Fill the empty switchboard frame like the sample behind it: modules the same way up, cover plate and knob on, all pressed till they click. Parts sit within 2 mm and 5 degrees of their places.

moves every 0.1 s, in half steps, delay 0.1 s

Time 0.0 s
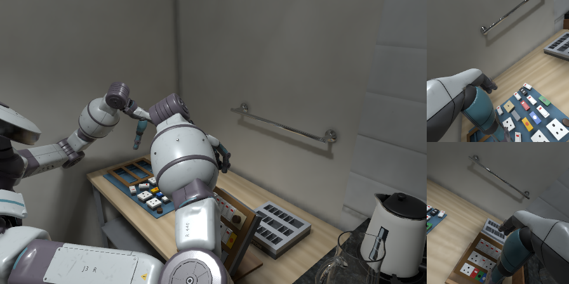C524 R493622467499600500581501558119t521486652i530630654m506630655e495611347 L434637565501600500418501442119t522514652i530370654m506370654e333659580

hold
L507486498500496500500e506478506
L520466497500490500500e513442515
L534440494500482500500e531412519
L545422491500478500500e562414510
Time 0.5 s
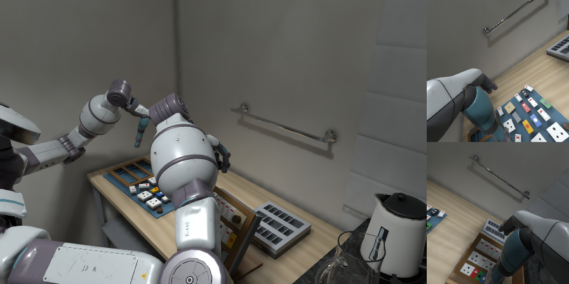C524 R493622467499600499581501558119t521486652i530630654m506630655e495611347 L437633565500600500421500439119t522514652i530370654m506370654e334654582

L551412491501474499500e575410503
L554412491501474499500e562392502
L552412492501474499500e542370502
L549408492501474499500e534358497
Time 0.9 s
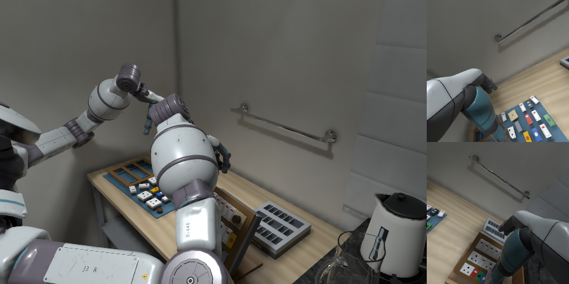C524 R494622467499600499582501558119t521486652i530630654m506630655e495611347 L448614563500600500435500424119t522514652i530370654m506370654e348628583

L551408491501474499500e534358488
L554406491501474499500e535356478
L556404491501472499500e538360467
L558400489501472499500e540358456
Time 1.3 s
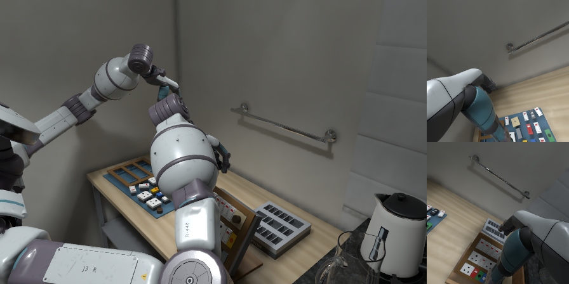C524 R493622467499600499582501558119t521486652i530630654m506630655e495611348 L457597561500600500448500415119t522514652i530370654m506370654e354606581

L555404489501472499500e543368447
L545418491500476497500e533392451
L534442494500482497500e525424460
L518468498
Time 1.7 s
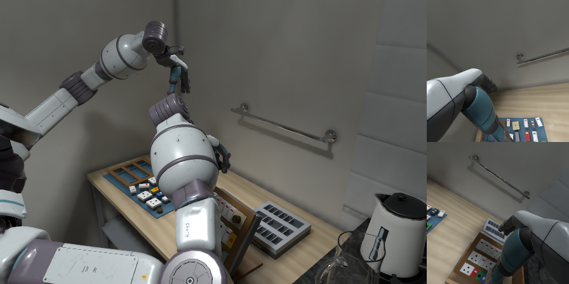C524 R493622467499600499582501558119t521486652i530630654m506630655e495611347 L467579559500600500464500407119t522514652i530370654m506370654e362580571

L507488501501498499500
hold
hold
hold
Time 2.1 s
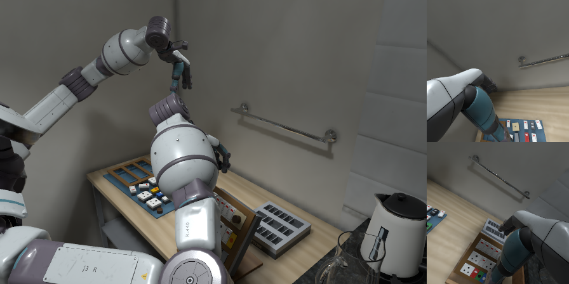C524 R493622467499600499581501558119t521486652i530630654m506630655e495611347 L469577559501600500466500406119t522514652i530370654m506370654e364575569

hold
hold
L503502500
hold
hold
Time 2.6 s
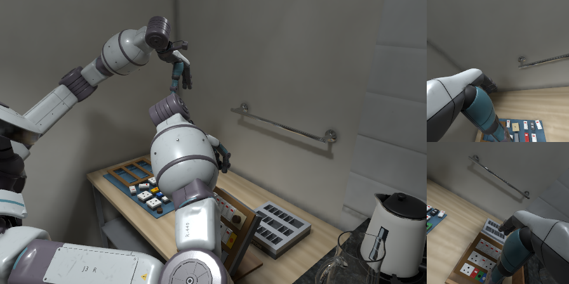C524 R493622467499600500581501558119t521486652i530630654m506630655e495611347 L469577559501600500466500406119t522514652i530370654m506370654e364575569

hold
R500496500 L499498499
R499488499e500502506 L499488499e499488499
R499476499e502498510 L499474499e499476496
R499462499e499486510 L499460499e497464494
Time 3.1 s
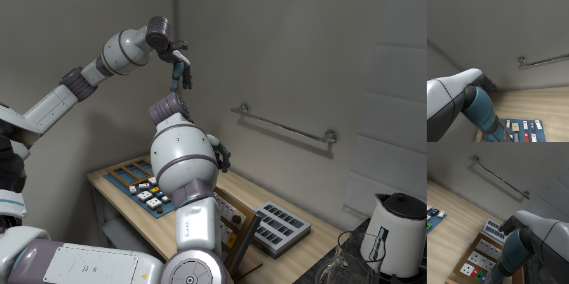C524 R493621467499600500581501558119t521486652i530630654m506630655e495611348 L469576559501600500466500406119t522514652i530370654m506370654e364575568

R499454499e497472509 L496454499e498458493
R500442500501500499500e499464510 L497442500501500499500e500452492
R500442500e497464511 L500442500e501454490
R500448500e499464510 L500448500e503458491
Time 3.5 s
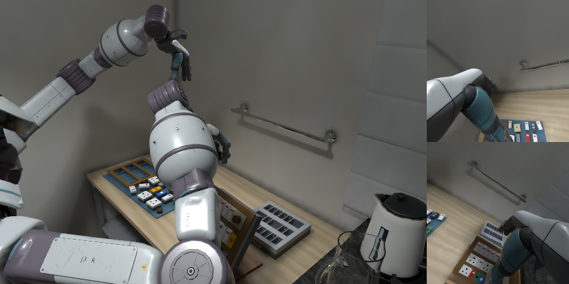C524 R493610467500600500581500558119t521486652i530630654m506630655e495605350 L469565558501600501466501406119t522514652i530370654m506370654e364564566

R500456500e497464506 L500456500e500460494
R500456500e496462504 L500456500e500460494
R500454500e496460504 L500452500e501456493
R500454500e497458503 L500454500e500458494
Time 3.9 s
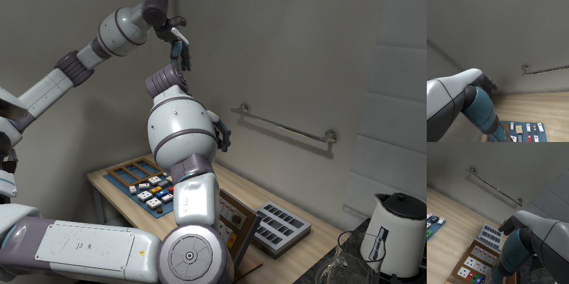C524 R493602467500600500582500558119t521486652i530630654m506630655e494599351 L469557558501600501466501406119t522514652i530370654m506370654e364558565

R500456500e497460503 L499456499e500458494
R500456500e497460503 L500456500e500460494
R500458500e496462501 L500458500e500460494
R500456500e496460501 L500456500e500460494
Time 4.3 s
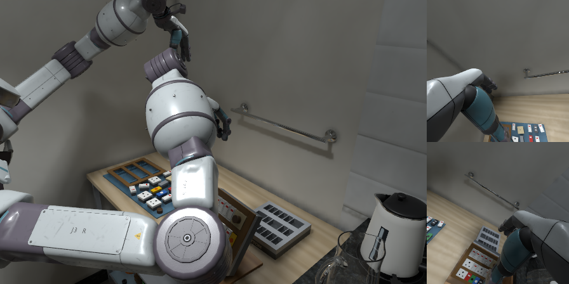C524 R493592467500600500581500558119t521486652i530630654m506630655e493591351 L468547558501600501466501406119t522514652i530370654m506370654e364550564

R500456500e496458501 L500456500e500460494
R500456500e494458500 L500456500e500460494
R500458500e494458500 L500456500e501460493
R500460500e494460500 L501460501e501464493
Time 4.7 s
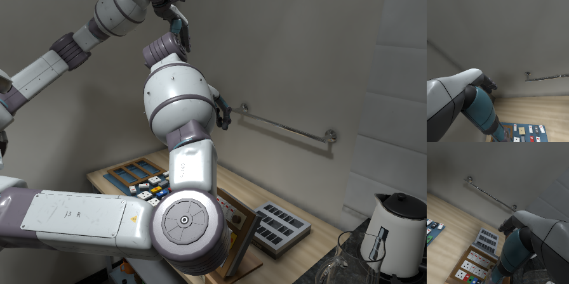C524 R493583467500600500581500558119t521486652i530630654m506630655e492583352 L469538558501600501466501406119t522514652i530370654m506370654e364541563

R500468500e494468500 L501470501e501472496
R501478501e493472496 L503480503e499474499
R503490503499500501500e494480497 L504492501e497480500
Re497494497 L503504503499500501500
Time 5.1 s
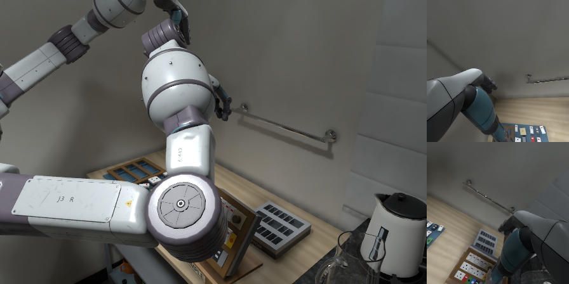C524 R493576467500600500581500558119t521486652i530630654m506630655e491575351 L469531559501600501466501406119t522514652i530370654m506370654e364534562

R501506501
hold
hold
R499496499
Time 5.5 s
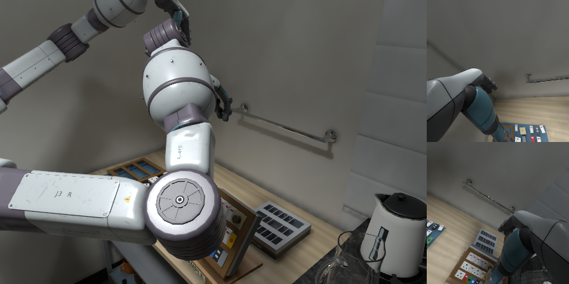C524 R494577467499600499581501558119t521486652i530630654m506630655e491575351 L469533559500600500466500406119t522514652i530370654m506370654e364534562

B500500501
B504499510
B511496526
B520493544
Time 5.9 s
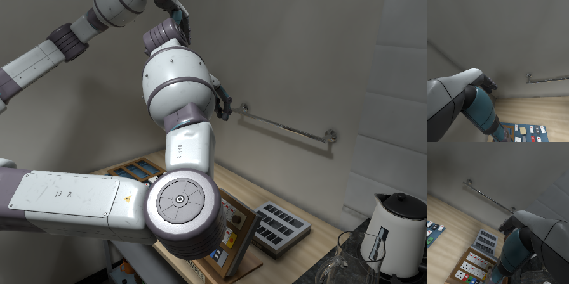C524 R493577468499600500581501559119t521486652i530630654m506630655e491575353 L468532559500600500467501406119t522514652i530370654m506370654e363534562

B527492559
B531491567
B532491569
B529491564
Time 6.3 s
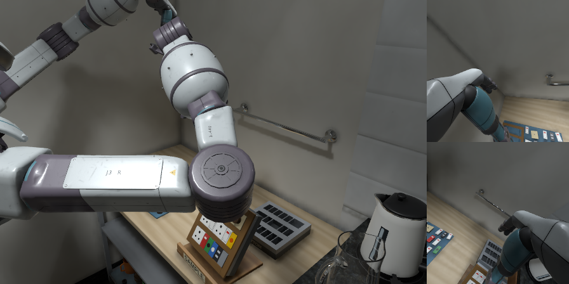C524 R492577500499600499570501572119t521486652i530630654m506630655e512575390 L452533586500600500483500401119t522514652i530370654m506370654e345534571

B523493553
B515495537
B507498518
hold
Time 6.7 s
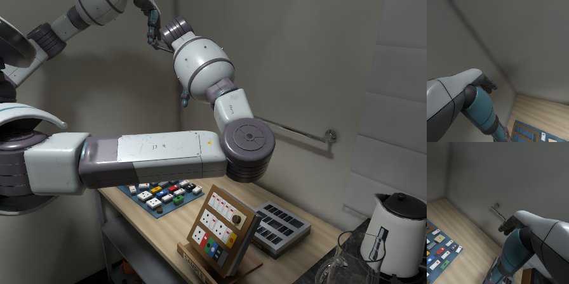C524 R487577524499600499560501580119t521486652i530630654m506630655e520575414 L435533604501600500497500400119t522514652i530370654m506370654e334534574

hold
hold
hold
hold
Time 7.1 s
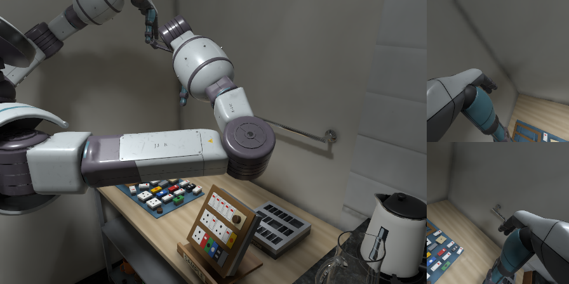C524 R487577523499600499560501580119t521486652i530630654m506630655e520575413 L435532603501600500497500400119t522514652i530370654m506370654e334534574

hold
Ri499500500m500494500
Ri496500500m500465495
Ri494500499m501435470
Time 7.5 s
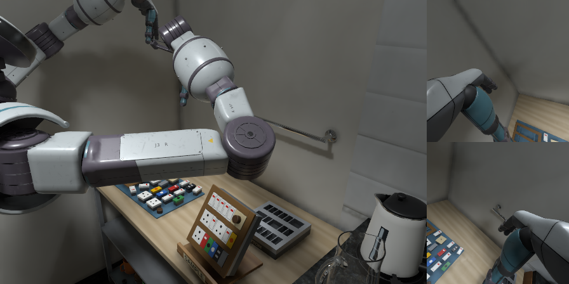C524 R487577524499600499559501580119t521486652i530630654m506629654e520575413 L435532604500600500497500400119t522514652i530370654m506370654e334534574

Ri493500499m502437449
Rm503462447
Rm502487467
hold
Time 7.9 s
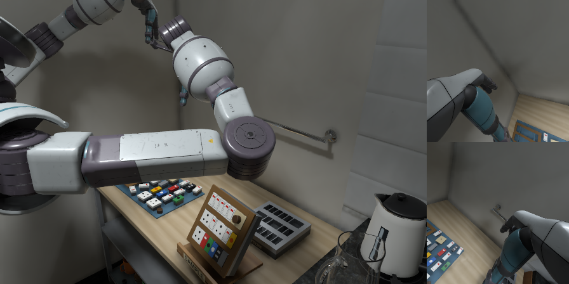C524 R487577524499600499559501580087t521486652i522629653m508557607e520575413 L435532603500600500497500400119t522514652i530370654m506370654e334534574

Rm500499496
hold
Re501488493
Re501472481
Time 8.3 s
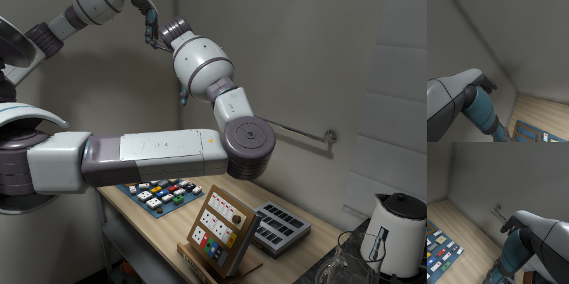C524 R487577524499600499559501580086t521486652i522630653m508554593e520575413 L435532603500600500497500400119t522514652i530370654m506370654e334534574

Re500458475
Re498450471
Re497448472
Re497452472
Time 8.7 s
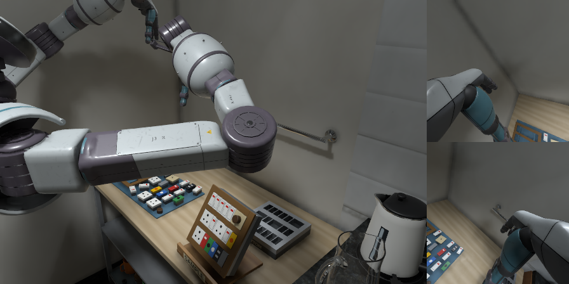C524 R487577524500600499560501580086t521486652i522630653m508554593e520565408 L435532603500600500497500400119t522514652i530370654m506370654e334534574

R500500500e496456475
Re495454478
Re492452477 Le500500500
Re492456477
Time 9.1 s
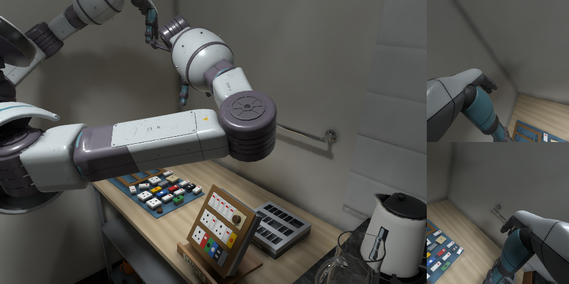C524 R487577524499600499560501580086t521486652i522630653m508554593e519558404 L435532603500600500497500400119t522514652i530370654m506370654e334534574

Re491458480
Re489452479
R498500501e488452481
Re489458483
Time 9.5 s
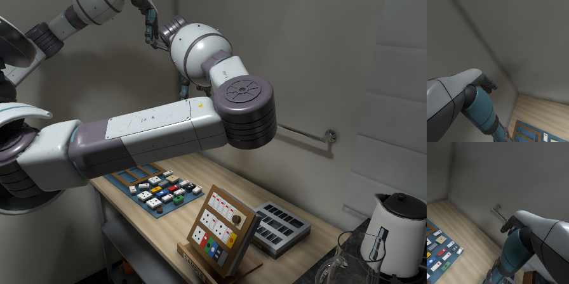C524 R487577524499600499560501580086t521486652i522630653m508554593e517549400 L435532603500600500497500400119t522514652i530370654m506370654e334534574

Re487456484
hold
hold
hold
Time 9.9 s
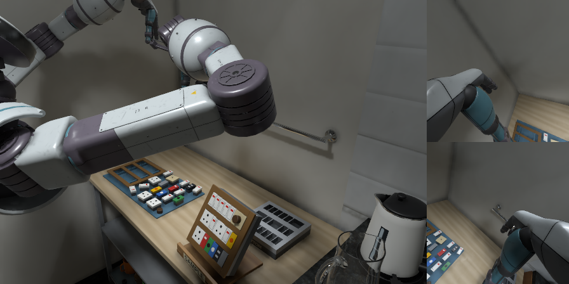C524 R486577524499600499560501580086t521486652i522630653m508554593e515541397 L435532603500600500497500400119t522514652i530370654m506370654e334534574

hold
hold
R499522507t500503501i500489502e499498503
R499548516t500507501i500486502
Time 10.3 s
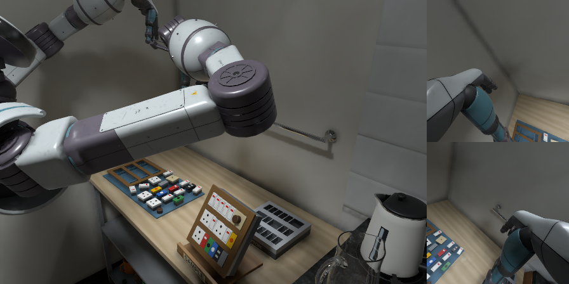C524 R487577524499600499560501580085t521486652i522629653m508554593e515541397 L435532603500600500497500400119t522514652i530370654m506370654e334534574

R498580526500498500500t500510501i500485501
R499598532t500511500i500488500
R499610537t500510500i500489500
R499610537t500510500i500489500e509536534
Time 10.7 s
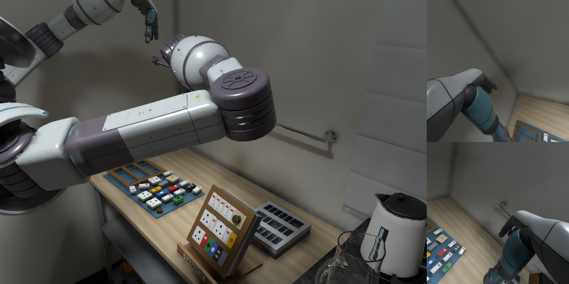C524 R486596530499600499559501581061t522500653i522609654m508554593e517547402 L435532603500600500497500400119t522514652i530370654m506370654e334534574

R496608536502498499500t500510500i500489500e507534535
R495608534t500511500i500494500e505532536
R495608534502498499500t500512500i500495500
R498610535t499500500i500499500
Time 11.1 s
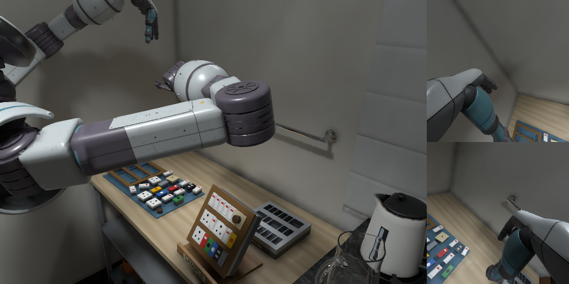C524 R485618537500600499558501581044t522513653i522599654m508554593e518554410 L435532603500600500497500400119t522514652i530370654m506370654e334534574

R499610537t500508500i501489499m500500498
R499610537502498499500t500501500i500499500m500501500
R496610536t500505500m500500501e499546546
R498608535t500504500i499499500m500500501e498544544
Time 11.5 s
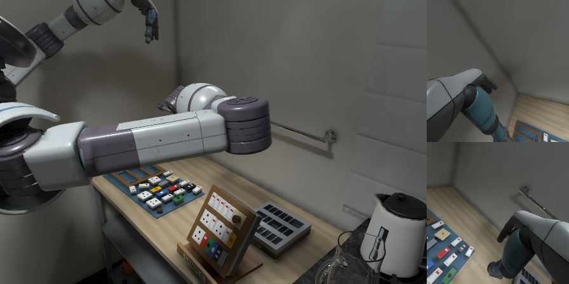C524 R485637543500600499557501582037t521517653i522594654m508555592e518562417 L435532604500600500497500400119t522514652i530370654m506370654e334534574

R497608538t501516498i502485498m500500497e496548548
R498610535501498502500t500502500i500501500m500500499e496556543
R498606539m500500501e492554545
R500608538502498499500m500500502e489558549
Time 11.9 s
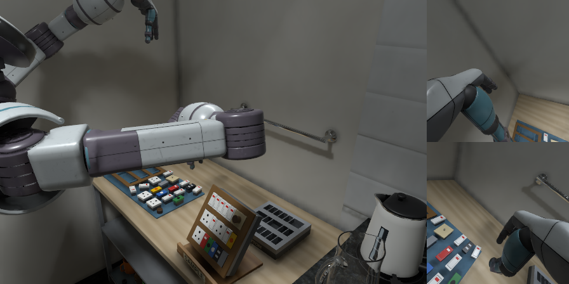C524 R484659550499600499556501583027t522525653i523590654m508554591e518571426 L435532603500600500497501400119t522514652i530370654m506370654e334534574

R498604544e485558553
R496600543e484556551
R496578540
R498556530502498499500
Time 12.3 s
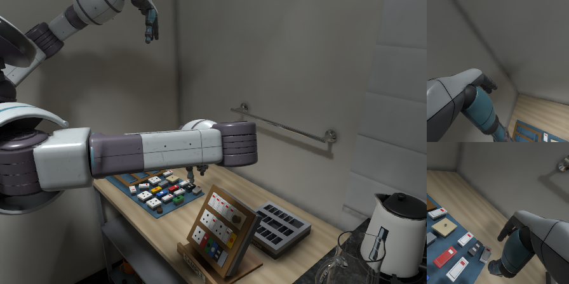C524 R484681559500600499556501583035t521520653i522596654m508554593e514585439 L435532604500600500497500400119t522514652i530370654m506370654e334534574

R500528518
hold
hold
hold
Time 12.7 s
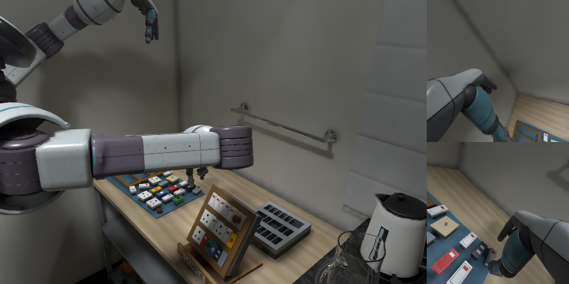C524 R484685561500600500555500583035t521520653i522596654m508554593e513587441 L435532603500600500497500400119t522514652i530370654m506370654e334534574

hold
R502512495
R502522487
R501536488
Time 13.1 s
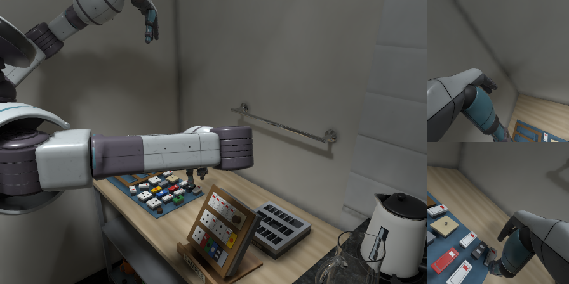C524 R484687560500600500555500583035t521520653i522596654m508554593e513588440 L435532604500600500497500400119t522514652i530370654m506370654e334534574

R500538496
R500536500
R501526502
R501514502
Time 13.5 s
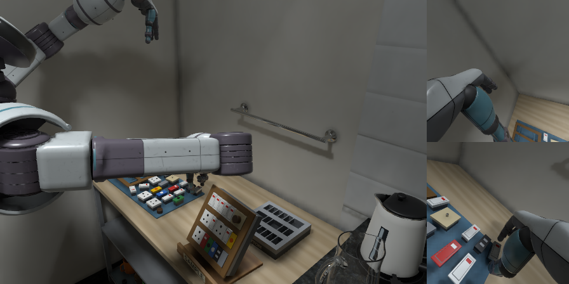C524 R484693560500600500555500583035t521520653i522596654m508554593e513592440 L435532603500600500497500400119t522514652i530370654m506370654e334534574

hold
hold
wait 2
Rt500503500i499499500
Rt500506500i500496500
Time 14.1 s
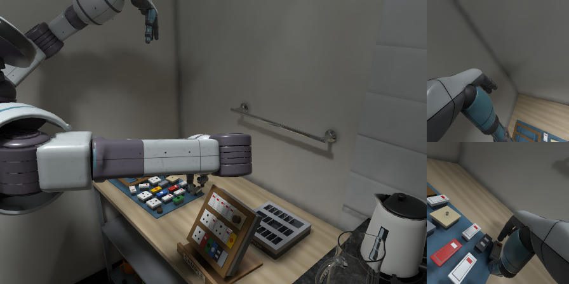C524 R484694560500600500555500583035t521520653i522596654m508554593e513593441 L435532603500600500497500400119t522514652i530370654m506370654e334534574

Ri500492500
Rt500505500i501491500
Rt500504500i500496500
Rt500501500i500499500
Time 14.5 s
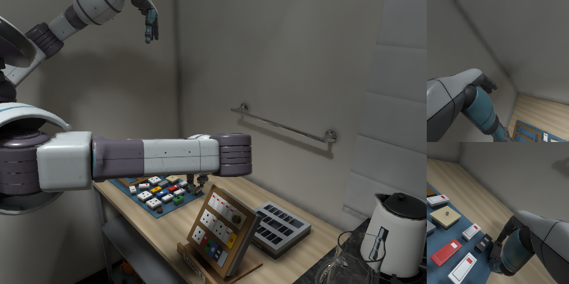C524 R484694560500600500555500583027t521525653i522590655m508554593e513593441 L435532603500600500497500400119t522514652i530370654m506370654e334534574

Rt501506499i501496499m500500498
Rt501510498i501491498m500499496
Rt501511498i501490498
R500492500t500511498i501489498m500500496
R500480500t501511498m500500496
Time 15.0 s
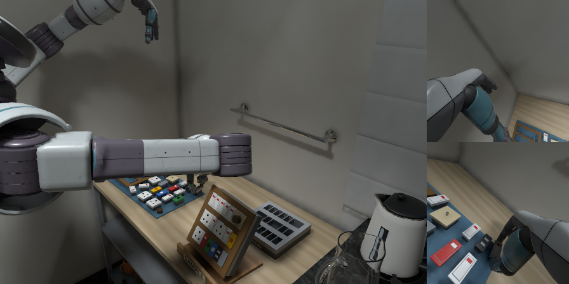C524 R484694560500600500555500583024t522527653i522589654m508554589e513592441 L435532604500600500497500400119t522514652i530370654m506370654e334534574

R500456500m500500496
R503436496500502500500m500500496e508458489
R522420486500504500500
R545422474498504501500m500500496
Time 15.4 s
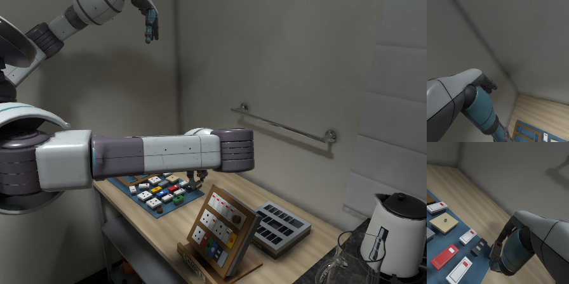C524 R484685559500600500556500583024t522527653i522589654m509554584e514588439 L435532604500600500497500400119t522514652i530370654m506370654e334534574

R573446459498508501500
R591472450500508500500m500500497
R601496442500510500500m500501498e517492425
R602500444500510500500e515490429
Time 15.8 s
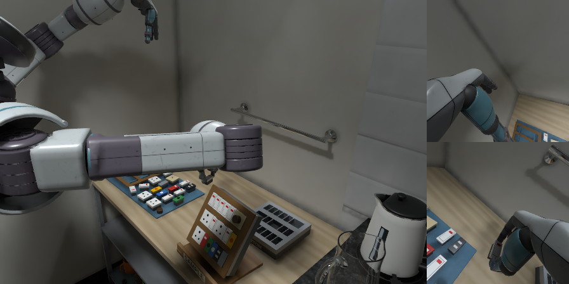C524 R502675549500600500561500580025t522527653i522589654m509554580e518581424 L435532603500600500497500400119t522514652i530370654m506370654e334534574

R600500445498510501500m500502498e511490435
R600500445498510501500e509494436
R600498445500510500500e507494440
R602500444500512500500
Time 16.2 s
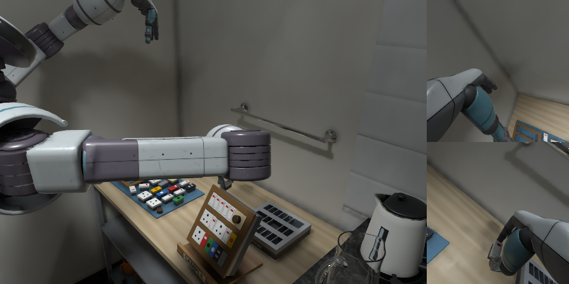C524 R519675540500600499565501576025t522527653i522589654m509556578e520580414 L435532604501600500497500400119t522514652i530370654m506370654e334534574

R602500444500512500500
R601500442500510500500
R599500443500510500500e501496450
R600500445499510498500e500494457
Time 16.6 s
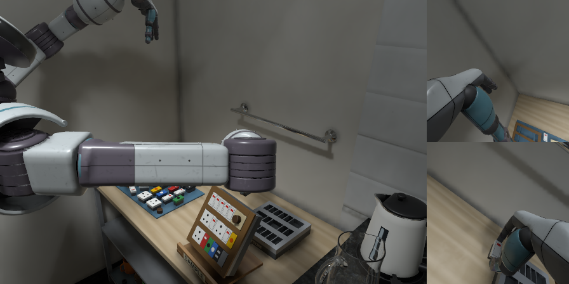C524 R540675528499600500571501571026t522527653i522589654m509556578e521580403 L435532603500600500497500400119t522514652i530370654m506370654e334534574

R598502446501510497500e499496464
R591510450500510500500
R570516461500508500500
R543524475
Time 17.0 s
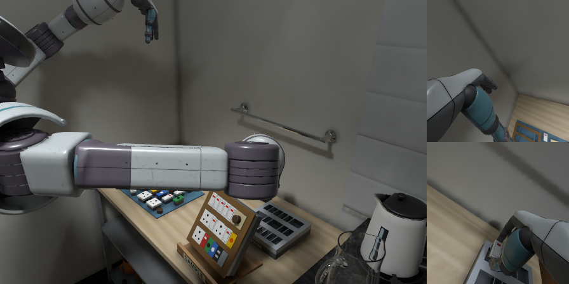C524 R560677517499600500576501565026t522527653i522589654m509556578e520579395 L435532603500600500497500400119t522514652i530370654m506370654e334534574

R521520489
R511512494
hold
hold
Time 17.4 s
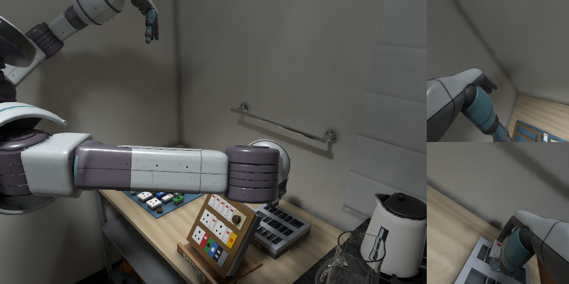C524 R563680516500600500576501565026t522527653i522589654m509556578e520581394 L435532604500600500497500400119t522514652i530370654m506370654e334534574

hold
R500500500500502500500
hold
hold
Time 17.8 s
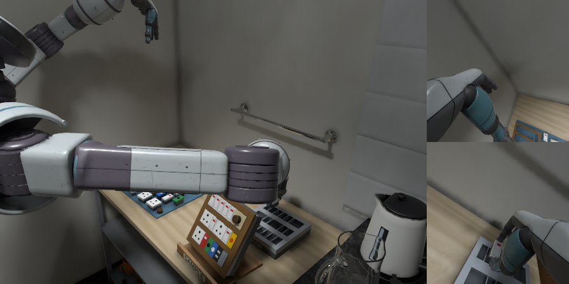C524 R563680515500600500577501564026t522527653i522589654m509556578e520581394 L435532603500600500497500400119t522514652i530370654m506370654e334534574

hold
R499504498500498500500t501518497i502482497m500499501
R500512496500496500500t502524494i504476494
R502516495t502525494i504475494m500500501
R501514497t502526493i504474493
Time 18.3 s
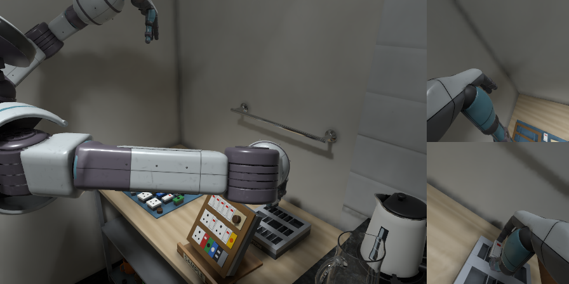C524 R563681515500600499575501566024t522528653i522589654m509555579e520581394 L435532603500600500497500400119t522514652i530370654m506370654e334534574

R500510500
R500512500m500500499
R500512500
R500514500
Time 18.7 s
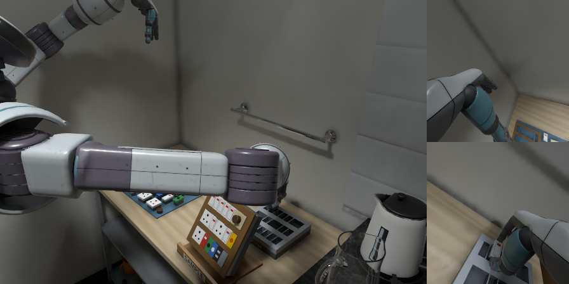C524 R563684515500600499575501566024t522528653i522589654m509556579e520582394 L435532603500600500497500400119t522514652i530370654m506370654e334534574

R500514500
R500514500
R500508500
hold
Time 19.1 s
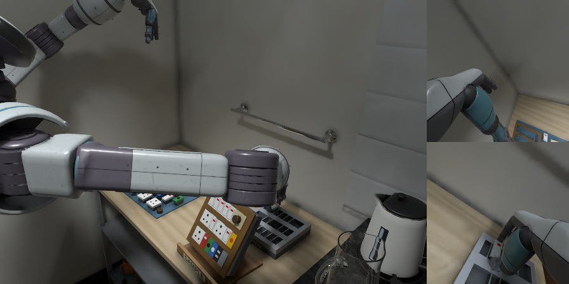C524 R563686515500600500575500566024t521528653i522589654m509556578e520583395 L435532603500600500497500400119t522514652i530370654m506370654e334534574

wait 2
Rt501513498i502487498
Rt500501500i500499500
Rt500499500i500501500
hold
Rt500499500i500501500
hold
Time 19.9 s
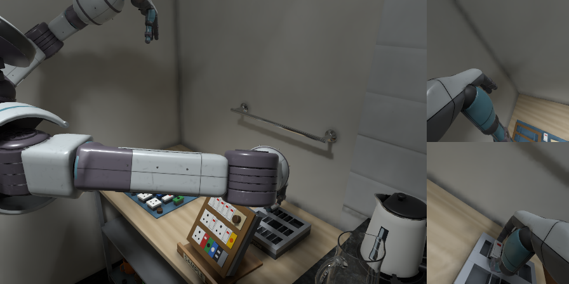C524 R563686515500600500575500566027t521526653i522591655m509556578e520584395 L435532603500600500497500400119t522514652i530370654m506370654e334534574

Rt500497500i499503500
Rt500497500
Ri500502500
Rt500498500m500499506
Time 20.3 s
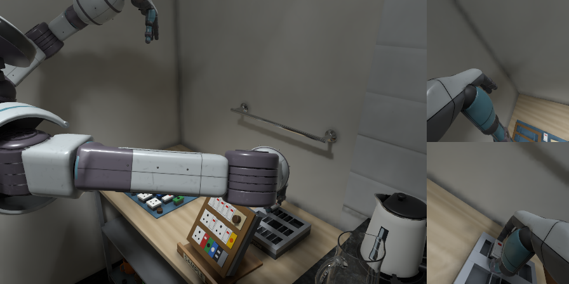C524 R563687515500600499575501566031t521523653i521594655m509556578e520584395 L435532603500600500497500400119t522514652i530370654m506370654e334534574

Rm500498509
Rm500498509
R500498500m500500508
Rm500501506
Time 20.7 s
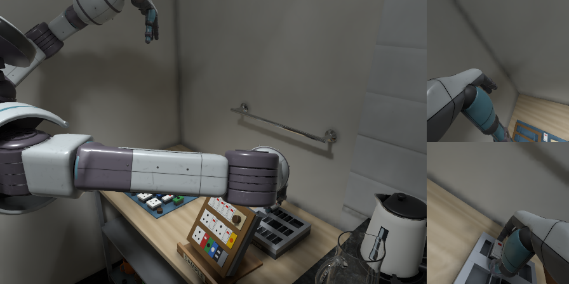C524 R563687515500600499575501566032t521522653i522594655m509554587e520584395 L435532603500600500497500400119t522514652i530370654m506370654e334534574

R500492500
R500484500
R500474500499500503500m500500501
R500470500497500504500
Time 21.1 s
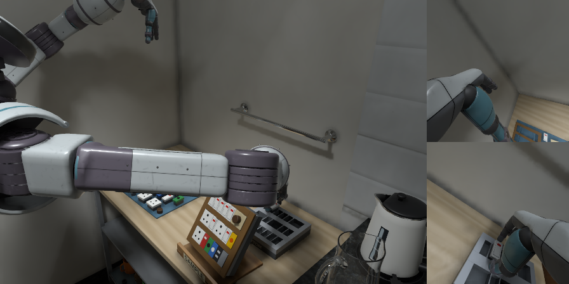C524 R563685515500600499575500566032t521522653i522594655m509555592e520583395 L435532603500600500497500400119t522514652i530370654m506370654e334534574

R490472489494500506500
R472480472494500506500e499480478
R465492464494500506500
R472504469497500504500
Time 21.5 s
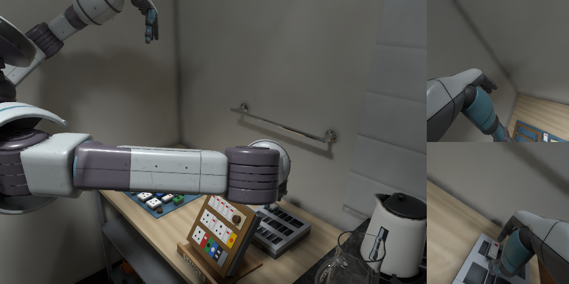C524 R560680513497600497575505566032t521522653i522594655m509554593e520580392 L435532604500600500497500400119t522514652i530370654m506370654e334534574

R484518483
R494534494
R501548502
R503560501
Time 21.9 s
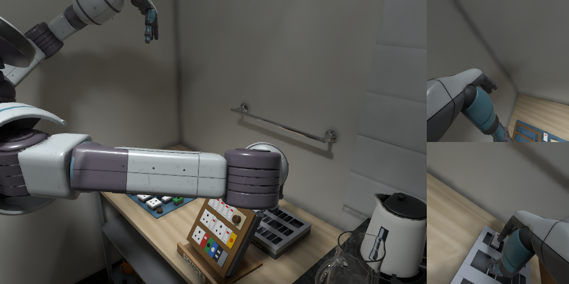C524 R557682508495600496575506566032t521522653i522594654m509554593e520580389 L435532603500600500497500400119t522514652i530370654m506370654e334534574

R504558498
R499554494i499505501
Ri499507502
hold
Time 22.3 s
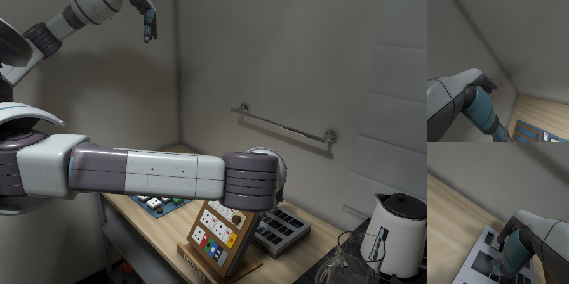C524 R557686509498600499575503566030t521522653i522589653m509554593e520583390 L434532603501600501497501400119t522514652i530370654m506370654e334534574

Ri498509502
R499538494i498511503
R497512495i498512503
R497484495i498513502
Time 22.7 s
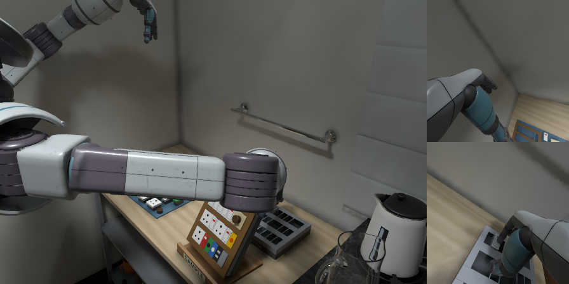C524 R557686509498600499575502566030t521522653i522589654m509554593e520583389 L434532603501600500497501400119t522514652i530370654m506370654e334534574

R500462500i498512501e500474496
R496444505i499503500e500468496
R460450519i501495499
R420472533i501493499
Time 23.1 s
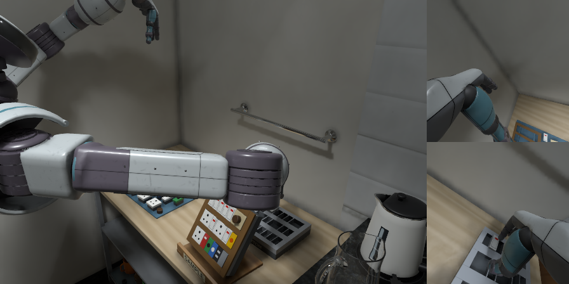C524 R557680509496600496575506566036t521522653i520602656m509554593e520579388 L436532604500600500497500400119t522514652i530370654m506370654e334534574

R395488546500498500500
R391494546501498497500e502498530
R387496539i500499500e503498535
R383496535500498500500i500499500e503498535
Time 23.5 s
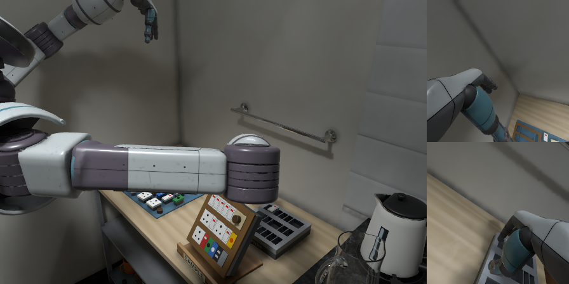C524 R536675517497600497575505566033t521522653i521595655m509554593e520578394 L435532604500600500497500400119t522514652i530370654m506370654e334534574

R382498529500498500500e502504538
R381498527502498499500e500504543
R380504521e499508546
R379506519502498499500e499508550
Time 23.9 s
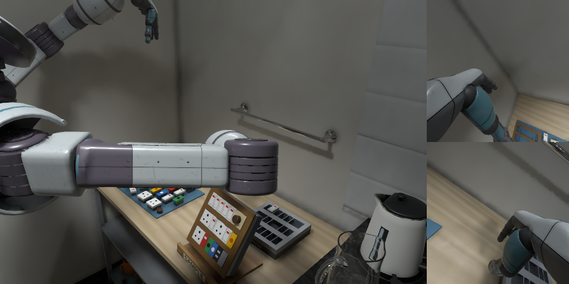C524 R515674522497600497574504567033t521522653i521595655m509554593e521579400 L435532603500600500497500400119t522514652i530370654m506370654e334534574

R380508516
R379508514500498500500
R380504513500498500500
R379506512e491514573
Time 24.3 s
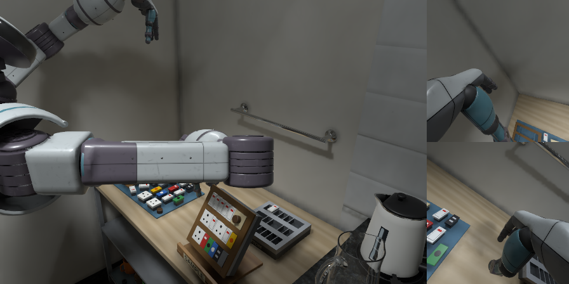C524 R488675526498600498574503568033t521522653i521595655m509554593e520582413 L435532604500600500497500400119t522514652i530370654m506370654e334534574

R379506512502498499500e486514580
R378508513e482516586
R378508513
R381508515500498500500
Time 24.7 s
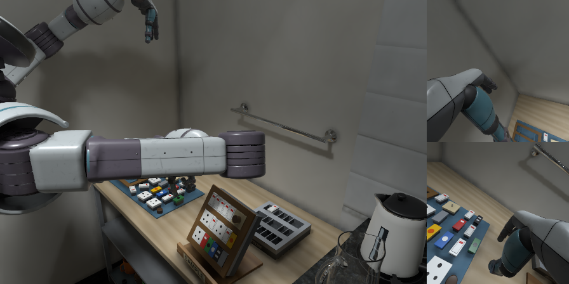C524 R467676528499600499573501568033t521522653i521595655m509554593e518584425 L435532603500600500497501400119t522514652i530370654m506370654e334534574

R389520516501498497500
R397538516
R422550512
R453546509
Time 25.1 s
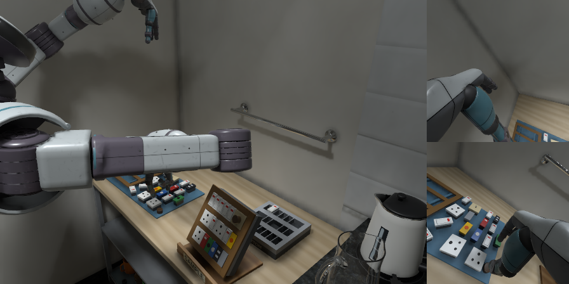C524 R444680531500600500572500569033t521522653i521595655m509554593e511591444 L435532603500600500497500400119t522514652i530370654m506370654e334534574

R479530502
hold
hold
hold
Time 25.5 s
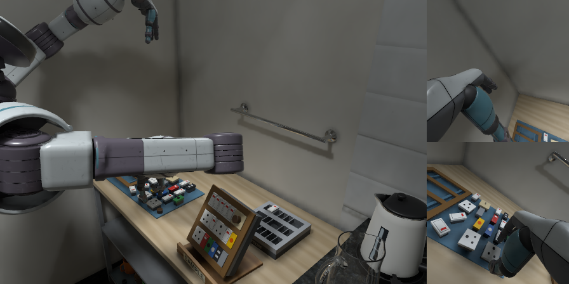C524 R438687532500600499572500569033t521522653i521595655m509554593e508596450 L435532603500600500497500400119t522514652i530370654m506370654e334534574

hold
R501510502
R501520502
R500530500
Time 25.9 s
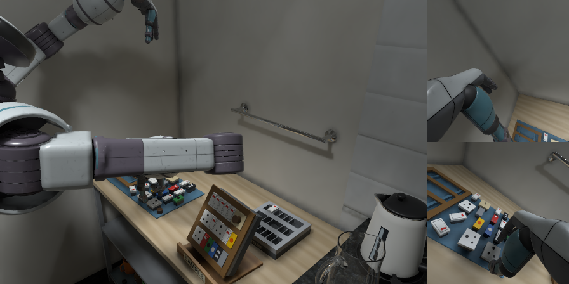C524 R438687532500600500572500569033t521522653i521595655m509554593e508597450 L435532603500600500497500400119t522514652i530370654m506370654e334534574

R498532501e496514505
R497528499e496512505
R499520498e497508504
R498512496
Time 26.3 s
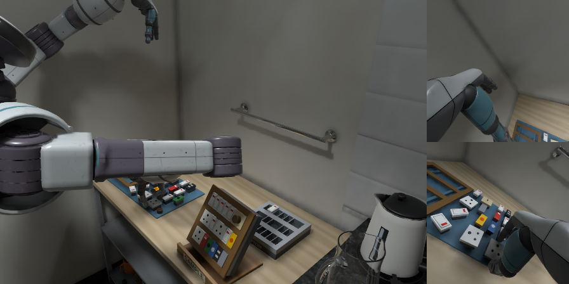C524 R438693532500600499572500569033t521522653i521595655m509554593e507600451 L435532603500600500497500400119t522514652i530370654m506370654e334534574

R499506498
hold
hold
hold
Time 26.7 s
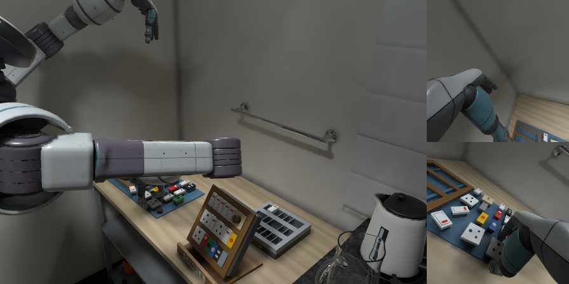C524 R437694532500600499572500569033t521522653i521595655m509554593e507600451 L435532603500600500497500400119t522514652i530370654m506370654e334534574

Rt500503500i500496500
Rt500505500i500494500
hold
Rt500504500i501494500
Rt500501500i500497500
Rt501505499i501493499m500500498
Rt501510498i501489498m500499496
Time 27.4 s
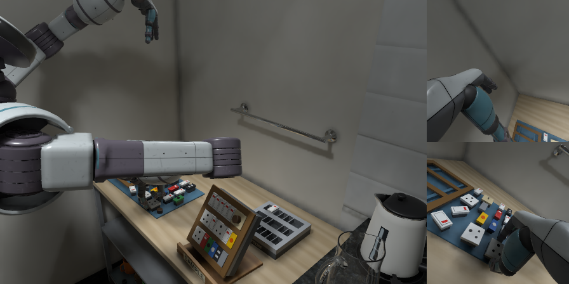C524 R437694532500600499572500569027t521525653i522590655m509554593e507600451 L435532603500600500497500400119t522514652i530370654m506370654e334534574

Rt501512498i502488498
R500496500t501513498i502487498m500500496
R499488498m500500496
R499468498m500500496
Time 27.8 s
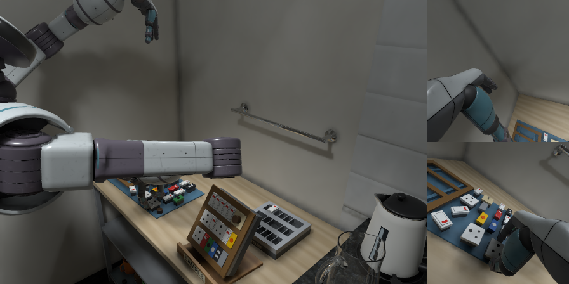C524 R437694532500600499572500569025t521526653i522588655m509554588e507600451 L435532603500600500497500400119t522514652i530370654m506370654e334534574

R500444500m500500496
R516428496
R542426489m500500496
R572442482
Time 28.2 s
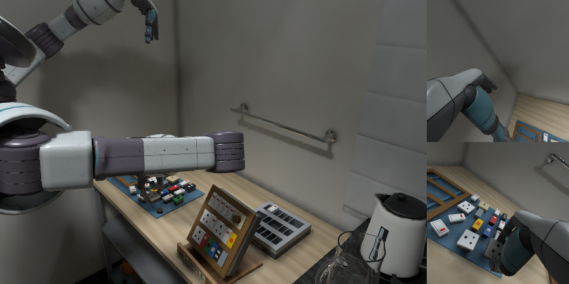C524 R439683531500600500572500569025t521526653i522588655m509554583e509595450 L435532604500600500497500400119t522514652i530370654m506370654e334534574

R595466479m500501497
R610488481e534468403
R614496485e527472406
R614492489500502500500m500501498e523474411
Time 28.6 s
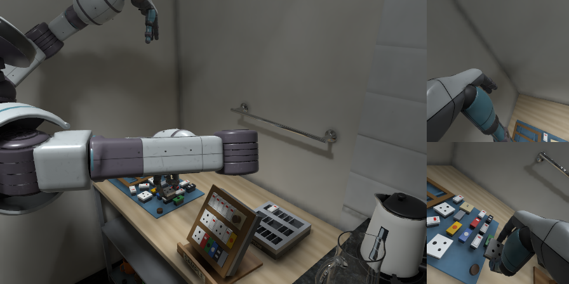C524 R458677527500600499572500569025t521526653i522588655m509555580e516587433 L435532603500600500497500400119t522514652i530370654m506370654e334534574

R613492490e518478418
R612490493e513482425
R613490495e510482429
R614492494502502499500e507484435
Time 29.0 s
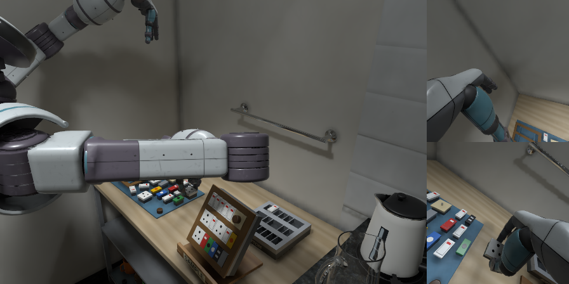C524 R483675526500600499573501569026t521526653i522588655m509556578e520581413 L435532604501600500497500400119t522514652i530370654m506370654e334534574

R613492492
R613492490
R611494487
R611494482500502500500
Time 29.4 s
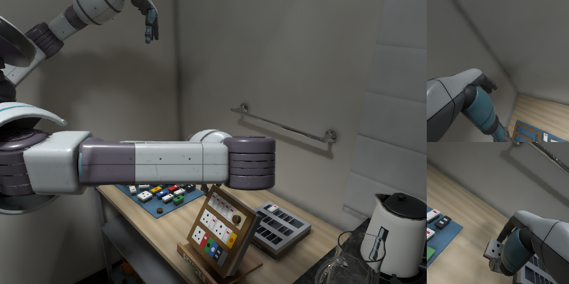C524 R503674524500600500573500568026t521526653i522588655m509556578e521579405 L435532603500600500497500400119t522514652i530370654m506370654e334534574

R610496478e500488453
R609496472e499486455
R608500465502502499500
R604502457
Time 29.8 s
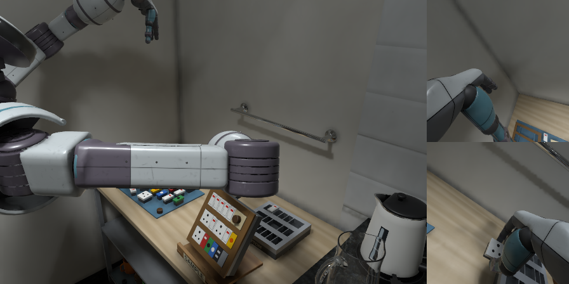C524 R525673520500600500574501567026t521526653i522588655m509556578e521577395 L435532604500600500497500400119t522514652i530370654m506370654e334534574

R602504448500502500500
R594506439500502500500
R589510433e493498447
R582516425499502498500
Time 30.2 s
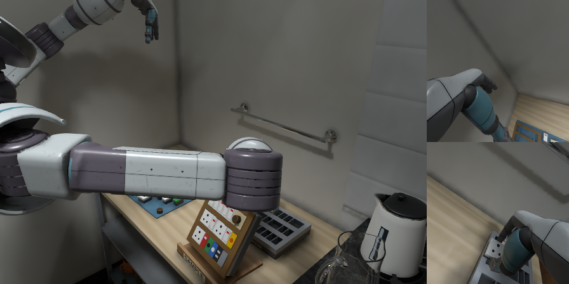C524 R545674509499600500575501566026t521526653i522588655m509556578e520578385 L435532603500600500497500400119t522514652i530370654m506370654e334534574

R574522422499504498500
R557528432
R538530453
R520526474
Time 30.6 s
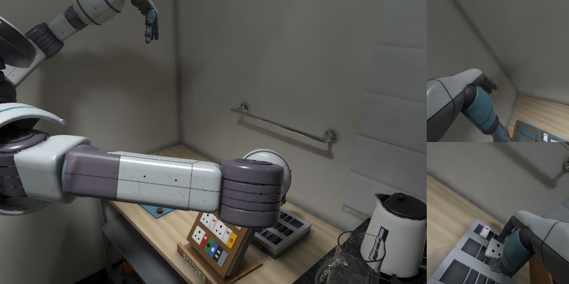C524 R560679494500600500576500565026t521526653i522588655m509556578e518579373 L435532603500600500497500400119t522514652i530370654m506370654e334534574

R508518489
R503508496
hold
hold
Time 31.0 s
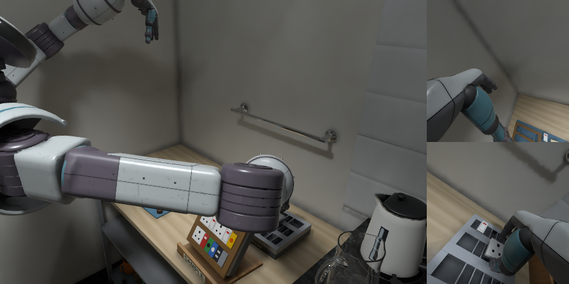C524 R561682492500600500576500565026t521526653i522588655m509556578e517580372 L435532604500600500497500400119t522514652i530370654m506370654e334534574

hold
hold
R500504500t502515498i501485497m500500501
R501510497t503521496i503480495
R501512497t503522495i503479494
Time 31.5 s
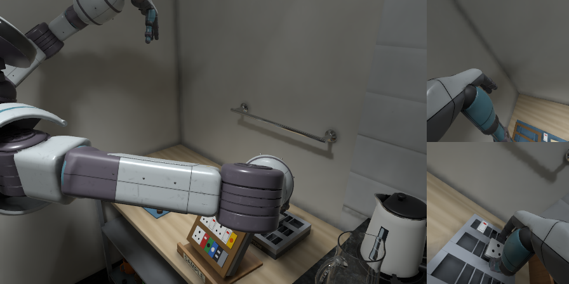C524 R561683492500600500576500565025t522526653i522588655m509556579e517580372 L435532603500600500497500400119t522514652i530370654m506370654e334534574

R500512500t502522495
R498512501t502521495i503480495
R500514500t501523495i503478495
R500514500t502525494i504476494
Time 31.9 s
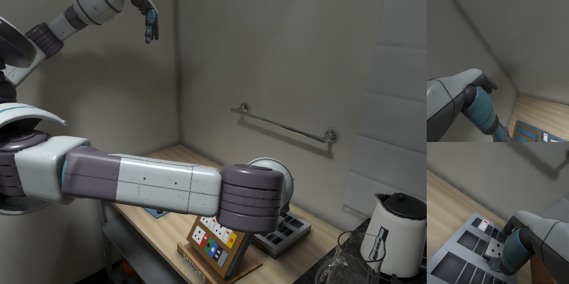C524 R561685492500600500576500565025t522527653i522588655m509556579e518581373 L435532603500600500497500400119t522514652i530370654m506370654e334534574

R500514500i504475494m500500499
Rt502524494i503476494
Rt502523495i503477494
Rt502522495i503478494
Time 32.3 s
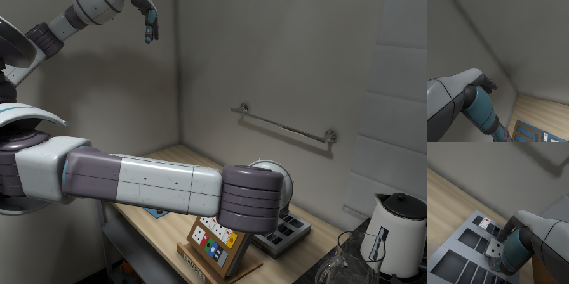C524 R561687492500600499576500565025t522527653i522588655m509556578e518582374 L435532603500600500497500400119t522514652i530370654m506370654e334534574

Rt502521495i503479495
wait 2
Rt501516497i502485497
Rt500505499i500495499
Rt500499500i500501500
hold
Rt500499500
Ri500501500
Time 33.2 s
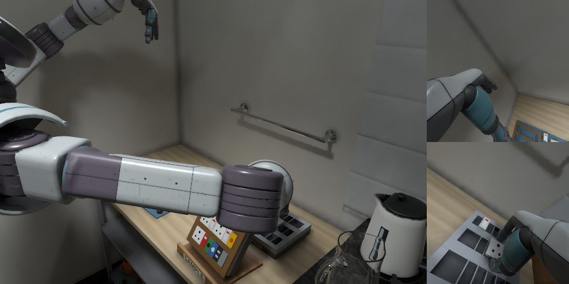C524 R561687492500600500576500565028t522524653i522590655m509556578e518582374 L435532603500600500497500400119t522514652i530370654m506370654e334534574

Rt500498500i499503500
Rt500496500i499505500m500499504
Rm500498508
Rt500499500i500502500m500498509
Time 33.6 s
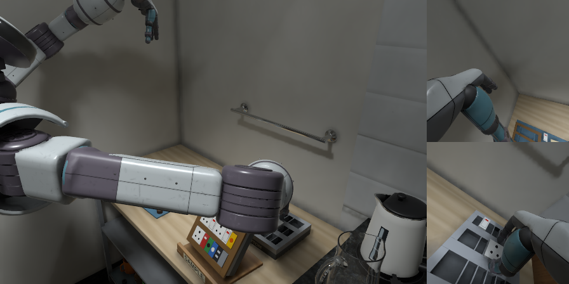C524 R561687492500600500576500565032t522522653i521593655m509555580e518582374 L435532603500600500497500400119t522514652i530370654m506370654e334534574

Rm500499509
Rm500501507
hold
R500498500
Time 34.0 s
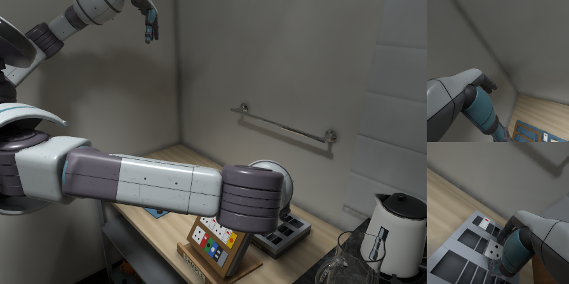C524 R561687492500600500576500565033t522522653i522595655m509554592e518582374 L435532603500600500497500400119t522514652i530370654m506370654e334534574

R500496500m500500501
R500488500
R500480500499500503500e500486500
R500472500497500504500
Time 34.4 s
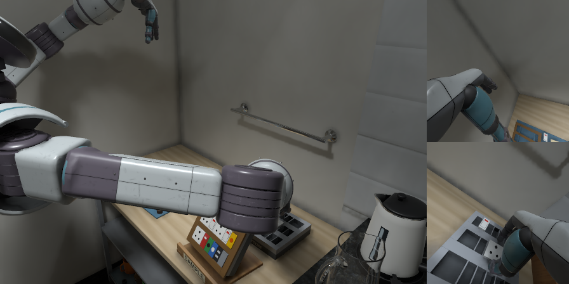C524 R561685492500600499576501565033t522522653i522595655m509554593e518581373 L435532603500600500497500400119t522514652i530370654m506370654e334534574

R495470496496500505500
R478478480494500506500
R464486467495500507500
R466498466
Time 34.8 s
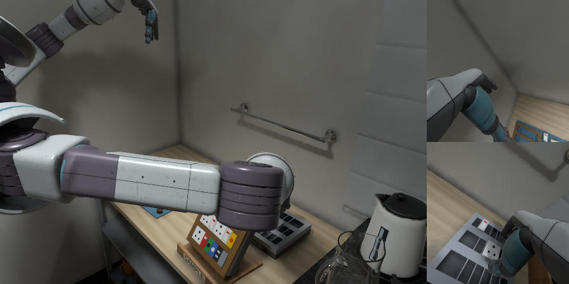C524 R557680489496600496576506565033t522522653i522595655m509554593e517579369 L435532604500600500497500400119t522514652i530370654m506370654e334534574

R479510477
R490524489
R496538497
R501550502
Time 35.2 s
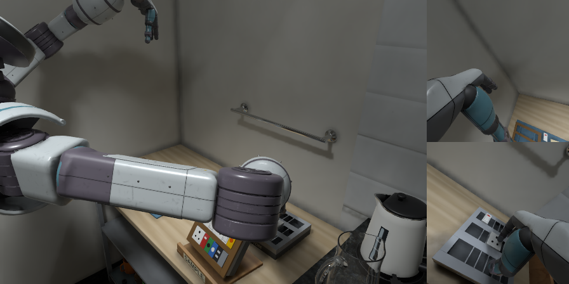C524 R554683485495600496576506565033t522522653i522595655m509554593e516580367 L435532603500600500497500400119t522514652i530370654m506370654e334534574

R504552500
R500552496
Ri499505501
Ri499506501
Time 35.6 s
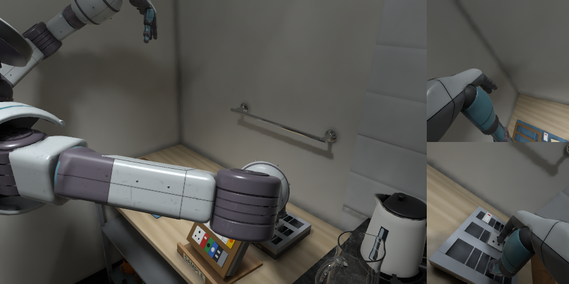C524 R555686486498600499576502565031t522522653i522590654m509554593e516581368 L434531603501600501497501400119t522514652i530370654m506370654e334534574

Ri499506501
Ri499508502
R495528496i499509502e505496518
R493498495i499510502e503486510
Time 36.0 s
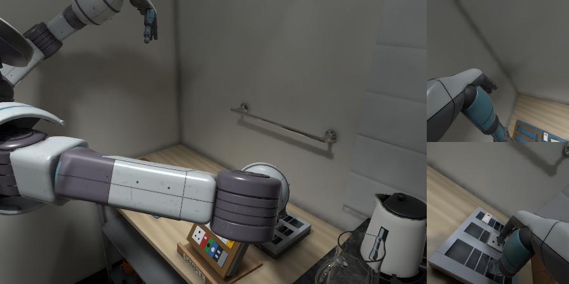C524 R555686486498600500576501565031t522522653i522591654m509554593e516581367 L434532603501600500497500400119t522514652i530370654m506370654e334534574

R495472498i499510502
R500452500
R489446522i500498500
R464464553i500495499
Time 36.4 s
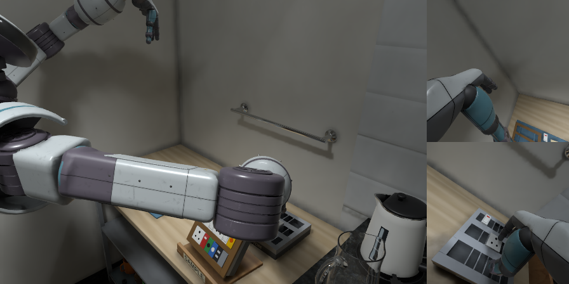C524 R554680486496600496576506565035t522522653i521600656m509554593e516579366 L436532604500600500497500400119t522514652i530370654m506370654e334534574

R441480585500498500500i500495499
R432492599e520492585
R425494598e517492584
R419494590501498497500i500499500e513494581
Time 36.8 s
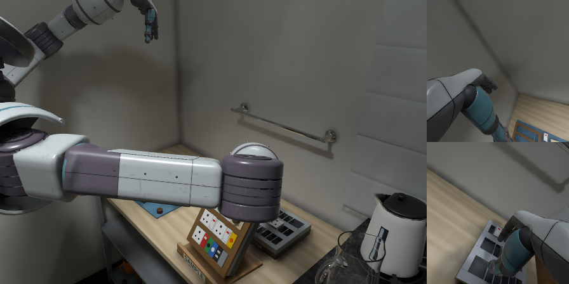C524 R543676502495600496575506565033t522522653i521595655m509554593e518578376 L435532603500600500497500400119t522514652i530370654m506370654e334534574

R410494582e510500579
R404496576e507502582
R399498569502500499500e504504577
R396500564502498499500e502502576
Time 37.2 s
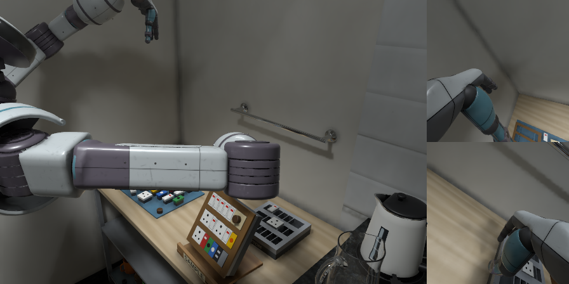C524 R522674520497600497575504566033t522522653i521595655m509554593e521577397 L435532603500600501497501400119t522514652i530370654m506370654e334534574

R392504557502498499500
R389504552502498499500
R387502546
R383504539502498499500e492508579
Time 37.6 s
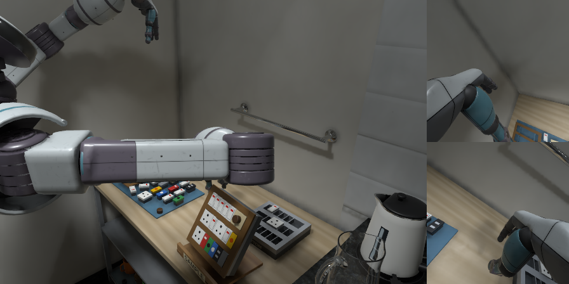C524 R503675530498600498574503567033t522522653i521595655m509554593e520578408 L435532604500600500497500400119t522514652i530370654m506370654e334534574

R383504535
R381506531501498497500
R382508529
R380510525
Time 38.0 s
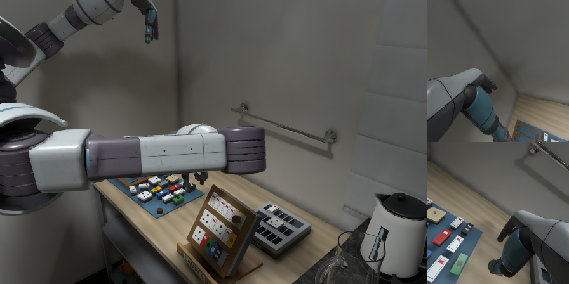C524 R480676536499600499574501567033t522522653i521595655m509554593e518581424 L435532603500600500497500400119t522514652i530370654m506370654e334534574

R386516524502498499500e472520589
R391532521e471528586
R411548515e472536571
R438552510e477540551
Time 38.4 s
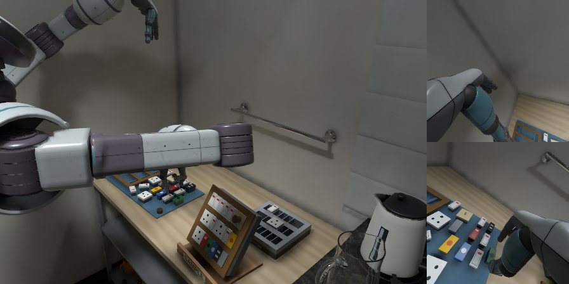C524 R455681541500600500573500568033t522522653i521595655m509554593e512588445 L435532603500600500497500400119t522514652i530370654m506370654e334534574

R467540506e485528528
R488522502e493514513
hold
hold
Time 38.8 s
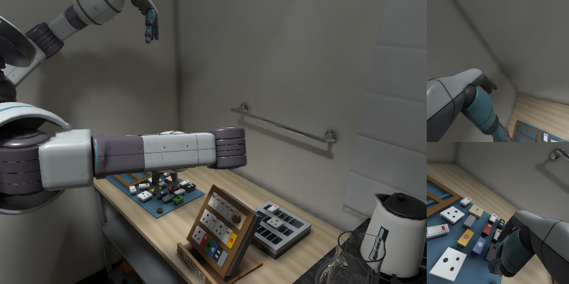C524 R451687542500600500573500568033t522522653i521595655m509554593e509591449 L435532603500600500497500400119t522514652i530370654m506370654e334534574

R500498500
R500500500
R501508502
R503518501
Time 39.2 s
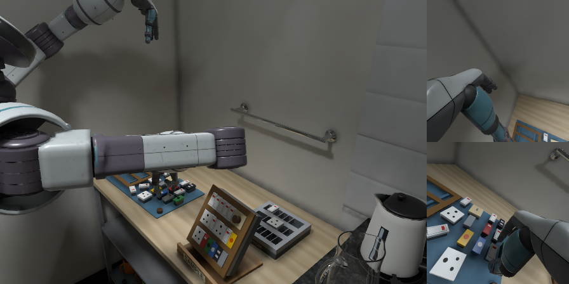C524 R451687542500600500573500568033t522522653i521595655m509554593e510591449 L435532603500600500497500400119t522514652i530370654m506370654e334534574

R503528501500502500500
R500532500
R497530499
R496520497
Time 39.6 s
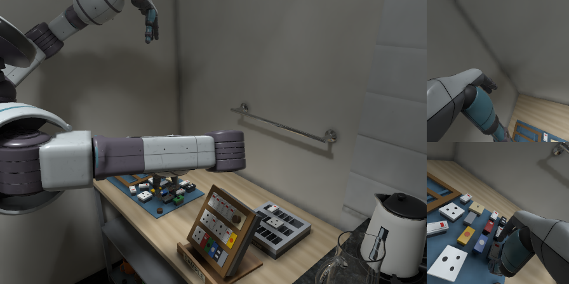C524 R451692542500600499574500567033t522522653i521595655m509554593e509594449 L435532603500600500497500400119t522514652i530370654m506370654e334534574

R499510498
R499504498
hold
hold
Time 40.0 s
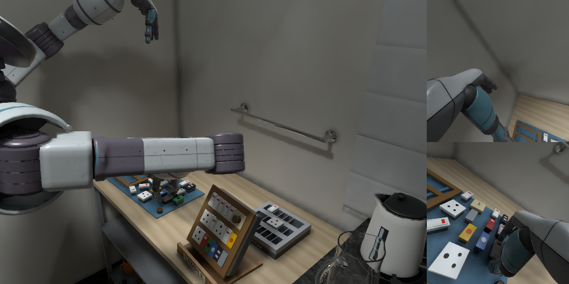C524 R451694541500600500574500568033t522522653i521595655m509554593e508596449 L435532603500600500497500400119t522514652i530370654m506370654e334534574

hold
Rt500503500i501496500
Rt500505500i501495500
Ri501495500
Rt499504500i500495500
Rt500501500i500498500
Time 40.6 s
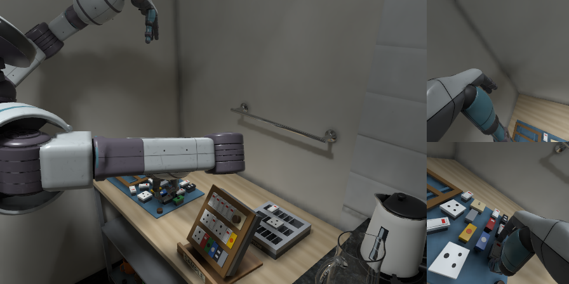C524 R451694541500600500574500568027t522525653i522590655m509554593e508596449 L435532603500600500497500400119t522514652i530370654m506370654e334534574

Rt500505499i500494499m500500498
Rt501510498i501490498m500499496
Rt501512498i501489498
R500496500t501512498i502488498m500500496
R500488500m500500496
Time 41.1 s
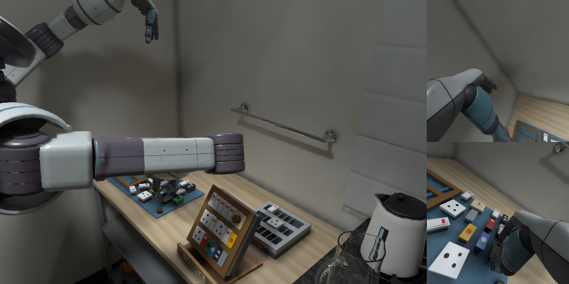C524 R451694541500600500574500568025t522526653i522589655m509553589e508596449 L435532603500600500497500400119t522514652i530370654m506370654e334534574

R500468500m500500496
R500446500t501512498m500500496
R515428499
R543426491m500500496
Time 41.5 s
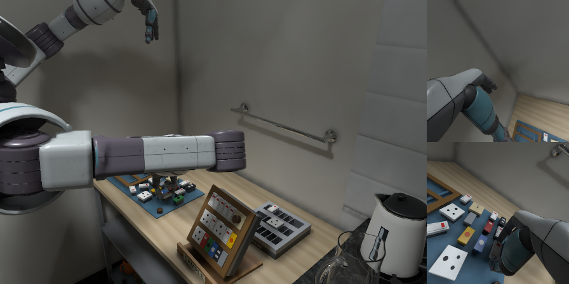C524 R451687542500600500574500568025t522526653i523589655m509554584e510591448 L435532604500600500497500400119t522514652i530370654m506370654e334534574

R577442487
R599470482500502500500e529464426
R611492480m500501498e526476421
R614498480e523482420
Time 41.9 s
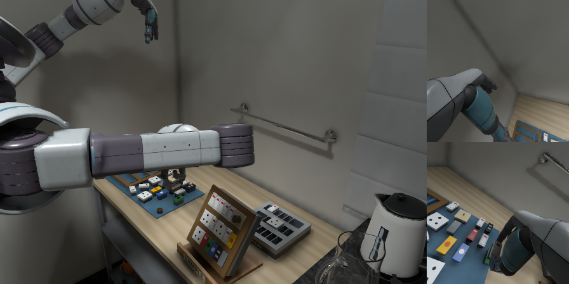C524 R464677539500600500574500567025t522526653i523589655m509554581e514584438 L435532603501600500497500400119t522514652i530370654m506370654e334534574

R613500479500502500500e520486422
R612500477m500501499
R613498474
R611498471
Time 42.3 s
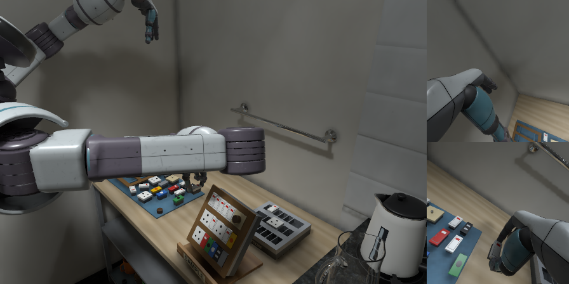C524 R486677535500600500575500566025t522526653i523589655m509555579e518581422 L435532604500600500497500400119t522514652i530370654m506370654e334534574

R612500468500502500500
R610500464e506490431
R608500461e505488432
R605500456e502490436
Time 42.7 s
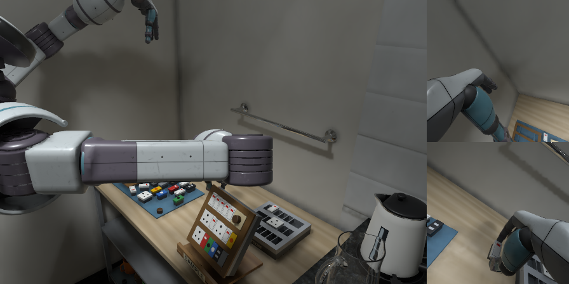C524 R511677528500600500575501566026t522526653i523589655m509556579e521579405 L435532603500600500497500400119t522514652i530370654m506370654e334534574

R603500450502502499500e500494436
R603498446
R599500439
R595498436
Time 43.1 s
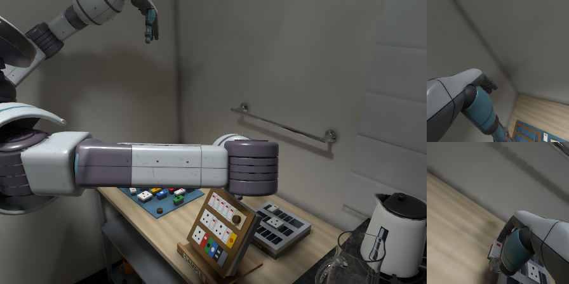C524 R530677520500600500576500565025t522526653i523589655m509556579e521578395 L435532604500600500497500400119t522514652i530370654m506370654e334534574

R588502431e493494436
R583506427
R567514435
R545524453
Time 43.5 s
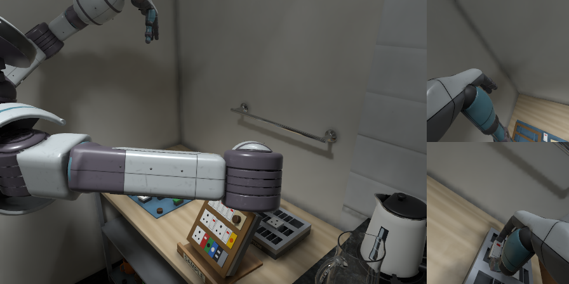C524 R550678504500600500576500565025t522526653i523589655m509556579e519578379 L435532603500600500497500400119t522514652i530370654m506370654e334534574

R523524474
R511514487
R504506495
hold
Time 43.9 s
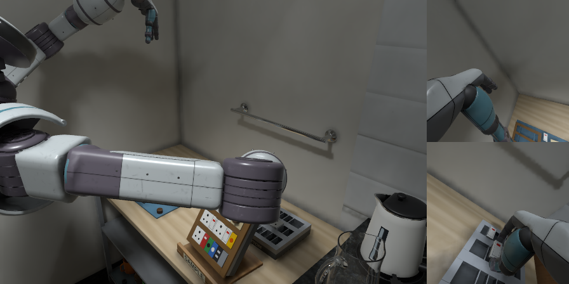C524 R554681499500600501576500565025t522526653i523589655m509556579e518579377 L435532603500600500497500400119t522514652i530370654m506370654e334534574

R500500500
hold
hold
hold
R500506500t502515497i501486497
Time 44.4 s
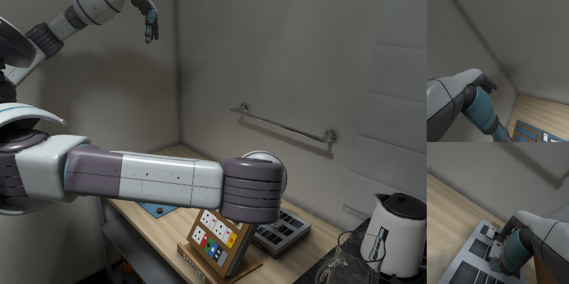C524 R555682499500600501576500565025t522526653i523589655m509556579e518580377 L435532603500600500497500400119t522514652i530370654m506370654e334534574

R500510500t503523495i503478495m500500501
R500514500t503526494i504475494
R501512502i504474493
R500512500t502526493m500500499
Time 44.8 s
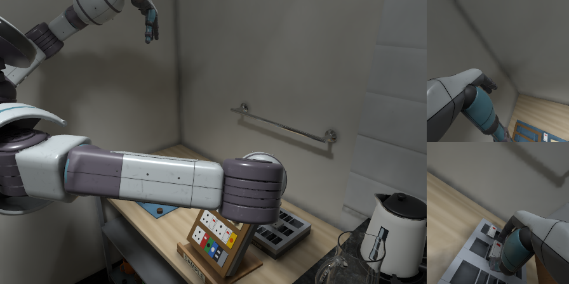C524 R555684499500600501576500565025t522527653i523588655m509556579e519580378 L435532603500600500497500400119t522514652i530370654m506370654e334534574

R500512500
R500514500
R500514500
hold
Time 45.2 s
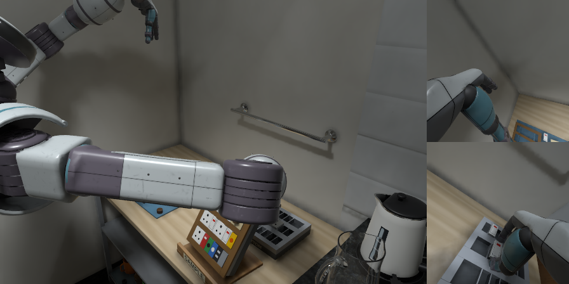C524 R555686499500600501576500565024t522527653i522588655m509555578e519581379 L435532603500600500497500400119t522514652i530370654m506370654e334534574

hold
hold
Rt502519496i503481496
Rt501507499i501493499
Rt500499500i500501500
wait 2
Rt500499500i500501500
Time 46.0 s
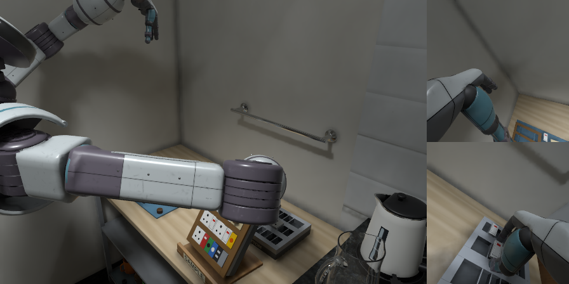C524 R554686499500600501576500565027t522525653i522590655m509555578e519581379 L435532603500600500497500400119t522514652i530370654m506370654e334534574

Rt500497500i499502500
Rt500496500i499504500
hold
Ri500502500m500499506
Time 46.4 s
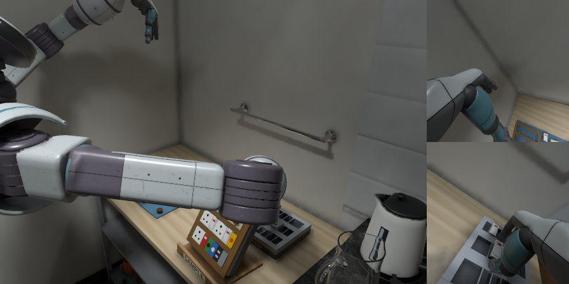C524 R554687499500600500576500565032t522523653i521593655m509555578e519582379 L435532603500600500497500400119t522514652i530370654m506370654e334534574

Rm500498509
Rm500499511
Rm500500508
R500498500m500501505
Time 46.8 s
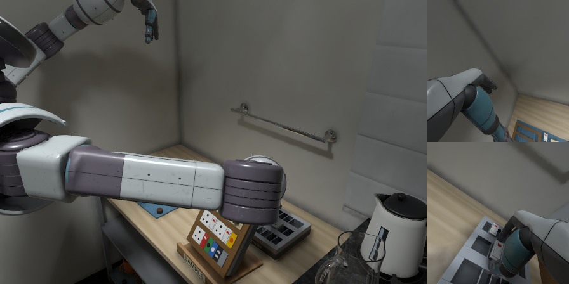C524 R554687499500600501576500565032t522521653i522594655m509554589e519582379 L435532603500600500497500400119t522514652i530370654m506370654e334534574

R500494500
R500486500498500501500m500500502
R500478500496500502500
R500472500497500504500
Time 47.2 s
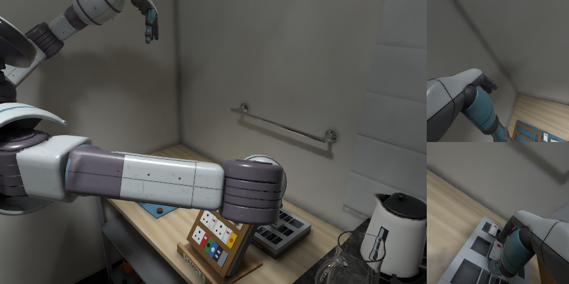C524 R555686499500600500576500565033t522521653i522594655m509554592e519581378 L435532603500600500497500400119t522514652i530370654m506370654e334534574

R495472496496500505500e499482494
R481476481494500506500e497482486
R464486467494500506500
R464500467496500505500
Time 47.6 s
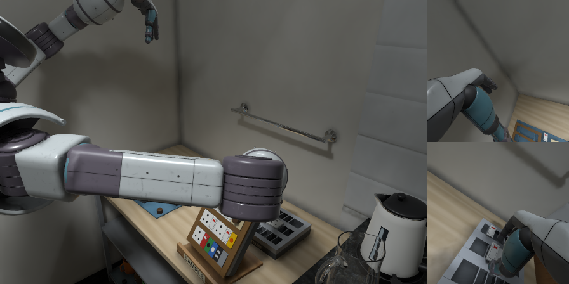C524 R553680498497600497576504565033t522521653i522594655m509554593e518578377 L435532604500600500497500400119t522514652i530370654m506370654e334534574

R476512476
R491526491
R497540499
R503552501
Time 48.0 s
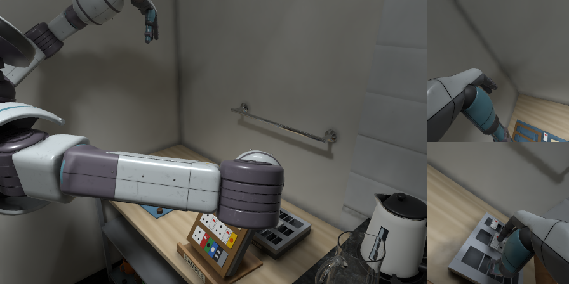C524 R548682493496600496576506565033t522521653i521594655m509554593e518579373 L435532603500600500497500400119t522514652i530370654m506370654e334534574

R504560498
R502556495
R499548494
hold
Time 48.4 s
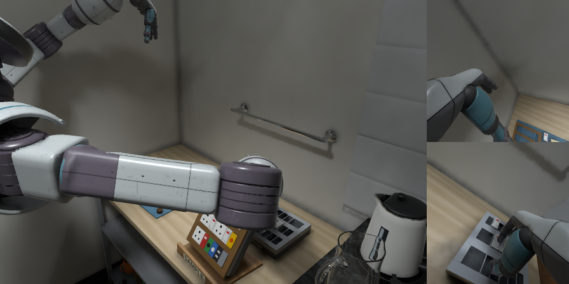C524 R549686493498600499576502565032t522521653i522592654m509554593e518581374 L434532603501600501497501400119t522514652i530370654m506370654e334534574

hold
R499546494491500509500i500503502
R496528493i499504502
R494498494i499505502e502484504
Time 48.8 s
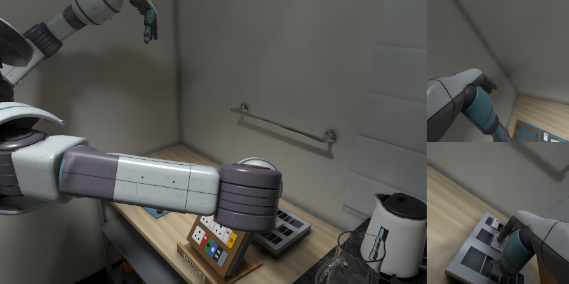C524 R549686493499600500576501565031t522521653i522591654m509554593e517581373 L434532603501600500497500400119t522514652i530370654m506370654e334534574

R495474496i499505501
R500452500i500502501
R486448521i500499500
R461468550498500501500i501497499
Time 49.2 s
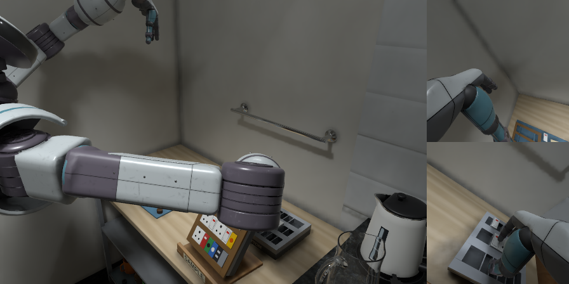C524 R548680493495600497576506565034t522521653i521597656m509554593e517578372 L436532604500600500497500400119t522514652i530370654m506370654e334534574

R436490579500498500500i500497499e514494574
R426502596e515494589
R424504597e513498593
R420506592499498498500e509504595
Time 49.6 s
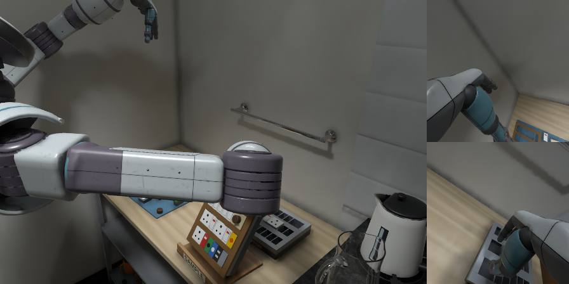C524 R536677508495600496576506565033t522521653i521594655m509554593e520577388 L435532603501600501497501400119t522514652i530370654m506370654e334534574

R419498590e506502592
R414498586502498499500e501502597
R412500585502500499500e498506598
R412500587e494506596
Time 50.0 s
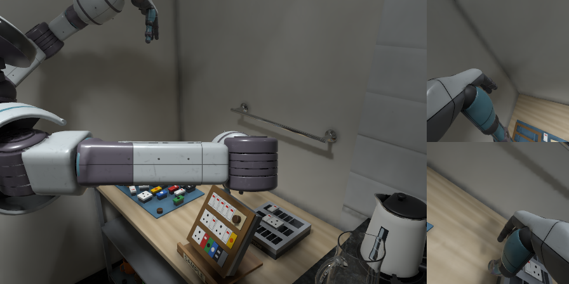C524 R521678524496600496575505566033t522521653i521594655m509554593e521578402 L435532603500600500497500400119t522514652i530370654m506370654e334534574

R412502585502498499500e489510599
R413502584502498499500e485510596
R410500582e481508601
R410500582502500499500e475508603
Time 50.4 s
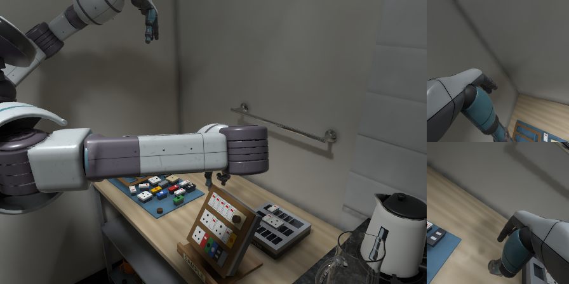C524 R502677543497600497575504566033t522521653i521594655m509554593e518579427 L435532604500600500497500400119t522514652i530370654m506370654e334534574

R409500580e472508601
R410500582502498499500e466510602
R409502580502498499500e462512599
R410500582e456512600
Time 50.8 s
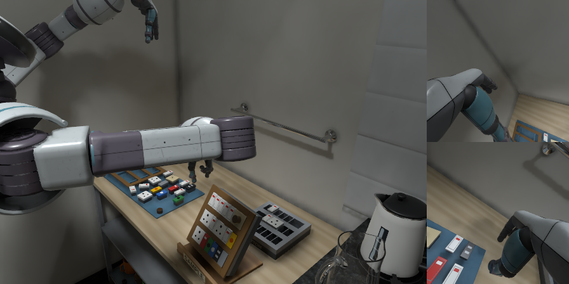C524 R486677557498600498574503567033t522521653i521594655m509554593e513581442 L435532603500600500497500400119t522514652i530370654m506370654e334534574

R410500582501500497500
R411500583501500497500
R411500583
R412500585504500498500
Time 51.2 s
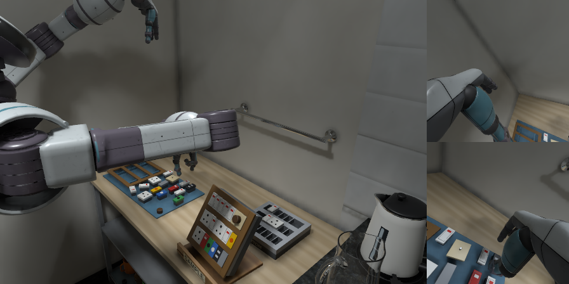C524 R468677574499600498574502567033t522521653i521594655m509554593e503583462 L435532603500600500497500400119t522514652i530370654m506370654e334534574

R417510582
R424526579
R438540567502498499500
R456548546
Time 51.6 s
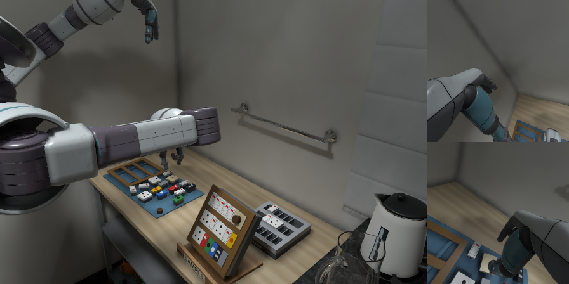C524 R449681592500600499574501567033t522521653i521594655m509554593e486589483 L435532603500600500497500400119t522514652i530370654m506370654e334534574

R479538525
R493522508
hold
hold
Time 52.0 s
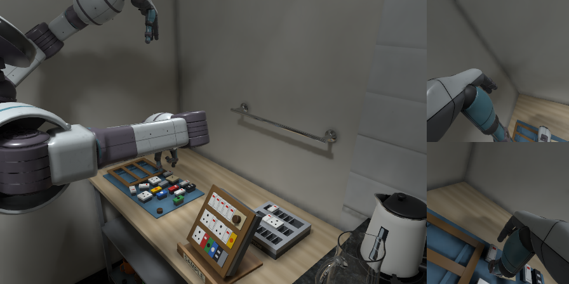C524 R445687597500600499574500568033t522521653i521594655m509554593e483592486 L435532604500600500497500400119t522514652i530370654m506370654e334534574

hold
R503508501500498500500t500498500i500502500
R504518503500496500500
R504530503
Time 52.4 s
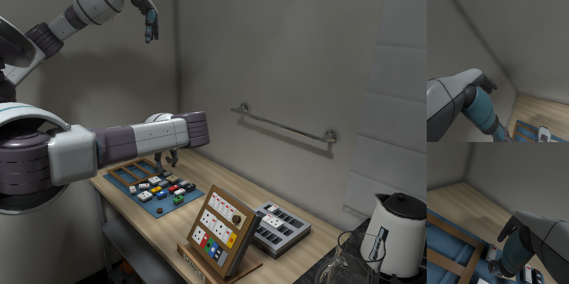C524 R445687597500600500573500568033t522521653i521594655m509554593e483593486 L435532603500600500497500400119t522514652i530370654m506370654e334534574

R500534500
R499530498
R500520500
R501510502
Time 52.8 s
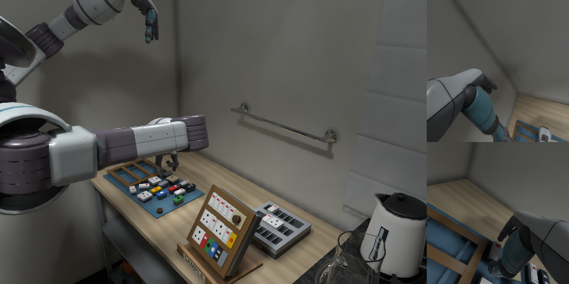C524 R446694597500600500572500569035t522520653i521596655m509554593e482596486 L435532603500600500497500400119t522514652i530370654m506370654e334534574

hold
hold
hold
Rt500504500i500496500
Rt500507500i501493500
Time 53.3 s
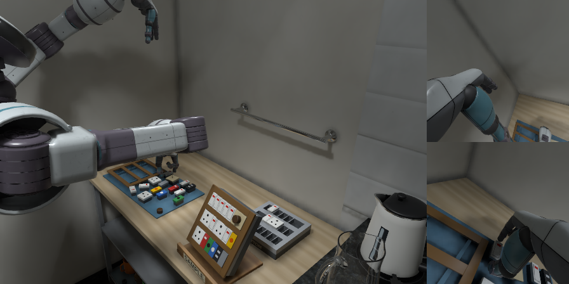C524 R446694597500600500572500569034t522520653i521595655m509554593e482597486 L435532603500600500497500400119t522514652i530370654m506370654e334534574

Rt500510500i501495500
Rt500504500i501495500
Rt500498500i500499500
Rt500501499i500494499m500500499
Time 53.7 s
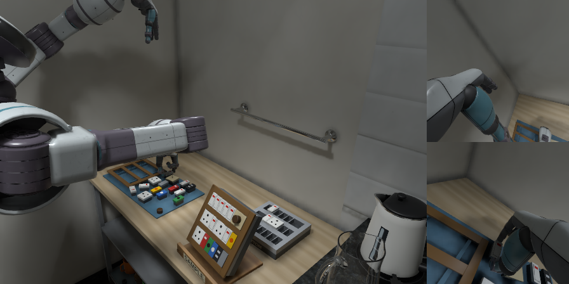C524 R446694597500600500572500569027t522525653i522591655m509554593e482597486 L435532603500600500497500400119t522514652i530370654m506370654e334534574

Rt501508499i501491499m500500496
Rt501512498i501489498
R500496500m500500496
R500488500t500512498i501488498m500500496
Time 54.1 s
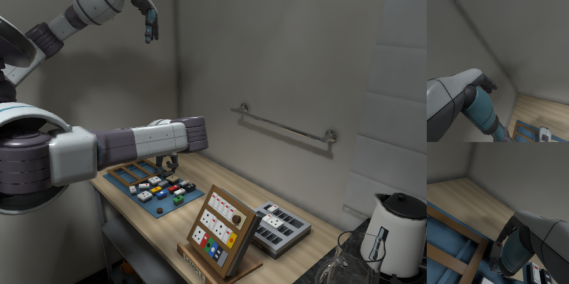C524 R446694597500600500572500569025t522526653i522588655m509554589e482597486 L435532603500600500497500400119t522514652i530370654m506370654e334534574

R500468500m500500496
R500444500m500500496
R512428489t501512498m500500496
R534428466
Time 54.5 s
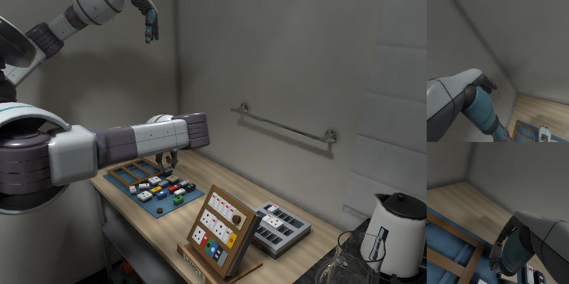C524 R446685597500600500572500569025t521526653i522588655m509554584e484591485 L435532604500600500497500400119t522514652i530370654m506370654e334534574

R560444443m500500496
R577470428e567466426
R585492421e567476417
R589500419500502500500m500501498
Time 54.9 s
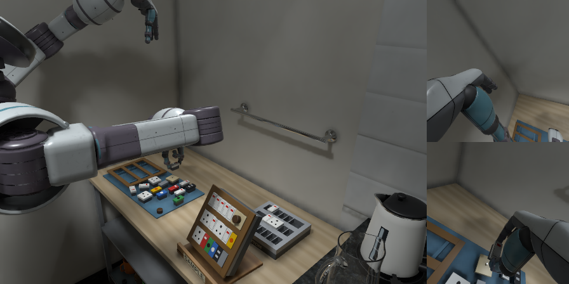C524 R460677584500600500573500569025t521526653i522588655m509554580e497584471 L435532603500600500497500400119t522514652i530370654m506370654e334534574

R587500420
R587502420498502501500
R587500420
R587500420
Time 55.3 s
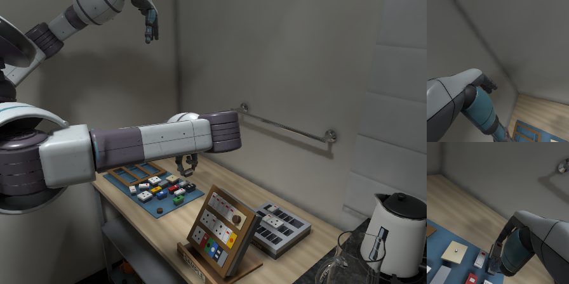C524 R477677568500600500573500568026t521526653i522588655m509555579e508582453 L435532604501600500497500400119t522514652i530370654m506370654e334534574

R587500420500502500500e541486406
R587502420e535486407
R587500420
R587500420
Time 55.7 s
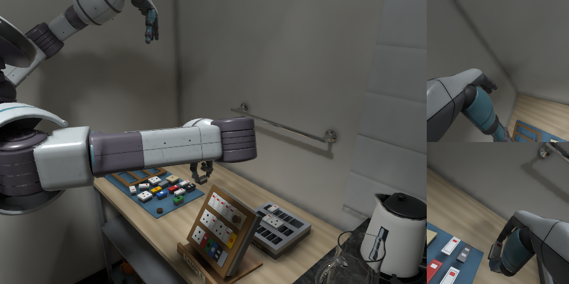C524 R492677554500600501574499567026t521526653i522588655m509555579e514581439 L435532603500600500497500400119t522514652i530370654m506370654e334534574

R588502417498502501500
R586500418
R587498420e514488407
R587500420e510490407
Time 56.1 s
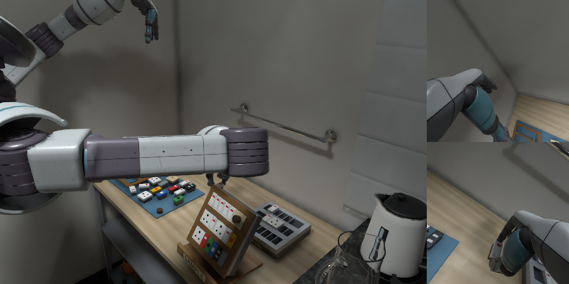C524 R510677538500600500574500567026t521526653i522588655m509555579e519580418 L435532603500600500497500400119t522514652i530370654m506370654e334534574

R587500420500502500500e506492409
R587500420e502494413
R586502418
R587498420499502498500
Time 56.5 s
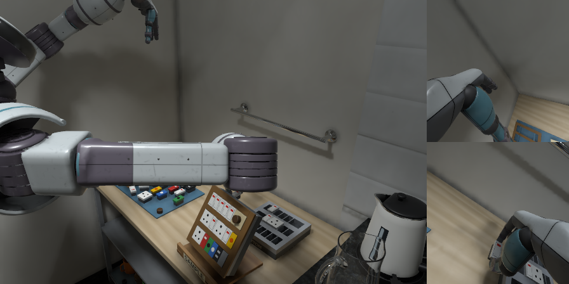C524 R529677520500600500575500566026t521526653i522588655m509555579e521578396 L435532603501600500497500400119t522514652i530370654m506370654e334534574

R586500418
R587500420e491494423
R587500420500502500500
R587498420
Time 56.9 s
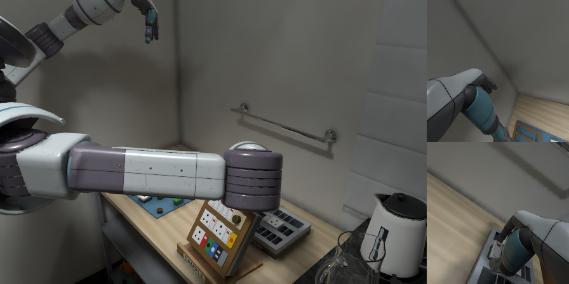C524 R546677504500600500576500566026t521526653i522588655m509555579e519577380 L435532603500600500497500400119t522514652i530370654m506370654e334534574

R587502420
R585504421500502500500
R571514433e489500458
R550522453e495500482
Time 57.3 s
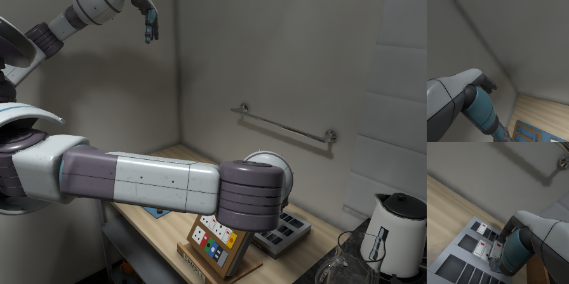C524 R563678488500600500576500564026t521526653i522588655m509555579e516578368 L435532603500600500497500400119t522514652i530370654m506370654e334534574

R526524477
R512516489
R504508495
hold
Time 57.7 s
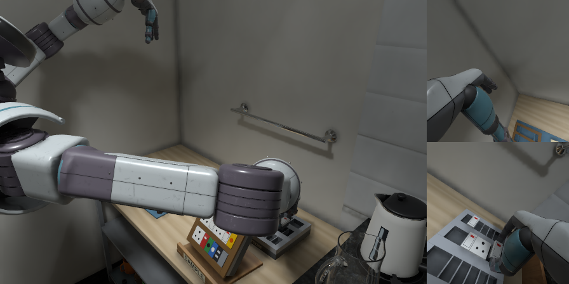C524 R567682485500600500576500565026t521526653i522588655m509555579e516578368 L435532604500600500497500400119t522514652i530370654m506370654e334534574

Rt502512498m500501500
hold
R500500500
hold
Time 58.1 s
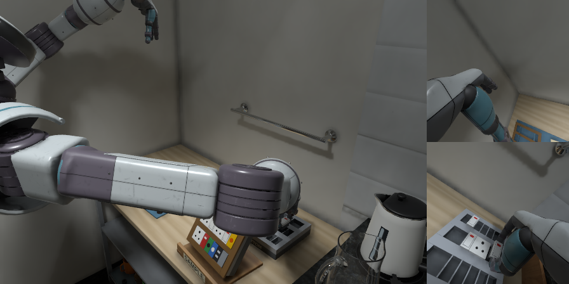C524 R567682485500600500576500565026t522526653i522588655m509556579e516578368 L435532603500600500497500400119t522514652i530370654m506370654e334534574

hold
R502506499t502519497i503482496m500500501
R503510501t503525494i504476493
R501512502t503526494i504475493
R499512503t502527494i504474493
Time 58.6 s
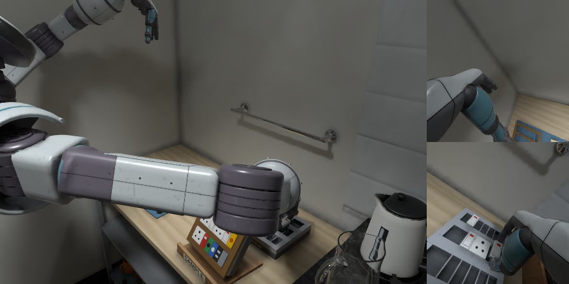C524 R567683485500600500576500564025t522527653i523588654m509556579e516579368 L435532603500600500497500400119t522514652i530370654m506370654e334534574

R500512500m500500499
R500512500t502527493
R500512500
R498514501t502525494i503476494
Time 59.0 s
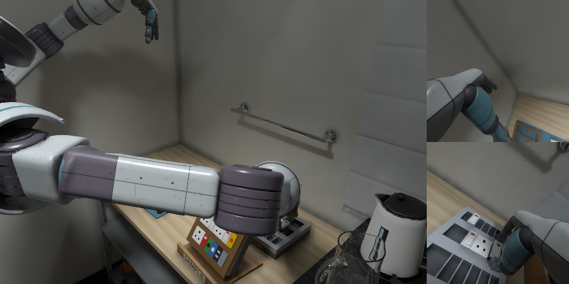C524 R567685485500600500576500565025t522527653i523588655m509556579e517579369 L435532603500600500497500400119t522514652i530370654m506370654e334534574

R500512500
Rt502524494i503477494
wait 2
R500500500t502523495
hold
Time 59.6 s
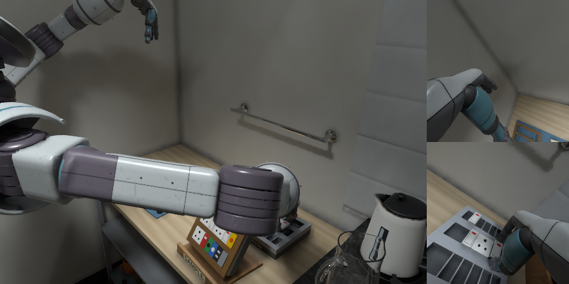C524 R567687485500600500576500565025t522527653i522588655m509556578e517580369 L435532603500600500497500400119t522514652i530370654m506370654e334534574

hold
hold
R500500500
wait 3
Rt501516497i502484497
R502502499t500505499i500495499
R502504499t500499500i500501500
hold
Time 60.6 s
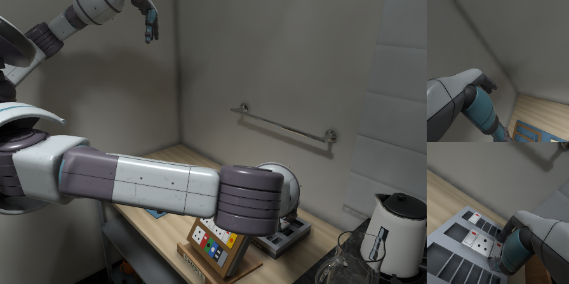C524 R567686485500600500576500565026t522526653i522588655m509556578e517580369 L435532603500600500497500400119t522514652i530370654m506370654e334534574

Ri500501500
R502504499t500499500
Rt500497500i500503500
Rt500496500i500505500m500499505
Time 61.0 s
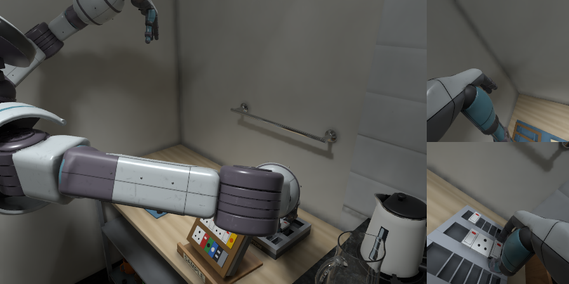C524 R567687485500600500576500564030t522524653i522591655m509556578e517580369 L435532603500600500497500400119t522514652i530370654m506370654e334534574

Ri499504500m500500507
Rt499499500m500500507
Rm500500507
Rm500499506
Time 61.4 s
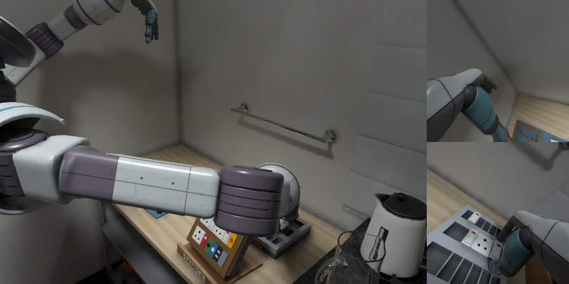C524 R567687485500600500576500564034t522521653i521595655m509556586e517580369 L435532603500600500497500400119t522514652i530370654m506370654e334534574

Rm500499506
R500498500
R500494500
R500484500498500501500
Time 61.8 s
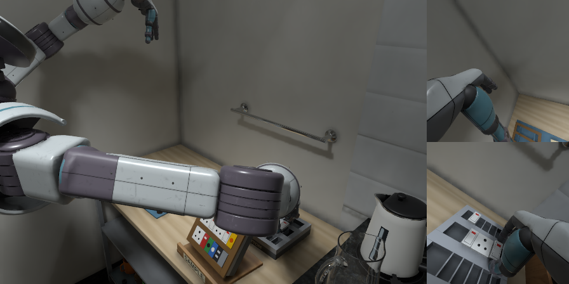C524 R567687485500600500576500565033t521521653i521595655m509554592e517580369 L435532603500600500497500400119t522514652i530370654m506370654e334534574

R500476500497500504500
R497470499497500504500
R494470494496500505500
R477476478494500506500
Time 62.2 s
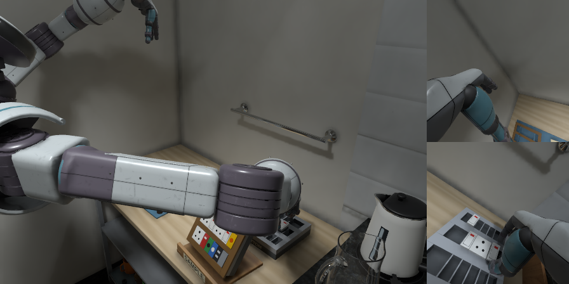C524 R567682485499600499576502565033t521521653i521595655m509554592e516579369 L435532603500600500497500400119t522514652i530370654m506370654e334534574

R463486465495500507500
R466500466
R480512479
R491530491
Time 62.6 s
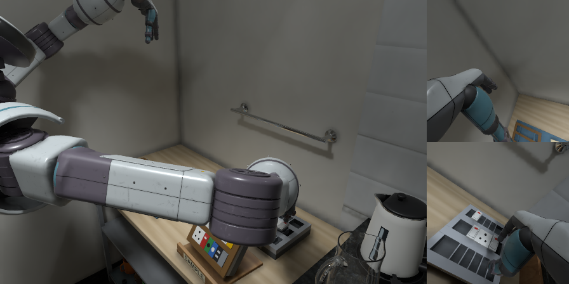C524 R560680478495600496576506564033t521521653i521595655m509554592e514578362 L435532603500600500497500400119t522514652i530370654m506370654e334534574

R499542498
R503552501e507506521
R503558501i500499500
R501550497
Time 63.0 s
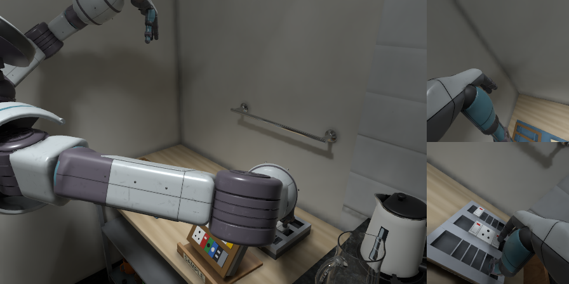C524 R561685479497600497576504564032t521521653i522593654m509554593e515579363 L435532603501600500497500400119t522514652i530370654m506370654e334534574

R496548493
Ri499503501
R497546495i499503502
Ri499504502
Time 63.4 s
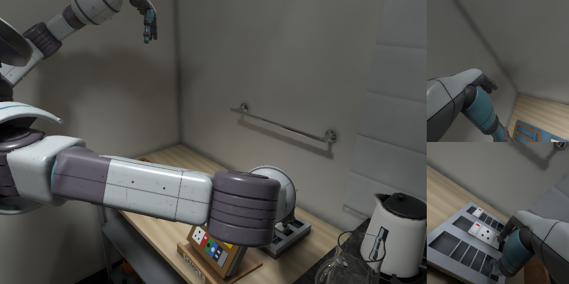C524 R561686479499600500577501564031t521521653i522591653m509554593e515580363 L434532603501600500497500400119t522514652i530370654m506370654e334534574

R494526494i499505502
R493496495i499507502
R494472497
R498450501
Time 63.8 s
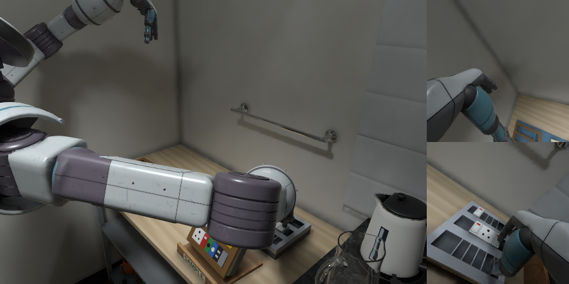C524 R560685478497600498576504564034t521521653i521596656m509554593e514580362 L435532603500600500497500400119t522514652i530370654m506370654e334534574

R485446524497502504500i500498499
R462464556498504501500i500497499e513486543
R441482585500506500500e522486572
R434490598500508500500
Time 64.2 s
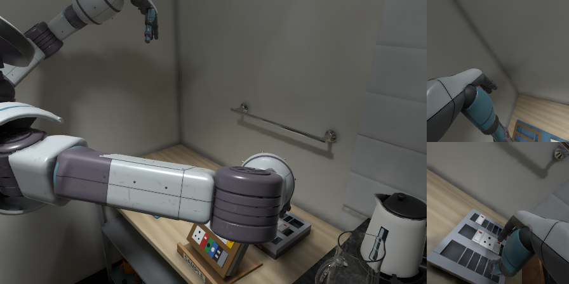C524 R555676485495600497577506563033t521521653i521595655m509554593e515577364 L435531603500600501497501400119t522514652i530370654m506370654e334534574

R428496595500508500500
R424492592499508498500
R417494587499508498500e514498587
R412496582502510499500e511496594
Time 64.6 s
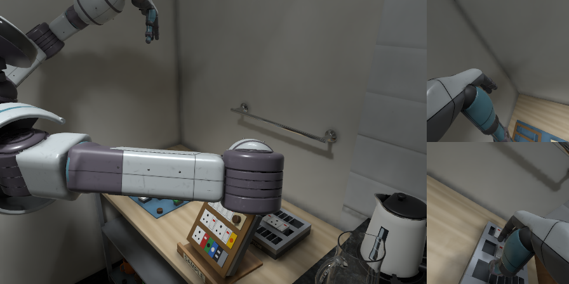C524 R539675506496600497581505558033t521521653i521595655m509554593e520576384 L435532603500600500497500400119t522514652i530370654m506370654e334534574

R409498580502510499500e508496588
R407502576502510499500e505500595
R405502573500510500500
R403500569500510500500
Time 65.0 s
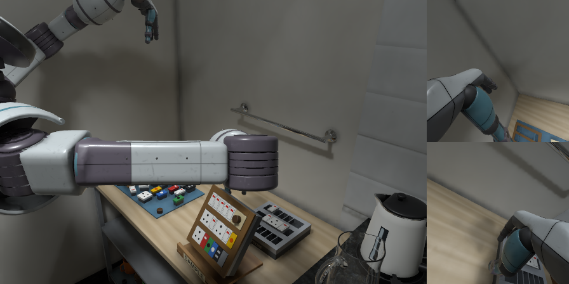C524 R521674521496600498586504552033t521521653i521595655m509554593e521576402 L435532604500600500497500400119t522514652i530370654m506370654e334534574

R398502563499512498500
R396504560501512497500e490506600
R395504558502512499500
R395504558500512500500
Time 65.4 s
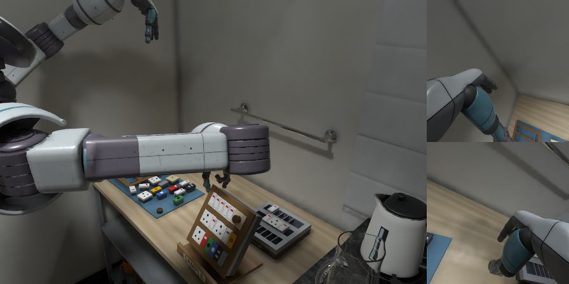C524 R500675534497600499590503544033t521521653i521595655m509554593e519577422 L435532603500600500497500400119t522514652i530370654m506370654e334534574

R393506554500512500500
R392506553499512498500
R392506548499512498500e462514608
R389504547499512498500e459512606
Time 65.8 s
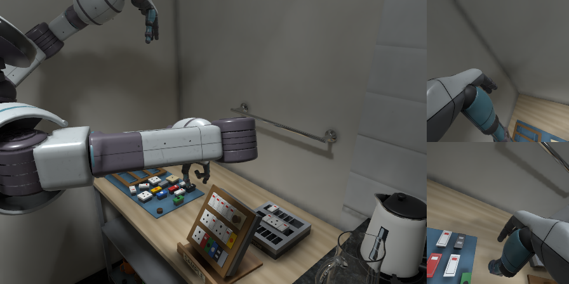C524 R479676544498600499593503536033t521521653i521595655m509554593e513581443 L435532603500600500497500400119t522514652i530370654m506370654e334534574

R389504547502514499500e451516605
R388508545502514499500
R388506545500514500500
R388506545499514498500
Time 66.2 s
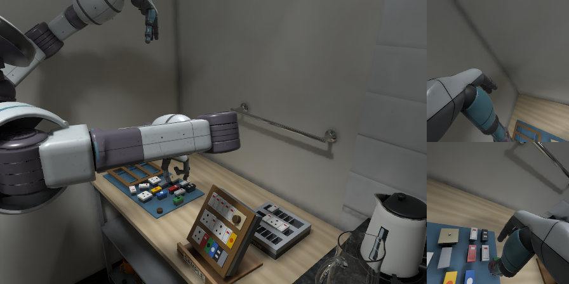C524 R459677552498600500596501528033t521521653i521595655m509554593e505583459 L435532603500600500497500400119t522514652i530370654m506370654e334534574

R388504545499514498500
R388506545499514498500
R394514543500514500500
R402530541500514500500
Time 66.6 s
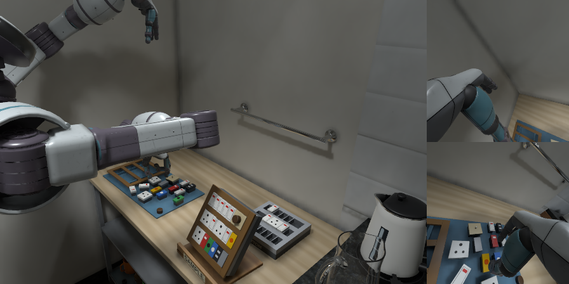C524 R437677561499600500598501519033t521521653i521595655m509554593e491589478 L435532603500600500497500400119t522514652i530370654m506370654e334534574

R422544532502510499500
R447546524502506499500
R473536512500504500500
R491518505500502500500
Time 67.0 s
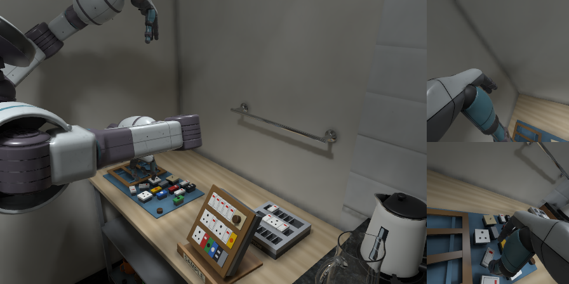C524 R422686567500600500599500512033t521521653i521595655m509554593e476598491 L435532604500600500497500400119t522514652i530370654m506370654e334534574

hold
hold
hold
R500508500
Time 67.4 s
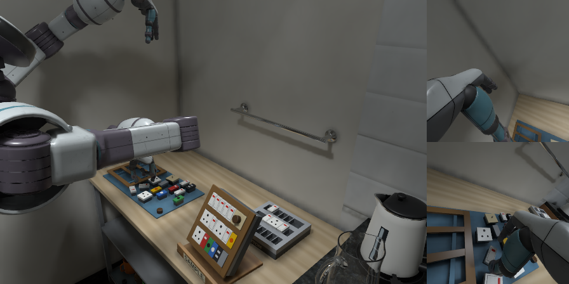C524 R422687567500600500599500512033t521521653i521595655m509554593e475598492 L435532603500600500497500400119t522514652i530370654m506370654e334534574

R498518501
R497528499
R500532500
R503528501
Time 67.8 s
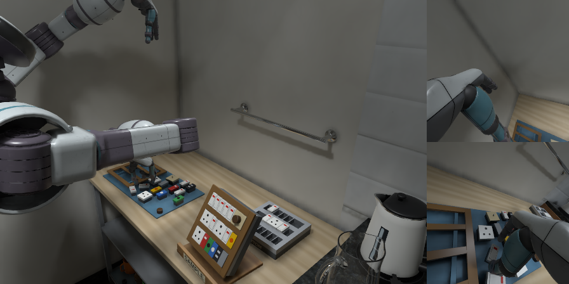C524 R422691567500600500599500512033t521521653i521595655m509554593e475600492 L435532604500600500497500400119t522514652i530370654m506370654e334534574

R504520500
R503510501
R502506499
hold
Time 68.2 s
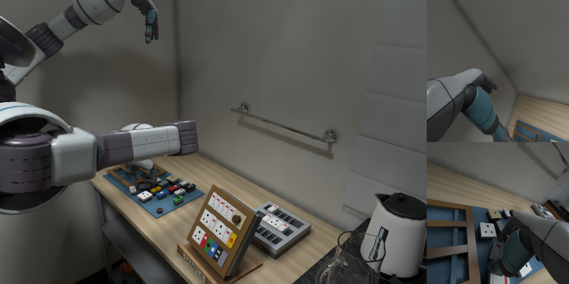C524 R422694567500600500599500512033t521521653i521595655m509554593e474602492 L435532603500600500497500400119t522514652i530370654m506370654e334534574

hold
hold
Rt500503500i500496500
Rt500505500i501494500
Ri501494500
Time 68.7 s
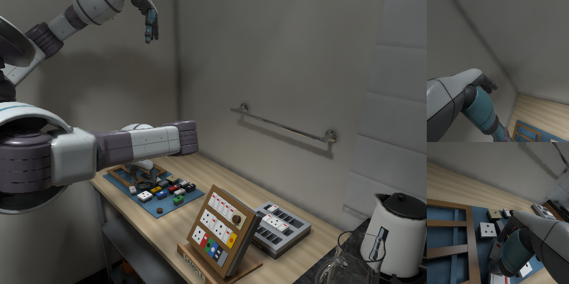C524 R422694567500600500599500512031t521522653i522593655m509554593e474602492 L435532603500600500497500400119t522514652i530370654m506370654e334534574

Rt500504500i501494500
Rt500501500i500498500
Rt501506499i501494499m500500498
Rt501511498i501490498m500499496
Rt501512498i501488498
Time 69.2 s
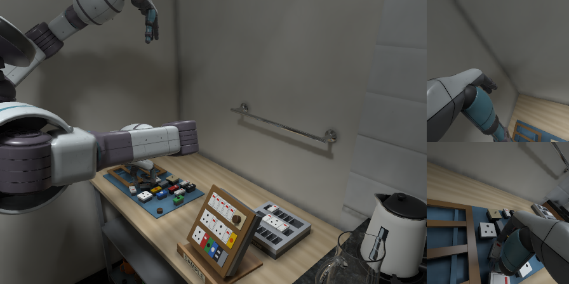C524 R422694567500600500599500512026t521525653i522589655m509555592e474602492 L435532603500600500497500400119t522514652i530370654m506370654e334534574

R500496500t501513498i502487498m500500496
R500486500m500500496
R500468500m500500496
R500444500m500500496
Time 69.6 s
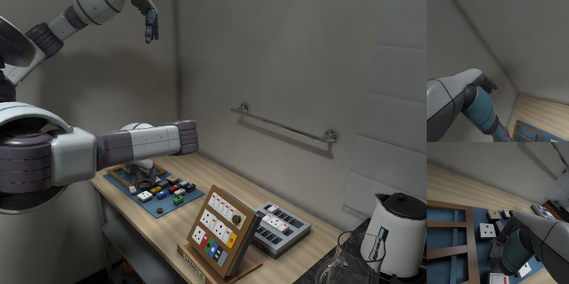C524 R422693567500600500599500512025t521526653i523588655m509554586e474602492 L435532604500600500497500400119t522514652i530370654m506370654e334534574

R517430493500498500500
R545426483500496500500i501488497m500500496
R576446469500492500500
R598470459500488500500
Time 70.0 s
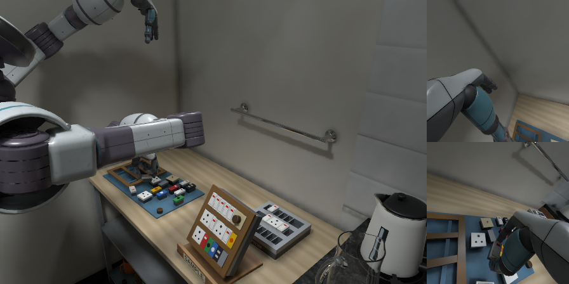C524 R428679565500600500599500513025t521526653i523588655m509554582e479594489 L435532604501600500497500400119t522514652i530370654m506370654e334534574

R610494455498488501500m500501498
R613500456498488501500
R611502457500488500500
R610498455500488500500
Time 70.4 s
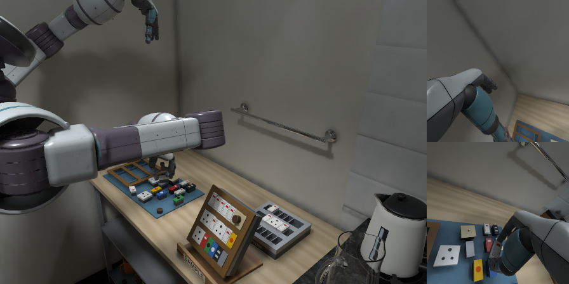C524 R452677556500600500597500523025t521526653i522588655m509555579e498586469 L435532603500600500497500400119t522514652i530370654m506370654e334534574

R609500454500488500500
R612500455500488500500
R612500455500486500500
R612500455500488500500
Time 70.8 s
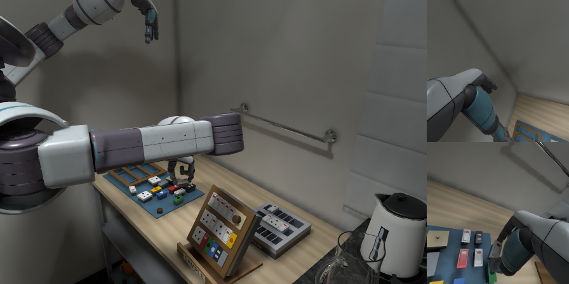C524 R474678547500600500595500532026t521526653i522588655m509555579e510582449 L435532603501600500497500400119t522514652i530370654m506370654e334534574

R610500455500488500500
R610500455500488500500
R613498456502486499500e528482404
R612498455502488499500
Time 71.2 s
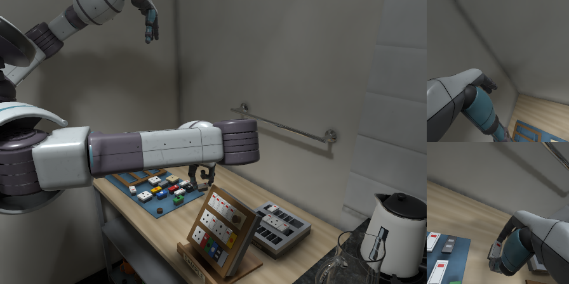C524 R496678538500600500592500540026t521526653i522588655m509555579e517579430 L435532604501600500497500400119t522514652i530370654m506370654e334534574

R610498455500488500500
R612498455500488500500
R610500455500488500500e510494416
R612502455502488499500e506492422
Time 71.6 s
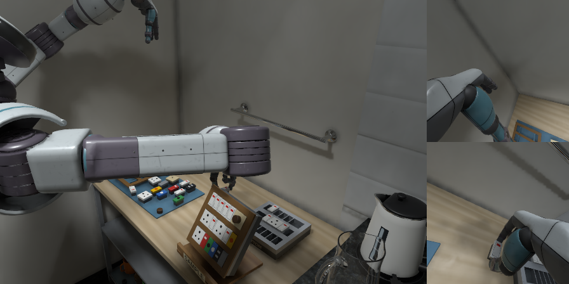C524 R516677530500600500588501547025t521526653i522588655m509555579e520578416 L435532603501600500497500400119t522514652i530370654m506370654e334534574

R611500457502486499500e504490430
R612502455500488500500
R610498455500488500500
R610498455500488500500
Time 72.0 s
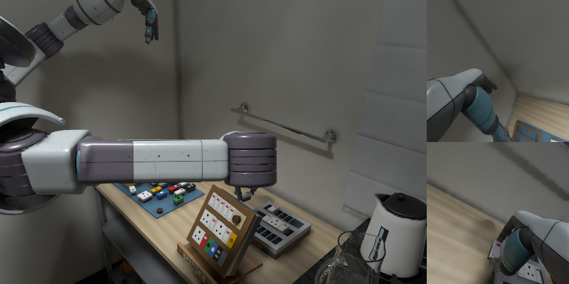C524 R541678520500600499583501555025t521526653i522588655m509555579e521576399 L435532603500600500497500400119t522514652i530370654m506370654e334534574

R610502455502488499500e498494454
R608504456502488499500
R591512463500490500500
R565520473500492500500
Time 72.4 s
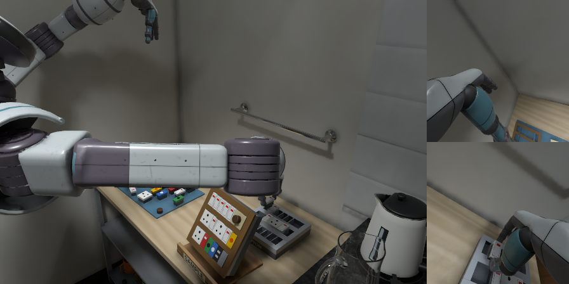C524 R560678512500600500579500562025t521526653i522588655m509555579e520576393 L435532603500600500497500400119t522514652i530370654m506370654e334534574

R535524486
R515516494
R504508500
hold
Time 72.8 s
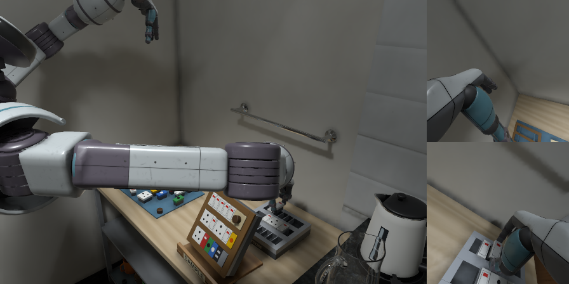C524 R567682510499600500577500564025t521526653i522588655m509555579e520578392 L435532604500600500497500400119t522514652i530370654m506370654e334534574

R500500500
hold
hold
R503504501500496500500t502520496i503482496m500501500
R504508500500492500500t503527493i504475493
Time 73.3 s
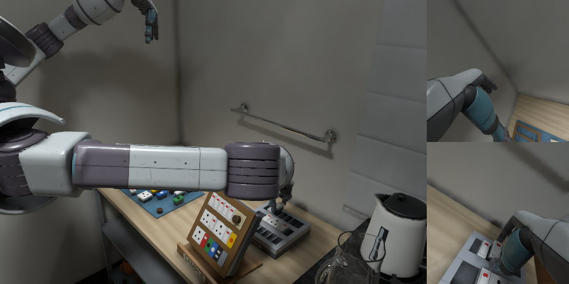C524 R567682510500600500577500564025t521526653i522588655m509555579e520578392 L435532603500600500497500400119t522514652i530370654m506370654e334534574

R504512500
R502512499i503474493
R500512500
R500512500
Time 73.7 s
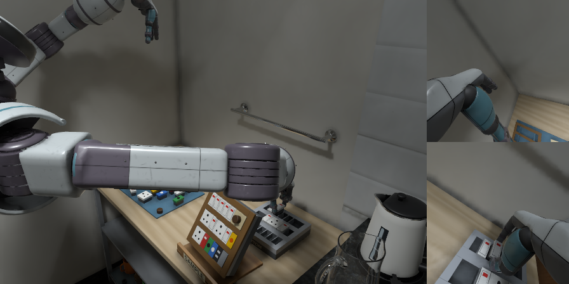C524 R568685509500600500575500566025t522527653i522588655m509556579e520579392 L435532603500600500497500400119t522514652i530370654m506370654e334534574

R500514500
R500514500
R499514498t502525494i504475494m500500499
hold
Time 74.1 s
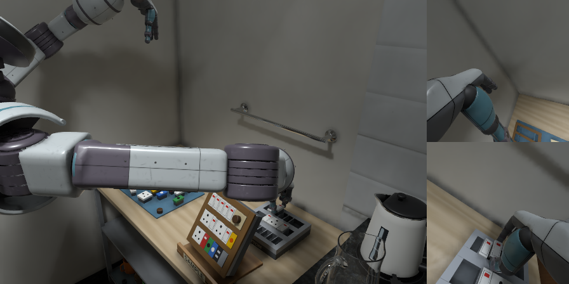C524 R567686510500600500575500566025t522527653i522588655m509556579e520579393 L435532603501600500497500400119t522514652i530370654m506370654e334534574

hold
R503512496
Rt501524495i503476494
R503508496
R503502496
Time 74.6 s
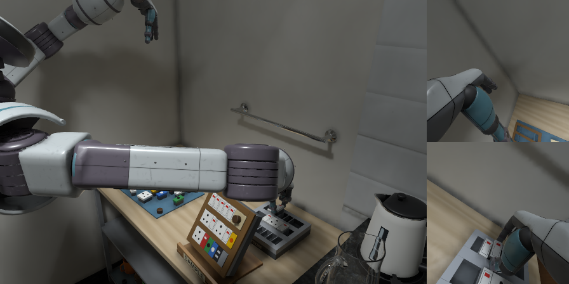C524 R567686510500600500575500566025t522527653i522588655m509556578e520579393 L435532603501600500497500400119t522514652i530370654m506370654e334534574

R503496496t502523495i504477494
R501492497t502522495
R500490500t502521495i503478495
R500490500i503479495
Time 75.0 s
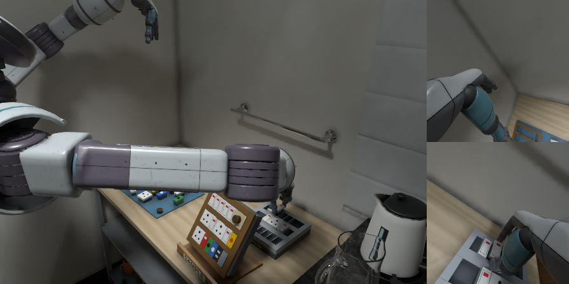C524 R568685509500600500575500566025t521527653i523588655m509556578e520579392 L435532604500600500497500400119t522514652i530370654m506370654e334534574

hold
hold
hold
hold
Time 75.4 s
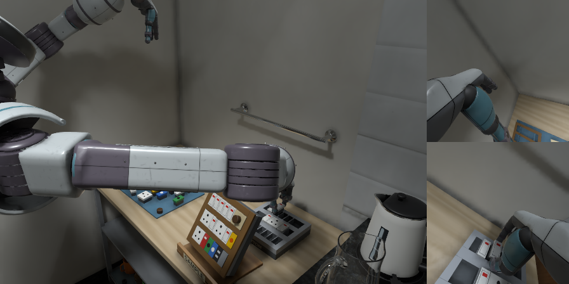C524 R568684509500600500575500566025t521527653i523588655m509556578e520579392 L435532603500600500497500400119t522514652i530370654m506370654e334534574

R497502504500504500500
R496506505500506500500
R496510505500506500500
R498512501
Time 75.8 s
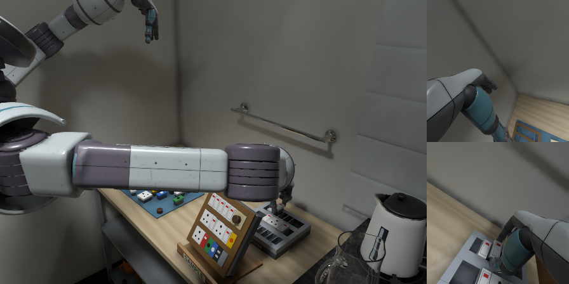C524 R567684510500600500576500565025t521527653i523588655m509556578e520579393 L435532603500600500497500400119t522514652i530370654m506370654e334534574

R500514500
R501514497
R500514500
hold
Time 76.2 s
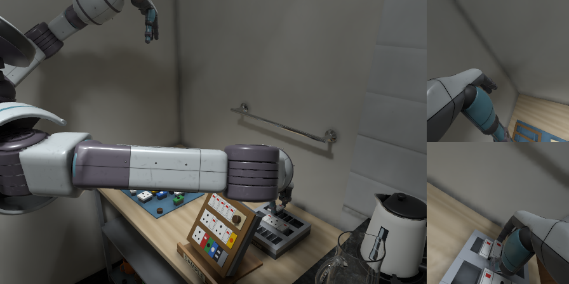C524 R567686510500600500577500563025t521527653i523588655m509556578e520580393 L435532603500600500497500400119t522514652i530370654m506370654e334534574

Rt503522495i502477494
R498512501
Rt504524495i503476494e500496504
hold
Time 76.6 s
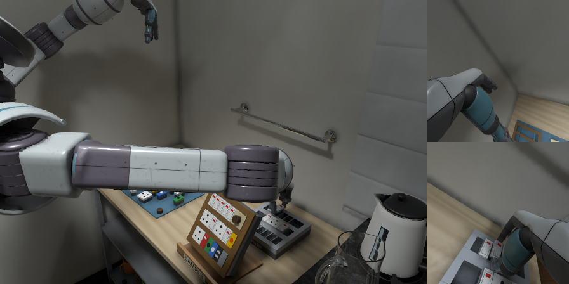C524 R567686510500600500577500563025t521527653i522588655m509556578e520580393 L435532603500600500497500400119t522514652i530370654m506370654e334534574

hold
hold
R498506501
R498498501
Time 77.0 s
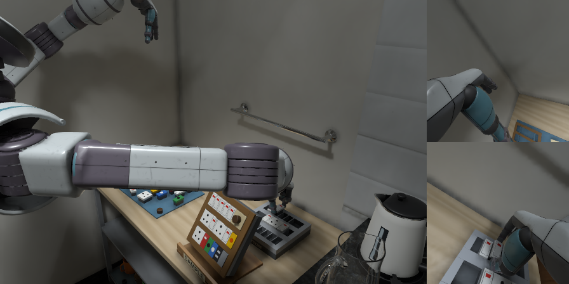C524 R567686510500600500577500563025t521527653i522588655m509556578e520579394 L435532603500600500497500400119t522514652i530370654m506370654e334534574

R500494500
R500490500
Rt503523495i503478495
R499492498t502522495
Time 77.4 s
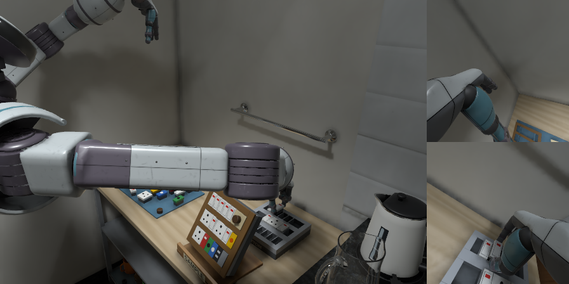C524 R567684510500600500577500564025t522527653i522588655m509556578e520579393 L435532604500600500497500400119t522514652i530370654m506370654e334534574

Ri503479495
Rt502521496
Rt502520496i503480495
Rt502519496
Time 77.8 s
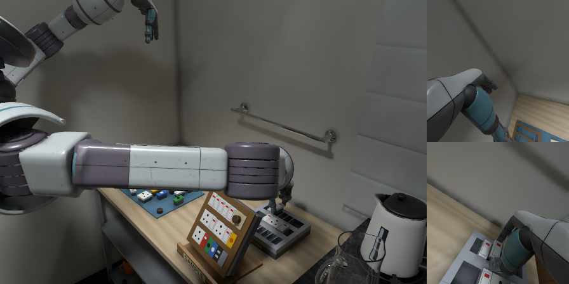C524 R567684510500600500577500564025t522527653i522588655m509556578e520578393 L435532603500600500497500400119t522514652i530370654m506370654e334534574

Ri503481496
R500502500500498500500
R502504499500496500500
R501508497500496500500
R501512497
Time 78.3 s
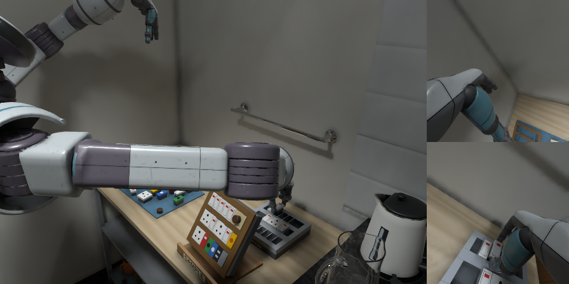C524 R567684510500600500576500565025t522527653i522588655m509556578e520578393 L435532603500600500497500400119t522514652i530370654m506370654e334534574

R500514500
R500514500
R500512500
Rt501518496i502482496
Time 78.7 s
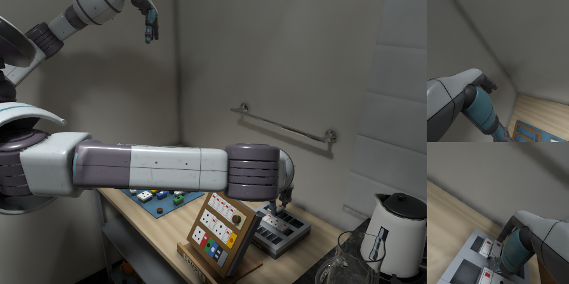C524 R567686510500600500576500565025t522527653i522588655m509556578e520579393 L435532603500600500497500400119t522514652i530370654m506370654e334534574

hold
R500506500
Rt502519496i503480495
R500500500
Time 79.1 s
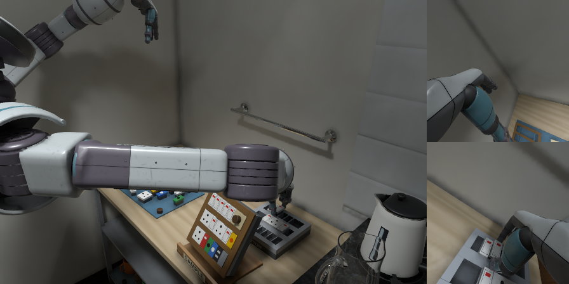C524 R567687510500600500576500565025t522527653i522588655m509556578e520580393 L435532603500600500497500400119t522514652i530370654m506370654e334534574

hold
hold
R500502500
R500500500
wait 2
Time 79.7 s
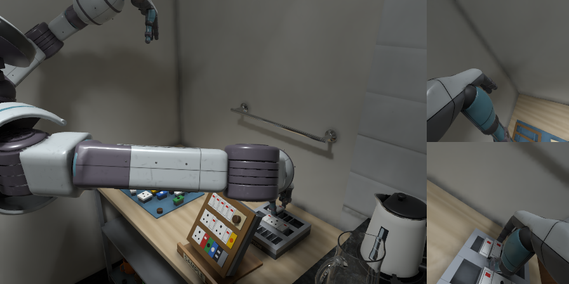C524 R567686510500600500576500565025t522526653i522588655m509556578e520579393 L435532603500600500497500400119t522514652i530370654m506370654e334534574

hold
Ri503481496
R500502500t500509498i501491498
R500506500t500499500i499500500
Ri500501500
R500506500
Rt500499500i500501500
Ri500501500
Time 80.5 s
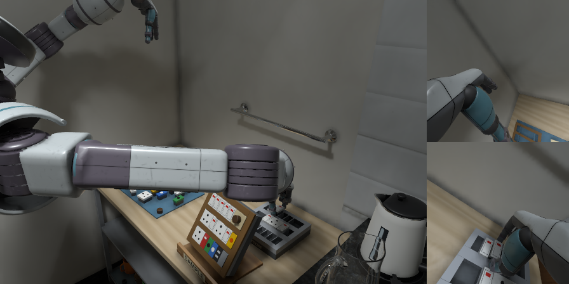C524 R567687510500600500576500565028t522525653i522590655m509556578e520580393 L435532603500600500497500400119t522514652i530370654m506370654e334534574

Rt500495500i499505500m500500502
Rm500499507
Rt500495500i500503500m500498509
Rm500498509
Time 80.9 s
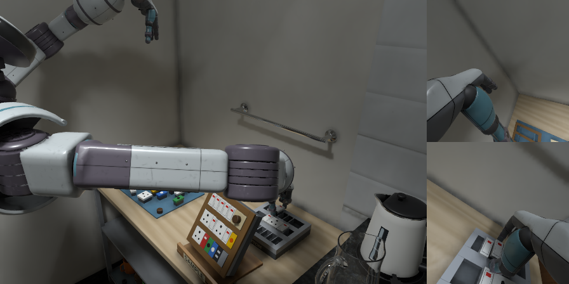C524 R567687510500600500576500565031t522523653i521594655m509555581e520580393 L435532603500600500497500400119t522514652i530370654m506370654e334534574

Rt500495500m500500507
Rm500501505
R499498498
Rt500495501
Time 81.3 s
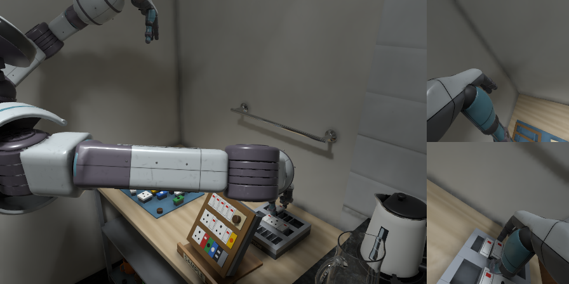C524 R567687510500600500576500565032t522523653i522595655m509554591e520580393 L435532604500600500497500400119t522514652i530370654m506370654e334534574

R499490498
R500480500496500502500t499495501m499500501
R500470500496500505500t499495500
R498466501493498508500t500498500
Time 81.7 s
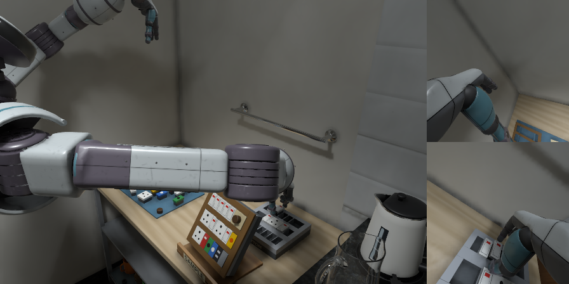C524 R568685510499600499576501565035t522520654i522595655m509555592e520579393 L435532603500600500497500400119t522514652i530370654m506370654e334534574

R487470489492500511500t500503500
R472478472490500512500t500504500
R465494464491500509500
R473504474
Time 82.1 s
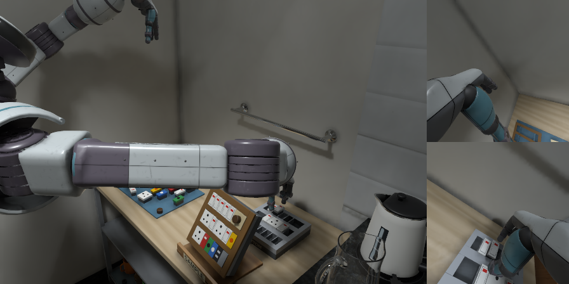C524 R565680507493600494575509565035t521520654i522595655m508555593e520576391 L435532604500600500497500400119t522514652i530370654m506370654e334534574

R486518487
R495536496e501504511
R501548502e502508521
R503560501e501516520
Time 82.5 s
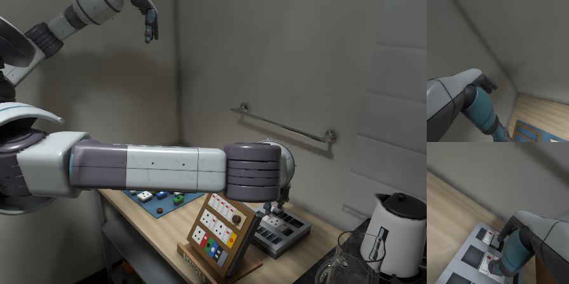C524 R561683504492599493575511565033t521521654i522594655m508555593e520576390 L435532603500600501497501400119t522514652i530370654m506370654e334534574

R502558495
R499552494496500505500i499505501
Ri499507501
R499546494i499508502
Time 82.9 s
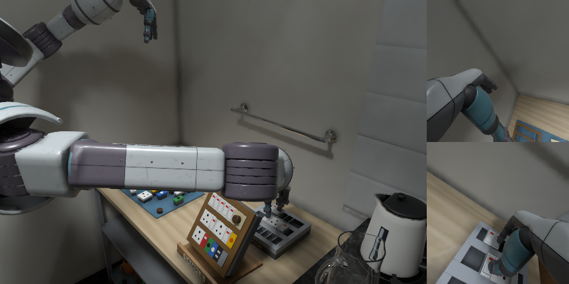C524 R562685504494600495575508565031t521521654i522589653m508555593e520578390 L434532603501600501497501400119t522514652i530370654m506370654e334534574

Ri498509502
R496538493i498511502
R494510494i498513502
R494482494i498513502
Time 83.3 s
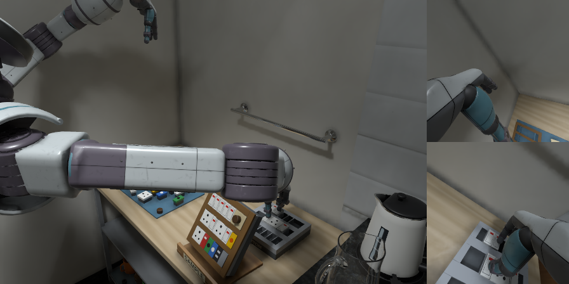C524 R562685504494600496575508565030t521521654i522589653m508555593e520578390 L434532603501600500497500400119t522514652i530370654m506370654e334534574

R499458498i498511502
R492446506i499503501
R460458523498500501500i501495500
R427484541i501492499e501486524
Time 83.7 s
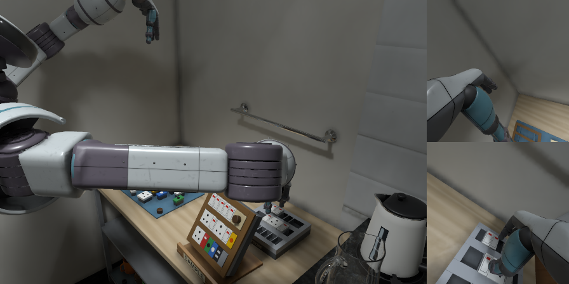C524 R560678504491599493575512565037t521521654i520602656m508555593e520575388 L436532604500600500497500400119t522514652i530370654m506370654e334534574

R406498557501500497500e504494541
R403502560e503494544
R400504559502500499500e502500546
R400500559502500499500e501498554
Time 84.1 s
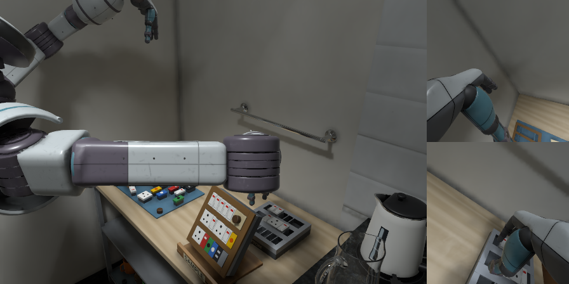C524 R544677513492599493575510565034t521521654i521595655m508555593e520574394 L435532603500600500497500400119t522514652i530370654m506370654e334534574

R399502558502500499500e500502561
R399502558501500497500e500504564
R400500560e497504567
R398502560502500499500e494504571
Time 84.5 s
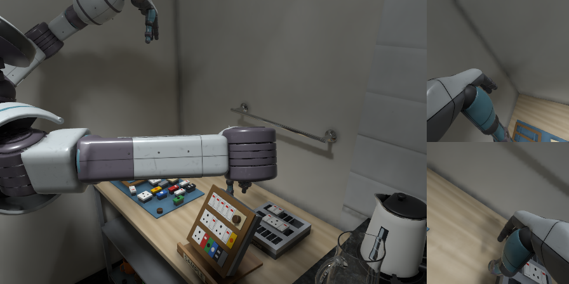C524 R522677527494600494576508565034t521521654i521595655m508555593e520574409 L435532603500600500497501400119t522514652i530370654m506370654e334534574

R400502560502500499500e492504574
R400502560504500498500e489504578
R399500558
R400500560502500499500
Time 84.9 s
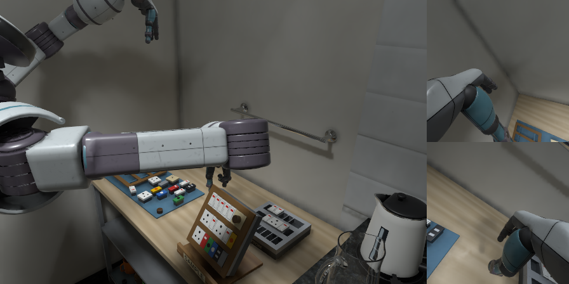C524 R502677539495600496576506565034t521521654i521595655m508555593e518575424 L435532603500600500497500400119t522514652i530370654m506370654e334534574

R400502560501500497500
R400502560e473508594
R400500560502500499500e471504590
R399500558502500499500e466506590
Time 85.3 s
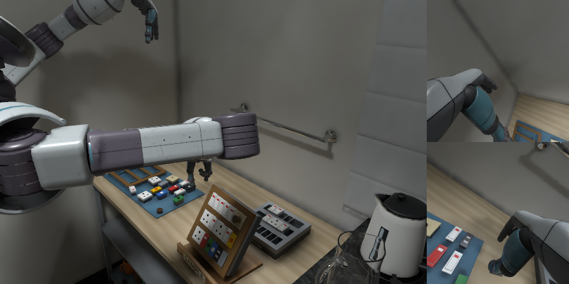C524 R484677549496600496576505565034t521521654i521595655m508555593e515577438 L435532603500600500497500400119t522514652i530370654m506370654e334534574

R399500558504500498500e459510594
R400500560503500496500
R400500560
R399500558502500499500
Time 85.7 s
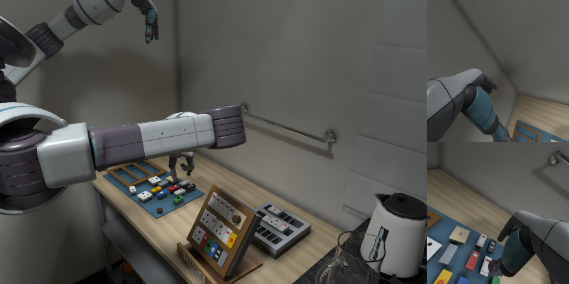C524 R462677562498600498576503565034t521521654i521595655m508555593e504579461 L435532603500600500497500400119t522514652i530370654m506370654e334534574

R400500560
R401506557504500498500
R408522553
R421540547501500497500
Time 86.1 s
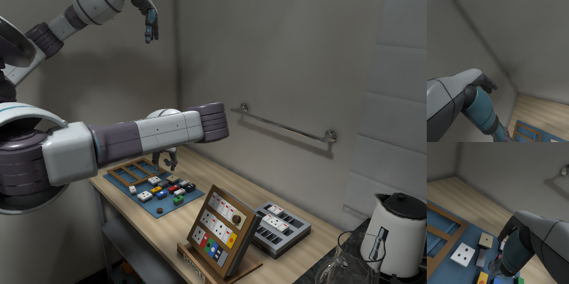C524 R444677572499600499576502565034t521521654i521595655m508555593e496581473 L435532603500600500497500400119t522514652i530370654m506370654e334534574

R444550534
R466544520502500499500
R486526507
hold
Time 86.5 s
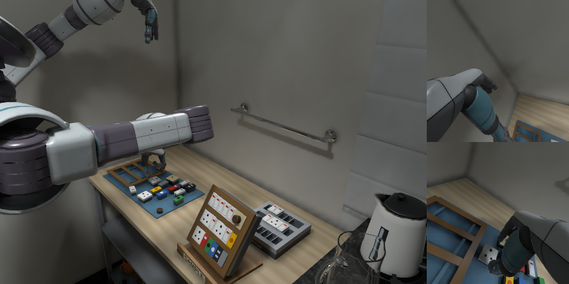C524 R432686580500600499576500564034t521521654i521595655m508555593e485589485 L435532604500600500497500400119t522514652i530370654m506370654e334534574

hold
hold
R501502502
R501510502t500499500i500501500
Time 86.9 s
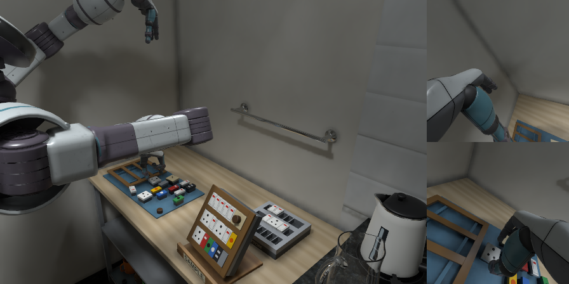C524 R431687580500600500576500565034t521521654i521595655m508555593e485589485 L435532603500600500497500400119t522514652i530370654m506370654e334534574

R503518501
R502528499
R500532500
R499530498
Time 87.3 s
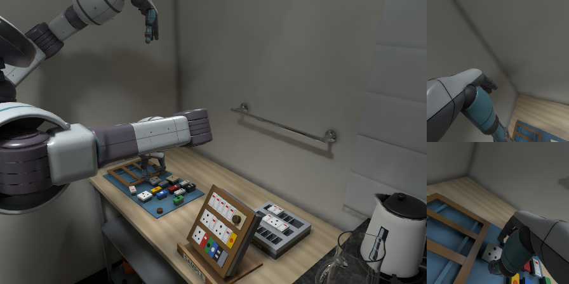C524 R432690580500600500576500565035t521520654i522596655m508555593e485591485 L435532604500600500497500400119t522514652i530370654m506370654e334534574

R500520500
R502510499
R500506500
hold
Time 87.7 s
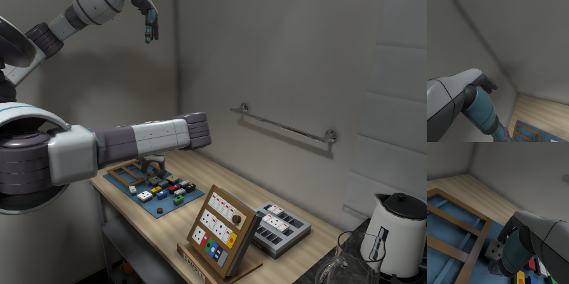C524 R432694580500600500576500565035t521520654i522596655m508555593e484593485 L435532604500600500497500400119t522514652i530370654m506370654e334534574

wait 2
Rt500504500i500496500
Rt500506500i500494500
hold
Rt500505500i500494500
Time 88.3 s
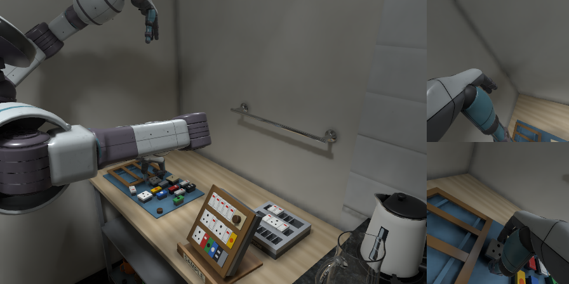C524 R432694580500600500576500565031t521523654i522593655m508555593e484594485 L435532603500600500497500400119t522514652i530370654m506370654e334534574

Rt500505500i501494500
Rt500502499i500496499
Rt501506498i501492498m501500497
Rt501511497i501488497m501499496
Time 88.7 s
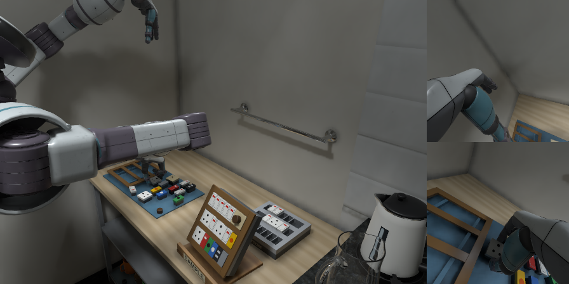C524 R432694580500600500576500565027t521525654i522590655m508555593e484594485 L435532603500600500497500400119t522514652i530370654m506370654e334534574

R500494500t501512498
R500486500t501512498m500500496
R500468500m500500496
R500446500m500500496
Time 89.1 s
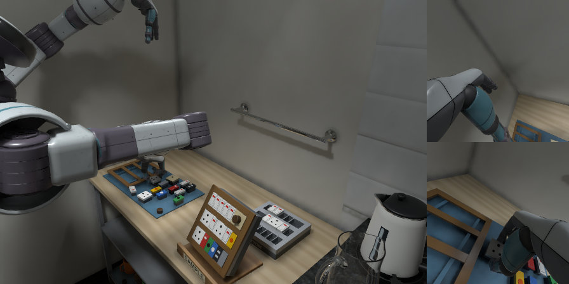C524 R432692580500600500576500565025t521526653i522588654m509554587e484592485 L435532604500600500497500400119t522514652i530370654m506370654e334534574

R513428491m500500496
R537426476
R566444458m500500496e552450445
R586470445
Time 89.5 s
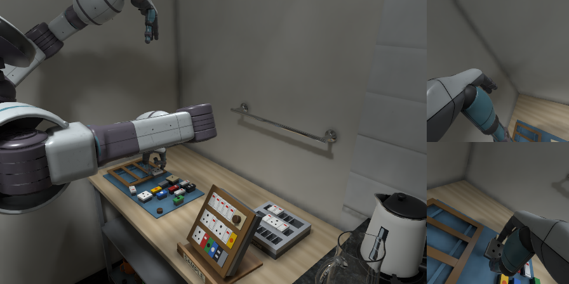C524 R438678576500600501576500565025t521526653i522588654m509554583e491583479 L435532604501600500497500400119t522514652i530370654m506370654e334534574

R597492440m500501497
R599500439
R600500440
R600500440
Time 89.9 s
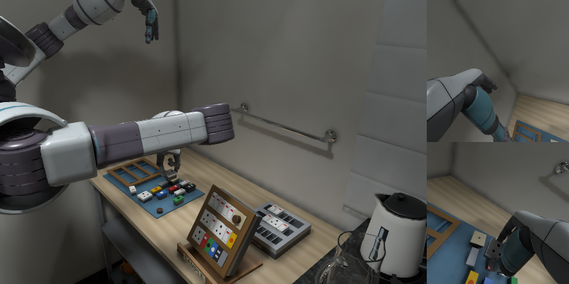C524 R455677565500600500576500565026t521526653i522588654m509555580e501580466 L435532603500600500497500400119t522514652i530370654m506370654e334534574

R599500439
R598500441e542484412
R600500440
R600500440
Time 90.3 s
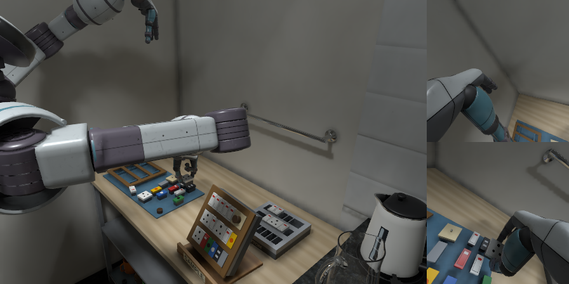C524 R477677552500600500576500565026t521526653i522588654m509555580e513577443 L435532603500600500497500400119t522514652i530370654m506370654e334534574

R600498440
R598500441
R600500440e521486412
R600500440499500498500
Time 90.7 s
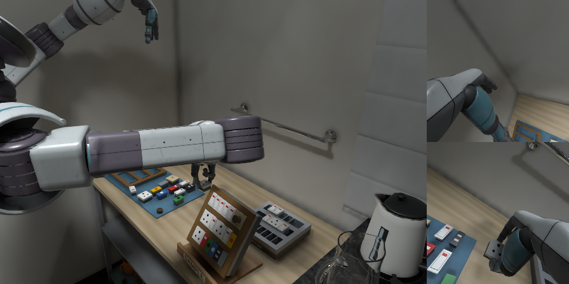C524 R497677540499600500576500565026t521526653i522588654m509555580e518576425 L435532603501600500497500400119t522514652i530370654m506370654e334534574

R600498440
R597500440
R598500437e507496415
R596500438e504494421
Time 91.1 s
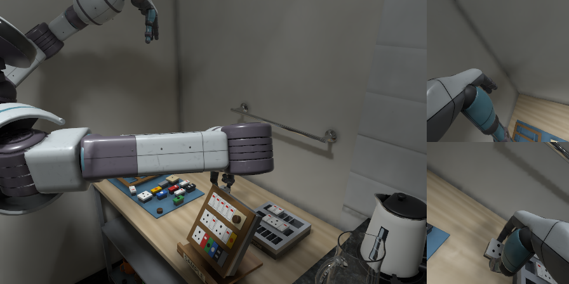C524 R517677528500600500576500565026t521526653i522588654m509555580e520575408 L435532603500600500497500400119t522514652i530370654m506370654e334534574

R595500436e501492425
R595502436
R594502434
R592504435
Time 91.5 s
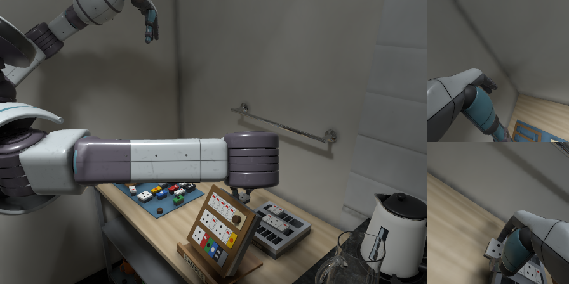C524 R534678517500600500576500565026t521526653i522588654m509555580e521574397 L435532603500600500497500400119t522514652i530370654m506370654e334534574

R577512444
R552522461e497504472
R527522479
R513516491
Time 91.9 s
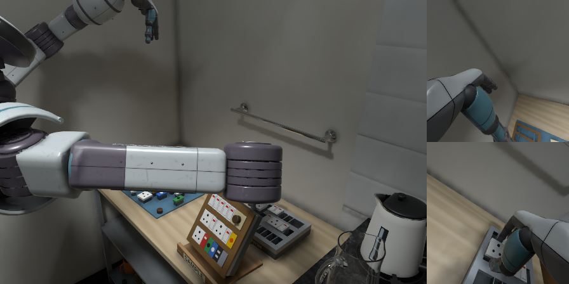C524 R548681507500600500576500565026t521526653i522588654m509555580e520575386 L435532603500600501497501400119t522514652i530370654m506370654e334534574

R505508497
hold
hold
hold
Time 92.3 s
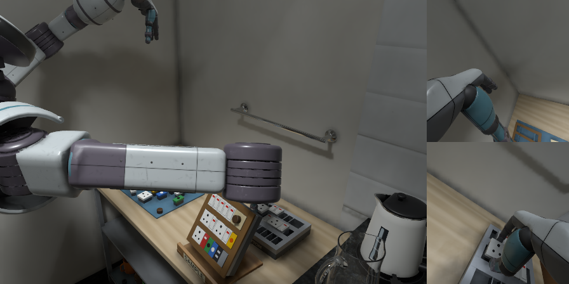C524 R549682506500600500576500565026t521526653i522588654m509555580e520575386 L435532604500600500497500400119t522514652i530370654m506370654e334534574

hold
R500506500500498500500t502515498i502487498
R498510501t502523495i503479495
R500514500t503526494i504476494
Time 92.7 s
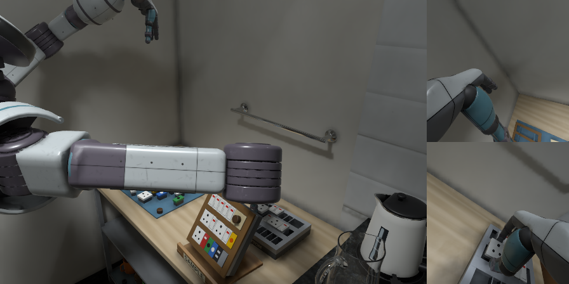C524 R548683506500600500576500565025t522527653i522589655m509555580e520576386 L435532603500600500497500400119t522514652i530370654m506370654e334534574

R500512500i504474493m500501499
R500512500t502526493
R498512501
R498512501
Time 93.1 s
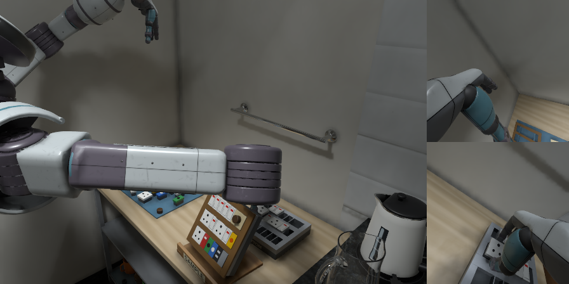C524 R548685506500600500576500565025t522528653i522588654m509556579e520577386 L435532603500600500497500400119t522514652i530370654m506370654e334534574

R500514500
hold
hold
hold
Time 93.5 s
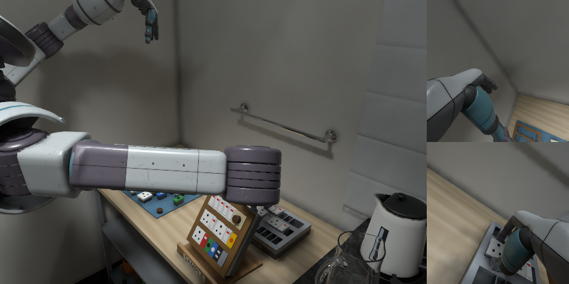C524 R548687506500600500576500565025t522528653i522588655m509556579e520578387 L435532603500600500497500400119t522514652i530370654m506370654e334534574

Rt502519496i503480496
Rt501507499i501493499
Rt500499500i500501500
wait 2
Rt500499500i500501500
Rt500498500i499502500
Rt500496500i499504500
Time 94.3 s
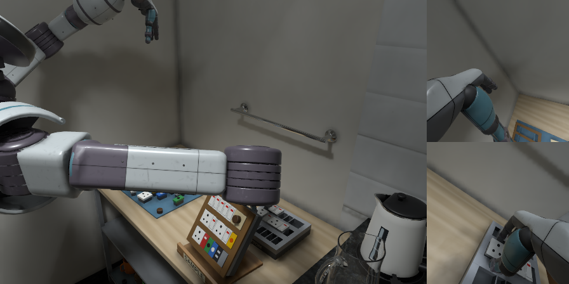C524 R548687506500600500576500565029t522525653i522592655m509556579e520578387 L435532603500600500497500400119t522514652i530370654m506370654e334534574

Ri500503500
Rt500498500i500501500m500499505
Ri500501500
hold
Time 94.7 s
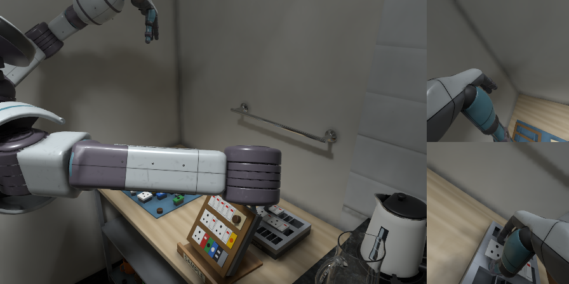C524 R548687506500600500576500565032t521522653i522593655m509555582e520578387 L435532603500600500497500400119t522514652i530370654m506370654e334534574

hold
R500498500i500502500
R500496500
R500488500
R500480500499500503500
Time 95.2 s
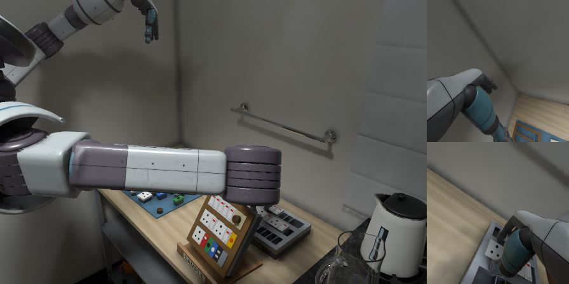C524 R548687506500600500576500565033t521522653i522594655m509555584e520577387 L435532603500600500497500400119t522514652i530370654m506370654e334534574

R500472500497500504500i500499500m500499504
R495472496496500505500m500499506
R481478481494500506500m500500507e498482483
R465486464495500507500m500500505e496486471
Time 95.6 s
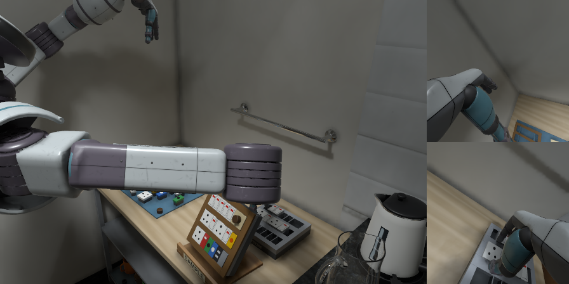C524 R548682506498600499576502565032t521522653i522594655m509554587e520576386 L435532603500600500497500400119t522514652i530370654m506370654e334534574

R466498466496500505500
R479510477
R491524491m500500501
R499536498
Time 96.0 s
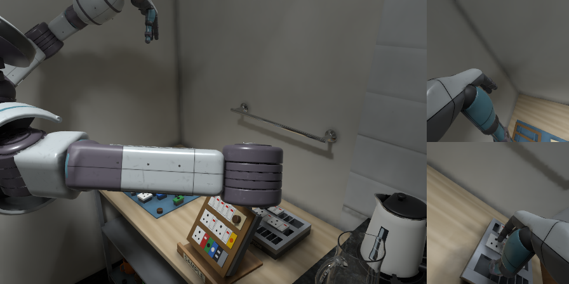C524 R542681500496600496576506565032t521522653i522594655m509554592e519574381 L435532603500600500497500400119t522514652i530370654m506370654e334534574

R501548502
R504552500
R500548496i500504501
Ri499506501
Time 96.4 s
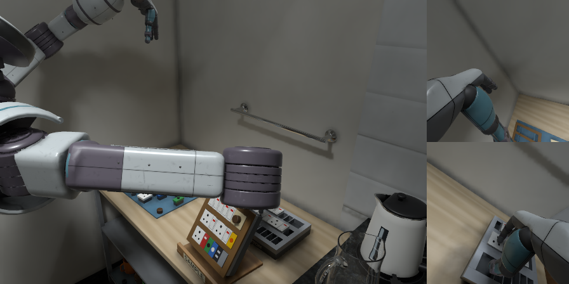C524 R543686500498600498576503565030t521522653i522589653m509554593e519577382 L434532603501600501497501400119t522514652i530370654m506370654e334534574

Ri499507502
Ri499508502
Ri499509502
R497528495i498511502
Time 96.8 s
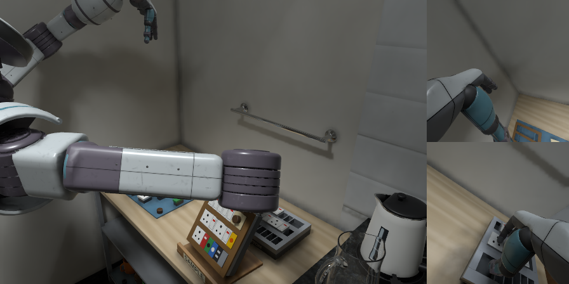C524 R543686500499600500576501565030t521522653i522589653m509554593e519577382 L434532603501600500497501400119t522514652i530370654m506370654e334534574

R494498494i498512503
R496472497i498512502e499478498
R501450502i499509501e498470492
R485446519i500498499e501472511
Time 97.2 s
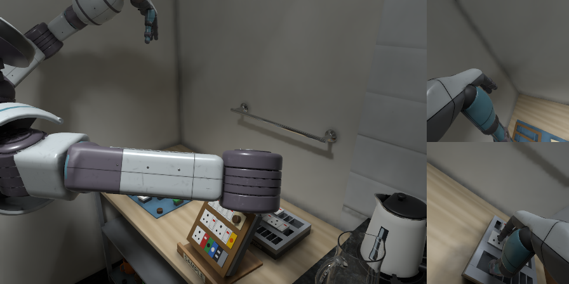C524 R542683500496600497576505565036t521522653i520601656m509554593e519574380 L435532604500600500497500400119t522514652i530370654m506370654e334534574

R459464547i501494499e506482542
R434480576500498500500i501493499e509490572
R423488590e508492584
R415496588501498497500e506496585
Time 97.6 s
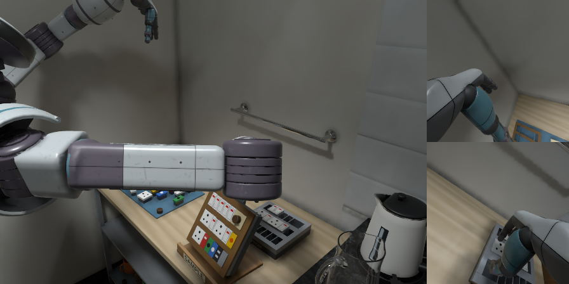C524 R535676508496600497575506566033t522522653i521596655m509554593e520572387 L435531603500600501497501400119t522514652i530370654m506370654e334534574

R410500582e504500588
R406498575502498499500e500500586
R404498571502498499500e497500588
R399504565502498499500e494506587
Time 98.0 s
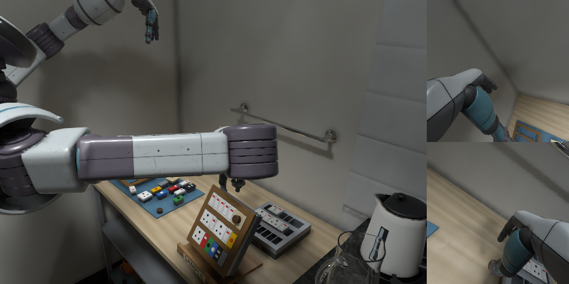C524 R518675524497600497575504566033t522522653i521594654m509554593e520572404 L435532604500600500497500400119t522514652i530370654m506370654e334534574

R396506564504498498500e490508589
R394508561
R392508557502498499500
R393508554501498497500
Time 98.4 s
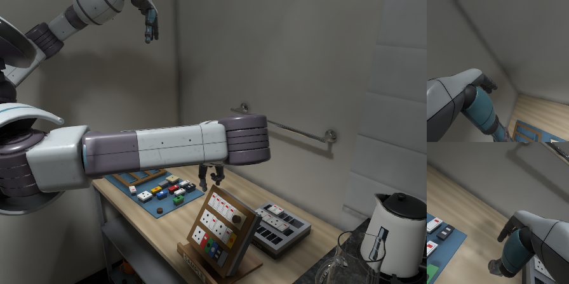C524 R495676539498600499574502567033t522522653i521594654m509554593e518574426 L435532604500600500497500400119t522514652i530370654m506370654e334534574

R392506553e474510595
R395514549502498499500e470514593
R400530546e469524587
R418546537502500499500e471536574
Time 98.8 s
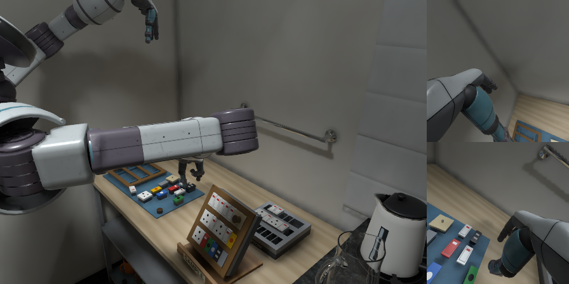C524 R476677548499600499573501568033t522522653i521594654m509554593e514575440 L435532603500600501497501400119t522514652i530370654m506370654e334534574

R444548527
R472538515
R488522504
hold
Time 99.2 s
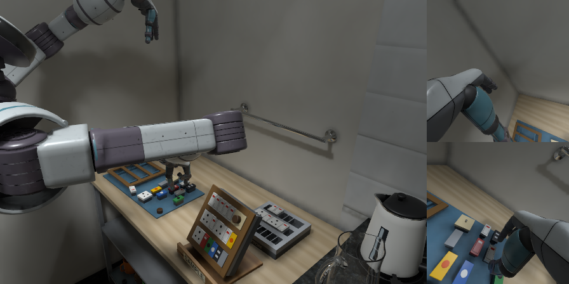C524 R463687554500600500573500568033t522522653i521594654m509554593e508583453 L435532604500600500497500400119t522514652i530370654m506370654e334534574

hold
hold
R500510500500498500500
R502518499500496500500
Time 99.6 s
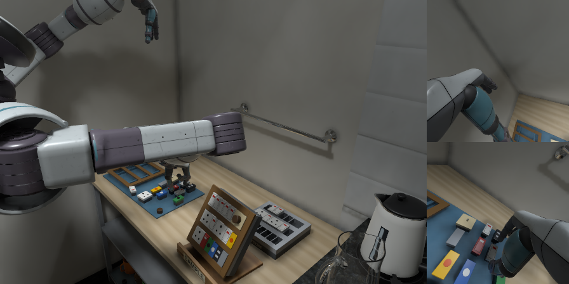C524 R463687553500600500573500568033t522522653i521594654m509554593e508583453 L435532603500600500497500400119t522514652i530370654m506370654e334534574

R502530499
R502532499
R499530498
R497520499
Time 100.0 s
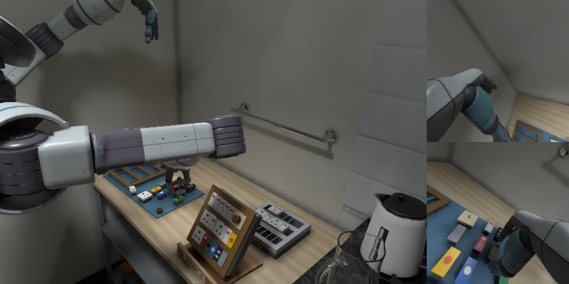C524 R463692553500600500572500569033t522522653i521594654m509554593e508586453 L435532603500600500497500400119t522514652i530370654m506370654e334534574

R497512499
hold
hold
hold
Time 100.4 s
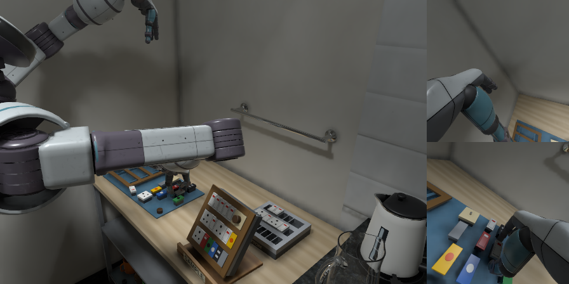C524 R463694553500600500572500569033t522522653i521594654m509554593e508587453 L435532603500600500497500400119t522514652i530370654m506370654e334534574

Rt500502500i501497500
Rt500504500i501496500
Ri501496500
Rt500504500i500496500
Rt500504500i500496500
Rt500501500i500499500
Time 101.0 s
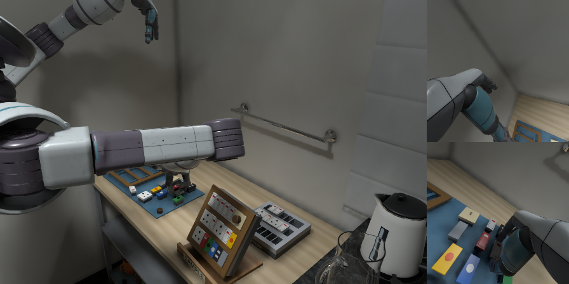C524 R463694553500600500572500569027t521525653i522590655m509554593e508587453 L435532603500600500497500400119t522514652i530370654m506370654e334534574

Rt500505499i500495499m500500498
Rt500510498i501490498m500499496
R499496498t500511498
R499488498t501512498i502488498m500500496
R500468500m500500496
R500444500m500500496
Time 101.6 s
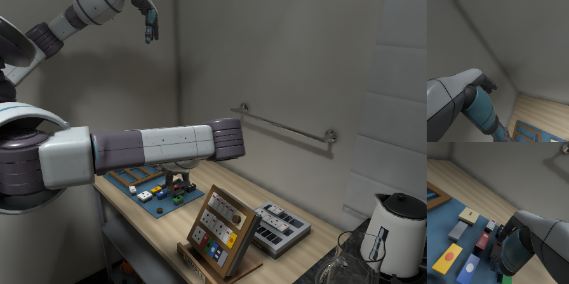C524 R463694553500600500572500569025t521527653i522589654m509554588e508587453 L435532604500600500497500400119t522514652i530370654m506370654e334534574

R515428494i501489498m500500496e512450480
R542426485
R570444474m500500496
R593470467500502500500
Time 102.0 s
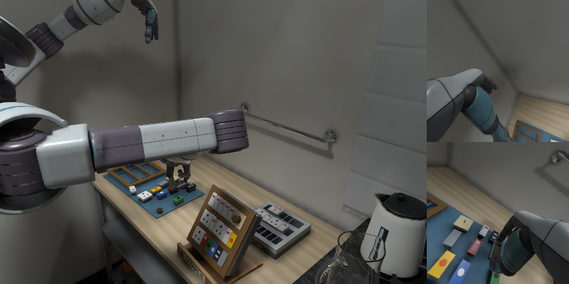C524 R466681552500600500572500569025t521526653i522589654m509554583e510579449 L435532604500600500497500400119t522514652i530370654m506370654e334534574

R605492463
R609500463500502500500m500501498e524488422
R607498464500502500500e520486426
R606500462500504500500e516490428
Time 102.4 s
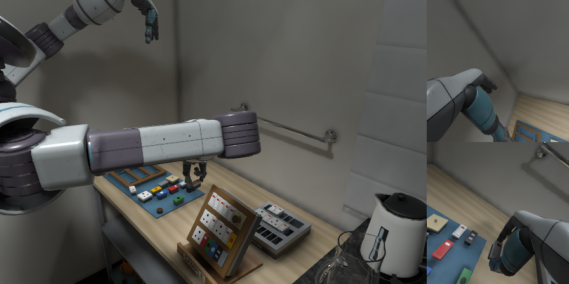C524 R489677544500600500573500568025t521526653i522589654m509554580e517574429 L435532603500600500497500400119t522514652i530370654m506370654e334534574

R606502460m500501499
R608498461500502500500
R608500461500502500500
R609500463e508494442
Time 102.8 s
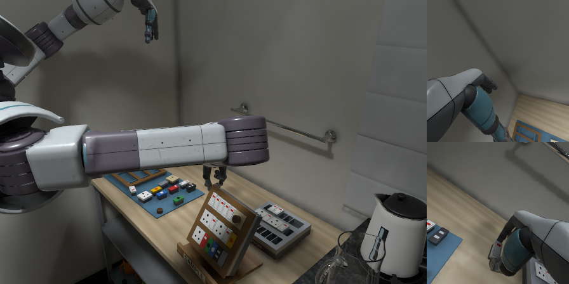C524 R507677537500600500574500567025t521526653i522589654m509555579e519574419 L435532603501600500497500400119t522514652i530370654m506370654e334534574

R607500464500502500500e505492450
R606500462e503494455
R606498462499504498500
R606500462
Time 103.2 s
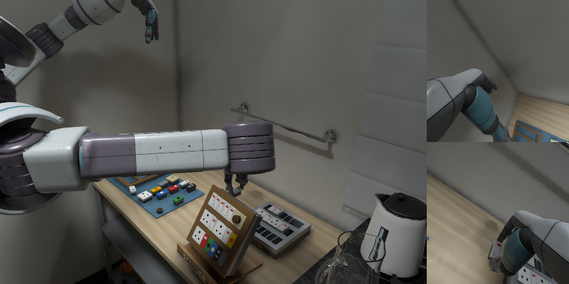C524 R531677529500600500575500566026t521526653i522589654m509556579e520573406 L435532604500600500497500400119t522514652i530370654m506370654e334534574

R605502463
R603506464502502499500
R585512469e501502484
R560522477500502500500e500504496
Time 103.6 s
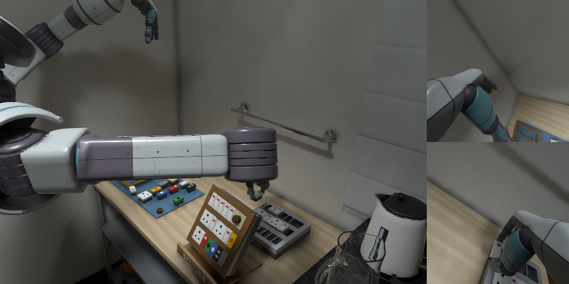C524 R552678522500600500576500565026t521526653i522589654m509556579e521574400 L435532603500600500497500400119t522514652i530370654m506370654e334534574

R533522489
R516516496
hold
hold
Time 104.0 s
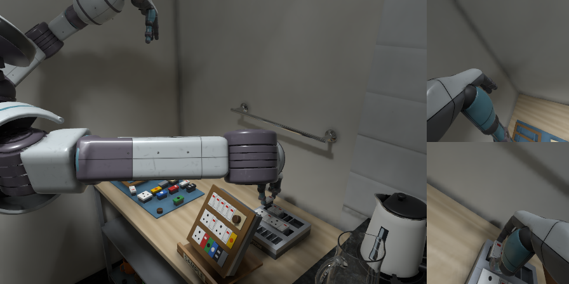C524 R559682519500600500576500565026t521526653i522589654m509556579e521575401 L435532604500600500497500400119t522514652i530370654m506370654e334534574

hold
R502504499t502518496i503482496m500500501
R502510499t502525494i504476494
R503514501t502525494i504475494
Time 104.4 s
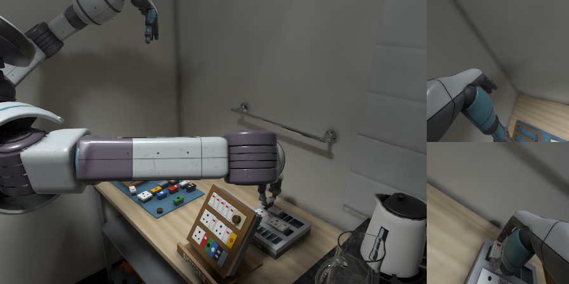C524 R559682519500600500576500565025t521527653i522589654m509556579e521575401 L435532603500600500497500400119t522514652i530370654m506370654e334534574

R501512502t502525494m500500499
R500510500
R498512501
R500514500
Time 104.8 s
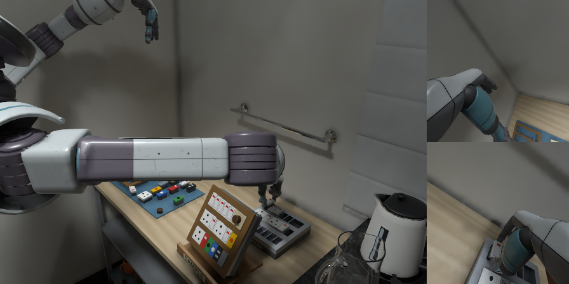C524 R559685519500600500576500565025t521527653i523588654m509556579e521576401 L435532604500600500497500400119t522514652i530370654m506370654e334534574

R500514500
R500510500
hold
hold
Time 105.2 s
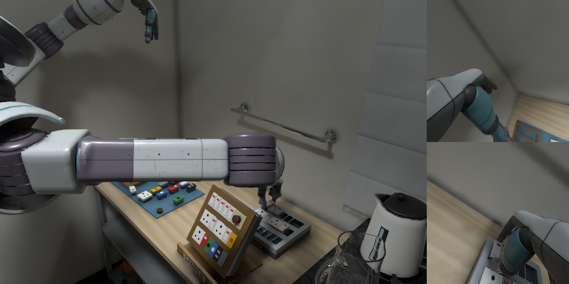C524 R559686519500600500576500565025t521527653i523588654m509556578e521577402 L435532603500600500497500400119t522514652i530370654m506370654e334534574

hold
R500500500
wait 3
R500500500
hold
hold
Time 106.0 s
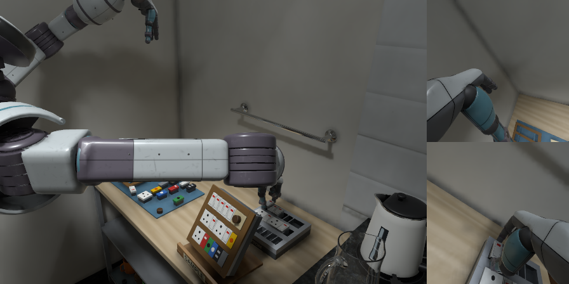C524 R559686519500600500576500565026t521526653i523589655m509556578e521577402 L435532603500600500497500400119t522514652i530370654m506370654e334534574

hold
Rt502518496i502482496
R500502500t501505499i501495499
R500504500t500499500i500501500
hold
Rt500499500
Ri500501500
Rt500497500i499503500
Rt500496500i499504500
Rt500497500
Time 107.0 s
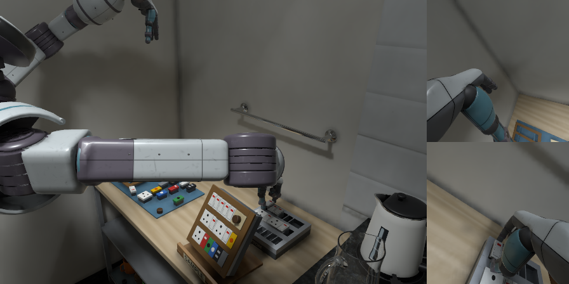C524 R559687519500600500576500565030t521524653i522592655m509556578e521577402 L435532603500600500497500400119t522514652i530370654m506370654e334534574

Ri500501500m500500502
hold
Rt500497500
hold
R500498500
R500494500
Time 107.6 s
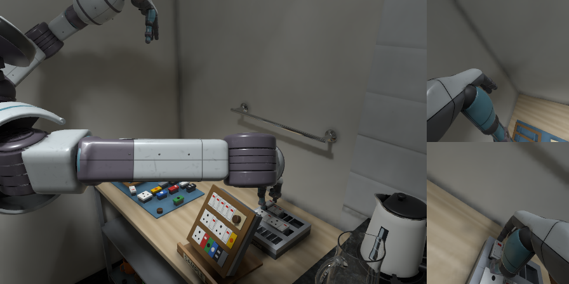C524 R559687519500600500576500565032t521523653i522594655m509556580e521577402 L435532603500600500497500400119t522514652i530370654m506370654e334534574

R500484500499500503500
R500476500497500504500
R500468500495500507500t500500501m500499503
R495470496493500508500m500499507
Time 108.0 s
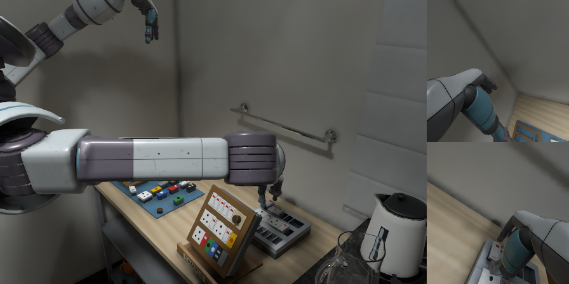C524 R559683519498600498576503565034t521520653i522594655m509555581e521575402 L435532603500600500497500400119t522514652i530370654m506370654e334534574

R481474481490500512500t501501500m500500507
R466486466490500512500m500500507
R469498467493500508500m500500506
R482510478
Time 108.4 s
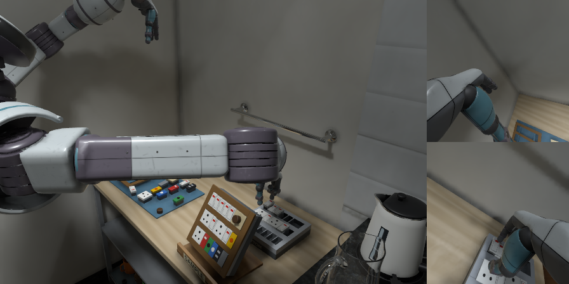C524 R554679515491599493576511564033t522521653i522594655m509555589e521573399 L435532604500600500497500400119t522514652i530370654m506370654e334534574

R491528491e500504504
R499544498
R503552501
R504558498i500501500
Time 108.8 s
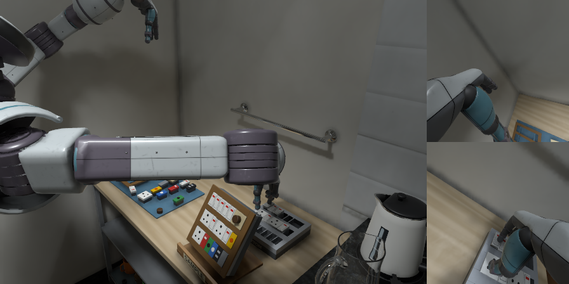C524 R553684514491599493576511564031t522521653i522590654m509554592e521574399 L435532603500600500497500400119t522514652i530370654m506370654e334534574

R500552496i499505501
Ri499507502
Ri499509502
Ri499510502
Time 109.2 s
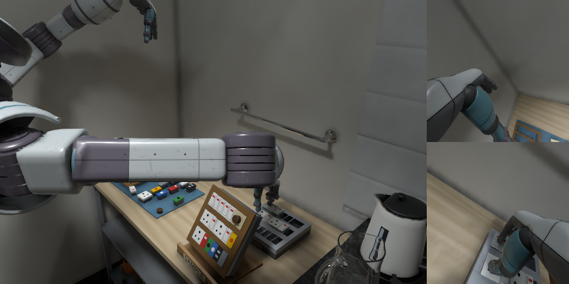C524 R554685514493600496576508564030t522522653i522588653m509554592e521576399 L434532603501600501497501400119t522514652i530370654m506370654e334534574

Ri499509502m499500501
R496524493t500504500i500502502
R494494494t500505501i500500502
R496468497t500505500
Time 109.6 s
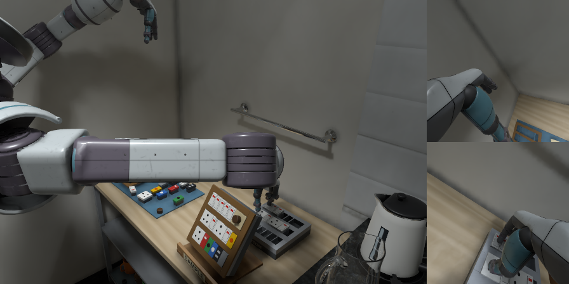C524 R553685513493600495576509564028t522524653i522591655m508554593e521575398 L434532603501600500497500400119t522514652i530370654m506370654e334534574

R498448501t499505500i500495500e499468494
R477448512496508502500t499505500i500495500
R440470527498520501500t500504500
R411492545501530497500i500496499
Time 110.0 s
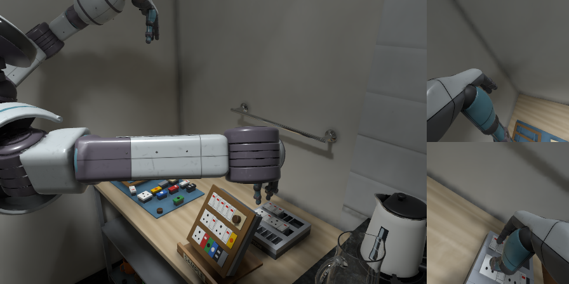C524 R548676515490599493580512559020t521530653i523586655m508554593e520571399 L435532603500600501497501400119t522514652i530370654m506370654e334534574

R402504554501534497500t501509498i501489498m500500497
R401504557501536497500t500501500i500501500m501500500e496498579
R401502557501538497500i500503500m500500501e493496590
R397502554501538497500i499505501e489500599
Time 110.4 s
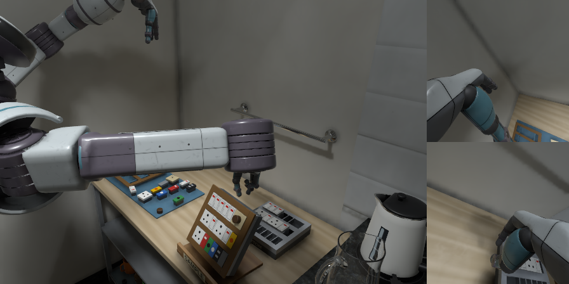C524 R531677525491600497591510541013t522534653i523581654m509554592e520571408 L435532604500600500497500400119t522514652i530370654m506370654e334534574

R397502552501536497500e484504599
R397500552499536498500e479506606
R398500556499536498500e473506612
R397506554498536496500
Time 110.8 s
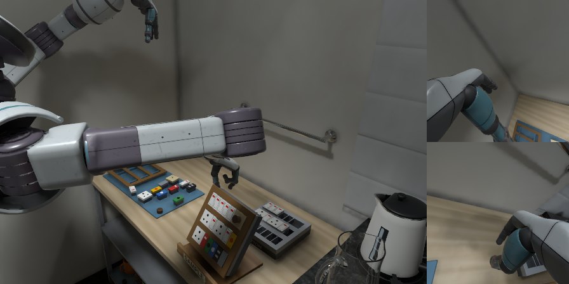C524 R511676535492600500598508516018t521532653i523585655m508554593e517571427 L435532603501600501497501400119t522514652i530370654m506370654e334533574

R398500556498536496500
R397500554499538498500
R397502554499538498500
R397502554498536496500
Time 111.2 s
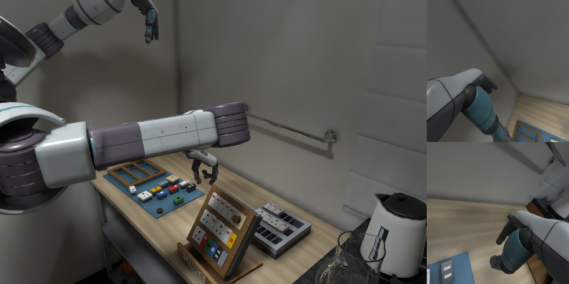C524 R488677547495600501599505487018t521532653i523585655m508554593e508576455 L435532603500600500497500400119t522514652i530370654m506370654e334534574

R398500556498536496500e435520609
R400502555498536496500e429522605
R400500555498536496500e425526598
R399502553497536499500e417510600
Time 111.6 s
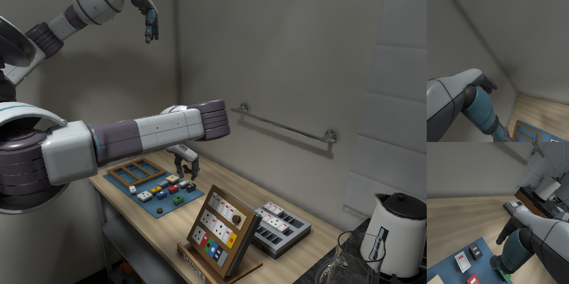C524 R471677557498600501594503466018t521532653i523585655m508554593e498579471 L435532604500600500497500400119t522514652i530370654m506370654e334534574

R397502554497536499500e411500597
R405514552499534498500e411512588
R413534548499532498500
R433550536499526498500
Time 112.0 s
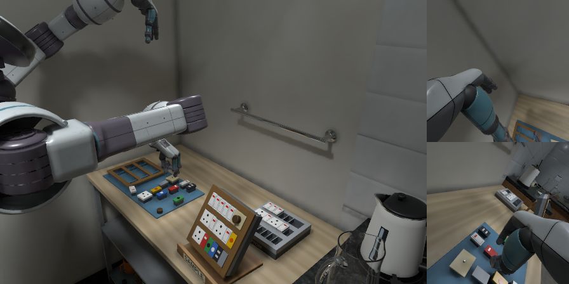C524 R449679569499600501581501441018t521532653i523585655m508554593e476584493 L435532603500600500497500400119t522514652i530370654m506370654e334534574

R454550524497516499500
R479534511500508500500
R491516505
hold
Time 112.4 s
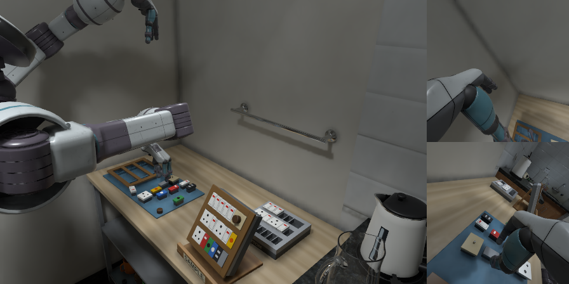C524 R443687572500600500576500435018t521532653i523585655m508554593e469590498 L435532604500600500497500400119t522514652i530370654m506370654e334534574

R500500500500500500500
hold
hold
hold
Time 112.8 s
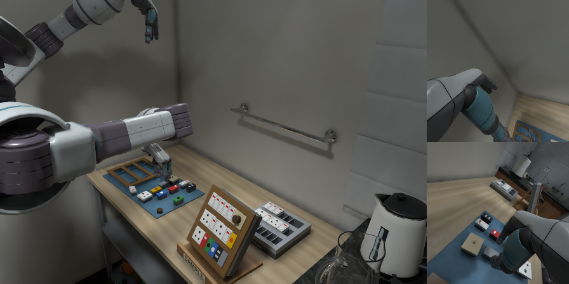C524 R442687572500600500576500435018t521532653i523585655m508554593e468590498 L435532603500600500497500400119t522514652i530370654m506370654e334534574

R500502500
R500508500
R501516502
R501526502
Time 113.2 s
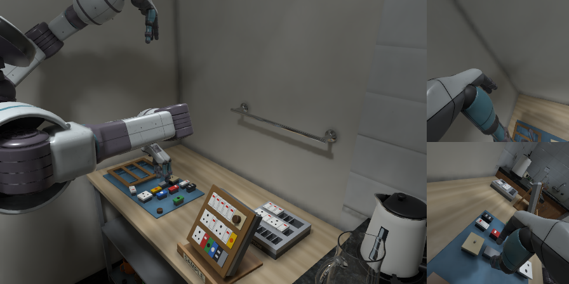C524 R443688572500600500576500435018t521532653i523585655m508554593e468591498 L435532603500600500497500400119t522514652i530370654m506370654e334534574

R501530502
R500528500
R500518500
R500510500
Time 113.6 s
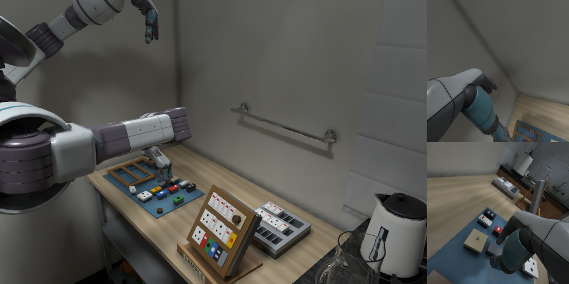C524 R443693573500600500576500435018t521532653i523585655m508554593e467594499 L435532604500600500497500400119t522514652i530370654m506370654e334534574

R500506500
hold
hold
hold
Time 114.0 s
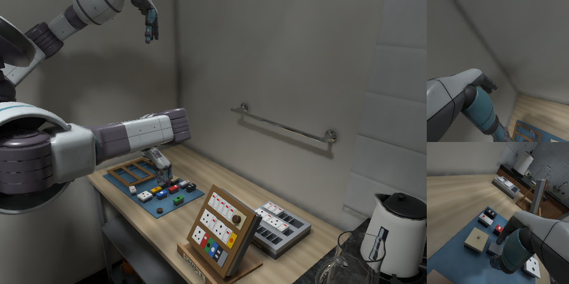C524 R443694573500600500576500435018t521532653i523585655m508554593e467595499 L435532603500600500497500400119t522514652i530370654m506370654e334534574

Rt500503500i500498500
Rt500506500i501494500
hold
Rt500505500i501494500
Rt500504500i500494500
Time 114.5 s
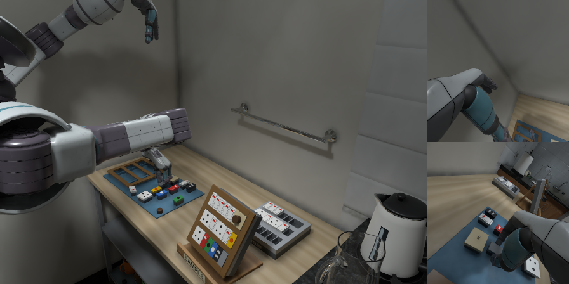C524 R443694573500600500576500435010t521536653i523580655m508554593e467595499 L435532603500600500497500400119t522514652i530370654m506370654e334534574

Rt500502499i500497499m500500499
Rt501506498i501493498m500500497
Rt501511497i502490497m500499496
R500498500i502490497m500500496
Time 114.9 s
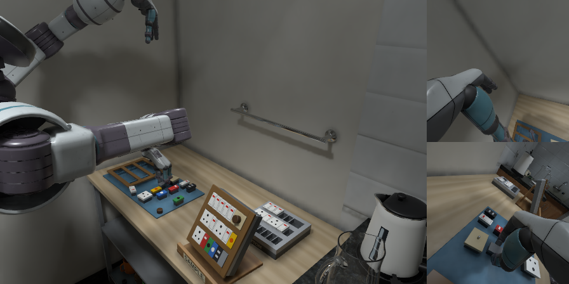C524 R443694573500600500576500435009t521537653i524578655m508554591e467595499 L435532603500600500497500400119t522514652i530370654m506370654e334534574

R500490500t501512497i501489497m500500496
R500478500m500500496
R500456500m500500496
R505438497m500500496
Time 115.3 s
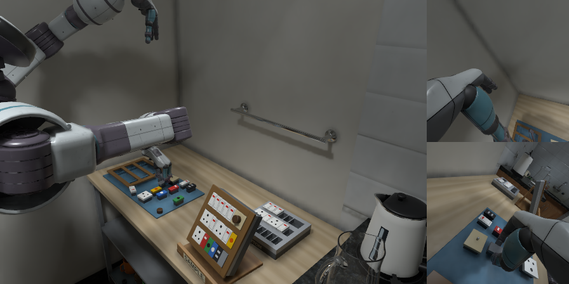C524 R443690572500600500576500435008t521538653i523577655m508554586e468592498 L435532604500600500497500400119t522514652i530370654m506370654e334534574

R527428483500502500500
R556434464500504500500i502488497m500500496
R583458447500506500500
R597484440498508501500m500500497
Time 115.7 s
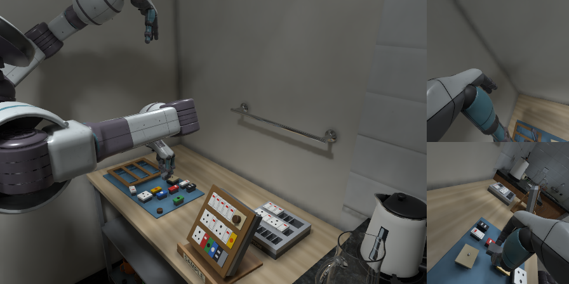C524 R452677567500600501574500433008t521538653i524577655m508554581e478584491 L435532604501600500497500400119t522514652i530370654m506370654e334534574

R601500435498508501500m500501498e568468437
R601500435498508501500e560452441
R600498436500506500500
R599500434500506500500
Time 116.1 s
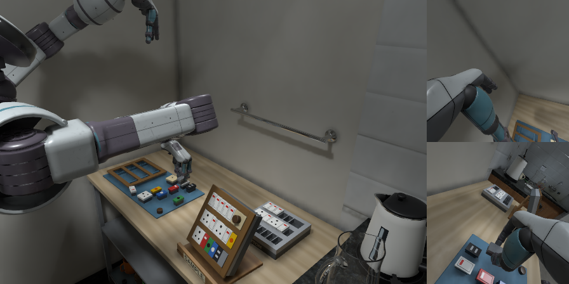C524 R470677555500600500571500430008t521538653i524577655m508555579e488578482 L435532603500600500497500400119t522514652i530370654m506370654e334534574

R600500432500506500500
R601500431497506499500
R600500432497506499500
R597500431499506498500e546486424
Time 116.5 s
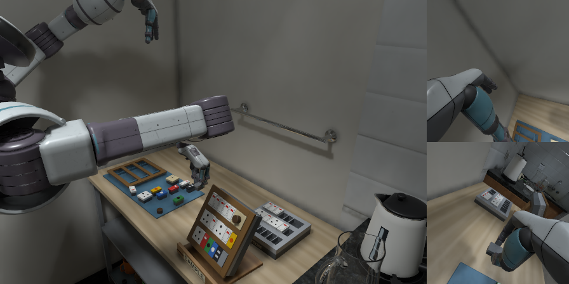C524 R490677542500600500568500427008t521538653i524577655m508555579e500575467 L435532603500600500497500400119t522514652i530370654m506370654e334534574

R596498429500506500500e544486420
R595498427e539486420
R593500424500504500500e537490420
R590500423499504498500e533488417
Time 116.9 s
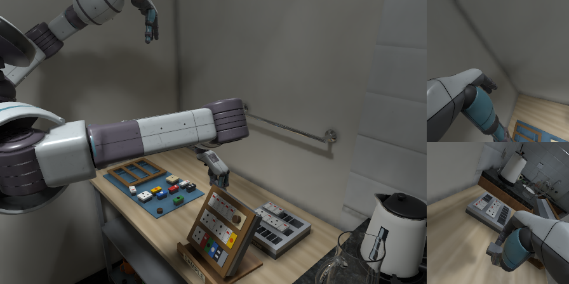C524 R509677527500600500566500425008t521538653i524577655m508555579e509573451 L435532604501600500497500400119t522514652i530370654m506370654e334534574

R590502418499504498500e530492416
R589498419500504500500e529502410
R584500415
R582502411
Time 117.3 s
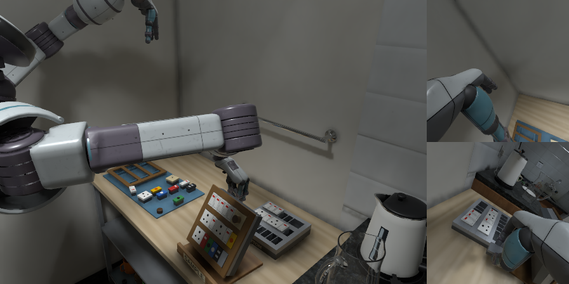C524 R527677511500600500564500423008t521538653i524577655m508555579e515572434 L435532604501600500497500400119t522514652i530370654m506370654e334534574

R580498412499502498500
R576500408
R572500405499502498500
R571500404e507494406
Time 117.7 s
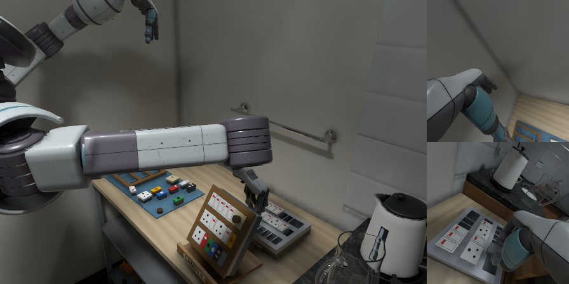C524 R543677493500600500563500422008t521538653i524577655m508555579e519572416 L435532603500600500497500400119t522514652i530370654m506370654e334534574

R566502402e503496408
R561506406500502500500e500496414
R542518426500502500500
R528524454
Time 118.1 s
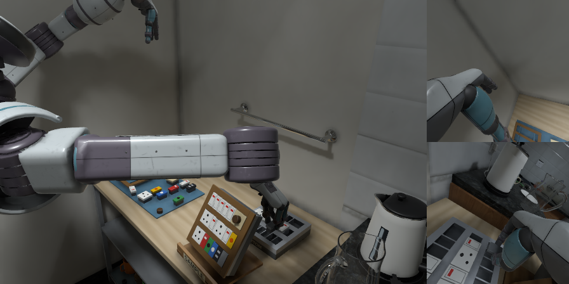C524 R555678474499600500562500422008t521538653i524577655m508555579e520572398 L435532603500600500497500400119t522514652i530370654m506370654e334534574

R511522478t503511497
R506512490
hold
hold
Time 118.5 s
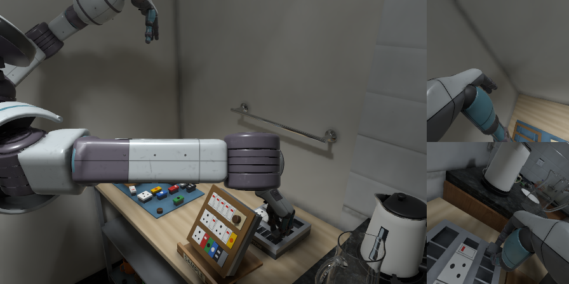C524 R558682469500600500562500422008t522538653i524577655m508555579e520573393 L435532604500600500497500400119t522514652i530370654m506370654e334534574

R500500500
hold
hold
R500506500500496500500t502518495i503482494
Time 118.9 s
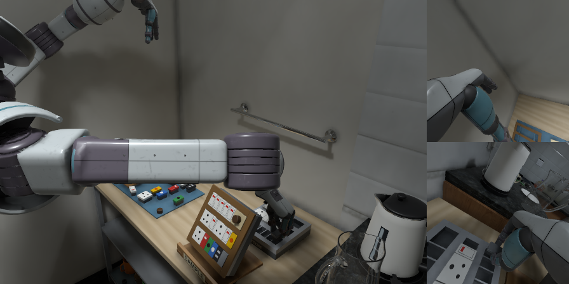C524 R558682469500600500562500422008t522538653i524577655m508555579e520573393 L435532603500600500497500400119t522514652i530370654m506370654e334534574

R499512498500494500500t502524492i504476491
R498514496t502525492i504475491
R499512498t503525492
R500512500i504475491
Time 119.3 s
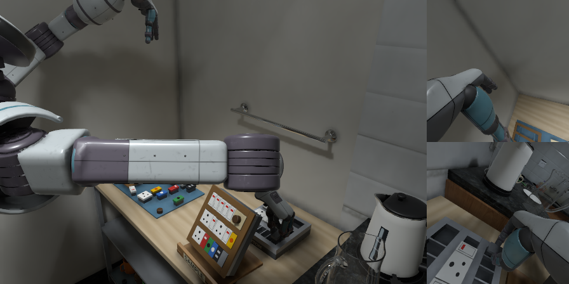C524 R558684469500600500564500423007t521539653i524577655m508555579e520574393 L435532603500600500497500400119t522514652i530370654m506370654e334534574

R500512500
R500514500
R500514500e500514496
R500512500e500514496
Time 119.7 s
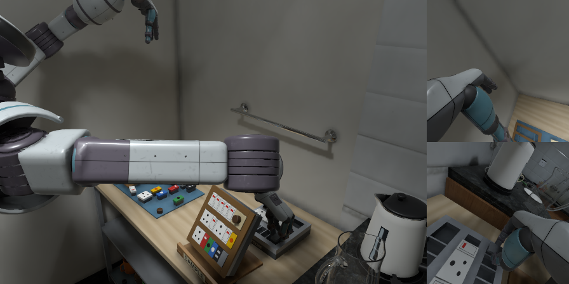C524 R558686469500600500564500423007t522539653i524577655m508555579e520575393 L435532604500600500497500400119t522514652i530370654m506370654e334534574

Re500508500
hold
hold
hold
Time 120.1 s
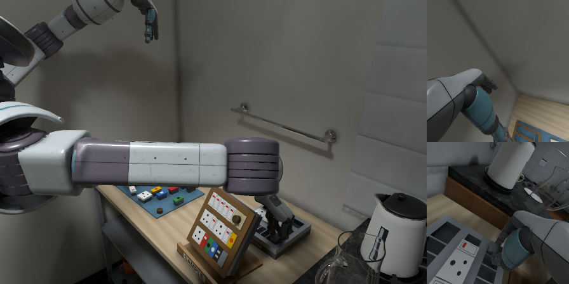C524 R558687469500600500564500423007t522539653i524577655m508555579e520576393 L435532603500600500497500400119t522514652i530370654m506370654e334534574

R501500502
hold
hold
R500502500
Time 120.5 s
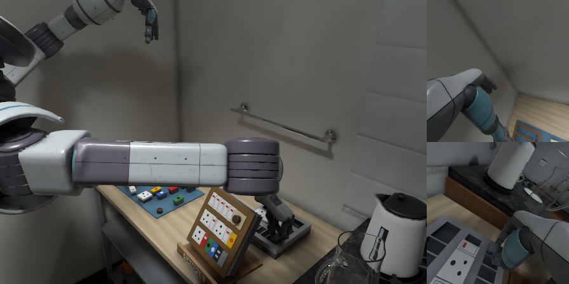C524 R558686469500600500564500423007t522539653i524577655m508555579e520576393 L435532603500600500497500400119t522514652i530370654m506370654e334534574

hold
R500500500
hold
hold
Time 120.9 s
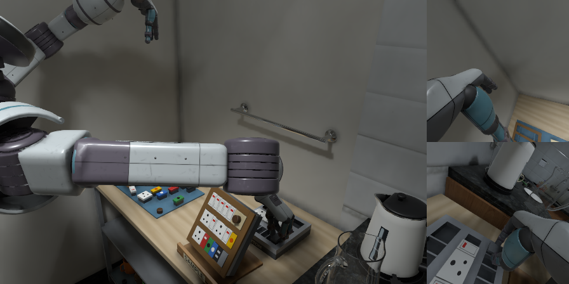C524 R558686469500600500564500423007t522539653i524577655m508555579e520576393 L435532603500600500497500400119t522514652i530370654m506370654e334534574

hold
Rt503520494i503480493
R500504500t501508498i501492498
R499506498t500499500i500501500
hold
Rt500499500
R502506499t500499500i500501500
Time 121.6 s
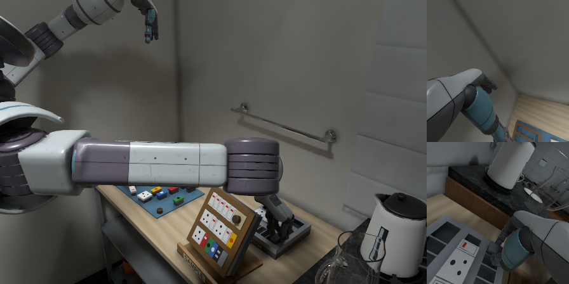C524 R558687469500600500564500423010t522537653i524579655m508555579e520576393 L435532603500600500497500400119t522514652i530370654m506370654e334534574

Rt500498500i500502500
R500502500t500496500i499504500
hold
Rt500499500m500499505
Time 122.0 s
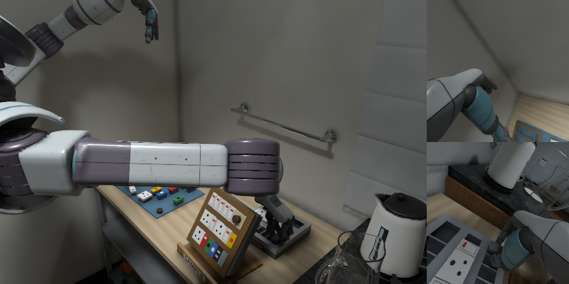C524 R558687469500600500564500423014t521534653i524582655m508555579e520577393 L435532603500600500497500400119t522514652i530370654m506370654e334534574

Rm500498509
Rm500498509
Rm500501505
R500498500m500502504
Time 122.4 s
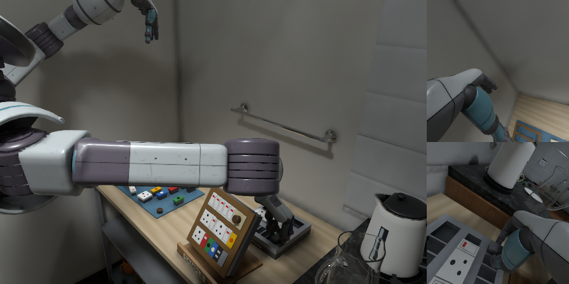C524 R558687469500600500564500423015t522533653i523583655m508553587e520577393 L435532603500600500497500400119t522514652i530370654m506370654e334534574

R500496500m500500503
R500486500m500500503
R501476497503500501500m500500502
R502468499504500503500
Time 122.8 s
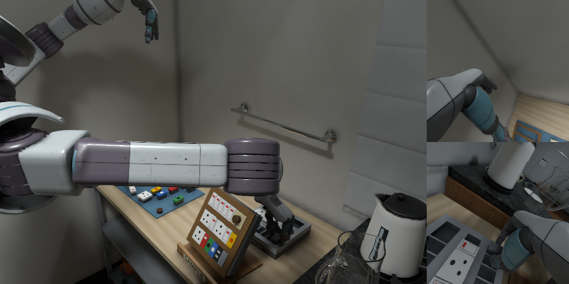C524 R558686469500600500564500423015t522534653i523583655m509554591e520576393 L435532603500600500497500400119t522514652i530370654m506370654e334534574

R498468501505500504500m500500501
R487476514506498506500
R475486522507500505500
R475500525
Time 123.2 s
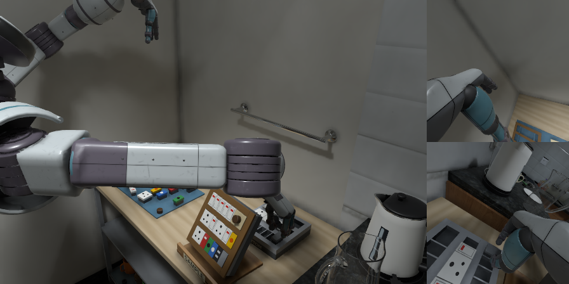C524 R557680470497600503564504424015t522534653i523583655m509554593e520574389 L435532603500600500497500400119t522514652i530370654m506370654e334534574

R484510517501500502500
R493526508
R499540503
R499552498e501514515
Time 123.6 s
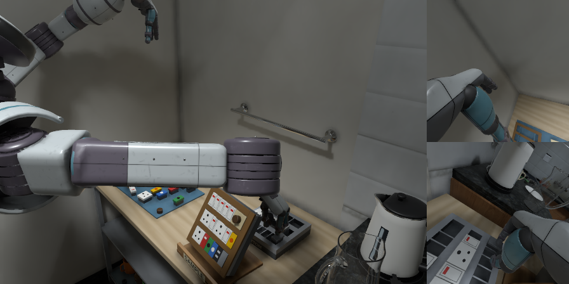C524 R553682474496600505564506424015t522534653i523583655m509554593e520575391 L435532604500600500497500400119t522514652i530370654m506370654e334534574

R498558496i499501500e501516520
R497556495
R496550497i499505501
Ri499506502
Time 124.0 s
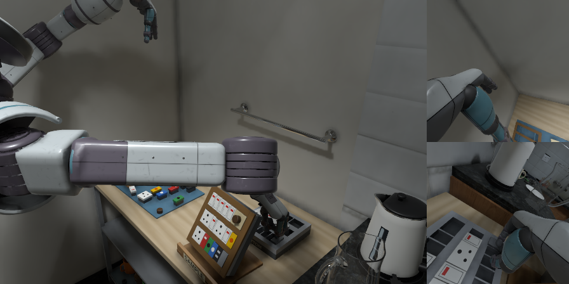C524 R554686473499600504564504423013t522534653i524579653m509554593e520576394 L434531603501600501497501400119t522514652i530370654m506370654e334534574

Ri498508503
Ri498509503
R496532500i498510504
R498504501i498511504
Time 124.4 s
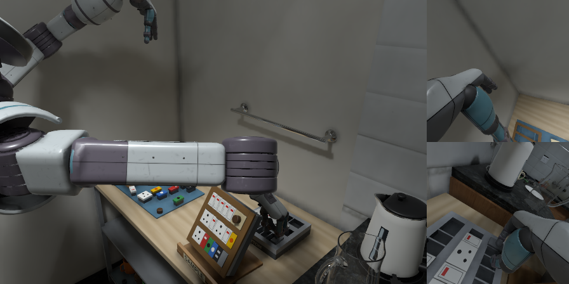C524 R554686473500600504564503423013t522534653i524579653m509554593e520576394 L434532603501600500497500400119t522514652i530370654m506370654e334534574

R498478501
R502456499i498509502
R492448515i500502500
R473464552i501496498e502484542
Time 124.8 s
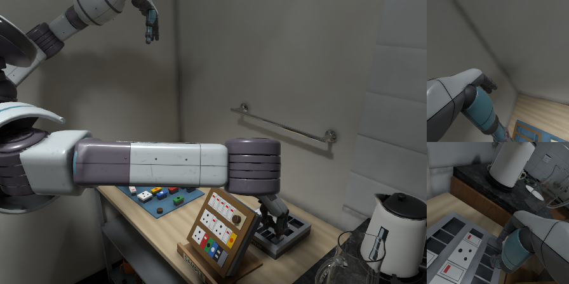C524 R553682474497600504565505424018t522534653i522589657m509554593e520575392 L436533604500600500497500400119t522514652i530370654m506370654e334534574

R454486588500498500500i501494498e503490582
R446496608e500498599
R439502607497498499500e496500599
R431502600e492502597
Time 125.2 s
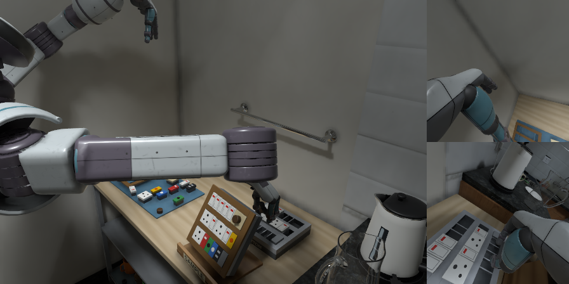C524 R546677488496600505565506424015t522534653i523584655m509554593e520573404 L435532603500600501497501400119t522514652i530370654m506370654e334534574

R423500590497498499500e488502597
R419498586499498498500e485504592
R414498586e482504593
R411502583500498500500
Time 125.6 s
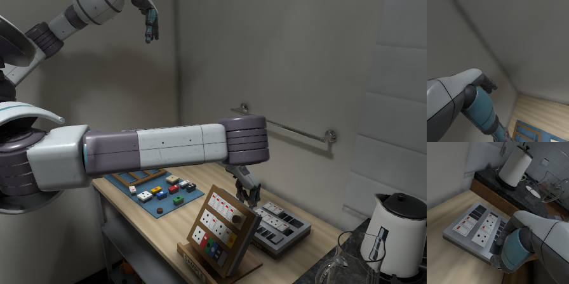C524 R531677507497600503566504425015t522534653i523583655m509554593e518573423 L435532603500600501497501400119t522514652i530370654m506370654e334534574

R409504580498496501500
R406502575
R401502570499498498500
R400502568
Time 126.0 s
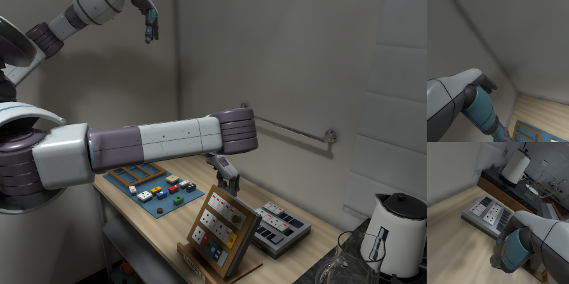C524 R513677523498600503567503426015t522534653i523583655m509554593e513575441 L435532604500600500497500400119t522514652i530370654m506370654e334534574

R399502569e460508587
R400502567498498501500e455508587
R399502565e454510583
R399504565e446500590
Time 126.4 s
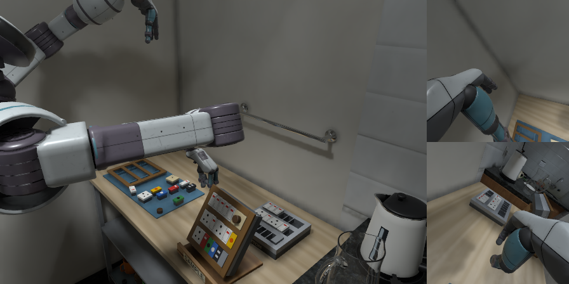C524 R493677537499600502568502426015t522534653i523583655m509554593e506577458 L435532603500600500497500400119t522514652i530370654m506370654e334534574

R400504567499500498500e435484595
R400500568e430488594
R402508568497498499500
R408522565
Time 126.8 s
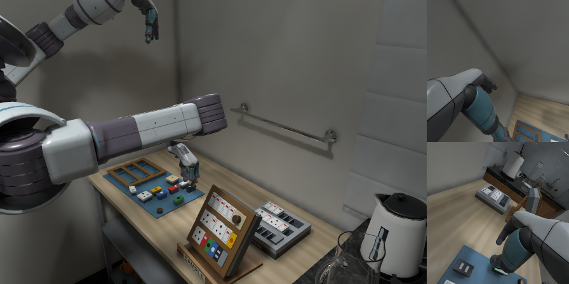C524 R473677550500600501568501427015t522534653i523583655m509554593e493576476 L435532603500600500497500400119t522514652i530370654m506370654e334534574

R423536556
R449544541
R474540523
R491522509
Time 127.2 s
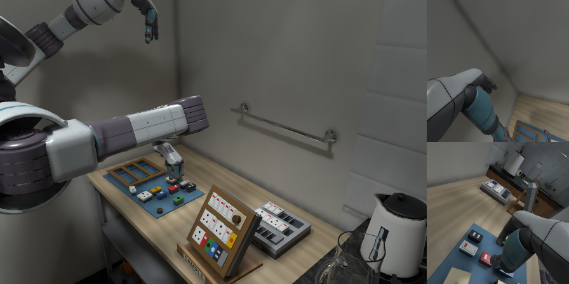C524 R457684561500600499569500427015t522534653i523583655m509554593e481583489 L435532604500600500497500400119t522514652i530370654m506370654e334534574

hold
hold
hold
R500508500500498500500t500498500i500501500
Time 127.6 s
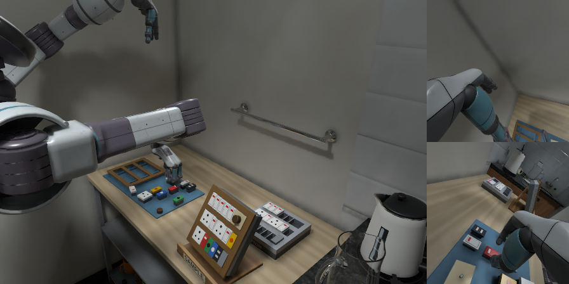C524 R456686562500600500569500427015t522534653i523583655m509554593e479585491 L435532603500600500497500400119t522514652i530370654m506370654e334534574

R500518500
R500528500500498500500t500498500
R500530500
R500528500
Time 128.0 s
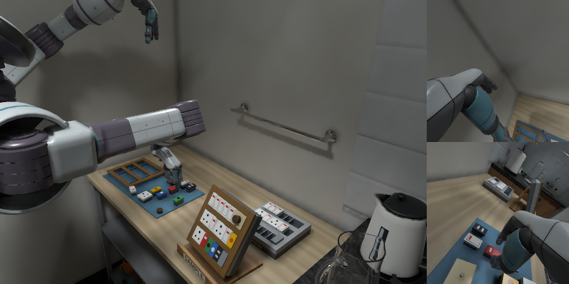C524 R456690562500600500570500428017t521532653i523584655m509554593e478587491 L435532604500600500497500400119t522514652i530370654m506370654e334534574

R500520500
R500512500
hold
hold
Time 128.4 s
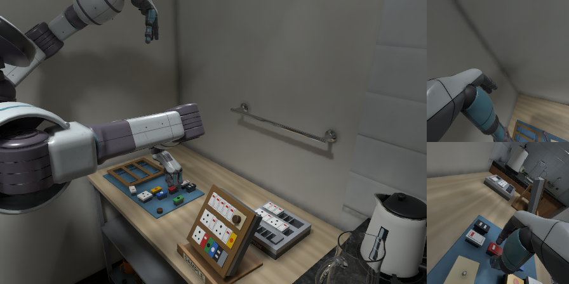C524 R456694562500600500570500428018t521532653i523584655m509554593e478589491 L435532603500600500497500400119t522514652i530370654m506370654e334534574

hold
Rt500502500i500498500
Rt500505500i500495500
Rt500508500
Rt500504500i500495500
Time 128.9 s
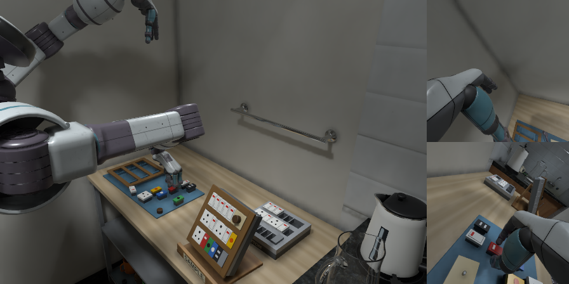C524 R456694562500600500570500428015t521533653i523582655m509554593e478589491 L435532603500600500497500400119t522514652i530370654m506370654e334534574

Rt500504500i501495500
Rt500501499i500497499
Rt501506498i501494498m500500498
Rt501510497i501490497m500499496
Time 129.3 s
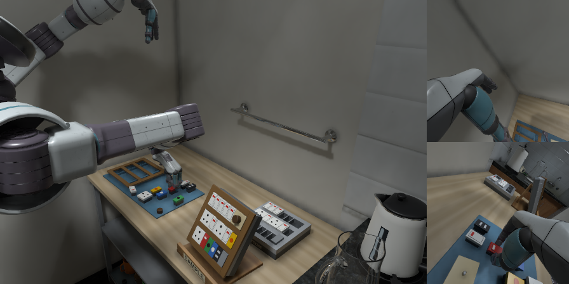C524 R456694562500600500570500428009t521537653i523579655m509554593e478589491 L435532603500600500497500400119t522514652i530370654m506370654e334534574

Rt501511497
R500492500i502490497m500500496
R500480500m500500496
R500454500m500500496
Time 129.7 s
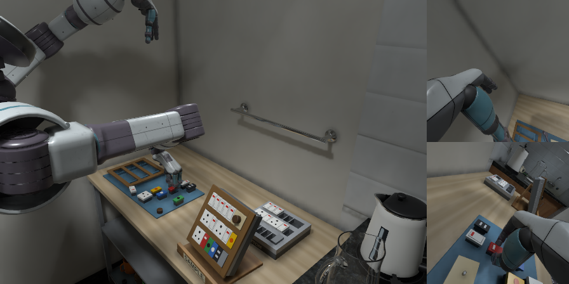C524 R456693562500600500570500428007t521538652i524578654m509554588e478588491 L435532604500600500497500400119t522514652i530370654m506370654e334534574

R504436495m500500496
R525428480
R549436460500502500500m500500496
R574460443500504500500e560460441
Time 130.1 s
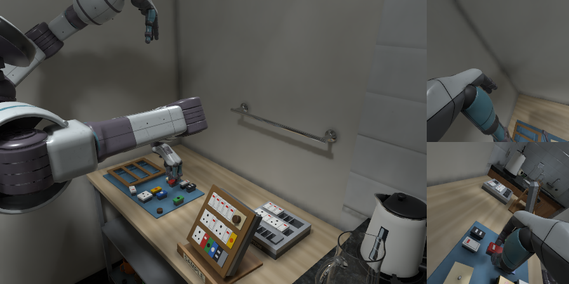C524 R458682561500600500570500428008t521538652i524577654m509554584e481582489 L435532604500600500497500400119t522514652i530370654m506370654e334534574

R586484436498504501500m500500497e560472434
R597500435498504501500m500501498e560484430
R596502438498504501500e556488430
R597500440500504500500
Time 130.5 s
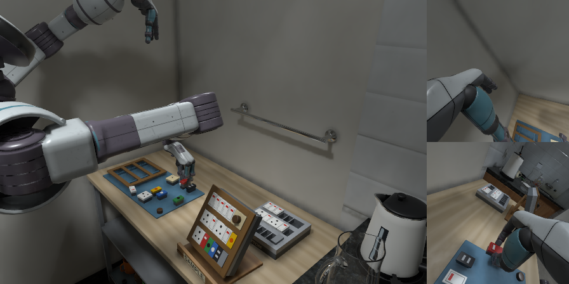C524 R474677549500600500568500427008t521538652i524578654m509554580e494576476 L435532603500600500497500400119t522514652i530370654m506370654e334534574

R598498441500504500500t502510498m500501499
R597498440499504498500
R597500440499504498500
R596500438
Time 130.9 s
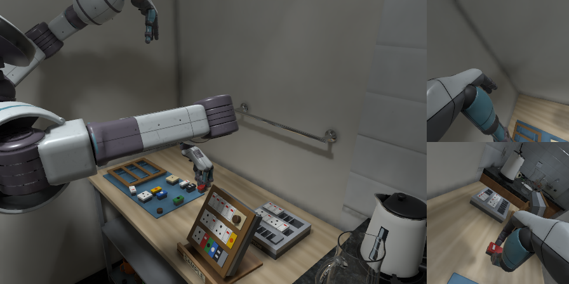C524 R493677537500600500566500425008t522538653i524578654m509556579e504574461 L435532603501600500497500400119t522514652i530370654m506370654e334534574

R595502436500502500500e536488427
R593500433500504500500e531484427
R591498429
R588498426
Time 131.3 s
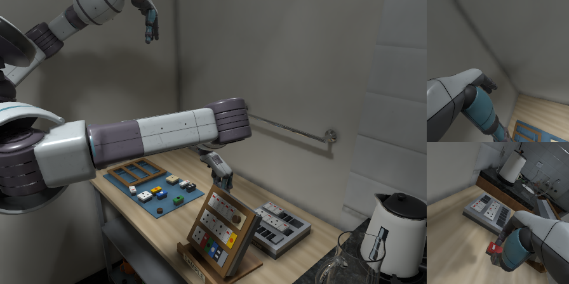C524 R515677522500600500564500423008t522538653i524578654m509556579e513571443 L435532604500600500497500400119t522514652i530370654m506370654e334534574

R582502420499502498500
R577502414
R571500413
R562504408500502500500
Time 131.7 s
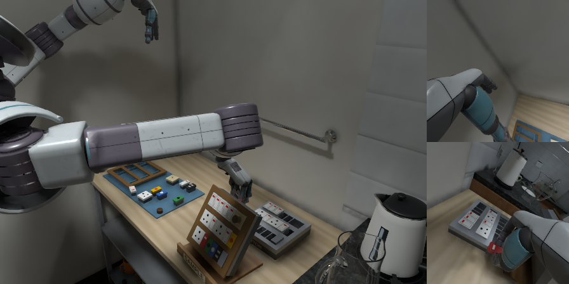C524 R529677509500600500563500423008t522538653i524578654m509556579e517570430 L435532604500600500497500400119t522514652i530370654m506370654e334534574

R554506410e513492418
R537516428
R521522455
R508520477
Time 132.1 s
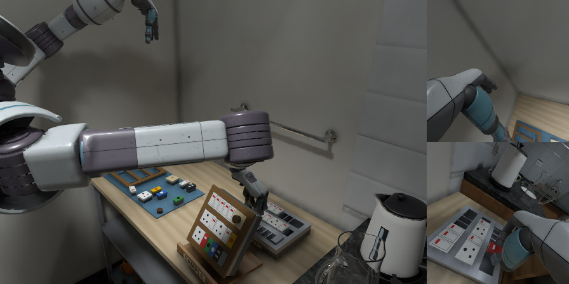C524 R540679491500600500563500422008t522538653i524578654m509556579e520570414 L435532603500600500497500400119t522514652i530370654m506370654e334534574

R504512491
hold
hold
hold
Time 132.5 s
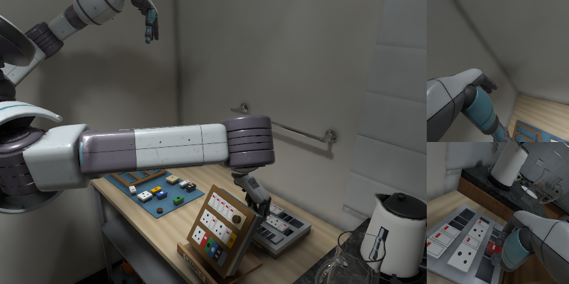C524 R542682488500600500563500422008t522538653i524578654m509556579e520571412 L435532604500600500497500400119t522514652i530370654m506370654e334534574

R500504500t502513496i501488496
R500510500t503522493i503480493m500500501
R500512500t503524492i503477492
R500512500i504477492
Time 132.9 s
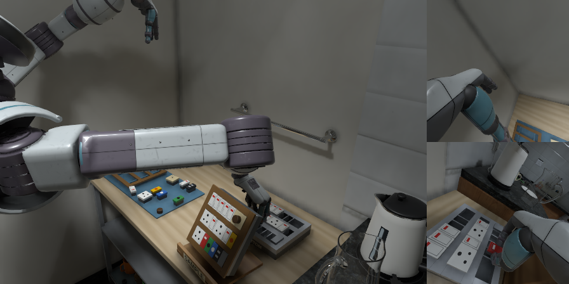C524 R541683488500600500563500422008t522539653i524577654m509556579e520572412 L435532603500600500497500400119t522514652i530370654m506370654e334534574

R500512500m500500499
R500512500
R500512500
R500514500
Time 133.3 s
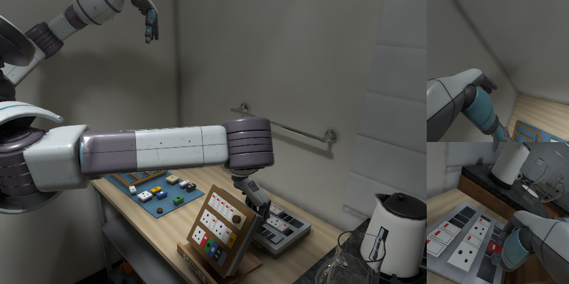C524 R542685488500600500563500422007t522539653i524577654m509556579e520573413 L435532603500600500497500400119t522514652i530370654m506370654e334534574

hold
hold
hold
R500500500
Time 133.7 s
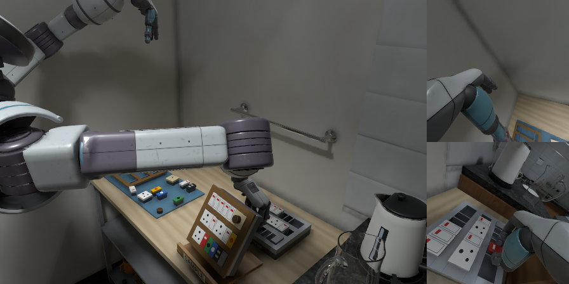C524 R541686488500600500563500422007t522539652i524577654m509556578e520573413 L435532603500600500497500400119t522514652i530370654m506370654e334534574

hold
hold
hold
R500500500
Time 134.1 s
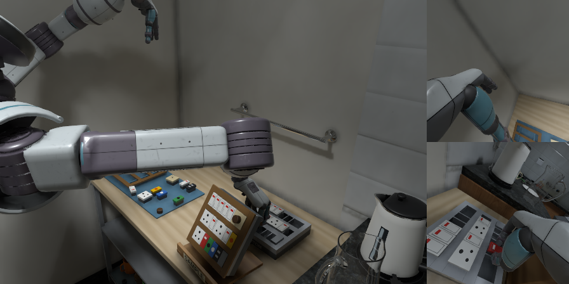C524 R541686488500600500563500422007t522539653i524577654m509556578e520573413 L435532603500600500497500400119t522514652i530370654m506370654e334534574

hold
hold
hold
hold
R500502500t502512497i501488497
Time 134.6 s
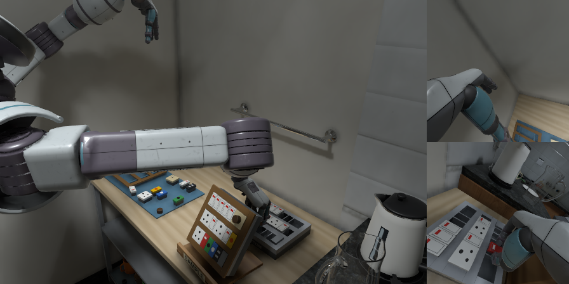C524 R541686488500600500563500422007t522539653i524577654m509556578e520573413 L435532603500600500497500400119t522514652i530370654m506370654e334534574

R502506499t500499500i500499500
R501508497i500501500
Rt500499500
Ri500501500
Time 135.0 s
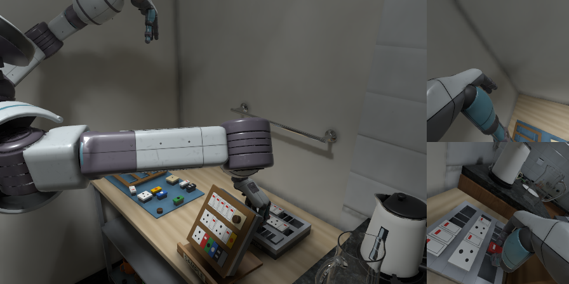C524 R541686488500600500563500422010t522537653i524579655m509556578e520573413 L435532603500600500497500400119t522514652i530370654m506370654e334534574

Rt500499500i500501500
Rt500498500i500502500
hold
hold
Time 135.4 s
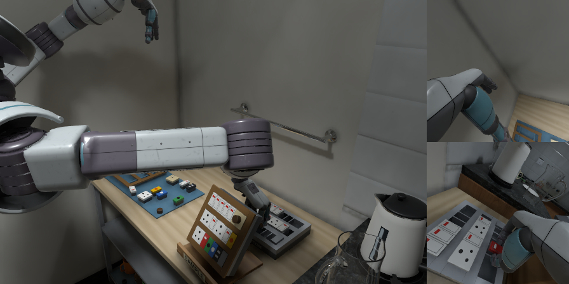C524 R542687488500600500563500422013t521535653i524581655m509556578e520573413 L435532603500600500497500400119t522514652i530370654m506370654e334534574

Rt500499500m500499506
Rt500499500i499501500m500500507
Rm500500507
Ri499501500m500501505
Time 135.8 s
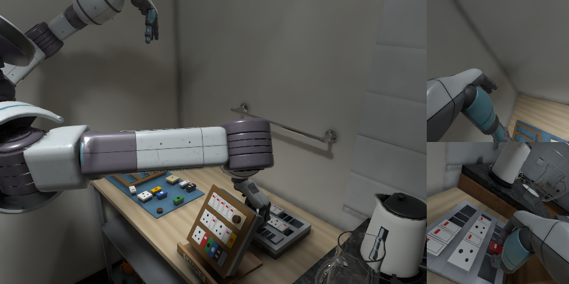C524 R542687488500600500563500422014t521534653i523582655m509555584e520573413 L435532603500600500497500400119t522514652i530370654m506370654e334534574

R500498500i500501500m500501504
R500490500t500499500m500500503
R500480500501502502500m500500503
R500472500504502503500
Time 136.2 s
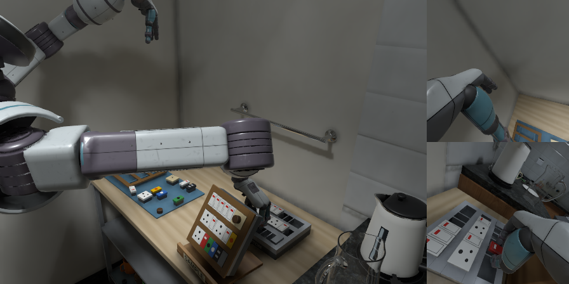C524 R542685488500600500562500422015t521534653i523583655m509555589e520573412 L435532604500600500497500400119t522514652i530370654m506370654e334534574

R500468500504500503500m500500502
R494472506505500504500m500500502
R481482519506500506500
R475496525506500506500m500499502
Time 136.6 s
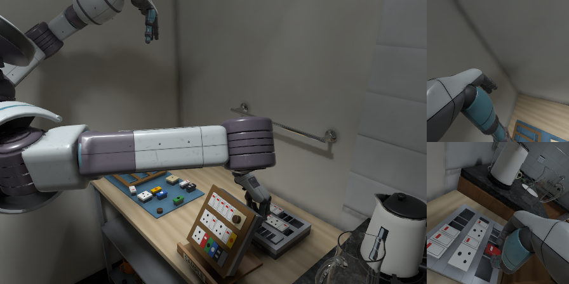C524 R541680489498600503562504422015t521534653i523583655m509555592e520571409 L435532603500600500497500400119t522514652i530370654m506370654e334534574

R480506522
R490520512
R496534505
R500548500
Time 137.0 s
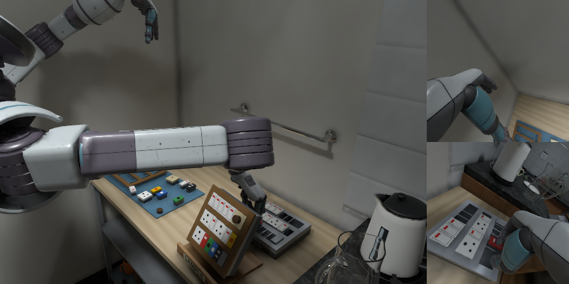C524 R537682493496600505562506422014t521534653i523581654m509554593e520572412 L435532604500600500497500400119t522514652i530370654m506370654e334534574

R500560496e499522519
R497558495
R496556497i499506503
R496554500501498506500i498508504
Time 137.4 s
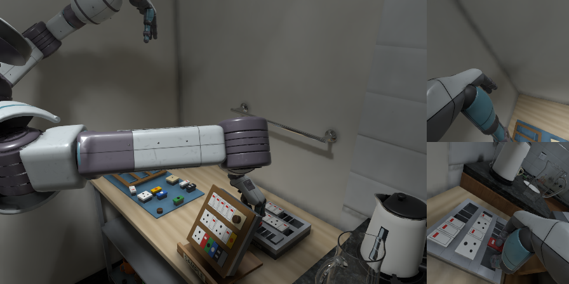C524 R538685492499600505562504421012t521533653i524577652m509554593e520573414 L434531602501600501497501400119t522514652i530370654m506370654e334534574

Ri497510504
Ri498511504
R497542499t500497500i497514503
R498516501t500494501i497519503
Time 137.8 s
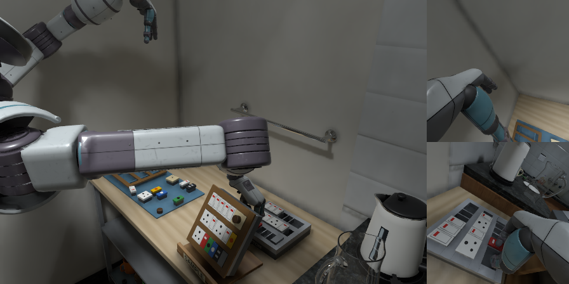C524 R537686492500600504562503422013t521533653i523579654m509554593e520574415 L434532603501600500497501400119t522514652i530370654m506370654e334534574

R500488500t500491501i496524502
R502464499t500489500i496528500
R499448503i497523498
R480456535i500500499
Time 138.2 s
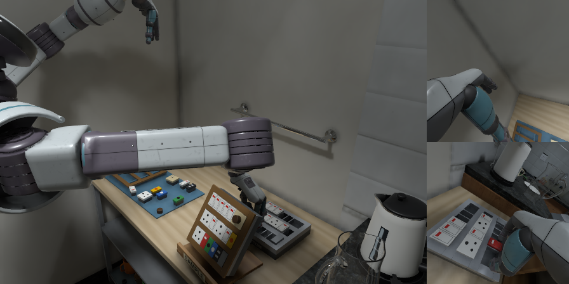C524 R537680493496600505562506422039t521522653i520607655m509554593e520571412 L436532604500600500497500400119t522514652i530370654m506370654e334534574

R463480572500500500500i501490500e490490571
R446500599i502488500
R440504604
R427504593497498499500
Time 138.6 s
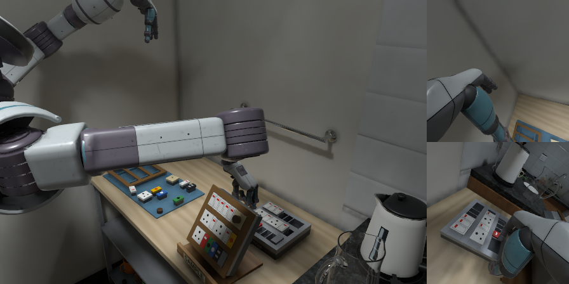C524 R528677510496600505562506422036t521520653i521597655m509554593e517571428 L435532604500600500497500400119t522514652i530370654m506370654e334534574

R416500581i500499500
R404498567499498498500e473502582
R397500557500498500500e472500576
R392500548500496500500
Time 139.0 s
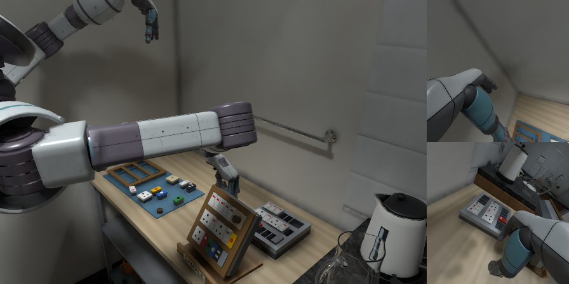C524 R510677524498600504564504423035t521520653i521596655m509554593e512571444 L435532603500600501497501400119t522514652i530370654m506370654e334533574

R388504541497496499500
R388502532497496499500
R384502525498496501500
R385500518500494500500
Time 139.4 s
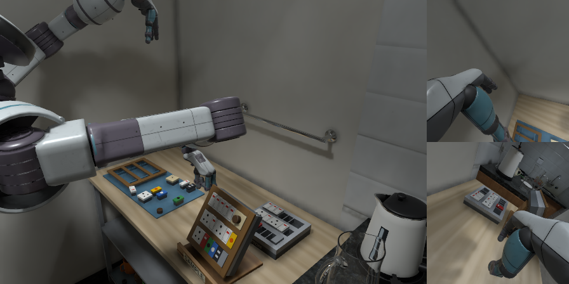C524 R490677530498600503565503424035t521520653i521596655m509554593e507573454 L435532604500600500497500400119t522514652i530370654m506370654e334534574

R381502515500494500500e467504558
R382500517498494501500
R382502517497494499500
R384502521497494499500
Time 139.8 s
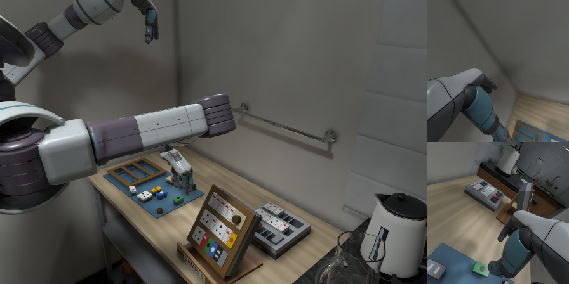C524 R466677533499600502568502427035t521520653i521596655m509554593e501574466 L435532603500600500497500400119t522514652i530370654m506370654e334534574

R384502521498494501500e443492573
R385502527498494501500e430476582
R389502534499492498500e427484579
R395516542497492499500e425514576
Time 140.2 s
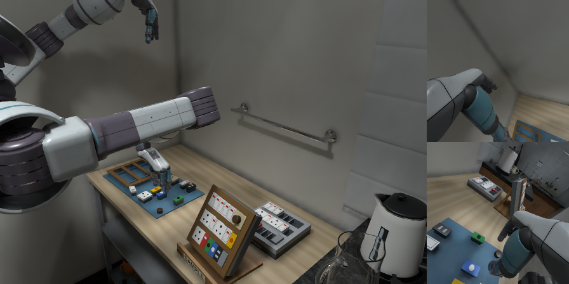C524 R443678538500600501572501430035t521520653i521596655m509554593e490573480 L435532603500600500497500400119t522514652i530370654m506370654e334534574

R410530543498494501500e432530563
R436542536498494501500
R461542525
R483530511
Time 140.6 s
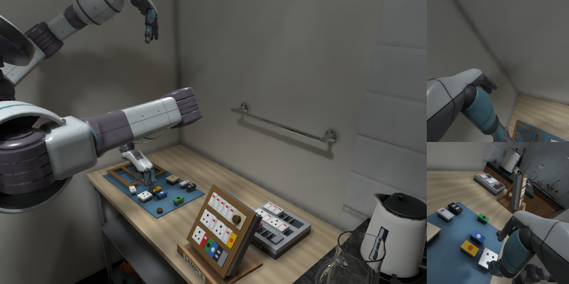C524 R427684546500600499575499434035t521520653i521596655m509554593e475577494 L435532604500600500497500400119t522514652i530370654m506370654e334534574

hold
hold
hold
hold
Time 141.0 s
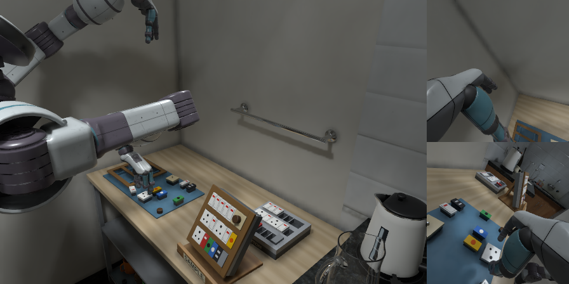C524 R426686547500600500575500434035t521520653i521596655m509554593e473580496 L435532603500600500497500400119t522514652i530370654m506370654e334534574

R500510500
R498518501
R500528500
R500532500
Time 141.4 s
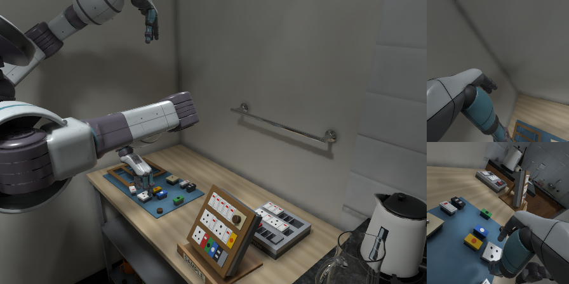C524 R426688547500600500575500434035t521520653i521596655m509554593e473581496 L435532604500600500497500400119t522514652i530370654m506370654e334534574

R500530500
R498522501
R500510500
R500504500
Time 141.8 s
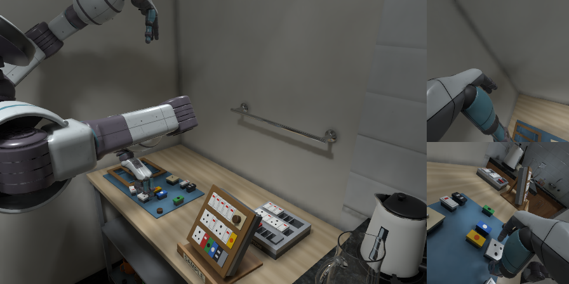C524 R426694547500600500575500434035t521520653i521596655m509554593e471585496 L435532604500600500497500400119t522514652i530370654m506370654e334534574

hold
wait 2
Rt500503500i500496500
Rt500506500i500493500
Rt500509500i500495500
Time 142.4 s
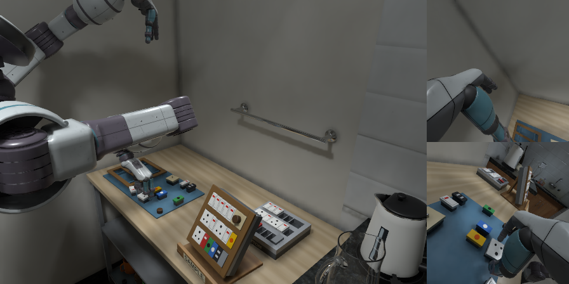C524 R426694547500600500575500434031t521522653i522593655m509554593e471585496 L435532603500600500497500400119t522514652i530370654m506370654e334534574

Rt500504500i500495500
Rt500498500i500498500
Rt501501500i501495499m500500499
Rt501507499i501491499m500500496
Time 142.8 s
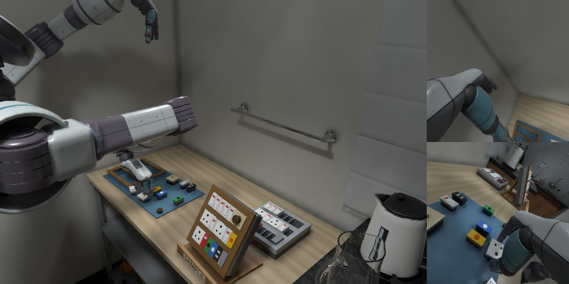C524 R426694547500600500575500434028t521524653i522590655m509554593e471585496 L435532603500600500497500400119t522514652i530370654m506370654e334534574

Rt501512498i501489498
R500496500m500500496
R500488500t501513498i502489498m500500496
R500468500m500500496
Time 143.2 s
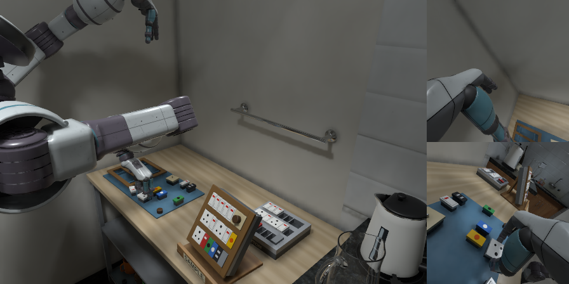C524 R426693547500600500575500434025t521526653i522588655m509554588e472585496 L435532604500600500497500400119t522514652i530370654m506370654e334534574

R499446498m500500496
R513430491500506500500m500500496
R542428478500518500500
R573444466500528500500m500500496
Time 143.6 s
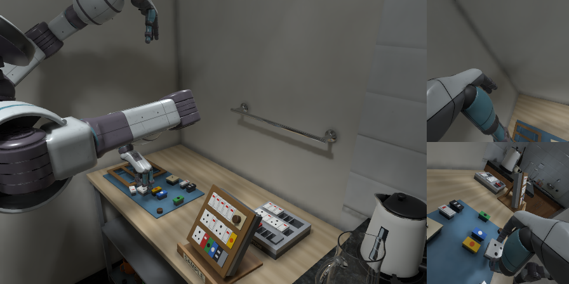C524 R429681545500600500572500430025t521526653i523588655m509554583e476577493 L435532604501600500497500400119t522514652i530370654m506370654e334534574

R596472463498536501500
R606494465498540501500e566494436
R610500473500542500500m500501498e559496440
R609498479500540500500e552498441
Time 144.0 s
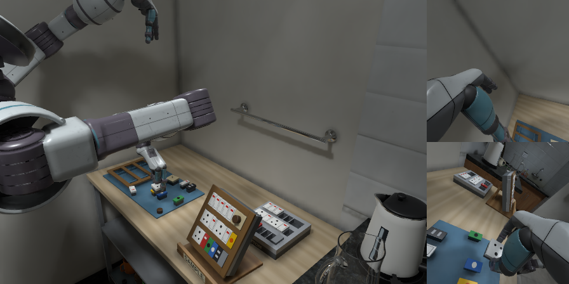C524 R446677539500600500554500416025t521526653i523588655m509555580e487575483 L435532603500600500497500400119t522514652i530370654m506370654e334534574

R609498483498540501500e545502444
R611498487500540500500
R609500488500542500500
R609500488500542500500
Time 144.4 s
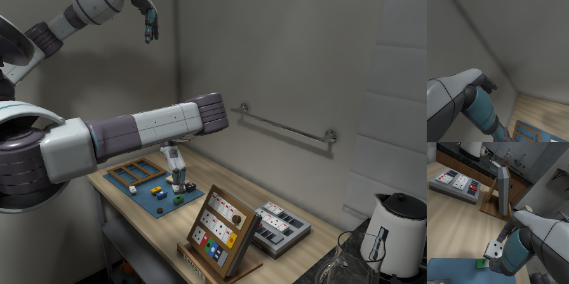C524 R471677535500600500525500403026t521526653i523588655m509556579e498575470 L435532603501600500497500400119t522514652i530370654m506370654e334534574

R606498487500540500500
R604498483499540498500
R602498482499540498500
R599498477500540500500
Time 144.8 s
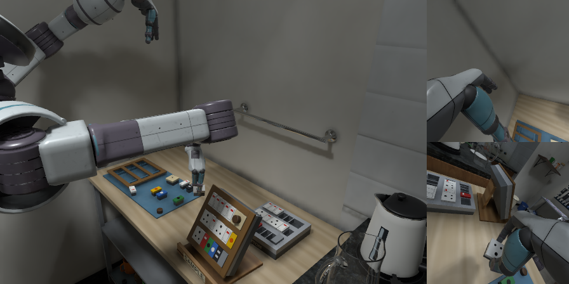C524 R492676532500600500496500400026t521526653i523588655m509556579e504578461 L435532603500600500497500400119t522514652i530370654m506370654e334534574

R596500472502540499500e522502461
R591500468502540499500
R588500460500540500500
R584500453500540500500
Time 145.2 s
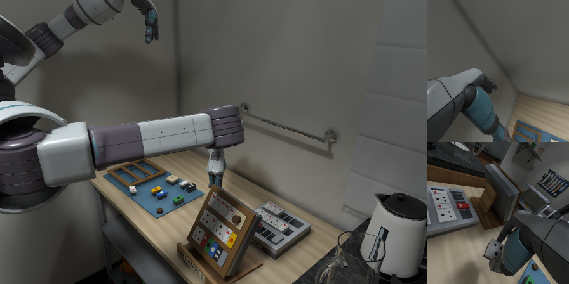C524 R508676527500600500472500404026t521526653i523588655m509556579e507578455 L435532603500600500497500400119t522514652i530370654m506370654e334534574

R579502445500540500500
R575502436502540499500
R569500425499540498500
R563502417500540500500e528498420
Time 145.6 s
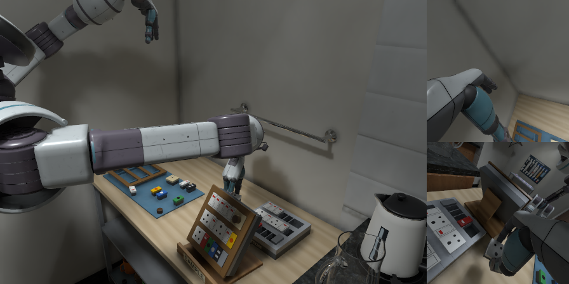C524 R524677516500600500446500416026t521526653i523588655m509556579e512581444 L435532604500600500497500400119t522514652i530370654m506370654e334534574

R554508410500538500500e527500414
R543516419500534500500e521504421
R529524439500524500500e513510443
R515524465500512500500
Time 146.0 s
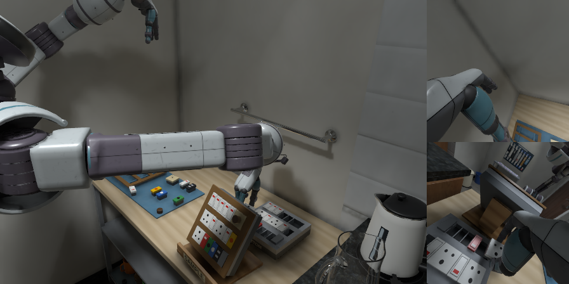C524 R535680498500600500426500433026t521526653i523588655m509556579e518581425 L435532603500600500497500400119t522514652i530370654m506370654e334534574

R507516483500506500500
R502508495
hold
hold
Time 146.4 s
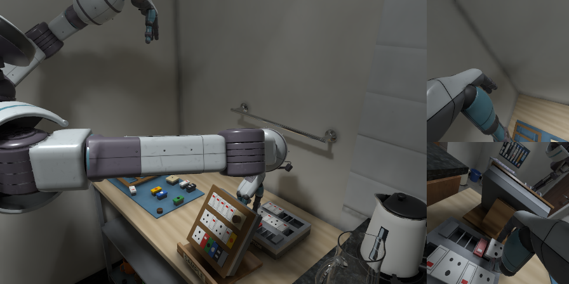C524 R536682496500600500424500435026t521526653i523588655m509556579e518582423 L435532604500600500497500400119t522514652i530370654m506370654e334534574

hold
R498502501t503519496i502482496m500500501
R498506501t503526494i503476494
R498510501i503475494
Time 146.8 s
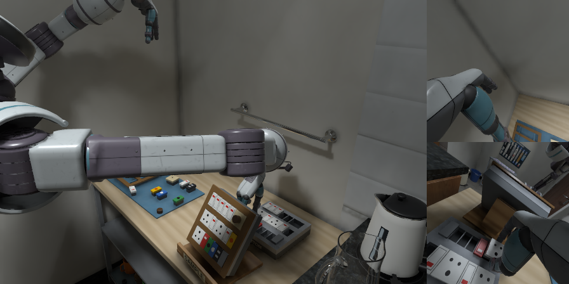C524 R535682496500600500424500435025t522527653i522588655m509555579e518583424 L435532603500600500497500400119t522514652i530370654m506370654e334534574

R500512500t503526493i504474493m500500499
R500512500
R500512500t502526494
R500514500
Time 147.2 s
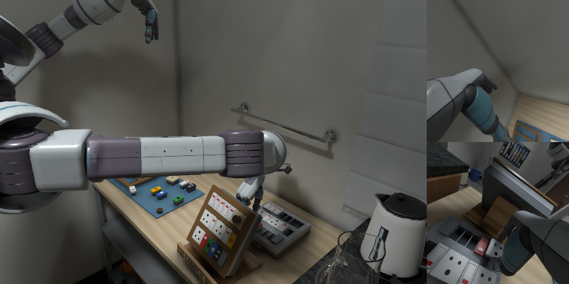C524 R535685496500600500424500435024t522527653i522588655m509556579e518584424 L435532603500600500497500400119t522514652i530370654m506370654e334534574

R500514500
Rt502524494i503476494
hold
R500500500500502500500t502522495i503477495
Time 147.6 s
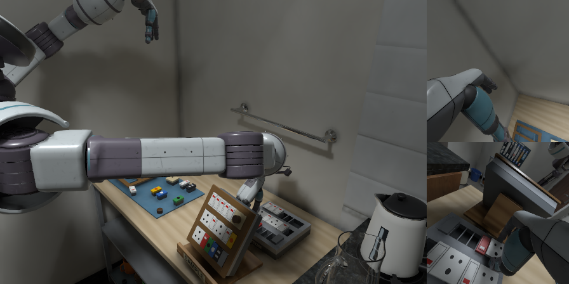C524 R535687496500600500424500435025t522527653i522588655m509555578e518585425 L435532604500600500497500400119t522514652i530370654m506370654e334534574

hold
hold
Rt501511498i502489498
Rt500501500i500500499
Rt500499500i500501500
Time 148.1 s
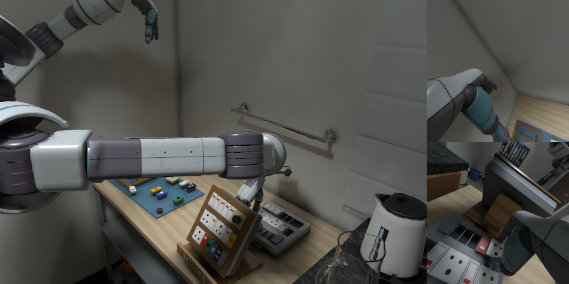C524 R535687496500600500424500435025t522527653i522588655m509555578e518585425 L435532603500600500497500400119t522514652i530370654m506370654e334534574

hold
Rt500499500i500501500
hold
Rt500496500i499505500m500500501
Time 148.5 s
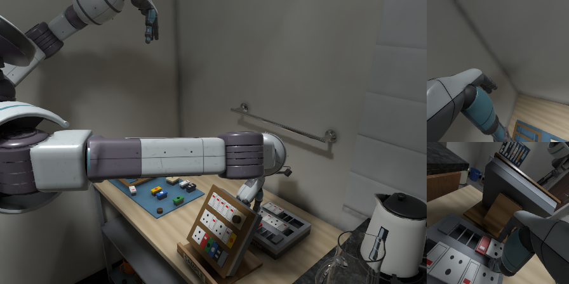C524 R535687496500600500424500435028t522524653i522591655m509555578e518585425 L435532603500600500497500400119t522514652i530370654m506370654e334534574

Rt500496500i499504500m500499507
Rt500497500m500498509
Rm500498509
R500500500t499498500i500499500m500500507
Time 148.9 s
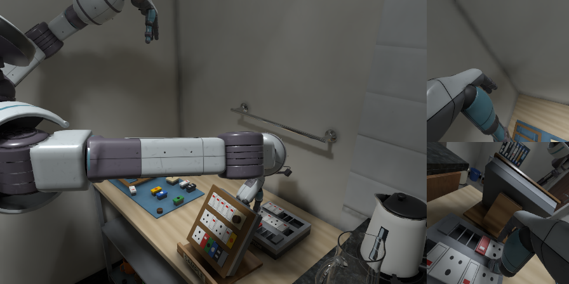C524 R535687496500600500424500435031t522523653i521595655m509554584e518585425 L435532603500600500497500400119t522514652i530370654m506370654e334534574

Rm500501505
R500498500
Rt499498500m499501502
R500492500
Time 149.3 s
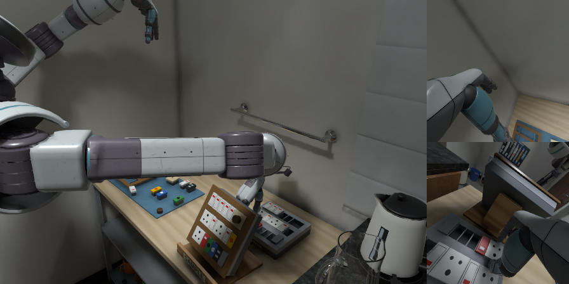C524 R535686496500600500424500436032t521522653i521594655m509554592e518585424 L435532603500600500497500400119t522514652i530370654m506370654e334534574

R500486500502500499500m500500501
R500476500504500495500
R499470498505500493500t500501500
R509470509508500489500
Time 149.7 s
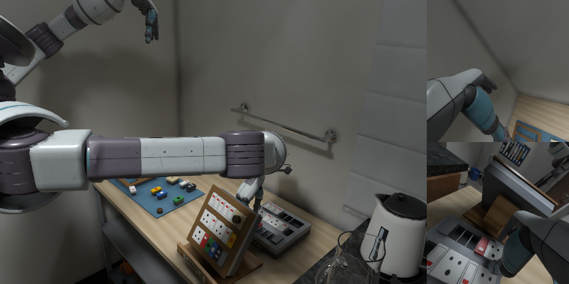C524 R535683496502600502424503435033t521521653i521594655m509554593e519582421 L435532604500600500497500400119t522514652i530370654m506370654e334534574

R526476527510500488500
R535490536509500491500
R528504531
R516520517
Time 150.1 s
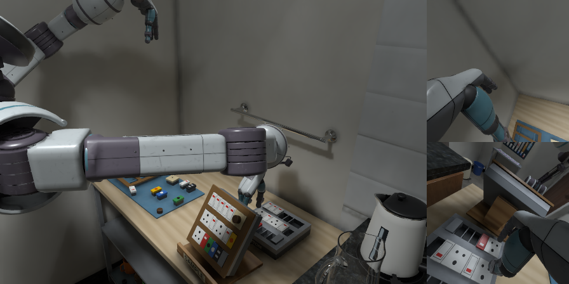C524 R540679501509599508424512436032t521522653i521594655m509554593e518581423 L435532603500600500497501400119t522514652i530370654m506370654e334534574

R507530505e496510514
R500542500e496510514
R496552500e495520512
R496550500i500501500
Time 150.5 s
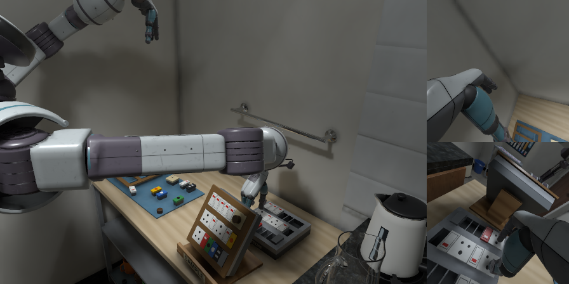C524 R542684502509599507424511436032t521522653i522593655m509554593e517583427 L435532603500600500497500400119t522514652i530370654m506370654e334534574

R499550503
Ri499507501
Ri498509502
R506544503506500494500i497510502
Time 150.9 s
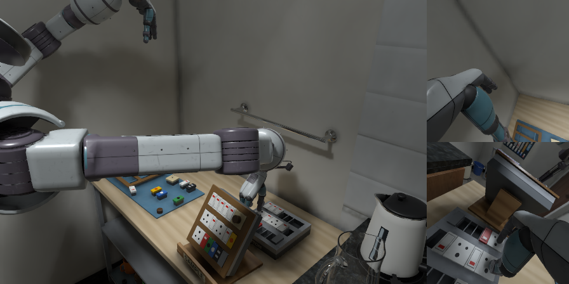C524 R540685501507600505424509436029t521522653i523588653m509554593e517584428 L433532603501600501497501400119t522514652i530370654m506370654e334534574

Ri497511503
R505544504i497511503
R505540504i497513503
R506514503i497514503
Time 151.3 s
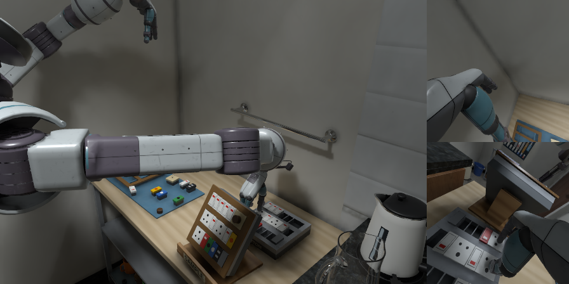C524 R541685502508600505424509435029t521522653i522589653m509554593e517584428 L434532603501600501497501400119t522514652i530370654m506370654e334534574

R508486503i497515502
R505462502i497515501
R496446505i498510500
R468456526502500499500i500495499
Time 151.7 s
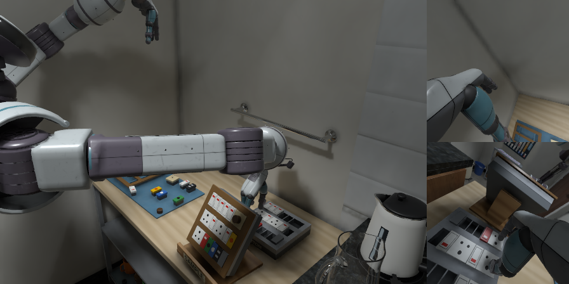C524 R542681502509599507424511435037t521522653i520603656m509554593e518581424 L436533604500600500497500400119t522514652i530370654m506370654e334534574

R440480554i501491499e491490539
R422500575497498504500i501491499e485500562
R421504582497498504500e482502568
R420504583497498504500i500498500
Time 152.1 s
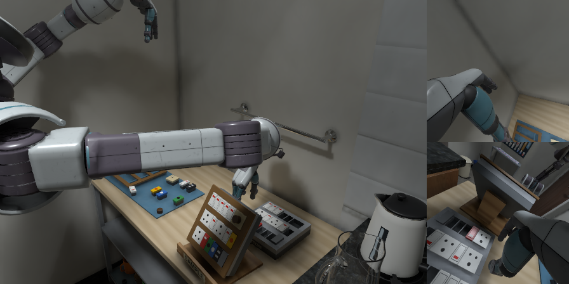C524 R532676511509599507425511435033t521522653i521596655m509554593e516579431 L435531603501600501497501400119t522514652i530370654m506370654e334534574

R419500581497498504500
R417500578497498504500
R417500578498498505500
R418500580498498505500
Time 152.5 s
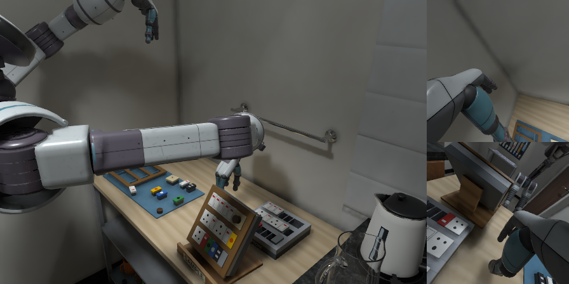C524 R514676529506600505425507434032t521522653i521594655m509554593e510582449 L435532603500600500497501400119t522514652i530370654m506370654e334534574

R418504580497498504500e461510580
R418504580497498504500e456508580
R418500580497498504500
R418500580497498504500
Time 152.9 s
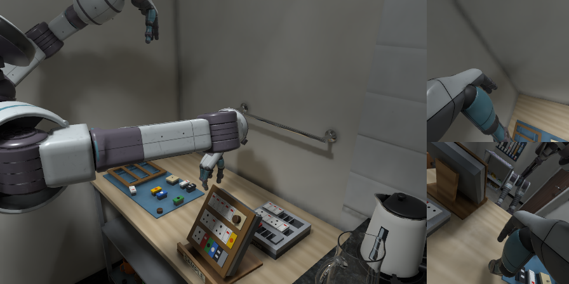C524 R499677543503600503426504433032t521522653i521594655m509554593e504583461 L435532604500600500497500400119t522514652i530370654m506370654e334534574

R419504579
R424522574499500503500
R434540564497500504500
R450550547
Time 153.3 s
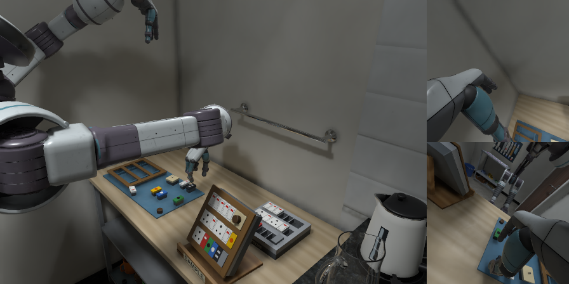C524 R483678559501600501426502432032t521522653i521594655m509554593e492588477 L435532603500600500497500400119t522514652i530370654m506370654e334534574

R468544530
R487528514
hold
hold
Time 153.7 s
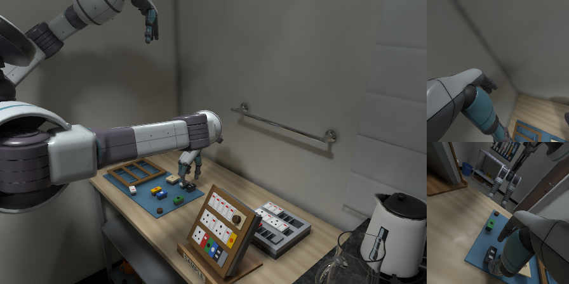C524 R475686566500600500427500432032t521522653i521594655m509554593e483595485 L435532604500600500497500400119t522514652i530370654m506370654e334534574

hold
hold
R501510502t500498500i500502500
R502518504
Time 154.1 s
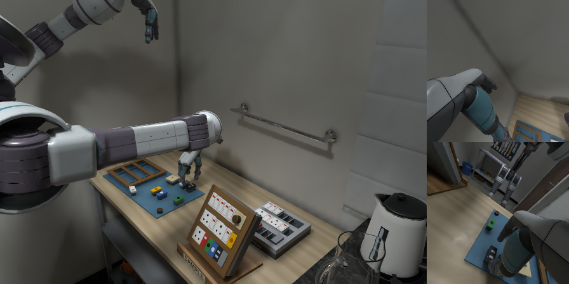C524 R476686566500600500427500432032t521522653i521594655m509554593e483595485 L435532603500600500497500400119t522514652i530370654m506370654e334534574

R501530502
R498534501
R498532501
R500522500
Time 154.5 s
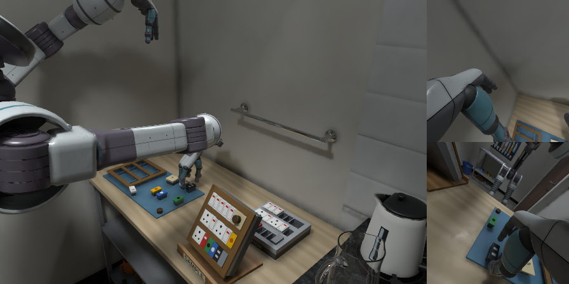C524 R476691566500600500427500432035t521520653i521596655m509554593e481598486 L435532603500600500497500400119t522514652i530370654m506370654e334534574

R502512499500500500500
hold
R500502500
hold
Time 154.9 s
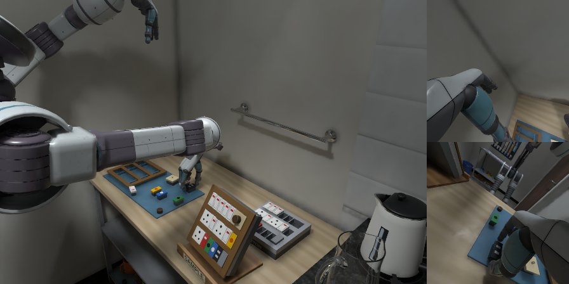C524 R476694566500600500427500432035t521520653i521596655m509554593e480600487 L435532603500600500497500400119t522514652i530370654m506370654e334534574

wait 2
Rt500504500i500496500
Rt501505500i501493500
Ri500495500
Rt500504500i500495500
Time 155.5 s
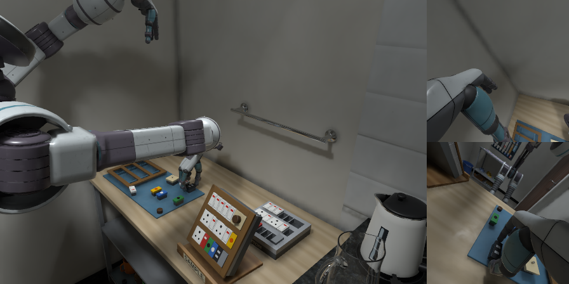C524 R476694566500600500427500432031t521523653i522593655m509554593e480600487 L435532603500600500497500400119t522514652i530370654m506370654e334534574

Rt500504500i501495500
Rt500499500i500499500
Rt500503499i500495499m500500499
Rt501508498i501491498m500499496
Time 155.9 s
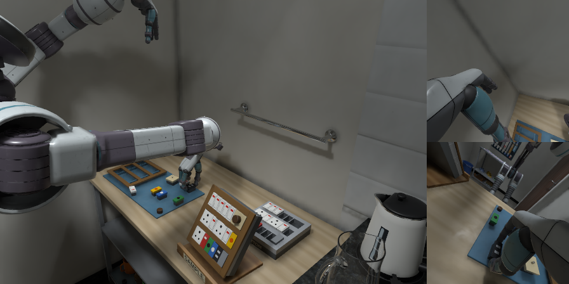C524 R476694566500600500427500432028t521524653i522590655m509554593e480600487 L435532603500600500497500400119t522514652i530370654m506370654e334534574

Rt501512498i502489498
Rm500500496
R500496500t501512498i502489498m500500496
R500488500i501489498m500500496
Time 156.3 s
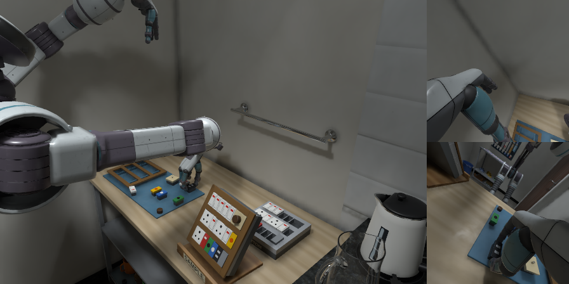C524 R476694566500600500427500432025t522526653i523588655m509554588e480600487 L435532603500600500497500400119t522514652i530370654m506370654e334534574

R500468500m500500496
R500444500m500500496
R511426487e533448478
R530424464m500500496e552442457
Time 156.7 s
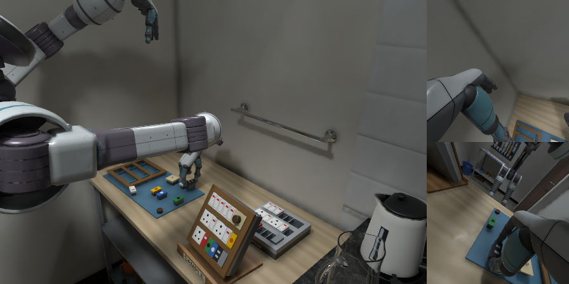C524 R476685566500600500427500432025t522526653i522588654m509554583e484593485 L435532604500600500497500400119t522514652i530370654m506370654e334534574

R554440440
R572468421
R581490414498502501500m500502498
R585498412
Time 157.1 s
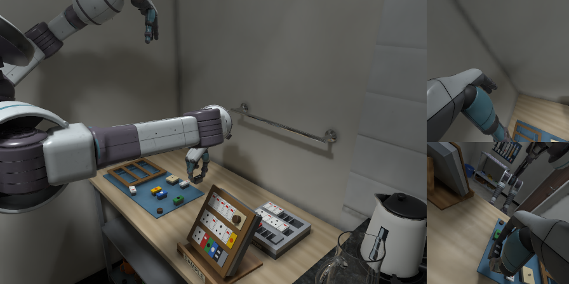C524 R489677552501600500426501432025t522526653i522588654m509554580e497586470 L435532603500600500497500400119t522514652i530370654m506370654e334534574

R584498415
R586500414498502501500e546486424
R584500415
R586500414500502500500
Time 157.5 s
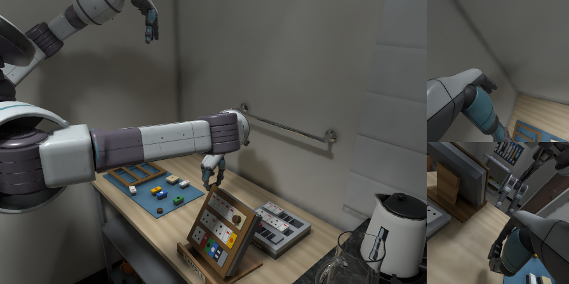C524 R504676537500600500425500433026t522526653i522588654m509556578e505584459 L435532604500600500497500400119t522514652i530370654m506370654e334534574

R584500415
R585500412500502500500
R582502411
R582502411e523490436
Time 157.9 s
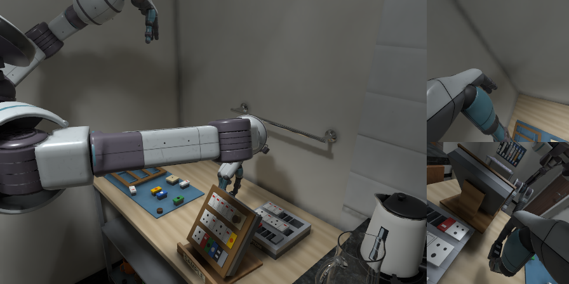C524 R523677517500600501425500434026t522526653i522588654m509556578e514583439 L435532603500600500497500400119t522514652i530370654m506370654e334534574

R578502411498502501500
R577502410
R574504404499502498500
R573502403499502498500
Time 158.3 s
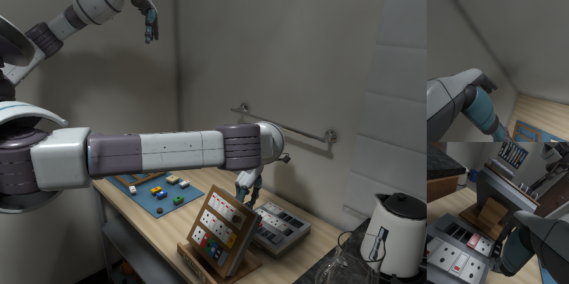C524 R536677501499600500424500435026t522526653i522588654m509556578e517582430 L435532604500600500497500400119t522514652i530370654m506370654e334534574

R568502401
R563504401e510494434
R551512417e506496447
R536522440499502498500e503502467
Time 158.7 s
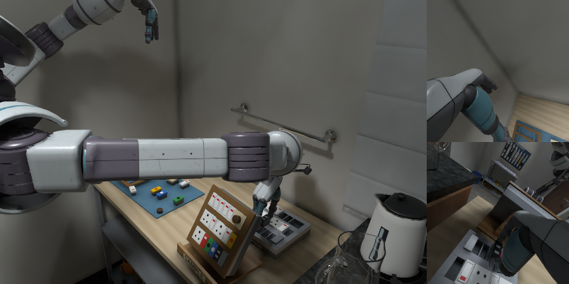C524 R551678479500600500424500436026t522526653i522588654m509556578e520581412 L435532603500600500497500400119t522514652i530370654m506370654e334534574

R519524467
R508518485
R503508496
hold
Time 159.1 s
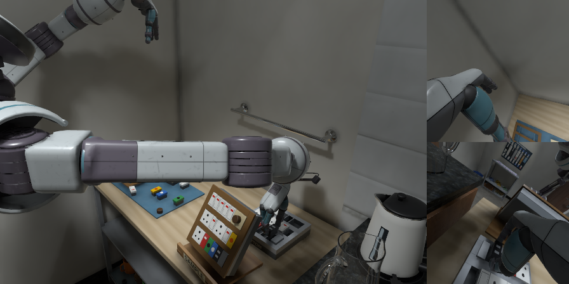C524 R554682475500600500423500436026t522526653i522588654m509556578e520582410 L435532604500600500497500400119t522514652i530370654m506370654e334534574

hold
hold
R500504500500498500500t502518497i502482496m500500501
R500508500500496500500t503525495i504476494
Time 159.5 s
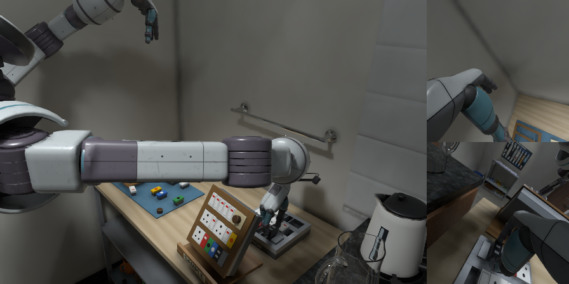C524 R554682475500600500423500436026t522526653i522588654m509556579e520582410 L435532603500600500497500400119t522514652i530370654m506370654e334534574

R500512500t503525494i504475493
R501510502t502525494i504474493
R501512502t502525494m500500499
R500512500
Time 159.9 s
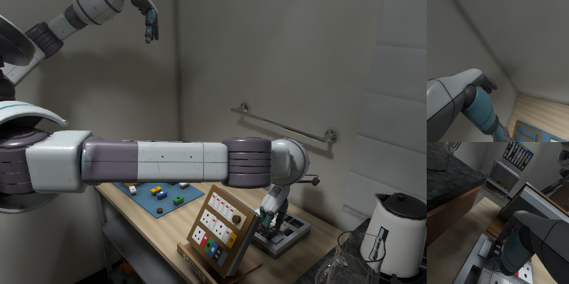C524 R554684475500600500424500435025t522527653i522588654m509556579e520583411 L435532604500600500497500400119t522514652i530370654m506370654e334534574

R500514500
R500514500
R500510500
hold
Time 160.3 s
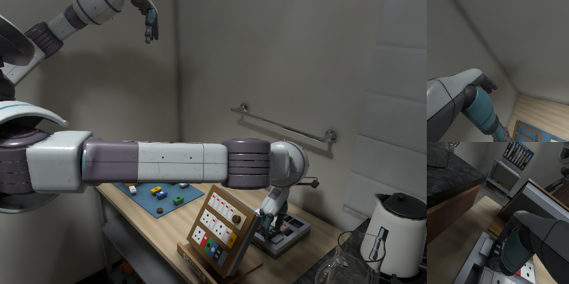C524 R554686475500600500424500435025t522527653i522588654m509556578e520584412 L435532603500600500497500400119t522514652i530370654m506370654e334534574

hold
Rt501513498i502487498
Rt500501500i500500501
Rt500499500i500501500
hold
Rt500499500i500500499
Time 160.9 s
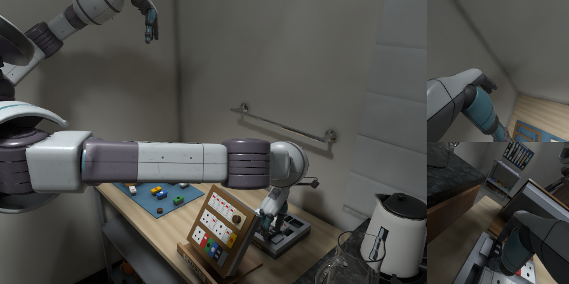C524 R554686475500600500424500435027t522526653i522590655m509556578e520585412 L435532603500600500497500400119t522514652i530370654m506370654e334534574

Rt500499500
Rt500496500i499503500
Ri499504500
hold
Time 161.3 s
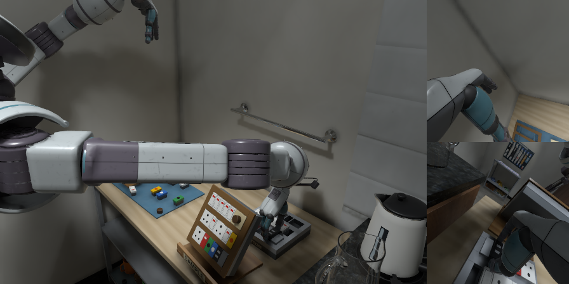C524 R554687475500600500424500435029t522524653i522591654m509556578e520585412 L435532603500600500497500400119t522514652i530370654m506370654e334534574

Rt500496500i500501500
Ri500499500
hold
R500498500t501496500
hold
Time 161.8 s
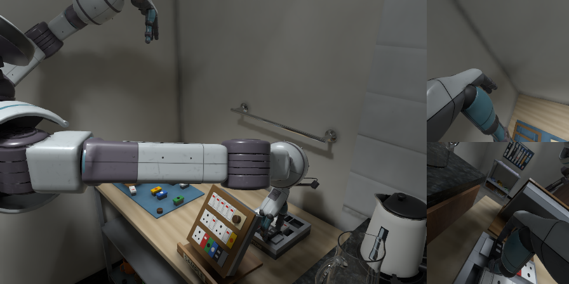C524 R554687475500600500424500435032t522523653i522593654m509556578e520585412 L435532603500600500497500400119t522514652i530370654m506370654e334534574

R500490500
R500482500502500499500
R500472500504500495500t500499500m500500501
R500468500507500492500t499501500i500501500m500499506
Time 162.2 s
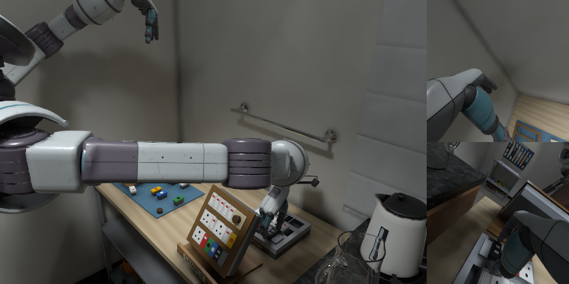C524 R554684475502600501424502435035t523520653i522593654m509556579e520583410 L435532604500600500497500400119t522514652i530370654m506370654e334534574

R509468509509500491500t499502500m500500507
R526476524511500490500m500500507
R534492534509500491500m500500507
R528506531m500499506
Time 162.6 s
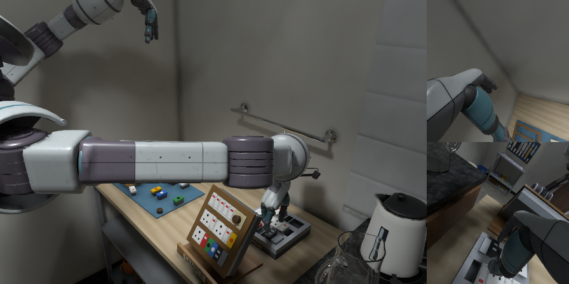C524 R557679478508599507425510435033t522521653i522594654m509555586e520580407 L435532603500600501497501400119t522514652i530370654m506370654e334534574

R514520518m500499505
R506532506
R500544500m500500502
R497556499e498520517
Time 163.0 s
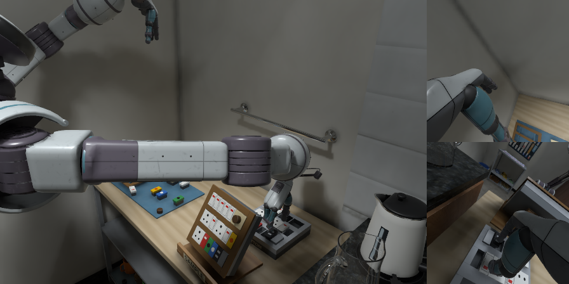C524 R560683481509599508425512435032t522521653i522593654m509554592e520582412 L435532604500600500497500400119t522514652i530370654m506370654e334534574

R497554499
R498546501i499506502
Ri498509502
Ri498512503
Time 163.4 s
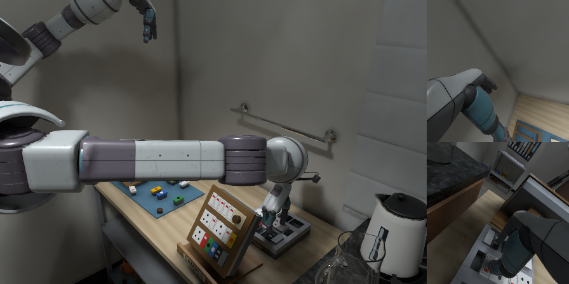C524 R559685480508599506424510435028t522521653i523585652m509554593e519584415 L433532603501600501497501400119t522514652i530370654m506370654e334534574

Ri497515503
R506538503i497516503
R508512502i497517503
R507482501i497518503
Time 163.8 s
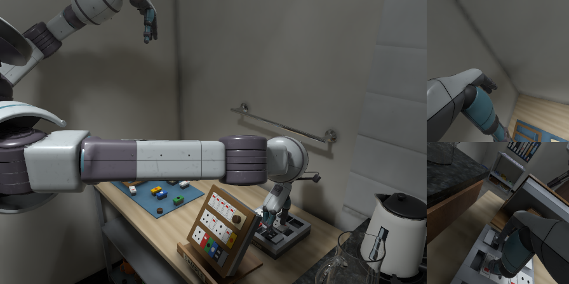C524 R559685481508600506425509435030t522522653i523588654m509554593e519584415 L434532603501600500497500400119t522514652i530370654m506370654e334534574

R504460500i497518502
R497444504i499508500
R473456530i501494499
R449480561500498500500i501490499
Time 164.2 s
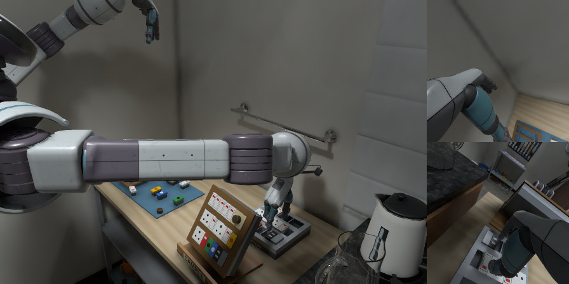C524 R559677483509599508425512436037t522521653i520603655m509554593e520580411 L435532603500600500497501400119t522514652i530370654m506370654e334534574

R430500587i501491499e494498562
R429504592497498504500e490498566
R424504588497498504500e489500565
R419502581497498504500
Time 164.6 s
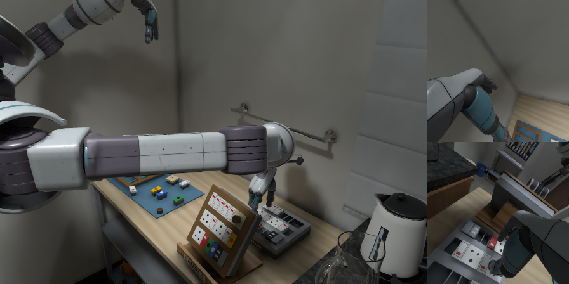C524 R546676498508599507425510434033t522521653i521595654m509554593e519579421 L435532604500600500497500400119t522514652i530370654m506370654e334534574

R414500577497498504500
R411498576
R409500573499498503500
R408502569497498504500e482502557
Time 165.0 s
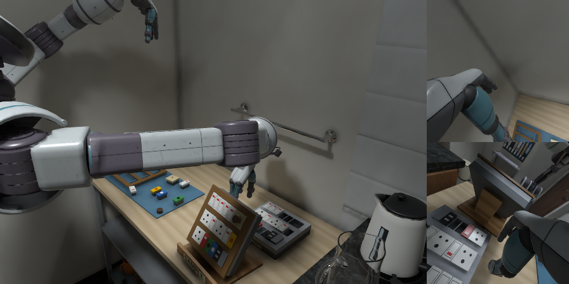C524 R529676513506600505426508433033t522521653i521594654m509554593e516581433 L435532603500600501497501400119t522514652i530370654m506370654e334534574

R403502565497498504500e481498558
R401500561497498504500
R397500554497498504500
R395500549498496505500
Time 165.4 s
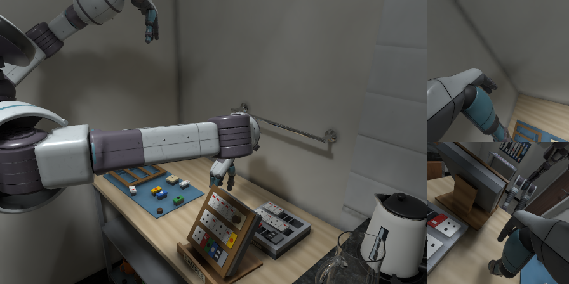C524 R507676528504600503427505432033t522521653i521594654m509554593e511581447 L435532603500600500497500400119t522514652i530370654m506370654e334534574

R395502544
R394500543499498503500
R391502537497498504500e477502546
R390504531497496504500
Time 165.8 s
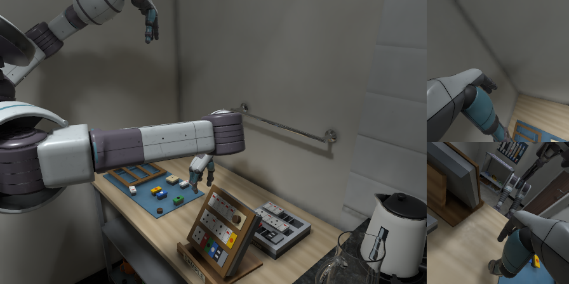C524 R488677535503600502428503431033t522521653i521594654m509554593e508582453 L435532603500600500497500400119t522514652i530370654m506370654e334534574

R396522526
R407542520499498503500
R432550513
R456544507500498504500
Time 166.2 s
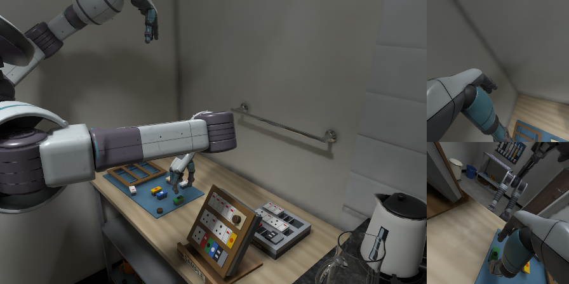C524 R468682540501600500429501429033t522521653i521594654m509554593e503585462 L435532603500600500497500400119t522514652i530370654m506370654e334534574

R481528503
R494510501
R500500500500500500500
hold
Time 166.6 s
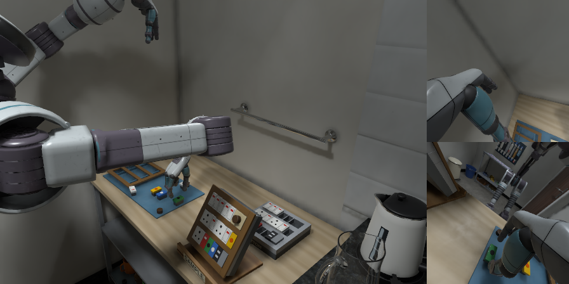C524 R464686541500600500430500429033t522521653i521594654m509554593e501589465 L435532603500600500497500400119t522514652i530370654m506370654e334534574

hold
R502508499t500498500i500502500
R501518497
R501530497
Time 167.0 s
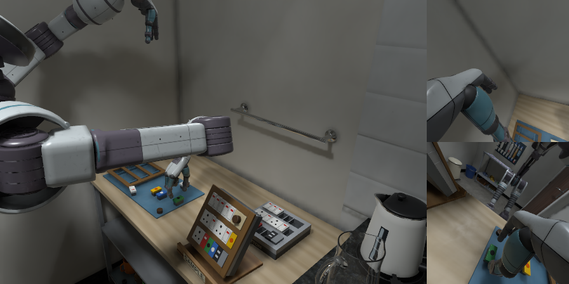C524 R464687541500600500430500429034t522521653i521595654m509554593e501589465 L435532603500600500497500400119t522514652i530370654m506370654e334534574

R500532500
R501528502
R500520500
R499512498
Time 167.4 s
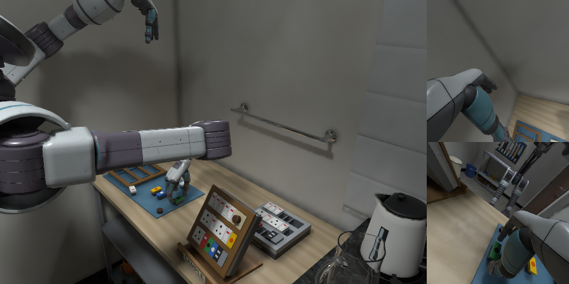C524 R464693540500600500430500429036t522520653i521596654m509554593e500592466 L435532603500600500497500400119t522514652i530370654m506370654e334534574

hold
R500502500
hold
hold
hold
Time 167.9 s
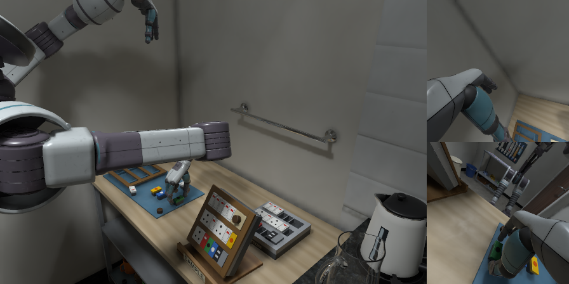C524 R464694540500600500430500429036t522520653i521596654m509554593e500593466 L435532603500600500497500400119t522514652i530370654m506370654e334534574

Rt500502500i500499500
Rt500505500i501495500
Rt500509500i501492500
Rt500500501i500499500
Rt500503500i500497500m500500499
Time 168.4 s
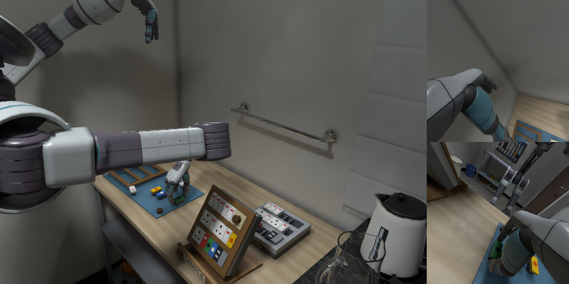C524 R464694540500600500430500429027t522525653i522591654m509554593e500593466 L435532603500600500497500400119t522514652i530370654m506370654e334534574

Rt500507499i500493499m500499496
R500498500t500512498i501488498
R500490500m500500496
R500478500t501511498i502489498m500500496
R500456500m500500496e507470496
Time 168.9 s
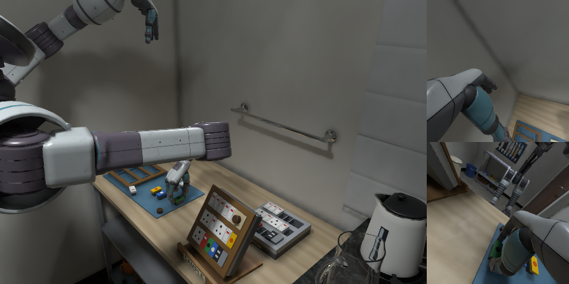C524 R464693540500600500430500429025t521527653i522589654m509554588e500592465 L435532604500600500497500400119t522514652i530370654m506370654e334534574

R504438500m500500496e510460493
R532426497m500500496e516456483
R562434492500502500500e520464474
R593456487500504500500m500500496e522476468
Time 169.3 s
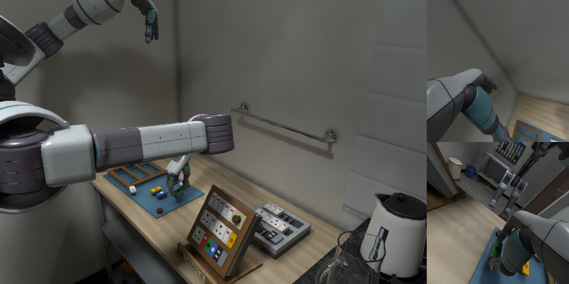C524 R467681540500600500430501429025t521527653i523589654m509554583e503584462 L435532604501600500497500400119t522514652i530370654m506370654e334534574

R609482483498506501500e519492467
R617496477498506501500e517498468
R613500470i501489498m500502498
R609500463499504498500
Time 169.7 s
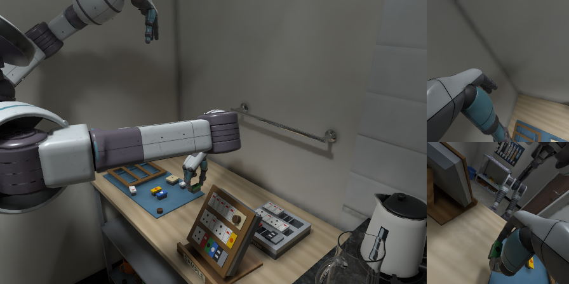C524 R486677537499600500427500431025t521527653i523589654m509554580e506583457 L435532603500600500497500400119t522514652i530370654m506370654e334534574

R605502454499504498500
R601500447501504497500
R599500439502504499500
R596500433e522492448
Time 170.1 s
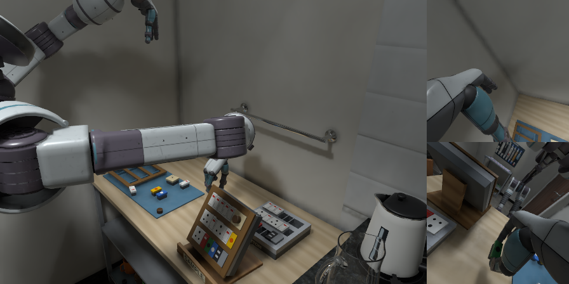C524 R507677528500600500426500433026t521527653i522589654m509556578e510584449 L435532604501600500497500400119t522514652i530370654m506370654e334534574

R591502427499502498500e520492449
R585500421499502498500e521492441
R579500413e522492434
R572500410500502500500
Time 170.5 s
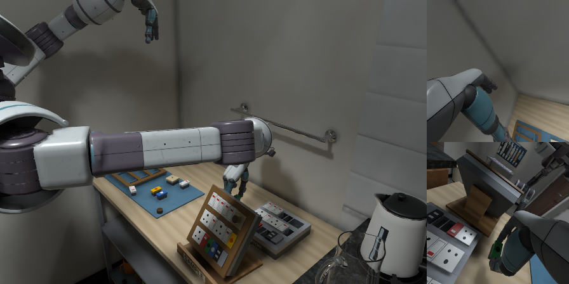C524 R528677512500600500424500435026t521527653i522589654m509556578e516582434 L435532604500600500497500400119t522514652i530370654m506370654e334534574

R569502407
R562506404497502499500
R555510407
R540518429
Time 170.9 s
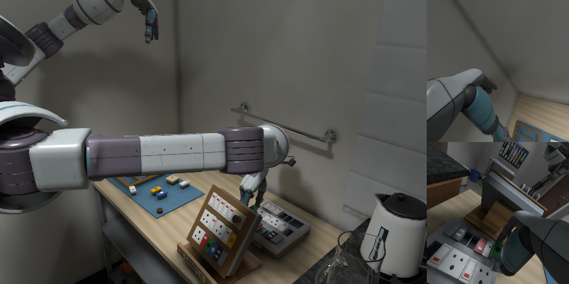C524 R540677495500600501424500435026t521527653i522589654m509556578e518582423 L435532603500600500497500400119t522514652i530370654m506370654e334534574

R523524454500500500500
R509520479
R504510491
R502502499
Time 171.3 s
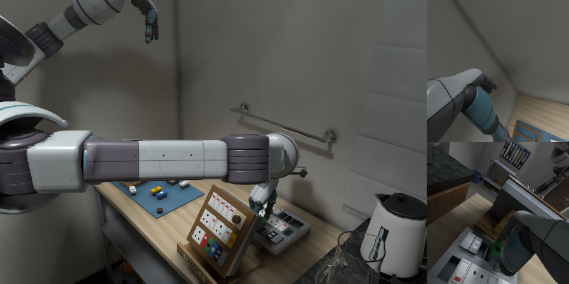C524 R545681484500600500423500436026t521527653i522589654m509556578e519583415 L435532603500600500497500400119t522514652i530370654m506370654e334534574

hold
hold
hold
R500504500t502518497i502483497m500500501
R500510500t503524494i503476494
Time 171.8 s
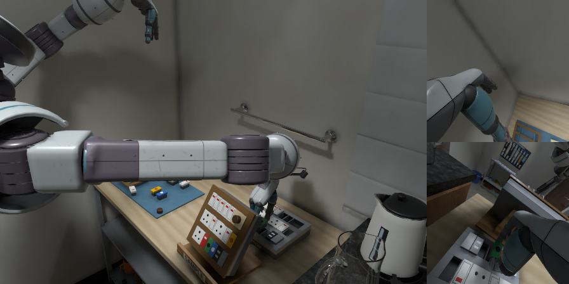C524 R546682484500600500423500436025t521527653i522589654m509556578e519583415 L435532603500600500497500400119t522514652i530370654m506370654e334534574

R500512500t503525494
R501512502t503526494i504475494
R500512500m500500499
R500514500
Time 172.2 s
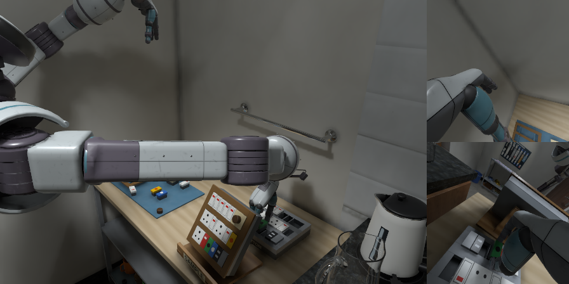C524 R546684484500600500423500436024t522528653i522589654m509556579e519585416 L435532603500600500497500400119t522514652i530370654m506370654e334534574

R500514500
R500514500
hold
hold
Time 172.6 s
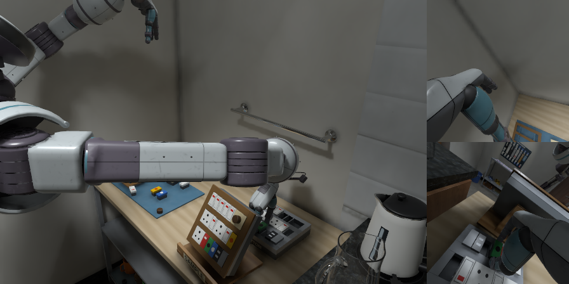C524 R546686484500600500423500436024t522528653i522589654m509556578e519586417 L435532603500600500497500400119t522514652i530370654m506370654e334534574

R500504500
hold
hold
R500500500
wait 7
Rt501518496i502482496
R500502500t500505499i500495499
R500504500t500499500i500501500
hold
hold
Rt500499500i500501500
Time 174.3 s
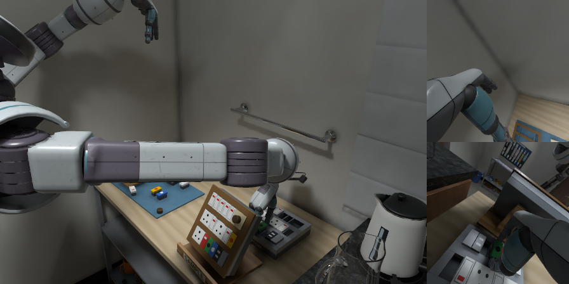C524 R546686484500600500423500436027t522526653i522591655m509556578e519586417 L435532603500600500497500400119t522514652i530370654m506370654e334534574

Rt500497500i500503500
Rt500496500i499504500
Ri500503500
Rt500496500i500501500m500499502
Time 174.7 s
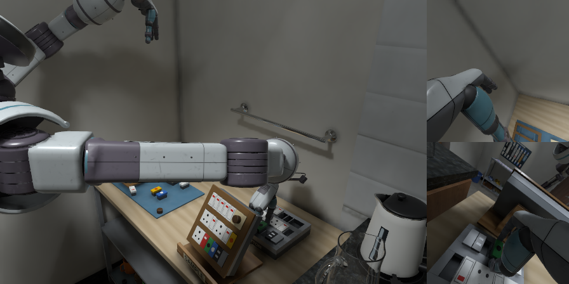C524 R546687484500600500423500436031t522524653i522595655m509556578e519586417 L435532603500600500497500400119t522514652i530370654m506370654e334534574

Ri500499500
Rt500496500
hold
R500498500t500496500
R500494500t500495500
R500486500501500497500
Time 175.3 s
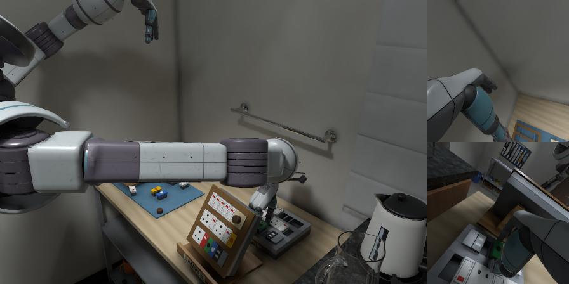C524 R546686484500600500423500436032t522522653i522594655m509555580e519586417 L435532603500600500497500400119t522514652i530370654m506370654e334534574

R500476500503500496500
R500468500506500494500t500499501m500500501
R504468503507500492500t500502501m500499506
R519474519510500488500t500503500m500500507
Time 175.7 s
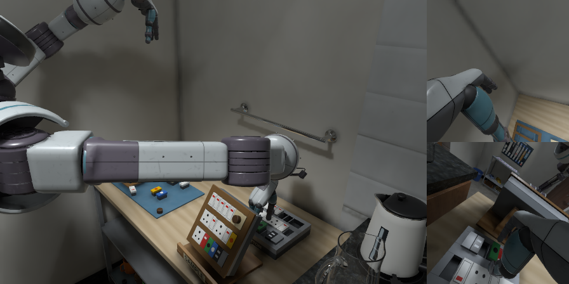C524 R546681484504600503424505436035t522519653i522594655m509555582e520582412 L435532603500600500497500400119t522514652i530370654m506370654e334534574

R533486532510500488500m500500508
R530500532m500500507
R520514521503500496500
R507528510
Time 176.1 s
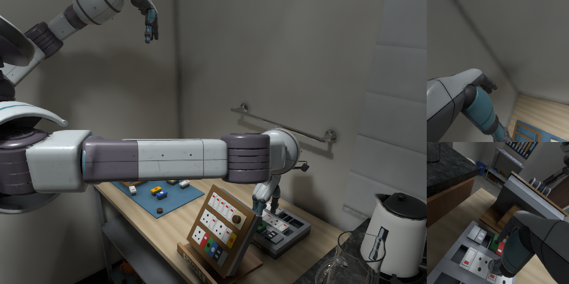C524 R551679490509599507424512436032t522522653i522594655m509554591e520582414 L435532603500600500497500400119t522514652i530370654m506370654e334534574

R501540502
R497552499i500501500
R497556499
R498554501i499505501
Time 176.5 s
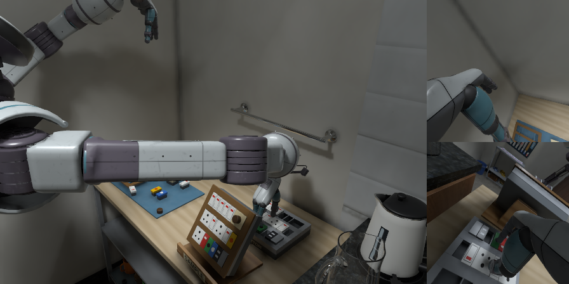C524 R551685490509599507424511436029t522522653i523589653m509554592e519585418 L434531603501600501497501400119t522514652i530370654m506370654e334534574

R504546503i499508502
R506544503504500498500i498511503
Ri498512503
Ri497514503
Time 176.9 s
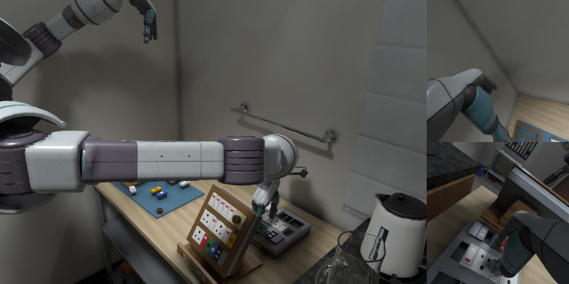C524 R551685490508600505424509436029t522522653i523587652m509554592e519586419 L434532603501600500497500400119t522514652i530370654m506370654e334534574

R506524503i497515503e502496492
R508494502i497516503
R507468501i497517502
R502450499i498513501
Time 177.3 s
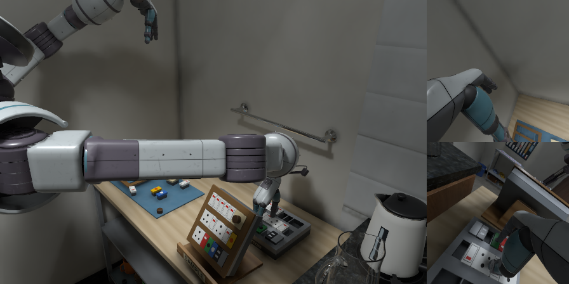C524 R552684491508599506424510436034t522522653i521598656m509554592e519584419 L435532604500600500497500400119t522514652i530370654m506370654e334534574

R484448517i500497499
R460470548500500500500i501491499
R436494577i501491499
R427504588496498502500m500500501
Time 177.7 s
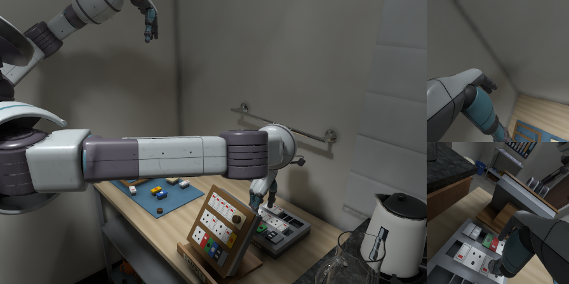C524 R545676498509599508424512436034t522522653i521596655m509554592e518581421 L434531603501600501497501400119t522514652i530370654m506370654e334534574

R420506585497498504500i500498500e486500564
R417502578
R412498569499498503500i500499500
R405498564499498503500
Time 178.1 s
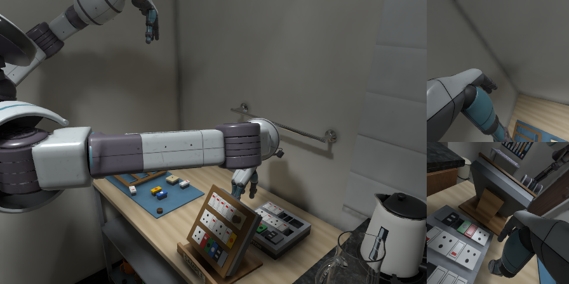C524 R529676514507600506425509435032t522522653i521595655m509554593e516581433 L435532604500600500497500400119t522514652i530370654m506370654e334534574

R401502561497498504500
R402502559497498504500
R400502555e483500550
R398500552499498503500e483498545
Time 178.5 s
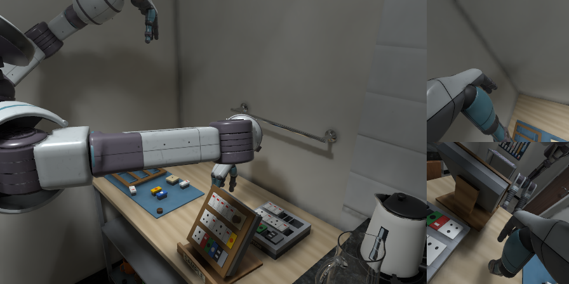C524 R511677525506600504425507434032t522522653i521594655m509554593e513583441 L435532603500600500497500400119t522514652i530370654m506370654e334534574

R395500546499498503500e481500546
R394500543498498505500
R393500541
R394502540497500504500
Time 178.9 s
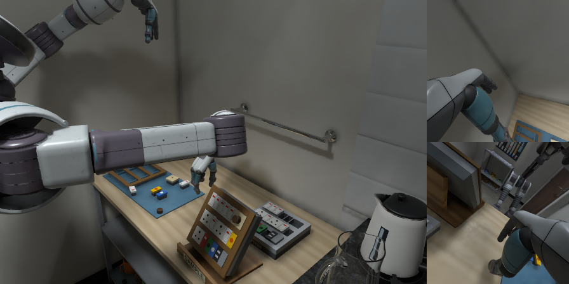C524 R490676534504600503426505433032t522522653i521594655m509554593e509583450 L435532603500600501497501400119t522514652i530370654m506370654e334534574

R392502539497498504500
R393500541
R392500539500498504500e469504553
R394500538499500503500
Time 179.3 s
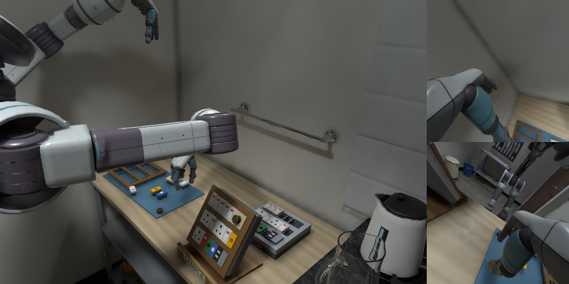C524 R466677543502600502427503432032t522522653i521594655m509554593e502585463 L435532604500600500497500400119t522514652i530370654m506370654e334534574

R400514537497500504500
R408534535
R429550528
R452548521499500503500
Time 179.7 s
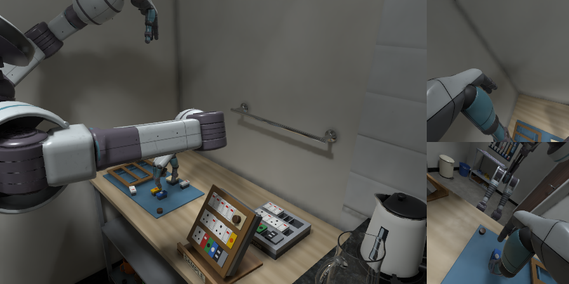C524 R447682550501600500427501432032t522522653i521594655m509554593e494589474 L435532604500600500497500400119t522514652i530370654m506370654e334534574

R474536511
R491516505501500502500
hold
hold
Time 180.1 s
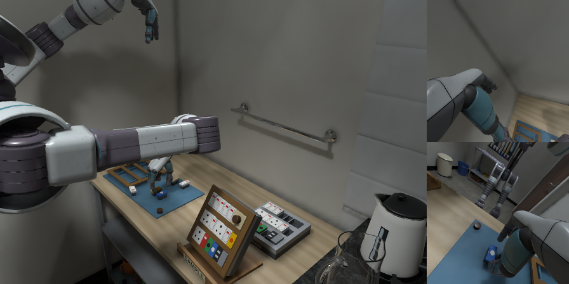C524 R444687551500600500427500432032t522522653i521594655m509554593e492593476 L435532604500600500497500400119t522514652i530370654m506370654e334534574

hold
R500510500t500498500i500502500
R499518498
R499528498
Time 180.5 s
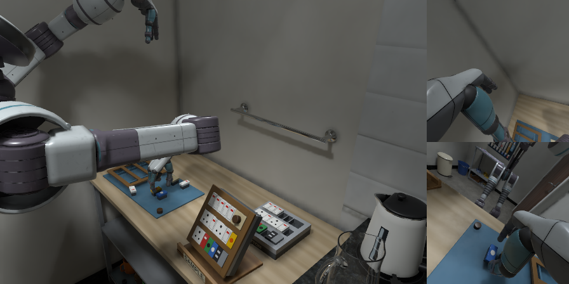C524 R444687551500600500427500432033t522521653i521595655m509554593e492593476 L435532603500600500497500400119t522514652i530370654m506370654e334534574

R500530500
R500528500
R500520500
R500512500
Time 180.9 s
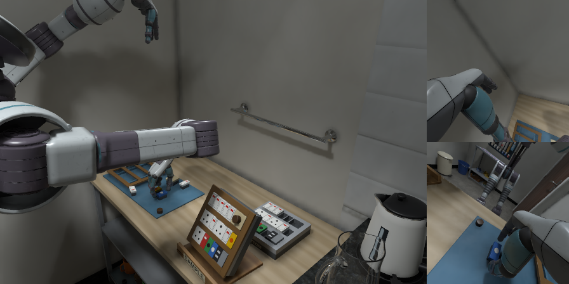C524 R444693551500600500427500432035t522520653i521596655m509554593e491597476 L435532603500600500497500400119t522514652i530370654m506370654e334534574

hold
hold
hold
Rt500503500i500496500
Rt500507500i501493500
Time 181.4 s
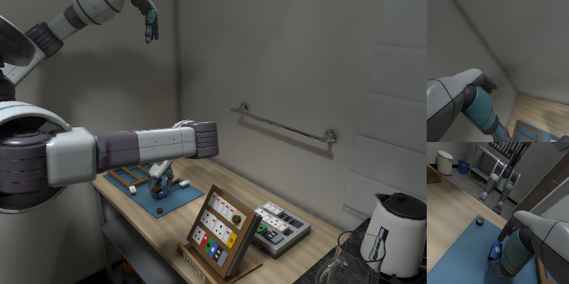C524 R444694551500600500427500432035t522520653i521596655m509554593e491597476 L435532603500600500497500400119t522514652i530370654m506370654e334534574

Rt500510500i501495500
Rt500504500i501495500
Rt500498500i500499500
Rt500501500i500494499m500500499
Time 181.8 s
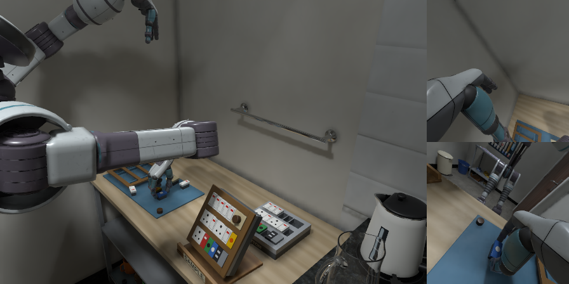C524 R444694551500600500427500432027t522525653i522591655m509554593e491597476 L435532603500600500497500400119t522514652i530370654m506370654e334534574

Rt501507499i501490498m500499496
Rt501512498i501489498
R500496500m500500496
R500488500t501512498i502489498m500500496
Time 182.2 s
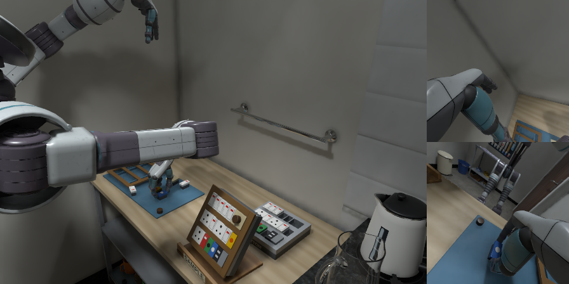C524 R444694551500600500427500432025t522526653i522588654m509553589e491597476 L435532603500600500497500400119t522514652i530370654m506370654e334534574

R500468500m500500496
R500446500m500500496e510464497
R519430497i501489498m500500496
R551426493500502500500
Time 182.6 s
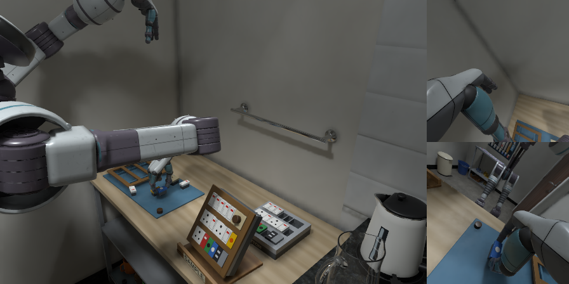C524 R444686551500600500427500432025t522526653i523588654m509554585e492593476 L435532604500600500497500400119t522514652i530370654m506370654e334534574

R583444486m500500496
R606472482
R616494475
R618500471m500502498
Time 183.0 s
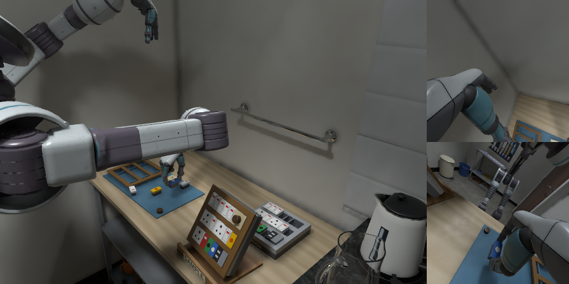C524 R461677548500600500426500433025t522526653i522588654m509554580e498587469 L435532603501600500497500400119t522514652i530370654m506370654e334534574

R616500468499502498500
R614500463e526490459
R613498456499502498500e525488457
R612498450e526490455
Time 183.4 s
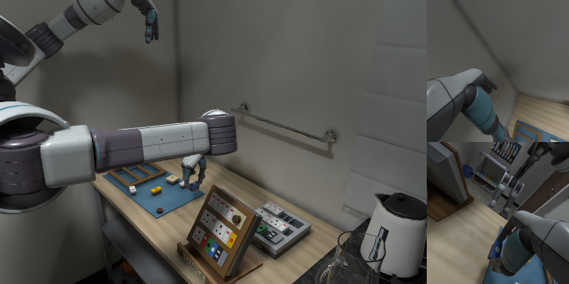C524 R484677541500600500425500433026t522526653i522588654m509556579e503586461 L435532604500600500497500400119t522514652i530370654m506370654e334534574

R607498446500502500500e526494450
R604502440
R601500435
R599500430499502498500
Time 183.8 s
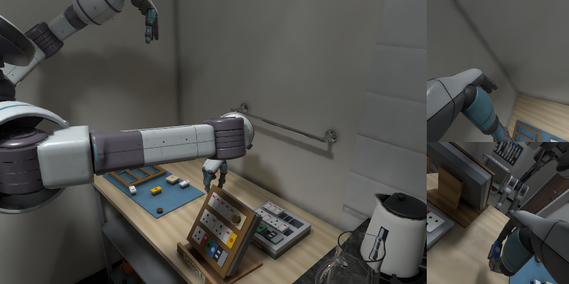C524 R506677530499600501425500434026t522526653i522588654m509556579e509585451 L435532603500600500497500400119t522514652i530370654m506370654e334534574

R593500424
R589500421
R585500417e522490439
R582500411e521488437
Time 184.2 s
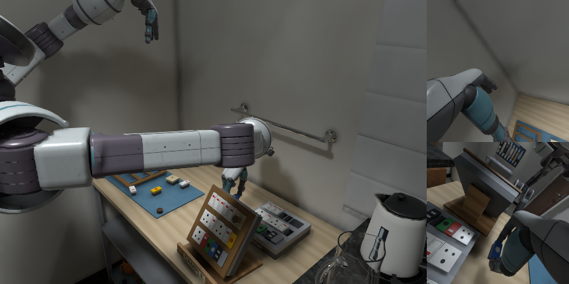C524 R524677515500600501424500435026t522526653i522588654m509556579e514585439 L435532603500600500497500400119t522514652i530370654m506370654e334534574

R578500407499502498500e519490429
R574500404e516492428
R568502401e515494431
R562508399e513496430
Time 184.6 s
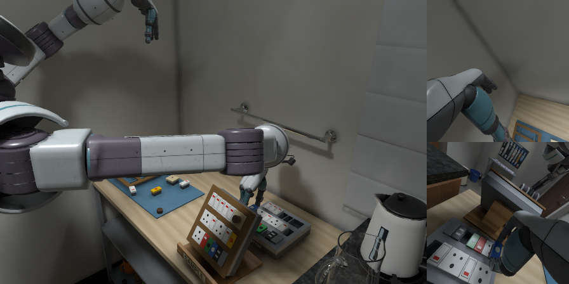C524 R542677494500600500424500435026t522526653i522588654m509556579e518582422 L435532603501600500497500400119t522514652i530370654m506370654e334534574

R550514415
R534522439
R516524467
R508518485
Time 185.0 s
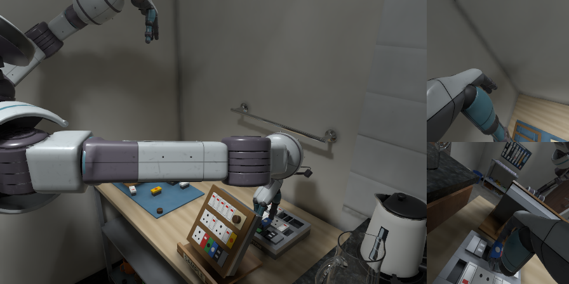C524 R549681480500600501424500435026t522526653i522588654m509556579e520583412 L435532603500600500497500400119t522514652i530370654m506370654e334534574

R503508494
R501502497
hold
hold
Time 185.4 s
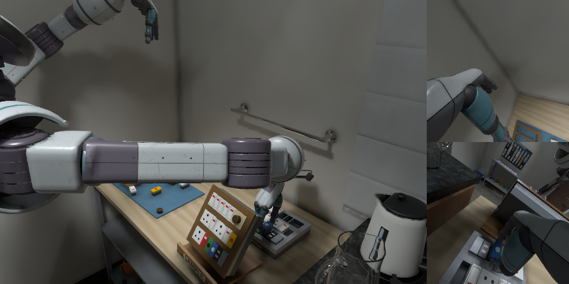C524 R550682479500600500424500435026t522526653i522588654m509556579e520584412 L435532604500600500497500400119t522514652i530370654m506370654e334534574

R500506500t501519496i502483496m500500501
R498510501t502525494i504476494
R498512501500498500500t502526494
R500512500i504475494m500500499
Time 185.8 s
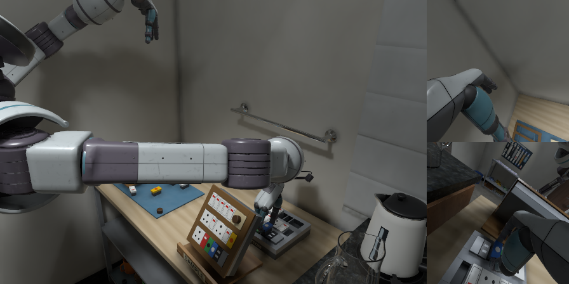C524 R549683479500600500424500435025t522527653i522588654m509556579e520584412 L435532603500600500497500400119t522514652i530370654m506370654e334534574

R500512500
R500514500
R500512500
R500514500
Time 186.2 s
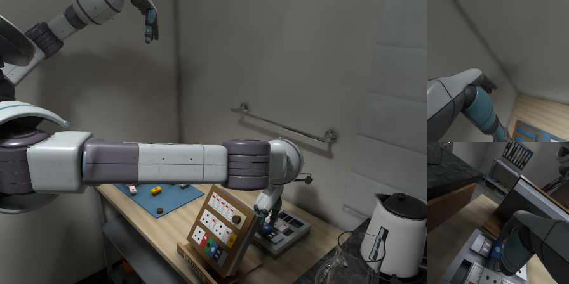C524 R550686479500600500424500435025t522527653i523588655m509556578e519586413 L435532603500600500497500400119t522514652i530370654m506370654e334534574

hold
hold
hold
R500500500
hold
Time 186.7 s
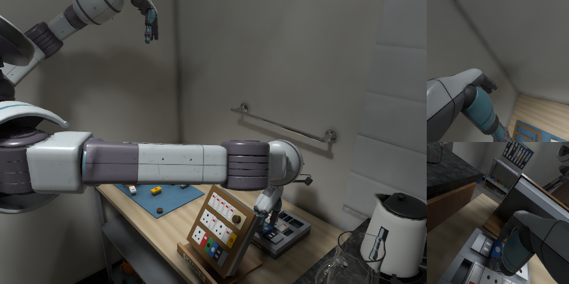C524 R549686479501600500424501435025t522527653i523588655m509556578e519586413 L435532603500600500497500400119t522514652i530370654m506370654e334534574

hold
R500502500
R500500500
hold
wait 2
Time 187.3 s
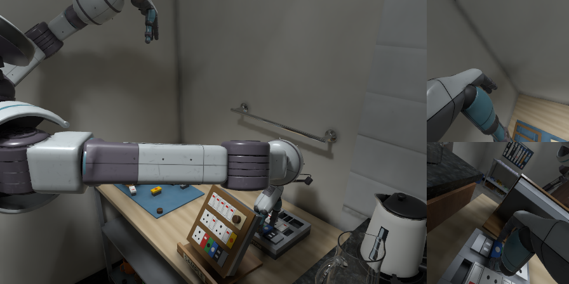C524 R549686479500600500424500435025t522527653i523588655m509556578e519586413 L435532603500600500497500400119t522514652i530370654m506370654e334534574

Rt503524494i503477494
R500504500t501512498i501489498
R500506500t499500500i501500500
R500508500t500499500i500501500
hold
Rt500499500i499500500
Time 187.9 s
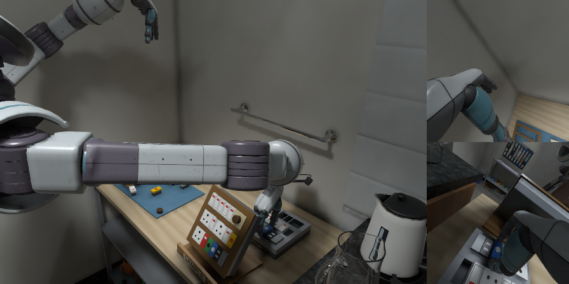C524 R549686479501600500424501435027t522525653i523590655m509556578e519586413 L435532603500600500497500400119t522514652i530370654m506370654e334534574

Rt500499500i500501500
Rt500496500i500504500
Rt500496500
hold
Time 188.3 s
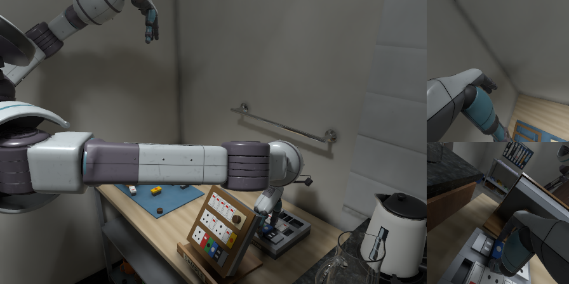C524 R549687479500600500424500435030t522524653i522593655m509556578e519586413 L435532603500600500497500400119t522514652i530370654m506370654e334534574

R500500500
Rt500497500i500499500
Rt500497500
Rt500496500
R500498500
R500488500
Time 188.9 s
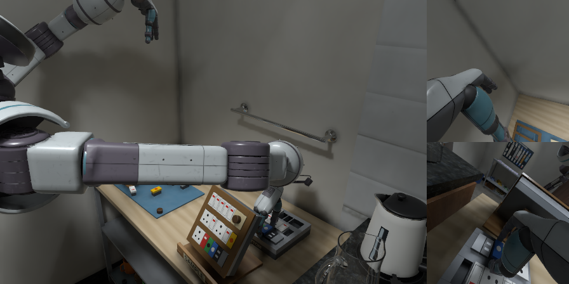C524 R549687479500600500424500435032t522522653i522593655m509556578e519586413 L435532603500600500497500400119t522514652i530370654m506370654e334534574

R500476500502500499500
R500468500504500495500m500500501
R500466500507500492500t500501500i499501500m500499506
R510470511509500491500t500502500m500498509
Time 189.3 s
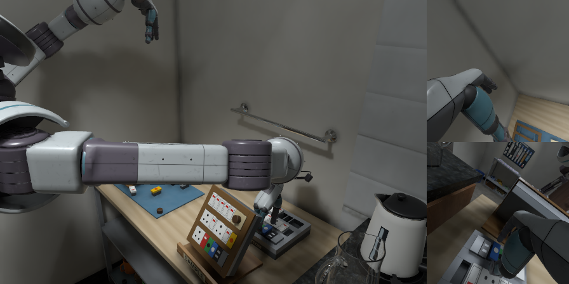C524 R549682479502600502424503435035t521519653i522593655m509556579e520584411 L435532604500600500497500400119t522514652i530370654m506370654e334534574

R528478528510500488500m500498509
R535492536509500491500m499500507
R527506529m499501505
R514524513m500501504
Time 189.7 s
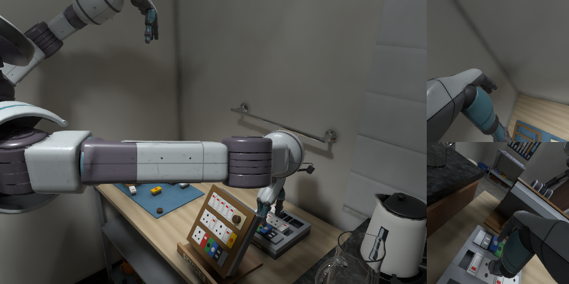C524 R555679485509599508425512435033t521521653i521594655m509554590e520582410 L435532603500600500497500400119t522514652i530370654m506370654e334534574

R507536505
R502548499
R497560499
R496556500
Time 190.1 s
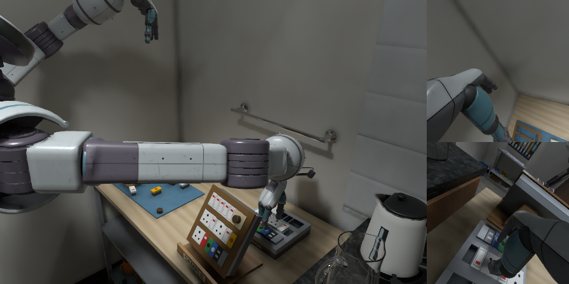C524 R556684486508599508425512435032t522521653i522591654m509554593e519585414 L435532603501600501497501400119t522514652i530370654m506370654e334534574

R501548502i499505501
Ri499508502
Ri498510503
R506544503i498512503
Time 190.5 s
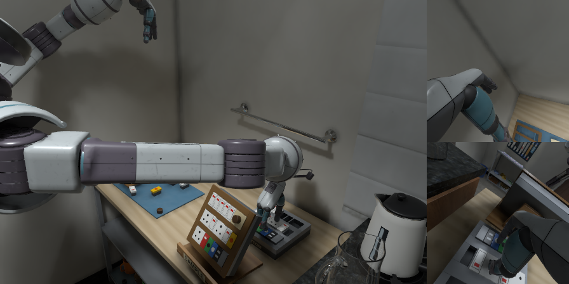C524 R555685485507600506425509435030t522521653i523588653m509555593e519587417 L434532603501600500497501400119t522514652i530370654m506370654e334534574

R505538502t500502500i499506502
R507510501t500505500i500501502e504488482
R508482503506502494500i500500502
R508458503t500505500i500499501
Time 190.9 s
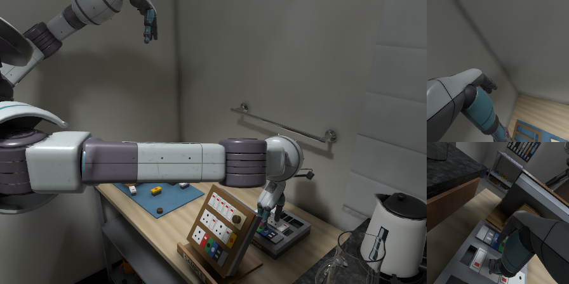C524 R555685486508600506425510435028t522524653i522589654m509555593e519586417 L434532603501600500497500400119t522514652i530370654m506370654e334534574

R497444506t499504500i500495500
R470458534502502499500t500504500
R444482566500506500500t500504500
R427502588498506501500t500501500i500497500
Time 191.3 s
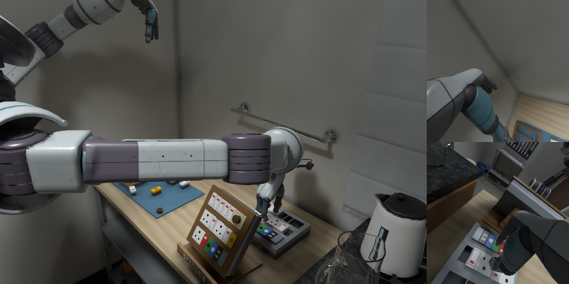C524 R553676490509599508424512436021t521529653i522585655m509555593e520581414 L435531603500600501497501400119t522514652i530370654m506370654e334534574

R422504591499508503500t500508499i501490498m500500497e491502559
R417502587499508503500t500501500i500501500m499500500e489500556
R413498580499508503500i500503500m500500501e488500558
R408500574499508503500m500500502
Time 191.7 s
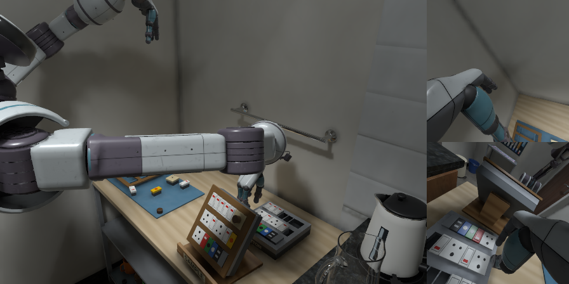C524 R534677509509599506420510441016t522532653i523583654m508554592e517582428 L435532604500600500497500400119t522514652i530370654m506370654e334534574

R405500573499506503500
R401502570499506503500
R400502567500506504500
R398502560500508504500
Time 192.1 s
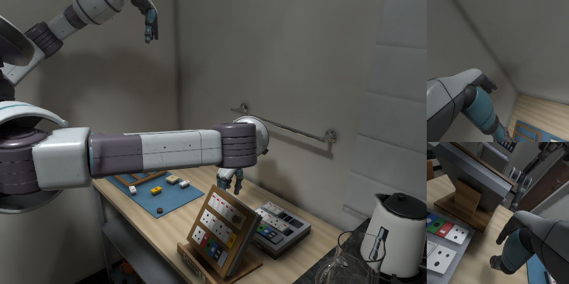C524 R517677522508600504418509444018t521531653i523585654m509555593e515583436 L435532603500600500497500400119t522514652i530370654m506370654e334534574

R397500557499508503500e484502542
R394500552499506503500e483500545
R393500550499506503500e482502543
R391502546500506504500e481506542
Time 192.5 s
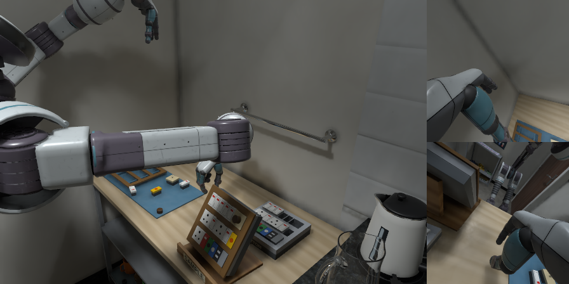C524 R496676533507600503415507448018t521531653i523585654m509555593e512584445 L435532603500600500497500400119t522514652i530370654m506370654e334534574

R390502545500506504500
R388500541500506504500
R387502539
R387500539499504503500
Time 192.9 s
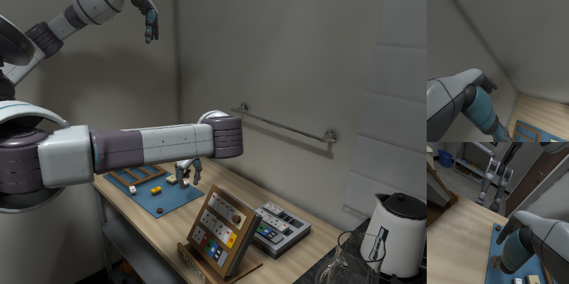C524 R471677543505600502412505452018t521531653i523585654m509555593e506586456 L435532603500600500497500400119t522514652i530370654m506370654e334534574

R388498537499506503500
R385500536500506504500e472504549
R386500533500504504500
R385500531500504504500
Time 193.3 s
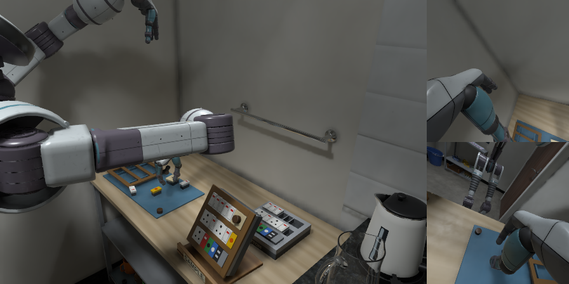C524 R448677550503600501411503455018t521531653i523585654m509555593e500587466 L435532603500600500497500400119t522514652i530370654m506370654e334534574

R385500531500504504500
R385502531499504503500
R387506530499504503500
R394520531
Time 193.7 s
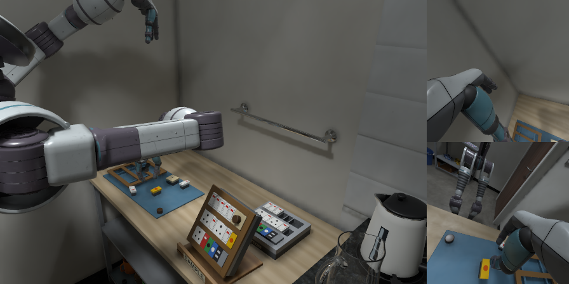C524 R425677556502600500409502458018t521531653i523585654m509555593e492589477 L435532603500600500497500400119t522514652i530370654m506370654e334534574

R408538526500502504500
R433548519
R459544513501502502500
R482528505
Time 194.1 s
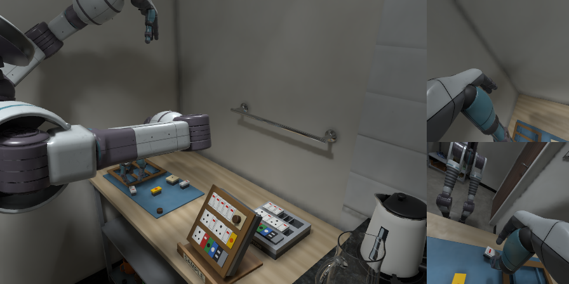C524 R411684560500600499409500458018t521531653i523585654m509555593e485594484 L435532604500600500497500400119t522514652i530370654m506370654e334534574

hold
hold
hold
R500502500
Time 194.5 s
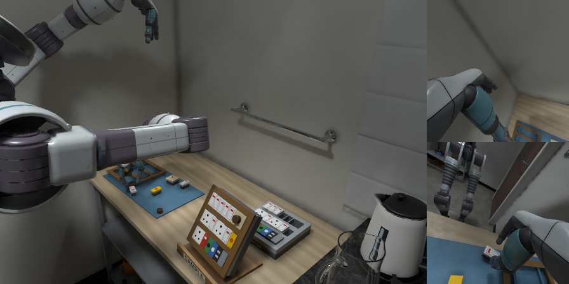C524 R409686560500600500409500459018t521531653i523585654m509555593e483596485 L435532603500600500497500400119t522514652i530370654m506370654e334534574

R500508500
R498518501500498500500
R498528501
R500534500
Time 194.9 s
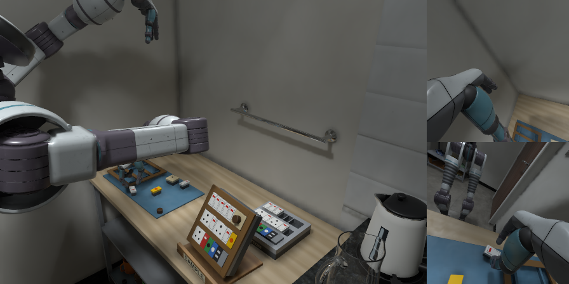C524 R409689560500600500409500458018t521531653i523585654m509555593e482598485 L435532603500600500497500400119t522514652i530370654m506370654e334534574

R500528500
R500520500
R498510501
R500506500
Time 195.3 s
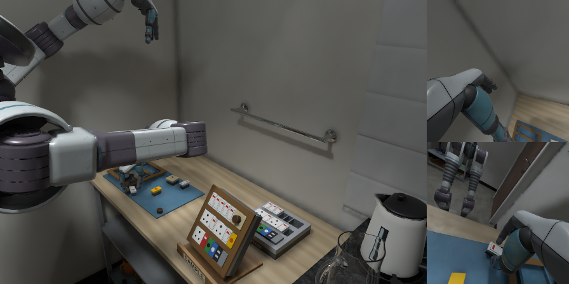C524 R409694560500600500409500458018t521531653i523585654m509555593e481600485 L435532603500600500497500400119t522514652i530370654m506370654e334534574

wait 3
Rt500503500i500498500
Rt500507500i500494500
Rt500510500i501491500
Rt500501500i500499500
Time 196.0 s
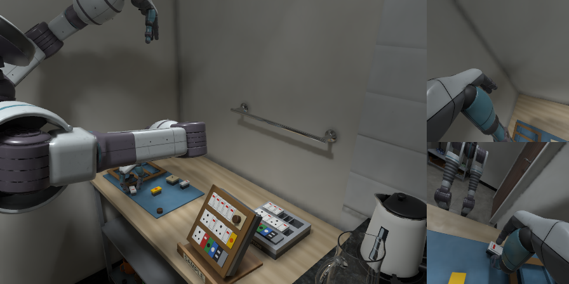C524 R409694560500600500409500458012t522536653i523581655m509555593e481601485 L435532603500600500497500400119t522514652i530370654m506370654e334534574

Rt500504499i500496499m500500498
Rt501508497i501492497m500499496
Rt501510497i501490497
Rt501510498m500500496
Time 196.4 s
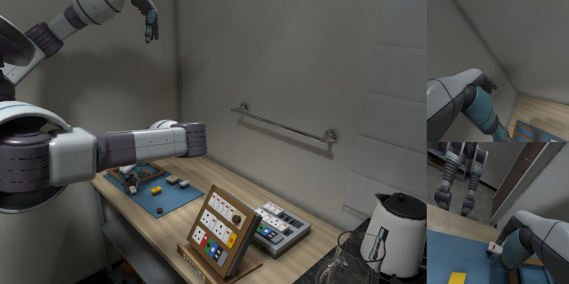C524 R409694560500600500409500458008t522538652i523578654m509554590e481601485 L435532603500600500497500400119t522514652i530370654m506370654e334534574

R500496500m500500496
R500488500i501491498m500500496
R500468500m500500496e507476501
R499444498e511462499
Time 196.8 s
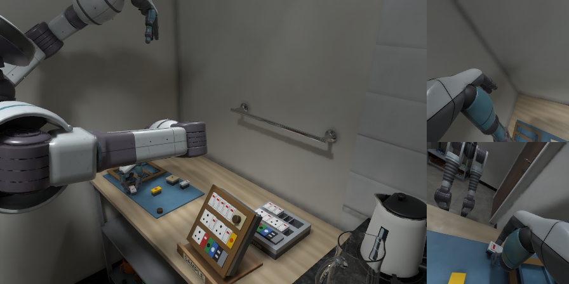C524 R409693560500600500409500458007t522539653i523578654m509554586e482599485 L435532604500600500497500400119t522514652i530370654m506370654e334534574

R515428494500494500500m500500496e519454492
R543426484500486500500e526456482
R575446471498478501500m500500496e534466471
R597470465498470501500
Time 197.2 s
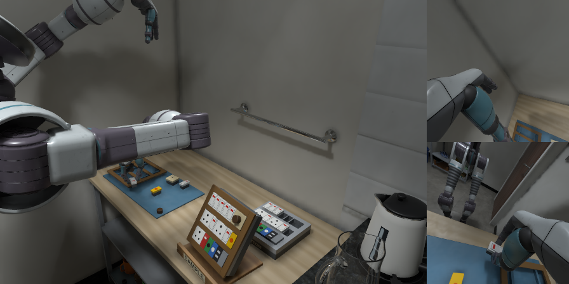C524 R413681559501600501411501454007t522539653i523579654m509554582e485592484 L435532604500600500497500400119t522514652i530370654m506370654e334534574

R608494461498466501500
R613502461497464499500m500502499
R613502461499466498500
R610500460499466498500
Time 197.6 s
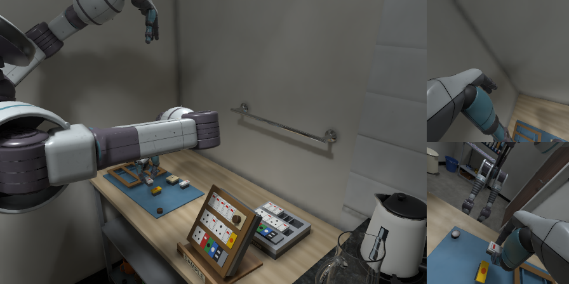C524 R436677551499600500425500434008t522539653i523579654m509555579e494588474 L435532603500600500497500400119t522514652i530370654m506370654e334534574

R612502459499464498500
R612502459497464499500e522482473
R613502461498464496500
R611500462498464496500
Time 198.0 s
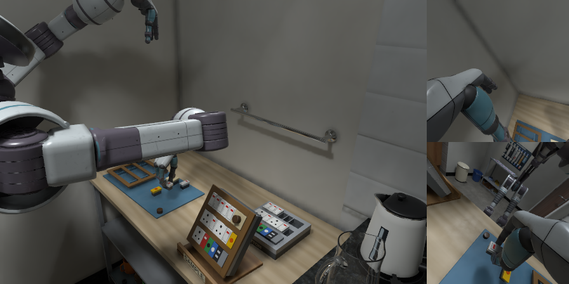C524 R455677544499600501441500420008t522539653i523579654m509556579e498587469 L435532603501600500497500400119t522514652i530370654m506370654e334534574

R612502459499464498500
R612502459499466498500
R612502459499466498500
R612502459498464496500
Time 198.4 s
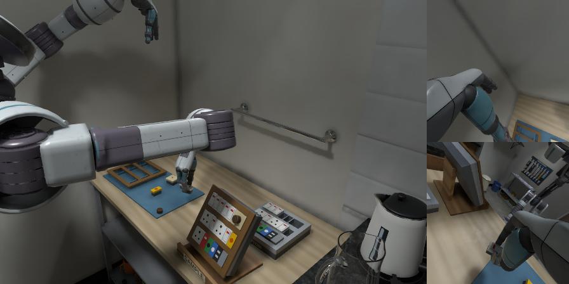C524 R477677536499600501462500408008t522539653i523579654m509556579e503584462 L435532604500600500497500400119t522514652i530370654m506370654e334534574

R613500461498464496500e519478467
R613500461499464498500e520478465
R610500460499464498500e519480463
R612502459499464498500e519484458
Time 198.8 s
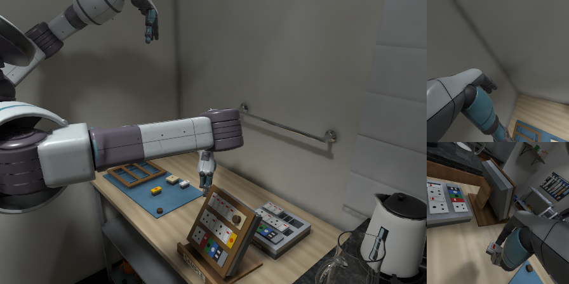C524 R499677528499600500485500401008t522539653i523579654m509556579e507580455 L435532603500600500497500400119t522514652i530370654m506370654e334534574

R612500459501466497500e518482461
R614502458501466497500
R612502459501464497500
R612502459499464498500
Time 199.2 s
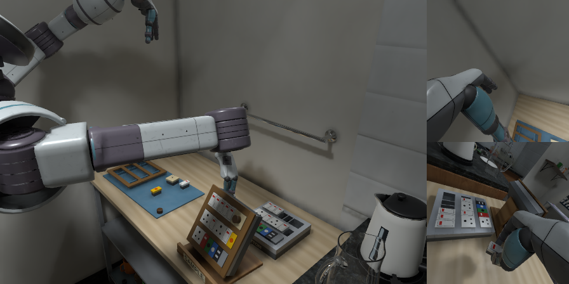C524 R521677520499600500509500400008t522539653i523579654m509556579e511577447 L435532603500600500497500400119t522514652i530370654m506370654e334534574

R612502459499464498500
R613500461501464497500
R612502459501464497500
R614500458501466497500e513486457
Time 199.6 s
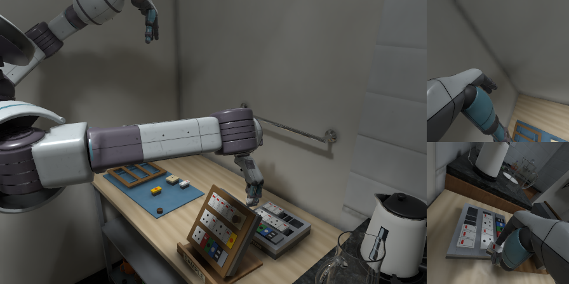C524 R543677512498600500533500406008t522539653i523579654m509556579e514575438 L435532604500600500497500400119t522514652i530370654m506370654e334534574

R612502459501466497500
R610504460501466497500
R593512467501470497500
R567522476501478497500
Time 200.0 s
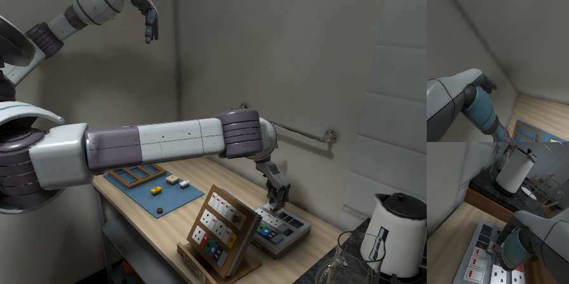C524 R567677503499600500556501417008t522539653i523579654m509556579e517574428 L435532603500600500497500400119t522514652i530370654m506370654e334534574

R536526488501488497500
R517518493501494497500
R508508498
hold
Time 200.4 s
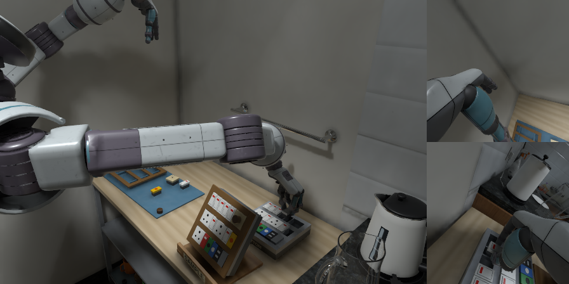C524 R574681500499600500562500422008t522539653i523579654m509556579e517576427 L435532603500600500497500400119t522514652i530370654m506370654e334534574

hold
hold
hold
R500504500t501512497i502488497
R500510500t502520493i503480493m500499501
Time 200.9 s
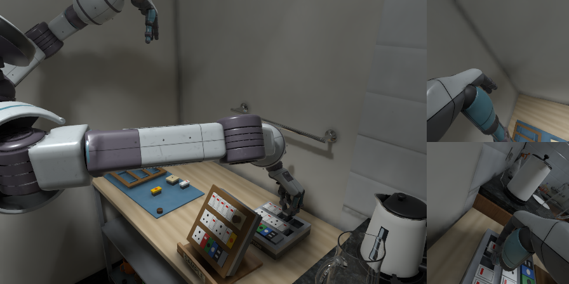C524 R575682500500600500563500422008t522539653i523579654m509556579e517576427 L435532603500600500497500400119t522514652i530370654m506370654e334534574

R500512500t503522492i504477492
R500512500t503524492i504476492
R500512500m500500499
R500514500
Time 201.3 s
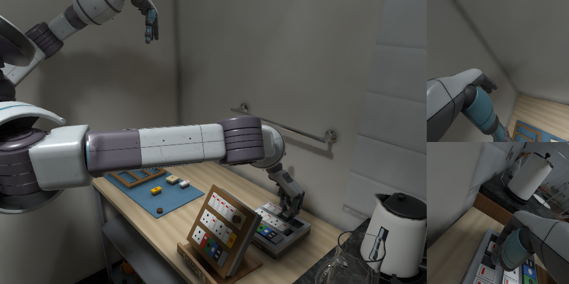C524 R575683500500600500563500422007t521540652i523578654m509555579e517577428 L435532603500600500497500400119t522514652i530370654m506370654e334534574

R500514500
R498514501
R498510501
hold
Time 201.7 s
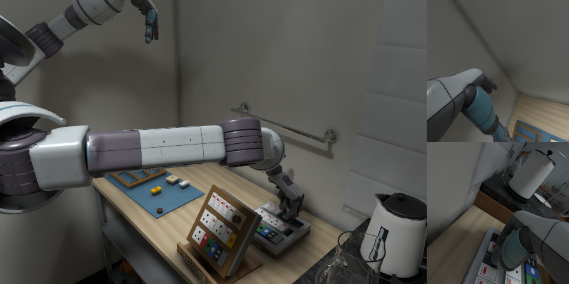C524 R575686500500600500563500422007t521540652i523578655m509555578e517579428 L435532603500600500497500400119t522514652i530370654m506370654e334534574

hold
hold
R500502500
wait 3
R500500500
hold
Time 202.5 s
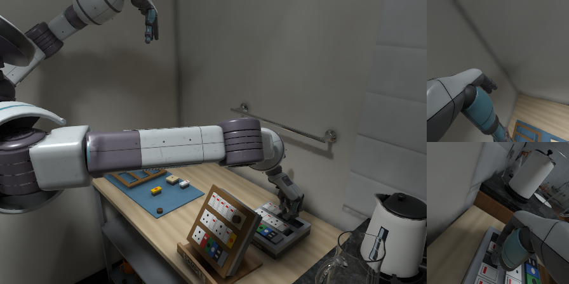C524 R575686500500600500563500422007t521540652i523578655m509555578e517579428 L435532603500600500497500400119t522514652i530370654m506370654e334534574

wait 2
Rt503522493i504477492
R500502500t502511497i502489497
R500504500t500499500i499500500
Ri500501500
hold
Rt500499500i500501500
hold
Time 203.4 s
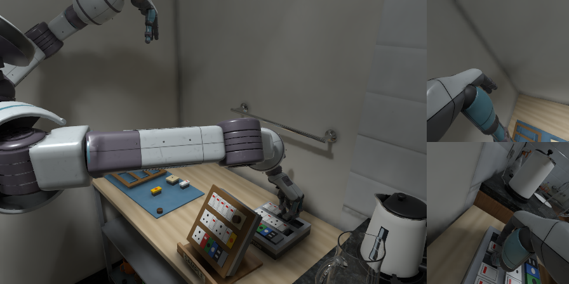C524 R574686500500600500563500422010t521538653i523580655m509555578e517579428 L435532603500600500497500400119t522514652i530370654m506370654e334534574

Rt500497500i499502500
hold
hold
Rt500499500m500499506
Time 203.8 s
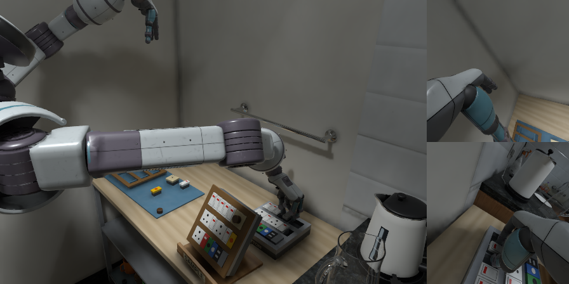C524 R574687500500600500563500422013t521535653i523582655m509555578e517579428 L435532603500600500497500400119t522514652i530370654m506370654e334534574

Rt500499500m500499507
Rm500501509
Rt500499501m500497505
R500498500m500498505
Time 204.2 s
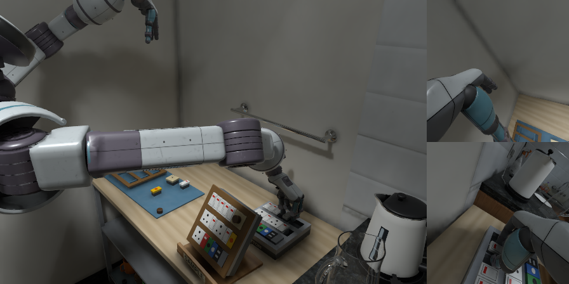C524 R575687500500600500563500422014t521534653i523582655m509554587e517579428 L435532603500600500497500400119t522514652i530370654m506370654e334534574

R500490500m500499504
R500480500503500501500i500501500m499502504
R502470499505500504500m499501502
R501468497508500507500m500501502
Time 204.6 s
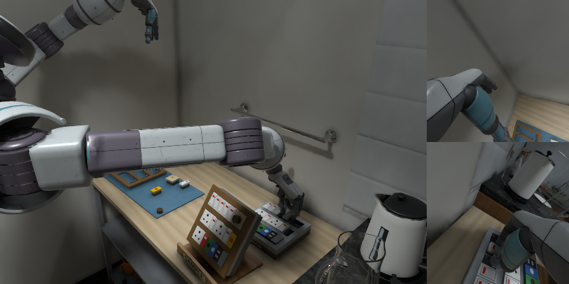C524 R574684501500600501563501422014t521534654i523583655m509554592e517578428 L435532604500600500497500400119t522514652i530370654m506370654e334534574

R494472506509500509500
R482482517512500510500
R478494523511500508500
R483506516
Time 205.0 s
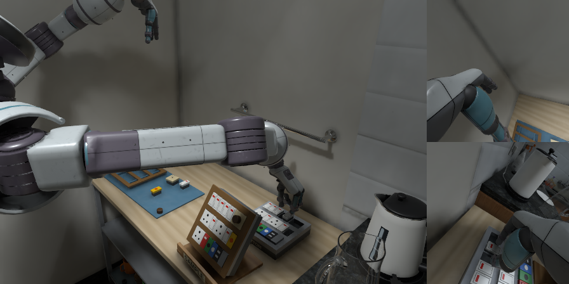C524 R572679503494599508562510422015t521534654i523583655m509554593e518575423 L435532603500600500497500400119t522514652i530370654m506370654e334534574

R491520509
R497534504
R500548500
R498560496
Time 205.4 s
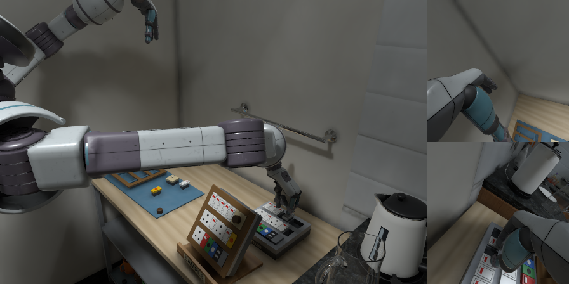C524 R571683505493599510562512422014t521534654i523582655m509554593e518577424 L435532603500600500497500400119t522514652i530370654m506370654e334534574

R495556496
hold
Ri498506503
R495544503i498508503
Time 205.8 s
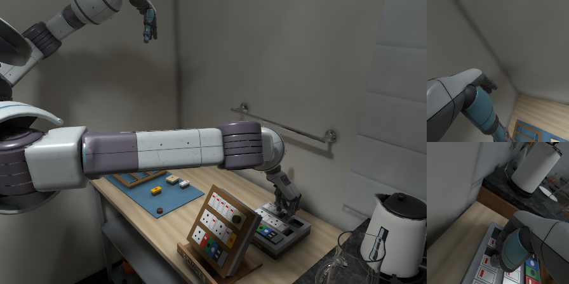C524 R571685503496599509562510422012t521534654i524577653m509554593e518579425 L434532603501600501497501400119t522514652i530370654m506370654e334534574

Ri498510503
R495538503t501498500i498513503
R496512505t501495500i497518503
R497482506t500491499i496523502
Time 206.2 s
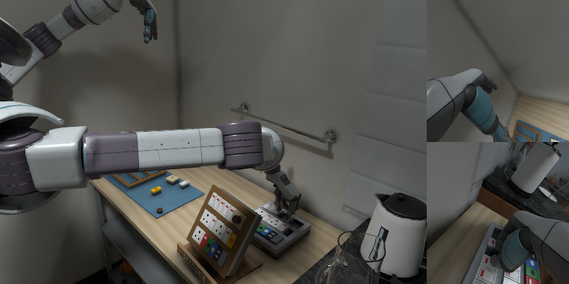C524 R571685504496599509562510422015t521532654i524580654m509554593e518579425 L434532603501600500497500400119t522514652i530370654m506370654e334534574

R499460503t500489500i496527501e502472487
R495446503502496504500t500491500i497521499
R467458520501484502500t500494500i500501499
R436482538498472501500i501492500
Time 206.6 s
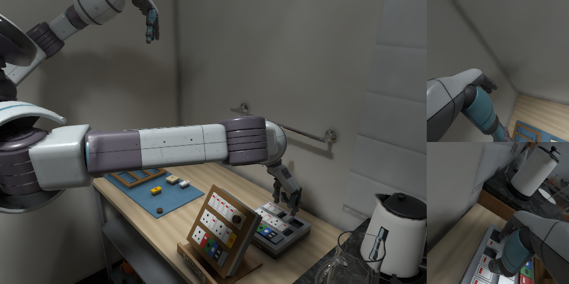C524 R570678505493599510564512424039t521522653i520607655m509554593e518575423 L436532604500600500497500400119t522514652i530370654m506370654e334534574

R419500556497464499500i501490500
R417504562497462499500
R416504560497462499500e494486523
R415500558499462498500e493484526
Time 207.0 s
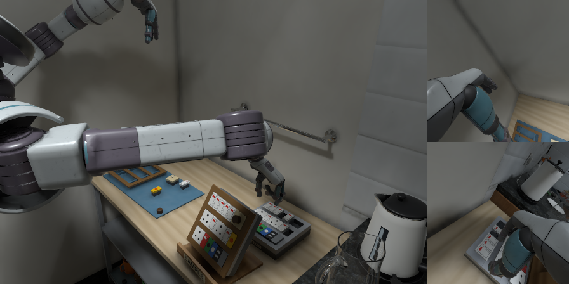C524 R554677516492599506580510441036t521520653i521597655m509554593e518572425 L435532604500600500497500400119t522514652i530370654m506370654e334534574

R414498556499460498500i500499500e493486529
R414500556499460498500e492490531
R415500558499460498500
R415502558501462497500
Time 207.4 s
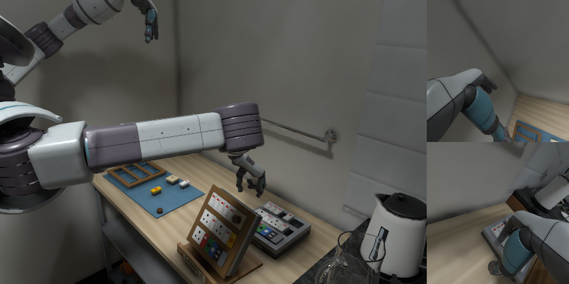C524 R535677528492600502595508469035t521520653i521596655m509554593e516569433 L435532603500600500497500400119t522514652i530370654m506370654e334534574

R415502558501462497500
R414502557501462497500
R414500557499460498500
R414500557499460498500e484490542
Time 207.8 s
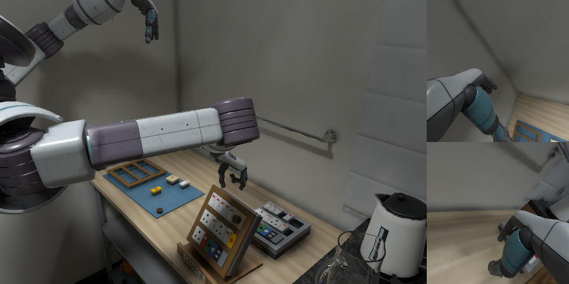C524 R520677538494600501599506491035t521520653i521596655m509554593e514569438 L435532603500600500497500400119t522514652i530370654m506370654e334534574

R415502558501460497500e481488546
R414502557501462497500
R414502557501462497500
R414500557502462499500
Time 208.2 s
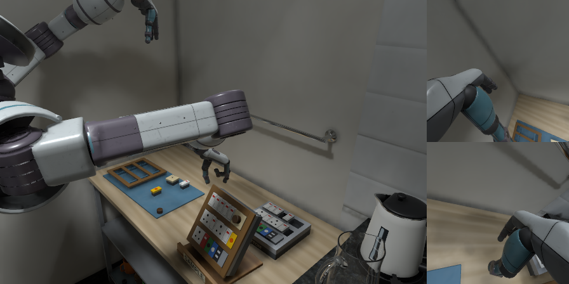C524 R503677550496600499598504519035t521520653i521596655m509554593e510567447 L435532604500600500497500400119t522514652i530370654m506370654e334534574

R416500556502460499500
R416500556502460499500
R414500557503462496500e475496547
R414504557503462496500e473498548
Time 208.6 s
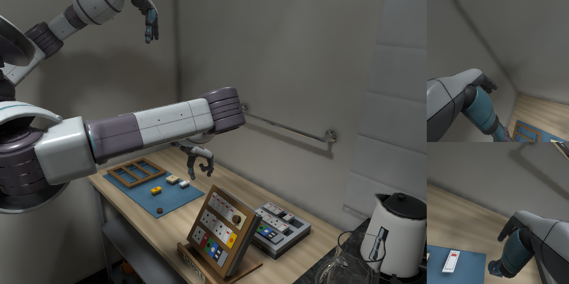C524 R484677562499600499588502548035t521520653i521596655m509554593e505567458 L435532603500600500497500400119t522514652i530370654m506370654e334534574

R420522554502464499500e474510545
R429540546502468499500
R450550533502476499500
R468544521503484501500
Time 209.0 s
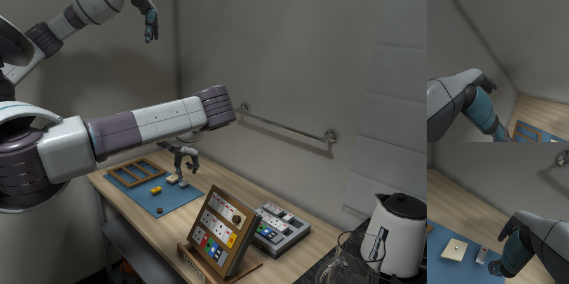C524 R471682571500600499576500565035t521520653i521596655m509554593e501569466 L435532604500600500497500400119t522514652i530370654m506370654e334534574

R487526509
hold
hold
hold
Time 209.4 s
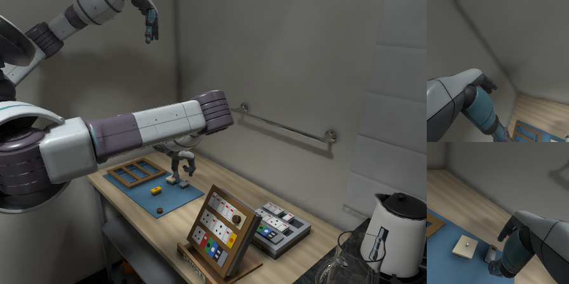C524 R468686573500600500573500568035t521520653i521596655m509554593e499573468 L435532603500600500497500400119t522514652i530370654m506370654e334534574

R500504500
R501510502
R501520502500498500500
R502528499
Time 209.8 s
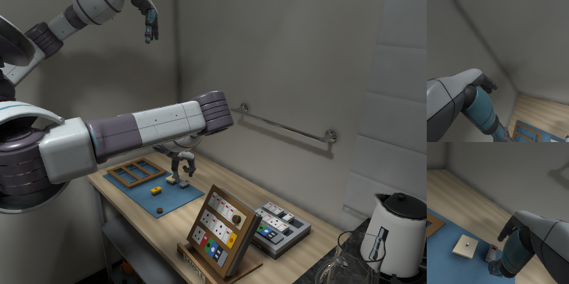C524 R468688573500600500573500569035t521520653i521596655m509554593e499574469 L435532604500600500497500400119t522514652i530370654m506370654e334534574

R502534499
R500528500
R498520501
R498510501
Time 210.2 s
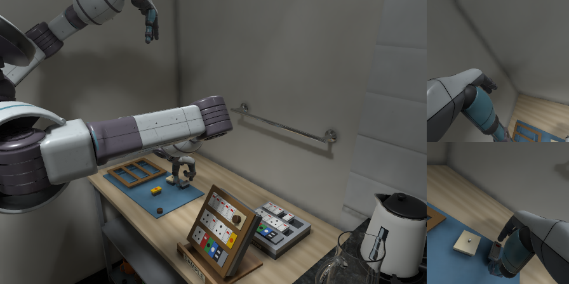C524 R468693573500600500572500569035t521520653i521596655m509554593e499577469 L435532603500600500497500400119t522514652i530370654m506370654e334534574

R500506500
hold
hold
hold
Rt500503500i500496500
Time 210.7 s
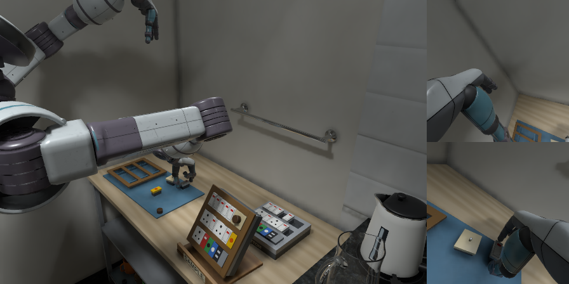C524 R468694573500600500572500569035t521520653i521596655m509554593e498578470 L435532603500600500497500400119t522514652i530370654m506370654e334534574

Rt500507500i501494500
Rt500510500i501494500
Rt500504500i501494500
Rt500499500i500498500
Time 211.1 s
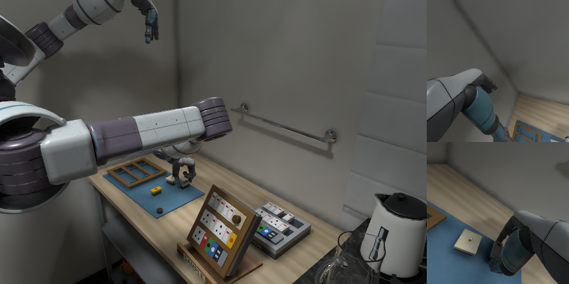C524 R468694573500600500572500569026t521526653i522591655m509554593e498578470 L435532603500600500497500400119t522514652i530370654m506370654e334534574

Rt500502499i500494499m500500499
Rt501508498i501491498m500500496
Rt501512498i501488498
R500496500m500500496
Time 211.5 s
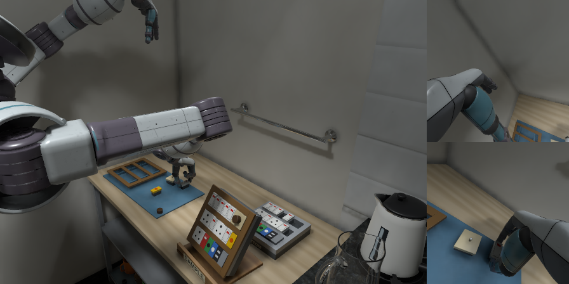C524 R468694573500600500572500569025t521526653i522589655m509554590e498578470 L435532603500600500497500400119t522514652i530370654m506370654e334534574

R500486500t501512498m500500496
R500468500i502489498m500500496
R500444500m500500496e503458494
R513430491m500500496
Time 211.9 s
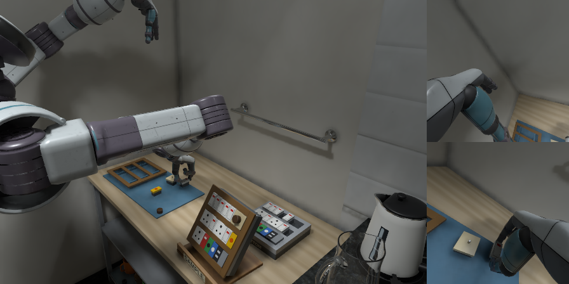C524 R468689573500600500572500569025t521526653i522588655m509554585e499574469 L435532604500600500497500400119t522514652i530370654m506370654e334534574

R537426476
R563446456m500500496
R582470445500502500500
R593494437
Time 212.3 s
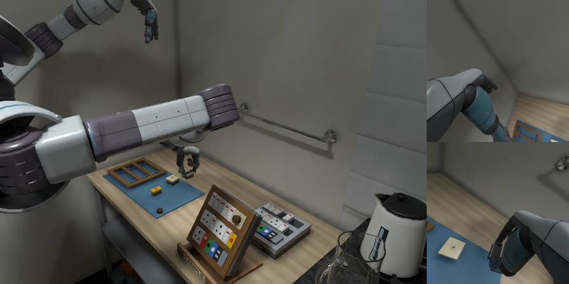C524 R479677566500600501573500569025t521526653i523588655m509554580e505566457 L435532603501600500497500400119t522514652i530370654m506370654e334534574

R596502438m500501498e538490419
R594500439498502501500e533488421
R593498440e530494421
R593500437e535524407
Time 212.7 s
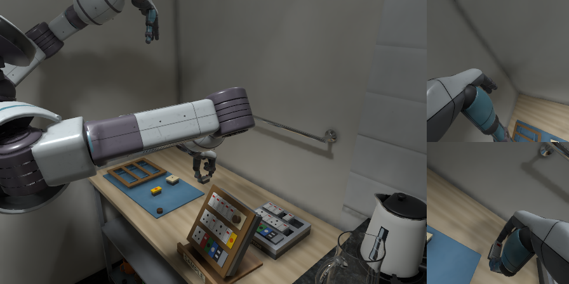C524 R496677555500600500574500568025t521526653i523588655m509555579e511565445 L435532603500600500497500400119t522514652i530370654m506370654e334534574

R593500437500502500500
R597502435
R597496440
R593500437499502498500
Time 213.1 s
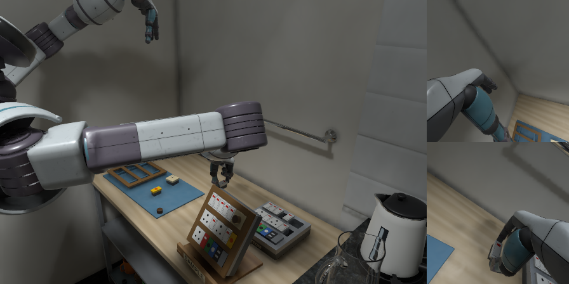C524 R517677541500600500574500567026t521526653i523588655m509555579e518568423 L435532603500600500497501400119t522514652i530370654m506370654e334534574

R592500438e513520414
R592500438
R595502436500502500500
R595502436
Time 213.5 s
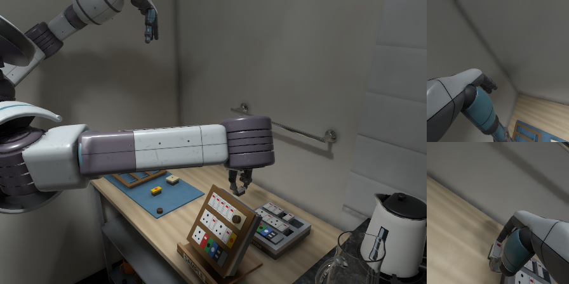C524 R533677530500600500575500567026t521526653i523588655m509555579e520571411 L435532604501600500497500400119t522514652i530370654m506370654e334534574

R593500437
R592500438500502500500e500496444
R593500440e499508446
R593500440e498520445
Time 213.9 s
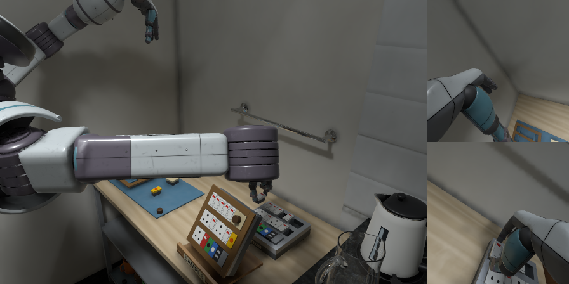C524 R554677516500600500575500566026t521526653i523588655m509555579e520572396 L435532603500600500497500400119t522514652i530370654m506370654e334534574

R592506438500502500500e498520454
R577514448
R552522466
R529522482
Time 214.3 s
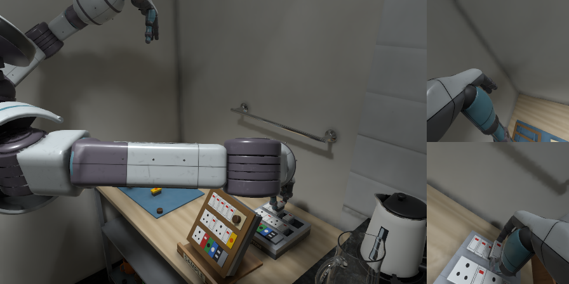C524 R568679506500600500576500565025t521526653i523588655m509555579e520574390 L435532603500600500497500400119t522514652i530370654m506370654e334534574

R512514493
R505506497
Rt502511499i501489498
hold
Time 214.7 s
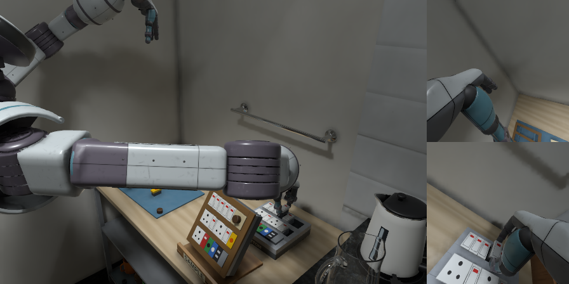C524 R571682505500600500576500565026t521526653i523588655m509555579e520576389 L435532604500600500497500400119t522514652i530370654m506370654e334534574

hold
hold
R501504502t501515497i501486497
R503508501t502523495i503478495m500500501
R500512500t502525494i504476494
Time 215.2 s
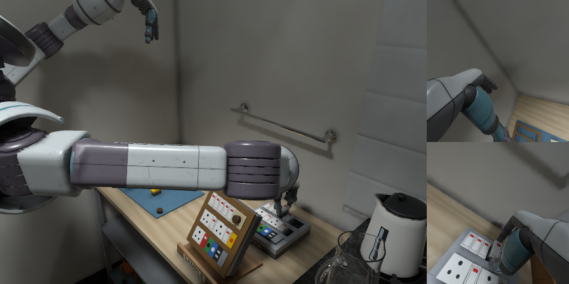C524 R571682505500600500576500565025t522526653i522588655m509555579e520576389 L435532603500600500497500400119t522514652i530370654m506370654e334534574

R500512500t502527493i504474493
R500512500t502526493m500500499
R500512500t502525494i504475493
R500514500t502524494
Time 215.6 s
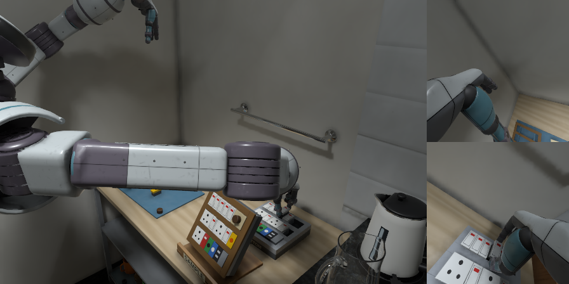C524 R571685505500600500576500565024t522527653i522588655m509555579e520577390 L435532603500600500497500400119t522514652i530370654m506370654e334534574

R500514500
R500510500i503476494
hold
hold
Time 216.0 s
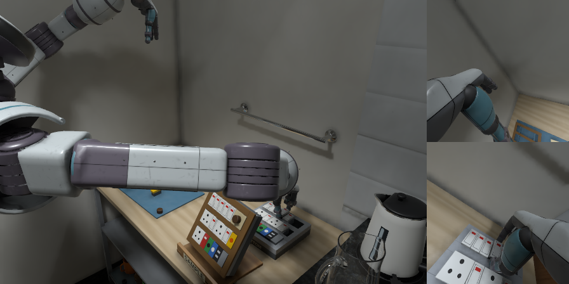C524 R571686505500600500576500565025t522527653i523588655m509555578e520578391 L435532603500600500497500400119t522514652i530370654m506370654e334534574

hold
R500502500
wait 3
Rt501515497i502485497
R502504499t500502500i500497500
Rt500499500i500501500
hold
Rt500500499i500501500
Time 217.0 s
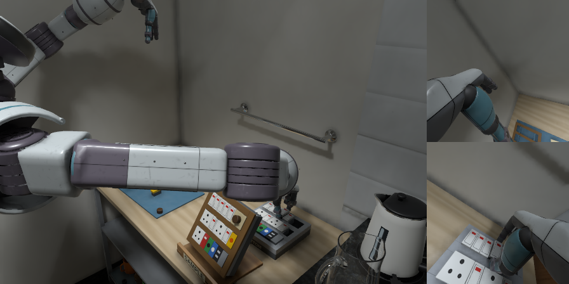C524 R571686505500600500576500565027t522525653i522590655m509555578e520578391 L435532603500600500497500400119t522514652i530370654m506370654e334534574

Rt500499500
Rt500496500i499504500
Rt500496500i499505499m500499506
Rm500498509
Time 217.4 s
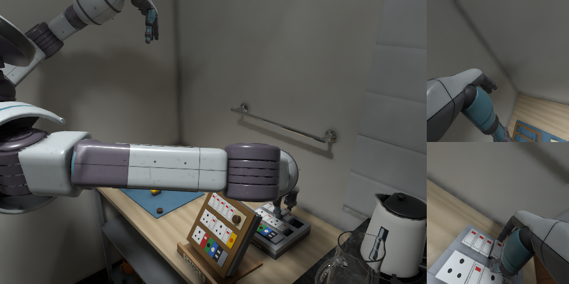C524 R571687505500600500576500565030t522524653i522591655m509555578e520578391 L435532603500600500497500400119t522514652i530370654m506370654e334534574

Ri500501500m500498509
Rm500500508
Rt499498501m500501506
hold
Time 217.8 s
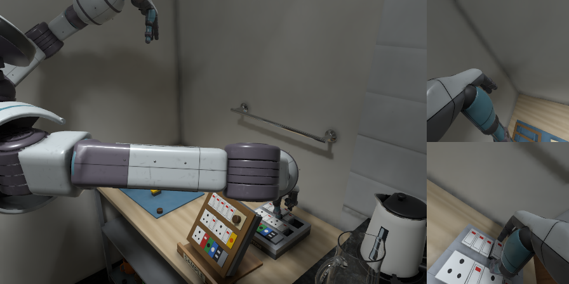C524 R571687505500600500576500565031t522522653i521595655m509553590e520578391 L435532603500600500497500400119t522514652i530370654m506370654e334534574

R500498500
R500494500
R500484500499500503500
R500472500497500504500
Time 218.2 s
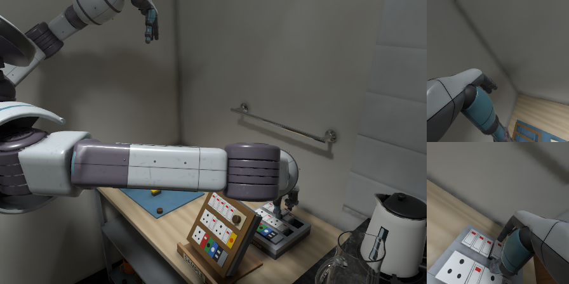C524 R571686505500600500576500565032t521522654i521594655m509554592e520578391 L435532604500600500497500400119t522514652i530370654m506370654e334534574

R500466500495500507500t500500499
R492468493491500509500
R476476476489500513500t500501500
R464488467490500512500
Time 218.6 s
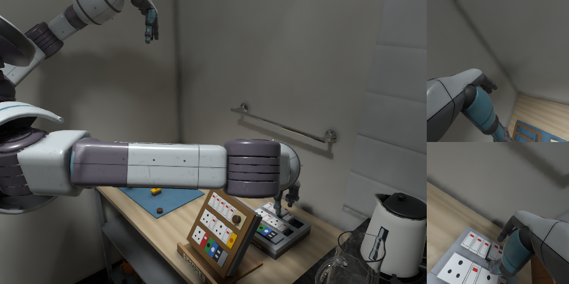C524 R571681504496600497576505565033t521521653i521594655m509554592e520575390 L435532603500600500497500400119t522514652i530370654m506370654e334534574

R471502470
R482516483
R492532493
R499546498e502510517
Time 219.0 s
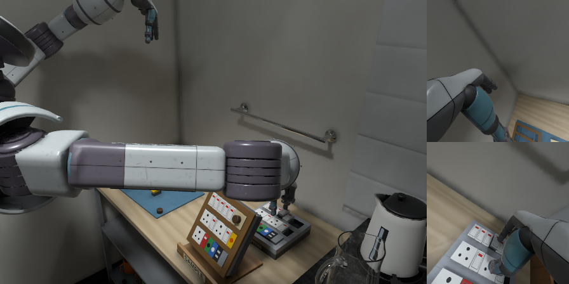C524 R565680499491599493576512564032t521522654i521594655m509554592e520574386 L435532603500600500497500400119t522514652i530370654m506370654e334534574

R503556501
R504558498
R502554495i499507501
Ri499508502
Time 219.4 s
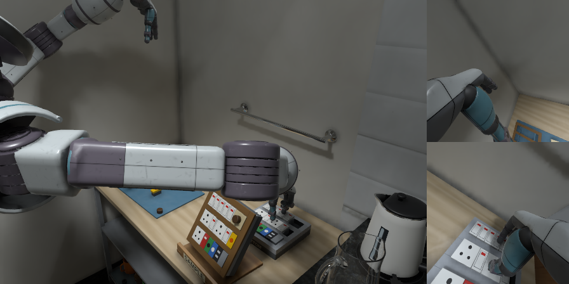C524 R565685500493600495576509565029t521522654i522588653m509554592e520576388 L434532603501600500497500400119t522514652i530370654m506370654e334534574

Ri498510502
Ri498512502
R498542492i498513503
R496518493i498515503
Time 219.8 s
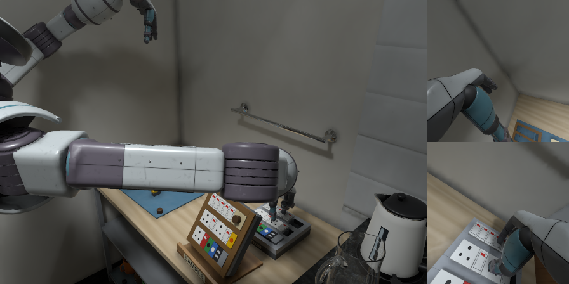C524 R566685500494600496576508565029t521522654i522587653m509554592e520577387 L434532603501600500497500400119t522514652i530370654m506370654e334534574

R496488493i498516503
R500466496i498515501
R501448502i498510500
R473454521i500495499e501478511
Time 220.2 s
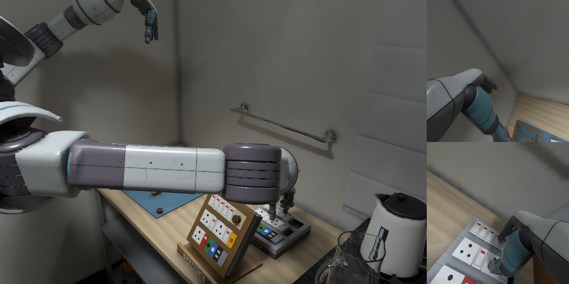C524 R565683499492599494576511565036t521522654i521602656m509554592e520575385 L435532604500600500497500400119t522514652i530370654m506370654e334534574

R437476544499498498500i501491499e502480526
R412494565499494498500
R409502571501494497500
R409502573
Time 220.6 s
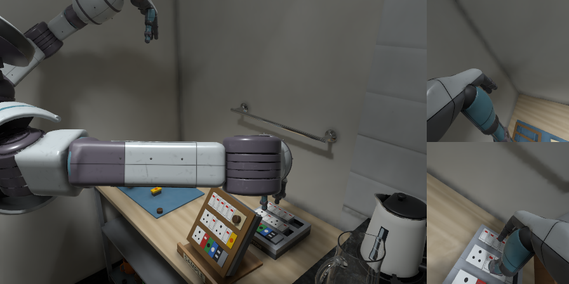C524 R555676506492599493575511566033t521522654i521596655m509554592e520572389 L435532603501600501497501400119t522514652i530370654m506370654e334534574

R407502572502496499500i500499500e503500557
R406500570502496499500e501496563
R403500569504494498500e500496564
R404500571e498500569
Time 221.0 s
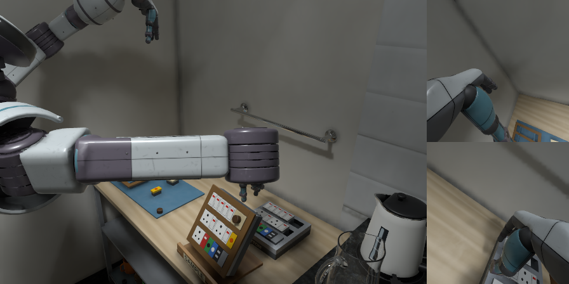C524 R534677522494600494573509568032t521522654i521594655m509554592e520572403 L435532603500600500497500400119t522514652i530370654m506370654e334534574

R406504570502496499500e496502570
R407504572501494497500e494504574
R409500571503494496500e490502580
R406500570
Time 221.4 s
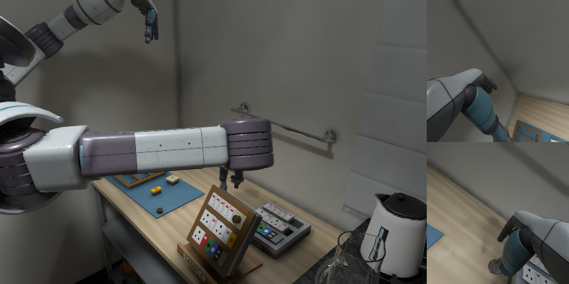C524 R516677536496600495570507571032t521522654i521594655m509554592e519572418 L435532604500600500497500400119t522514652i530370654m506370654e334534574

R406502570502496499500
R405498573502494499500
R406502570504494498500e477506585
R406502570504496498500e474504584
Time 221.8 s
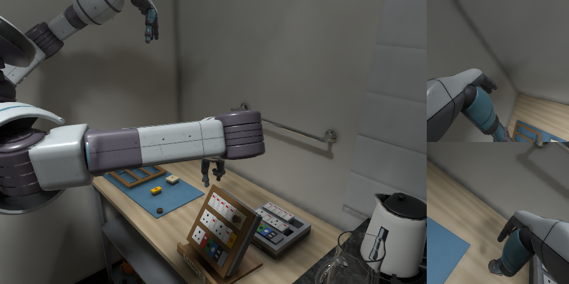C524 R499677549497600496568505573032t521522654i521594655m509554592e517574431 L435532603500600500497500400119t522514652i530370654m506370654e334534574

R406500570504496498500e468506589
R406502570502496499500
R407500572502494499500
R406500570504494498500
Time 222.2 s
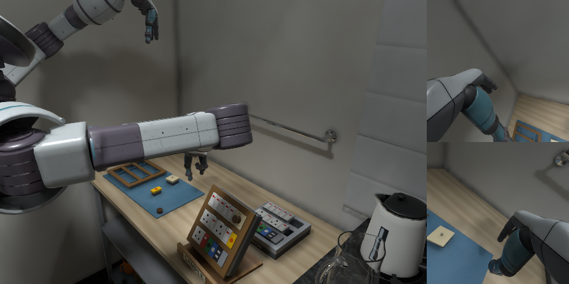C524 R480677563498600498566503575032t521522654i521594655m509554592e510575448 L435532603500600500497500400119t522514652i530370654m506370654e334534574

R406500570
R412516565504496498500e448516586
R421536560e447526580
R440548545501496497500
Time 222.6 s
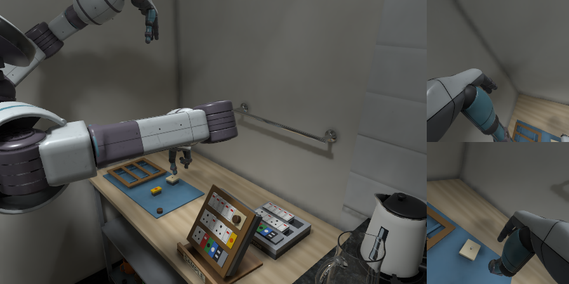C524 R462678577499600499564501577032t521522654i521594655m509554592e501578465 L435532603500600500497500400119t522514652i530370654m506370654e334534574

R461548530502498499500
R482532514
hold
R500502500
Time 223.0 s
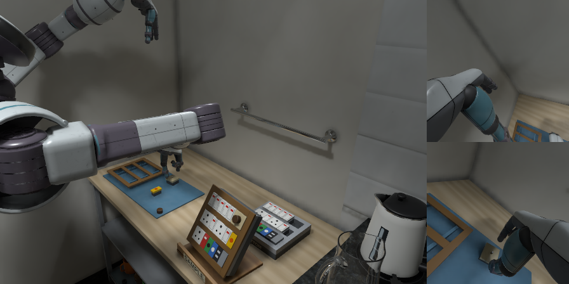C524 R453686584500600499563501578032t521522654i521594655m509554592e494584475 L435532604500600500497500400119t522514652i530370654m506370654e334534574

hold
hold
R500508500t500498500i500502500
R501518502
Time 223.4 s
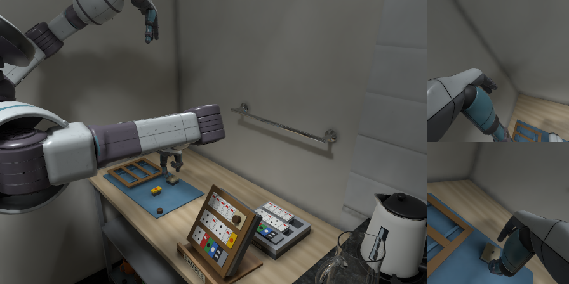C524 R453687584500600500563500578032t521522654i521594655m509554592e494584475 L435532603500600500497500400119t522514652i530370654m506370654e334534574

R500528500
R500532500
R500528500
R500522500
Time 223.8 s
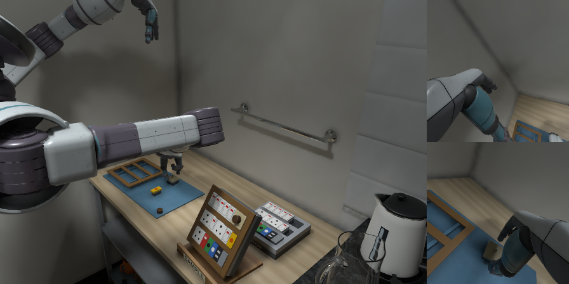C524 R453692584500600500563500578035t521520654i521596655m509554592e493588475 L435532603500600500497500400119t522514652i530370654m506370654e334534574

R500510500
R500506500
hold
hold
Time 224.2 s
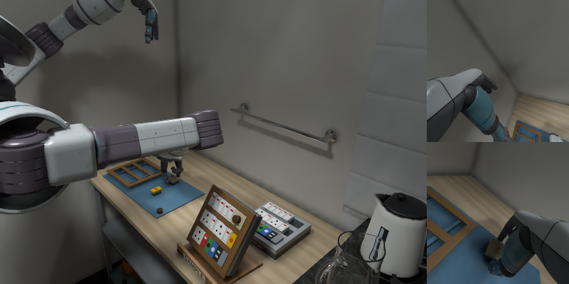C524 R453694584500600500563500578035t521520654i521596655m509554592e493589475 L435532603500600500497500400119t522514652i530370654m506370654e334534574

hold
Rt500504500i500496500
Rt501506500i501493500
Rt500506500i500495500
Rt500505500i501495500
Rt500500499i500498500
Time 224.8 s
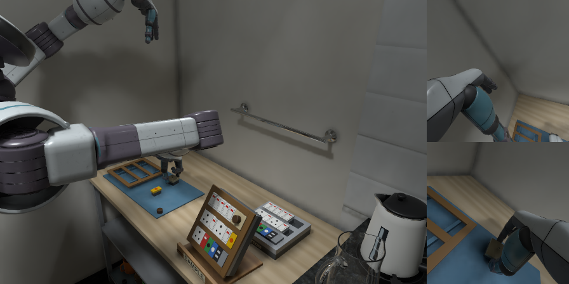C524 R453694584500600500563500578027t521525654i522591655m509554592e493589475 L435532603500600500497500400119t522514652i530370654m506370654e334534574

Rt500504499i500495499
Rt501508498i501491498m500500496
Rt501512498i502489498
R500496500m500500496
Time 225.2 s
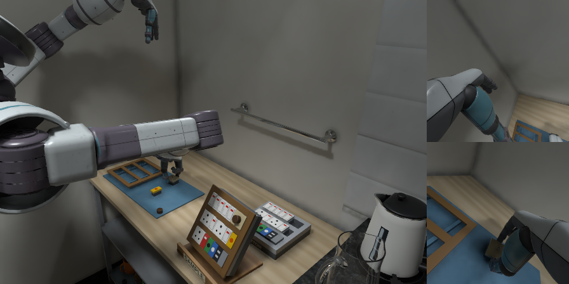C524 R453694584500600500563500578026t521526653i522589654m509554592e493589475 L435532603500600500497500400119t522514652i530370654m506370654e334534574

R500486500t501512498i501489498m500500496
R500468500m500500496
R499444498m500500496
R512428489m500500496
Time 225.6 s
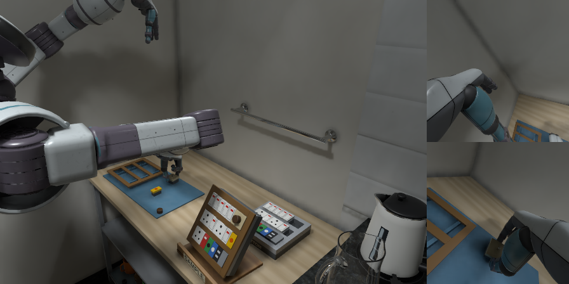C524 R453692584500600500563500578025t522526653i522589654m509554586e494587475 L435532604500600500497500400119t522514652i530370654m506370654e334534574

R539426470
R570444452500502500500m500500496
R589472437500504500500e549468426
R597494431498506501500
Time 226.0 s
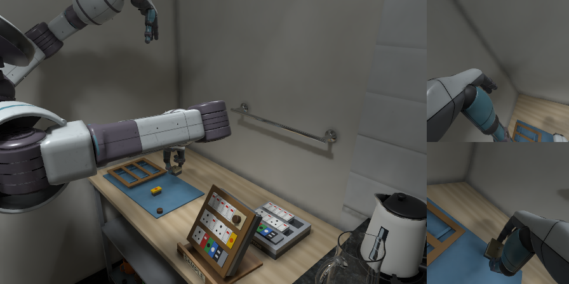C524 R462677577500600501563499577025t522526653i522589654m509555581e502577463 L435532604501600500497500400119t522514652i530370654m506370654e334534574

R601500431m500501498
R600498432498504501500
R599500430500504500500
R598500428500506500500e535490412
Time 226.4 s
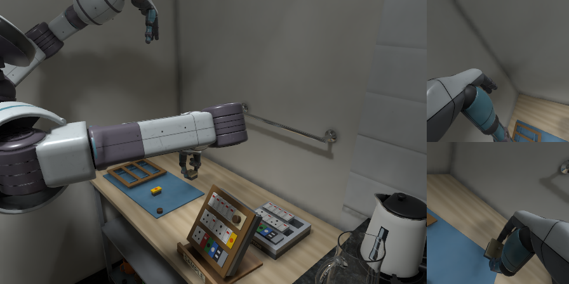C524 R479677565500600500565500576025t522526653i522589654m509555579e510576450 L435532604500600500497500400119t522514652i530370654m506370654e334534574

R600500429
R600498432500506500500
R599502430
R599502430497506499500e519492415
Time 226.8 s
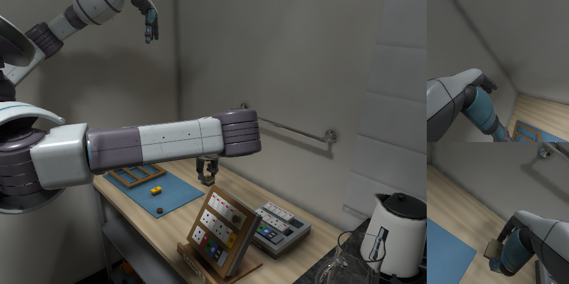C524 R499677551500600500568500573026t522526653i522589654m509555578e516574432 L435532603501600500497500400119t522514652i530370654m506370654e334534574

R600500429e514490420
R600498432500504500500e512492419
R599500430500504500500e509496418
R599500430500506500500e506496422
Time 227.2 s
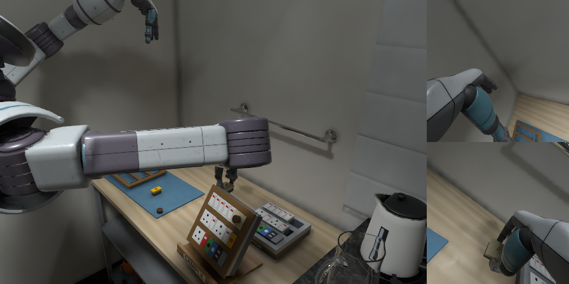C524 R519677537500600500570500571025t522526653i522589654m509555578e520573415 L435532604500600500497500400119t522514652i530370654m506370654e334534574

R599498430500506500500e504496426
R599500430500506500500e501496429
R600498432
R600500432499504498500
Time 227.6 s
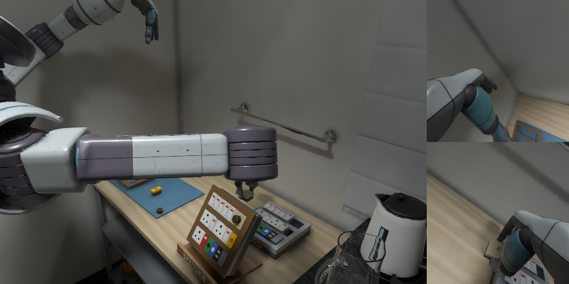C524 R538677523500600500573500569025t522526653i522589654m509555578e520573400 L435532603500600500497500400119t522514652i530370654m506370654e334534574

R599502430499504498500
R599500430500506500500e496498450
R600498429500506500500e495498453
R599500430e496502462
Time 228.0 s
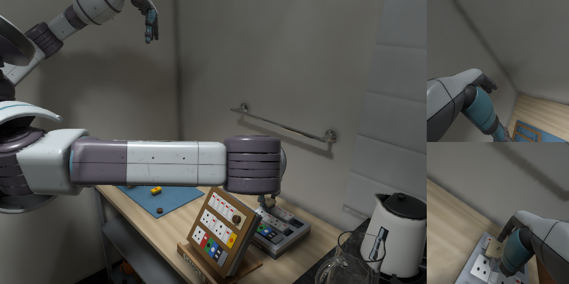C524 R558677509500600500575500567025t522526653i522589654m509555578e520573389 L435532603500600500497500400119t522514652i530370654m506370654e334534574

R597504431500504500500e495518460
R583510443502504499500e497520472
R556526457500504500500e498524483
R532522479e500514496
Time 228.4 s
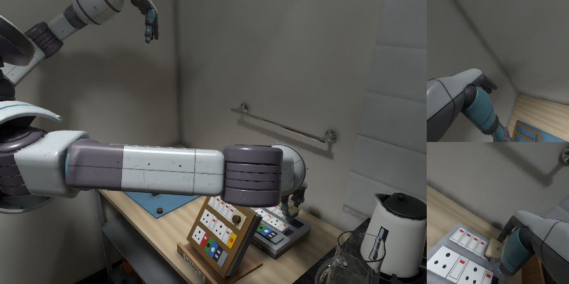C524 R578679494500600500577500564025t522526653i522589654m509555578e519576381 L435532603500600500497500400119t522514652i530370654m506370654e334534574

R515516490e500508500
R505506497e500500500
hold
hold
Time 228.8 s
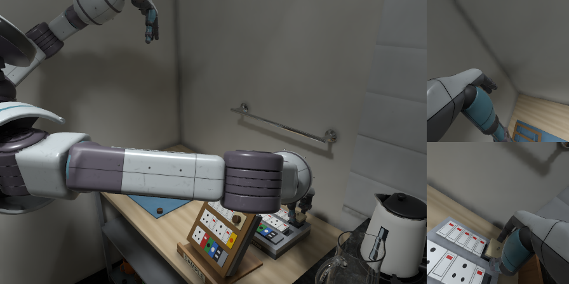C524 R582682493500600500577500564025t522526653i522589654m509555578e519577381 L435532604500600500497500400119t522514652i530370654m506370654e334534574

hold
hold
R501506502t502514498i502487498m500500501
R501510502500498500500t502522495i503479495
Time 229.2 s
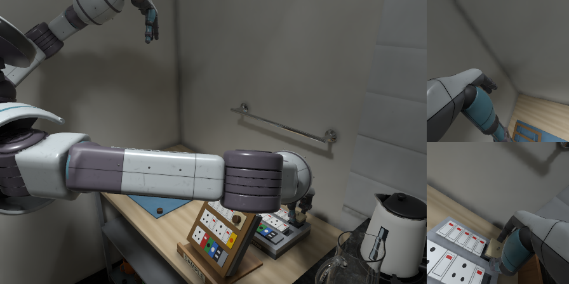C524 R582682492500600500577500564025t522526653i522589654m509555578e519577381 L435532603500600500497500400119t522514652i530370654m506370654e334534574

R501512502t503525494i504476494
R500512500t503526494i504475494
R500512500t502525494
R499514498
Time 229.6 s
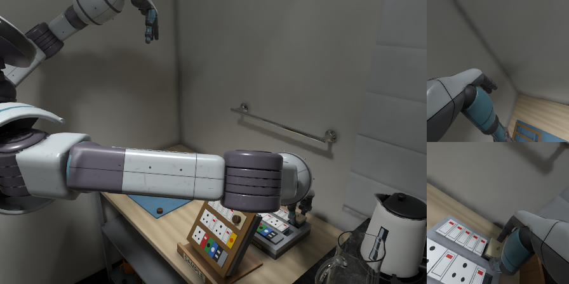C524 R582684493500600500577500564024t522527653i523588654m509555579e519578382 L435532604500600500497500400119t522514652i530370654m506370654e334534574

R500514500m500500499
R498514501
R500514500
hold
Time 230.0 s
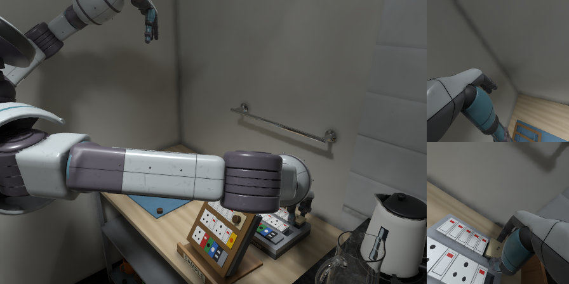C524 R581686493500600500576500564024t522527653i523588655m509555578e519579383 L435532603501600500497500400119t522514652i530370654m506370654e334534574

hold
hold
R503500496
R503494496
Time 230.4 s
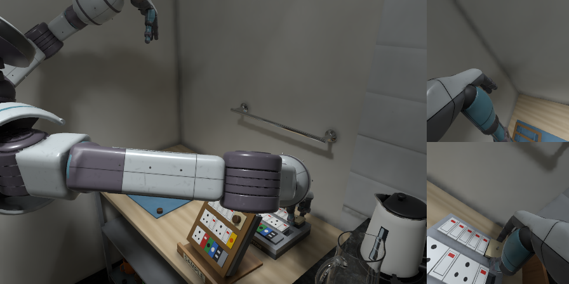C524 R581686493500600500576500564024t522527653i523588655m509555578e519579383 L435532603501600500497500400119t522514652i530370654m506370654e334534574

R503490496
R502488499
R500488500
hold
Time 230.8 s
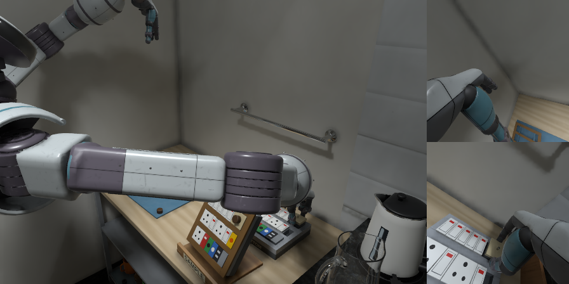C524 R582685492500600500577500564024t522527653i523588655m509555578e519578382 L435532603500600500497500400119t522514652i530370654m506370654e334534574

hold
hold
hold
R500502500
R498504501
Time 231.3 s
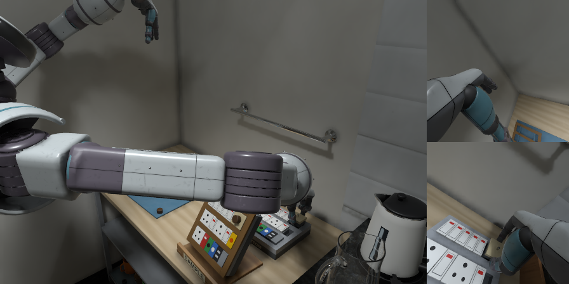C524 R582684493500600500577500564024t522527653i523588655m509555578e519578382 L435532603500600500497500400119t522514652i530370654m506370654e334534574

R498508501500502500500
R498512501t504525494
R500514500
R500514500
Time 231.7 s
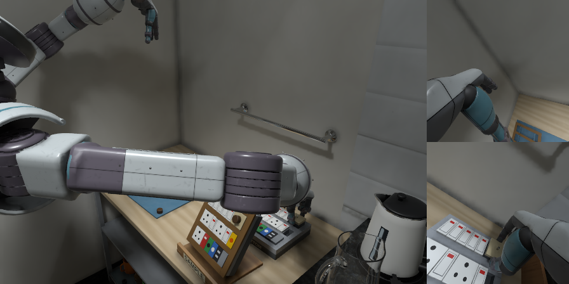C524 R581686493500600500577500564024t523527653i523588655m509555578e519579382 L435532603500600500497500400119t522514652i530370654m506370654e334534574

R502510499
hold
hold
hold
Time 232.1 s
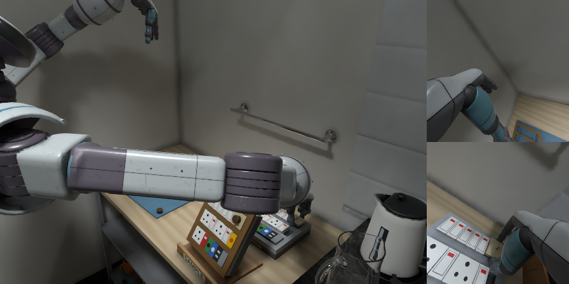C524 R582687493500600500577500564024t523527653i523588655m509555578e519579383 L435532603500600500497500400119t522514652i530370654m506370654e334534574

Rt501513498i501487498
Rt499500500i500499500
Rt500499500i500501500
hold
Rt501500500i500501500
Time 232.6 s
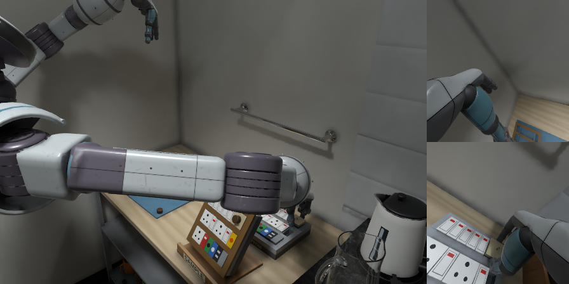C524 R582687493500600500577500564028t523525653i523590655m509555578e519579383 L435532603500600500497500400119t522514652i530370654m506370654e334534574

hold
Rt500496500i499504500
hold
Rt500495500
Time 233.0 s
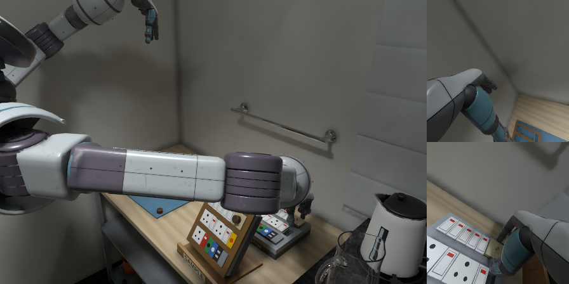C524 R582687493500600500577500564030t523524653i522592655m509555578e519579383 L435532603500600500497500400119t522514652i530370654m506370654e334534574

hold
Rt500496500
Rt500495500
hold
R499498498t500495500
R499492498
R500484500497500504500t500495500
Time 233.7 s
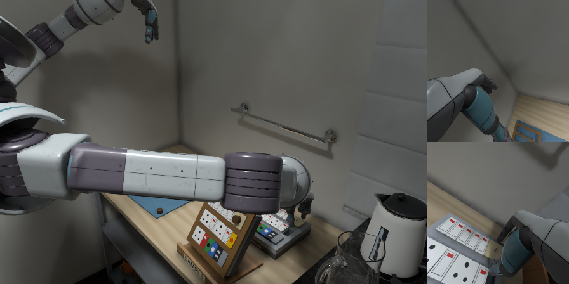C524 R582687493500600500577500564033t523522653i522594655m509555578e519579383 L435532604500600500497500400119t522514652i530370654m506370654e334534574

R498476501496500505500
R501470502493498508500t500498500m500500501
R493472495491498509500t499502500m500499507
R483478484490500512500t499503500m500498509e499478498
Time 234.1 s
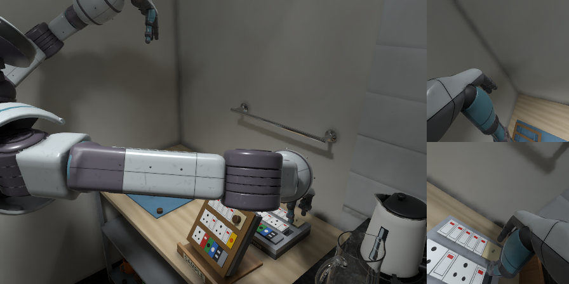C524 R581681492495600496577506564036t523518653i522594655m509555580e519577383 L435532603500600500497500400119t522514652i530370654m506370654e334534574

R477490478492500511500m500498509e498482492
R482502483m499500507e499492494
R487520489m499501505e500508496
R496530497m500501504
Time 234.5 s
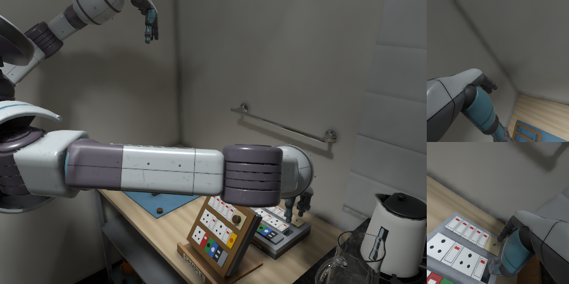C524 R577681489491599493576512564033t522521653i522594655m509554590e519574382 L435532603500600500497500400119t522514652i530370654m506370654e334534574

R502540499
R504550500
R501550497498500501500t500501500
R497550495
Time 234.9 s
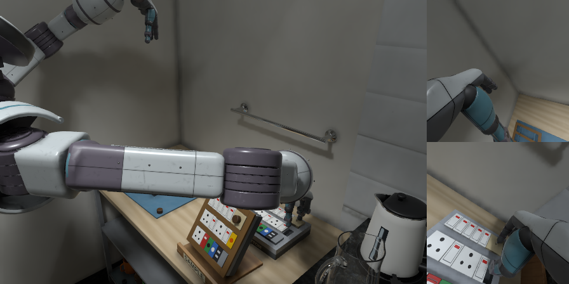C524 R578685490492600494576510564031t522521653i522590654m509554593e519577383 L434532603501600500497501400119t522514652i530370654m506370654e334534574

Ri499506501
Ri499507501
Ri499508502
R496540493i498510502
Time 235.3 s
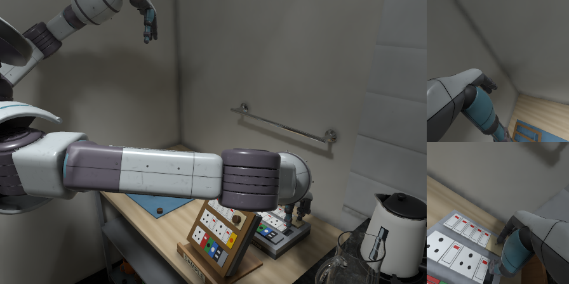C524 R578685490494600496577507564030t522522653i522588653m509554593e519578382 L434532603501600500497500400119t522514652i530370654m506370654e334534574

R494514494i498512503
R493484495i498512502
R496462497i498511502
R494446506i499504500e498476492
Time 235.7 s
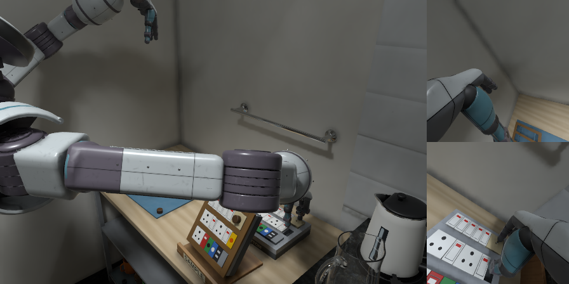C524 R577683489492599493576511564035t522522653i521598655m509554593e519577381 L435532604500600500497500400119t522514652i530370654m506370654e334534574

R464456526498500501500i501496499e500476504
R429478546499498498500i501493499e502484517
R407498563e504492529
R402502567502498499500e504496529
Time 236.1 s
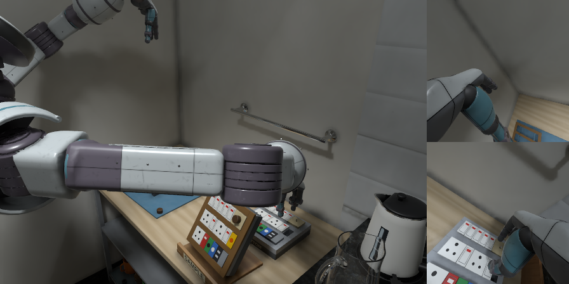C524 R568676495492599493576511564033t522522653i521596655m509554593e519573381 L435532603500600501497501400119t522514652i530370654m506370654e334534574

R400504567502498499500e504498534
R397502561502496499500e504496538
R393498559502496499500
R391500555502498499500
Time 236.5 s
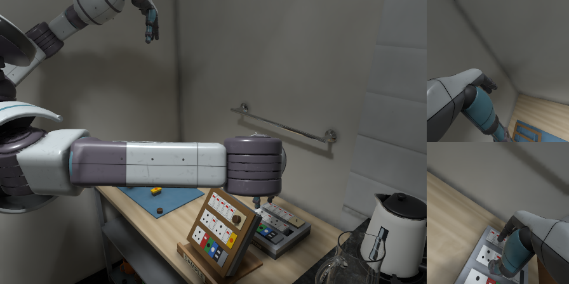C524 R546677509493600494575509566033t522522653i521595655m509554593e520572390 L435532603500600500497500400119t522514652i530370654m506370654e334534574

R392500557502498499500
R391504555502498499500e502502555
R393502554502498499500e501500558
R391502551501498497500e500500561
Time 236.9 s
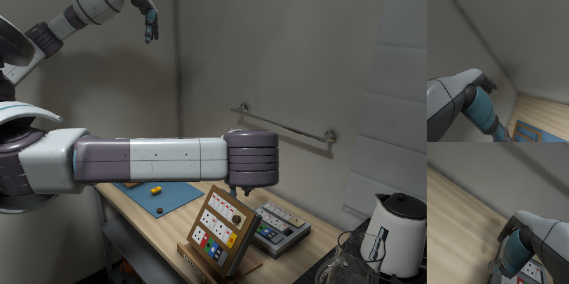C524 R527677519494600495574508567033t522522653i521594655m509554593e520573397 L435532603500600500497500400119t522514652i530370654m506370654e334534574

R390502549501498497500e499506566
R387500548502498499500e496506570
R387500548502498499500e494506574
R389500547502498499500e490506580
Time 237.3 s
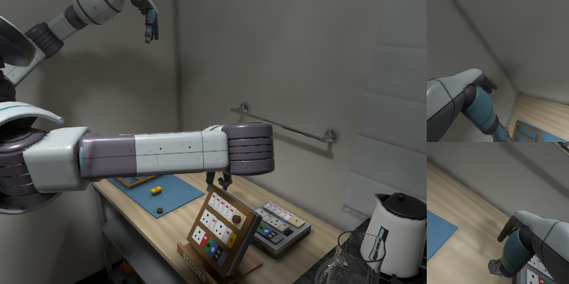C524 R504677529496600496574506567033t522522653i521594655m509554593e520574410 L435532603500600500497500400119t522514652i530370654m506370654e334534574

R389502547504498498500e486510584
R389504547e483510588
R387502548502498499500e479510593
R387500548e473512598
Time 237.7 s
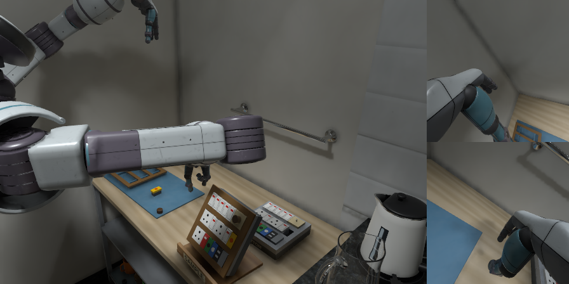C524 R480677539497600498573504568033t522522653i521594655m509554593e517576431 L435532603500600500497500400119t522514652i530370654m506370654e334534574

R387498548501500497500e470512597
R389500547503500496500e464512598
R389504547e459516598
R391502551e454516597
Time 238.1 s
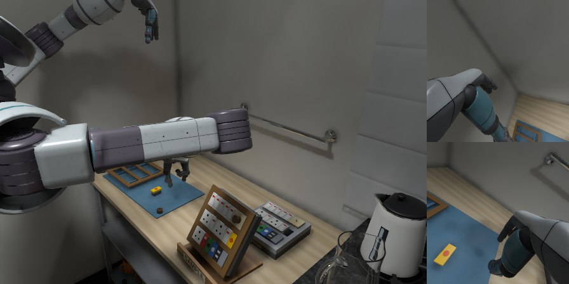C524 R457677549499600499573501569033t522522653i521594655m509554593e509578451 L435532603500600500497500400119t522514652i530370654m506370654e334534574

R398522547502500499500e450526594
R410538543
R433550531502498499500
R458544522
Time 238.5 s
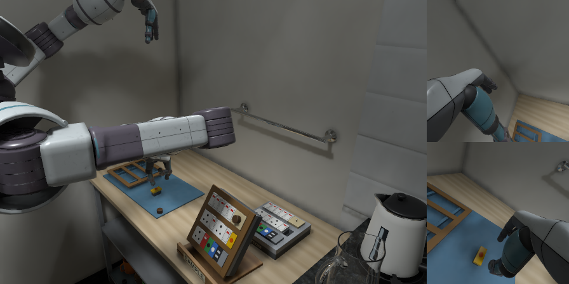C524 R440682557500600499573501569033t522522653i521594655m509554593e502583465 L435532604500600500497500400119t522514652i530370654m506370654e334534574

R481530508
hold
hold
R500498500
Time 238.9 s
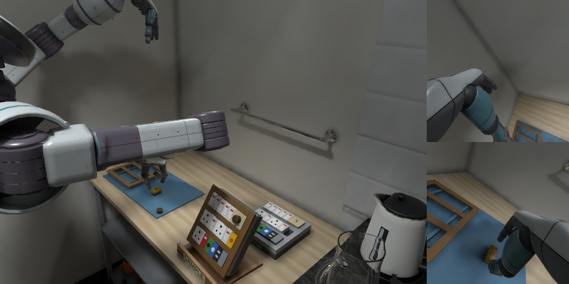C524 R437687559500600500572500569033t522522653i521594655m509554593e498587470 L435532603500600500497500400119t522514652i530370654m506370654e334534574

hold
hold
R500510500t500498500i500502500
R499518498500502500500
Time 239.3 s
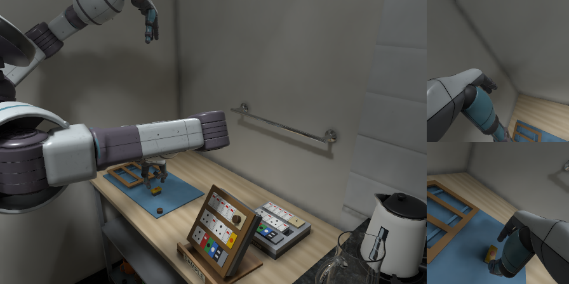C524 R437687559500600500572500569033t522521653i521595655m509554593e498588470 L435532604500600500497500400119t522514652i530370654m506370654e334534574

R499528498
R500530500
R500530500
R500522500
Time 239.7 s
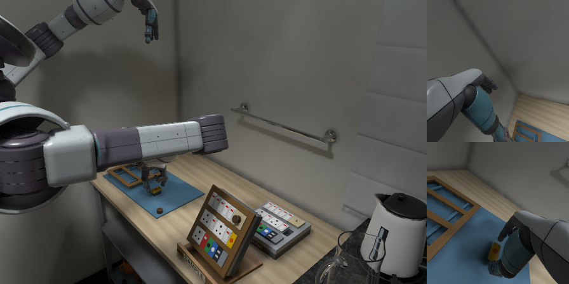C524 R436693558500600500573500569035t522520653i521596655m509554593e497591471 L435532603500600500497500400119t522514652i530370654m506370654e334534574

R500510500
R500504500
hold
hold
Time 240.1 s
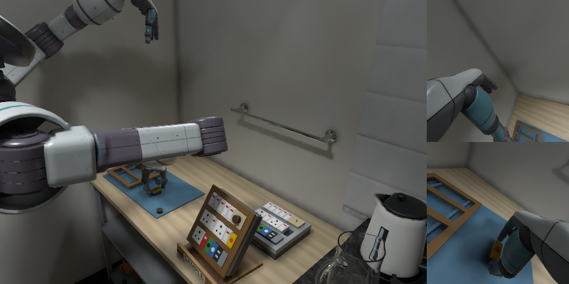C524 R436694558500600500573500569035t522520653i521596655m509554593e496592471 L435532603500600500497500400119t522514652i530370654m506370654e334534574

hold
Rt499503500i500496500
Rt500507500i501493500
Rt500510500i501495500
Rt500504500i501495500
Rt500498500i500499500
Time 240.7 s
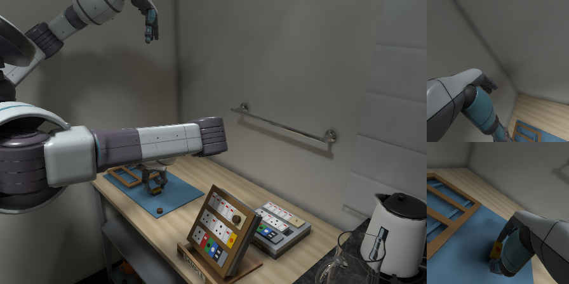C524 R436694558500600500573500569026t522526653i522591655m509554593e496592471 L435532603500600500497500400119t522514652i530370654m506370654e334534574

Rt500501500i500494499m500500499
Rt501507499i501491498m500499496
Rt501512498i501489498
R500496500m500500496
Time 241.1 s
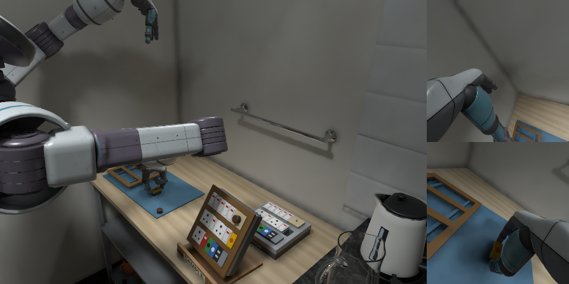C524 R436694558500600500573500569026t522525653i522589654m509554592e496592471 L435532603500600500497500400119t522514652i530370654m506370654e334534574

R500486500t500512498i501490498m500500496
R500468500i501489498m500500496
R500444500m500500496
R517430493t501511498m500500496
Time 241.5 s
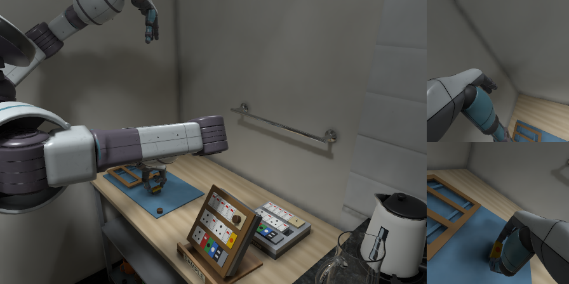C524 R436692558500600500573500569025t521526653i522589654m509554586e497591470 L435532604500600500497500400119t522514652i530370654m506370654e334534574

R545426483
R579442474500502500500m500500496
R602468466
R613492461e548476411
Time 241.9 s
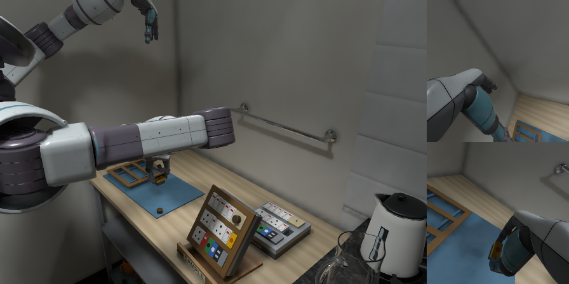C524 R447677555500600500573500568025t521526653i522589654m509554581e505581458 L435532604501600500497500400119t522514652i530370654m506370654e334534574

R616498459500502500500m500502498e544478409
R614496460
R614498458498504501500
R614496458
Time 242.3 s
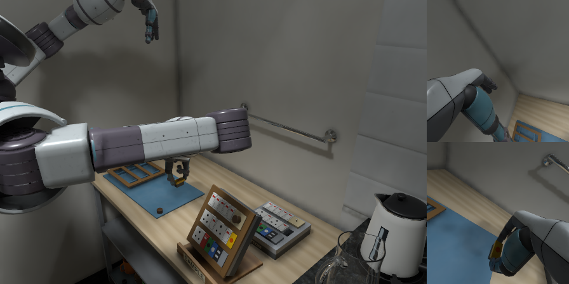C524 R467677548500600500574500567026t521526653i522589654m509555579e512578444 L435532603500600500497500400119t522514652i530370654m506370654e334534574

R614498455500502500500e527488409
R613500452e521490412
R612498450501502497500e518490414
R612496450e515492413
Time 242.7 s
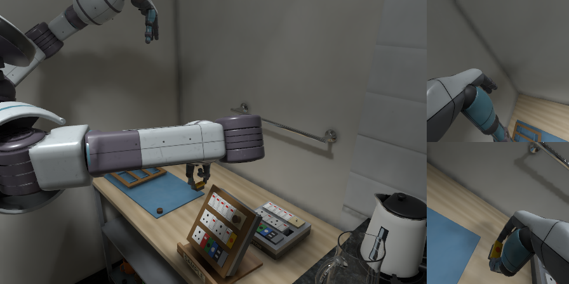C524 R490676539500600500575500566026t521526653i522589654m509556578e518575426 L435532603500600500497500400119t522514652i530370654m506370654e334534574

R611498448500502500500e511494415
R609502445e508496417
R608500443500502500500e505494423
R603500439
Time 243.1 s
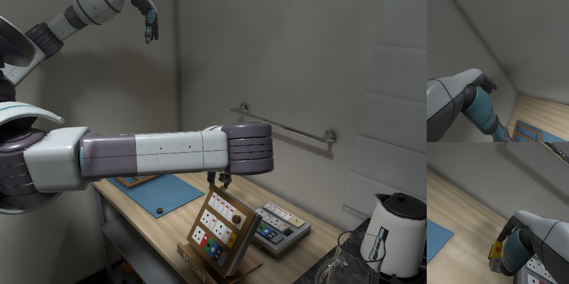C524 R512676529500600500576500566026t521526653i522589654m509556578e520574409 L435532604501600500497500400119t522514652i530370654m506370654e334534574

R602500437500502500500
R600500433
R601500431e495498426
R597502426500502500500e493496431
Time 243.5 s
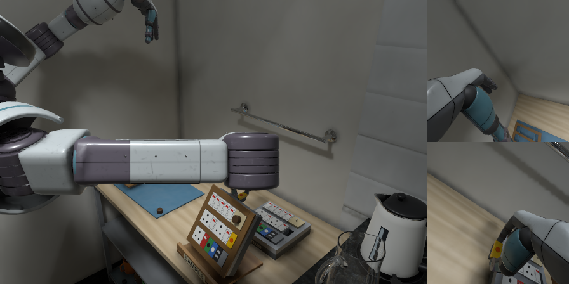C524 R533676516500600500576500565026t521526653i522589654m509556578e520574393 L435532603500600500497500400119t522514652i530370654m506370654e334534574

R593502424e491498432
R590504418e490502433
R589502417
R586502414
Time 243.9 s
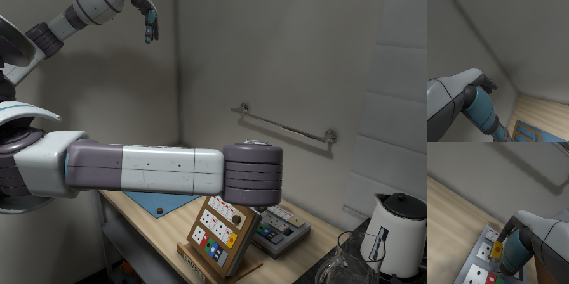C524 R551677501499600500577500564026t521526653i522589654m509556578e519574380 L435532604500600500497500400119t522514652i530370654m506370654e334534574

R578510411499502498500
R564516423
R544524447
R525524471
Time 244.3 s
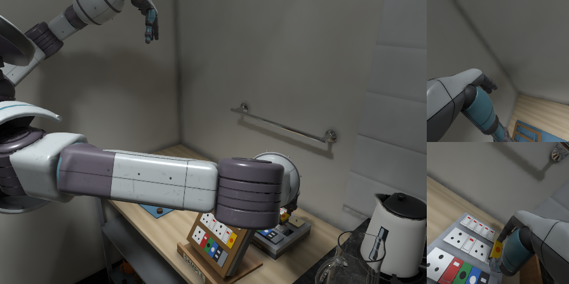C524 R567678484500600500577500564026t521526653i522589654m509556578e516575367 L435532603500600500497500400119t522514652i530370654m506370654e334534574

R511518487
R504508495e498510492
R502502499500500500500
Rt502511498
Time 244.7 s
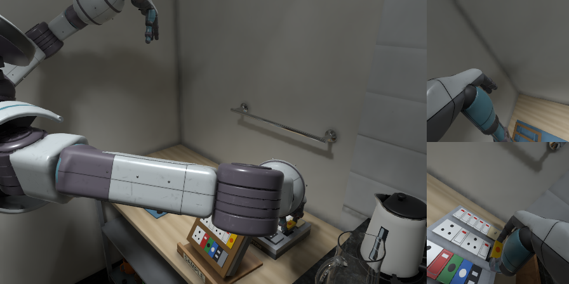C524 R571682480500600500577500564026t521526653i522589654m509556578e515577365 L435532604500600500497500400119t522514652i530370654m506370654e334534574

hold
hold
hold
hold
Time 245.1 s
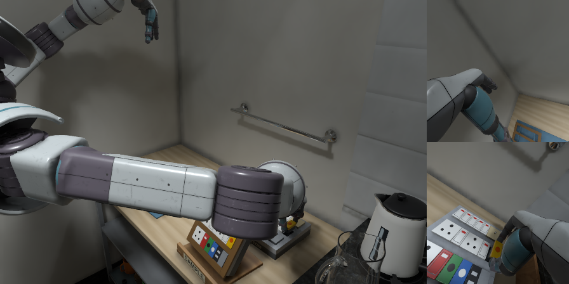C524 R571682480500600500577500564026t522526653i522589654m509556578e515578365 L435532603500600500497500400119t522514652i530370654m506370654e334534574

R500506500500498500500t501518497i502483497m500500501
R498510501500496500500t502525494i503476494
R497514499
R500512500t502526494i504474494
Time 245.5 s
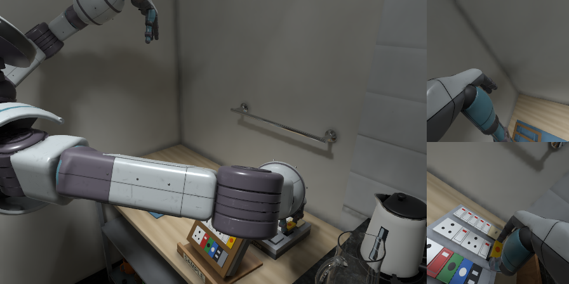C524 R571683480500600500576500565025t522527653i522588654m509556579e516578366 L435532603500600500497500400119t522514652i530370654m506370654e334534574

R500512500m500500499
R501512502
R500514500
R500514500t502523495i504477494
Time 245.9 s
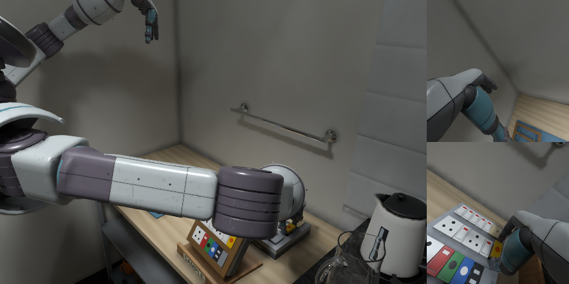C524 R571686480500600500576500565025t522527653i522588655m509556578e516579367 L435532603500600500497500400119t522514652i530370654m506370654e334534574

Rt502521495i503479495
Rt501520496i502480495
Rt501519496i502481496
hold
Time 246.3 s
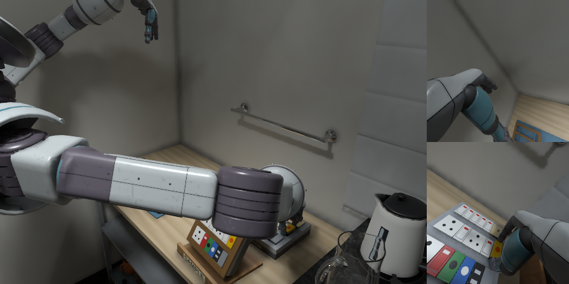C524 R571686480500600500576500565025t522527653i522588655m509556578e516579367 L435532603500600500497500400119t522514652i530370654m506370654e334534574

Ri503482496
R500502500
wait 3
R500500500
hold
hold
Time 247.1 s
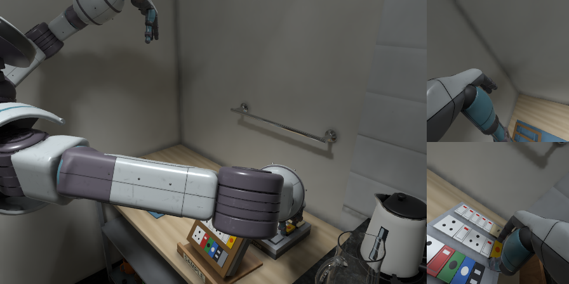C524 R571686480500600500576500565025t522527653i523588655m509556578e516579367 L435532603500600500497500400119t522514652i530370654m506370654e334534574

hold
R500500500
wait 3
Rt501515497i502485497
R500504500t500506499i500494499
R502506499t500499500i500501500
R501508497
Ri500501500
Rt500499500
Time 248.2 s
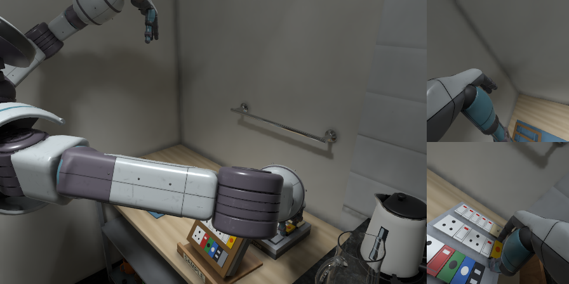C524 R571687480500600500576500565028t522525653i522590655m509556578e516579367 L435532603500600500497500400119t522514652i530370654m506370654e334534574

Rt500497500i500502500
R500500500t500495500i499505500m500499504
Rt499494500i499505499m500498508
Rm500498509
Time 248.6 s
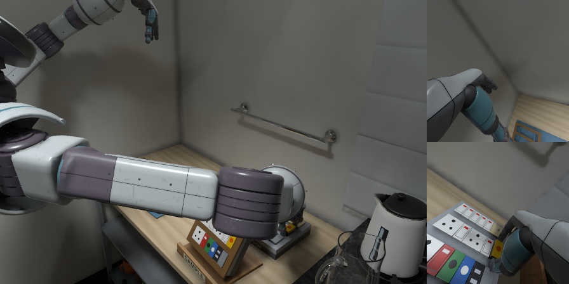C524 R571687480500600500576500565029t522524653i522592655m509554582e516579367 L435532603500600500497500400119t522514652i530370654m506370654e334534574

Rt499494500m500499509
Rt499493500i499504500m500501506
Rm500501504
Rt499493501
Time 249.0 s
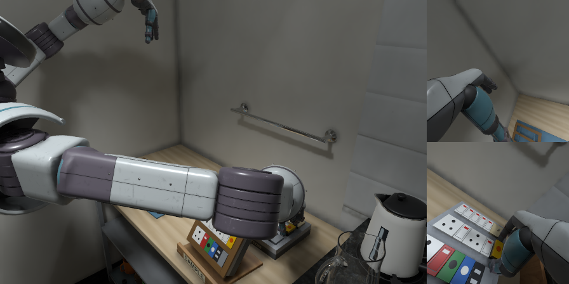C524 R571687480500600500576500565030t522523653i522593654m509554591e516579367 L435532603500600500497500400119t522514652i530370654m506370654e334534574

Rt499492501i499504501m500500502
R500500500i499505501
R500498500t499491501
R500488500499500503500
R500476500497500504500
R500468500494500506500t499492500
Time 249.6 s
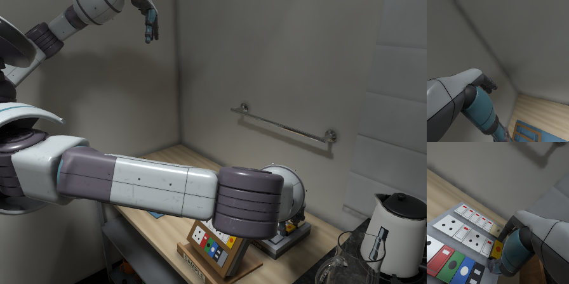C524 R571685480499600500576501565036t521519654i521596655m509554593e516579366 L435532604500600500497500400119t522514652i530370654m506370654e334534574

R496466497493498508500t500502500i500499500
R483472484490500512500t501506500i501497500
R469482467490500512500
R467496468493500508500
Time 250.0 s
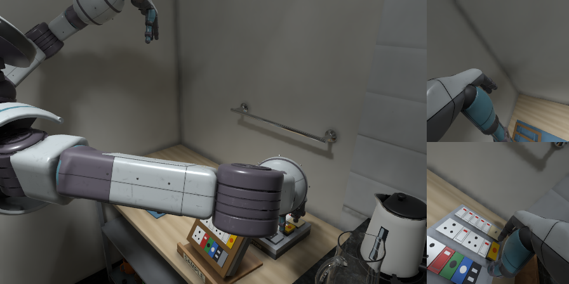C524 R569680479494600495576507565038t521518654i521596655m509554593e516577365 L435532604500600500497500400119t522514652i530370654m506370654e334534574

R479508477
R490526489
R498540496
R503552501e508504523
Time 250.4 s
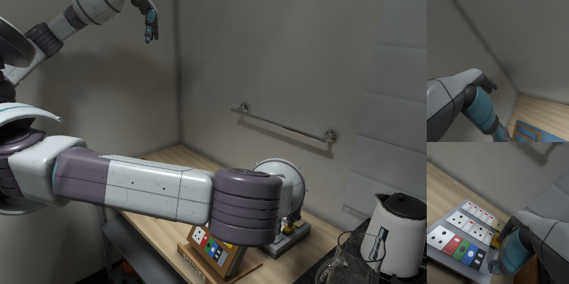C524 R564681474491599492575512565034t521521654i522595655m509554593e514577361 L435532603500600500497500400119t522514652i530370654m506370654e334534574

R504560500
R502554495t500501499i499502500
R498548492i499506501
Ri499508502
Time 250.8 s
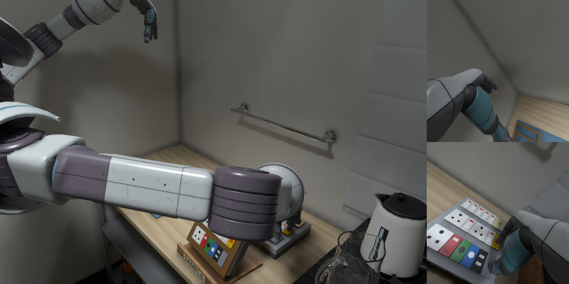C524 R565685475493600495576508565030t521521654i522588653m509554593e515578364 L434532603501600500497501400119t522514652i530370654m506370654e334534574

Ri499509502
Ri498510502
R496530493t500497500i498515502
R494502494t500494500i498520502
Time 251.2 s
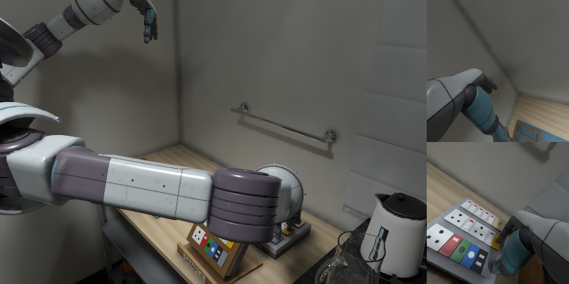C524 R565685475494600496576507565029t521522653i522588653m509554593e515578363 L434532603501600500497500400119t522514652i530370654m506370654e334534574

R495474496t500491500i498525501
R502452499t500489500i499528499
R488448515t500488500i500512499
R458466545t500488500i501503500
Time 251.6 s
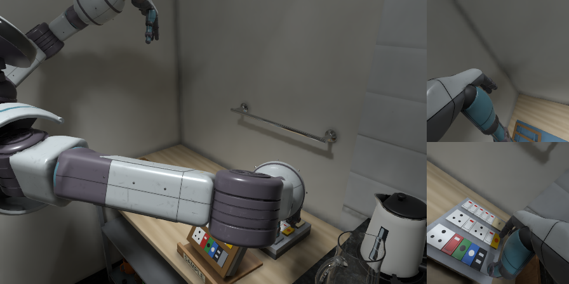C524 R565681474492599493575511565050t521513653i520613654m509554593e514577361 L436532604500600500497500400119t522514652i530370654m506370654e334534574

R433488574500498500500t500490501i501499501e516488552
R423500590t500494500e520488568
R422502593499498498500i500499500e519490571
R420504592i500499500e518496572
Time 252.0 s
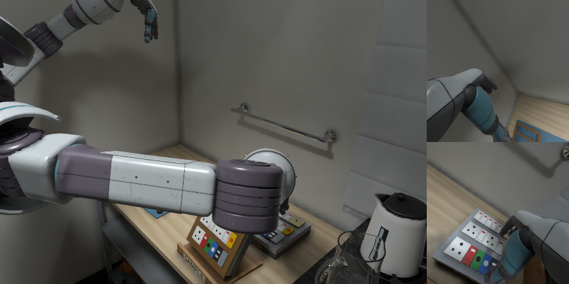C524 R554676486492599493575511565065t521500653i521617655m509554593e516575368 L435531603501600501497501400119t522514652i530370654m506370654e334534574

R420498592502498499500e515496576
R416496590504498498500e513496581
R415500588e512498582
R415502588502498499500e509500586
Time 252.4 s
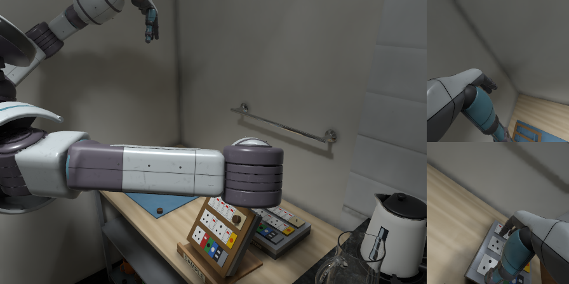C524 R538676504493599493574510566065t521500653i521616655m509554593e519574384 L435532603500600501497501400119t522514652i530370654m506370654e334534574

R417500591502498499500e506500588
R418502589e502502594
R415500588502498499500e498502598
R413502584502498499500e494504596
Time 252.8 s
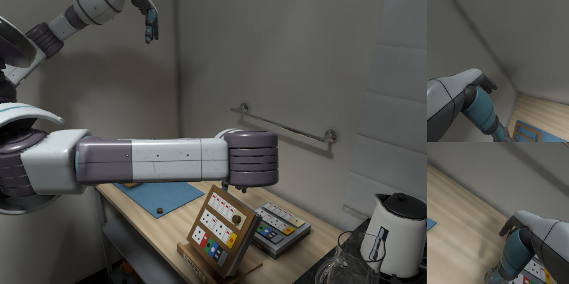C524 R521676522494600494574509567065t521500653i521616655m509554593e521574402 L435532604500600500497500400119t522514652i530370654m506370654e334534574

R412500587e491504598
R413500584502500499500e485506601
R412502585501500497500e482508602
R414498586503500496500e476506601
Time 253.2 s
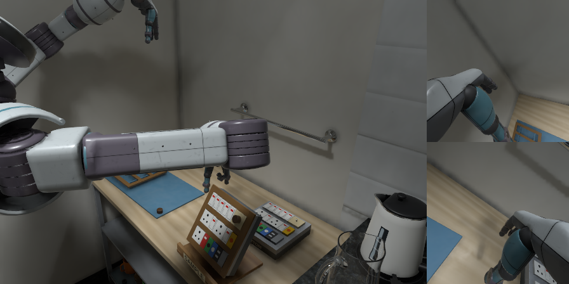C524 R501677541494600495573508567065t521500653i521616655m509554593e518575427 L435532603500600500497500400119t522514652i530370654m506370654e334534574

R411504583e471510604
R412498585504498498500e466508602
R411502583e461510602
R411502581
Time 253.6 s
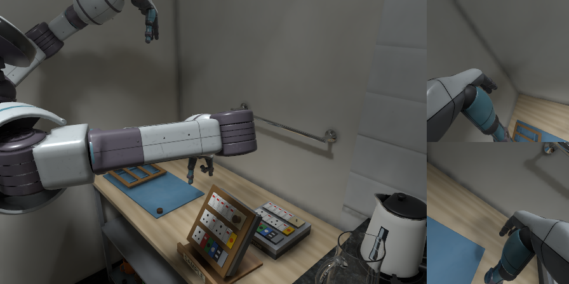C524 R486676556496600496573506568065t521500653i521616655m509554593e513576442 L435532603500600500497500400119t522514652i530370654m506370654e334534574

R411500581502500499500
R410500582
R407502581504498498500
R409500580
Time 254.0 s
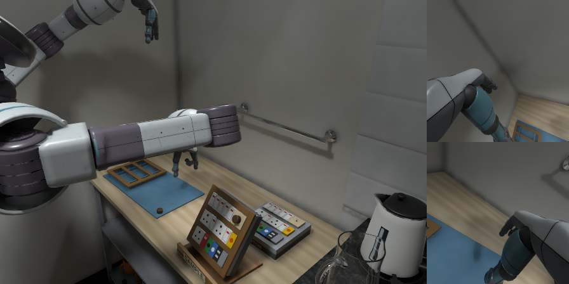C524 R468677573497600497573505568065t521500653i521616655m509554593e504579462 L435532603500600500497500400119t522514652i530370654m506370654e334534574

R409500580
R409500580501500497500e427508588
R407502581503500496500e421508587
R406500579
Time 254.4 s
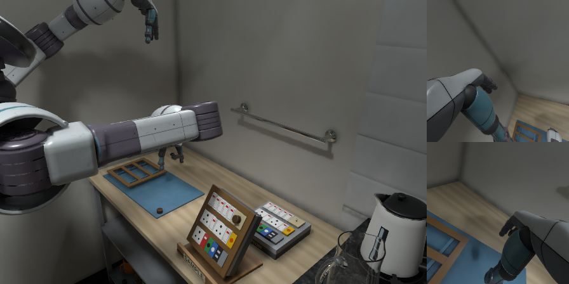C524 R450677589498600497573504569065t521500653i521616655m509554593e490582479 L435532603500600500497500400119t522514652i530370654m506370654e334534574

R407502576504500498500
R407500576
R412512574
R420536567e412550556
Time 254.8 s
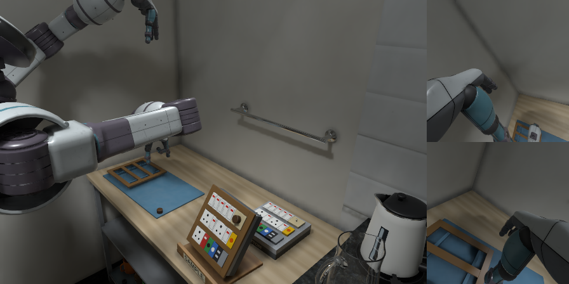C524 R429677607499600499573502569065t521500653i521616655m509554593e469586499 L435532603500600500497500400119t522514652i530370654m506370654e334534574

R436556554504500498500e427582537
R454560538e446592517
R475546522e467570506
R493522508e487534500
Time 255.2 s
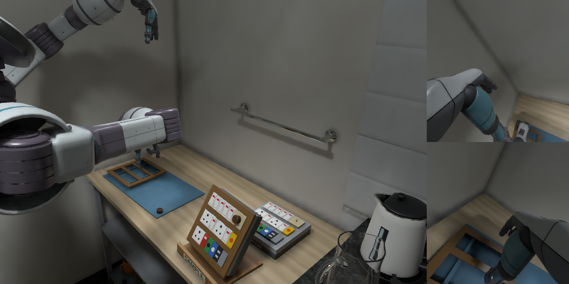C524 R417686616500600499573501569065t521500653i521616655m509554593e458598504 L435532604500600500497500400119t522514652i530370654m506370654e334534574

R498508501e497512499
hold
hold
hold
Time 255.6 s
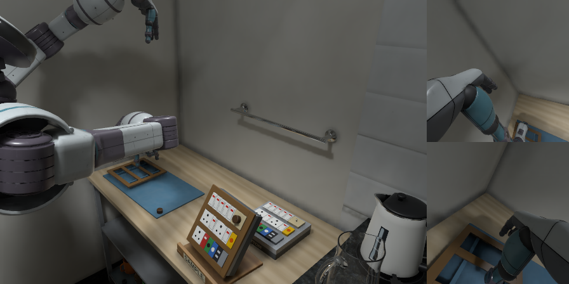C524 R416689617500600500573500569065t521500653i521616655m509554593e456602504 L435532603500600500497500400119t522514652i530370654m506370654e334534574

hold
hold
R502500499
hold
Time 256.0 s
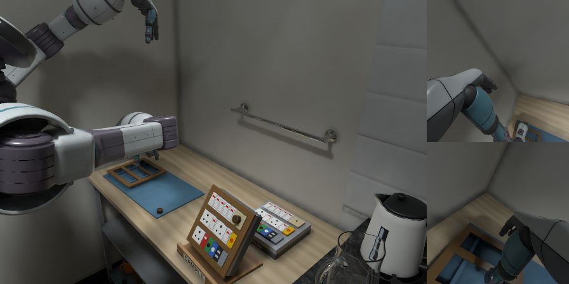C524 R416689617500600500573500569065t521500653i521616655m509554593e456602504 L435532604500600500497500400119t522514652i530370654m506370654e334534574

hold
hold
R501508502e496514497
R502518504e494528497
R501530502e492544493
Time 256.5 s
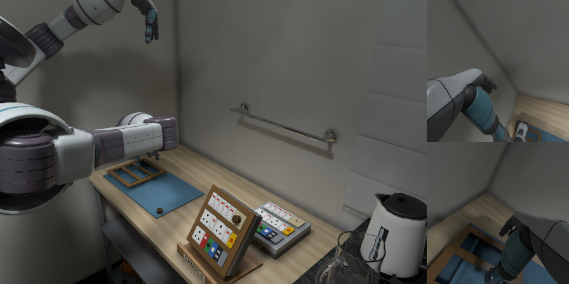C524 R417690617500600500573500569065t521500653i521616655m509554593e456603503 L435532603500600500497500400119t522514652i530370654m506370654e334534574

R500534500e492552489
R500528500e492546489
R503520501e494534492
R500512500
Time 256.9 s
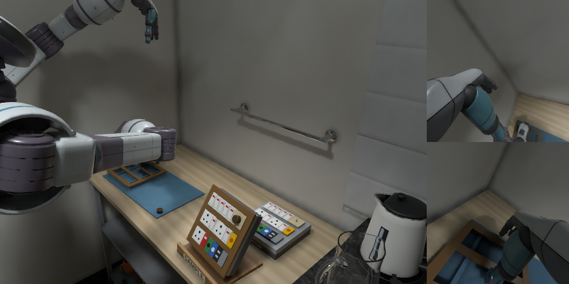C524 R417695618500600500572500569065t521500653i521616655m509554593e454612502 L435532604500600500497500400119t522514652i530370654m506370654e334534574

R500506500
hold
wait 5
R499500498
hold
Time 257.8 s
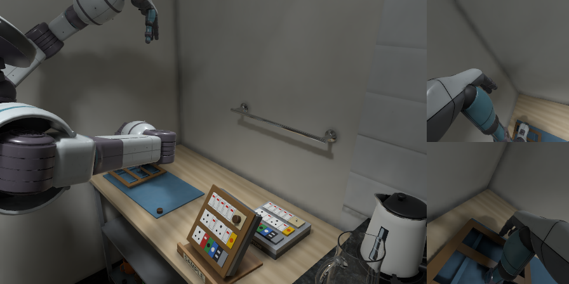C524 R417696618500600500572500569065t521500653i521616655m509554593e454614501 L435532603500600500497500400119t522514652i530370654m506370654e334534574

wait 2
Rt500505500i500497500
Rt500508500i500493500
Rt500506500i500490500
Rt500501500i500495500
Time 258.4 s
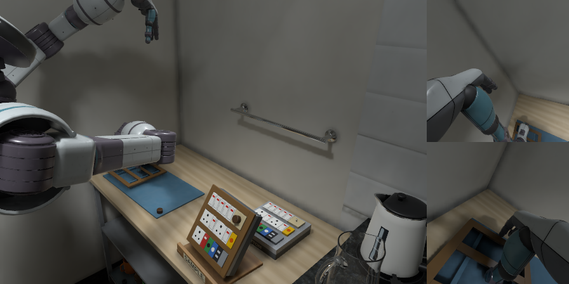C524 R417696617500600500572500569058t521505653i521611655m509554593e454614501 L435532603500600500497500400119t522514652i530370654m506370654e334534574

Rt500501500i500499500
Rt500513501i501490501m500500498
Rt501525499i502478499m500499496
Rt502533498i503470498
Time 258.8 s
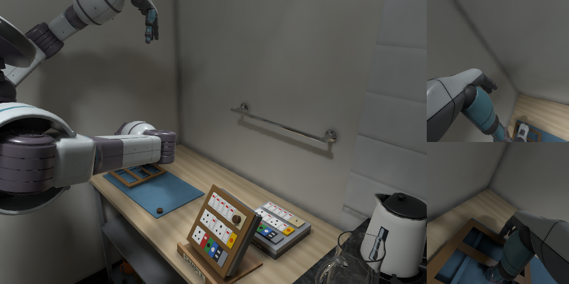C524 R417696617500600500572500569054t521507653i521609655m509554591e454614501 L435532603500600500497500400119t522514652i530370654m506370654e334534574

R500496500t502531497m500500496
R500490500t502532497i503469497m500500496
R500476500m500500496
R500460500m500500496
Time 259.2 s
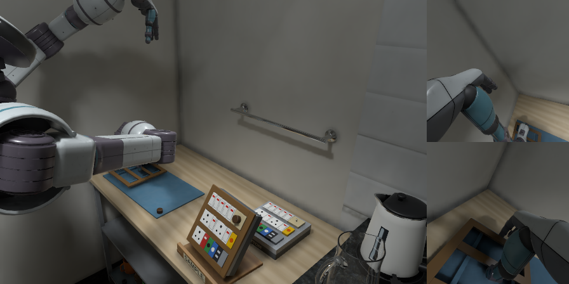C524 R417695617500600500572500569053t522508653i521608655m509554586e454613501 L435532604500600500497500400119t522514652i530370654m506370654e334534574

R507442496
R521426489m500500496
R545422478500500500500
R571432467m500500497
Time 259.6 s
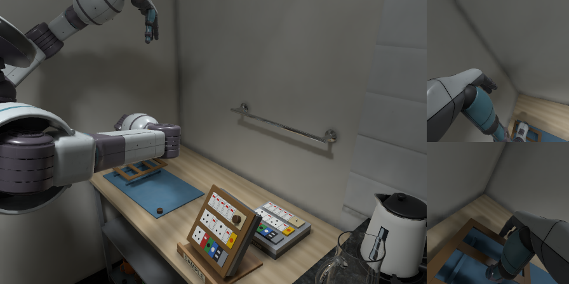C524 R420682616501600501572499569053t522508653i521608655m509554582e462606499 L435532604501600500497500400119t522514652i530370654m506370654e334534574

R589454460499500498500m500501498e580478451
R603476455
R605494451500500500500m500502498
R610500451
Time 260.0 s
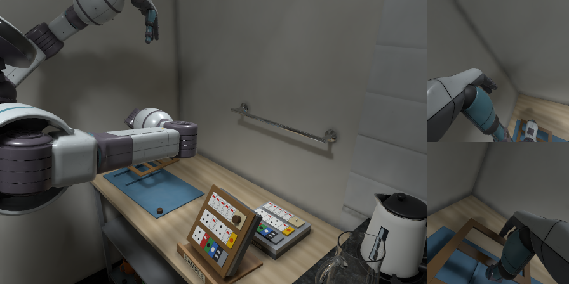C524 R440676607502600502572498569054t522508653i521608655m509555579e478603489 L435532603500600500497500400119t522514652i530370654m506370654e334534574

R607500450502500499500
R608498452
R607498450499502498500
R608498452499502498500
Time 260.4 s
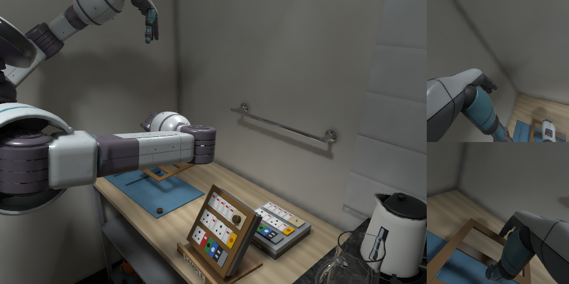C524 R459676598503600503572496569054t522508653i521608655m509556578e489602478 L435532603500600500497500400119t522514652i530370654m506370654e334534574

R607500450
R606498448500500500500
R605498447
R603498446502500499500
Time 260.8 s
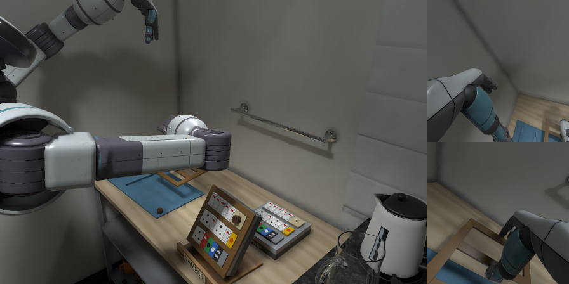C524 R483676587504600503573495568054t522508653i521608655m509556578e502599461 L435532604500600500497500400119t522514652i530370654m506370654e334534574

R604500445502502499500
R603500443502502499500
R602500441
R601498438501500497500
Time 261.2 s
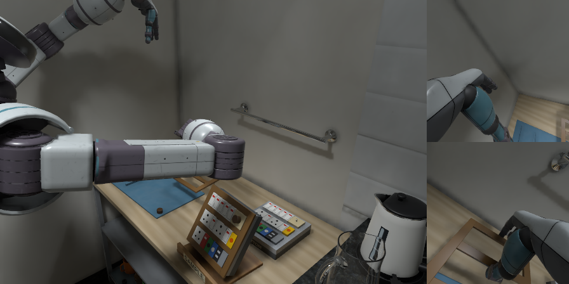C524 R501676577505600505573493568054t522508653i521608655m509556578e508598449 L435532604500600500497500400119t522514652i530370654m506370654e334534574

R599498434
R596498433502502499500
R595500432502502499500
R593500428
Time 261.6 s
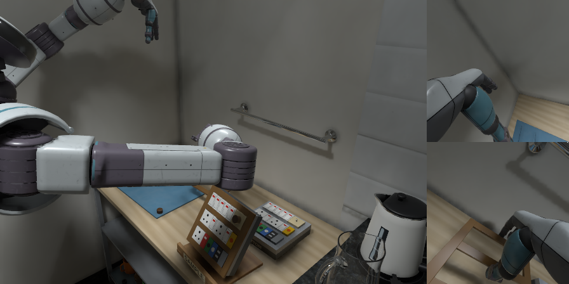C524 R523676563506600506574491567054t522508653i521608655m509556578e515597430 L435532603500600500497500400119t522514652i530370654m506370654e334534574

R591498425501502497500
R588498422
R584498419e513486421
R582498416502502499500e510484420
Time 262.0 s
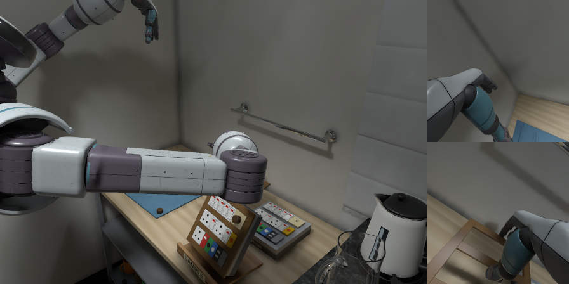C524 R539676549508599507574490566054t522508653i521608655m509556578e518596418 L435532604500600500497500400119t522514652i530370654m506370654e334534574

R579498413e507484419
R574500409e503488417
R572500405502502499500e502488418
R568498403
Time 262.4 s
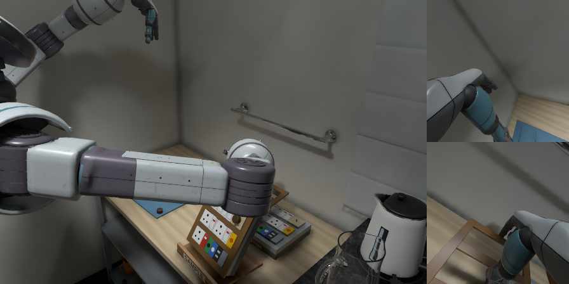C524 R554676532509599508574488566054t522508653i521608655m509556578e520593401 L435532604500600500497500400119t522514652i530370654m506370654e334534574

R562502399
R556500400499500498500t500531497
R545508413499502498500
R531516438
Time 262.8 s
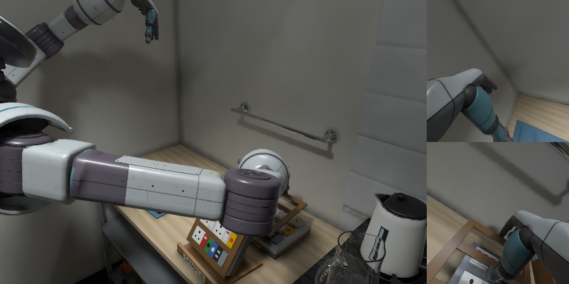C524 R568676510510599509575487565054t521508653i521608655m509556578e518591381 L435532603500600500497500400119t522514652i530370654m506370654e334534574

R518518466
R509512484500500500500
R505506493
hold
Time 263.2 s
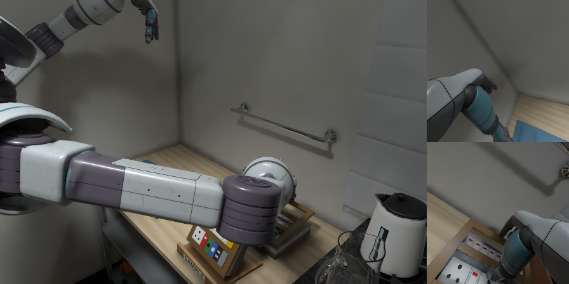C524 R570679505511599509575486565054t520508653i521608655m509556578e518591378 L435532604500600500497500400119t522514652i530370654m506370654e334534574

hold
hold
Rt503531497
hold
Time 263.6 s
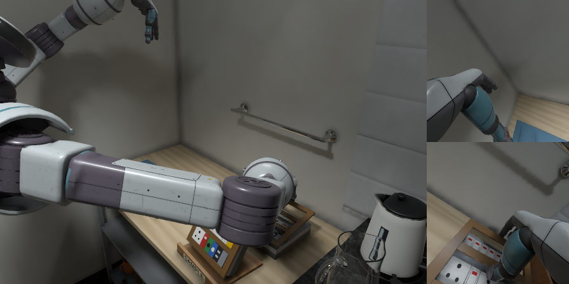C524 R571679505511599509575486564054t520508653i521608655m509556578e518591377 L435532603500600500497500400119t522514652i530370654m506370654e334534574

R498502501
R498508501501502502500
R497510499
R499510498
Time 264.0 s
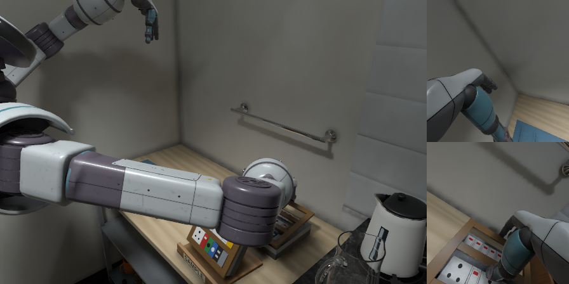C524 R570681505510599509576486564054t521508653i521608655m509556578e518592378 L435532603500600500497500400119t522514652i530370654m506370654e334534574

R500510500
R500510500
R500508500
R500506500
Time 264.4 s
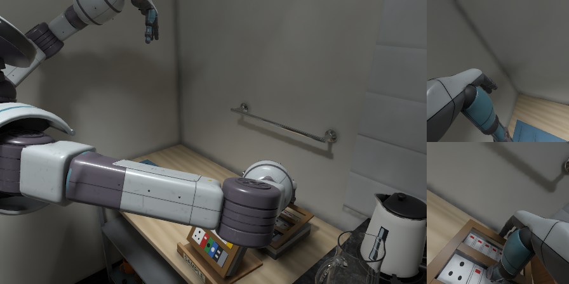C524 R570683505510599509576486564054t521508653i521608655m509556578e518592378 L435532603500600500497500400119t522514652i530370654m506370654e334534574

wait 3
Rt501524499i502476499
Rt500508500i500492500
Rt500499500i500501500
hold
Rt500499500
Ri500501500
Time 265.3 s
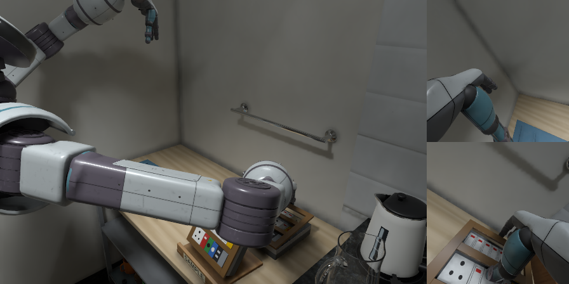C524 R570683505510599509576487564057t521506653i521610655m509556578e518593378 L435532603500600500497500400119t522514652i530370654m506370654e334534574

Rt500498500i500502500
Rt500494500i500506500m500499504
Rt500495500i500504500m500498508
Rm500498509
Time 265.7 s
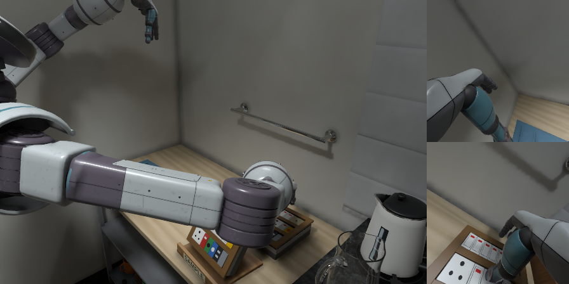C524 R570683505510599509576486564061t521503653i521613655m509556579e518593378 L435532603500600500497500400119t522514652i530370654m506370654e334534574

Rm500499509
Rm500500506
Rm499501504
R500498500t500501500
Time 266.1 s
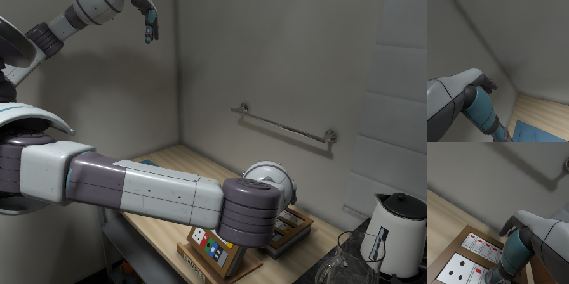C524 R570683505510599509576486564064t521500653i521615655m509554591e518593378 L435532603500600500497500400119t522514652i530370654m506370654e334534574

R500496500m500500501
R500492500m500500501
R504488503
R525492518496500502500e506490528
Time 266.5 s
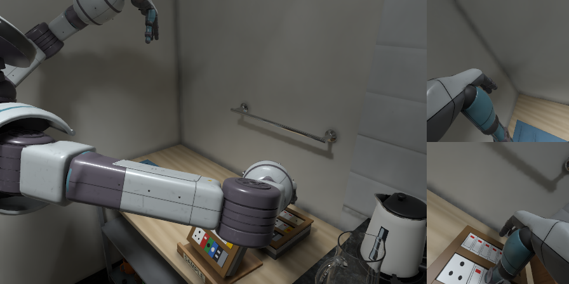C524 R570683505510599509576486564064t521501653i521615655m508554592e518593378 L435532603500600500497500400119t522514652i530370654m506370654e334534574

R546502532494500506500
R541516530492500506500
R519532515494500506500
R504544503497500504500
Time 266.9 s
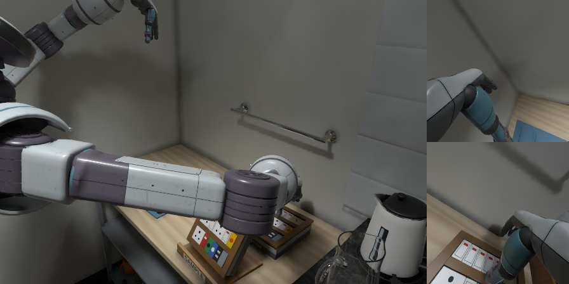C524 R577683510507600506576491564064t521501653i521615655m508554593e519592386 L435532603500600501497501400119t522514652i530370654m506370654e334534574

R499548498
R497546495t501501500
Rt503501500
hold
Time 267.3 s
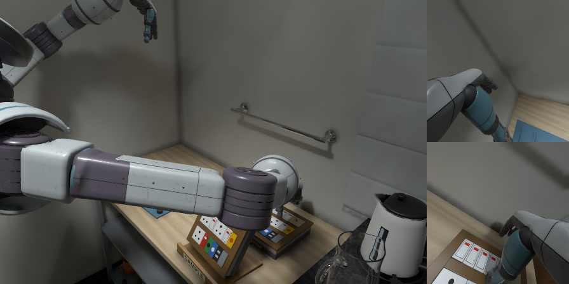C524 R576686510503600504576495565062t519503653i521615655m508554593e519593390 L434531603501600501497501400119t522514652i530370654m506370654e334534574

Rt504497501
Rt505498501
R503526494504502491500t503506501i500497500
R503498494t503509500i500493500
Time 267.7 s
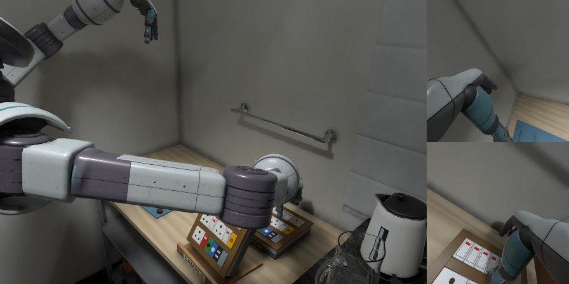C524 R576686510501600502576498565062t519502653i521615655m508554593e519592391 L434532603501600500497500400119t522514652i530370654m506370654e334534574

R503470496t502512500i500490500
R504442498t501512500i500489500
R479440507t500511500i500490500
R440462523501504497500t500510500i500490500e501484497
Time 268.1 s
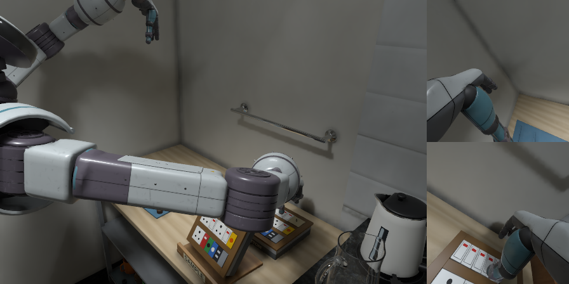C524 R577681510504600503577495564046t521513653i521605655m508554593e519591387 L436532604500600500497500400119t522514652i530370654m506370654e334534574

R404486537500506500500t500509500i500489500e502494512
R392494544500506500500t500509500i501489500e502500517
R387500539498506501500t500499500i500497500e501506520
R384500534498506501500t501505499i501493499m500500499e501506524
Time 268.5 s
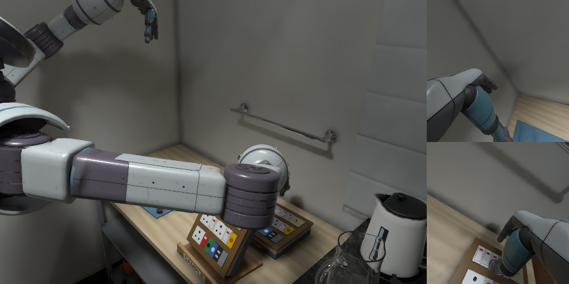C524 R561676516505600504578493562028t521525653i522592655m508554593e519589388 L435532603500600500497500400119t522514652i530370654m506370654e334534574

R382498526499506503500t500499500i500498500m500500501e501504524
R381500522497506504500t500503500i500496500m500500501
R381500518497508504500t500503501m500500501
R379502519i500498500
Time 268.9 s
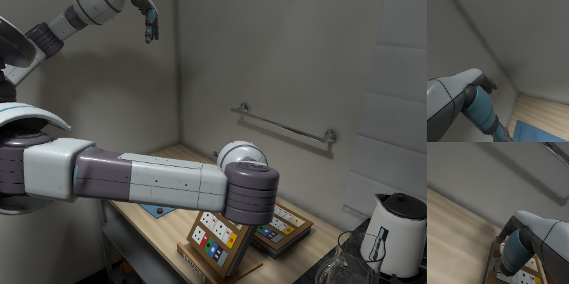C524 R538675521504600504581494558025t521526653i522588655m508554593e520591392 L435532603500600500497500400119t522514652i530370654m506370654e334534574

R380504513498506501500t501509498i502490498m500500498
R379504512499506503500t500501500i500499500m500501500
R379504507497508504500e498512548
R380504504497508504500t499497501m500500501e498510556
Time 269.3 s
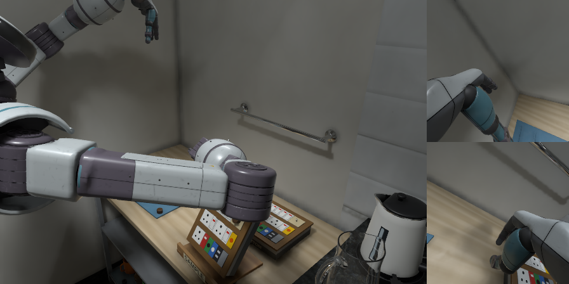C524 R514676524504600503584495554015t522533652i523581654m508554592e519594399 L435532604500600500497500400119t522514652i530370654m506370654e334534574

R379502503496506502500
R378504501496506502500
R379504503499506503500
R380504500499508503500
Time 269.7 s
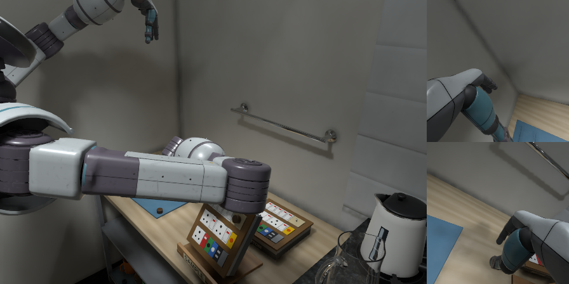C524 R487676524502600502587497550020t521530653i523585655m508554593e518599413 L435532603500600500497500400119t522514652i530370654m506370654e334534574

R379506498496506502500
R378504501496506502500
R383512501497506504500
R390530502499506503500e470522593
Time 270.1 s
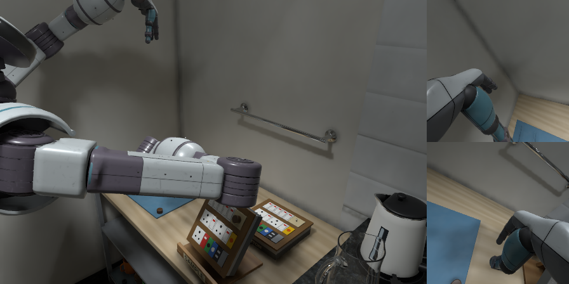C524 R465677524501600501589498546020t521530653i523585655m508554593e515603425 L435532603500600500497500400119t522514652i530370654m506370654e334534574

R410544500498504501500e473498591
R438548503498504501500e478484577
R467538502e486486546
R487522500e492492523
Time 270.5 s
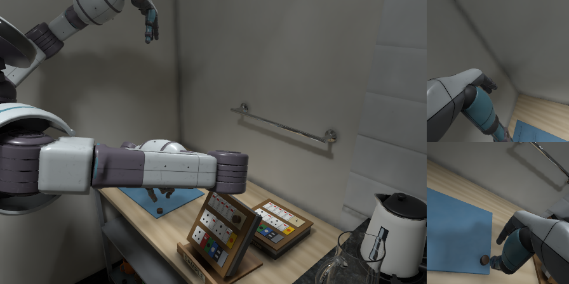C524 R447684524501600501590499543020t521530653i523585655m508554593e510605442 L435532604500600500497500400119t522514652i530370654m506370654e334534574

Re499496503
hold
hold
R500512500
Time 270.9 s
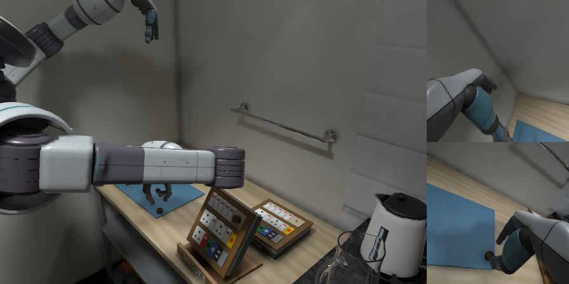C524 R446686524500600500591500542020t521530653i523585655m508554593e509604445 L435532603500600500497500400119t522514652i530370654m506370654e334534574

R502524499
R501540497
R502546499
R500540500
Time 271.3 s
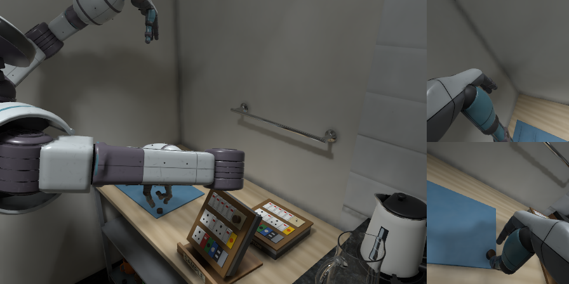C524 R446691524500600500591500542020t521530653i523585655m508554593e508606444 L435532604500600500497500400119t522514652i530370654m506370654e334534574

R500528500
R500516500
R500508500
hold
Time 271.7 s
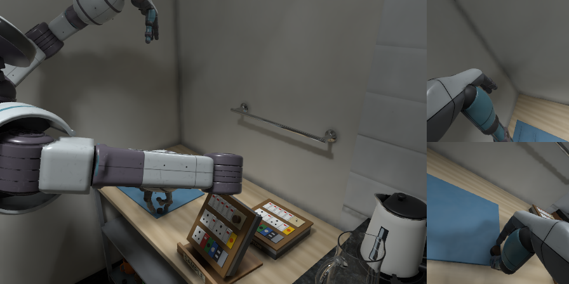C524 R446697524500600500591500542020t521530653i523585655m508554593e507610444 L435532603500600500497500400119t522514652i530370654m506370654e334534574

R500500500
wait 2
Rt500505500i500497500
Rt500506500i501494500
Rt500506500i501490500
Rt500505500i500495500
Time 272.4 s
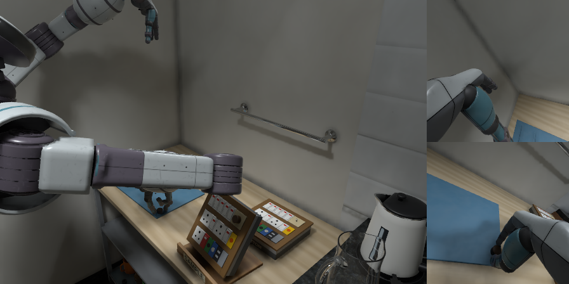C524 R446697524500600500591500542012t521535653i523580655m508554593e507610444 L435532603500600500497500400119t522514652i530370654m506370654e334534574

Rt500501500i499500500
Rt500505499i500497499m500500499
Rt501509498i501492498m500500496
Rt501512497i502488497
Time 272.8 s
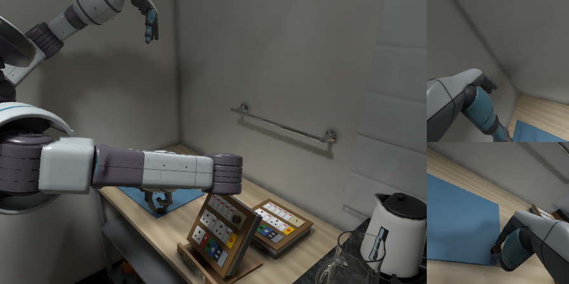C524 R446697524500600500591500542010t521537653i523579655m508554592e507610444 L435532603500600500497500400119t522514652i530370654m506370654e334534574

R500496500t501511497m500500496
R500488500t501512497i502488497m500500496
R500468500m500500496
R500444500m500500496
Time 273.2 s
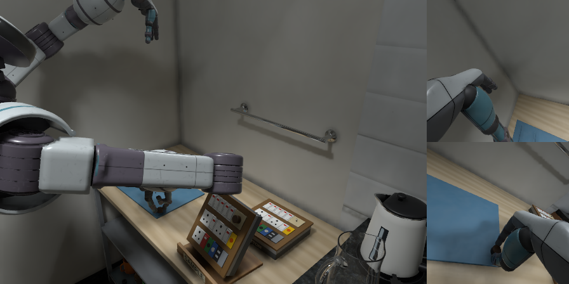C524 R446696524500600500591500542009t521537653i524578655m509555587e507609444 L435532603500600500497500400119t522514652i530370654m506370654e334534574

R512424498m500500496
R534412496
R565422495t502512497m500500496
R593448496
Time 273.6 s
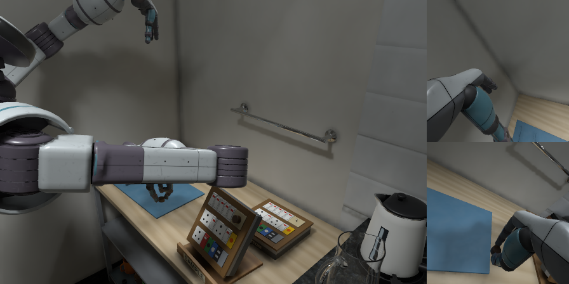C524 R450680524500600500591500542009t521537653i524578655m509555583e510602442 L435532604500600500497500400119t522514652i530370654m506370654e334534574

R613476495
R622488495m500501498
R622492495
R622494495
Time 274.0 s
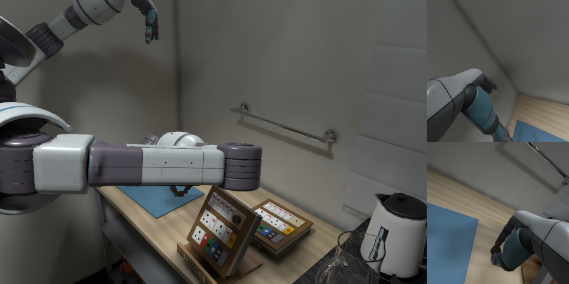C524 R472675523500600500591500542009t521537653i524578655m509555579e517593426 L435532603500600500497500400119t522514652i530370654m506370654e334534574

R619494494e513474430
R621492493
R620492491
R621492488
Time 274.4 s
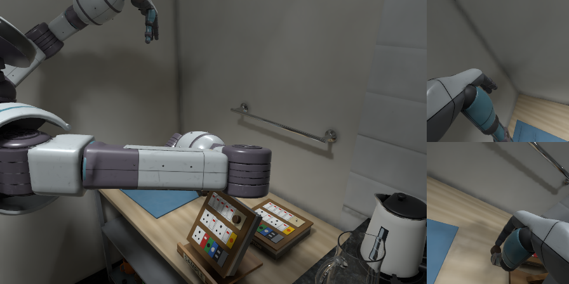C524 R496674522499600500591501542009t521537653i524578655m509556579e520588411 L435532604500600500497500400119t522514652i530370654m506370654e334534574

R620492487
R619492485
R617496481499502498500e501484459
R619496478
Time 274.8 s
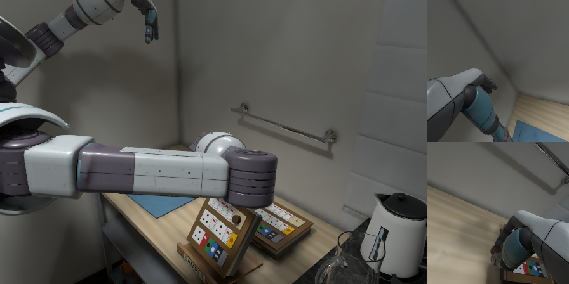C524 R520673519499600500591501542009t521537653i524578655m509556579e520586400 L435532603500600500497500400119t522514652i530370654m506370654e334534574

R618498474
R616500468
R614500463502500499500
R614502458e497492465
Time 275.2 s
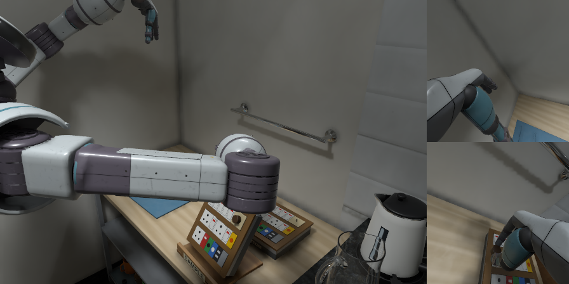C524 R544672513500600499591501542009t521537653i524578655m509556579e520584392 L435532604500600500497500400119t522514652i530370654m506370654e334534574

R611506453
R606508448
R601514442
R599518439
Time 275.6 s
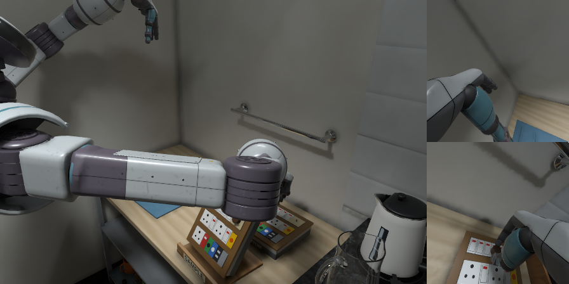C524 R568674502500600500591501542009t521537653i524578655m509556579e519584384 L435532604500600500497500400119t522514652i530370654m506370654e334534574

R582524445
R555530459
R527530479
R513518491
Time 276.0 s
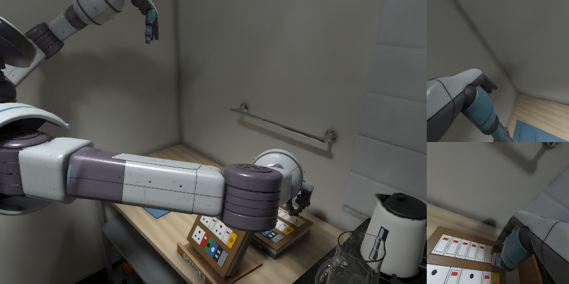C524 R580679494500600500591500542009t521537653i524578655m509556579e519585380 L435532603500600500497501400119t522514652i530370654m506370654e334534574

R504508498t503512497
hold
hold
R500500500
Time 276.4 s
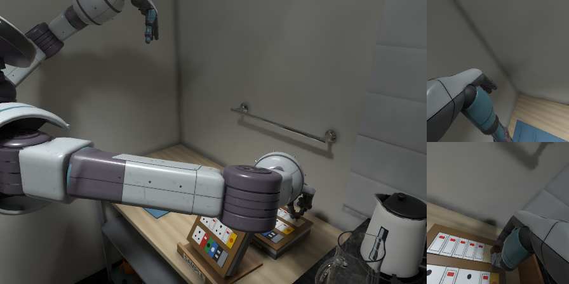C524 R581681493500600500591500541009t522537653i524578655m509556579e519586380 L435532603500600500497500400119t522514652i530370654m506370654e334534574

hold
R500502500t502515496i502485496
R502506499t503523493i503478492m500500501
R502512499t503525492i504476491e501496506
R502516499m501500500
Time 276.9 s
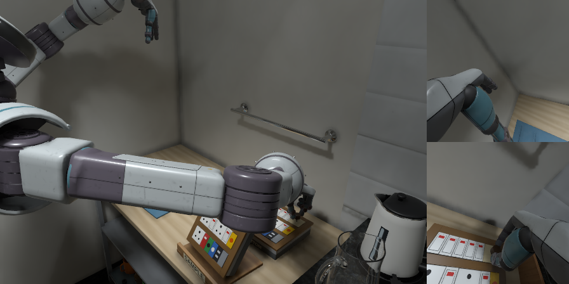C524 R581681493500600500591500541009t522538653i523577655m509556579e519586380 L435532603500600500497500400119t522514652i530370654m506370654e334534574

R500514500m500500499
R499514498t504526492i504476492
R500510500
R502506499
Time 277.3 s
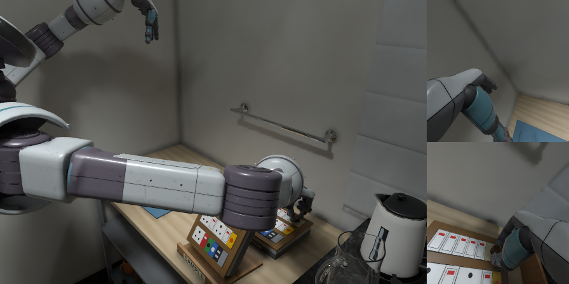C524 R581684493500600500591500542008t522538653i524578655m509556578e519587382 L435532603500600500497500400119t522514652i530370654m506370654e334534574

Rt503524492i503477491
Rt503521493i502479492
Rt503520494i502481494
Rt503519494
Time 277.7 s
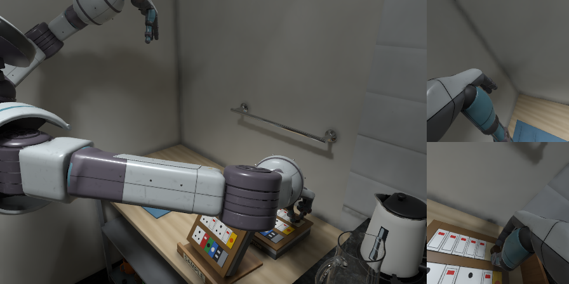C524 R581685493500600500591500541009t522537653i523577655m509556578e519587382 L435532603500600500497500400119t522514652i530370654m506370654e334534574

R500500500t501510498i501491498
Rt499500500i500499500
Rt500499500i500500499
Ri500500499
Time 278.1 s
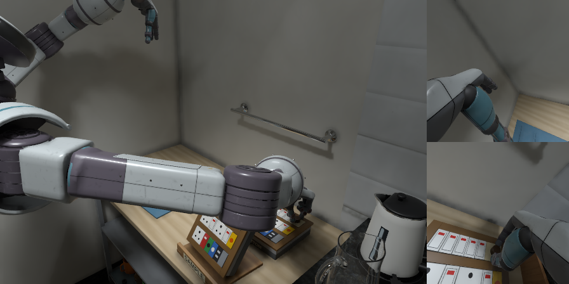C524 R581685493500600500591500541011t521536654i523578655m509556578e519587382 L435532603500600500497500400119t522514652i530370654m506370654e334534574

Rt500500499i500501500
Rt500500499i500501500
Rt500496500i499505500m500500501
Rt500495500m500500502
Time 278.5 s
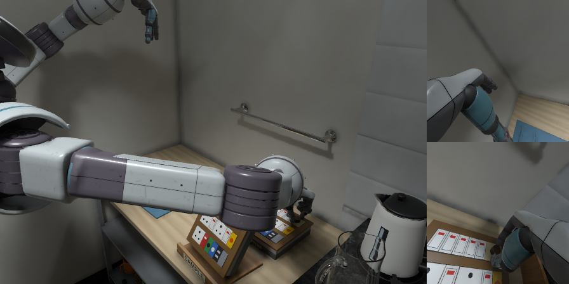C524 R581685493500600500591500541013t522535653i523580655m509556578e519587382 L435532603500600500497500400119t522514652i530370654m506370654e334534574

Rt500497500m500500507
Ri500501500m500500507
Rt500501500m500499506
Rm500500503
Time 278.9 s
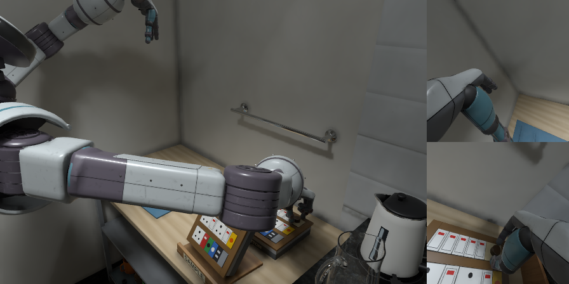C524 R581685493500600500591500541018t521531653i523584655m509555585e519587382 L435532603500600500497500400119t522514652i530370654m506370654e334534574

R500498500m500500503
Rm500500503
R500492500m500500503
R500486500499500503500m500500503
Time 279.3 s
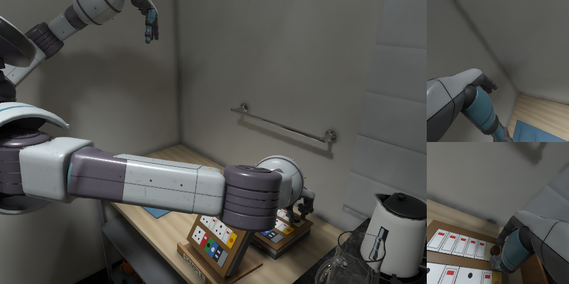C524 R581684493500600500591500541017t521532653i523584655m509555589e519587381 L435532603500600500497500400119t522514652i530370654m506370654e334534574

R500478500m500500503
R500472500498500505500
R490474494497500506500m500500502
R475480486496500509500
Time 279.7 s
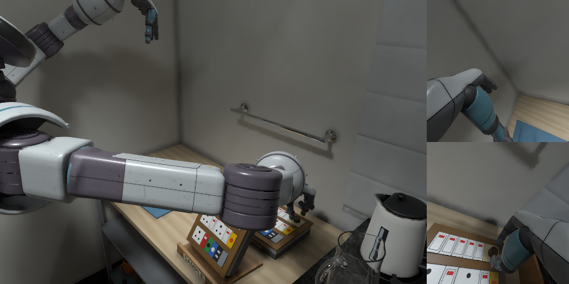C524 R581680493498600499591502541017t521532653i523584655m509555592e519585381 L435532603500600500497500400119t522514652i530370654m506370654e334534574

R468494483
R475504486
R486514491
R495520498
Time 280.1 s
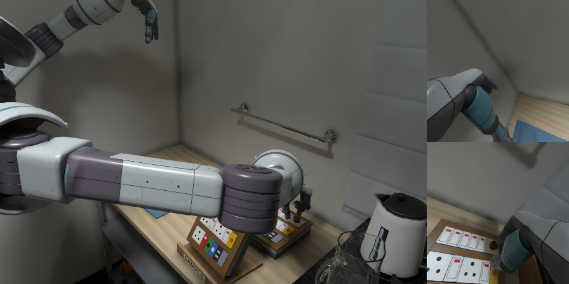C524 R575679490495600498591506541017t521532653i523584655m509555593e518584377 L435532603500600500497500400119t522514652i530370654m506370654e334534574

R501530502
R504544500
R501550497
R499550494497500504500
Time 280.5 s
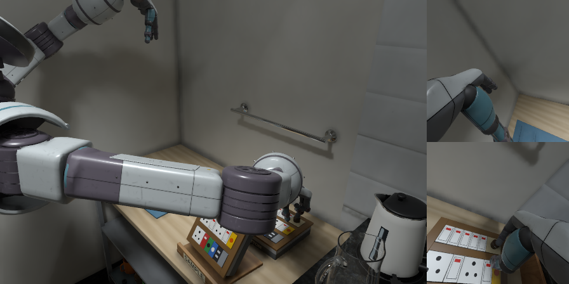C524 R576682490496600499591504541015t521532653i523580653m509555593e518586378 L434532603501600501497501400119t522514652i530370654m506370654e334534574

Ri499505502
Ri499506502
R497546495i499507503
R495540496t500497500i498512503
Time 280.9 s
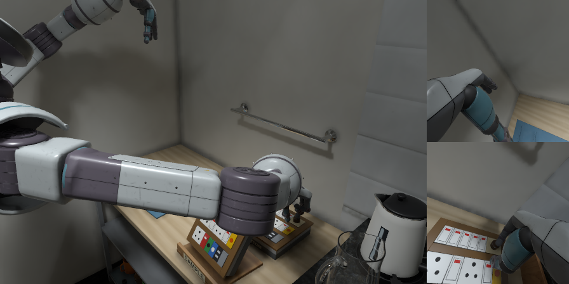C524 R577682490497600500591502541015t521532653i524579653m509555593e518586378 L434532603501600500497500400119t522514652i530370654m506370654e334534574

R495514496t500494500i498518503
R494486497t500491500i497523502e501484497
R499462498t500489500i497527501
R501440502t500489500i498521499
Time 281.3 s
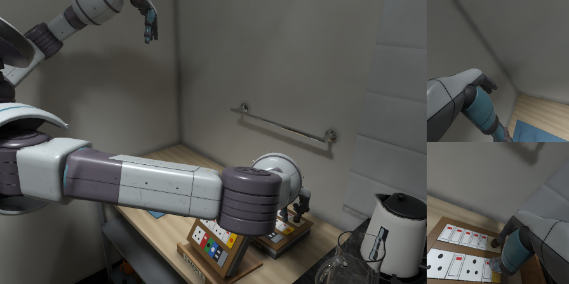C524 R575680490495600498591505541030t521525653i521596656m509555593e518585377 L435532604500600500497500400119t522514652i530370654m506370654e334534574

R496418497t500489500i500506499
R486402494i501497500
R469398489499500498500i501494500
R447408485500500496500
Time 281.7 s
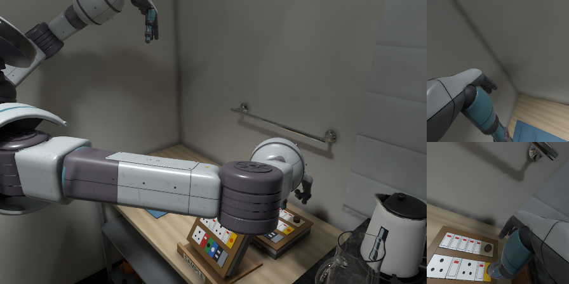C524 R573661489495600498591506541047t521513653i521605655m509555593e517580371 L435532603501600500497500400119t522514652i530370654m506370654e334534574

R426424476502500495500
R414442471503500494500e481482438
R422458473
R441470482501500497500
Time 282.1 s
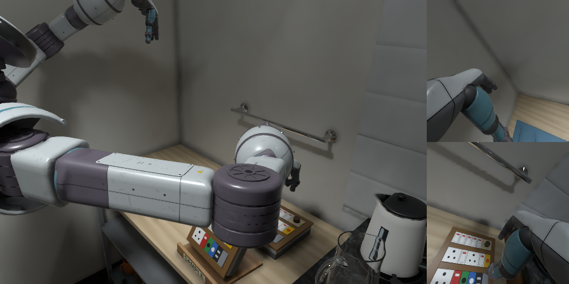C524 R560649485499600500591501541046t521513653i521603655m509555593e515577362 L435532603500600500497500400119t522514652i530370654m506370654e334534574

R468488490
R490498498
hold
R503502501500500500500
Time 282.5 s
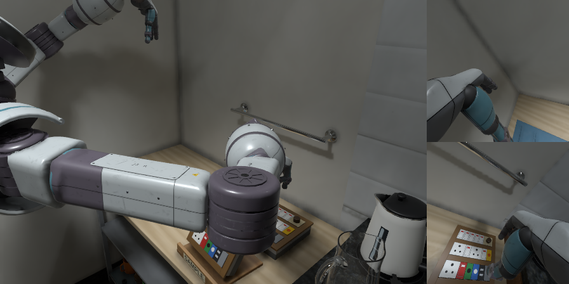C524 R554646483500600500591500541046t521513653i521603655m509555593e513576358 L435532603500600500497500400119t522514652i530370654m506370654e334534574

hold
hold
hold
hold
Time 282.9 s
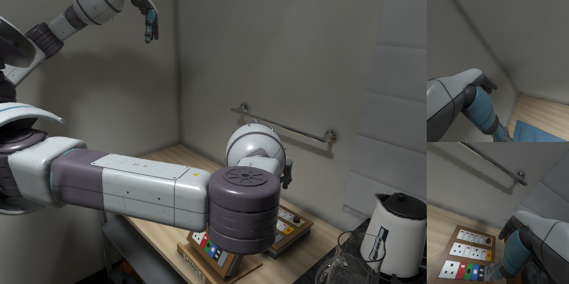C524 R554646483500600500591500541046t521513653i521603655m509555593e513576358 L435532603500600500497500400119t522514652i530370654m506370654e334534574

hold
R500500500
hold
hold
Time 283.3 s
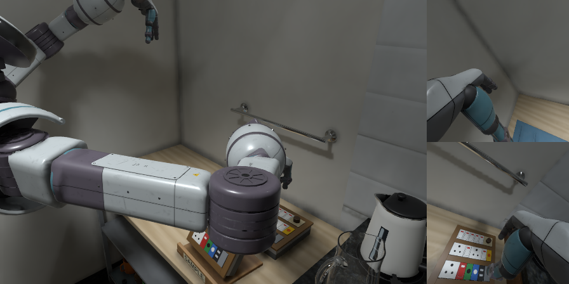C524 R554646483500600500591500541046t521513653i521603655m509555593e513576358 L435532604500600500497500400119t522514652i530370654m506370654e334534574

hold
hold
hold
hold
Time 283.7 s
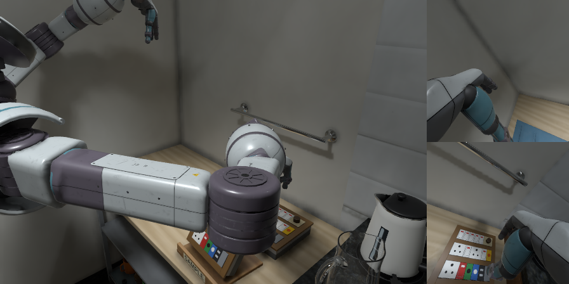C524 R554646483500600500591500541046t521513653i521603655m509555593e513576358 L435532603500600500497500400119t522514652i530370654m506370654e334534574

hold
hold
hold
hold
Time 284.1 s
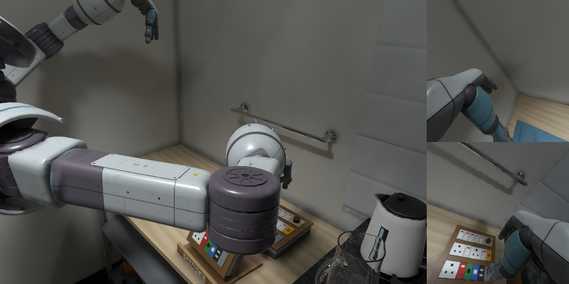C524 R554646483500600500591500541046t521513653i521603655m509555593e513576358 L435532603500600500497500400119t522514652i530370654m506370654e334534574

done
